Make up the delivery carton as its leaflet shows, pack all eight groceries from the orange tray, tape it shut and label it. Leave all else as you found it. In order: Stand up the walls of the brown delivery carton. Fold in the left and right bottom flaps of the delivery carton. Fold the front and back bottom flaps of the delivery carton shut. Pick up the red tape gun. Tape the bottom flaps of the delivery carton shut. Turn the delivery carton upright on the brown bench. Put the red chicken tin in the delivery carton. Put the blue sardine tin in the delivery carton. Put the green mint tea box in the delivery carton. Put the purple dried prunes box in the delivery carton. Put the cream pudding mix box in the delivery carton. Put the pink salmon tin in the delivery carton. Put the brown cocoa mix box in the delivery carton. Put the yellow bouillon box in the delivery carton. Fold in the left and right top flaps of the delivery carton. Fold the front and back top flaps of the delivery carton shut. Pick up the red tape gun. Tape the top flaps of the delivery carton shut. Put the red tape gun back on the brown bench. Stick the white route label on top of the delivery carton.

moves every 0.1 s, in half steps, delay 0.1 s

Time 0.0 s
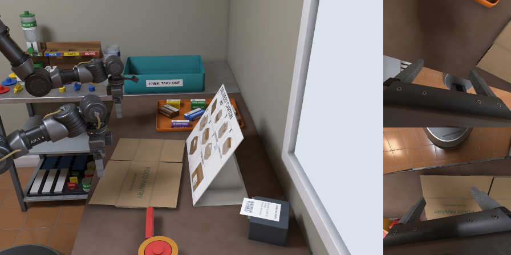C530 R425683504500600500483500599110e360645467 L421688617500600500517500402110e348641593

hold
L502498499
L513496494502506496500
L531490485506514491500
L551482471508524487500
L573474454512532482500
L588466434515542476500
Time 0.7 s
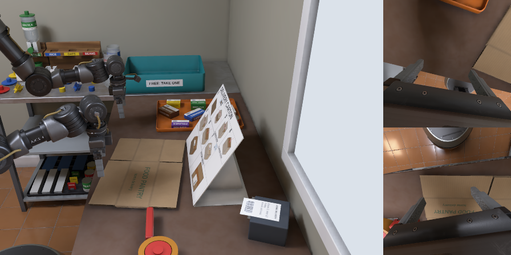C530 R425683504500600500483500599110e360645467 L427686614505600503508503400110e349641592

L603454413515552468500
L613442384515562464500e538482485
L614430360517570460500e543476489
L609412353521584455500e545470503
L599390370530598451500e546464527
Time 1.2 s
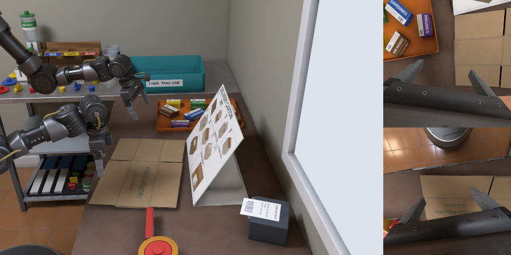C530 R425683504500600500483500599110e360645467 L453674589536593507464521409110e358636589

L577378384541610449500e549456552
L545386386548618454500e550446565
L518400382556626458500e554434567
L495418388564630463500e557424561
L472440399571632465500e556414559
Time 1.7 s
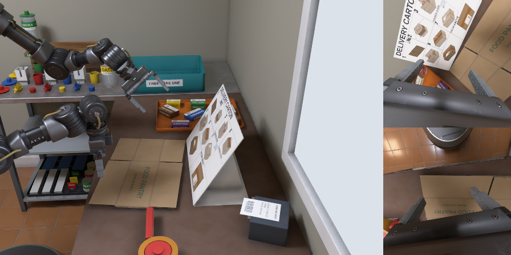C530 R425683504500600500483500599110e360645467 L470646557568572485426567488110e372623601

L450468420574630470500e553408558
L441488443572624474500e550402553
L447496463567616475500e546400544
L456502481558606476500e538402535
L458508499554602476500e531404532
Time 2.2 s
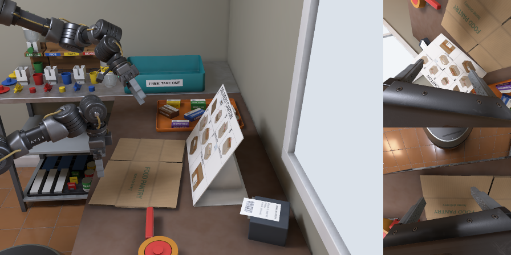C530 R425683504500600500483500599110e360645467 L459638538554574459493552585110e385600614

L458512520551598479500e525400534
L457516540547592484500e518404531
L458516559543584489500e513408527
L461510576540574495500e510408522
L464500591539564501500e508406516
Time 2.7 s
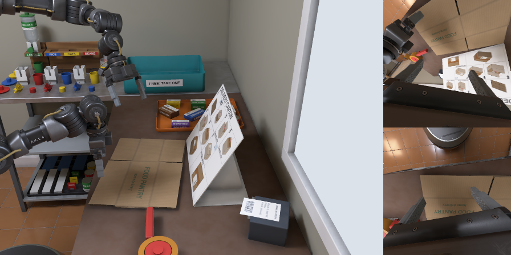C530 R425683504500600500483500599110e360645467 L448641544532585458570509571110e391576623

L469490598537554505500e503404512
L470484599532544508500e499412510
L472480595528536510500e496420508
Re500506500 L475476589524530511500e494432506
L480476578521524510500e493442504
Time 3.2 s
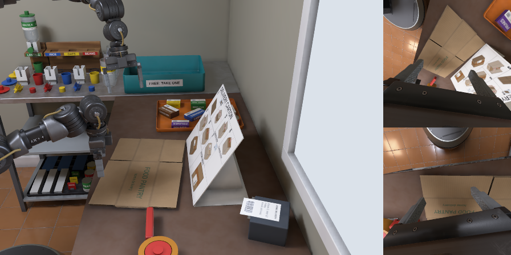C530 R425683504500600500483500599110e360645467 L440639569512596476595496532110e391553627

L484476566515518509500e494450502
L484484552512512507500e492464506
L488486537508508504500e496476501
L493490522505506504500e497484499
hold
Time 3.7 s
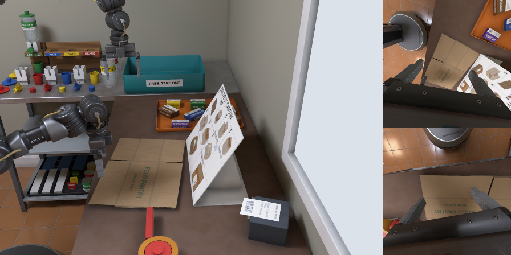C530 R425683504500600500483500599110e360645467 L436634585503599487599499516110e388542628

hold
hold
hold
hold
R503498501499498498500
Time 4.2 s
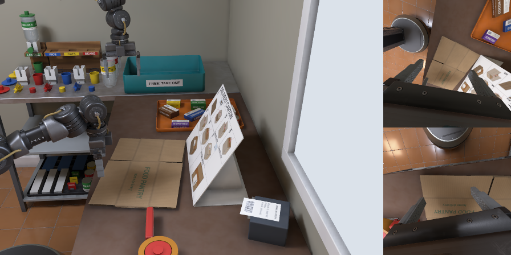C530 R425683504500600500483500599110e360645467 L435633586502599488599500515110e388541628

R516496502498492494500
R534492504498482487500
R553484508497472478500
R571476513493460468500
R587470519491448461500
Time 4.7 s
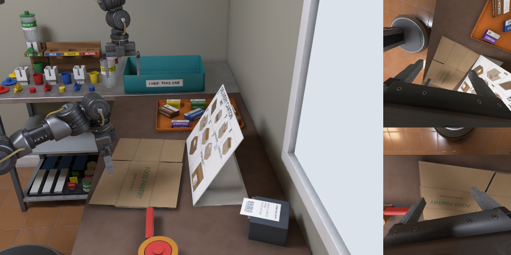C530 R434681506512599499468505595110e363644465 L435633586502599488599500515110e388541628

R599460523487438456500
R605452529482430452500
R610444535476420446500e570466449
R609440541470410443500e572458445
R600438542464404442500e574452441
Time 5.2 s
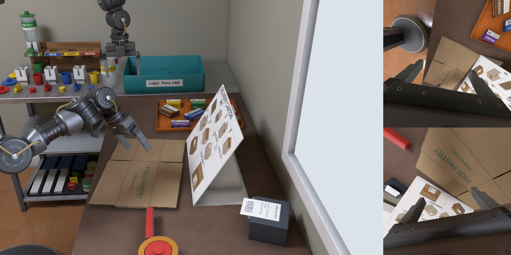C530 R460669513552586503429541557110e378638456 L436633586502599488599500515110e388541628

R589442540457398442500e577442435
R573452534448396443500e573434430
R559462521443394447500e571424426
R545474506446400452500e566418425
R531476492454406459500e557410424
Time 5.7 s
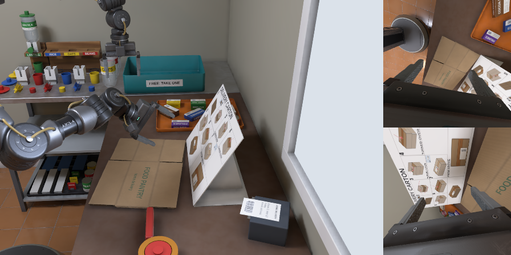C530 R480657521573561531449579465110e398622440 L436634586502599488599500515110e388541628

R516474480465414468500e551406425
R500466471478426481500e542404429
R486464461487434492500e533402430
R473464448492442503500e525402433
R462468432492446510500e516404434
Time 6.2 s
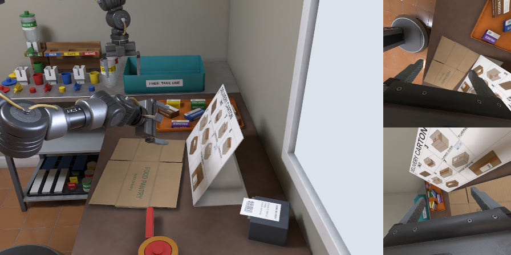C530 R481649514553558562504572430110e410599421 L436633586502599488599500515110e388541628

R456468419494452516500e509406437
R452468409494460521500e499414441
R449466404497466524500e491420443
R444464405498472526500e487428448
R446464411500476526500e482436454
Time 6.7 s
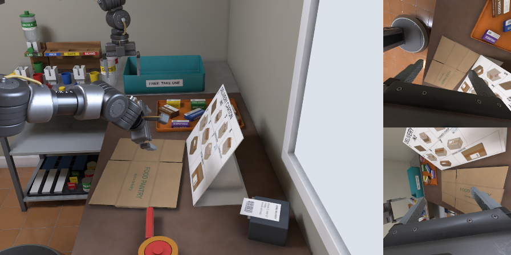C530 R470641492518566573518570431110e411576405 L436633586502599488599500515110e388541628

R448464417502480525500e482448459
R451462427501484523500e480452466
R455464436502488521500e482460469
R463468448503492519500e485466477
R468476459504494517500
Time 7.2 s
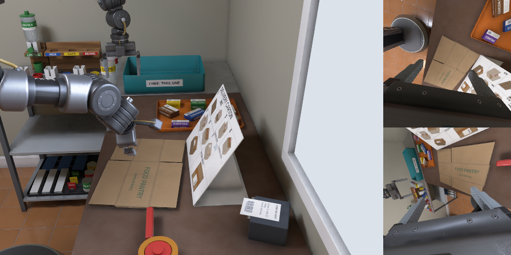C530 R457632473495566575513574435110e406563394 L436633586502599488599500515110e388541628

R480480473502496511500
R486488483502496506500
hold
hold
hold
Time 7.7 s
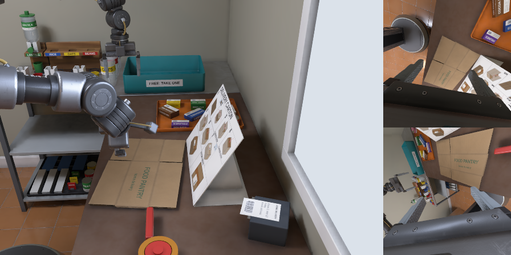C530 R453629467488564576510577436110e403559391 L435633586502599488599500515110e388541628

hold
hold
B495500507
B486500521
R497498502 L495498503 B474499538
R492494506 B464498554
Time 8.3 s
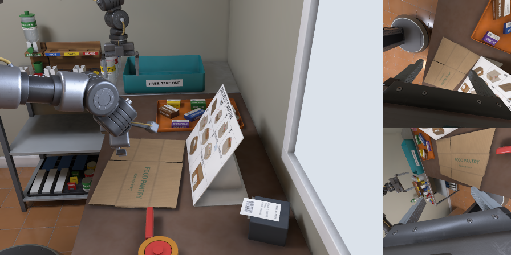C530 R453629470487564576511577437110e404559393 L433634588501599488599501517110e384541629

B457497565
R487492506 L487496506 B453497569
R497498502 B452497569
B455497564
B462498556
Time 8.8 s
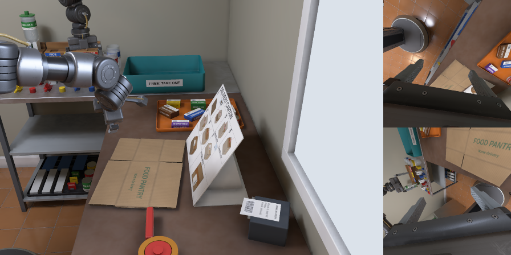C530 R436628501470565570526576441110e408559413 L389634611505599488592500539110e334541639

B471499542
R505502497 L506502498 B482499525
B494500512
R508504497 L509502499 B507500509
B519500519
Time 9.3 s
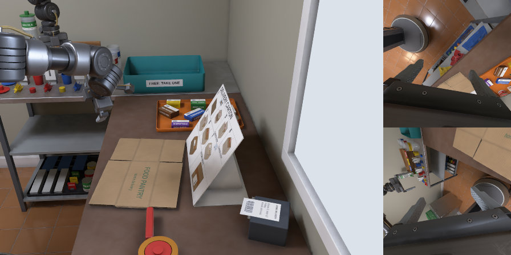C530 R423628514461565566533576445110e407559425 L362633617507599489586500551110e303541639

R508506504 B530501532
B541501545
R500500514 L499506513 B550502554
R499500513 B557503561
L500504507 B561504566
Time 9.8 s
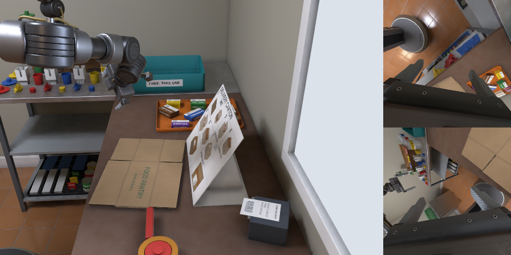C530 R435628542453564561539577449110e429559452 L362633637507599491579500561110e301541652

L498500501 B565504568
B564504566
B563504566
B558504562
B553503555
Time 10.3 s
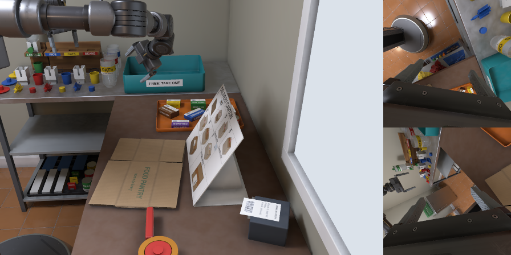C530 R446629602440564548550577460110e461559513 L352634677509599492562500578110e288541676

B545502545
B534501534
R501496490 L501494490 B523501524
B512501513
R501496487 L501494490 B503501501
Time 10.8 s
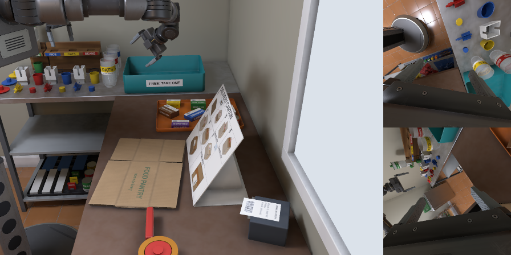C530 R445629642433564537556576468110e474559555 L341634701510599493549501587110e278541690

B499501490
B499501481
B500501472
R503502501 L506502501 B500501463
B500501454
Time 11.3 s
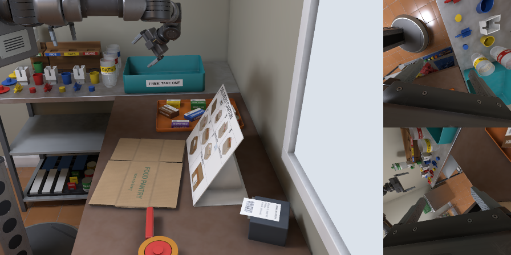C530 R448628636435564540555576466110e474559549 L347633699510599493553500585110e284541692

B500501447
R501498494 L501496497 B500501440
R501498494500502500500 B500501434
L501498497 B500501428
B501501423
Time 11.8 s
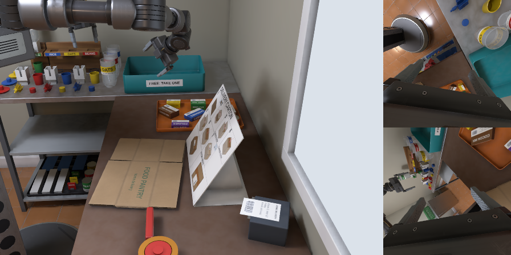C530 R463629608444564553547576456110e471559517 L376633690509599491569500573110e313541695

L502500499 B501501421
B500501417
B500501414
R497498495 B500501416
B501501415
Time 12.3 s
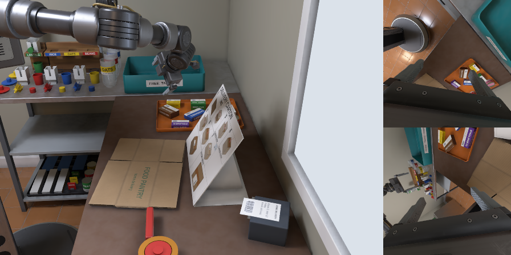C530 R473629563462564566531576444110e454559473 L414634667506599489587500550110e355541689

B501501417
B501501417
B501501421
B501501424
B501501432
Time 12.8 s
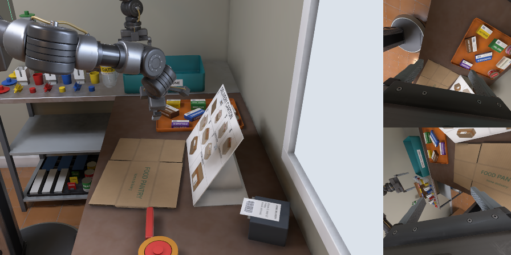C530 R470629515484564575513576437110e424559435 L444634632502599488598500521110e395541671

B500501437
R499498503 B500501444
B501501450
R501500504 L498500504 B501501459
L501502504 B501501467
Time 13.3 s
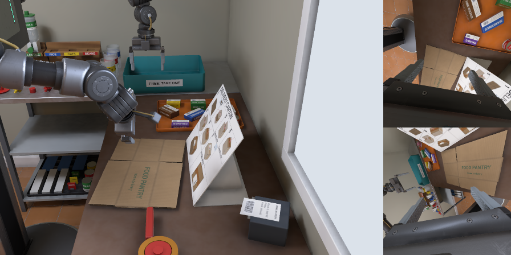C530 R457629482501564577499577436110e396559414 L459633601500599488600500499110e419541651

R502500503 B501501476
L499500503 B501501484
R501498504500498500500 L499500506
hold
L499500503
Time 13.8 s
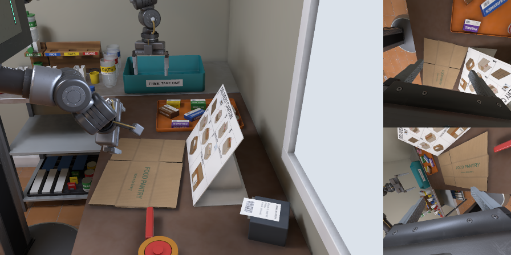C530 R452629470507564576494577436110e385559408 L463634590499599488600500491110e427541642

R499500503
hold
hold
hold
hold
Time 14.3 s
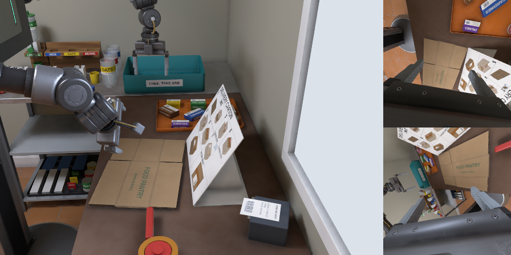C530 R452629471506564576494577436110e386559409 L463634591499599488600500491110e427541643

hold
B500500500
R500506500 L500506500
R500516500e500516500 L500516500e500516500
R500528500e500530500 L500528500e500528500
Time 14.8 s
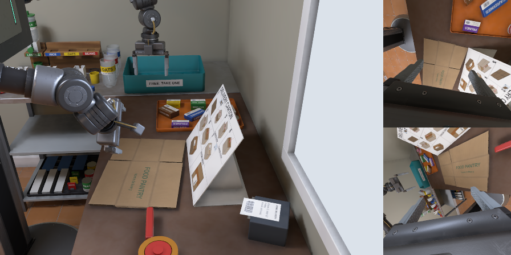C530 R452629471506564576495577436110e386559409 L463634591499599488600500491110e427541643

R500538500e500540500 L500538500e500538500
R500546500e500542500 L500546500e500544500
R498554501e501548502 L498554501e500550500
R500548500e500546500 L498548501e500548500
R500544500e500546500 L500544500e500546500
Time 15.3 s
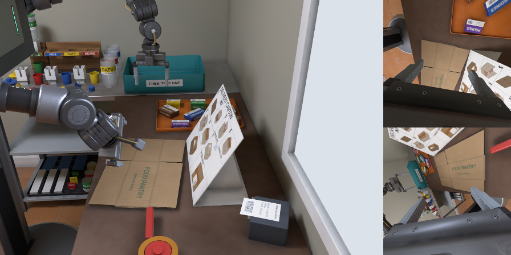C530 R452641471506564576494577436110e386569409 L463646591499599488600500491110e427551643

R500542500e500544500 L500544500e500544500
R500544500e500544500 L500546500e500544500
R500544500e500544500 L500544500e500546500
R500544500e500546500 L500544500e500546500
R500542500e500544500 L498542501e500544500
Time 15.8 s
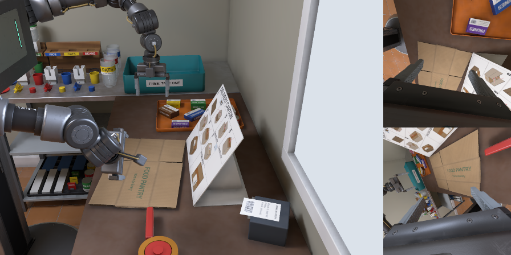C530 R452653471506564576495577436110e386581409 L463657590499599488600500491110e427563643

R500542500e500542500 L498542501e500542500
R498542501e500542500 L500542500e500542500
R498540501e500542500 L500540500e500540500
R500536500e500538500 L500536500e500536500
R500534500e500534500 L500532500e500534500
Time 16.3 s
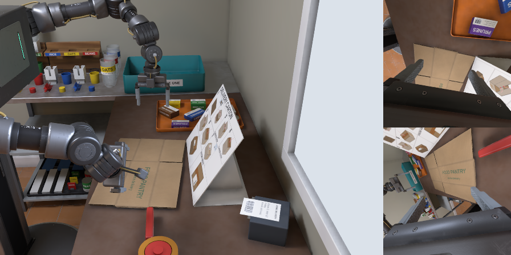C530 R452663471506564576495577436110e386592409 L463668591499599488600500491110e427574643

R500534500e500532500 L498532501e500534500
R500534500e500536500 L500534500e500536500
R500536500e499538498 L500538500e500536500
R500540500e499542498 L500542500e500542500
R500538500e499542498 L500538500e498540501
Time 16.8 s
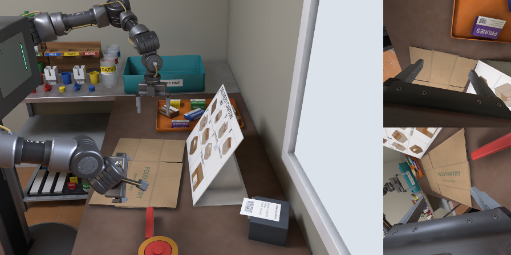C530 R452673471506564576494577436110e386602409 L463678591499599488600500491110e427583643

R500528500e499536498 L500528500e498534501
R498518501 L498516501
R498506501
hold
L500502500
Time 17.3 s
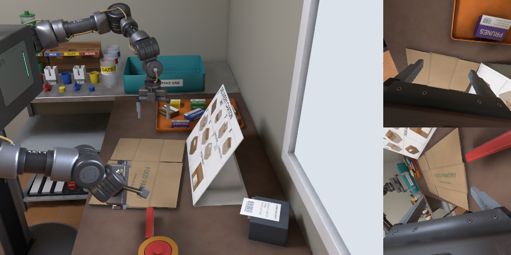C530 R452678471506564576495577436110e386609409 L462683591499599488600500491110e427590643

hold
hold
R455512508500500500460 L497536509500500500460
R418528518500500500460 L493570519500498500460
R439550521500498500460 L490590521500498500460
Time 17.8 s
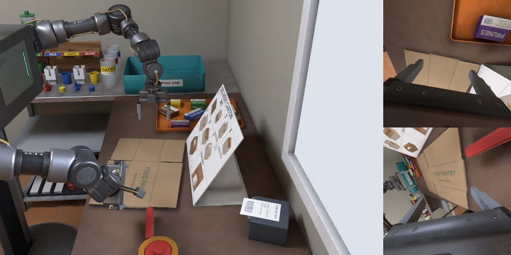C530 R447680472506564576494576436105e384609407 L462688592498599488600501491109e427591643

R498562518500498500460 L494580513499498498460
R550574510500498500460 L499556510500498500463
R573570502500500500460 L502526506
R554542498500500500470 L502502499
hold
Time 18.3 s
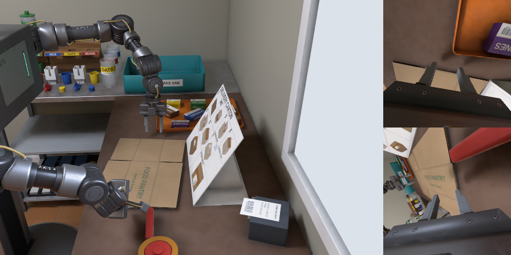C530 R452696475505564576495577436033e388618412 L462702595499599488600501493050e427602644

hold
hold
R502514503 L499520496
R503526508 L501538490
R501528509 L499540488
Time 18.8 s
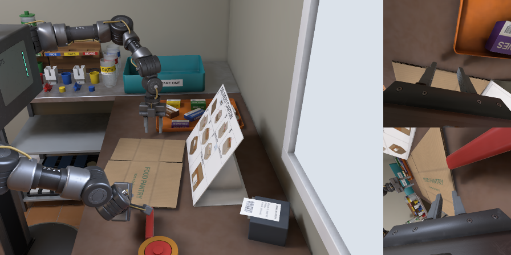C530 R453698475505564576495576436024e391619414 L461704594499599488600500493050e428603644

R501520509 L500528493
R499510506 L499516498
hold
hold
hold
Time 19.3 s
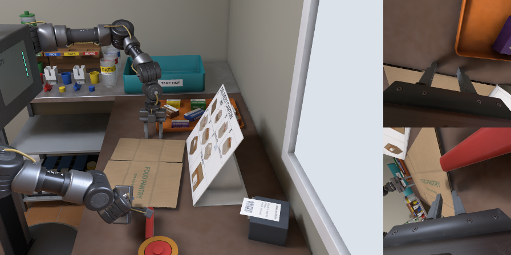C530 R453702477505564576495577436024e392622416 L461708592499599488600500493050e428607641

hold
hold
R502508513 L499504491
R502514525 L498502482
R503512529
R504504524
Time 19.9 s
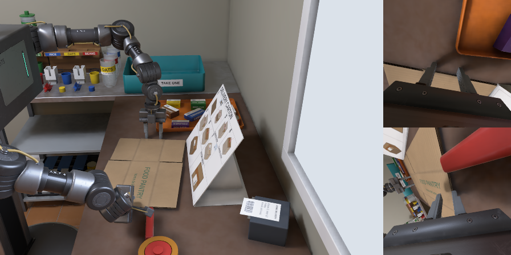C530 R453703480505565576495576436024e393624417 L461708591499599488600500494050e429607641

R502490521
R501476523 L497502492
R502462525
R502452525
R502444528
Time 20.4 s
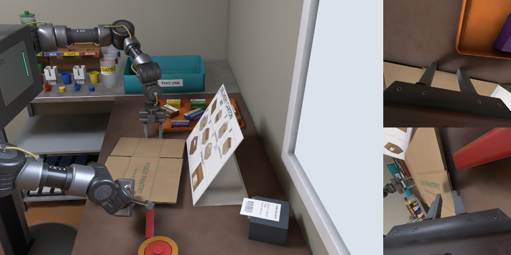C530 R453699482506566575495575434026e393622416 L461708592499599490600500493050e429607640

R503438529 L498502487493502500500
R503430534e503468493 L499502488484502501500
R503428541e502466496 L498500489472502502500
R503426551 L498500489466500503500
R503428558 L498500489464500504500
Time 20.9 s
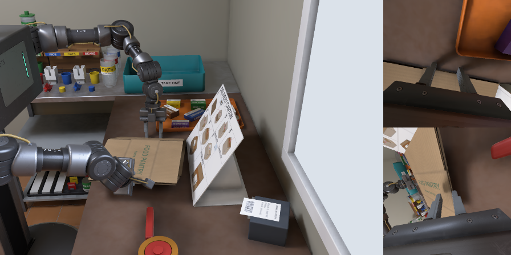C530 R454682488505565575495576435025e392613414 L461708592499598479600500493050e427608645

R505434566493498500500 L498500489465502502500
R504444572484498501500 L497502488465502502500
R505450580479500502500 L498502487464500504500
R505460583479500502500 L499502488464500504500
R506470585479500502500 L499502488465502502500
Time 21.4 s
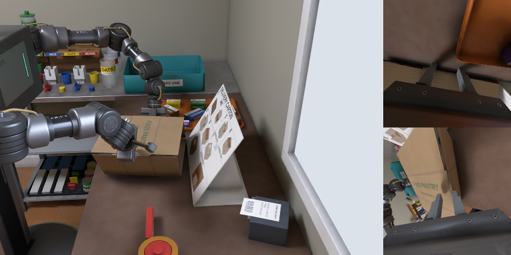C530 R455666505505574567495568426024e399603420 L461707591497588452600500494050e421614658

R505482583479500502500 L499502491468502502500
R506492582479500502500 L499502491473500503500
R505500580479500502500e548466588 L499498498479498504540
R505508576481500503500e543468591 L502474532483494511540
R506516570482500502500 L505444573485490522540
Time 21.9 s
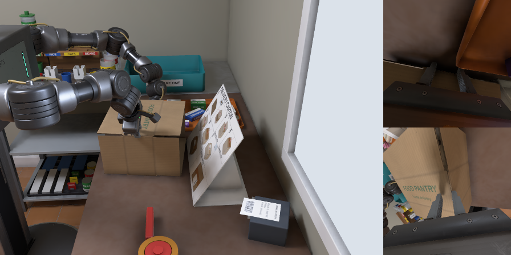C530 R456661525504585553494553416024e412593439 L461706591495575434600501494050e416621665

R504522567481500500500 L506426599485484529540
R505528566481500500500 L506428599483482533530
R506538570482500502500 L504440579480480539500
R506546570485500503500 L500452555478476546500
R506552568 L497464535477474549500
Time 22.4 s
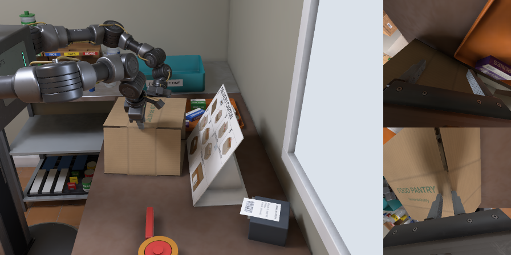C530 R457665544503592540494540409023e420589463 L461689614487561422595530507100e410616675

R505550559 L496472527477474549500
R503526541509500499500 L494472523476474547500
R500504514522500497500 L494472521476472547500
R498484489545500496500 L496478505473470554500
R496472469562500495500 L500486486473470556500
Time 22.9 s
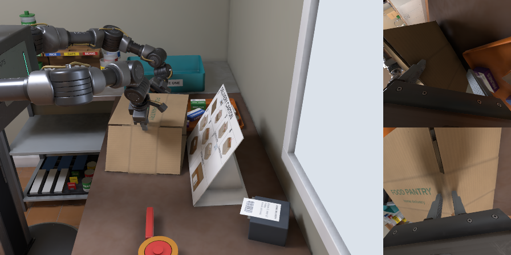C530 R458672554503588547494547412024e423596473 L460682621487536408570569517100e407621677

R497466456572500496500 L501494468478474546500
R495468453576500495476 L500496460483482533500
R495478448576500495500e427614378 L498496458488486525500
R497488442573500495500e427608407 L500496460489486524500
R497496442557500496500 L500498460488486522500
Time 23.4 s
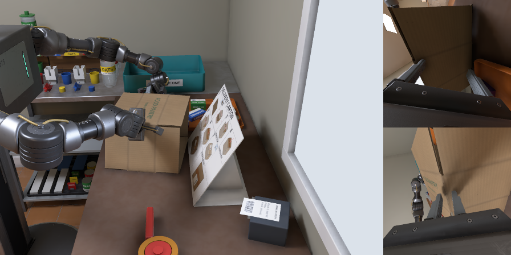C530 R457665543506544590496590456016e410619438 L460680612495517402539591514100e402635678

R497502445538500496500 L501498458488486522500
R496508447 L500498457488488522500
R496516450500500500500 L500496460488488522500
R497526452481500500500 L498498458488486525500
R495532453468500502500 L500498460488486525500
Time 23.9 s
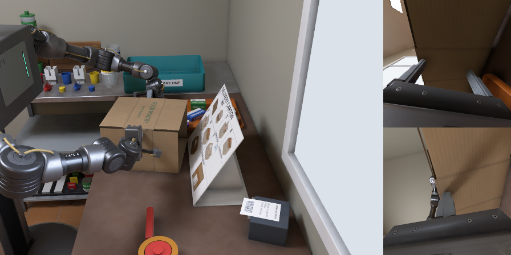C530 R457667529507525597498597475000e399631426 L460680601504507400517598507100e395648677

R493536461459500503500 L500498460488486522500
R493536468456500503500 L501496461490486521500
R495524482469500501500 L499498477493492514500
R497510492487500502500
hold
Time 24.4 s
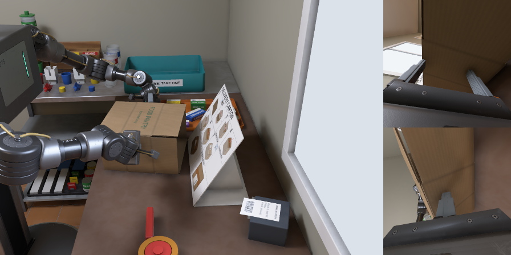C530 R455675521506553585497585448000e401620424 L460679593513500401500600500100e387660674

hold
R497500514500502500500 L502500499500502500500
R494498528500504500500 L503500501500504500500
R492500534500506500500 L506500501499506498500
R494500530500506500500 L504498499500506500500
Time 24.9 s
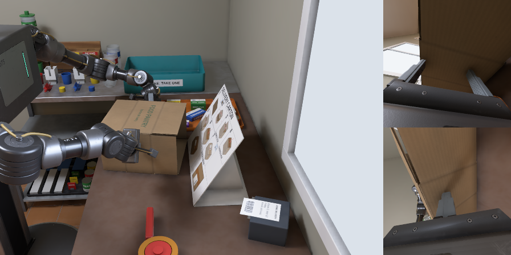C530 R455675524508553584495585447000e401620425 L461679593512500401500600500100e389659674

R505490516 L500490493501502504500
R519476504 L496476483501498512500
R529454493502496499500 L492456474501494523500
R529440486 L491442468503490534500
R530438480502496499500 L487440463504486543500
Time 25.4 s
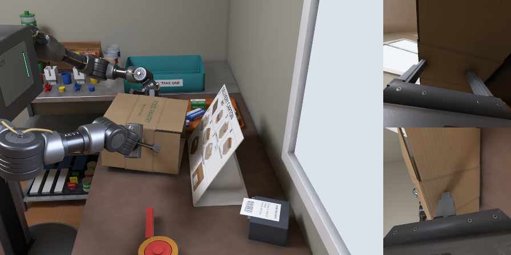C530 R459669523509553584494585447000e402618426 L461673592513502401489599500100e388659674

R532446479502496499500 L486446457502484547500
R533458478502494499500 L486456457500486548500
R534464480 L487462456499486549500
R533472481502496499500 L489468457497484550500
R529480483502496499500 L484476458497484550500
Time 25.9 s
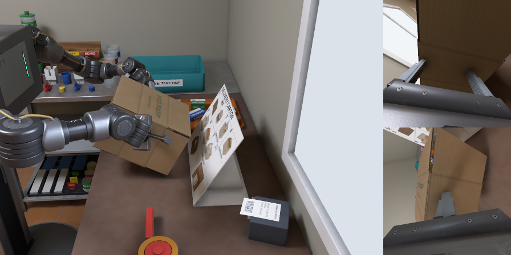C530 R467657516506553584495585447000e404610427 L458661584524510403449586496100e383663675

R528488484502494499500 L484482458496486548500
R528494484 L484490458493486548500
R527502487502496499500 L486496457491486549500
R526510488502496499500 L484504458491486549500
R521518488502494499500 L483510456490488547500
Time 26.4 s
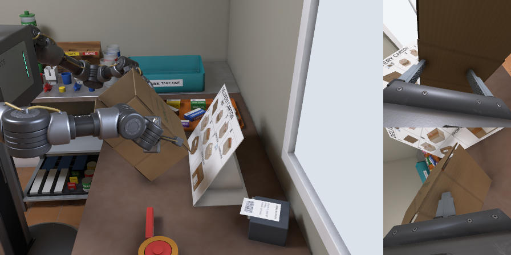C530 R474656509504553585497585447000e407606431 L454658575532517407419556482100e382667671

R518526488 L481518457488488547500
R517534489500494500500 L480526456488486547500
R515542490 L480532456488486547500
R513546494502496499500 L484540461487488542500
R508550497502496499500 L487544466489492534500
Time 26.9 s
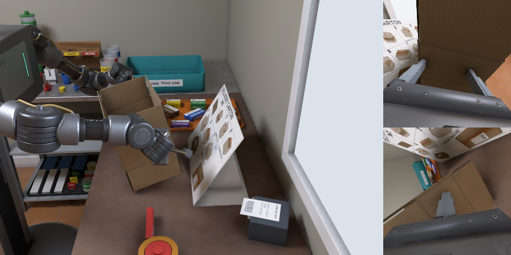C530 R480665504501554584499584446000e412608438 L450664566537520409407517466100e380674665

R504544499 L490540473491494523500
R501532502 L493530478494498516500
R499516506 L496516486
L498508489499502503500
R497502509
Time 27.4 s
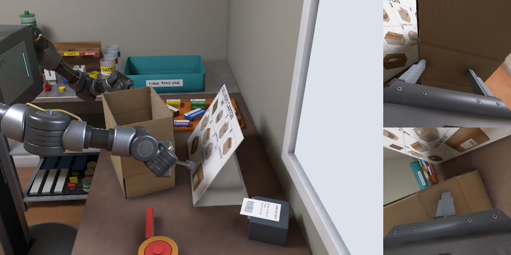C530 R481673502500554584500584446000e414613442 L448670563538520410408500462100e376679660

hold
R498498501500498500540 L500502500503502501460
R504478466497496499540 L500482533504508495460e507482524
R506452426491494497540 L504456572505514489460
R495430402479490494540 L512424580507522478500
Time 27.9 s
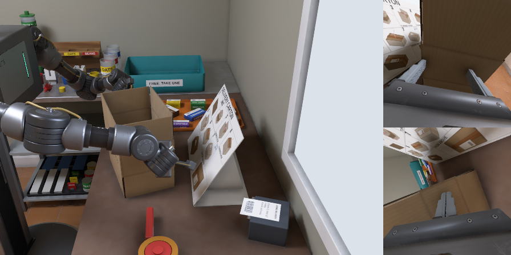C530 R481670497499555584501584445008e414612442 L448668567535521409407503464092e376678662

R477420407470486494540 L521404565511530469460
R463410426460482493540 L520394542516536463460
R456404448455478494540 L512400528521538460468
R451396480454476492540 L497412521525538457500
R448396513454478492538 L485428517525536457500
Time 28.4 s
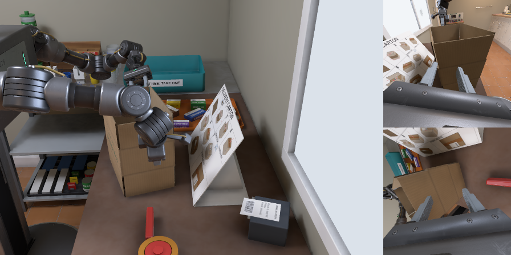C530 R474648478492578562515563424080e410584440 L452644580515526405406535494039e391657674

R449402543456480491500e477388556 L478444510527534458500e547402517
R451412564460480493500 L474458505530532459500e538396521
R456428579465482494500 L473476499535530458500e530402516
R462446588471486495500 L471488493536528460500e525408510
R470490582479490497500 L468498485539524457500e525404505
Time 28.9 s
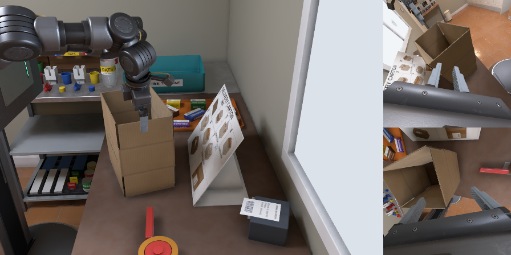C530 R462626493491595530532532411110e404556453 L446633581502548412429563533028e403632678

R477538563487494499500 L468506478540520459500e526410495
R486566540 L469512463542516458500e533408481
R493564519 L469516449541514461500e542408462
R497540507 L463518433539510465500e549398436
R498512501 L464516423533504471500e557404416
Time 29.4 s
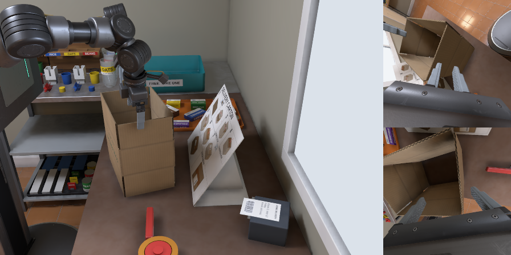C530 R458636505491597522536524410110e406556460 L437636573512574434461565566028e411608675

L474512424523502480500e550416409
L487508434514500488500e540444416
L499504462e521476452
L502502484e508494480
hold
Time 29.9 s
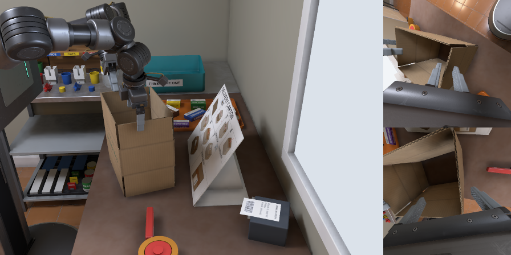C530 R458637505491597523536524410110e407557459 L433638557522581446470558575028e422590655

hold
hold
hold
hold
R499500498
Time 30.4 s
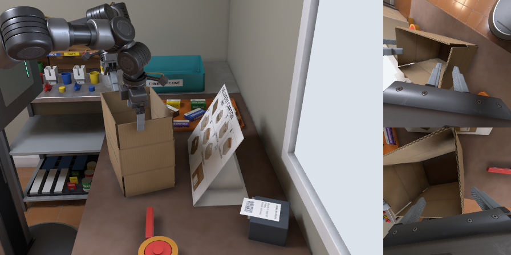C530 R458637505491597522536524410110e407557459 L433638557522581445470559575028e422590655

R499500498
hold
L499500498
L499500498
R496500508 L498500494
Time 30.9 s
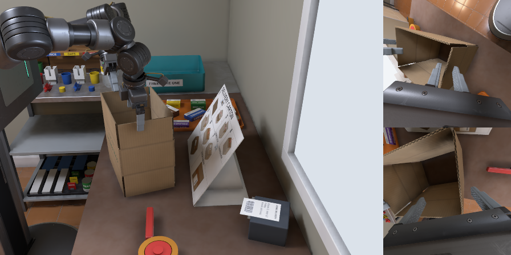C530 R458637505491597522536524410110e407557459 L433638557521581445470559575028e422590655

R486500526500498500500 L498500487
R482500534 L502500477500498500500
R485500532 L507500474
R488504529 L511502469
R487506530 L514506467499500498500
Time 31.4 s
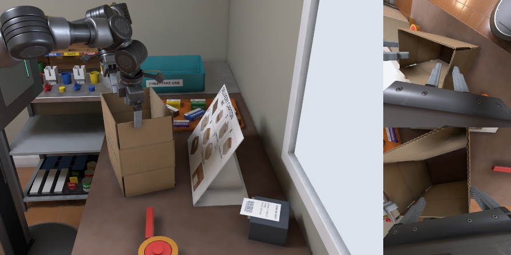C530 R455637511491597522536524410110e407557460 L434638553522581446469559575029e424590651

R484510534 L515510464493500497500
R485516536 L515512464486500493500
R485520536 L515516464479500490489
R486524533 L516518466477500491500
R488528529 L511528473475500490479
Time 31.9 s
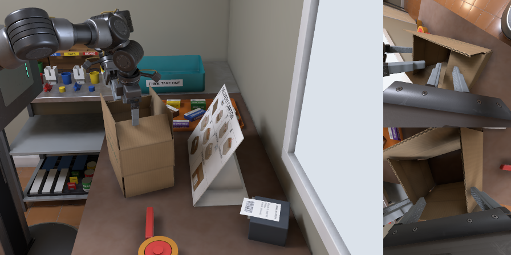C530 R451640519491597522536523410110e409558463 L437641544525574438472567569023e426596647

R489528524 L506540487475500490500
R489534524497500499500 L498550501477500491494
R490542521489500495500 L495554511480500492500
R493546519483500492500 L494548516487500494500
R494548513480500492500 L495540518
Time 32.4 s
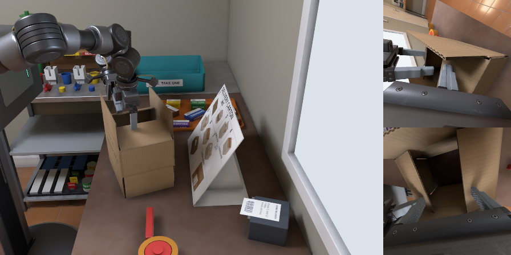C530 R449648525494598516537518409110e412562467 L438651542530558425478581554000e423618655

R497544509481500493500 L496530515
R498540504485500496500 L495524511
R498532501488500496500 L496518508
R501524497491500497500
R501516497493500497500
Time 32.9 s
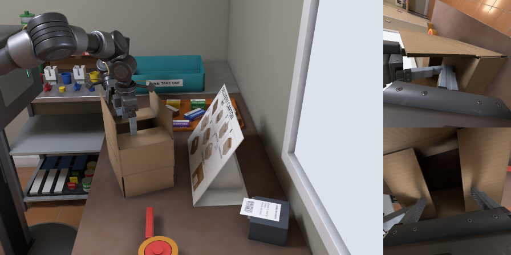C530 R448658528499600502538502407110e414564478 L437657544531557424479582553000e419626659

hold
hold
R501504497
hold
L499476513499498506536e500472514
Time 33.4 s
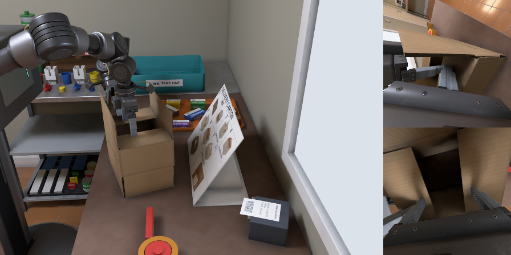C530 R448659528500600500538500407110e415565480 L437657545531557424479582553000e419626659

L501430531493492514500e495438532
L509394539483486525500e485424543
L520390537477480537500e479434545
L531402532472476545500
L536418529470474549500
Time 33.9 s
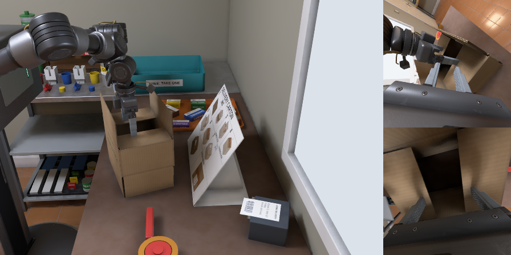C530 R448659527500600500538500407110e415565480 L439636552528553420456581538036e416613667

L537436531470472549500
L536452529469472547500
L536468529469474547500
L536484529469474547500
L537498531469474547500
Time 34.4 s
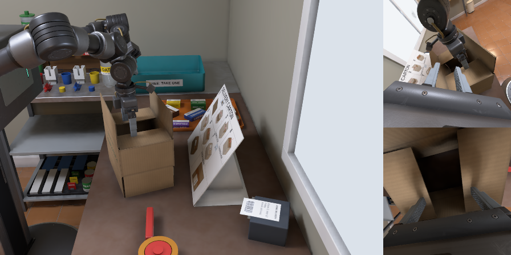C530 R448659527500600500538500407110e415565480 L449623560527542414419559503036e410611675

L537512531469472547500
L537530531469472547500
L539548530470474549500
L539562515473476542500
L542574491477480534500e497554488
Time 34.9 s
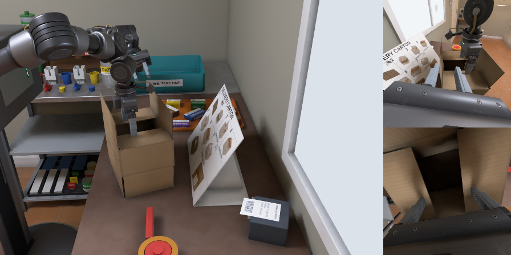C530 R448659527500600500538500407110e415565480 L458630568533531411406517471036e403622681

L539568465485486524500
L534546446493494512500
L522522450
L510510472
hold
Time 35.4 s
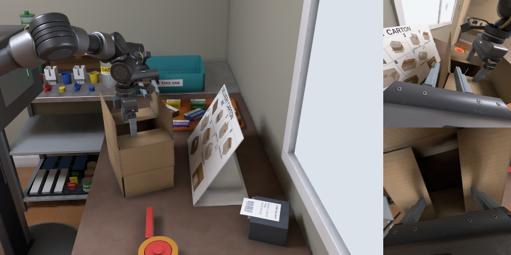C530 R448659527500600500538500407110e415565480 L466642559536528411407500463036e407632673

hold
hold
hold
L502500496500500500464
L504502492
L504502492
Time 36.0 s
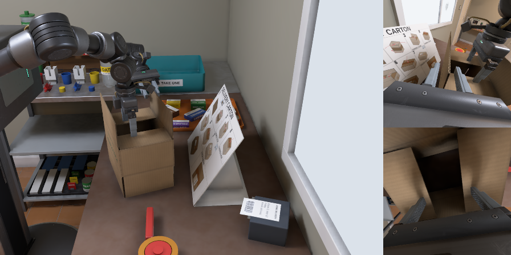C530 R448659527500600500538500407110e415565480 L466642559536528411407500463036e408633672

L501500494501500497500
L492500496506500484500
L481502493512500468500
L472506490520500451500
L467510486524500439500
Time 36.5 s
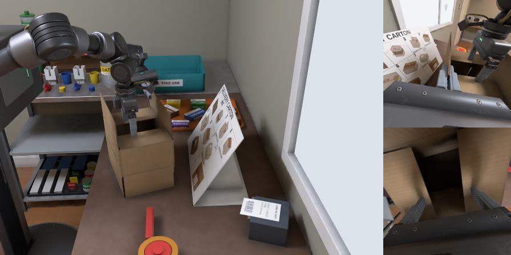C530 R448659527500600500538500407110e415565480 L465642557540528412408513462003e408633672

L466516484527502432500
L466522484529502428500
L470528487529502431500
R502496499500500500460 L473530489527502432500e471558493
R502454499500500500460e482464502 L479532490526502435500
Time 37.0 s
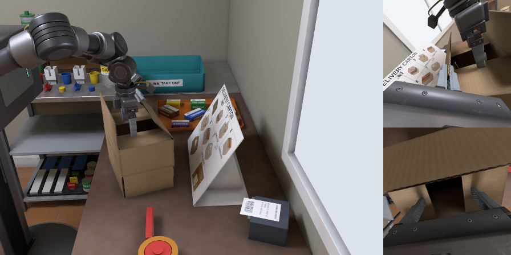C530 R448659527500600500538500408110e415565480 L457646554554520419433569472003e403643672

R502406499500500500460 L483532492524502441500
R497378499502498499460 L487530494520502451500
R491376501505494497460 L489524498517502460500
R480394499511478491460 L494516499511500476500
R467420500519462485460
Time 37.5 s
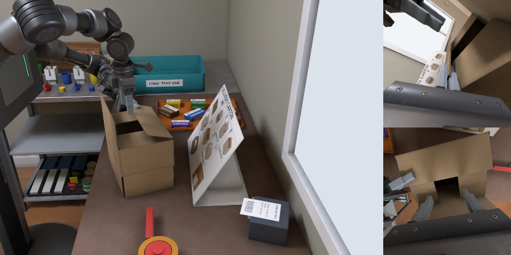C530 R448636527501600502540501408066e407551479 L453653552561508421474596489003e396657669

R460448500525452483460
R457468500527448482463
R455484501526448481500e472504406
R453494505526448481500e474514409
R451504506527448482500e481528410
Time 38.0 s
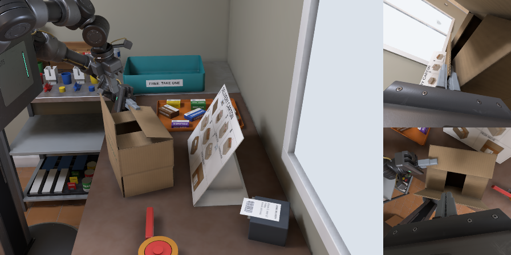C530 R438623528511596524574508433000e397545458 L453654552561507421478597491003e395658669

R452516503527448482500e489542414
R453528502527450482500e494552418
R453542502527450482500
R466568506523458485500
R482588509517466489500
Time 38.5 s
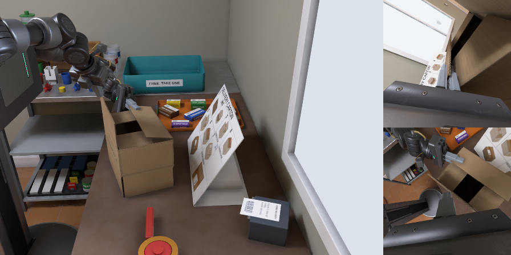C530 R425628529510586550597504474000e394556436 L453654552561507421477597491003e395658669

R512566514508482494500
R535528517503494498500
R547510520e522506526
R548512521e523506531
R549510535e529506541
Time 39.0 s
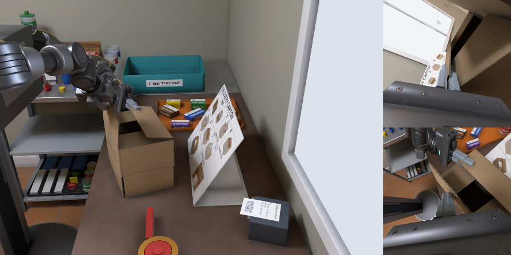C530 R428641532506581559600500490000e401568435 L453654552561507421478597491003e395658669

R549510545e533506550 L498502497500502500500
R545516542
R536528529 L495502496
R528536517
R524540511
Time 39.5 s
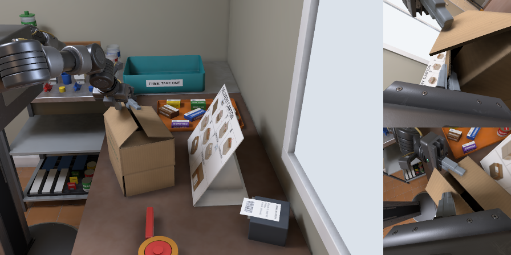C530 R439646540506581558600500490000e408571445 L453654553562506422478597490003e395658669

R518540509
R514536510
R519530507
R526526502
R522518500
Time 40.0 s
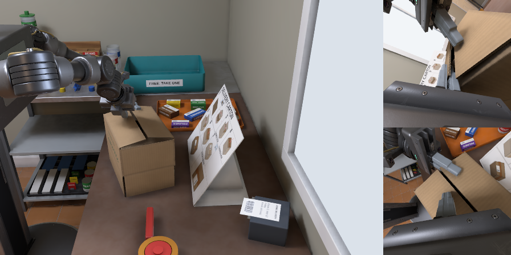C530 R443654542506581558600500490000e412577448 L453654552562507422478597491003e395658669

hold
hold
hold
L499490498493502519500
R499496496 L504480499484504537500
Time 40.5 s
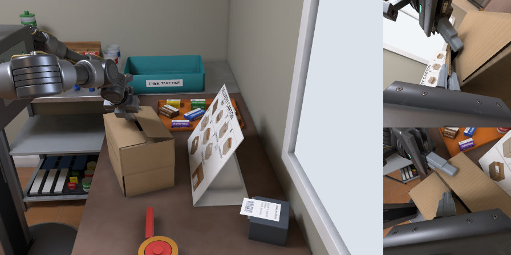C530 R445656542506581559600500490000e413579448 L453654552562507422477597490003e395658669

R477462487 L508474502480504549500
R453424476499502503540e462442465 L513474506478502553523
R442406464499512510540e450432457 L517474508479500552500
R454410459498524518540 L514480507482498545500
R480438456496536527540 L510484508488498529500
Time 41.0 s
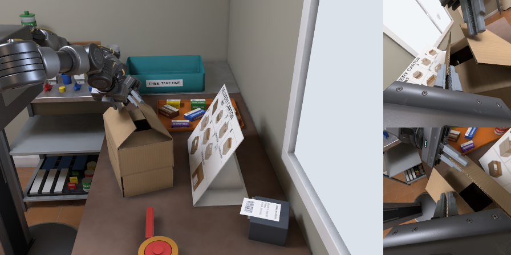C530 R437641536506581558599504484012e406570442 L456648553555519418438574475016e402646671

R504462452496544534540 L504490509494500513500
R517486450495548537527 L494494516
R523496448495550537500 L483492525498500501500
R522504447497550535500 L461486550499500503500
R523510444497552535500 L439480567497502507540
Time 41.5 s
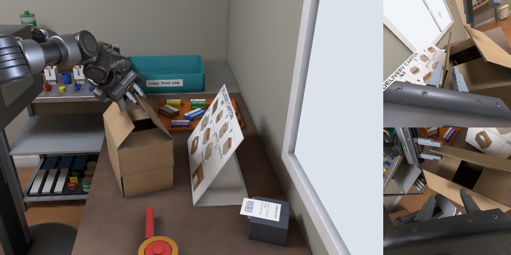C530 R439635524504585553579530447060e400566435 L454645558553521418431566472026e401641675

R522514442496552534500 L419474551493506519540
R524518441494550535500e494508487 L412474520489512534540e475448543
R526524437496550534500e494508487 L428474485489514545540
R526528435495550532500e496514486 L454476463493512550540
R525534433495552532500e499522484 L483474442499506553540
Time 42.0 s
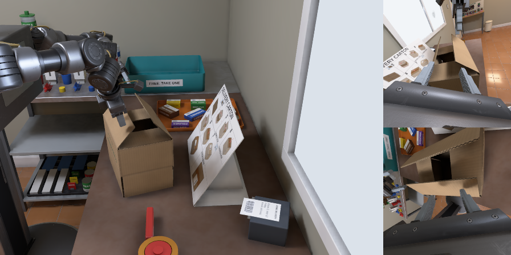C530 R445639508501587550536546419060e398569430 L436639565541527413414544474069e393630687

R524536431495552532500e499524484 L510476431506502553534
R524538431495552532500e500524486 L537476422511496550500
R524540431497552531500e502526489 L555484420514492543500
R524544431495552529500 L566502425515488533500
R524546431495552529500 L563520439511488524500
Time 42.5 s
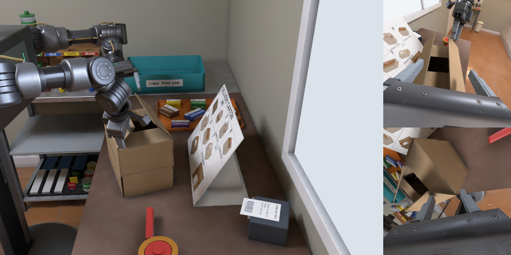C530 R451649491498588547481546413061e397575426 L443634546527547416404506473110e416614668

R523550430494552530500 L541522464506492513500
R524554431494554530500
R525558433493554529500
R525564429493554529500
R526568427494554528500
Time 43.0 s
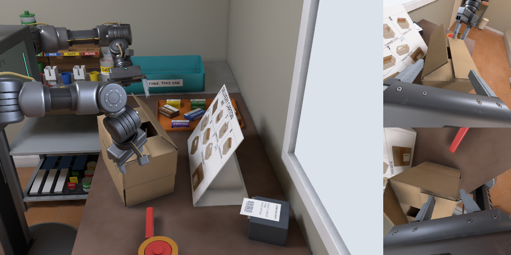C530 R458661473497589545433531433061e399583425 L449637540527553419405500469110e423611656

R525582429494554530500
R526598430492554534500
R530610437490552535500
R544586440492550527500
R541580442494548523500
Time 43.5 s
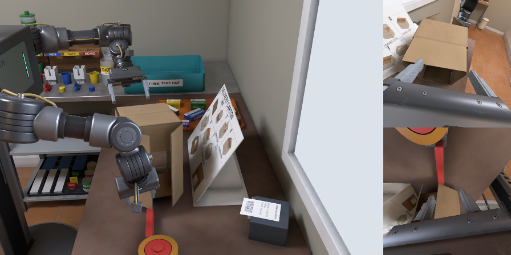C530 R466680454496590544404508474060e405596429 L450637539527553419405500469110e423612656

R528552462494532513500
R514522486
hold
hold
hold
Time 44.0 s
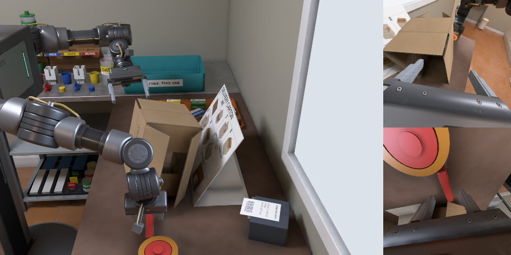C530 R471689448496591542400500492060e413607441 L450637540527553419405500469110e423611656

hold
L501500502
R501500502
hold
hold
hold
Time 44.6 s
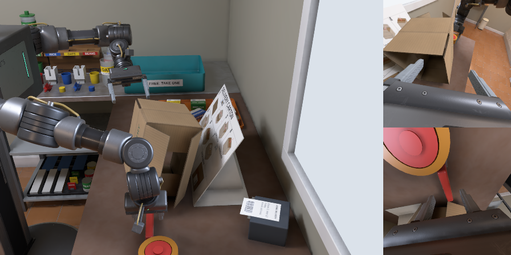C530 R471689448496591542400500492060e413607441 L450637540527553419405500469110e422611656

R509452511511508498476 L483492543503500498500
R520410520523518495500 L467486584505500497500
R530394531533528492500 L457480610505500497500
R533408538541532492500e473490456 L455480609504500499500
R537426538544532495500e475508459 L459482604
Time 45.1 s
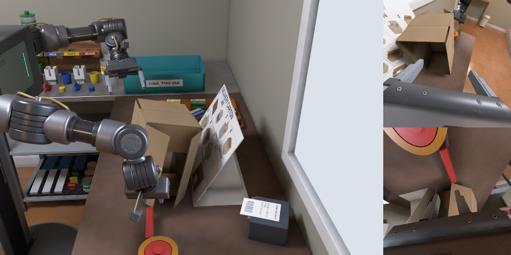C530 R475673453507582557400504506036e411602436 L443634556528555421405503469110e415609668

R541442533548532497500 L462482602499500503500
R539456534548530497500 L461482600495500503500
R536462533549528499500 L460482596493500504500
R535470535549526499500 L473488564
R538482535551524497500 L489496524498502501500
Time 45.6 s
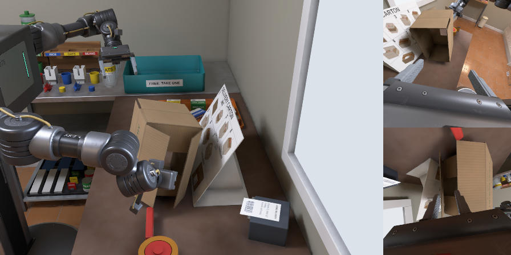C530 R485659462527552581406497534036e405609428 L433629582527553420405500468110e393607692

R544502538552522499500
R548516543548518500500
R530514535531510499500
R509504518
L496498505
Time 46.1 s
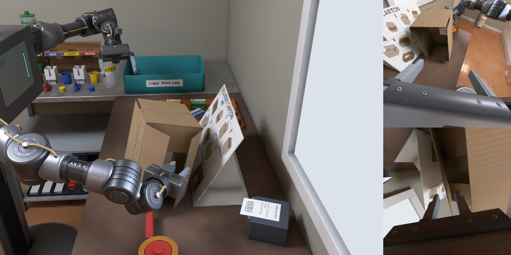C530 R495660471540521589411484544036e405625432 L433629583526553419405500469110e389607694

hold
hold
hold
R503502501 L502502499
hold
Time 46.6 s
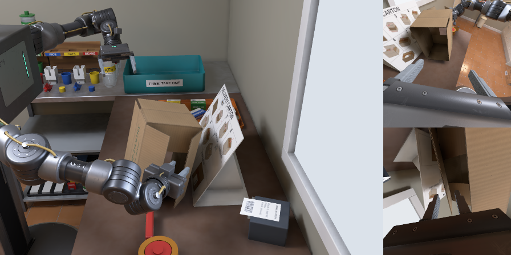C530 R494660471540521589411484544036e405626432 L433629583526553419405500469110e389607694

R500500500 L500500500
hold
hold
hold
R512506521501496502500
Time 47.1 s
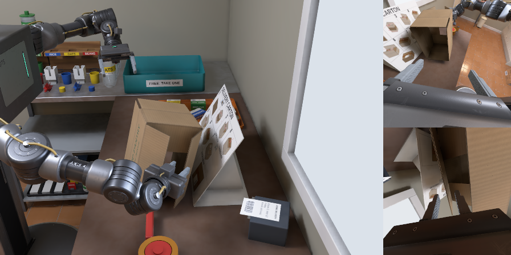C530 R495660471540521589411484544036e406626433 L433629583526553419405500469110e389607694

R525512541504492502500
R530512552501492502500
R523510549
R516506535
R508504519
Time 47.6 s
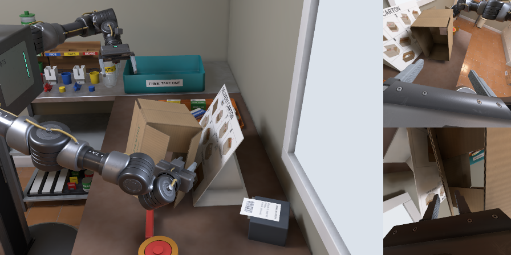C530 R500663481536520591410483539036e413625444 L433630583526553419405500469110e389607694

R503502508
hold
hold
R500500500500500500464 L500500500
hold
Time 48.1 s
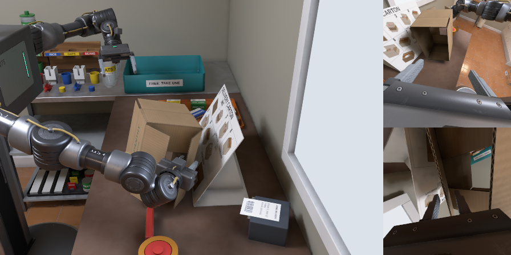C530 R501663483536520591410483540036e413625446 L433629583526553419405500469110e390607694

hold
hold
hold
hold
hold
hold
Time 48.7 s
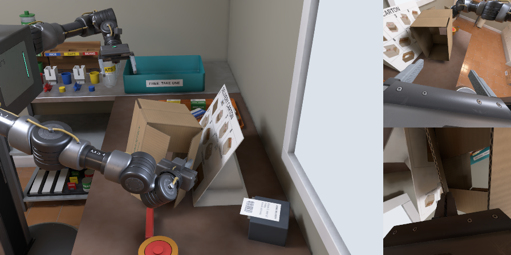C530 R501663483536520591410483539003e414625446 L433629583526553419405500469110e390607694

hold
hold
R498498501
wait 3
R499486506496500498500
R495470511491500494500
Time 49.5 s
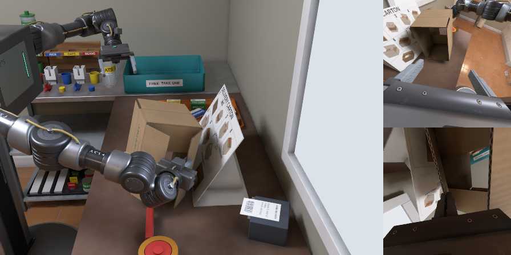C530 R500663483536520591410483540003e413625446 L433629583526553419405500469110e390607694

R491452518486498493500
R485440522482494491500
R482434527479494490500
R481436529478494488500
R481446529481494489500
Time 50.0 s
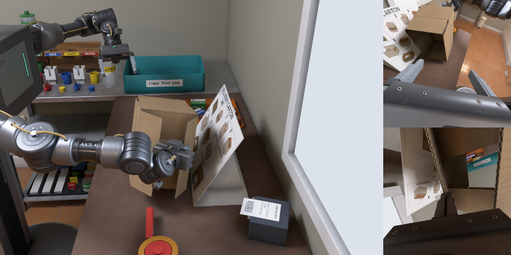C530 R498651488536531588408496539003e410621437 L433629583526553419405500469110e390607694

R482450531481494489500
R480458532479496490500
R480460532478496488500
R479466533478494488500
R478468536481494489500
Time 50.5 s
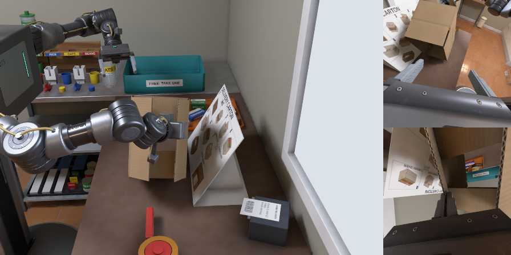C530 R494640496536545582407513534003e407617431 L433629583526553419405500469110e390607694

R479472538479494490500
R478474536479494490500
R477476537478494488500
R478480539478494488500
R478484539478494488500
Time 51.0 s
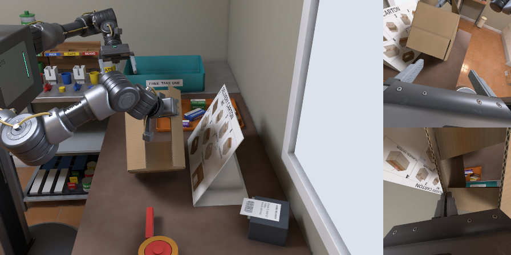C530 R488633505538557573408529525003e408611432 L433629583526553419405500469110e390607694

R476486540478496488500
R475492538478496488500
R475494538478494488500
R474496541479494490500
R473500539476494489500
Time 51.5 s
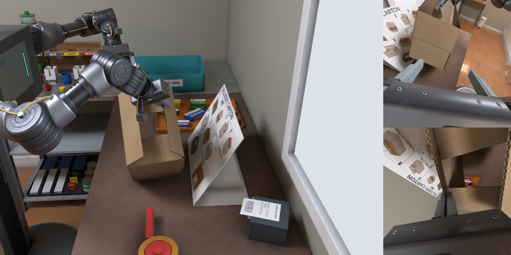C530 R482630515542567562411544513003e410606436 L433629583526553419405500469110e390607694

R474504541476494489500
R474508541478494488500e511468524
R474512541478496488500e510464527 Le498490501
R473514539477496487500e512460533
R472516540477494487500e513460537
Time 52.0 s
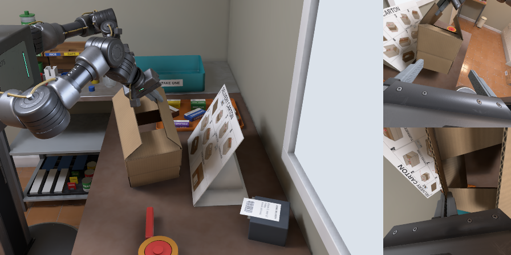C530 R476631526547574548416554499003e414598443 L433629583526553419405500469110e389606694

R472520540478494488500e511458538
R472526540476494489500e512456547
R472530540476494489500e511454553
R474532537479496490500e510460556
R478532532482496491500e511476553
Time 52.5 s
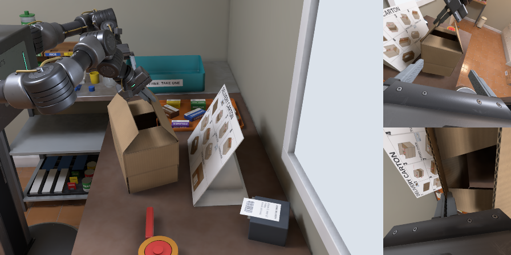C530 R469637536553578534422561482003e417587454 L433629583526553419405500469110e389606694

R479532526485496491500e509480549
R483530521488496493500e504474545
R487522516492498496500e502482532
R491514511493498497500e504496524
hold
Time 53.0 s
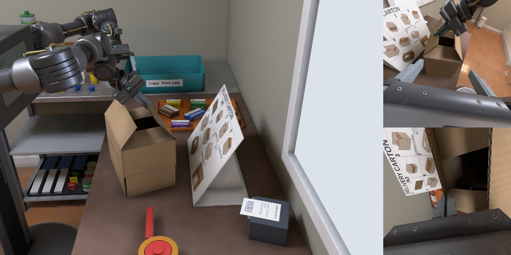C530 R464645543558578525428563472003e419581466 L433629583526553419405500469110e389606694

R498502501500500500500
R501500497
hold
R500500500500500500525
R500500500
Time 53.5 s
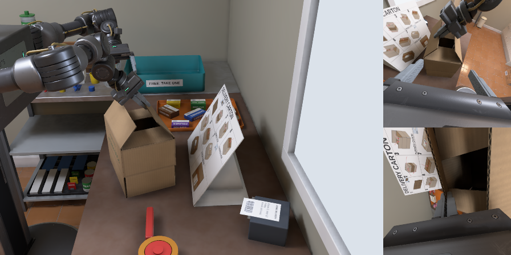C530 R463646544558578524428563470003e419581467 L433629583526553419405500469110e389606694

hold
hold
hold
hold
R479462483499502503500e483454489
R464426464497502507532e466416474
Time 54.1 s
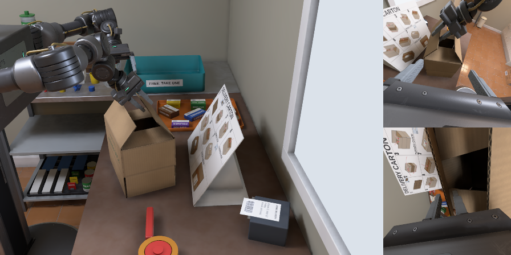C530 R463646544558578524428563470028e419581467 L433629583526553419405500469110e389606694

R491422439494506516500e461418463
R532448421493510529500e466440470 L497498495
R558474406492512539500e478466478 L511502476
R564494400494512542500e487478492 L525504457
R558512395497512543500e494490499 L527506446
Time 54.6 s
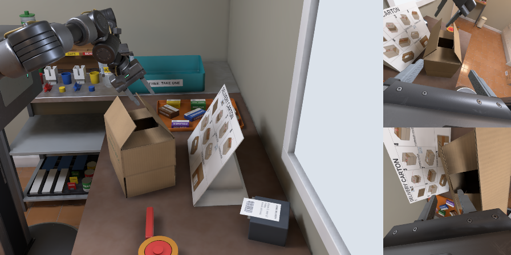C530 R465632528544588517416547473058e411565461 L433629581526553419405500469110e391606693

R549520393501510538500e503502505 L523504444
R536528395504510536500 L520500446
R530538396508510533500e514522510 L520500446
R524552398510508529500e517530508 L522504447500498500500
R519558399512508526500 L524506446
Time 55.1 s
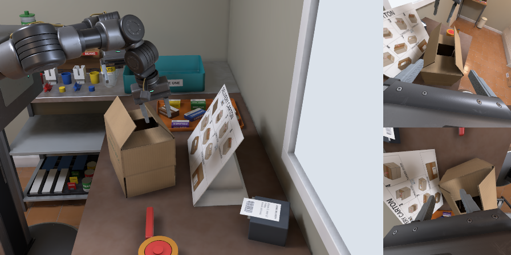C530 R477638501513598516403516481060e412567461 L439630567526553419405500469110e405606681

R511564401514508522500 L524504446
R505570406514508517500 L521502445
R499574412513506513500 L520502446
R493580413514506510500 L520502446
R489580418513504506500 L522506447
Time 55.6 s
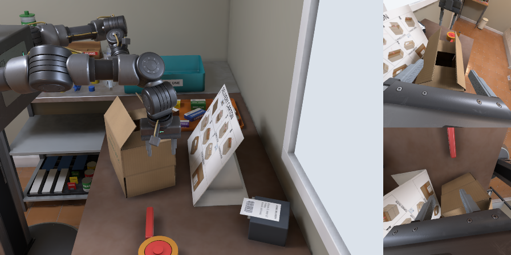C530 R480655476496596528401499488060e417581459 L445631553527553420405500468110e416607668

R486586421513504501500 L521510448
R481588424512504499500 L518524455
R474590428511502498500 L515532464
R470592436508502497500 L508524480
R468586444508502497500
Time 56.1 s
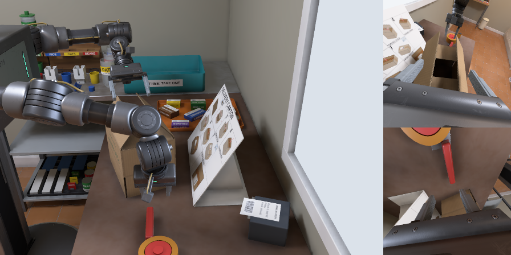C530 R475677455495592539400498491060e415597446 L451636541526553420405499468110e422611657

R478554467
R491520487
hold
hold
hold
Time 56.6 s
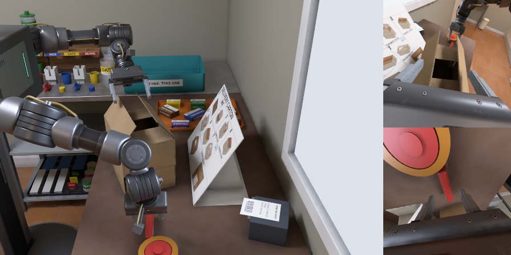C530 R471689448496590543400500492060e412605439 L451637540527553420405500468110e423612656

hold
L499498498
L497498499
hold
hold
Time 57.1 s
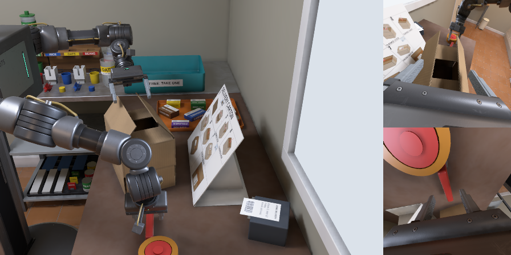C530 R471689448496591542400500492060e412605439 L451637540527553420405500468110e423611656

hold
R498528501 L500520500500500500497
R498554501 L500542500
R498568501 L500552500
R502562499 L501548502500500500483
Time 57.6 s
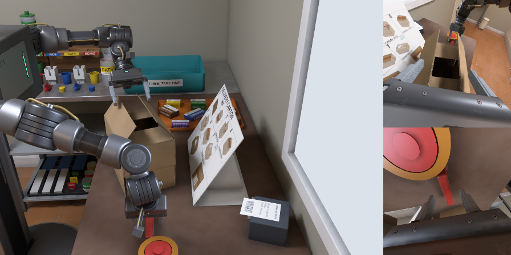C530 R471695448496591542400500492060e413609440 L450641540527553420405500468107e422614656

R500552500 L498546501
R500536500499500498460 L498544501500500500490e494526502
R500522500500500500460 L498544501501500502497e495520503
R502510499500500500460 L500538500503500501500
R500506500500500500460 L500534500
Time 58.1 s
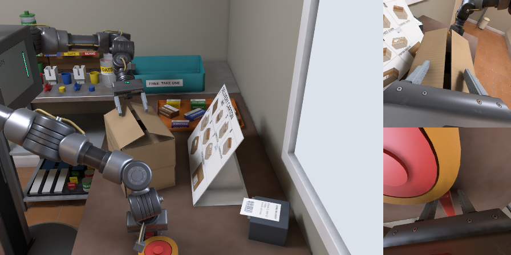C530 R471706448496591542400500492042e414619444 L451651540527552419405500468084e421622657

R502502499500500500473 L500530500
hold
hold
L501514502
hold
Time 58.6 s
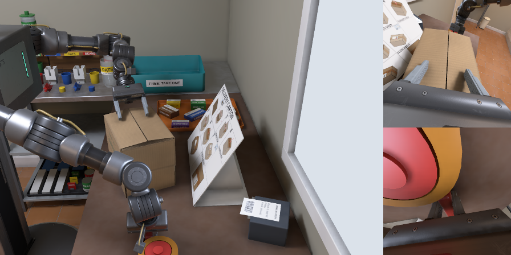C530 R471707448496591542400500492022e414619444 L451654540527552419405501468087e420624657

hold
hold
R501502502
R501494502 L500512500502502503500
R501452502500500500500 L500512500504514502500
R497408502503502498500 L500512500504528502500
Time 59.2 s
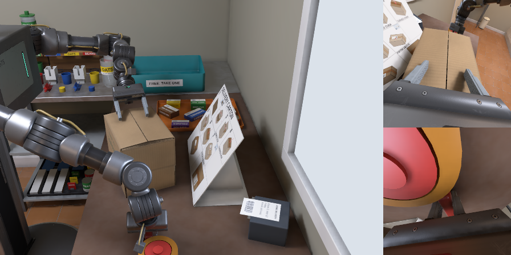C530 R470706448496590543400499492022e414619444 L451655540526552419405500470087e420624657

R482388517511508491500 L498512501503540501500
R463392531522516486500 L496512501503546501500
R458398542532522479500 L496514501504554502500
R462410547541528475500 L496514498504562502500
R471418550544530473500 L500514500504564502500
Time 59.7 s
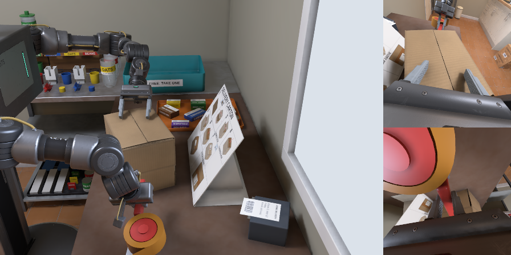C530 R463680455513581557401511506020e397605418 L450655540493552415400501509087e422622654

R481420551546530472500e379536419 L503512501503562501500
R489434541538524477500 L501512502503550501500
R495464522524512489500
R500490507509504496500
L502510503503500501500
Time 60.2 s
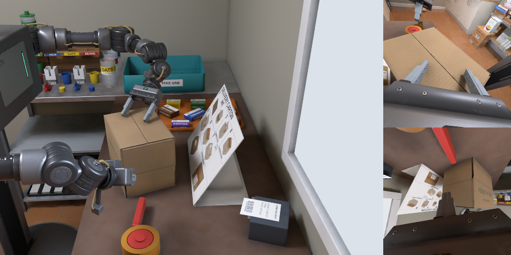C530 R459665464537558573407523529000e372612400 L450655539461552424411501546087e429611637

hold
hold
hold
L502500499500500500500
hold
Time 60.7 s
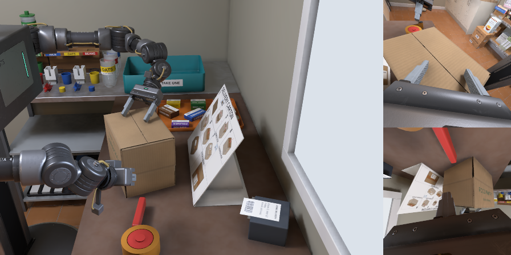C530 R459665464538557573407524530000e371613400 L450655540460552424411500546087e429611637

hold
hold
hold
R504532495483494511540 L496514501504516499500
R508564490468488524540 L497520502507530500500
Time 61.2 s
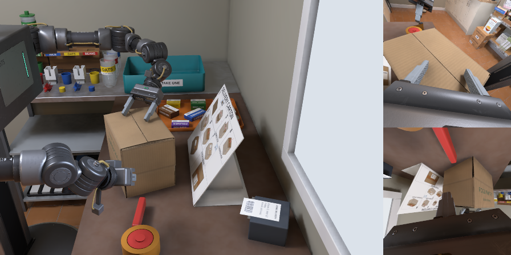C530 R459666464537558572407523529000e371613400 L451655540460551424412501547087e429611637

R511578488459484529540 L501518502506538501500
R509580485458484530540 L504516502503536501500
R508578483456484531540 L501514502504524499500
R506570484459486529534
R504542492472492519500
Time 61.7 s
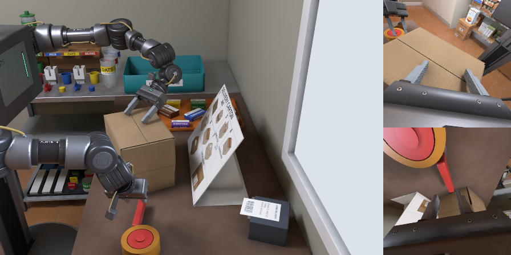C530 R461685460510586550401505511048e392608414 L450655540441552438427500569087e432600617

hold
hold
hold
hold
hold
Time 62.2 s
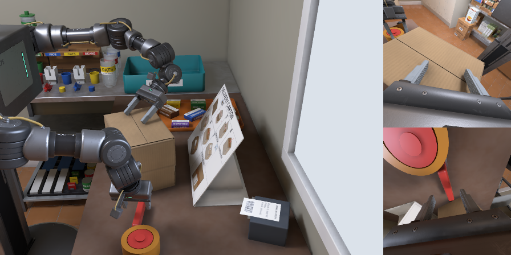C530 R461689459504591542400501508060e400607421 L450655540441553438428500569087e432600616

R505502504
R507502503
hold
hold
R502502499
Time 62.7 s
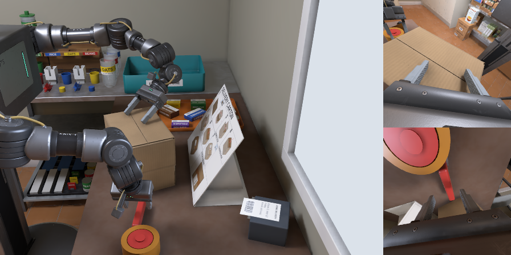C530 R462689460504591542400501508060e400607422 L450655540441552438428500569087e432600616

hold
R500514500500498500500
R496540501501494502500
R494562499501494502500
R497568499
R502560499
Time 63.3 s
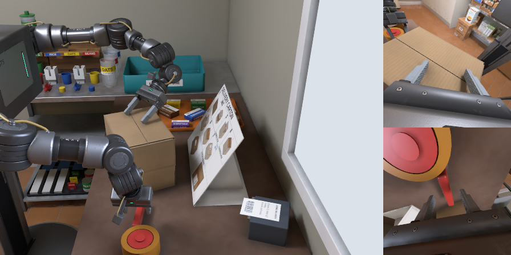C530 R461696460502590543400500505060e401611423 L450655540441552438428500569087e432600616

R501546502
R503530501500500500460
R502518499500500500460
R502510499500500500460
R500506500498500501460
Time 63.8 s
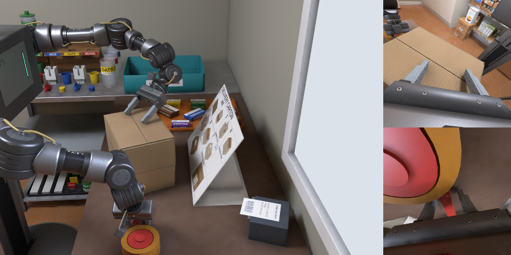C530 R461706460502590543400500505045e402617425 L450655540441552438428500569087e432600616

R503502501498500501470
R503502501500500500500
hold
hold
R503486501e501482497
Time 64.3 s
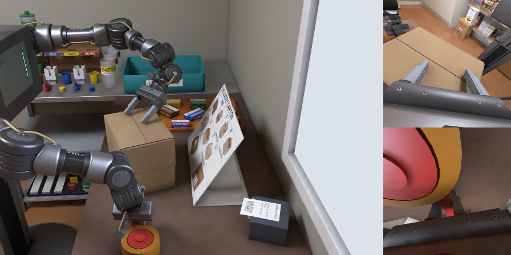C530 R461707460502590543400500505022e402618425 L450655540441552438428500569087e432600616

R503470501
R503450501
R502436499
R502428499
R502434499
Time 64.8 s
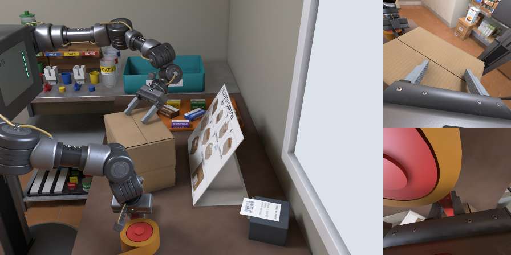C530 R461698460502590543400500505022e401612423 L450655540441552438428500569087e432599616

R502458499
hold
hold
R503500501497500499500
R503500501
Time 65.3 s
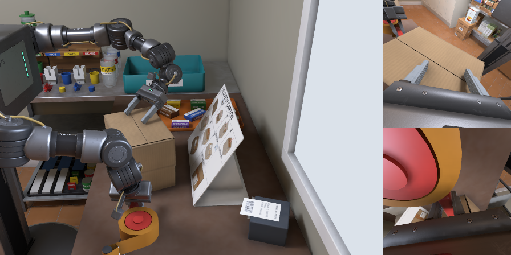C530 R461689460502590543400500505022e400607422 L450655540441552438428500569087e432599616

hold
R502498499496500501500
hold
R507482507507506493500
R517452522524518479500
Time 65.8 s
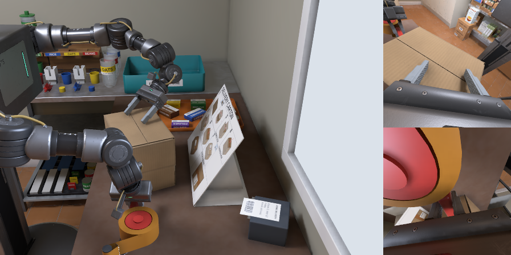C530 R461689460502591542400500505022e400606422 L450655540441552438428500569087e432599616

R525426531538526470500
R527414533544528469500
R528412534546530467500
R530410535546530467500 L501514502
R529410533546530467500e436532461
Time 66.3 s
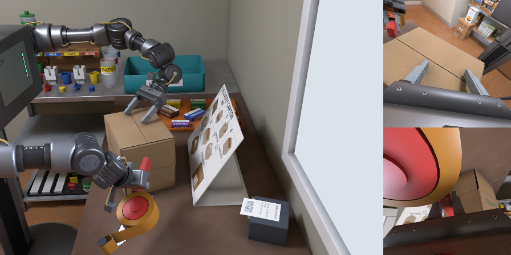C530 R466672467532570565406517528022e383612407 L450655540441553438428500569087e432599616

R528408532546530467500e442534471
R524408529546530467500e450534478
R526406528545530466500
R525408527545530466500
R524408525544530469500
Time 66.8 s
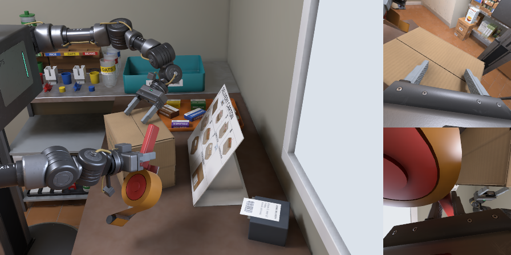C530 R473649475564527572423524560022e370622401 L450655540441552438428500569087e432599616

R523408523547530469500
R522408522546528467500
R520414523544528469500e529562536
R518420519541528471500e539560544
R510438527537524476500e541562552
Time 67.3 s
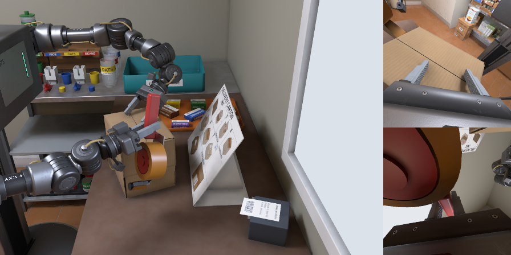C530 R478626481582480554448513584022e372635405 L450655540441552438428500569087e432599616

R501464538528518481500e536564555
R495482537518510488500e528550546
Re514526524
hold
R502500499500500500500
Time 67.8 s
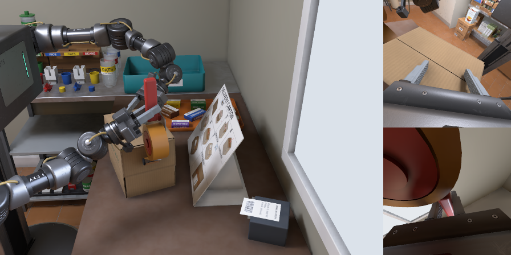C530 R478617488584458536461500592022e379648416 L450655540441552438428500569087e432600616

hold
hold
hold
R497500514
R493500522
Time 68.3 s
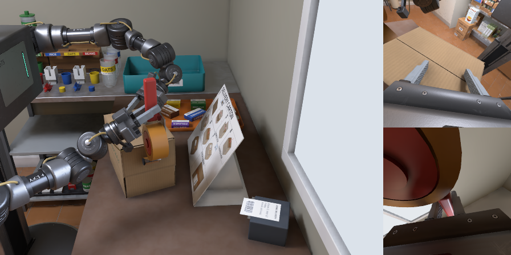C530 R478617488584458535461500592022e379648416 L450655540441552438428500569087e432600616

R493500519506500501500
R498498511508500502500
R500500507507500503500
R502498506
R499492510506500501500e507496503
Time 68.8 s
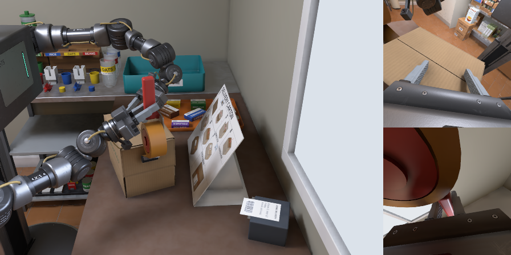C530 R477617491584458534462499592022e380650418 L450655540441552438428500569087e432600616

R499482513503500501500
R494470521499500498500
R490460525494500499500
R488456532491498497500
R488456537489498495500
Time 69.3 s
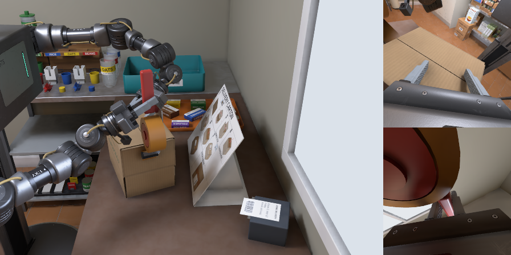C530 R475612494583458536462505592022e382647418 L450655540441552438428500569087e432599616

R485458546483500492500
R480462554479500490500
R477476563477500491500
R477492563477500491500
R480504557477498491500
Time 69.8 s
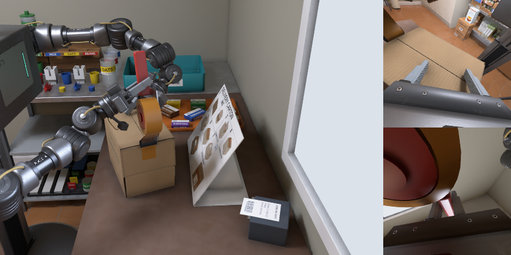C530 R471603505580459544463524590022e387643420 L450655540441552438428500569087e432599616

R481510551484498494500e518506519
R477512563489500495500e525516534
R475512571493500497500e528528549 L501512502504500499460
R484510552 L501502502503500501460
L503490505504498499460
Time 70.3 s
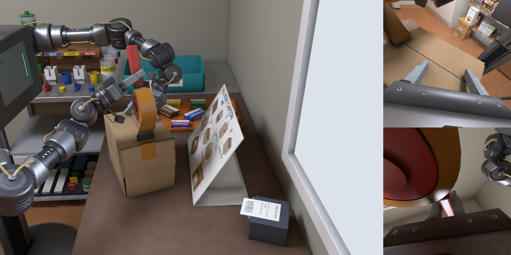C530 R464603521577461550465540585022e393645427 L450655540441553438428500569087e432599616

L514484522510488493460
L529482543516478487460
L540492564519470485500
L544502569520470487500
R503508501 L539512558518474488500
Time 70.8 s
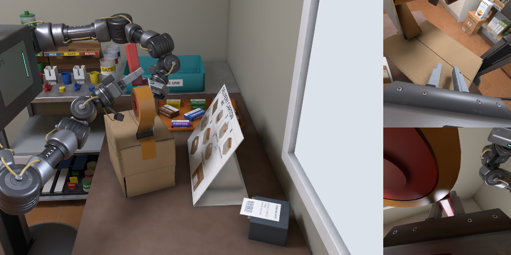C530 R463603523577461551465540585022e394647429 L455653548454562437419499558021e431596627

L526520540513482491500
L512524518507490496500
L504520507
L501518502503500501500
hold
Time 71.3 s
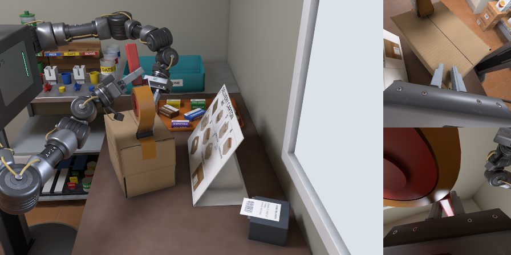C530 R463603524577461551465540584022e394647429 L461656557468570437411500546020e429596637

hold
hold
R492510532497500502500
R478512565494500499500
R469512588494500499500
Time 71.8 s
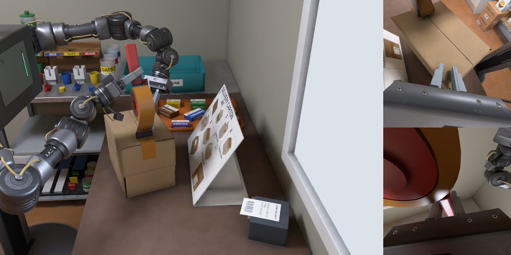C530 R462604525577461551465541584022e394648430 L461656557467571437411500546020e429596636

R471512586494500499500e526544583
R468512586494500499500e522544588
R469512583494500499500e516544593
R470514585494500499500e510546599
R470514585494500499500e504544600
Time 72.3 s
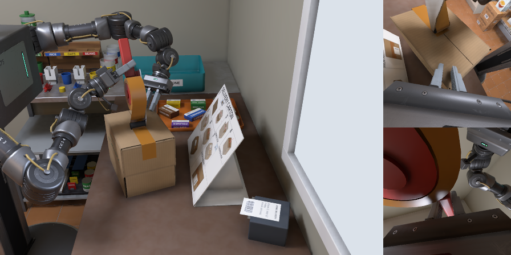C530 R453605547576463554467549580022e401658451 L461656557467571437411500546020e429596636

R471514584496500501500e498542602
R470514585496500501500e492538604
R470514585496500501500e487536604
R470514585496500501500e484532602
R470514585496500501500e480528600
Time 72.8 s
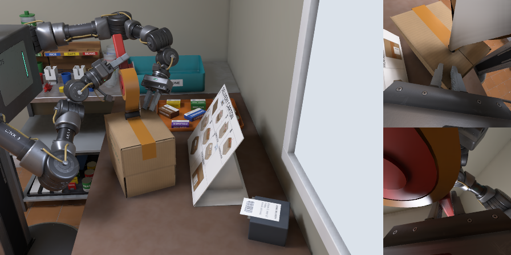C530 R444607569574465557469557576022e401666476 L461656557467571437411500546020e429596636

R469516583494500499500e478522594
R470526585485500496500
R470536585475500490500
R473546575472500490500
R475552567469500489500
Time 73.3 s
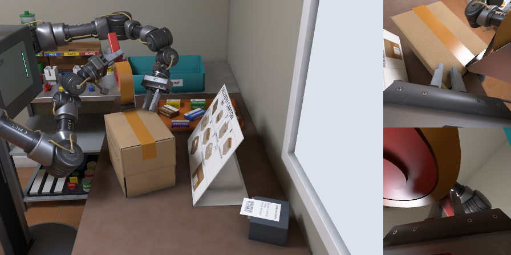C530 R435611590572469562473569567022e398670497 L461656557467570437411500546020e429596636

R480556557468500488500e497500517
R483558547467500486500
R488560537464500485500
R492558527464500485500
R496556519468500488500
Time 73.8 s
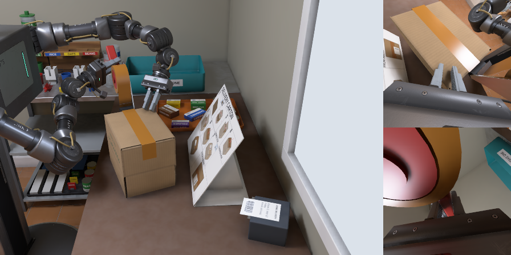C530 R429626604570479569481587546022e395671503 L461656557467570437411500546020e429596636

R499554513473500489500
R502550506481500493500e501502487
R504546499488502496500e500504486
R508532490494500499500
R511516483504500502500
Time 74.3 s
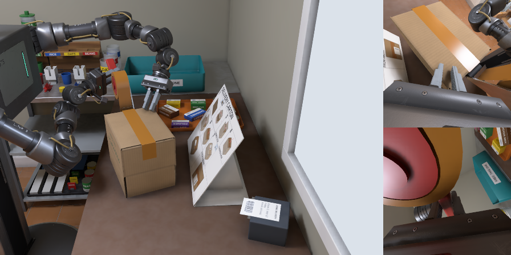C530 R427639609568485572487594532022e394673501 L461656557467570437411500546020e429596636

R517486472516502506500
R521460462524502511500
R525446455530502513500
R526446449532502512500
R525450447532502512500
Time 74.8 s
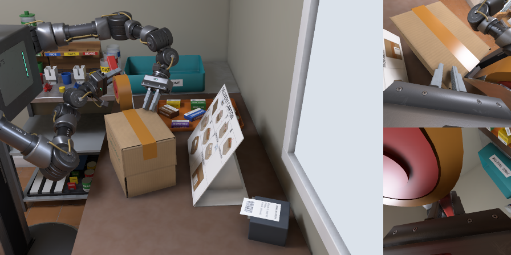C530 R430634602570478568479585549022e392675498 L461656557467570437411500546020e429596636

R527454446530502513500
R527460446530500513500e506498477
R525466450527500511500e506498479
R517478465516502506500e504498485
R511490483507502503500
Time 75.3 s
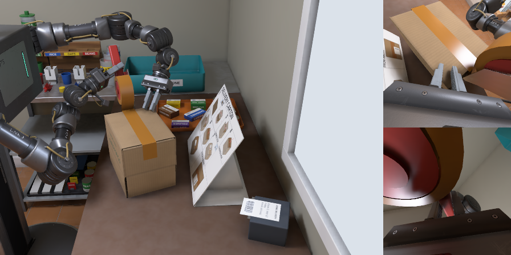C530 R435623590573467559469562572022e392676494 L461656557467570437411500546020e429596636

R502490503504502502500
R494484521507500503500
R492470527511500505500
R494462521513500506500
R499470510
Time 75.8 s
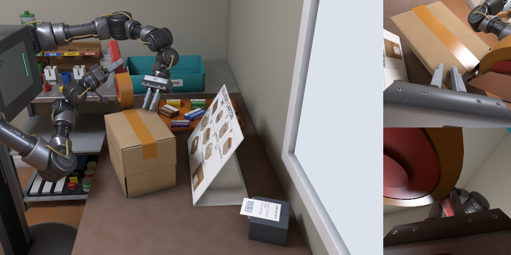C530 R435618591575465556468554578022e390676500 L461656557467571437411500546020e429596636

R502488503503500501500
hold
hold
hold
R475462476496498493500 L504498502
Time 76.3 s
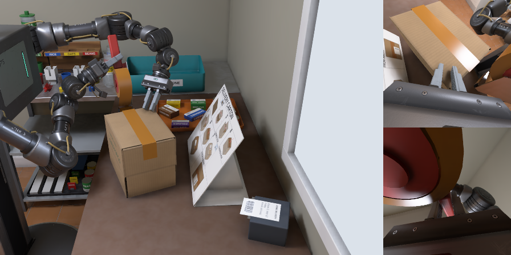C530 R434615592576463554467550580022e390676504 L461656557467570437411500546020e429596636

R448422450490496485500e517488486 L511478505
R449398430483490475500e552462449 L515458504
R463396419477486465500e593422391 L515452504
R479406406470482458500e612378311 L511470502
R489422400466476455500e591336250 L506490498500500500500
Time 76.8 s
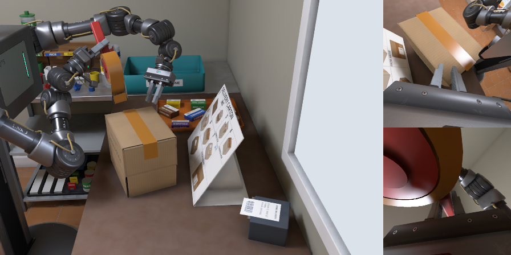C530 R425595578564458565472565570022e399669493 L464648559467571438411499546020e429591634

R495442398461472459500e545306223
R499460400457470464500e490304243
R501476396451468470500e441306270
R505490389446468476500e407324305
R513506381440468485500e391352349 Le500500500
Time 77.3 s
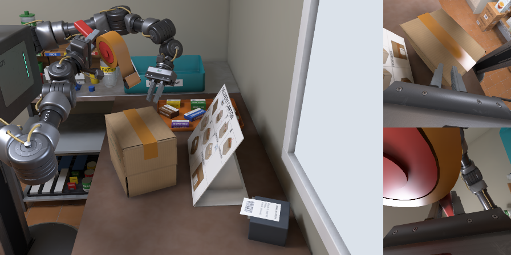C530 R424583552531470590482591537022e406626433 L465648559467571438411499546020e429590633

R520522379437470491500e399386394 L500500500500500500540
R528536376433474501500e418406430 L507504529497498495540
R533550375433480508500e439418459 L517512573492496491540
R537562378433488515500e460426479 L514528601482488488538
R538572384435494521500e478426495 L497548598471480485500
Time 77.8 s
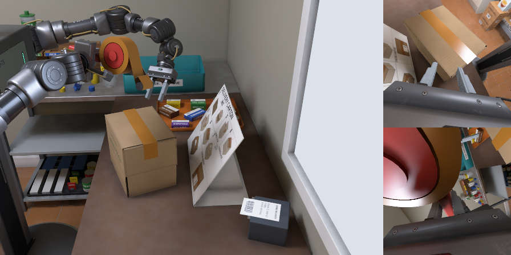C530 R430592520507522597479596480022e383598407 L467649567471570435410505544054e428591639

R540580387438502526500 L474560570465468487500
R544586392442508529500 L454554535461460492500
R543592395448516530500 L440544506463456498500e394618623
R543594398452522529500 L435538488463456503500e396600593
R546600400457526529500 L432536478463454510500e404590568
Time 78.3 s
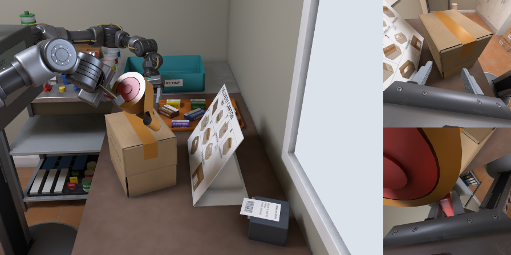C530 R440614493499566575454567442022e382583410 L457663579501548412403520510071e408618676

R547604409461530528500 L435536474464454514500e414584547
R549610415465534530500 L437542470467454515500e428578529
R548608420468536528500e542508535 L444546463471458514500
R547610423473538525500e539508534 L459542455478468514500
R549612425477540523500e541520533 L477534448485478510500
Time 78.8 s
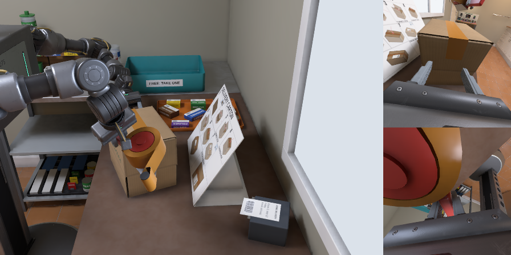C530 R452641471495584554423531444022e392580418 L442673571533525409405505468071e388639688

R549612429481540522500e545536535 L491520458492488506500
R550616434483542521500 L497510478
R548620442485540517500 L499504496
R546618450488538515500
R545622456489536512500
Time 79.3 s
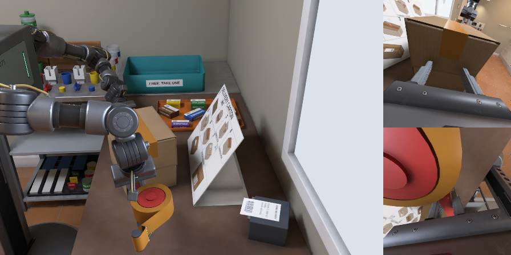C530 R464671454494589545404508472022e403591427 L441677565539522410408500460071e387648683

R541626461491532511500
R532616472493522507500
R519594485494512502500
R509572492
R501558494
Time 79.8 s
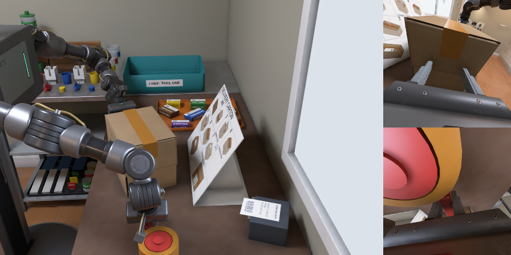C530 R471699448496590543400499491022e414613444 L441677565538522410408500461071e387648683

R502540496
R503522498497500499538
R503510498
hold
R500502500500502500500
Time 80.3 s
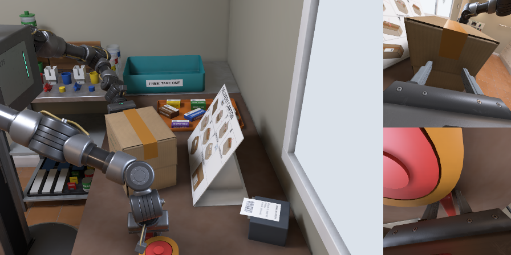C530 R471707447496591542400500491047e415621447 L440677565538522410408500461071e387648683

hold
R500502500500500500500
hold
hold
hold
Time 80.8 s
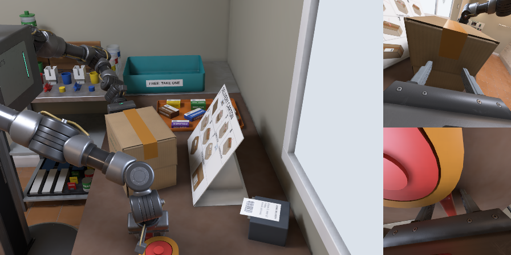C530 R471707448496591542400500492060e415622448 L440677565538522410408500461071e387648683

R499500498
hold
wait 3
R497498499 L499500503
hold
R497498499
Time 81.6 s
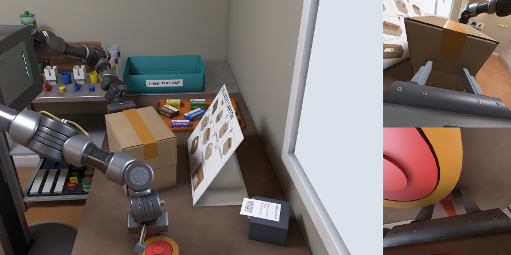C530 R471707447496591542400500492060e415622447 L440677565538522410408500461071e387648683

hold
hold
R499452503
R501404509504498499460
R504380531516496502460
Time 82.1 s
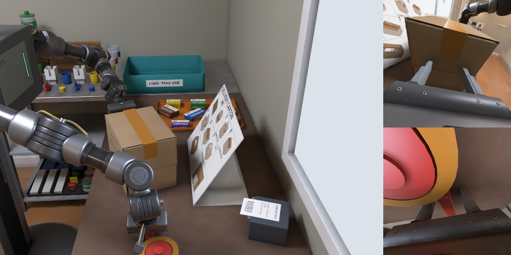C530 R471704448496591542400499492060e414619445 L440677565538522410408500461071e387648683

R503390558525492505460
R506410585536488507460
R509428604546484508470
R508450614546486508500 L502500499
R507470620543486507500
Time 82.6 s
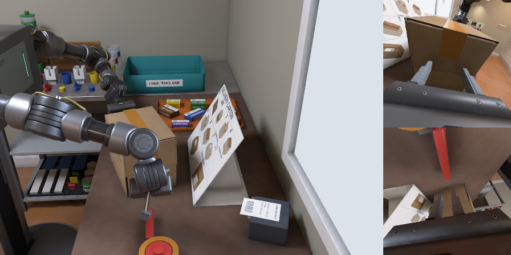C530 R472678464489577562401499484020e416606448 L440677565538522410408500461071e387648683

R506494614529492505500
R503516599514496503500
R499522582e508518531
R493520565e505514523
R493510536
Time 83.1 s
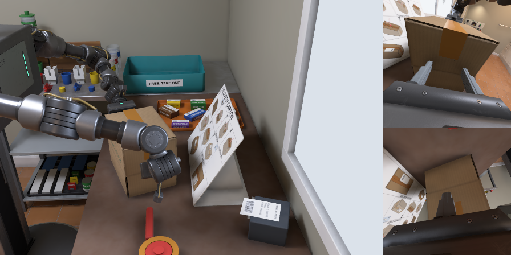C530 R474677491481562576403500477000e420612458 L440677565538522410408500461071e387648683

hold
hold
R500500500
R500500500
R498500501 L500500500
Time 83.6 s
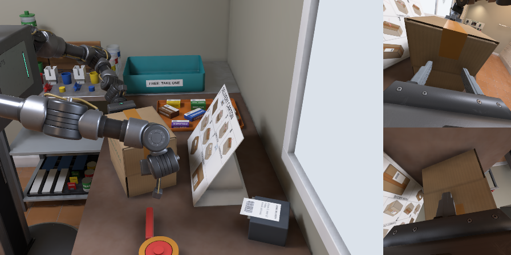C530 R473679495482562576403500477000e420613459 L440677565538522410408500461071e387648683

R496500508 L504498492
R494500516 L509496482
R492500520 L512496478
R492498520 L513496480
R494494513 L508492487501500494500
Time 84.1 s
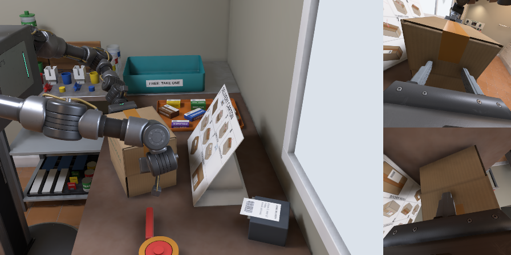C530 R471679499482562576403500477000e420613458 L442677562538522410408500461071e389649681

R495486511 L506484494504500488500
R499472513 L508470494510500475500
R503458512 L511458495515500461500
R504458514 L510454493518502447500
R504464514 L511460495521502438500
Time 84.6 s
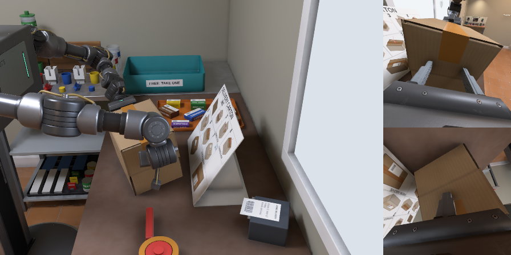C530 R472672499482563576403500478000e420609457 L444671562543521412410522462071e390648681

R504476514 L511472495522504435500
R504484514503500501500 L511482495521506434500
R504494514 L510494493520506432500e499514491
R503502512 L510502493520508432500e499516488
R503510512 L510508493521510434500e501516487
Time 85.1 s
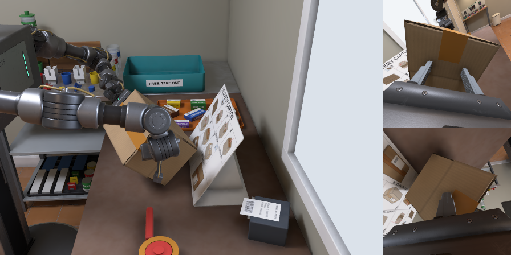C530 R474668500483563576402500478000e420606458 L446666562548510413438574474071e389649681

R501516512 L510512493521512434500e504514488
R501520512 L507516493521512434500
R498522511 L506520491524514434500
R497524509 L503520491525514436500
R497524509 L503520491525514436500
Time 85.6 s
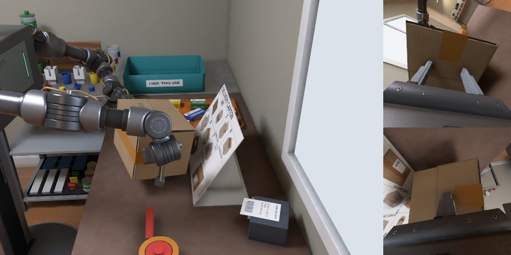C530 R475672500483562576402500478000e421608460 L447670563541502409488599497071e389651679

R494524509 L501520490525514436500
R494522509 L499518491527516436500
R493514507503500501500 L496508491530514437500
R490506507 L495500489531514439500e527470497
R489502505e499506498 L492500488531512439500e525470498
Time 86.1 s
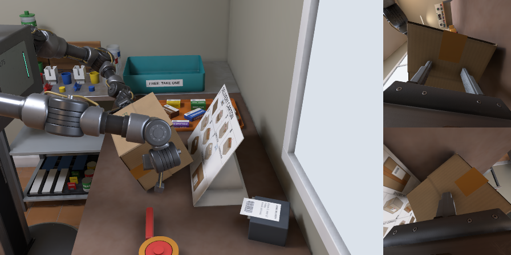C530 R474677499483562577402500478000e421612460 L447675562531506405543588519071e392649679

R487506506 L492504488531510439500
R487512506 L492510488531510439500
R487518506 L492514488533508437500
R486530504 L491526487531506439500
R484542505 L491538487531504439500
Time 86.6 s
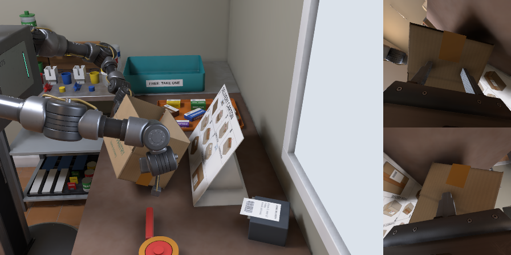C530 R472679498483562577402500478000e420613458 L444678561530517406582545535071e396643679

R486550504 L491546487526502445500
R489550505 L491546487521502452500
R491538508501500502500 L495536489513502470500
R494524509 L499522491507500481500
L500508493503500491500
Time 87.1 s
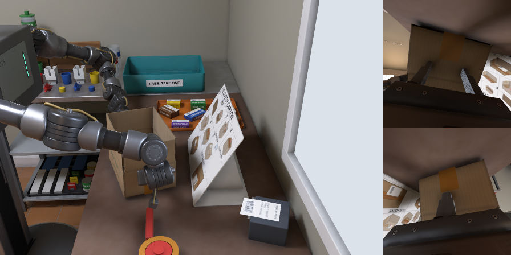C530 R470690497483562576402500479000e419620458 L442688560537521409592502538071e395648677

hold
hold
R497502509
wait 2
R507466481500492493500 L480472520507502510500
R516432458499482484540 L462442547514502522500e489420555
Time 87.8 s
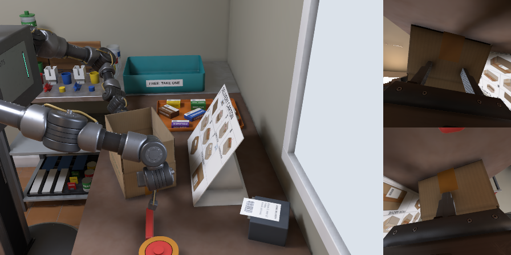C530 R469691497483562576402500478000e419621458 L442689561537522410593500538071e395648677

R510398457496474472540 L461418561524498532500e491384563
R496386479494466466540 L471410562529492541500e500372548
R492384488493460461540 L493414569535484542500
R492394491491456461540 L512424583538476540500
R493402493491454461540 L531432597538466535500
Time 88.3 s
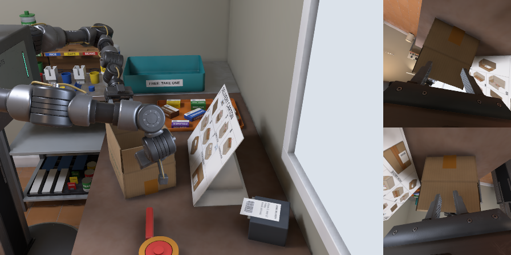C530 R470664490481571568416524452036e418600451 L436668577532552421586518547071e393622689

R493412493491454461540 L540438608536460529500
R492428491490454463540 L545444612532456522500
R492436491488452464538 L549446614529452519500
R492450491488452467500 L551450613526450514500e493434500
R494458492488450467500 L556450617524448511500e493438497
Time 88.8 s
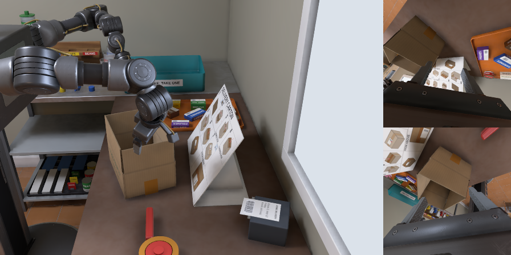C530 R468644488482583553455541420108e413576450 L446653604541578453558518579071e392599692

R494470492488450467500 L554454618521448506500
R494478492487450470500e487456520 L551456617518446502500
R493492490486450471500e493474519 L551458617516444499500e497456495
R495504489484448472500e497486514 L553462621514442496500e492442491
R495524489483448475500e502500503 L559472622513440491500e492442488
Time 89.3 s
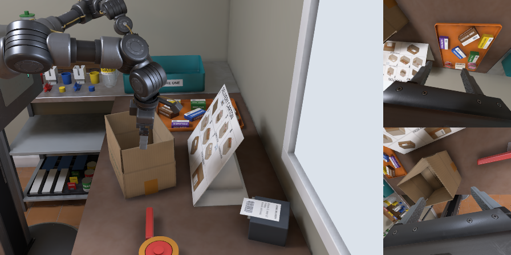C530 R467639485487593535507536407110e409564455 L460642634553584487515505599071e389587692

R496536491484452479500e505510497 L557484611511444491500e500458486
R497528492488468486500e504512495 L537492571507464493500e505476489
Re501504497
L502498506
hold
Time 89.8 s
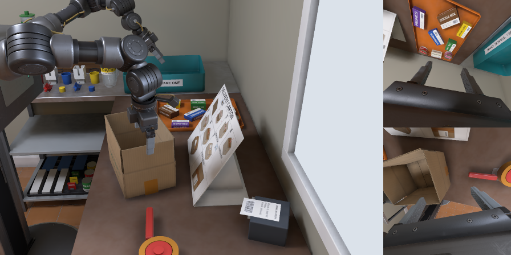C530 R466644483491597522537524410110e409565454 L470639652558581510483500599071e389578689

hold
hold
R500496500 L500496500
R500484500e500484500 L500484500e500482500
R500466500e500466500 L499466498e500466500
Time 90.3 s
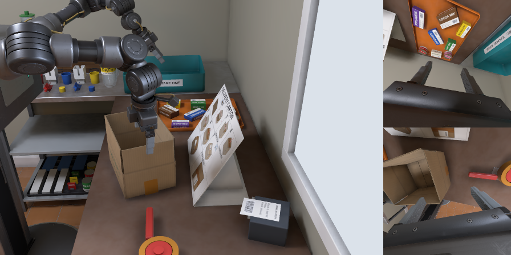C530 R466643484491597522537524410110e409565454 L469638652558581510483499599071e389578689

R498450501e500452500 L499450498e502454499
R497444499e498448501 L497444499e500450500
R500446500e498450501 L500446500e499450498
R500454500e500454500 L500454500e500454500
R500462500e501460497 L500464500e500458500
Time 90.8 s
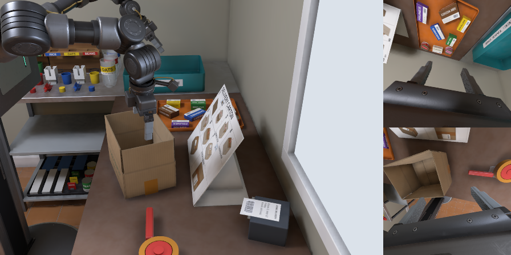C530 R466630484491597522537524410110e409553455 L469625652558581510483499599071e389567689

R500478500e502472496 L500478500e501470502
hold
hold
hold
hold
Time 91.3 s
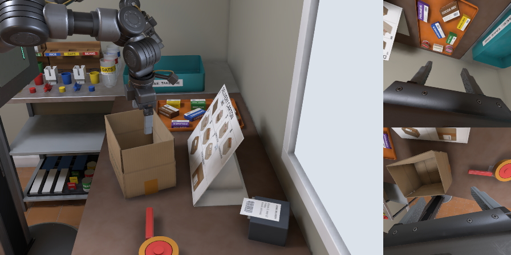C530 R466627484491597522537524410110e409547454 L469622652558581510483499599071e389561689

hold
B501500496
B505500485
B511500469
R503502493 L504500495 B516499453
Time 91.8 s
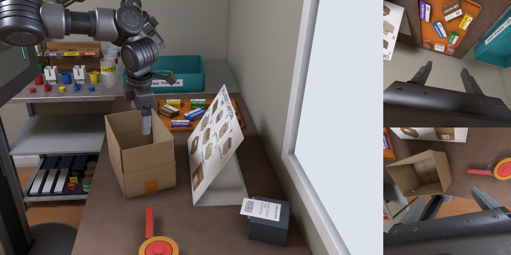C530 R465626480492597522535524409110e409547453 L473621649558581508486500599071e392561688

L508502490 B521499440
R503504491 B524499432
L501498494 B525498428
R497498499 B525498426
B524498432
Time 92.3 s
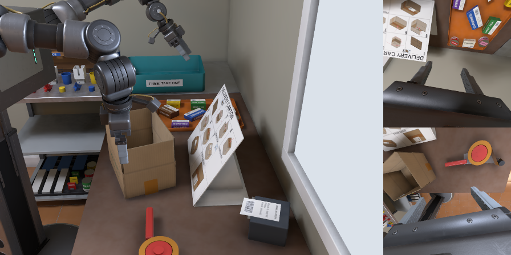C530 R457627444497597524512524404110e396547433 L503622606558581495509500600071e430560666

B521499441
B517499451
B512499465
R499496506 L497498507 B507500481
hold
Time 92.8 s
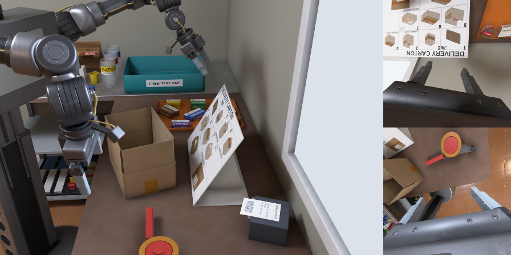C530 R444627419501597524495524403110e380547418 L519622570556581485527499596071e461560639

R500496507 L497498509
hold
hold
hold
hold
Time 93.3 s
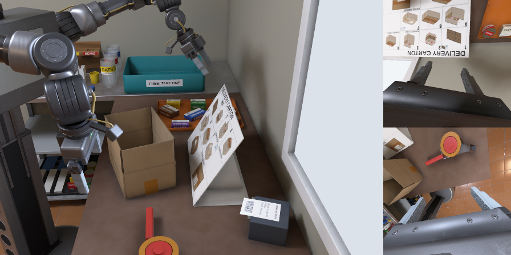C530 R444626420501597524495524403110e380547418 L519622571556581484527500596071e462561638

hold
hold
hold
hold
L482526541499488503507
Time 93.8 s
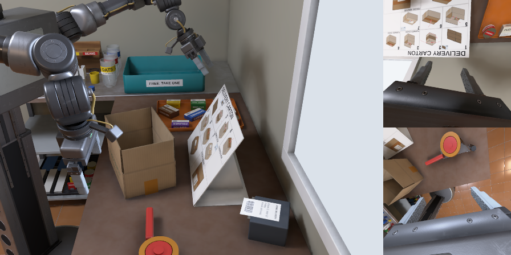C530 R444626419501597524495524403110e380547418 L519621571556581484527500596071e462561638

L467554584500478507500
L480576607500474507500
L503586603500476507500
L526594593500476507500
L542596582502478506500
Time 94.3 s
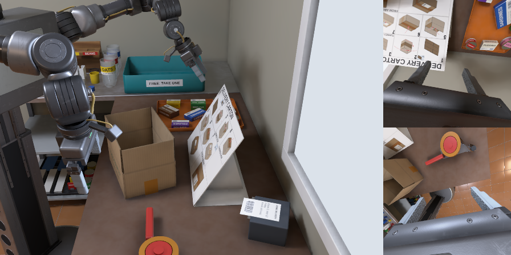C530 R444626420501597524495524403110e380547418 L516638592554584494509501600078e458570649

L556594573501480504500e496534512
L562592569501482504500
L569590567499484503500
L571590561499486503500
L578592556501488502500
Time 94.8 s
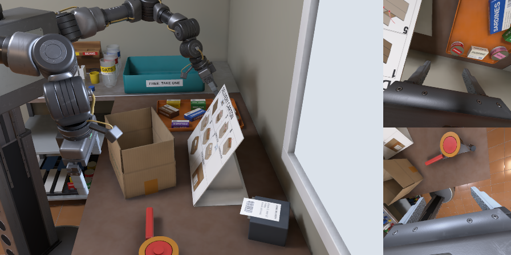C530 R444626419501597524495524403110e380547417 L532662610550587503492501600078e458580651

L582592549501488502500
L576596539501490502500
L568594530500492500500
L540560514
L515522504
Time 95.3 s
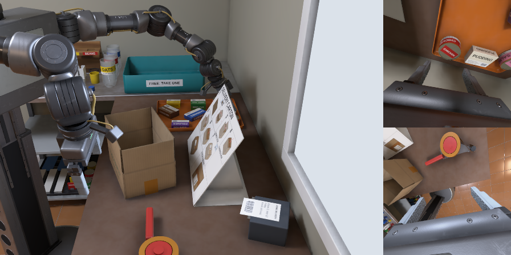C530 R444626419501597524495524403110e380547417 L550686622547588509483499599078e468591637

hold
hold
L499498496
hold
L502502496
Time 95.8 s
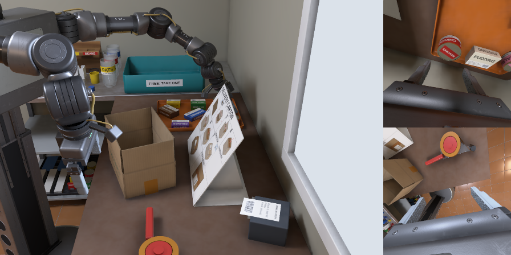C530 R444626419501597524495524403110e380547418 L551687622548587508483500599078e468594635

L502502496
hold
hold
hold
hold
L503526501
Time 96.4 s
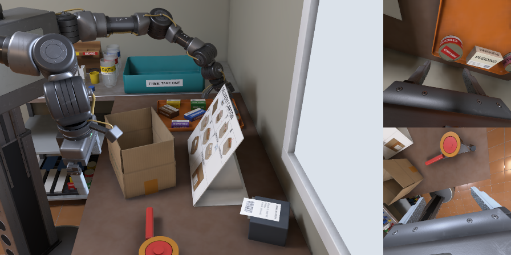C530 R444626419501597524495524403110e380547418 L551688621548587508483500599078e469594635

L503552501
L500560500
L500548500
L498534501
L498518501
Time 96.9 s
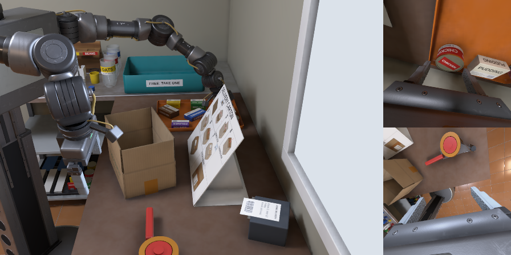C530 R444626419501597524495524403110e380547418 L552698621548587508483500599078e470601631

L499506506
L498502511
L497500514
L497500514
L498500508
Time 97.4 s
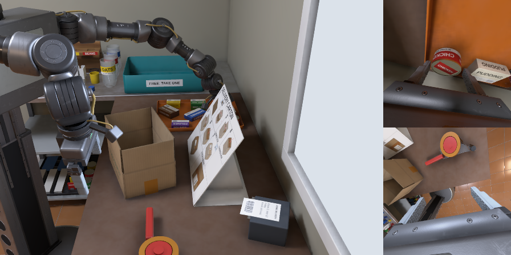C530 R444626419501597524495524403110e380547418 L551701623548587508483500599078e470603631

L498502504500500500495
L498512501
L498520501501500502495
L500520500
L502514499500500500495
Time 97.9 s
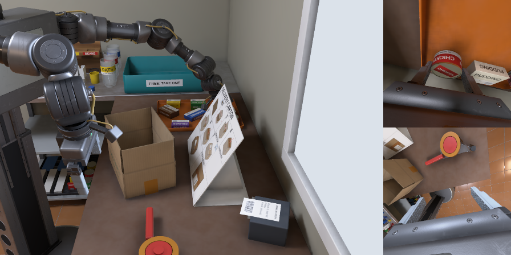C530 R444626419501597524495524403110e380547418 L551703624548587509483500599069e469604630

L500508500
L500504500500500500495
hold
hold
L488450493500502500500
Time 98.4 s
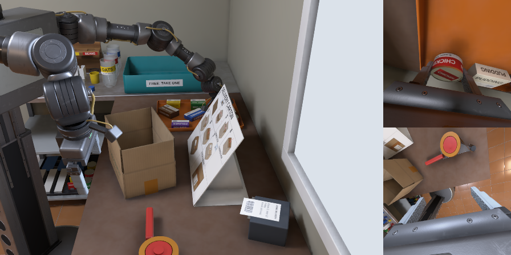C530 R444626419501597524495524403110e380547418 L551705624548587508483500599065e470606629

L470402484500506500500
L441392465498514501500
L409414445498522501500
L394434431500528500500
L393442422500532500500
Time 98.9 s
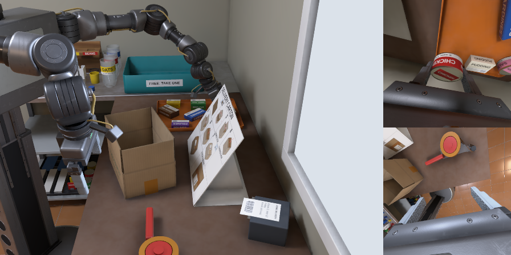C530 R444626419501597524495524403110e380547418 L537685616549587503494500600065e463592645

L397448417498532501500
L399448413498532501500e479478526
L402446409501534502500e491476508
L402444406501536502500e499478498
L406442404500536500500e511480488
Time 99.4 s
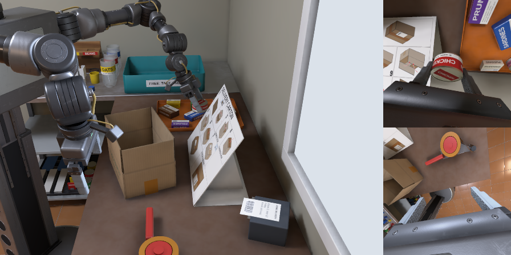C530 R444626419501597524495524403110e380547417 L511671595547587489523500597065e456586654

L407442403500536500500e516474477
L413440401498536501500e526466463
L414440396498538501500e536458445
L417440392500538500500
L420444390500538500500
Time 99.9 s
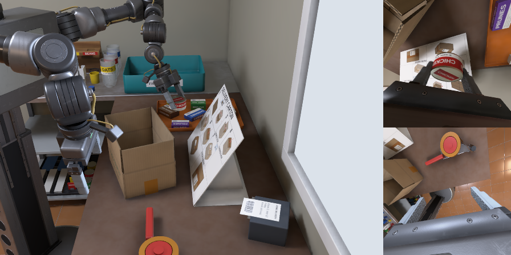C530 R444626419501597524495524403110e380547418 L488657570541587474553500585065e461579647

L423454383500540500500
L428466380501540502500e543452390
L429482374500542500500e539460378
L435496373500540500500
L446506371498540501500
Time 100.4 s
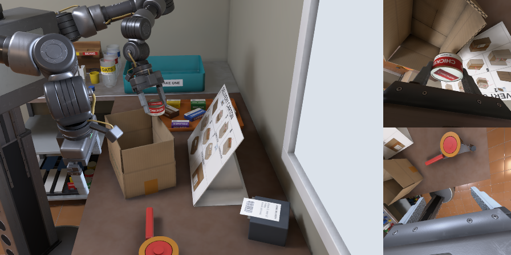C530 R444626419501597524495524403110e380547418 L470648539530588462579499561065e472567620

L456518368498540501500
L477554393498530501500e518548407
L493592421498520501500
L505622449
L509634470499504498500
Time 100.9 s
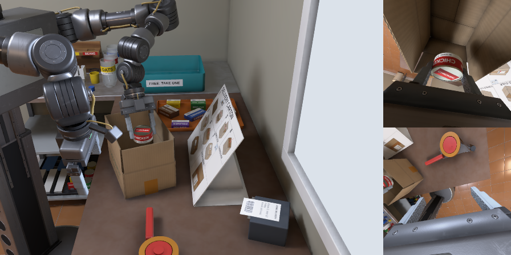C530 R444626419501597524495524403110e380547418 L462662511518588456592501538065e478575593

L510638486e501614490
L507634493e493608497
L504614499e489590502
L502588503e490568507
L503564505e491548504
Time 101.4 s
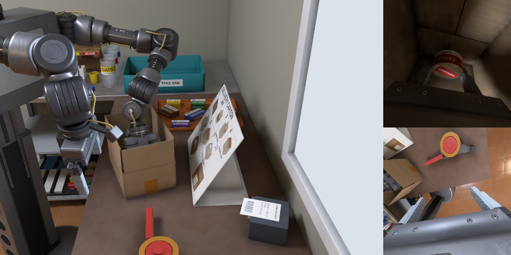C530 R444626419501597524495524403110e380547418 L463694507518588455593500538065e477603589

L501552504e492538503
L501532502
L501516502500500500515
L501514504
hold
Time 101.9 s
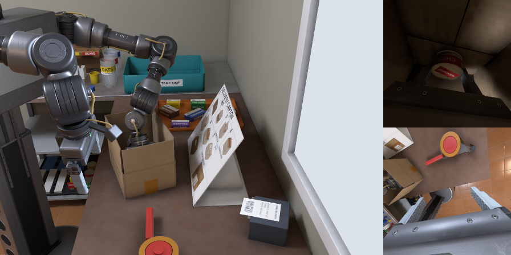C530 R444626419501597524495524403110e380547418 L463703508518587455593500538073e476611589

hold
hold
hold
hold
L500500500
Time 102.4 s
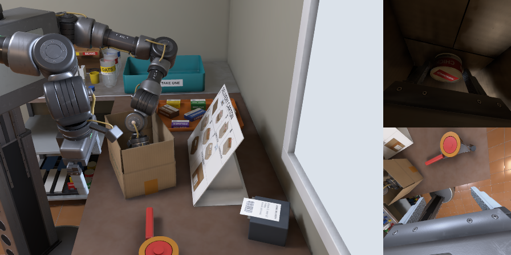C530 R444626419501597524495524403110e380547418 L463704508518588455593500538080e476611589

L499500503
hold
hold
L498500501
hold
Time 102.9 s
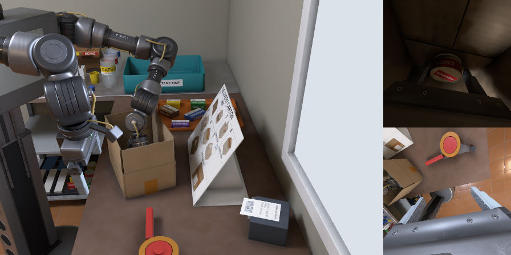C530 R444626419501597524495524403110e380547418 L463704508518588455593500538080e476611590

hold
L500446500
L500392500
L499360503e516390499
L496364508
L494364513
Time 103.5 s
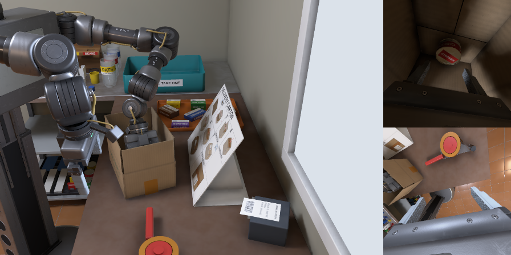C530 R444626419501597524495524403110e380547418 L463687509518587455593500538080e478599590

L494368523500500500494
L499372539
L506386556e485404565
L520420585
L535458611
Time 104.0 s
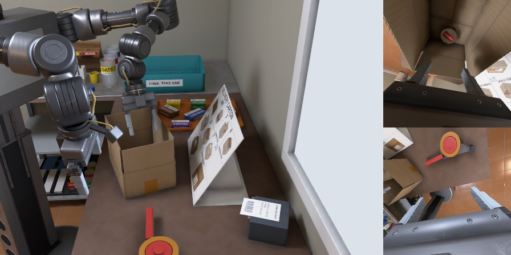C530 R444626419501597524495524403110e380547418 L463654516519587455593500538074e477573599

L547484625501500502500
L551494627501498502500
L551498627502492503500
L548500627503486508500e432522629
L546502623504470514500e436518602
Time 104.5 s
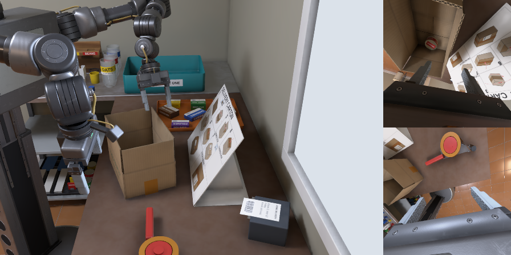C530 R444626420501597524495524403110e380547417 L474648547519588456592501540074e467575638

L547510625505452523500e441516582
L548524624507438529500
L547540622509430532500
L544552622510426534500
L541558617510424534500
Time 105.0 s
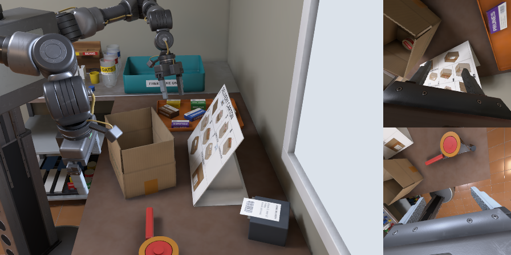C530 R444626419501597524495524403110e380547418 L486653580516593467565515575074e452580658

L540558615509424535500
L540558615509424535500
L540560615510426534500
L540560615512426536500e522504478
L539560613512426536500e534504468
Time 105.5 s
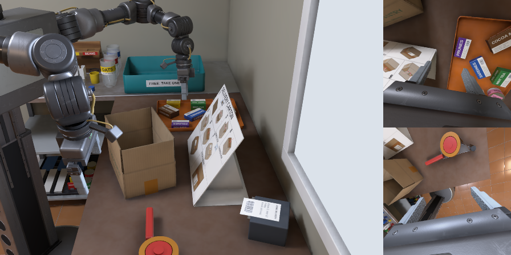C530 R444626419501597524495524403110e380547418 L497668610502598481498519598074e450585661

L540560611510426534500e543510452
L535572599510432529500
L532578584509442525500
L520554552505466516500
L509522518
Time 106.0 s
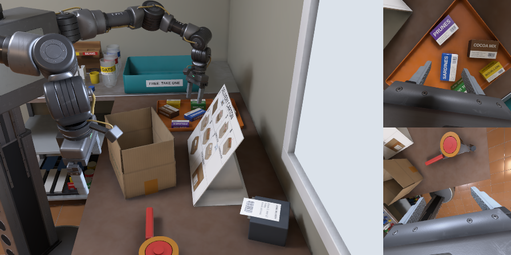C530 R444626419501597524495524403110e380547417 L506685637483597484438502579074e461590647

hold
hold
L499498498502500499500
hold
L502516499500498500500
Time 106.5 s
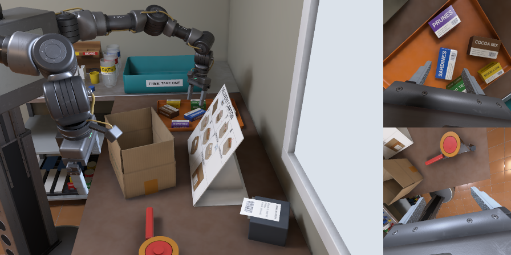C530 R444626419501597524495524403110e380547417 L507688639482597484434500575074e464593644

L501542502500492500500
L498560501500492500500
L498562501
L500552500500498500495
L500540500
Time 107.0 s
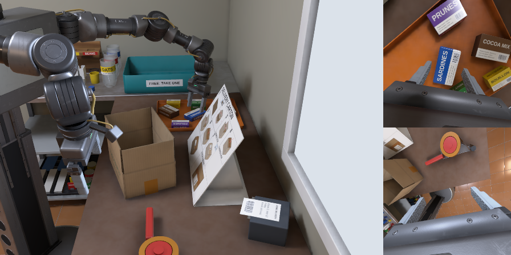C530 R444626419501597524495524403110e380547417 L507698639482597483431500572074e465599641

L500528500
L500518500500500500495
L500510500
L500504500502502499495
hold
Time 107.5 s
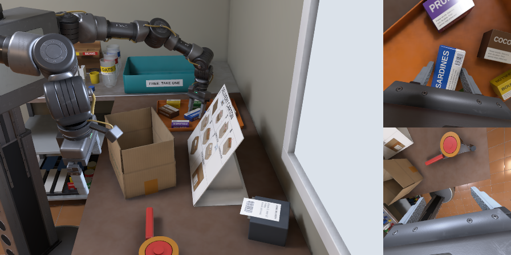C530 R444626419501597524495524403110e380547417 L507705639482597483431500572064e466605638

L500498500500500500495
hold
hold
hold
L497446488498502497495
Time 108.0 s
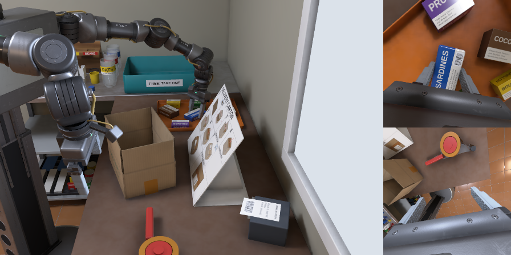C530 R444626419501597524495524403110e380547417 L507706640482597484431499572058e466605638

L494394473497508492500e469414569
L485378441496516486500e455412580
L474396409494526480500e451436571
L469412391493534478500
L467422385493540478500
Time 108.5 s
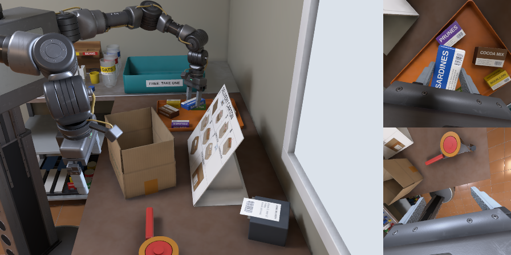C530 R444626419501597524495524403110e380547418 L503682626492598483442509581058e457589653

L465428386497542481500
L463428386498544482500
L459424383501546483500
L455424386503548483500e528464462
L453424389506550487500e537450447
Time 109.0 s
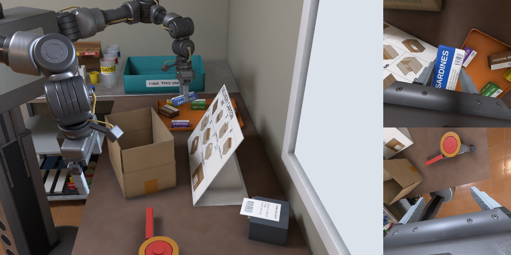C530 R444626419501597524495524403110e380547417 L494663597502598483479518596058e455583656

L452424391508552487500e541432432
L449424394512554490500e542412412
L444428398514556493500e538400391
L438440395519560497500e537402370
L429458393522564500500e532416352
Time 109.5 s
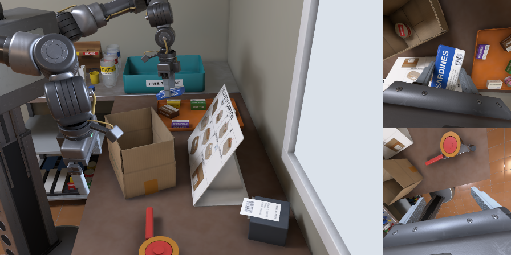C530 R444626419501597524495524403110e380547418 L481644569506599491528507596058e465564636

L419484393525570505500e529438337
L414508399525572510500e516452321
L408532412527574518500e505470319
L408552434527572526500e501502334
L423586467521558524500
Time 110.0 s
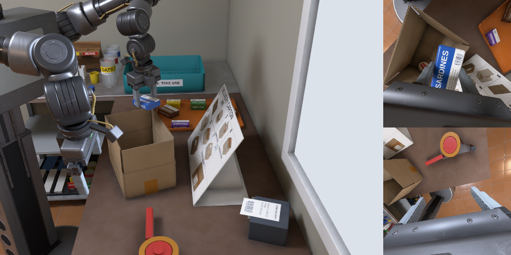C530 R444626419501597524495524403110e380547417 L459645544498599513580494559058e470548594

L449614495512538518500
L471634514503518512500
L487638520500506507500
L493638519
L495632511
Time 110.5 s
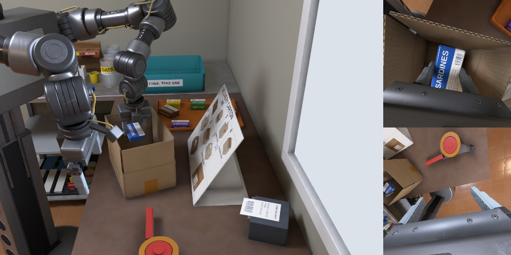C530 R444626419501597524495524403110e380547417 L449676544490597523593501538058e475570573

L496612505
L498586501e501588502
L501564502e499574506
L502550503e498550504
L501532502499500498500
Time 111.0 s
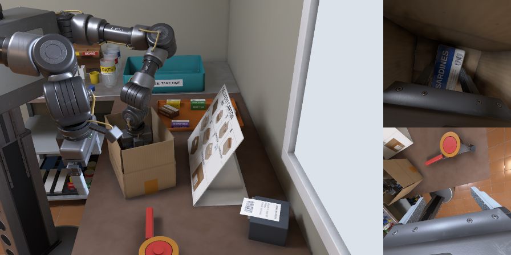C530 R444626419501597524495524403110e380547417 L448701545490597523593501538058e476594572

L499514498499500498514
L499502498
hold
hold
hold
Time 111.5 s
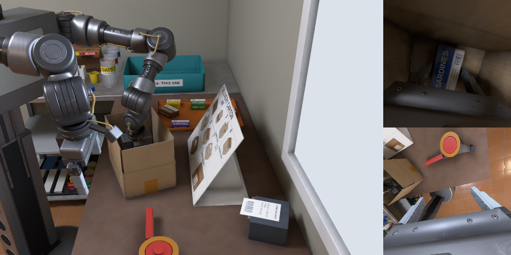C530 R444626419501597524495524403110e380547418 L448704545491597522593500538072e476598571

hold
hold
hold
L499446498
L499390498
L502360496
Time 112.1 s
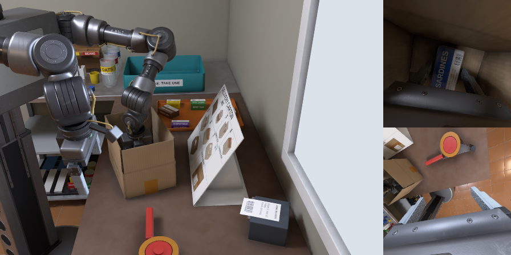C530 R444626419501597524495524403110e380547418 L448701545490597522593500538072e476596572

L501360494e498388518
L505360489e490386514
L509366489503496501519e482384512
L519374504500486500500e483394543
L529386529496472501500e484414585
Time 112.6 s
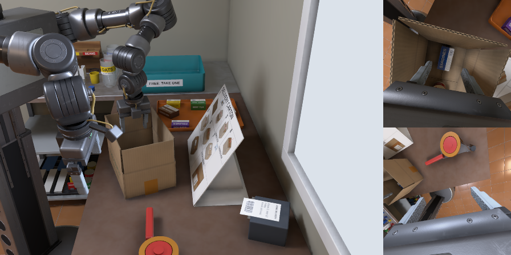C530 R444626419501597524495524403110e380547418 L449666543491597522592500539072e475567577

L542426571492452498500e492456637
L552466604491434497500e493494670
L559490622491426497500e484518683
L561496621492426498500e468524670
L559500619495426496500e457534660
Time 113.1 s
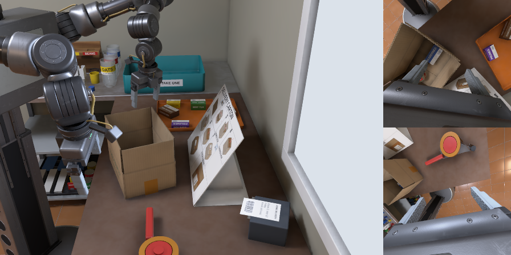C530 R444626419501597524495524403110e380547418 L460649562486598510566502575091e472558611

L557502616498426497500e450538641
L556512617499424496500
L559522619499424496500
L558536617502424496500
L560546616505424497500
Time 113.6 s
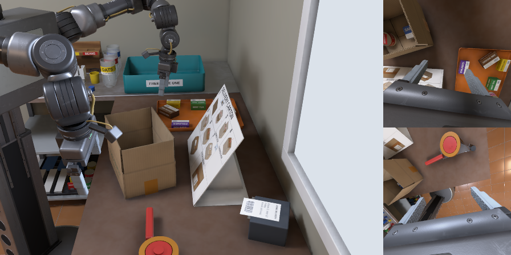C530 R444626419501597524495524403110e380547418 L476651592486599496505505600091e459569648

L558552613507426496500
L559554614508424494500e465536542
L557552616510424493500e474530529
L559552614511424495500e485524517
L558554617513426494500e492522510
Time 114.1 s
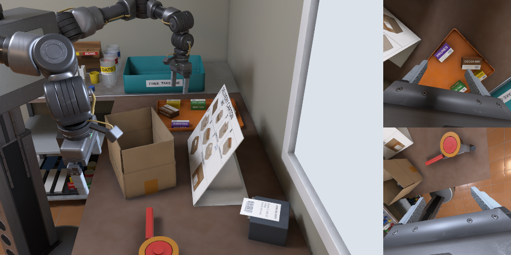C530 R444626419501597524495524403110e380547417 L491664622493600493441502580091e449580662

L561554618514426493500e503520498
L560552616516426495500
L558554617517426493500
Re499500498 L556566609517430493500e536536464
L547574593516440495500
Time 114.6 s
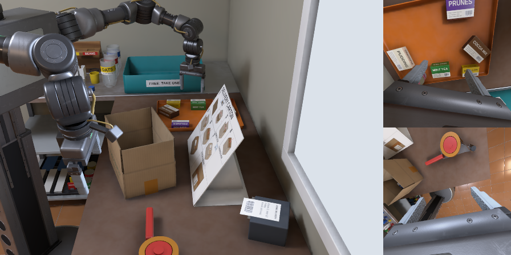C530 R444626419501597524495524403110e380547418 L505678652498600501404498526091e451585660

L530554557511464495500
hold
L504502499
hold
L499504498500500500500
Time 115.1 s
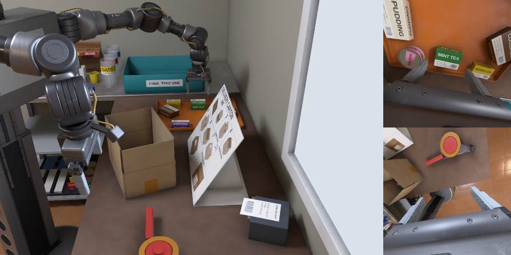C530 R444626419501597524495524403110e380547417 L511688665500600509400500498091e456591654

L502528499500498500500
L504552499500496500500
L503562501
L502558499500498500497
L497546499
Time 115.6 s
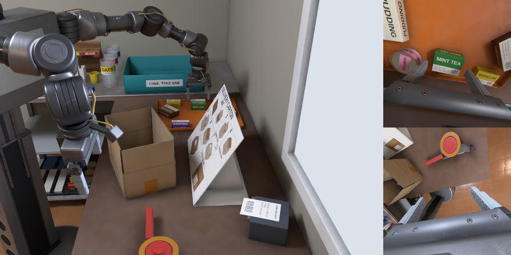C530 R444626419501597524495524403110e380547417 L512697665500600509400500496091e459596651

L500534500
L500522500500500500497
L500516500
L500508500500500500497
L500502500
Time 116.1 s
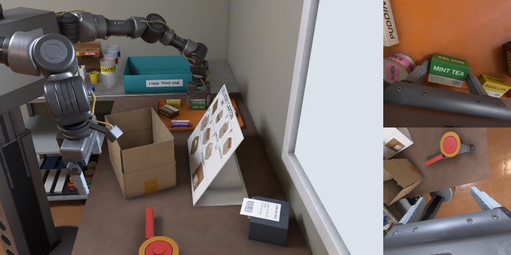C530 R444626419501597524495524403110e380547417 L512706665499600509400500496085e460602647

L500498500500500500497
hold
L499500498500500500497
hold
L500500500500500500497
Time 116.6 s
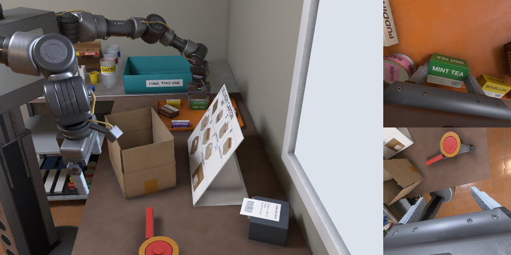C530 R444626419501597524495524403110e380547417 L512706665499600509400500496076e461602647

hold
hold
L496466493500504500500
L493416483497510499500
L483390456494524499500
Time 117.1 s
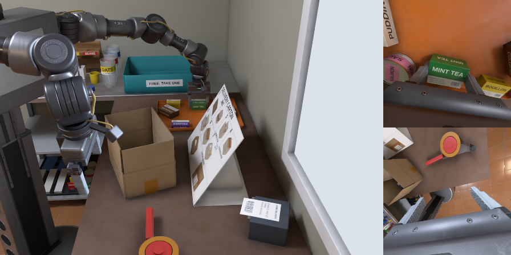C530 R444626419501597524495524403110e380547417 L511704664499600509400499497074e460601648

L469400424491544501500
L460420399488558501500
L457434387487564502500
L455442386488566501500
L456442383487568499500
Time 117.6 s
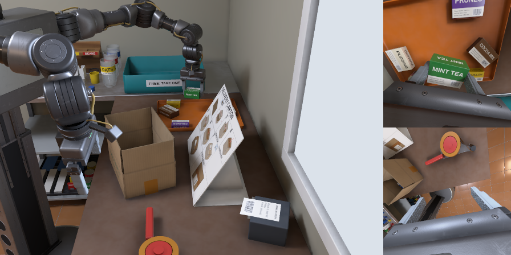C530 R444626419501597524495524403110e380547417 L504681645502600501406501535074e449588661

L452442381489570498500e493482504
L452440381489570498500e504476495
L453442382491568497500
L453442382493570497500
L453442385495570496500
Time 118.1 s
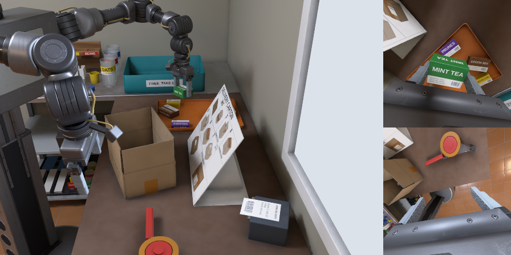C530 R444626419501597524495524403110e380548417 L492666615502600491443509582074e449584662

L454442384494570494500e537462454
L453446382496570493500e541450446
L451450382497570495500e545442434
L448462378498570494500e549438418
L449476376500570493500e552444401
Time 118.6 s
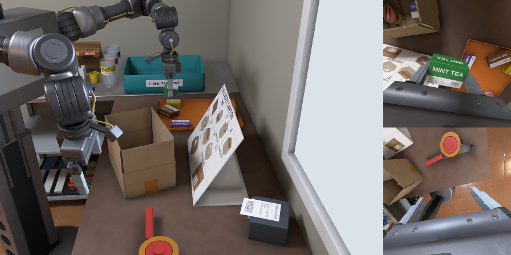C530 R444626419501597524495524403110e380547417 L480652586501599487502513599074e458573650

L449490373502570492500e555454387
L451498374502568492500e551466375
L449502373502568492500e544470363
L448502374503570491500e535474354
L450508377504568492500e524482348
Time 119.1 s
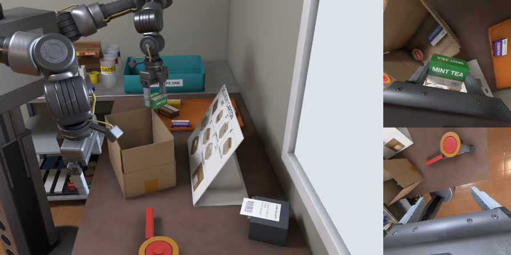C530 R444626419501597524495524403110e380547417 L468649554501599488560509580074e471562620

L450516377506566491500e514490340
L460548399504552492500e509520362
L474586431503536493500e514564397
L491618468501518497500
L499632488
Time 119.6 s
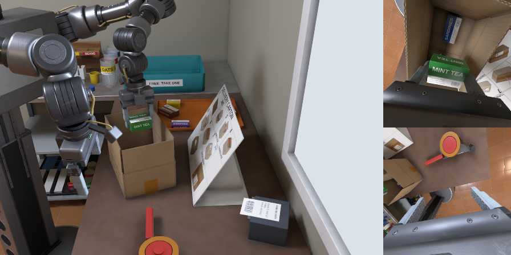C530 R444626419501597524495524403110e380547417 L456659527503600493591500540074e475564583

L503634501
L501632502
L501616502
L502590503e498566497
L502570503e497550499
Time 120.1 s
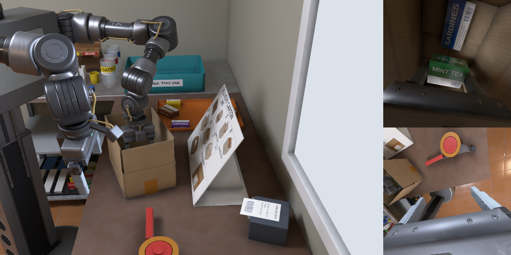C530 R444626419501597524495524403110e380547417 L456692524503600492593500537074e477591577

L501556504e496540498
L502538503
L501520502500500500515
hold
hold
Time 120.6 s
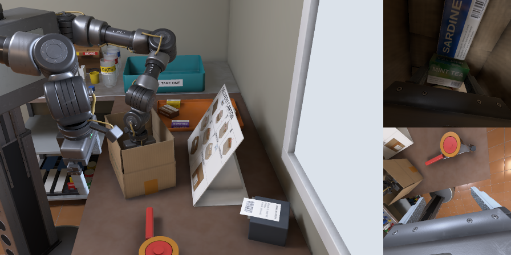C530 R444626419501597524495524403110e380547417 L456704525503600492593500538074e476600576

L500500500
hold
hold
L500490500
L500446500
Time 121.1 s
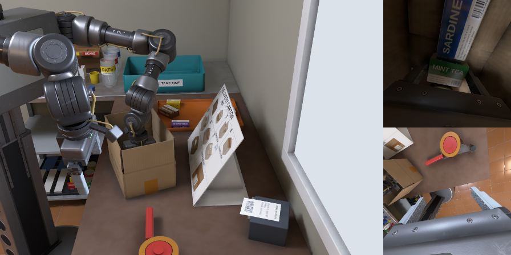C530 R444626419501597524495524403110e380548417 L456705525503600492593500538089e476601576

L500398500
L500372500
L498368501e501396512
L498368504e496392519
L500368507e490396525
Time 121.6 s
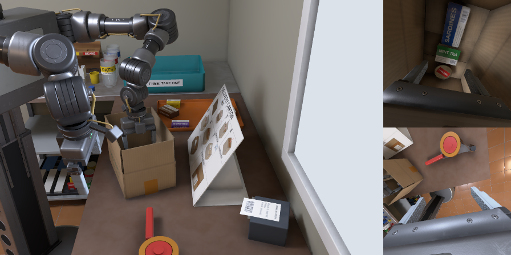C530 R444626419501597524495524403110e380547417 L456677525503600492593500538089e478583578

L503374519500502500500e487406542
L512384536498504501507e486416567
L523418571497508502500e490446608
L537456603497510502500
L545484619497512502500
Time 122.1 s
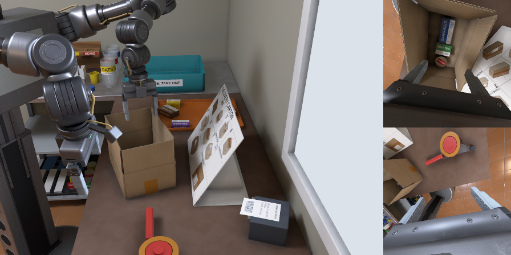C530 R444626419501597524495524403110e380547417 L459650535503599490594501534096e475561594

L547494622497514502500
L547498622497514502500
L546498621497514499500e453524636
L544504622499514498500e447526624
L542512618501514497500
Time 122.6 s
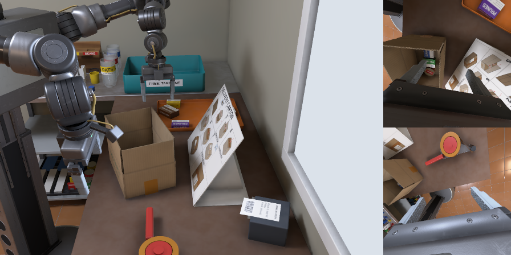C530 R444626419501597524495524403110e380548417 L472649567500599486597503522096e467566632

L545536614501514497500
L542560607503514498500
L538578597503514498500
L535588589503514498500
L532592584505514497500
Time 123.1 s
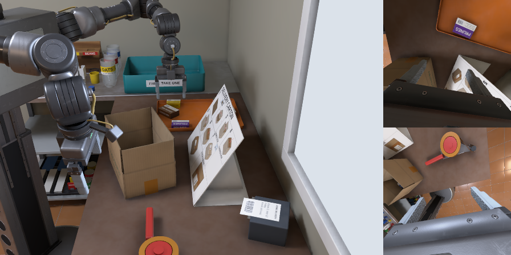C530 R444626419501597524495524403110e380547417 L482662595500599487599502510096e455577654

L531594583506512498500
L529602577506512498500
L525602563506510498500
L515566538
L506524513
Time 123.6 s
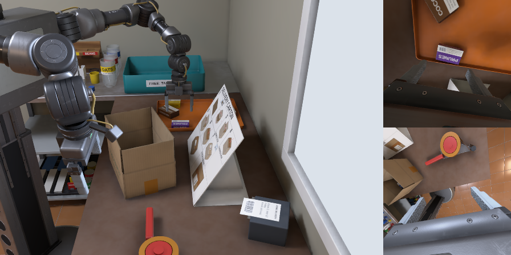C530 R444626419501597524495524403110e380547417 L489687614499600491600501500096e453587658

hold
hold
hold
hold
hold
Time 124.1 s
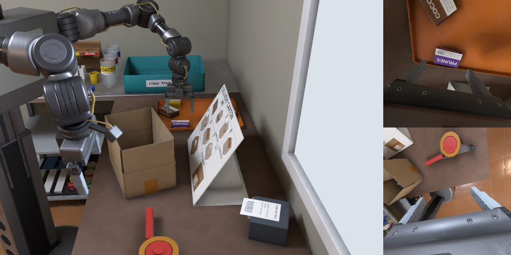C530 R444626419501597524495524403110e380547417 L490688614500600492600500500096e453588658

L501500497500502500500
hold
hold
hold
hold
L502526499
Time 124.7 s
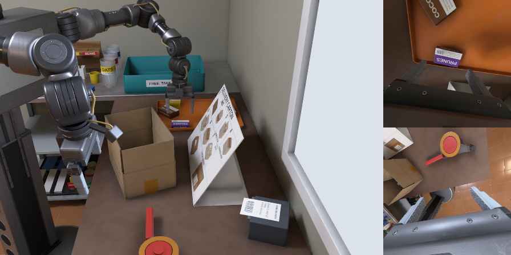C530 R444626419501597524495524403110e380547417 L490688614500600492600500499096e453588658

L503552498
L502566499e512530482
L501560502500502500497e510532486
L498548501e508526487
L500534500e506518491
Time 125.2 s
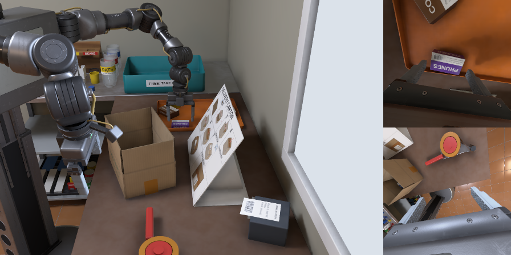C530 R444626419501597524495524403110e380547417 L490700614499600492600500498096e456593654

L500522500499498498497
L500514500
L500504500500500500497
L500502500
L500500500500500500497
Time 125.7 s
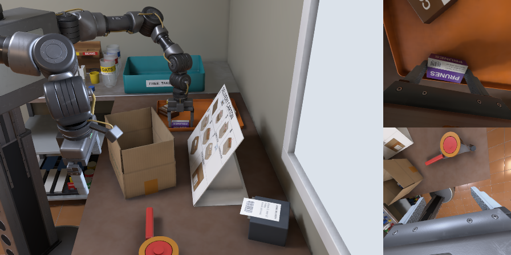C530 R444626419501597524495524403110e380548418 L490706614500600491600500499088e457596653

hold
L500498500500500500497
hold
L500500500500500500497
hold
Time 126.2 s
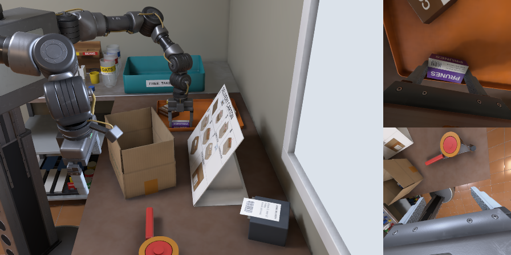C530 R444626419501597524495524403110e380548418 L490706614500600491600500499082e457596652

L500500500500500500497
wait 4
L498500501
hold
hold
L499492498
L501446490
L505396475497498499500
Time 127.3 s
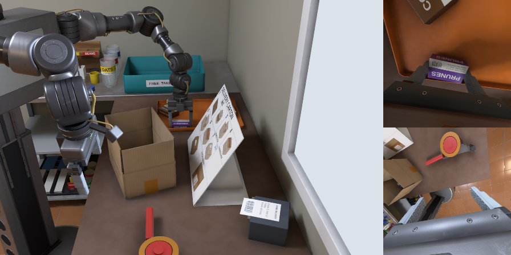C530 R444626419501597524495524403110e380548418 L490704614499600492600500499079e457596653

L510378446496494501500
L511386418494492502500
L511398401494490502500
L509404394494490502500e534462454
L500406395495490503500e536456452
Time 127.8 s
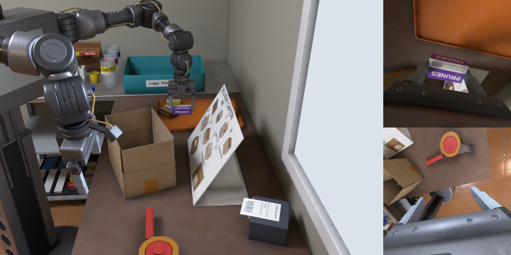C530 R444626419501597524495524403110e380548418 L493676596500599487600501505079e458587652

L493404399495490503500e532454447
L484402400495488503500e530450444
L475406401498488504500e527436439
L463420393498488504500e526426427
L451444386499486503500e527438417
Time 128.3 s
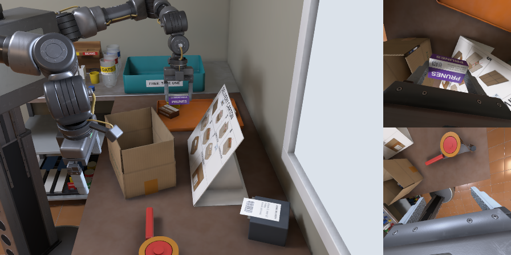C530 R444626419501597524495524403110e380547418 L489652570499599483599504515079e466574638

L437468383502486503500e530456404
L428490384504486502500e530472394
L419502388506484501500e528480383
L414512396506482498500e522486373
L411530405508482497500e515500360
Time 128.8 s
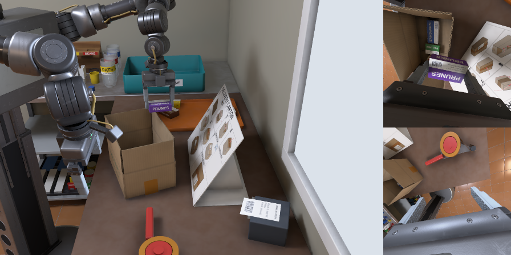C530 R444626419501597524495524403110e380547417 L471647541500599487596504528079e473563612

L415554419508484497500e509516362
L440588446506488498500
L470618472
L493636493500498500500
L503634498
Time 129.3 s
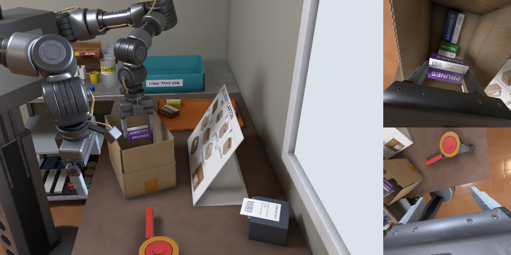C530 R444626419501597524495524403110e380547417 L456668525503600492593500538079e477572582

L504614502
L501590502
L501564502
L501552502
L504532502
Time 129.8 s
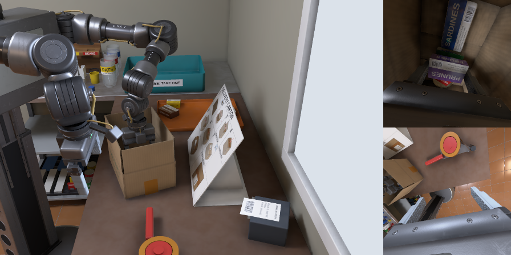C530 R444626419501597524495524403110e380547417 L456692525503600492593500538079e477593578

L502516503500500500515
L501504502
hold
hold
hold
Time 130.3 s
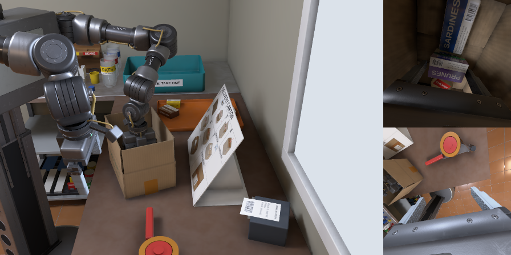C530 R444626419501597524495524403110e380547417 L456696525503600492593500538094e477597578

hold
L500444500
L500388500
L498356501
L496358505500498500500
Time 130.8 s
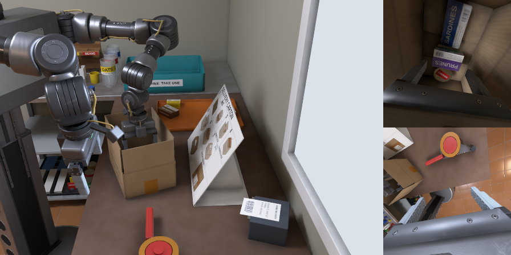C530 R444626419501597524495524403110e380547417 L457681525503600492593500538094e478589580

L503360512500492500500e490392528
L513370523499482503506e482380545
L530404545496456508500e485410582
L547446567493432514500
L558476584491416515500
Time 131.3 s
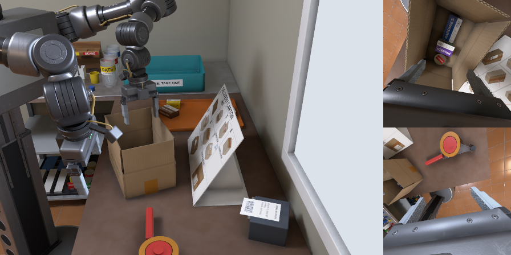C530 R444626419501597524495524403110e380548417 L460651532502599490582504557100e475562591

L561492585491414515500
L561498582491416515500
L563498581491414515500
L560498580493414514500e470520599
L560500580494416513500e469520590
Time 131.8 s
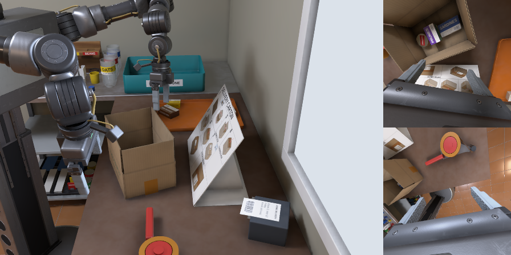C530 R444626419501597524495524403110e380547417 L476649553499598481517519597100e472567623

L560508580494416513500e468522579
L560518580493416514500
L562526579492414513500
L561528577493414512500
L562532579493414512500
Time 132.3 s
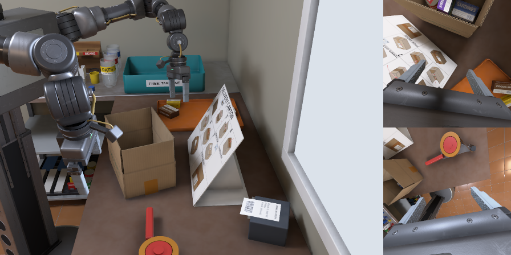C530 R444626419501597524495524403110e380548418 L492653574503597475444522579100e463574643

L563532581493414512500
L561532582493414512500e478520532
L562532579492414510500e480516528
L563534581494414509500e483518525
L562534583493416507500e489518512
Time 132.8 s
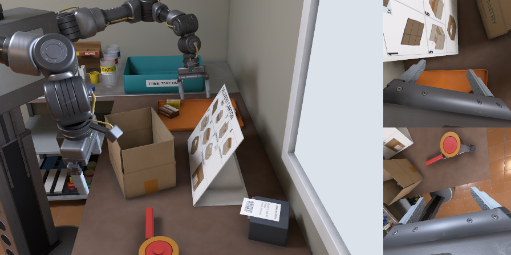C530 R444626419501597524495524403110e380547417 L508661594513596474402517515100e457581653

L563534585493414507500
L565534584492414506500
L564534582492414503500
L565534584491414501500
L563532585490414499500
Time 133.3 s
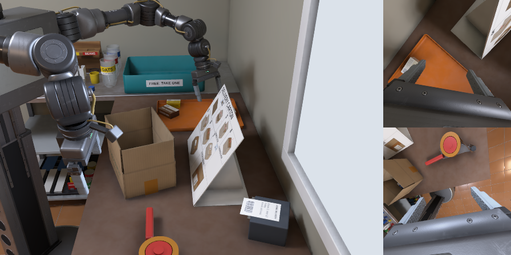C530 R444626419501597524495524403110e380547417 L525670617524595482420509440100e455586655

L565534587491414497500
L567534587492414496500
L567538587491414494500
L566552586492416491500e531536453
L558564577493426490500e532546443
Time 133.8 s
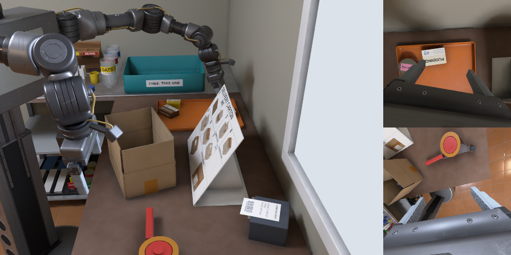C530 R444626419501597524495524403110e380547417 L542680640535594497485502401100e460592650

L536546548497454492500
L514518517499482496500
hold
hold
hold
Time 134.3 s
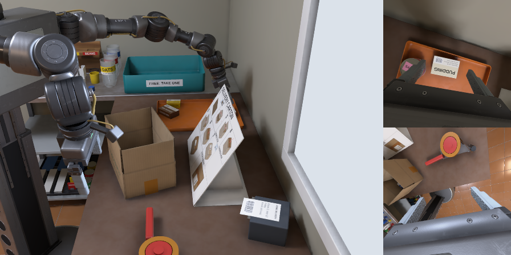C530 R444626419501597524495524403110e380547417 L548688649539592505514500401100e464599642

hold
L503502498
hold
L501500497
hold
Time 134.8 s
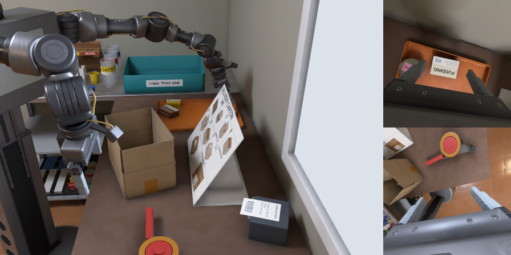C530 R444626419501597524495524403110e380548417 L549688648539592505513500401100e464599642

hold
hold
L500528500
L500554500
L500564500
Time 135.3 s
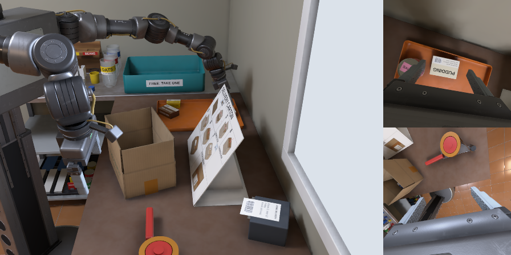C530 R444626419501597524495524403110e380547417 L549691648539592505513500401100e465600641

L500558500500500500497
L499548498
L500534500
L500520500500500500497
L499514498
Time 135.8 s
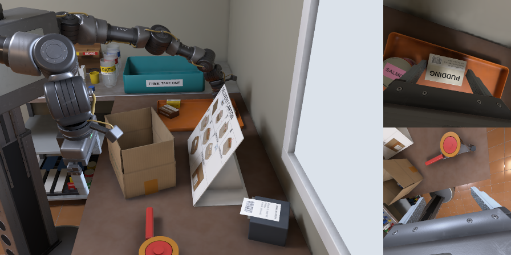C530 R444626419501597524495524403110e380547417 L549704648539592505513500401094e466611633

L498508501500500500497
hold
L500500500500500500497
L500498500
L500498500500500500497
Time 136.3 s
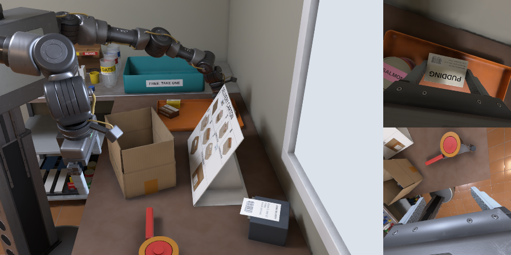C530 R444626419501597524495524403110e380547417 L549705648538592505513500401088e467613632

hold
L500500500500500500497
hold
L499498498500502500497
L494462492500508500500
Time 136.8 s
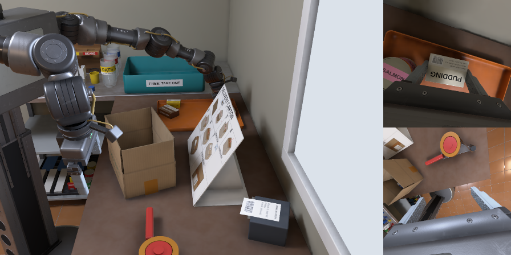C530 R444626419501597524495524403110e380547417 L549705648538592505513500401083e467613632

L487408484501518502500
L468390466501540504500
L449410440501566509500e469420566
L436438425503582508500e470440553
L434452419503588508500
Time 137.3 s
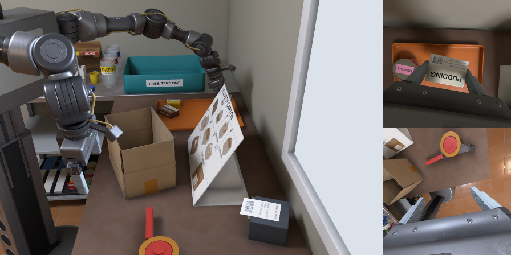C530 R444626419501597524495524403110e380548418 L541686639535594493478501403082e462597647

L434460422503588505500
L435462423503588505500
L433460424502588503500
L431458425503588501500
L431458425503588498500
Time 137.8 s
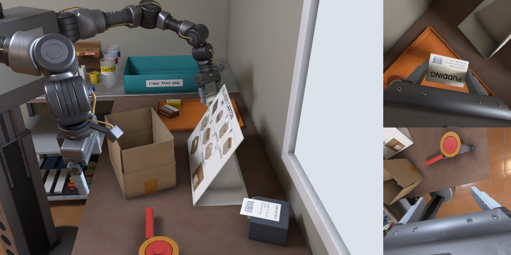C530 R444626419501597524495524403110e380547417 L525676619519595475416502446082e456588654

L430458424503590498500e502472496
L433458427502590499500
L433458427502590496500
L434458429502588496500
L432458430502588496500
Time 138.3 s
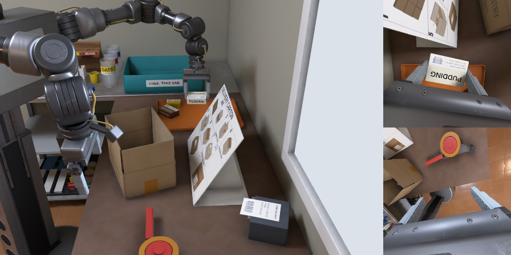C530 R444626419501597524495524403110e380547417 L507665601500596471403507522082e457582653

L434458429502588496500e523466466
L432458430502588496500e524462460
L432458430502588496500e527460451
L433458432503588498500e531462441
L435462430503588498500e531458431
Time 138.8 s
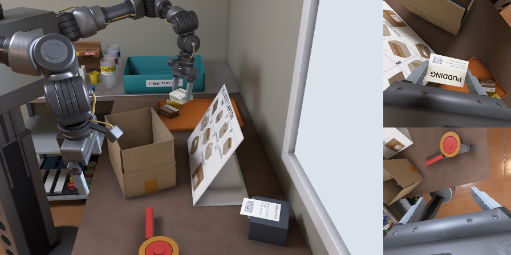C530 R444626419501597524495524403110e380548417 L490655583484597480448508585082e462574644

L435468430504588499500e532456421
L431478428504588499500e529444406
L431486428506586501500e526444391
L430494427508586504500e526456380
L429498425509586506500e522468366
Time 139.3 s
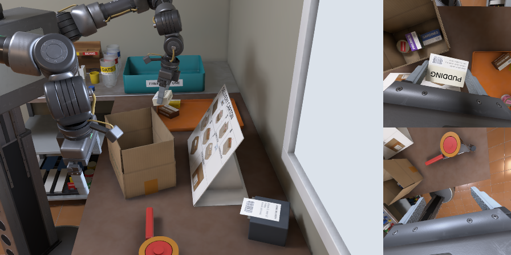C530 R444626419501597524495524403110e380547417 L473649565477597501523504597082e470561622

L429502425512586507500
L429502425513586508500
L431518428514582510500
L435542438514574510500e484512338
L451578463512552507500e488536373
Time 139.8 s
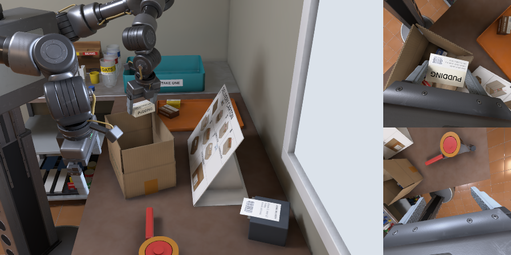C530 R444626419501597524495524403110e380548417 L454652546482594530584499554082e473556583

L472612494505526504500e502570427
L487634513
L494640521
L498618516
L497596507500500500500
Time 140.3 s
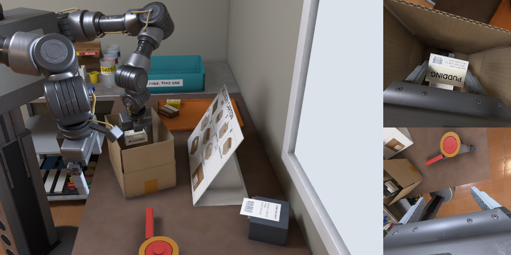C530 R444626419501597524495524403110e380548418 L448682545485592536593500538082e473575564

L497570499
L497556499e501558497
L500536500e502544506
L501520502499500498516
L501508502
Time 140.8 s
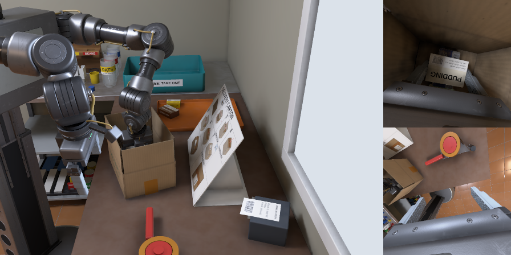C530 R444626419501597524495524403110e380547417 L448698545485592537593500538082e473592562

hold
hold
hold
hold
hold
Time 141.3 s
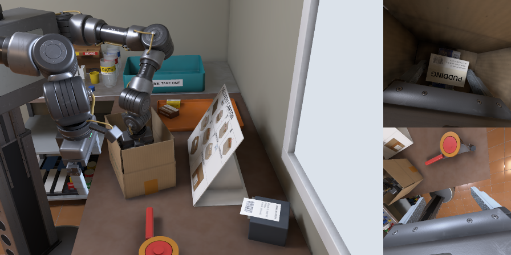C530 R444626419501597524495524403110e380548418 L448698545486592536593500538098e473593562

hold
hold
L498498501
hold
hold
L500446500
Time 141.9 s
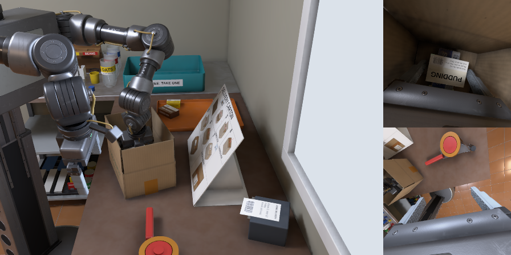C530 R444626419501597524495524403110e380548418 L448698546486592536593500538098e474592562

L501392497
L503364493
L503362491e493388519
L508362487501498502500e481374510
L513372491498496501484e477380523
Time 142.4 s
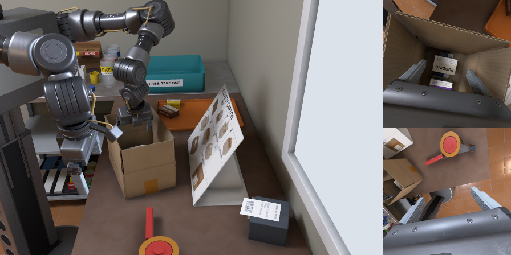C530 R444626419501597524495524403110e380548418 L449670544486592536593500538098e474573566

L531392518492484498500e489406574
L550420553483472497500e501442629
L565454587479462494500e507474670
L571484604477458494500e500502685
L574498609478454493500e487518684
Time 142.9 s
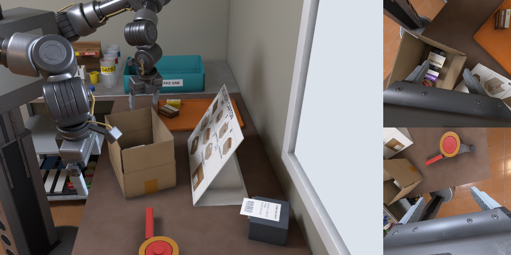C530 R444626419501597524495524403110e380548417 L460649555482596521582503557082e472553590

L573500607482452491500e474526671
L573504603484452487500e463530654
L573510603486452486500
L577522605488450486500
L578532607492450484500
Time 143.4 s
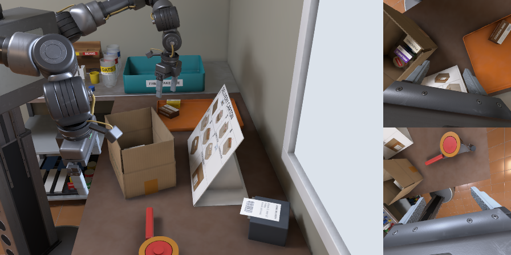C530 R444626419501597524495524403110e380547417 L479650582488599498552508585082e465560634

L578540607493450483500
L577542605496450483500
L574540605500448481500
L575540606502448482500e467552548
L576540608504448481500
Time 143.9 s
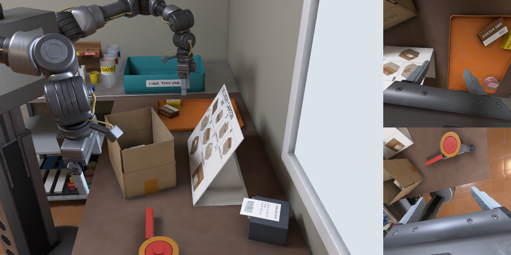C530 R444626419501597524495524403110e380547417 L499660610505599491510509599082e454574655

L578542611507448481500
L580540610510448479500
L578538611512448478500e501530504
L577538612515448478500e508528494
L575538613516448480500
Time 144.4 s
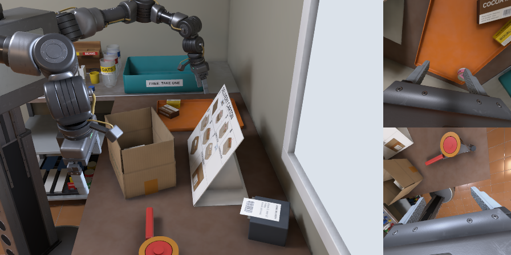C530 R444626419501597524495524403110e380547417 L518671639523597504465505594082e450583661

L578538614519448478500
L577542612522450478500
L571556604523454480500
L562564591521460484500
L540546553514476488500
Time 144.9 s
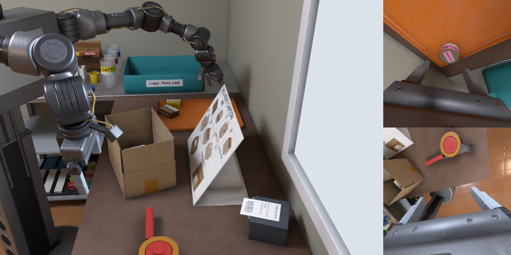C530 R444626419501597524495524403110e380547417 L536683668530590531429500570082e459590651

L517518515
hold
hold
hold
L502502496500500500500
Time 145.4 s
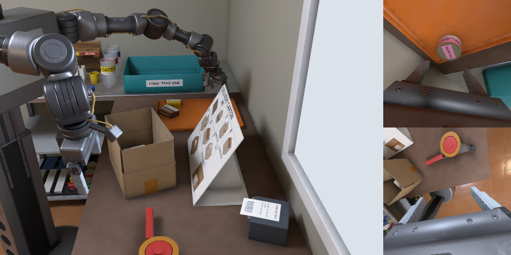C530 R444626419501597524495524403110e380547417 L539687673531587537424500565082e463597644

L502516499
L501542502
L499556503
L498554501
L500540500
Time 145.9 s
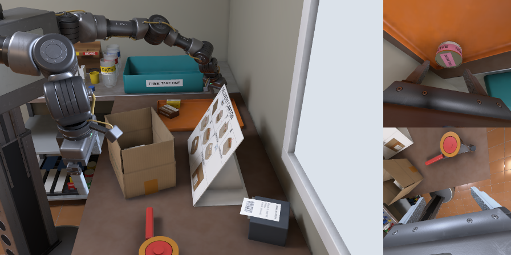C530 R444626419501597524495524403110e380548417 L539696673531588537424500565082e465602640

L500526500
L502512496
L506504494
L511500491
L511500491
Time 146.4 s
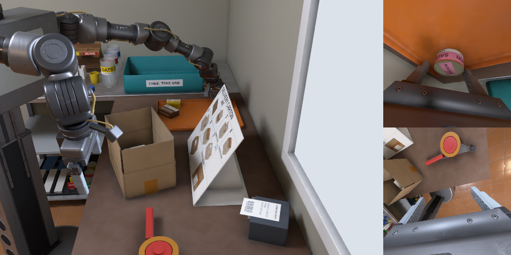C530 R444626419501597524495524403110e380547417 L540701672531587537424500565082e466608636

L507500493
hold
L502506499500500500495
L500516500
L499522498500500500495
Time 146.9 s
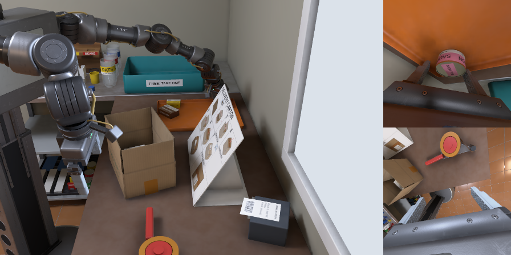C530 R444626419501597524495524403110e380547417 L542701671531587537424500565078e467609633

L500518500500500500495
L500512500500500500495
L500504500500500500495
L500500500500500500495
L500498500500500500495
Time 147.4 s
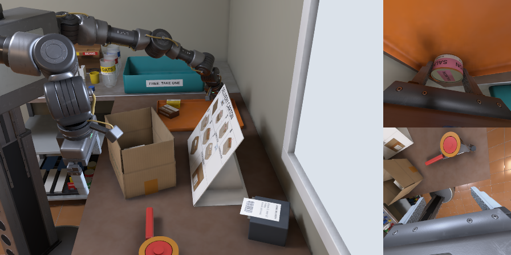C530 R444626419501597524495524403110e380548417 L542705671531588537424499565066e467614630

hold
L500500500500500500495
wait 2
L494458492500504500500
L490414481500510500500e476406590
L479398461500522500500e456406608
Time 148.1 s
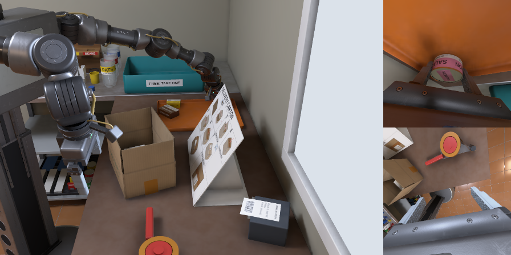C530 R444626419501597524495524403110e380548417 L542703670531588537425499566065e467610633

L468418433500538500500
L459434409500552500500
L450444389498562501500
L446450378498568501500
L442450376498570501500
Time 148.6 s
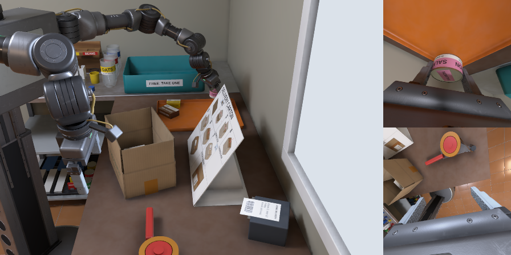C530 R444626419501597524495524403110e380548418 L533682652542587524452499588065e453593657

L439448372498572501500
L438450373498570501500
L436450370498572501500
L435452373498572501500
L435452373498572501500
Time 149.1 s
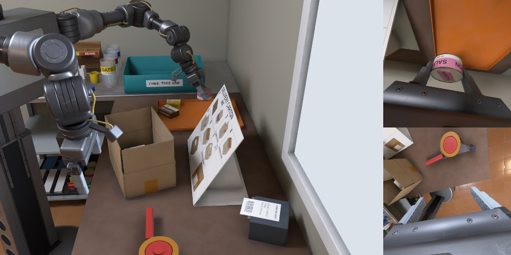C530 R444626419501597524495524403110e380548418 L517670620548588494513499599065e444590666

L435452373500572500500
L434450371500572500500e523484480
Re499496498 L432450375498570501500e530478473
L429450372498570501500
L429454374498564501500
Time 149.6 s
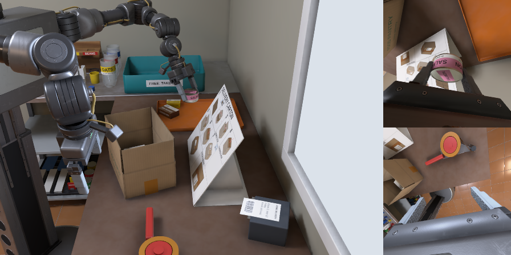C530 R444626419501597524495524403110e380547417 L501657588536588467568499573065e447586663

L429458374499554503500
L431466373500538500500e563470425
L432478372500524500500
L433488374
L432496375
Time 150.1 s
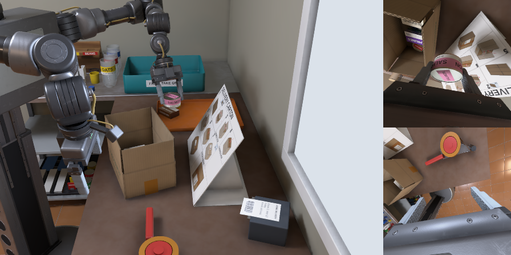C530 R444626419501597524495524403110e380547418 L483648556520588456592499540065e462580646

L433502377e560476359
L436506377e551478349
L441518381e539492345
L449540390e526512354
L468582418
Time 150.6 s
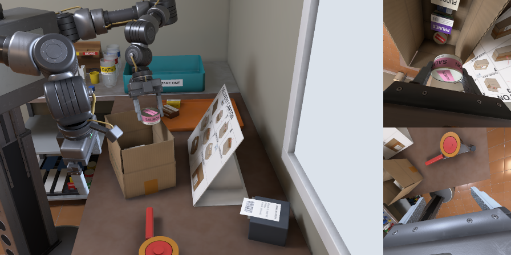C530 R444626419501597524495524403110e380547418 L466650523519588456592500538065e477576609

L489616447
L506634472
L509630485
L507610496e492584503
L503586498
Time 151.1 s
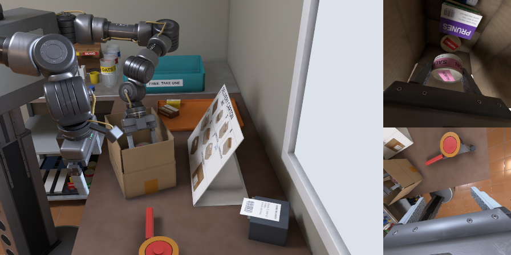C530 R444626419501597524495524403110e380547418 L463678509518588456592501538065e478597592

L503566501
L502552503
L503530505
L502514503500500500515
hold
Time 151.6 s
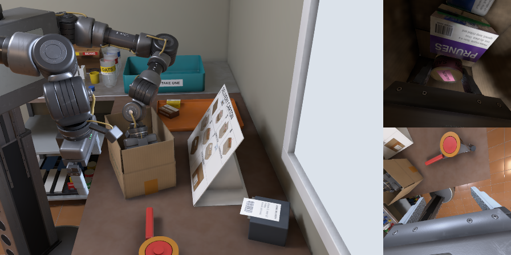C530 R444626419501597524495524403110e380547418 L463694508518588455592500539065e476610592

hold
hold
hold
hold
L499448503
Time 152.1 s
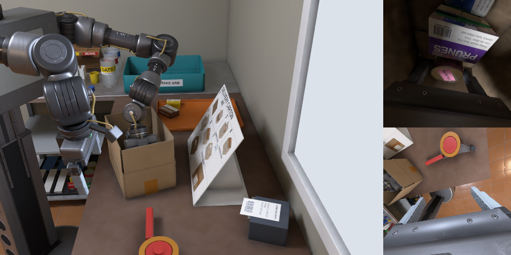C530 R444626419501597524495524403110e380547418 L463695508518588455592500538080e476610593

L498394504
L496364508e516392499
L494364516
L495368525501498502500
L503374534501490504494
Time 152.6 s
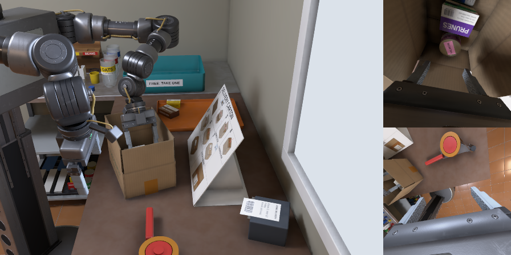C530 R444626419501597524495524403110e380547418 L462667511518587455592500538080e479591593

L525400556497468514500
L550430575495446522500e486444588
L564462590494432528500e482470600
L567482595492426532500e478492601
L563496600491424530500e474504601
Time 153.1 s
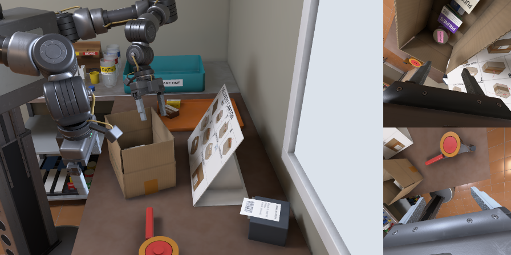C530 R444626419501597524495524403110e380547417 L472648528521589460569516571074e476574610

L561496603491422530500
L552498607493422529500
L547498611492424527500
L542500614490422528500
L536502616489424527500
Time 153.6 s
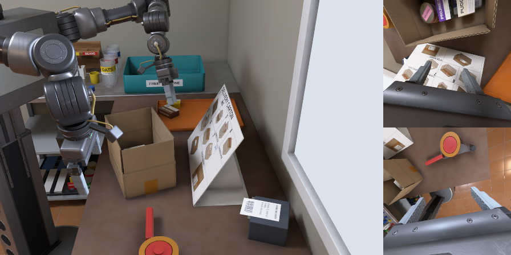C530 R444626419501597524495524403110e380547418 L486647555522592467502534594074e468576636

L529506620490422525500
L522512617490422525500e444514578
L514524615489422524500
L507538615491422523500
L500550615491422523500
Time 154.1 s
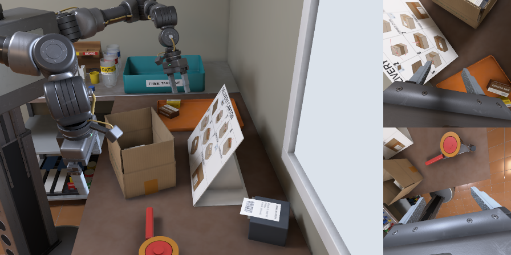C530 R444626419501597524495524403110e380547418 L493651586522594473433534566074e453581657

L495556611491422523500
L485560611490422521500
L479562613490422521500
L470560611489422519500
L463560611489420519500
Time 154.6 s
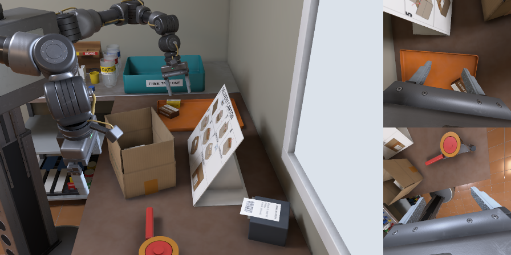C530 R444626419501597524495524403110e380547418 L490666616519596479402520502074e437589672

L456558608491422518500e422518537
L450562610491422518500
L449572596491428515500
L451578585493436514500
L471552550496462508500
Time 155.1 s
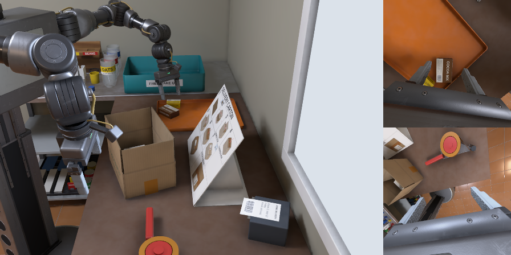C530 R444626419501597524495524403110e380547417 L478683642517597482421503438074e418593681

L489520519
hold
L501498497500500500500
hold
hold
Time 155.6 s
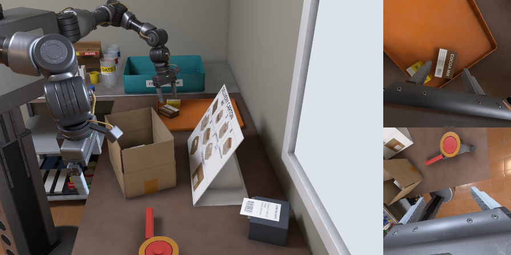C530 R444626419501597524495524403110e380547417 L475688647517597483429500429074e414593683

L500526500
L500554500
L500564500
L500558500500502500497
L499546498
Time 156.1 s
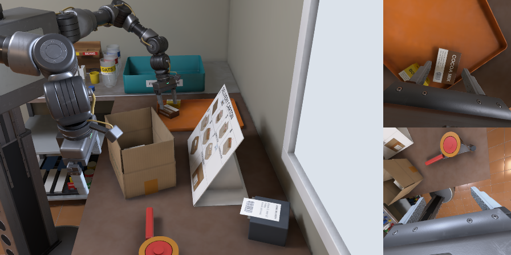C530 R444626419501597524495524403110e380547417 L476698647517597483429500430074e419593681

L497534499e531490489
L498522501502498499497
L498516501
L502506499500500500497
hold
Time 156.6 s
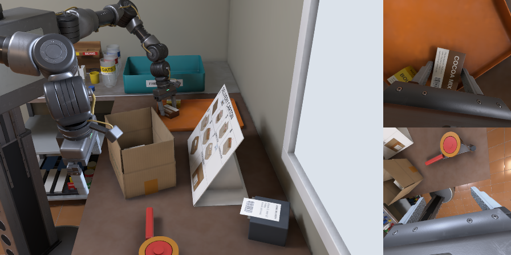C530 R444626419501597524495524403110e380547418 L475705647517597483429500430065e425592678

L500498500500500500497
hold
L500500500500500500497
hold
L500500500500500500497
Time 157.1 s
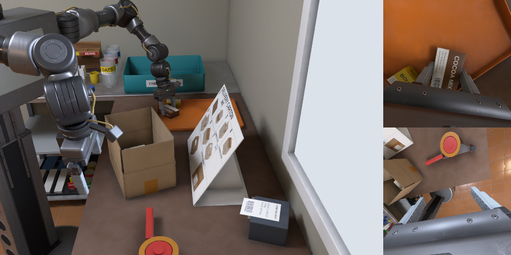C530 R444626419501597524495524403110e380547418 L475705647517597483429500430059e426592678

hold
L499498498500500500497
L504462492499506498500
L516412480499516498500
L532396455496538498500
L550412424493562497500
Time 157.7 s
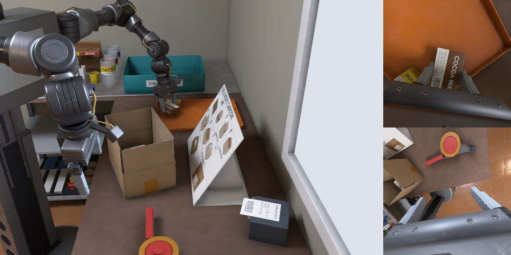C530 R444626419501597524495524403110e380547418 L477697645516597482425500433057e422591680

L558434399494578494500
L553448391494584494500
L537450389493586493500
L525444390494586492500
L510440395496584491500
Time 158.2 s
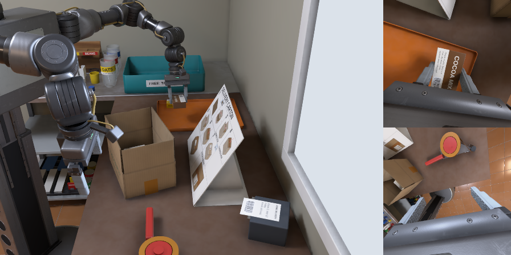C530 R445627419501597524495524403110e380547418 L489680621504595469400502494057e437590672

L501438396495584489500
Re500500500 L493438402495584489500e560476446
L485436405498584489500
L479436411498584489500
L469436413498584489500e551458435
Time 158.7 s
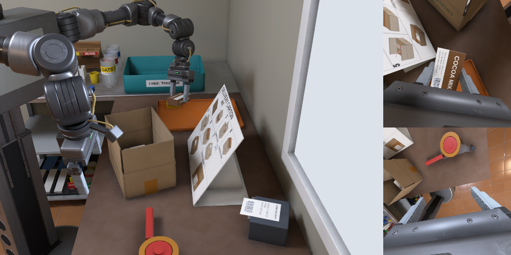C530 R444626419501597524495524403110e380547418 L489664595489594469424512564057e453586658

L462442417498582489500e546442431
L457446421499584488500e541424425
L451458422502586489500e540428416
L448474424503584491500e538438408
L442488423504582492500e535446398
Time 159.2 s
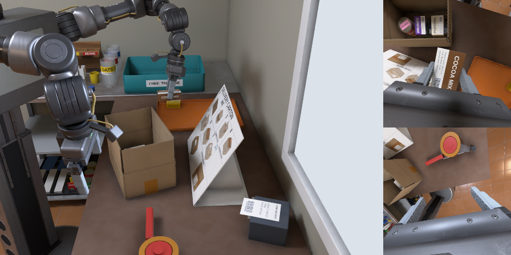C530 R444626419501597524495524403110e380547418 L479650573479596482491516598057e465571639

L440496424507584493500e534452384
L435500428510584493500e530464372
L434500429510584493500e522466366
L430508427511584495500e513470350
L428516428514580496500
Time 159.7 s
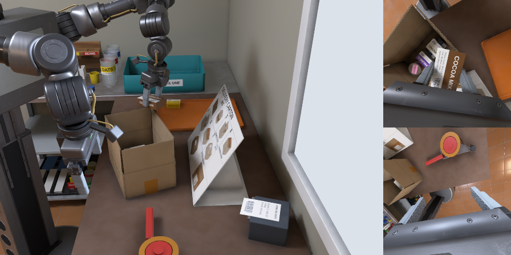C530 R444626419501597524495524403110e380547418 L463649554481598505563508578057e473559608

L438550445515564497500
L452592472511544498500
L473622499504522499500
L487632516
L495614518e513584487
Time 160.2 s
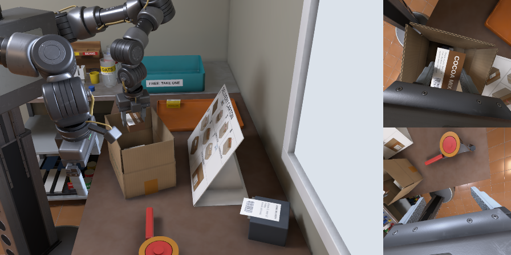C530 R444626419501597524495524403110e380547417 L449666543491597523593500538057e475567576

L498590511e508570494
L498566504e506562501
L497554502
L500536500
L500518500500500500515
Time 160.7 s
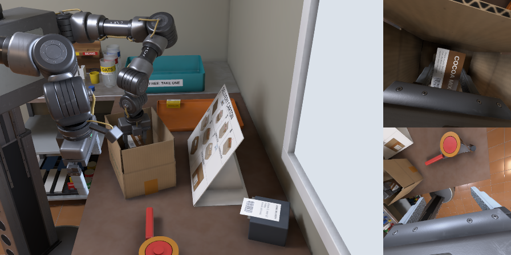C530 R444627419501597524495524403110e380547417 L448689545491597523592500538057e477586574

L500506500
hold
L500500500
hold
hold
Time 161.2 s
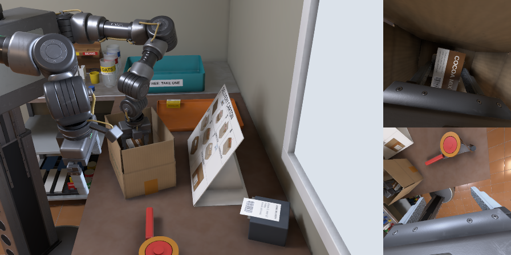C530 R444626419501597524495524403110e380547418 L448691545491597523593500538072e477588573

L501444497
L501388494
L507358488e493384519
L508362487499498498514e480370513
L522368500498490494500e474372529
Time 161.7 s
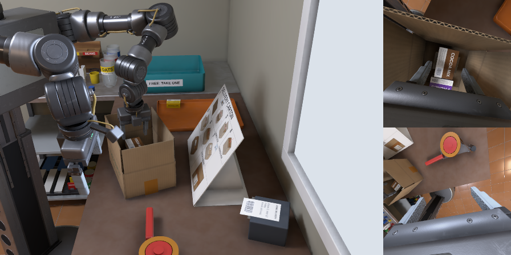C530 R444626419501597524495524403110e380547418 L449673544491597522593500538072e476574576

L538384521497482488500e476396559
L559424557493466478500e488438601
L573466593487450470500e493476631
L578490618482440469500e490502662
L573496622481440472500
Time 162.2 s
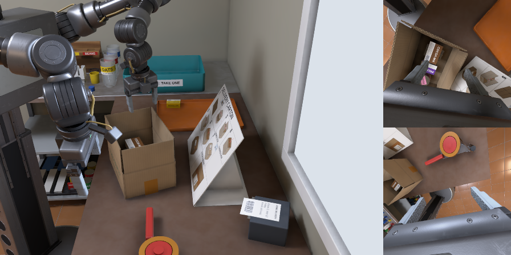C530 R444627419501597524495524403110e380547418 L460649553501599516580490559086e472553595

L564498623479438476500
L559500622477434477500
L554506622477432479500
L549516626476432482500e421568656
L544530624476430485500e412584639
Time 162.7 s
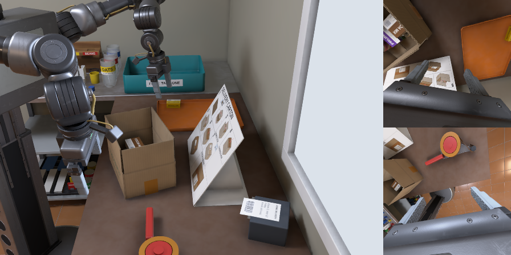C530 R444626419501597524495524403110e380547418 L477649585518598501532493595086e462563641

L539542625478426488500
L531550623478426493500
L527552624478424495500
Re500500500 L519554627480422499500e409574562
L511554629482420502500e421542547
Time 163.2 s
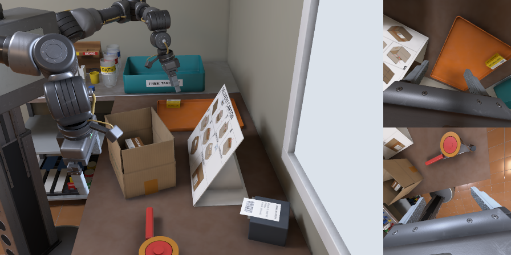C530 R444626419501597524495524403110e380547417 L487660617528596495467514593086e437587671

L504556636487416506500e436522533
L496554632491416511500e455510523
L487556629494416516500
L478560623497418521500
L467572613500424526500
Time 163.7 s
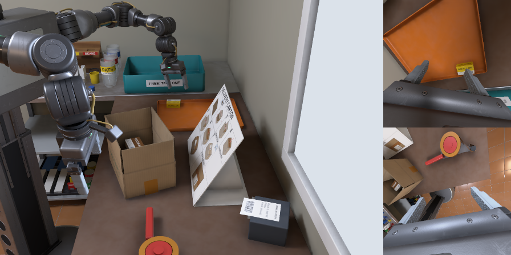C530 R444626419501597524495524403110e380547418 L487674651521598503412517545086e423594679

L462576595504434528500
L474550558503460519500
L490518521
hold
hold
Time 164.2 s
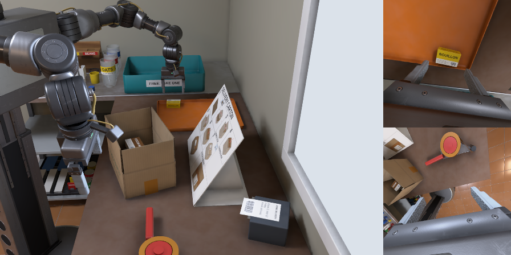C530 R444626419501597524495524403110e380547418 L480688670500600508400500501086e427593677

hold
hold
L503502498
hold
hold
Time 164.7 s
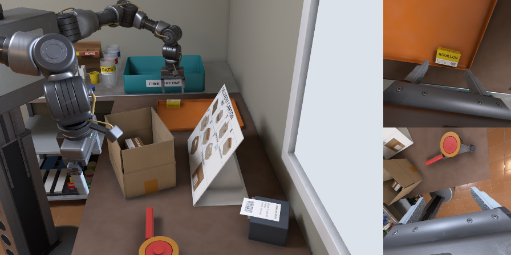C530 R444626419501597524495524403110e380547418 L480688670500600509400500501086e427593677

hold
L500526500
L501554502500502500500
L501564502
L502556499500502500497
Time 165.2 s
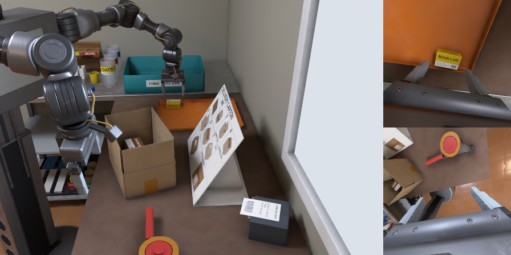C530 R444626419501597524495524403110e380547418 L480694670500600509400500502086e430593676

L500546500
L499536498500500500500
L497522499500500500497
L499514498
L500506500500500500497
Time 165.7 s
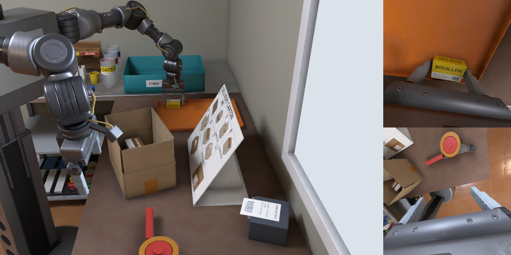C530 R444626419501597524495524403110e380547418 L480705670500600509400500503080e436593672

hold
L500500500500500500497
hold
L500500500500500500497
L500498500
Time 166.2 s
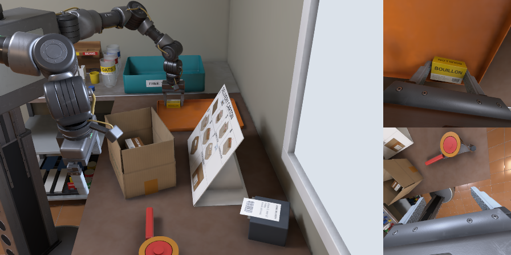C530 R444626419501597524495524403110e380547418 L480706670500600509400499503074e437593671

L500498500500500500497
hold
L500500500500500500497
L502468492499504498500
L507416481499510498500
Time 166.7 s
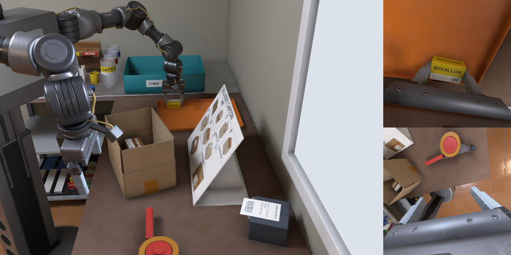C530 R444626419501597524495524403110e380547418 L480706670500600509400499503069e437593671

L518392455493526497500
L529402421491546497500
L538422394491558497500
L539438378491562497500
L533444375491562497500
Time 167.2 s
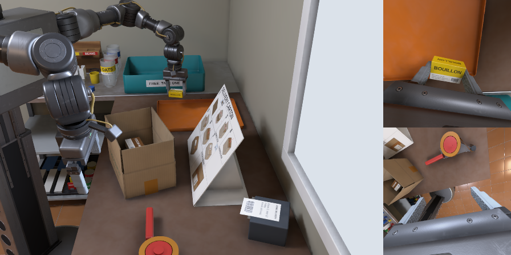C530 R444626419501597524495524403110e380547418 L486684655504600503405503531069e432591675

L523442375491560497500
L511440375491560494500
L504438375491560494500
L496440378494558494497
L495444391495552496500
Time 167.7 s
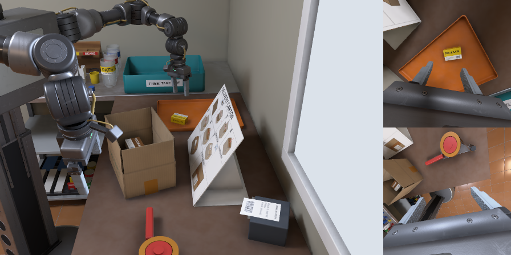C530 R444626419501597524495524403110e380547418 L491669623508599492435511576067e442588668

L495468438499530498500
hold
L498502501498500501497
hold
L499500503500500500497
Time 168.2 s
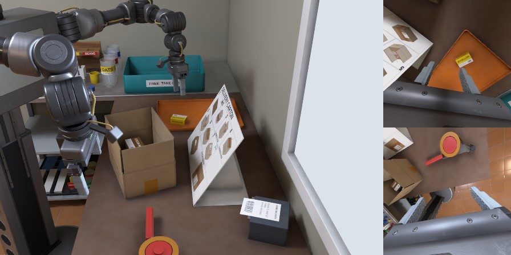C530 R444626419501597524495524403110e380547418 L490662608507599489456513589061e448585663

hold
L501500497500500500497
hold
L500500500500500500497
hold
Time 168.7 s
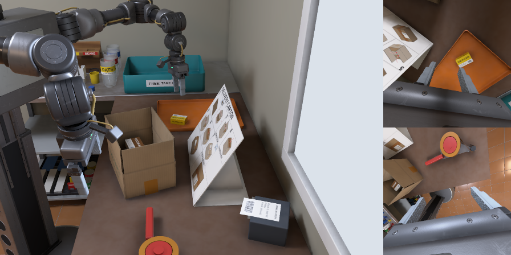C530 R444626419501597524495524403110e380547418 L490662608507599488456513589055e448585663

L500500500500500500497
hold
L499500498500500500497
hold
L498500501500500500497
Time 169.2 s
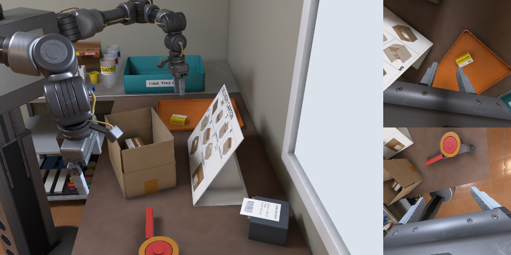C530 R444626419501597524495524403110e380547418 L490662608507599489456513589046e448585662

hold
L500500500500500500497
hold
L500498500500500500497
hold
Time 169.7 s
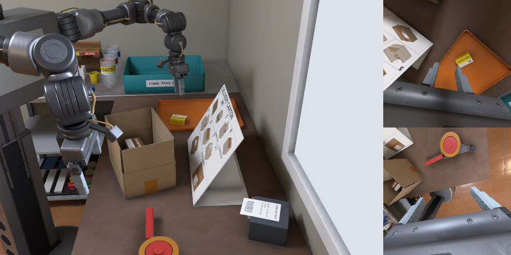C530 R444626419501597524495524403110e380547418 L490662608507599488456513589040e448585662

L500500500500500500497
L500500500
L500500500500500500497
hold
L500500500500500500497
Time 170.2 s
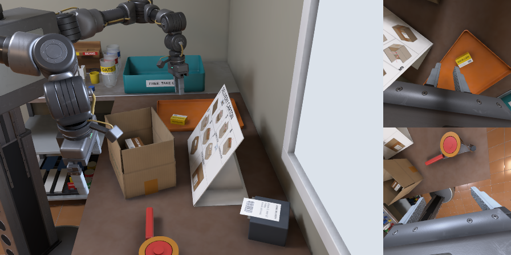C530 R444626419501597524495524403110e380547418 L490662609507599488456513589031e448585662

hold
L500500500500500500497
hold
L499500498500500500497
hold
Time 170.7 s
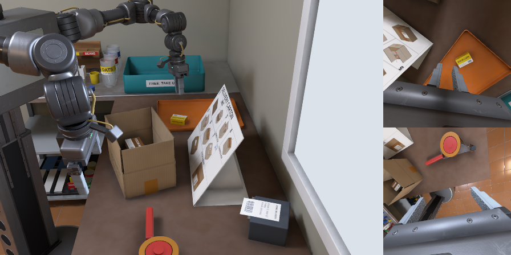C530 R444626419501597524495524403110e380547418 L490662609507599488456513589025e448585662

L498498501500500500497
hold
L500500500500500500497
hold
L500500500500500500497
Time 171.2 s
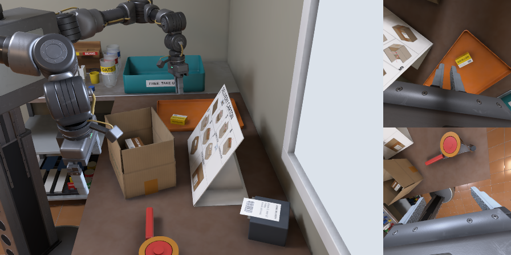C530 R444626419501597524495524403110e380547418 L490662609507599488456513589016e448585663

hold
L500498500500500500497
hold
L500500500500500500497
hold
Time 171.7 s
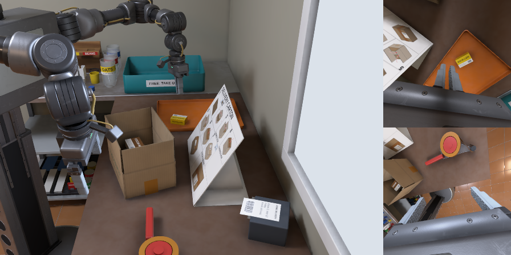C530 R444626419501597524495524403110e380547418 L490662609507599488456513589010e448585662

L498502501500508500540
L498510508501536497540
L497520517501562494540
L497526521503578493540
L497526521503580493540
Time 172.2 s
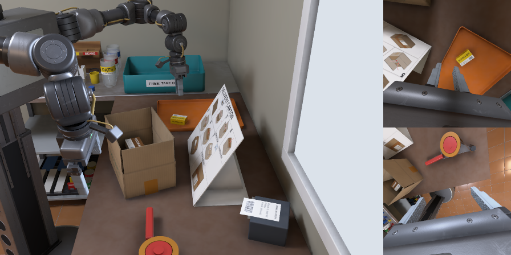C530 R444626419501597524495524403110e380547418 L490664610506599488478513597036e447586663

L497526521503580493536
L497524521501580494500
L497524521501580494500
L496524519502580492500
L497526521502582492500
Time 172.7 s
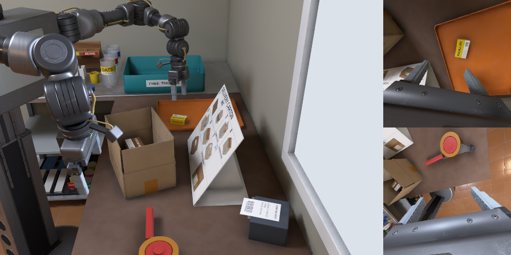C530 R444626419501597524495524403110e380547418 L489671616502599487547511587086e445588665

L497526521503580493500
L497526521503580493500
L497526521503580493500
Re500500500 L497526524503582493500e502498499
L498530523503580493500
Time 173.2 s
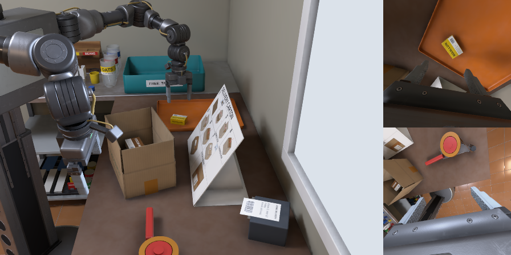C530 R444626419501597524495524403110e380547418 L489678621499599489594505534086e445590665

L499544520503580493500
L496556519501572494500
L499540513501546497500
hold
hold
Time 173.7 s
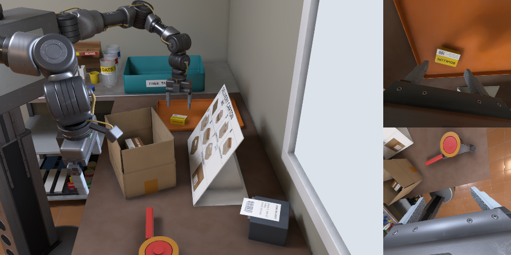C530 R444626419501597524495524403110e380547418 L488688626497600491596500473086e446591664

L497498499
hold
hold
L498500501
hold
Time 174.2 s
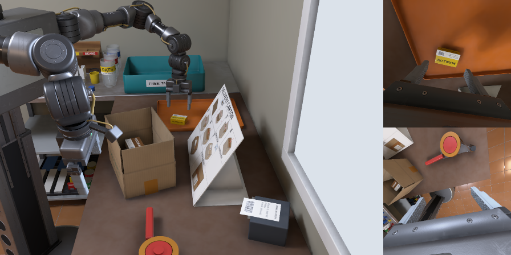C530 R444626419501597524495524403110e380547418 L488688626497600492596500472086e446591664

hold
L497502499
L499526498
L500552500
L501562502500502500500
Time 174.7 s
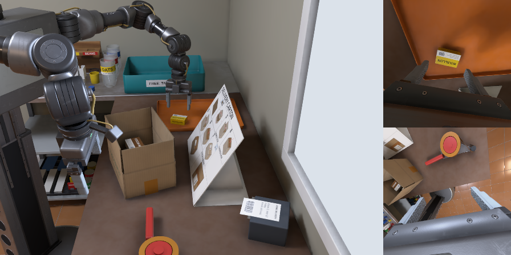C530 R444626419501597524495524403110e380547418 L488690626498600492596500472086e447592664

L500556500500502500497
L500546500
L499534498
L500524500499500498497
L500516500
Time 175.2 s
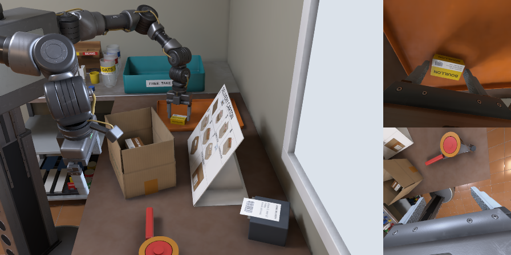C530 R444626419501597524495524403110e380547418 L488704626497600492596501471083e451596660

L500506500500500500497
hold
L500500500500500500497
hold
L500500500500500500497
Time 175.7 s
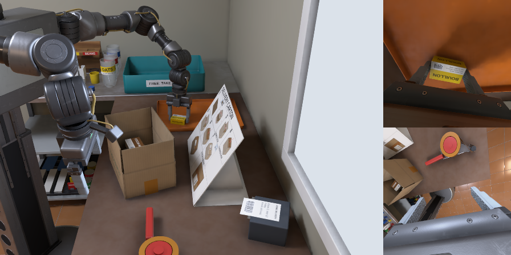C530 R444626419501597524495524403110e380547418 L488706626497600491596500471074e451597659

hold
L500498500500500500497
hold
L497498499502500499497
L497466495500498500500
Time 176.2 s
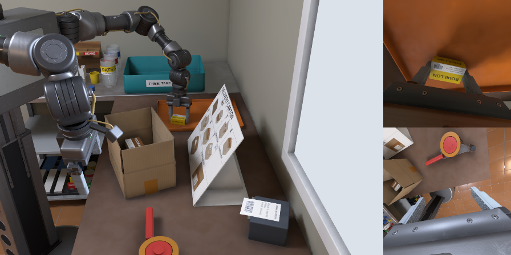C530 R444626419501597524495524403110e380547418 L488706626497600491596500471070e451597659

L496412486497496499500
L491380465496492501500
L481376443494488502500
L475384423494482502500
Re500500500 L473392412492480503500e503472498
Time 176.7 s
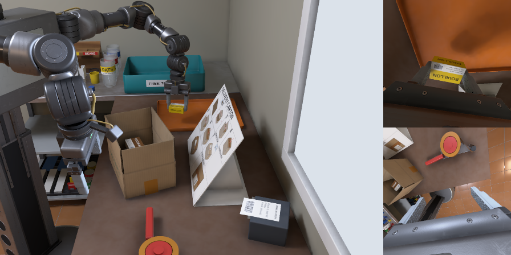C530 R444626419501597524495524403110e380547418 L486685620498599489597499476069e446591664

L472396406492478503500
L470398404493478504500
L467404402496480505500
L467412395497480507500e548452449
L463434386499478506500e555432430
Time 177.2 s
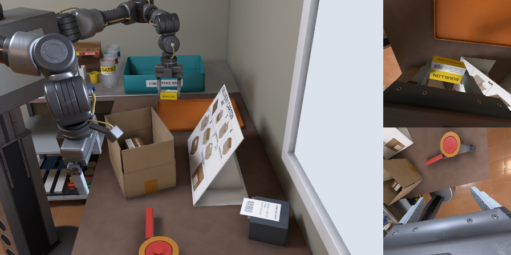C530 R444626419501597524495524403110e380547418 L478659597499599483600501495069e450584660

L462456377501478504500e560424410
L458478372503478505500e565434392
L456492368503478505500e566450375
L456500368504478502500e561460357
L456502368504478499500e551466342
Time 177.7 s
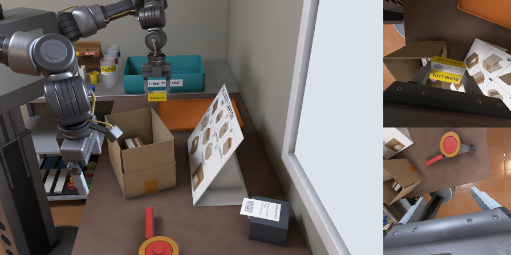C530 R444626419501597524495524403110e380547418 L468649565498599484599504514069e466568636

L459504369506478498500e539474335
L458510367508476497500e526480322
L464536384508478497500e516506336
L473574412505484497500e512542370
L486608449502490499500e513576417
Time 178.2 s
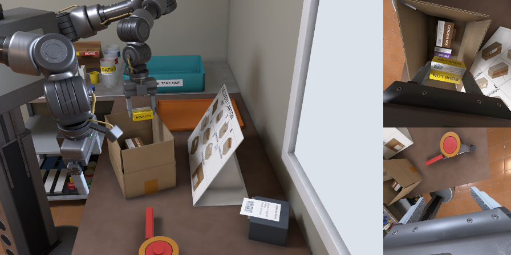C530 R444626419501597524495524403110e380547418 L458652532502600491594501534069e475562593

L496626479e513600455
L503620498e510602479
L504596502e507586496
L501574502e503564498
L499556503
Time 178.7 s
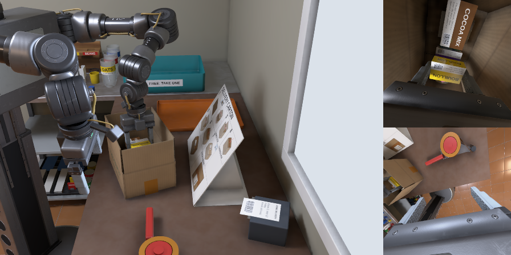C530 R444626420501597524495524403110e380547418 L456680525503600492592500538069e478584579

L499540503
L501522502499500498515
L501508502
hold
hold
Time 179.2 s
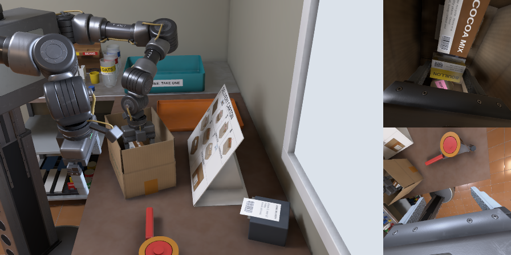C530 R444626419501597524495524403110e380547418 L456689525503600492592500538084e478592579

hold
hold
hold
L500456500
L500412500
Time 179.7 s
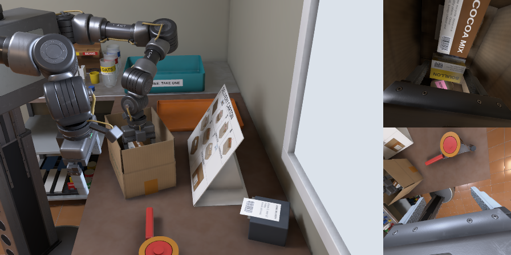C530 R444626419501597524495524403110e380547418 L456689525503600492592500538084e478592579

L498390501
L498392504
L498390504e490412514
L499394503e486408514
L499392503e477396515
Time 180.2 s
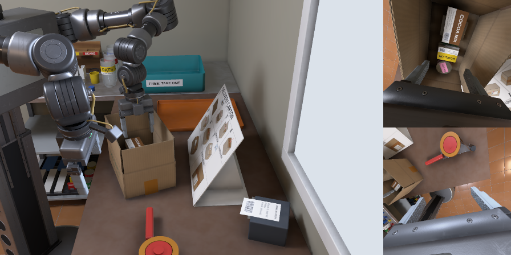C530 R444626419501597524495524403110e380547418 L456661526504600491592500538084e477573583

L498400504e473404518
L497434502
L497476502
hold
hold
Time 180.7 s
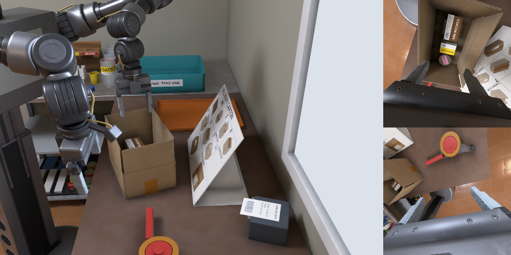C530 R444626419501597524495524403110e380547417 L455644527504600492592500538084e472555586

L502502499
hold
B499500503
B496500514
B492500530
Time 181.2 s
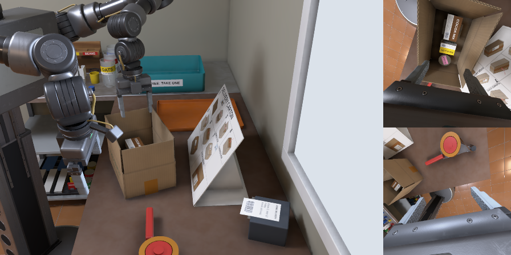C530 R444626420501597524495524403110e380547418 L455645527504600492592500539084e472555586

R502498506 L501500504 B487499546
L499500510 B484499558
R499496510 B481499568
B479499574
R500500500 L498498501 B478498577
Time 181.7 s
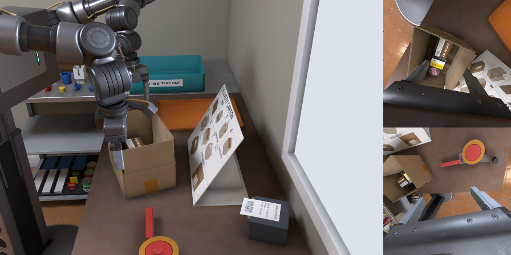C530 R459626446497597524513524404110e395547429 L450645553505600493583500555084e458555611

B478498577
B480499571
B482499563
L501500497 B485499553
R499500496 B489499538
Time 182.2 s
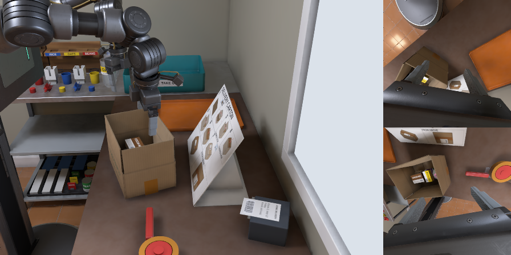C530 R470626484491597522537524410110e413547453 L434645586507600494567500574084e426555644

L501500494 B493500521
R502502492 L503500493
R502502492 L504500492
R501502494
L500500500
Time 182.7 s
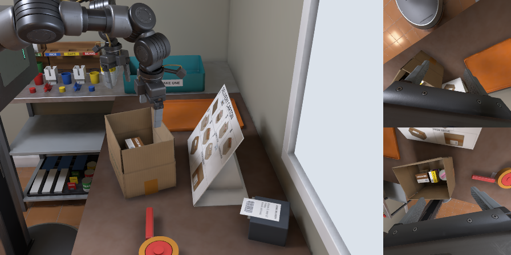C530 R471626491489597522542524412110e416547460 L430645591507600494563500578084e416555652

hold
hold
hold
hold
R476534518500504500500 L502506492494478509500
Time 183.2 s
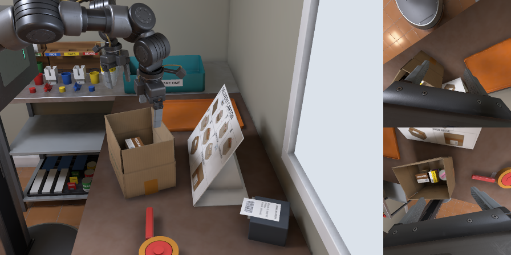C530 R471626492490597521542524412110e416547459 L430645591507600494563500578084e416555651

R452566539500506500500 L500514486488456518500
R445582548500506500500 L501518483484446520500
R453582545502506499500 L501516483484446520460
R462586537 L501516483483444521460
R477582527 L502516482483446521460
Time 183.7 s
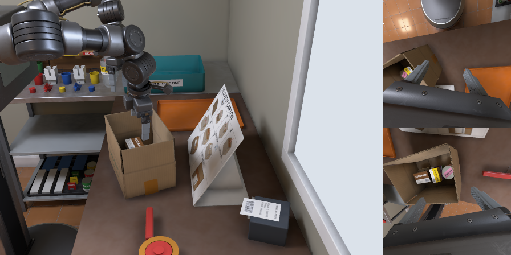C530 R460644501491597522538524411110e417556451 L430648587496599484526517595084e417561655

R489572519 L502514482484446520500
R493560514 L502514482484446520460e495534525
R497534507500502500500 L502514482484446520460e493534526
R498512501 L503514479483446521460e492538527
R500500500500500500500 L504514481483446521500
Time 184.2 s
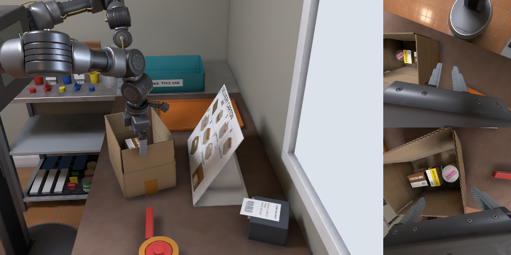C530 R458659505491597522537524410110e420567451 L431652582490594466475530592018e416571661

L504514481483446521500
R500500500 L507514481484446520500
L507516481485444522500
L507514481483444521500
L505514482483446521500
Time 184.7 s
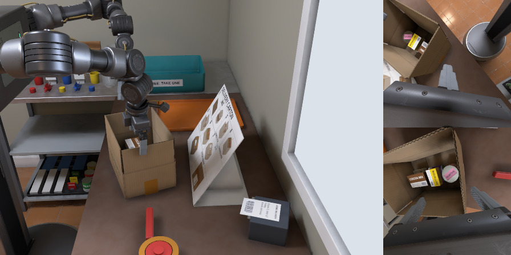C530 R458659505491597522537524410110e420567451 L432656577494586449430532563000e413582668

L505514482483446521500
L508514483484446520500e488534518
Re498494501 L508514483484446520500e484530515
L509512485484446520500
L508512483483446521500
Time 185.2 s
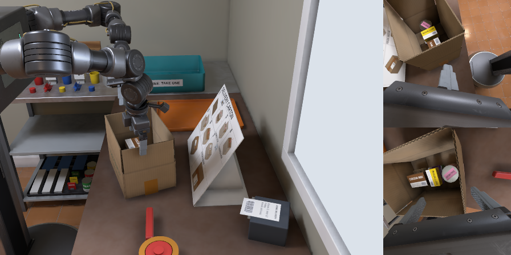C530 R458659505491597522537524410110e420567451 L434659573507578437404522517000e410592673

L509516485483446521500
L510514486486450519500
L511512483488454518500
L513510470488462515500
L515508461491472511500
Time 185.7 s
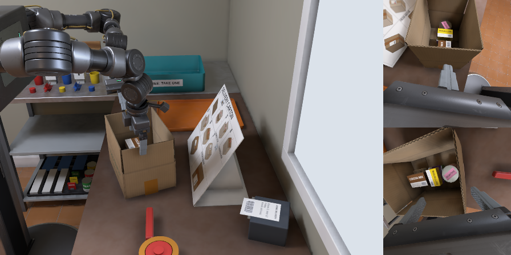C530 R458659505491597522537524410110e420566451 L437663569523572434404504471000e407601675

L512504471496484505500
hold
hold
hold
hold
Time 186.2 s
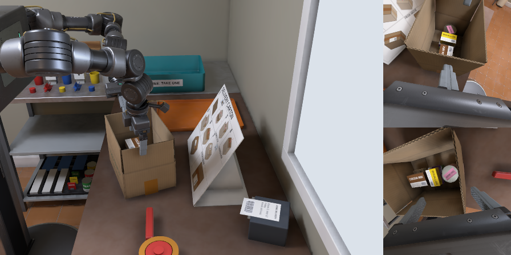C530 R458659505491597522537524410110e420566451 L439664564527571435408500462000e410604670

hold
R495500511 L507500486
R489500524 L513500472e520496475
R487500528 L512500468e522496471
R489502527 L510502472e518498473
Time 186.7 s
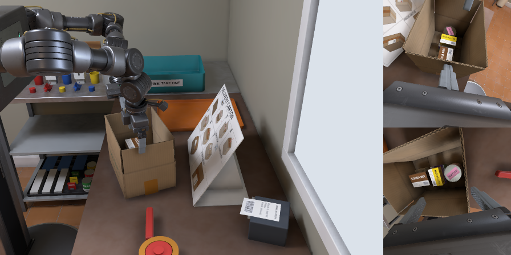C530 R457659508491597522537524410110e421566452 L441664560527571435407500462000e412604668

R487504530 L511504469
R484508534 L513508465
R485514536 L515512464
R485518536 L515516461
R484522534 L518510455
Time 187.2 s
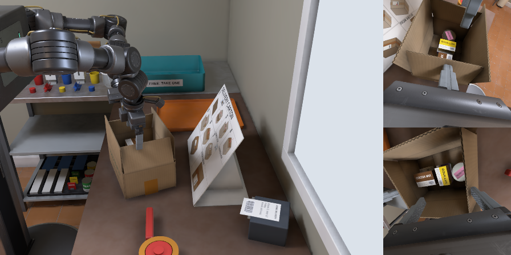C530 R453661516491597522537523410110e422567456 L444666553527571435408500462000e417605660

R487524530 L521506448
R489528527 L517516460
R489532524 L507534478
R490538521493500497500 L499544496
R492546520484500494500 L497548507
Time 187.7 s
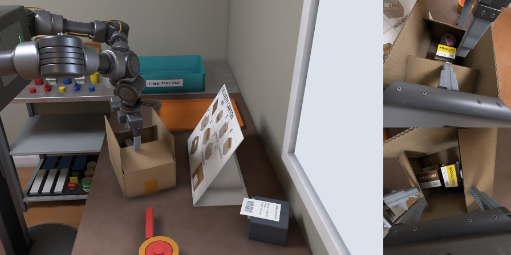C530 R450667523491597521537523410110e425572461 L447670544527571435407500462000e420609651

R494548516480500492500 L496542512e490524507
R496548512480500492500 L494536516e491516511
R497540507484500494500 L496528515
R498532504487500494500 L496522512
R499526503491500497500
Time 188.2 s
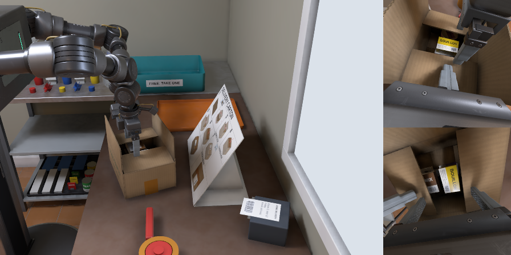C530 R449678526498600505538505408110e428576474 L446678546527570434407500462000e418614652

R500522500493500497500
R500512500
R500506500
hold
hold
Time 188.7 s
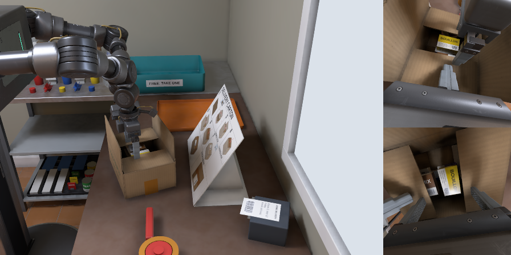C530 R449681526500600500539500408110e428578479 L446679547527571434407500462000e418615653

L504474536497500499536
L512446569494500499500
L528434589491500497500
L541442591488500496500e457462584
L550450589484500494500
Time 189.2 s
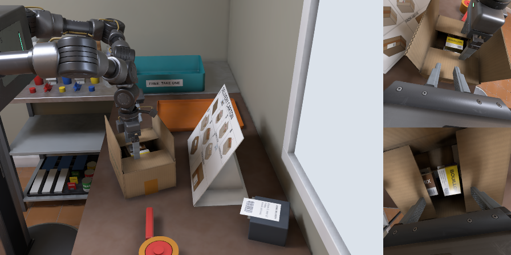C530 R449681526500600500539500408110e428578479 L450669560528567431408500462036e413610664

L555450586479500490500
L555452576470500487500
L553458558463500484500
L537482505459500482500
L517508450460500483500
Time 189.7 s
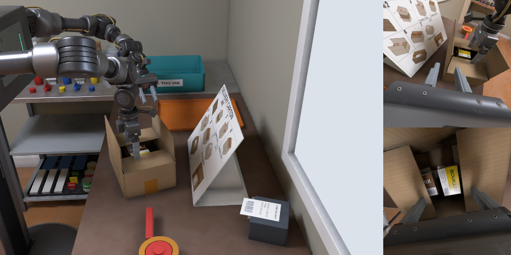C530 R449681526500600500539500408110e428578478 L463657579534545418408501462036e400609681

L508526418472500490500e517570453
L513526415487500494500e530546444
L518522426495500496500
L516520441
L511512466
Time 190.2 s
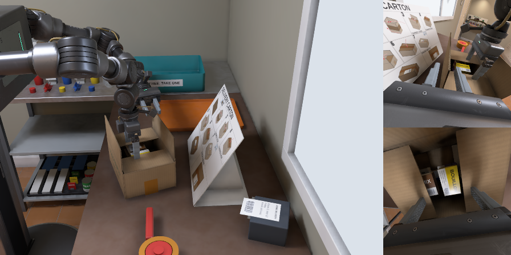C530 R449681526500600500539500408110e428578479 L467663560536528411407501463036e403623671

hold
hold
hold
L500500500
L502500499500500500464
L502502496
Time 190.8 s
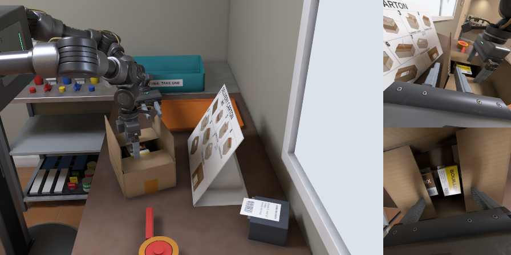C530 R449681526500600500539500408110e428578478 L468664558536528411407501462036e405625667

L504502492498500501500
hold
L501502497502500499500
L491502497507500486500
L481502493515500468500
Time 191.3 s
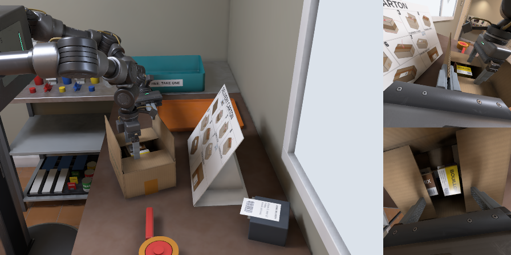C530 R449681526500600500539500408110e428578478 L468664557537527411407501462003e406625666

L473506489522500450500
L468512488527500439500e489516502
L467518486530502432500e488524496
L467524486530502430500e485536491
L470528487529500428500e481546486
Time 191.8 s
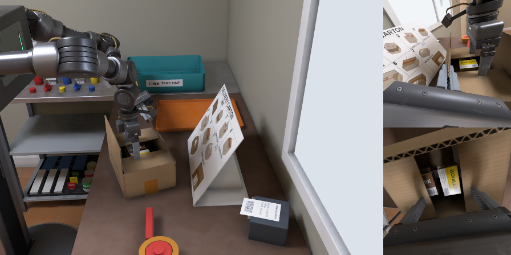C530 R449681526500600500539500408110e428578478 L462666554548524416418547466003e403629667

R500494500498500501460 L473532489529500431500
R500452500498500501460 L480534492526502435500
R500406500500500500460 L484534494525502440500
R500378500502498499460e481410479 L489530495522500450500
R494378499503494498460e476408478 L493524497517500460500
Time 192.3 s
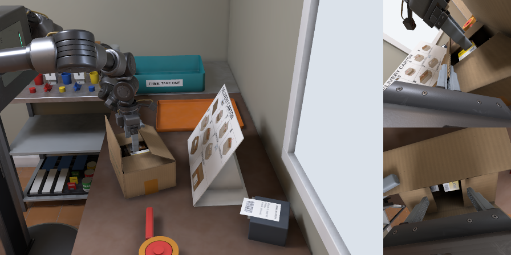C530 R449672526500600500539500408086e427572477 L455673551559512420460590484003e398641662

R481394500512478492460e471420452 L496514498509500477500
R468418502520462487460
R460446500525452483460 L500502500
R456466503527448482472
R455484504527448482500
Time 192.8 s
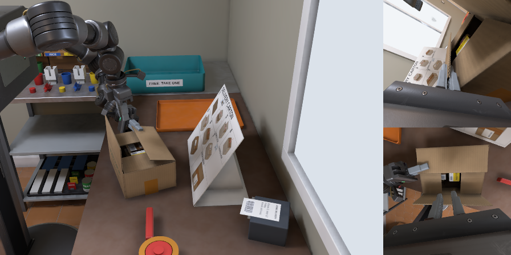C530 R443647527508599513559506420014e420554464 L454676551561507421477597490003e396644660

R456496505526448481500
R456506505526450481500
R455514504527450482500
R452526503527448482500e480558422
R455542504527450482500
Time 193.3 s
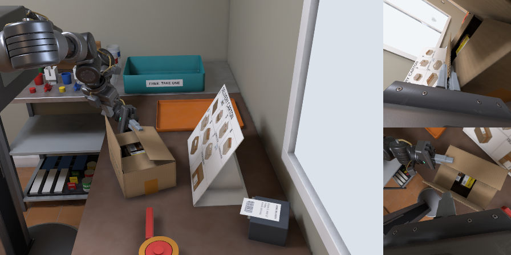C530 R432646528512591540590507457000e415561443 L454676551561507421477597490003e396645660

R466570506523458485500
R484588508517466489500
R510568512510480493500
R532530515
R541508518
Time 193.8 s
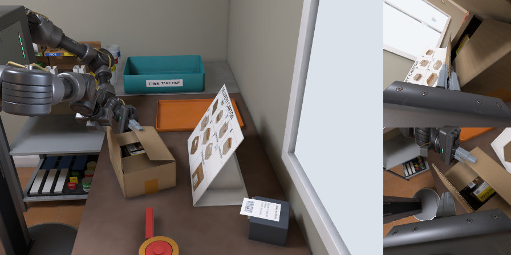C530 R426663530506581558599501490000e413582432 L454676551561507421477597490003e396644660

R546508522
R548508536e525500546
R550508546
R544514545
R537528531
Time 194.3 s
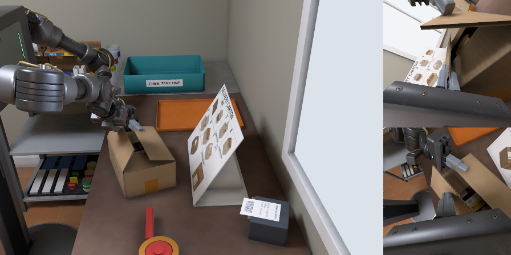C530 R436665536505581558600501490000e418583440 L454676551561507421477597491003e396644660

R529536519
R522540512
R515540509
R514538507
R518532505
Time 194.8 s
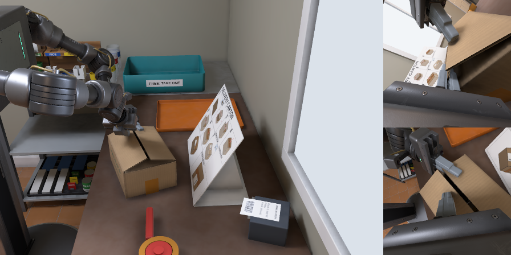C530 R443673540505581559600500490000e421590446 L454676551561507421477597490003e396644660

R524526501
R522516500
hold
hold
hold
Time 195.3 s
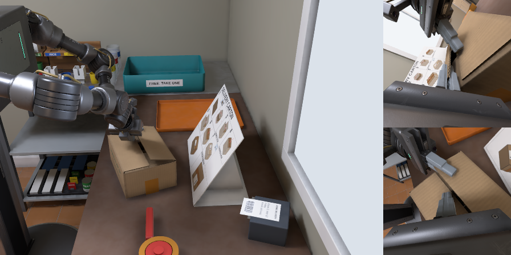C530 R447678541505581559600501490000e422593448 L454676551561507421477597490003e396644660

L501490497494500516500
R498496497 L504480499485500536500
R477462487 L510474501481500551500e519460518
R454426478 L513474501478500553523e521456517
R452402467 L514476503479500552500e518458517
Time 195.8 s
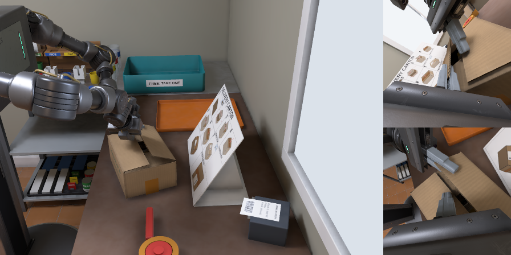C530 R446675540506581559600500490000e421591447 L456672552559513420457588482003e398640663

R464402457498502501500 L514480503482502545500
R484424436498510508500 L511484502488502529500
R495454420498522518500e456460438 L507490503494500513500
R492488419495536529500e461480444 L501496504
R484512432494544535540e471498459 L496496508
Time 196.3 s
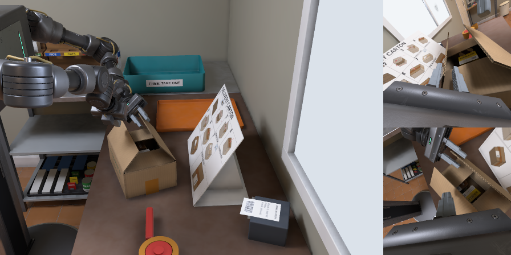C530 R438655527506581558598505482000e412577432 L458668553553520418431567472026e401633666

R482524440495548537540e474508464 L489496517
R487528444495550537540 L479492530500500500540
R492528445494550535540 L455486556501500504540
R497526445494550535535 L428478569501500512540
R499524443494550535500 L409472548500498529540
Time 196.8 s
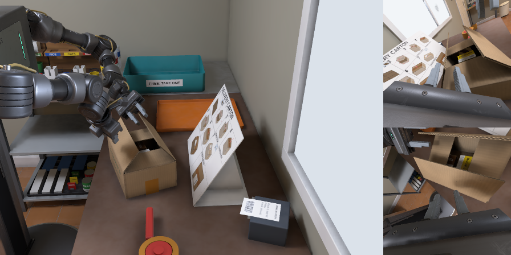C530 R435661510503585552576532444039e405578423 L454666559553521418430566472040e397631673

R501524444493550533500 L410470505499498546540e495452532
R506526443493550533500 L440468460500498558540e544442490
R512528442495552532500 L479470432500498562527e581434456
R516528441495552532500 L522472414501498559500e604428422
R517528443495552532500 L551478406500498555500
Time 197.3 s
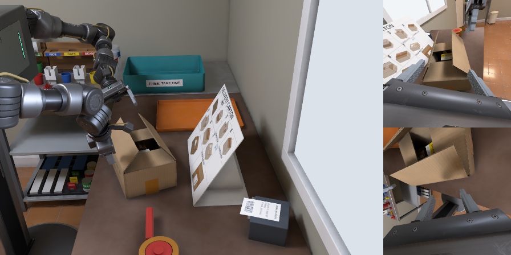C530 R436667496500588548531545416060e401581417 L436659559542540419411534470110e399618677

R519526445494552530500 L570496410500498548500
R521526445495552529500 L571516422500498536500
R526524445495552529500 L547516455500500519500
R528524445495552529500 L516506485502500506500
R531524446494554528500e504508502
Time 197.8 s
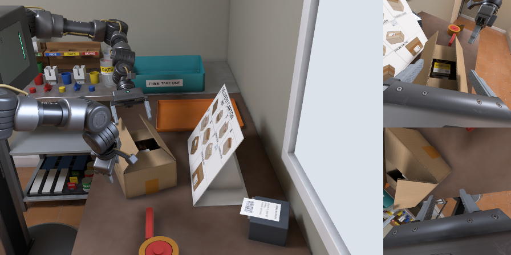C530 R441674481496589545477543413060e398586415 L451659538526553419405500469110e418609655

R532524447493552526500
R537524444494554528500
R542526444494554528500
R546526446496554527500
R549526444495554525500
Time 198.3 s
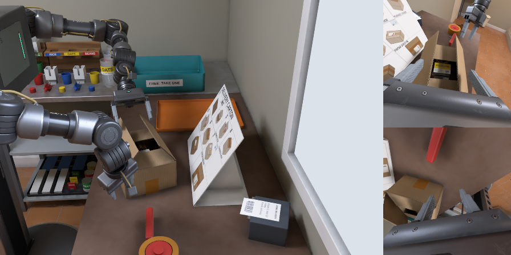C530 R450680466495590543429527435060e401589417 L451658539526553420405500469110e419609655

R553526443495554525500
R559526444495556525500
R564526448495552522500
R566524451496548519500e557530580
R552516466497534514500
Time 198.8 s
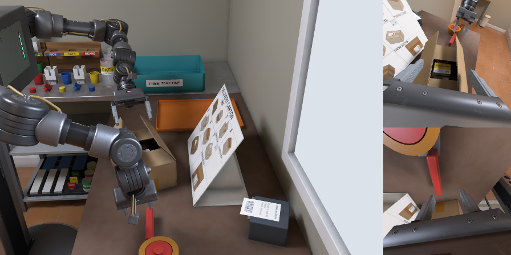C530 R465687452495590543403506476060e410596428 L451659539526553420405500469110e419609655

R528506484497516507500
L498500501
R499498498499500498500
hold
R499500498
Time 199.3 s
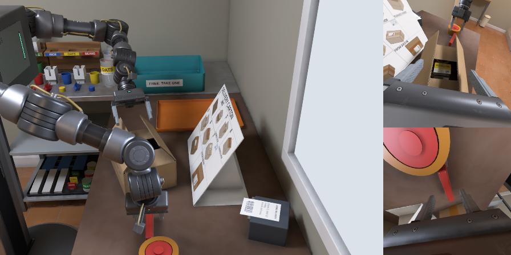C530 R471689448496591542400499492060e416600438 L451659539526553420405500469110e419609655

hold
hold
hold
R497526499500498500500 L499520503500500500497
R497554499 L499540506500498500489
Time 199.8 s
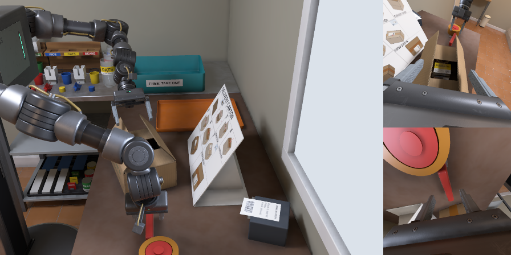C530 R471689447496591542400500492060e416600438 L451659539526553420405500469110e419609655

R500568500500498500500 L501552504e492532498
R502562499 L501548502498500501480e493526497
R500550500 L500546500
R500536500499500498460 L498544501500500500486
R500522500499500498460 L498542501
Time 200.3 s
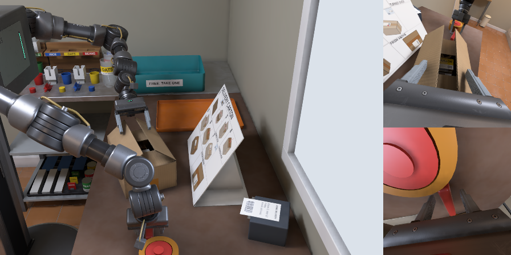C530 R471703447496590542400500490060e417612446 L451669539526552419405499469090e417616654

R502512499500500500460 L498540501
R502506499500500500460 L498534501
R503504501500500500469 L498530501
hold
hold
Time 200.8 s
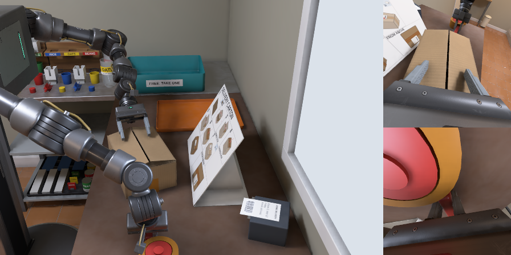C530 R471706447496591542400500490022e417616447 L451676539527551419405500468087e415621653

hold
R503450501 L501514497504514502500
R503400505503500498500 L502514496504528502500
R509374521513496484500 L501512497503542501500
R507382543525492472500 L497512502503550501500e527464465
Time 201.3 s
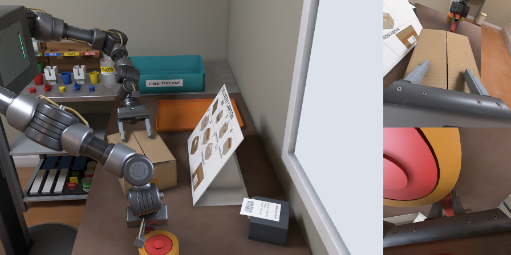C530 R471698448497590543400501491022e416607442 L452677538520552417403500477087e416620652

R513398556534498461500 L497512502504556502500
R520412559541506456500e408504390 L498512501506562501500
R519426554546516460500e404530410 L498514501504564502500
R519430550548520464500e409544431 L498512501503562501500
R515434545549526465500e412556443 L498512501503560501500
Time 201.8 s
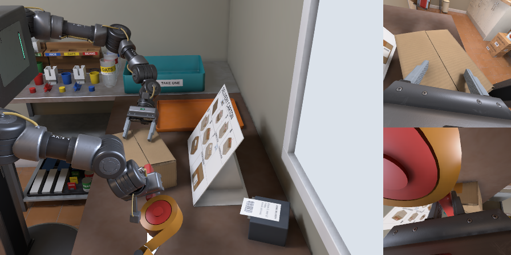C530 R474674461523570567405533498022e397602415 L451677538478552417404501526087e424611638

R515434541549528470500e420558459 L498510501503556501500
R513436537550530474500e432558473 L498508501504546499500
R515440533551532476500e442560485 L500508500503536498500
R512442533551532479500 L500508500503522498500
R511442531552532480500
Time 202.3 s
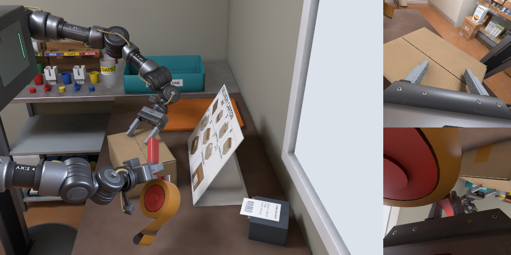C530 R478659471554528580420547538022e379616406 L451678539444552435424500565087e428607608

R510442529551532483500 L499506503502502499500
R510448527553532486500
R508450523553532486500
R506454520553530486500
R506456520552528487500
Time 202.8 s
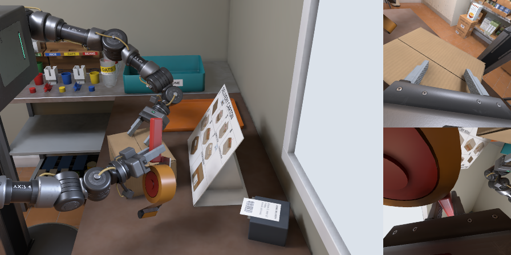C530 R480646478576484563442529576022e371635411 L451678539441552438427500569087e427608605

R504462521546524489500
R498478533538518492500
R490494540527514494500
R491502530
R496500512504502499500e504508509
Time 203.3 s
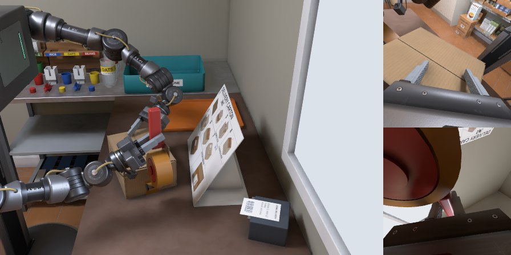C530 R480639485583459537460501592022e370653426 L451678539441552438427500569087e427608605

Re505496497
R500498500499500498500
R501498502
hold
R499498503
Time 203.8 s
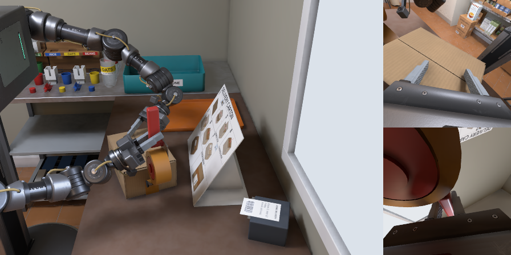C530 R479639486584458535461500592022e371654427 L451678539441552438427500569087e427608605

R494500513 L497508499
R490500521500500500500 L497508499
R492500520504500502500
R496498512507500503500
R500498507507500503500 L498508501
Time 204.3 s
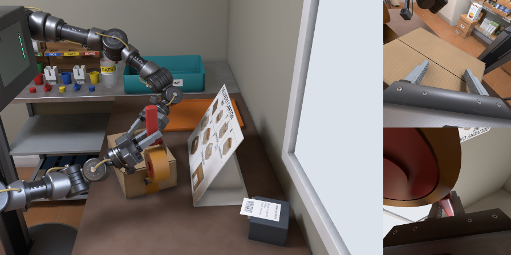C530 R478639489584458534461499592022e370656429 L451678539441552438427500569087e427608605

hold
R500490507503498501500
R496480512
R493468519496500498500
R490462525493500497500
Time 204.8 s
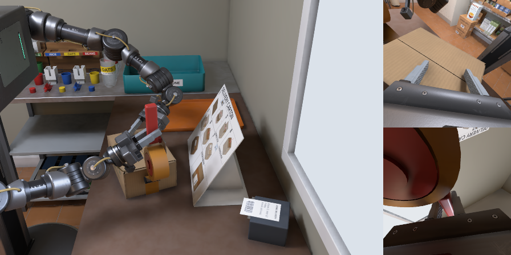C530 R477637490584458535461499592022e370655428 L451678539441552438427500569087e427608605

R489456531491500497500
R487456538487498494500
R483458547482498491500
R480464554479500490500e519486500
R476476559476500489500
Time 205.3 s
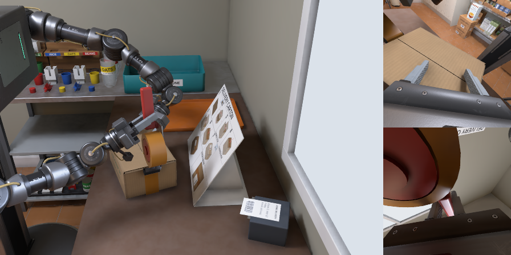C530 R474628498581458541462515591022e373652426 L451678539441552438427500569087e427608605

R475490560476500489500
R477502556479498490500
R479508552483498492500
R476510561487500494500
R473510571491500497500 L500506500502500499460
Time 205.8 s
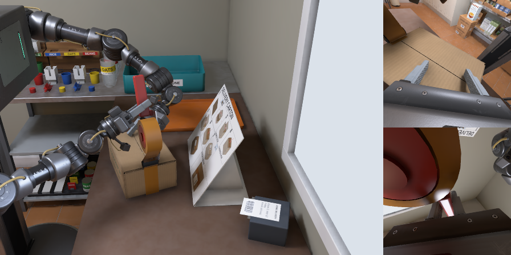C530 R468625512578460549464535586022e376652429 L451678539442552438427500569087e427608605

R481506551 L500494500502500499460
L502484503503498498460
R500504500501500502500 L514478522508490494460
R501504497 L527482544514478488462
L540492564519470485500
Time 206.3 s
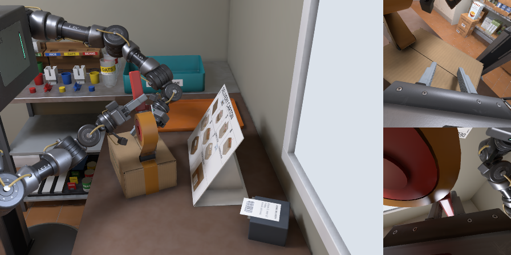C530 R464626522577461551464540585022e377656434 L452675540444555438425500567044e428603609

L543502572521468484500
L538514561518474488500
L526520540514482493500
L514524517508490497500
L504520507
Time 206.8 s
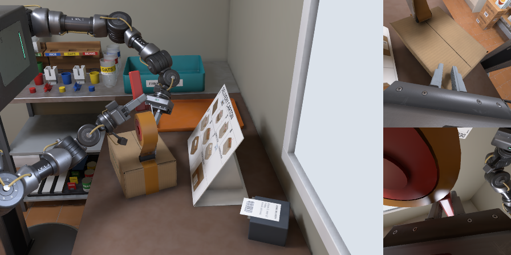C530 R464626523577461551464540584022e377656434 L461677555466570437412500547020e429596626

L500512500
L500512500
hold
hold
R489506531497500499500
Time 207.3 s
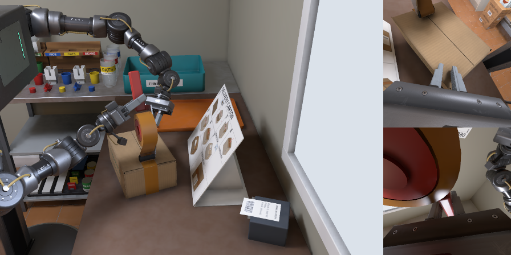C530 R464626522577461551464540584022e377656434 L462678556468570436411500546020e429597627

R475508564494500499500e509524542
R467508584494500499500e510532558
R468508586494500499500e508534562
R466510587493500497500e504534567
R467510584493500497500e500532569
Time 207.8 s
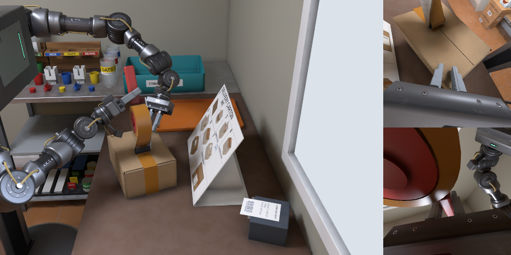C530 R457627539576463553466547582022e379661444 L462678556468570436411500546020e429597627

R467510584494500499500e499530570
R466510583494498499500
R467510584494498499500
R469510583494500499500
R469510583494500499500
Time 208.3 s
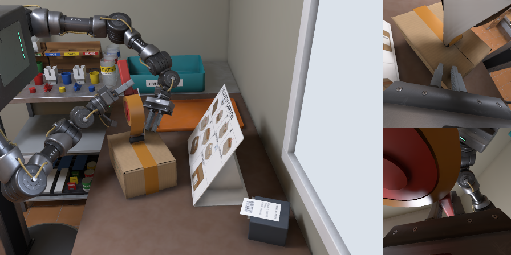C530 R448629561575464556467554578022e379668462 L462678556468570436411500546020e429597627

R468510581494500499500
R466512583494500499500e489516577
R466514583493500497500e488512575
R467522584484500494500e491508566
R469532583475500490500e491504556
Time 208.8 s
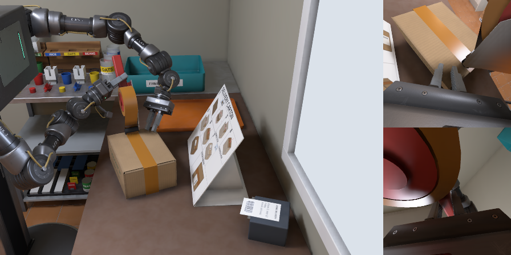C530 R439631582573466559470562572022e377672481 L462678556468570436411500546020e429597627

R470542575471500488500e494502545
R474548565471498488500e497500535
R477554556467498486500e499498524
R482558548464500485500e500496519
R485558536464500485500e505496511
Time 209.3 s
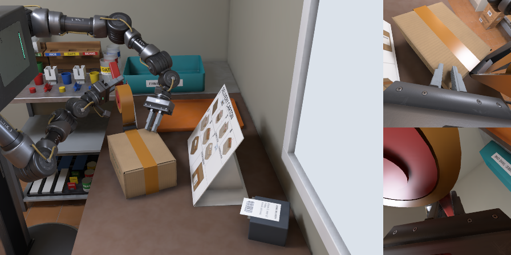C530 R431643600570476567478582553022e375673492 L462678556468570436411500546020e429597627

R490558525467500486500e508496504
R497556517471500488500
R499554510475500490500
R502548503480500492500
R503544498
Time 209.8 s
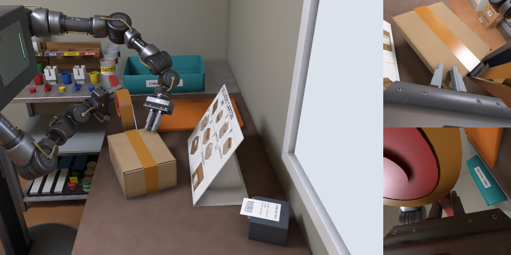C530 R428657607568485572486593533022e375673495 L462678556468570436411500546020e429597627

R508530490496500498500
R511514483505502504500
R515484471514502507500
R520458461525500510500
R524446453532502512500
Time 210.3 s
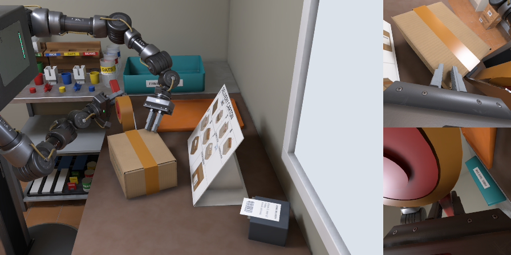C530 R429660604569481570483590541022e373674494 L462678556468570436411500546020e429597627

R525448450530502513500
R525448447530500513500
R526452445532500512500e506500472
R526458445531500511500
R523464448527502511500
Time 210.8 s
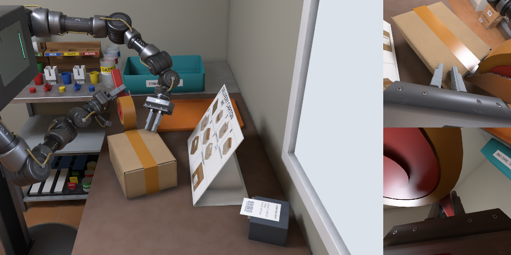C530 R435648592572470562472569566022e371675489 L462678556468570436411500546020e429597627

R517478465516502506500
R511488481507500503500
R501490502504500502500
R493482519507500503500
R490468525509500503500
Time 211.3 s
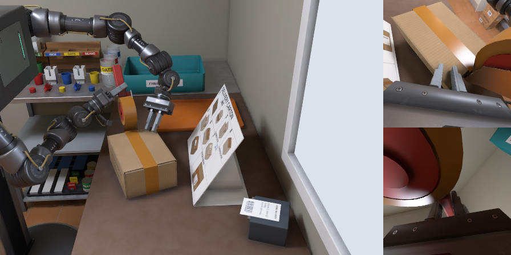C530 R437643587574465557468557576022e370676487 L462678556468570436411500546020e429597627

R494460521512500504500
R498470511509500503500
hold
hold
hold
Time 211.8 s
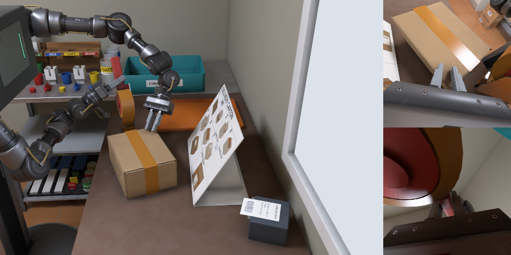C530 R435637591575463555466550580022e369676494 L462678556468570436411500546020e429597627

hold
hold
hold
R503500501
hold
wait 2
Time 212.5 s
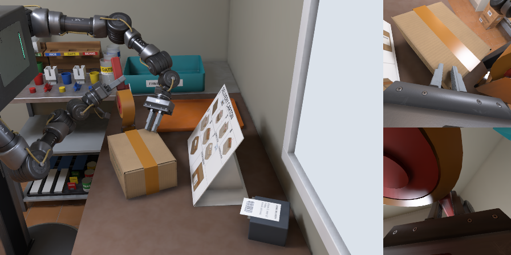C530 R435637591575463555466550580022e369676494 L462678556468570436411500546020e429597627

R477458487493492493500 L502492503
R458420473485480484500e549482429 L508472504
R467410462476466475500e596454388 L515454504
R491422458471456471500e631414358 L518452505
R509442448466452470500e640376338 L512472504
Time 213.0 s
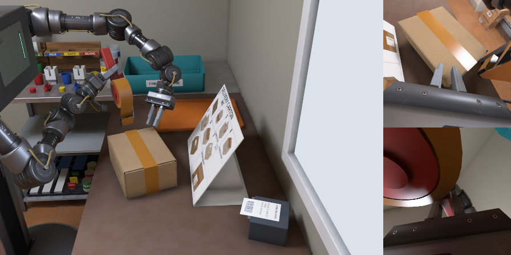C530 R429623586561463570460562568022e378672482 L464672557468570437411500546020e429593627

R518460440459452474500e625346333 L507490503
R520482429455452482500e596330341
R522492418451454487500e565322356
R523506408448458494500e537328375
R528516397444462499500e519336399
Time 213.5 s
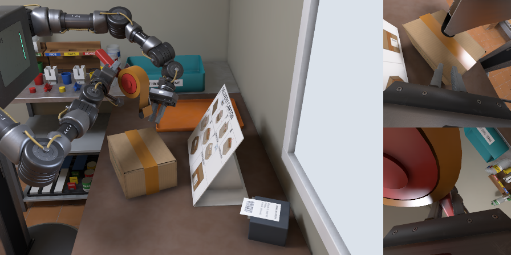C530 R434617568520487597452585522022e404636443 L465669558467570437411500546020e429591627

R534530389441470505500e505352420
R537538382442476510500e497370442
R540546375441484515500
R538552376443490516500
R539556378447498518500
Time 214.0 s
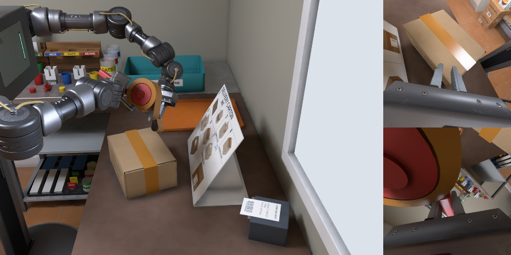C530 R442627539496535594443576469022e406602424 L465670558467570437411500546020e429591627

R539560381450504519500
R540562380451510520500
R538564384456514520500e504454502
R538568384460518519500e503466505
R538570386464522519500e504478507
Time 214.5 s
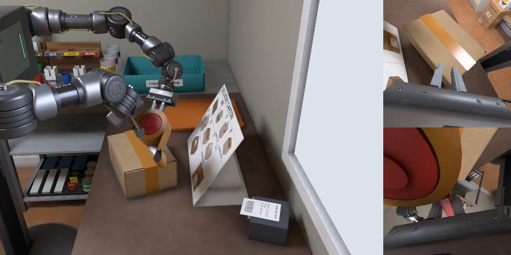C530 R452643509491568573428546448022e405587422 L465669558467570437411500546020e429591627

R537570389467526519500e507488510
R536572388469528518500e508496509
R535574390471530517500e509506513
R536576392472530516500e515512516
R536578395476532514500e515518519
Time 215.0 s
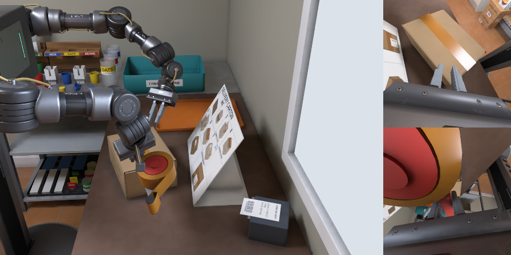C530 R461662481492583556411519459022e407586424 L465670557467571437411500546020e429591627

R535578398479532512500
R533580397481532510500
R530586401483530511500
R529590414487528509500
R525596429489524505500e530578564
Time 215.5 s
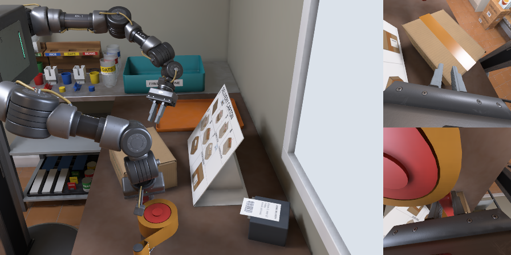C530 R468683456494589546402503482022e413594432 L465669557467571437411500546020e429591627

R516588451489516502500e520576559
R508574476e509564547
R503556491e505550537
R502546496e499546532
R502530496e498530518
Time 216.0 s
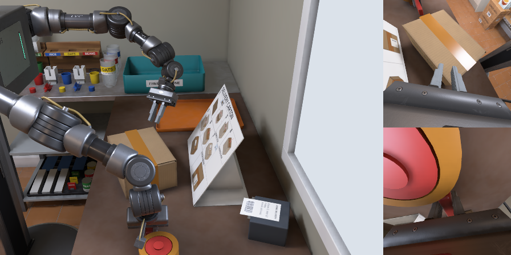C530 R471703448496590543400500491022e417612446 L465669558467570437411500546020e429591627

R503518498499500498538e499518510
R503506498e499506503
R500504500500500500500e498504501
hold
hold
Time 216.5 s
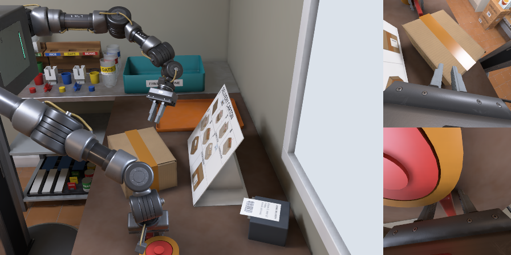C530 R471707447496591542400500491058e417617449 L465669558467570437411500546020e429591627

hold
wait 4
R499498498
hold
hold
hold
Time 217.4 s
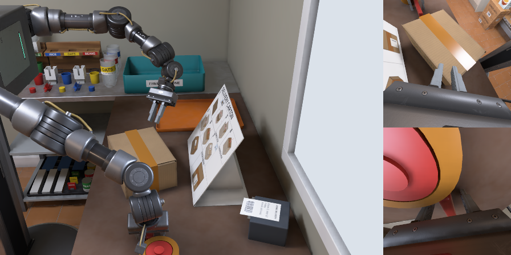C530 R471707447496591542400500491060e417616449 L465669558467570437411500546020e429591627

R496500498 L498500497 B500500501
R491500494500502500500 L497500495500502500500 B502500503
R486500493 L493500493 B504500507
R482500491500502500500 L489500491 B506500510
R475500488500502500500 L484500487500502500500 B508500513
R468498480500504500500 L482500483500504500500 B510500516
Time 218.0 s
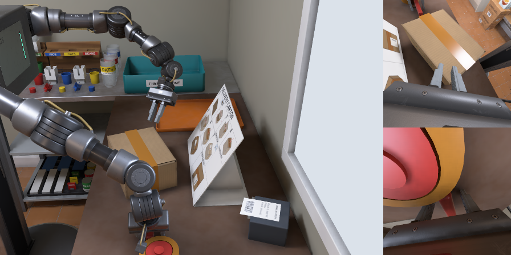C530 R472707449496591542400500491060e419615446 L465669558468571437411500545020e429591629

R461498473500504500500 L479498476500506500500 B511500519
R455498468500506500500 L478500467500506500500 B511500520
R450498461500506500500 L477500462500506500500 B512500521
R445498457500508500500 L475500459500508500500 B513500523
R445500457501508502500 L475498459500508500500 B514500523
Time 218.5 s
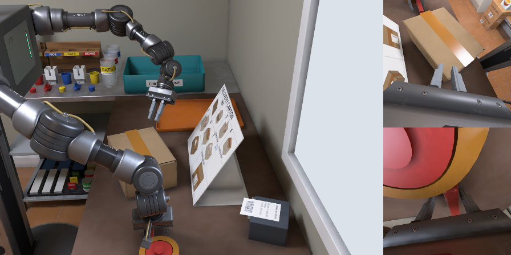C530 R474707452495591542401500488060e422611434 L465670562469571436410500543020e430590634

R444500455501508502500 L478500459500508500500 B513500523
R446500454500508500500 L479500457500508500500 B512500522
R445500453500508500500 L479500457500508500500 B511500521
R449498455500508500500 L479498457500508500500 B510500518
R455498458500508500500 L484498461500508500500 B509500515
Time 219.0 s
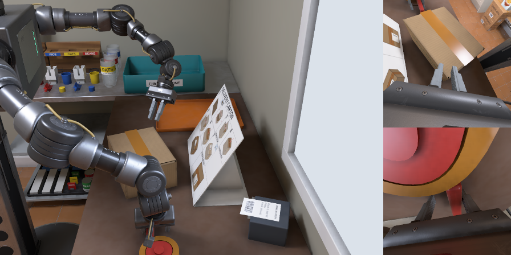C530 R475707453495591542401500488060e425609425 L465670562470571436409500542020e431590636

R461500463500508500500 L487500466500508500500 B508500512
R468500470500506500500 L491500472500506500500 B506500510
R475500476500504500500 L495500477500504500500 B503500507
R483500482500504500500 L498500482500504500500
R486498483 L497498485
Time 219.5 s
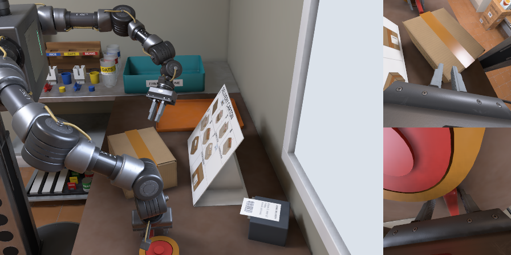C530 R473707450496591542401500489060e424607420 L465670560469571437410500544020e432591635

R490498488500502500500 L498498487500502500500
R493500490 L502500492499502498500
R498500497
L501500502500500500500
hold
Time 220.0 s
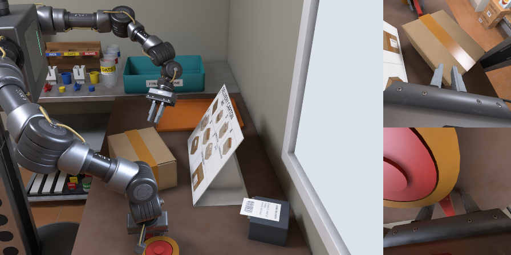C530 R471707447496591542400500491060e422607418 L465670557468571437411500546020e432591631

hold
hold
hold
R500492500
R499448503
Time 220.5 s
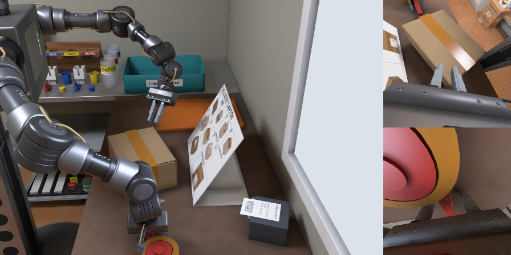C530 R471707447496591542400500491060e422607418 L465669557468571437411500546020e432591631

R499400506499502496482
R497374517496506486500
R499374527492510474500
R519388536489516462500
R544402538487520451500
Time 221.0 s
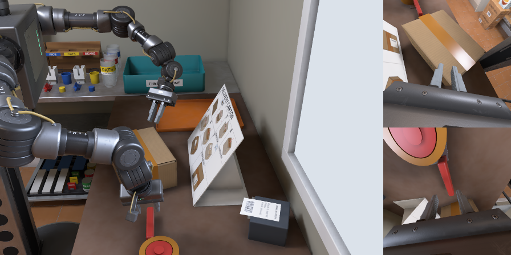C530 R471681451510592538401513496042e411596409 L465669557467571437411500546020e432591631

R575426537486524447500
R596452530487524444500
R615484522486522447500
R625508515487522448500e550524529
R631530509488520453500e560538537
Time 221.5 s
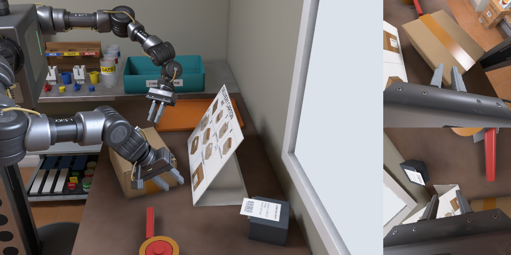C530 R494667459558579519418557510042e406594406 L465669558468571437411500546020e432591631

R627544500487518458500e564552546
R619558495488516464500e565564555
R615564493491512468500e562568562
R613570493493508476500
R601564493495506484500
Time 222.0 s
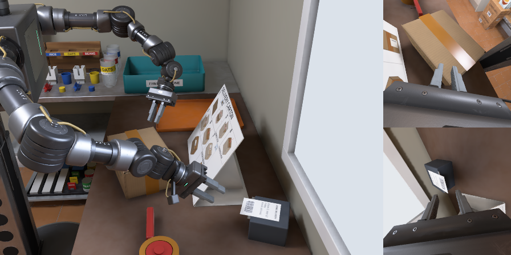C530 R525680458582557504443581514042e422607419 L465669558468571437411500546020e432591632

R564542496496504491500
hold
R501504497497500499500
hold
hold
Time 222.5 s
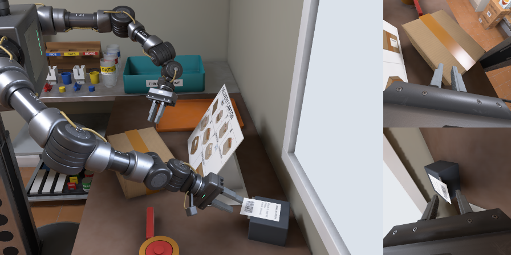C530 R536687458585553500448584514042e430616429 L465669558468571437411500546020e432591631

hold
hold
R501502502
hold
hold
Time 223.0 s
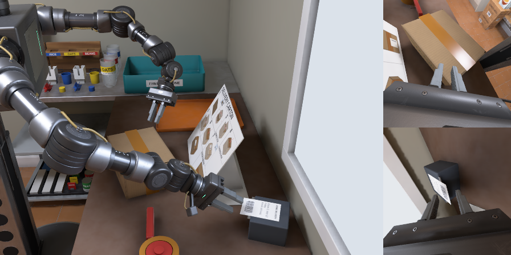C530 R537687458585553500447584513042e431616430 L465669558468571437411500546020e432591631

R500502500
hold
hold
R511498502500498500500
R524498503
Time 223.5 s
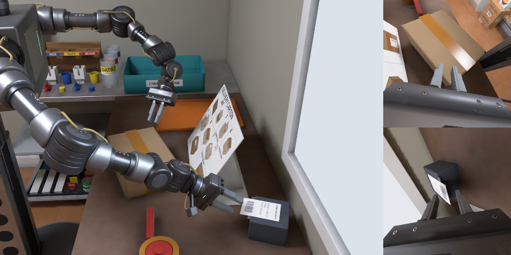C530 R537688458585553500447584513042e431616430 L465669558468571437411500546020e432591631

R534498504
R533500502
R526498502
R516498499500500500460
R507498500500500500460
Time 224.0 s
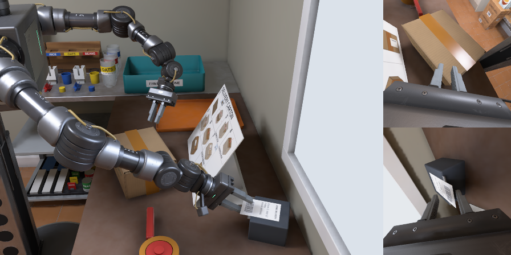C530 R544687458585553501447584513042e435618435 L465669558468571437411500546020e432591632

R504500499500500500462
hold
hold
hold
R481456500 L471498485500480500514
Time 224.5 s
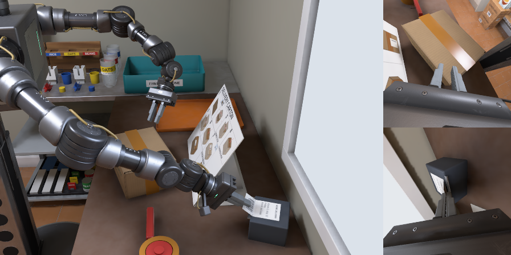C530 R545687458585553501448584513000e436618436 L465669558468571437411500546020e432591631

R461408499e470436436 L444494473500460500500
R447376496500496500500e456422423 L428488471500450500500
R438376498500488500500e450428428 L424484471499448498500
R434388491500472500500e434436426 L428486471499448498500
R432402485500458500500e419440424 L433490468500448500500
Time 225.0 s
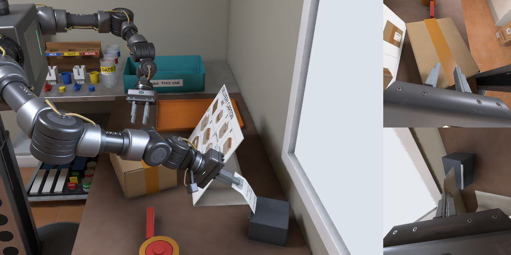C530 R534663458585553506447584510000e428605423 L450667551493571430401500511034e427596650

R427418491500446500500 L435490466500450500500
R420428505500438500500 L435492471500452500500
R415438520500436500500 L457492485500470500500
R416446532502438499500 Le503498493
R417456538501436502500 L501500502500498500500
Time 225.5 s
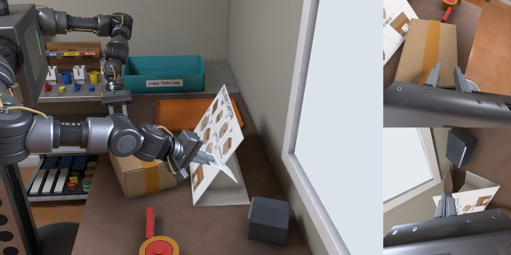C530 R514644459572553545449584483000e408593407 L436665545518571432403500475034e425602654

R418466542501436502500
R415472549500436500500
R411478554500438500500
R410484560500436500500
R410492567501436502500
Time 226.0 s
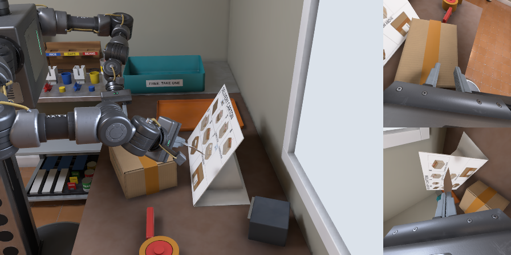C530 R493637471538553576464584459000e403590405 L436665545518571432403500474034e425601653

R413500575501436502500
R413508579501436502500
R411514583500436500500e555494528
R411520587500438500500e560494537 L500500500
R413528593500438500500e571498546
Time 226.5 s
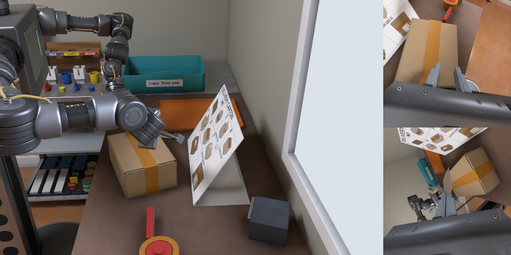C530 R470639490492553584491584446000e412589409 L436665545518571432403500474034e425601653

R417536596500440500500e578504556
R423542597500444500500e581508564
R433548595501450502500e580516574
R443562588501458502500e575524580
R454570576500468500500
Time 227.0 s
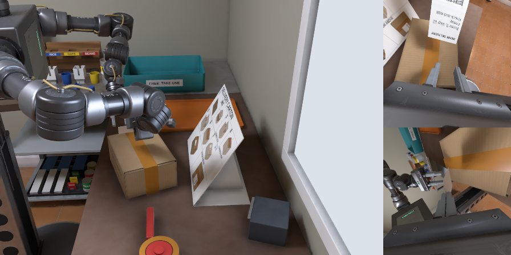C530 R451649515453553570518584449000e431591424 L436666545518571432403500474034e425602653

R473550546500482500500
hold
hold
hold
hold
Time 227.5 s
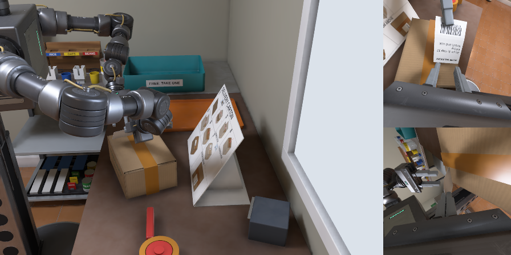C530 R446658523445553565523584451000e440595435 L436665545518571432403500474034e425601653

hold
R501498502
L499500503
L499500503
R497498499
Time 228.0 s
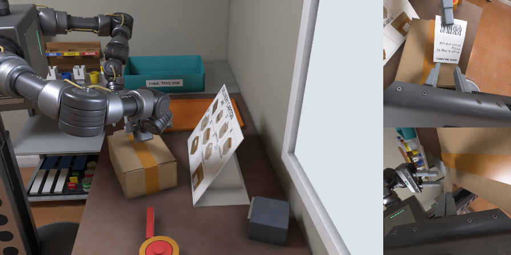C530 R446658523445553565523584451000e440595435 L436665545518571432403500474034e425601653

R498498501
hold
R500510500 L501500494
R501530497 L506500487
R503544491 L511502476
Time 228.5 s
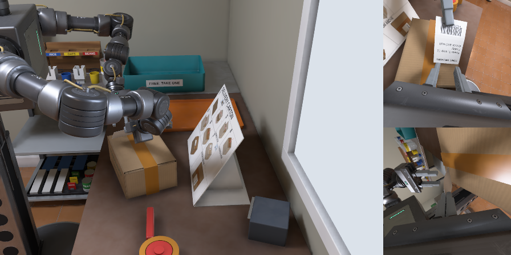C530 R446659523445553565523584451000e440595435 L436666545518571432403500474034e425602653

R510548479 L513506470
R513546472 L514514467
R511544473 L514524467e508516466
R509542477 L512530471e506520470
R506538484 L509534477e502526477
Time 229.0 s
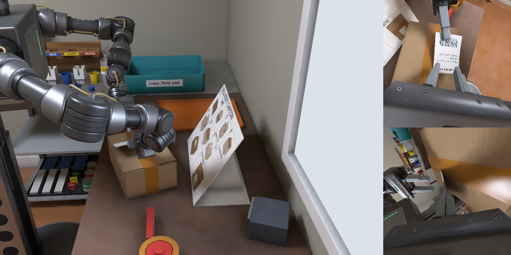C530 R449671518445552565523584451000e441599437 L440669537518571432403500474034e428604646

R503526491 L504528485e499524484
R501512497 L501516494e498514494
L500504500e500502500
hold
hold
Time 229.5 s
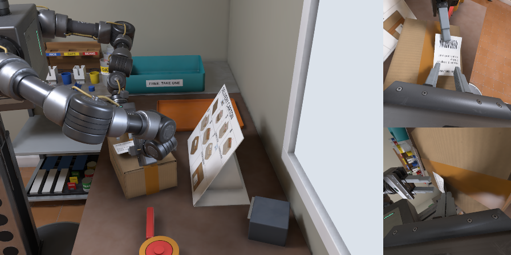C530 R449675516445553565523584451000e442601438 L441674534518571432403500474034e428608642

hold
hold
hold
R499500498 L499500498
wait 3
L502512496
L503524493
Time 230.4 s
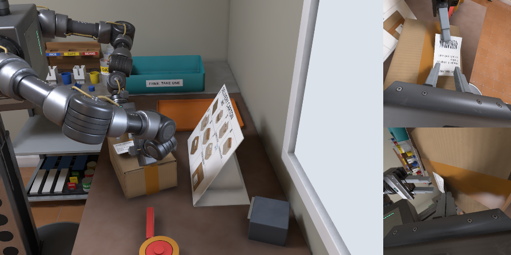C530 R449675516445553565523584451000e441602438 L441674534518571432403500474034e428608642

L501524494
R499498498500498500513 L501516497
R499496498 L500508500
R500494500 L498506501500500500500
R500494500
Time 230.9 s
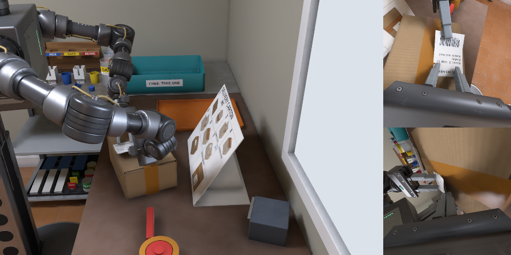C530 R449675516445553565523584451007e442601438 L442678533518571432403500474034e427612641

hold
R503496498
R506492494
R513486487
R519482478
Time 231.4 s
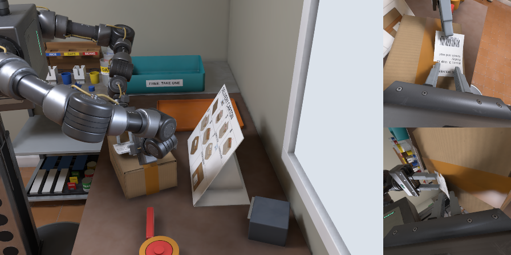C530 R450673515445553564524584451013e442600438 L442678533518570431403500474034e427612641

R528472467
R536460457 L499504498
R545442449 L503492493
R549426444500500500517 L506482484
R549410444 L515482464
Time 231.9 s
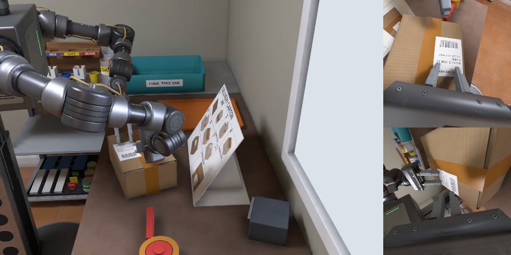C530 R457665506445553565523584451013e442593437 L442678533518571432403500474034e427611641

R540406452500500500540 L518496452e511494452
R528412467500500500540 L513512462e507504460
R518424481498498501540 L508522483
R507454493498498501537 L502518496
hold
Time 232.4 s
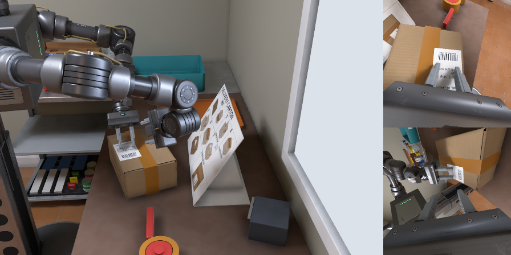C530 R467643494445553565523584451057e444575442 L445678524518571432403500474034e429611632

hold
L501504502
L503492498
L507482488
L516482466
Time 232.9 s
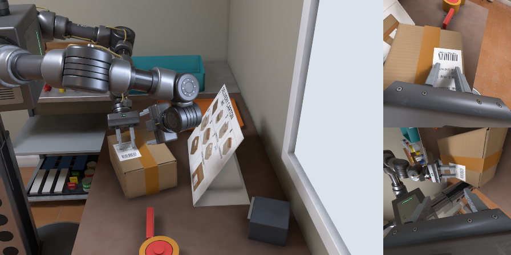C530 R467641495445553564524584451080e444573442 L445678524518571432403500474034e429611632

L520496451
L516512458
L507522478
L502516496
hold
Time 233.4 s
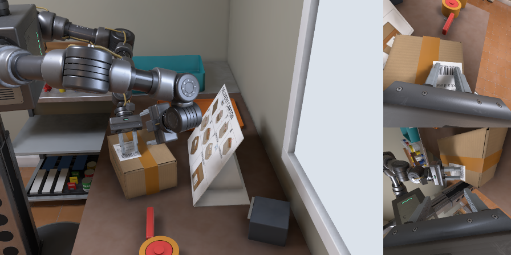C530 R467641494445553564524584451080e444573442 L449678515518571432403500474034e430612623

L501506504
L499504503
R502500499 L499492503e504482502
L499474506502500499540
L491434523500500500540
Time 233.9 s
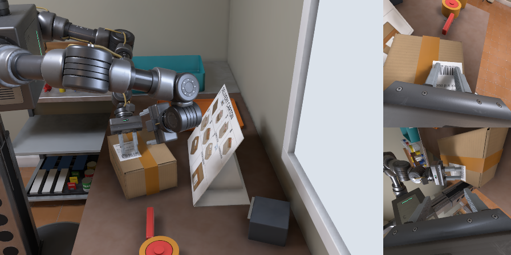C530 R467641494445553564523584451080e444573443 L449678515518571432403500474034e430611623

L482406545500500500540
L471400569500500500540
L463412585500500500527e495428587
L460422596e486428595
L461432590e481440591
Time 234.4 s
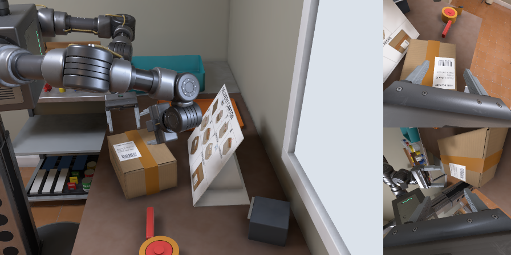C530 R467640495445553564524584451080e444573443 L444657528519571432403500474090e431596637

L474458558
L488484522
hold
L502500499
hold
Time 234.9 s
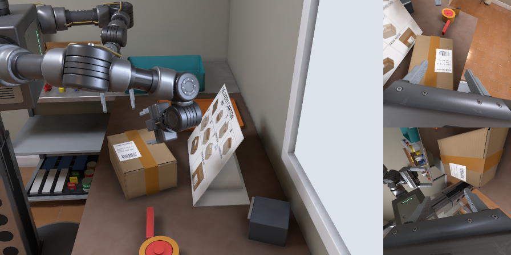C530 R467640495445553564524584451080e444573443 L438648540519571432403500474090e428588649

hold
L498500504
hold
hold
L500500500
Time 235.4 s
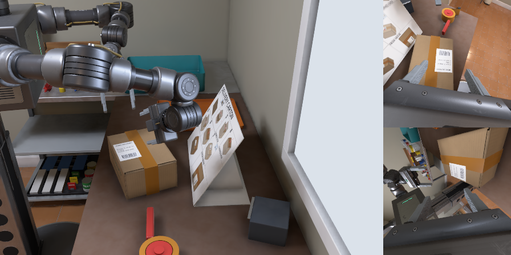C530 R467640495445553564524584451080e444573443 L438648541518571432403500474090e428588649

hold
hold
hold
hold
hold
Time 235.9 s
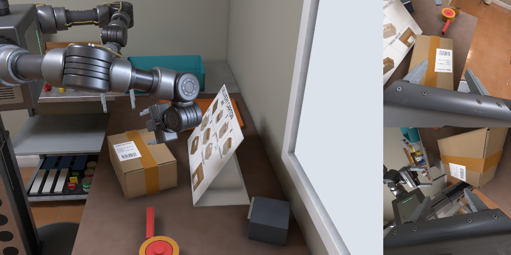C530 R467640495445553564524584451080e444573443 L438648541518571432403500474090e428588649

hold
hold
hold
hold
hold
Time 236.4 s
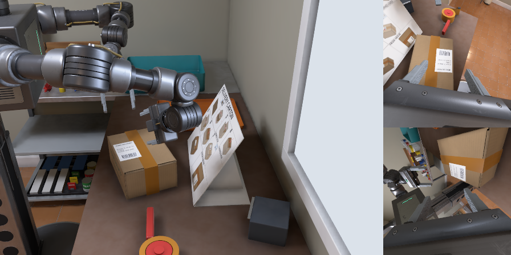C530 R467640495445553564524584451080e444573443 L438648540518571432403500474090e428588649

done
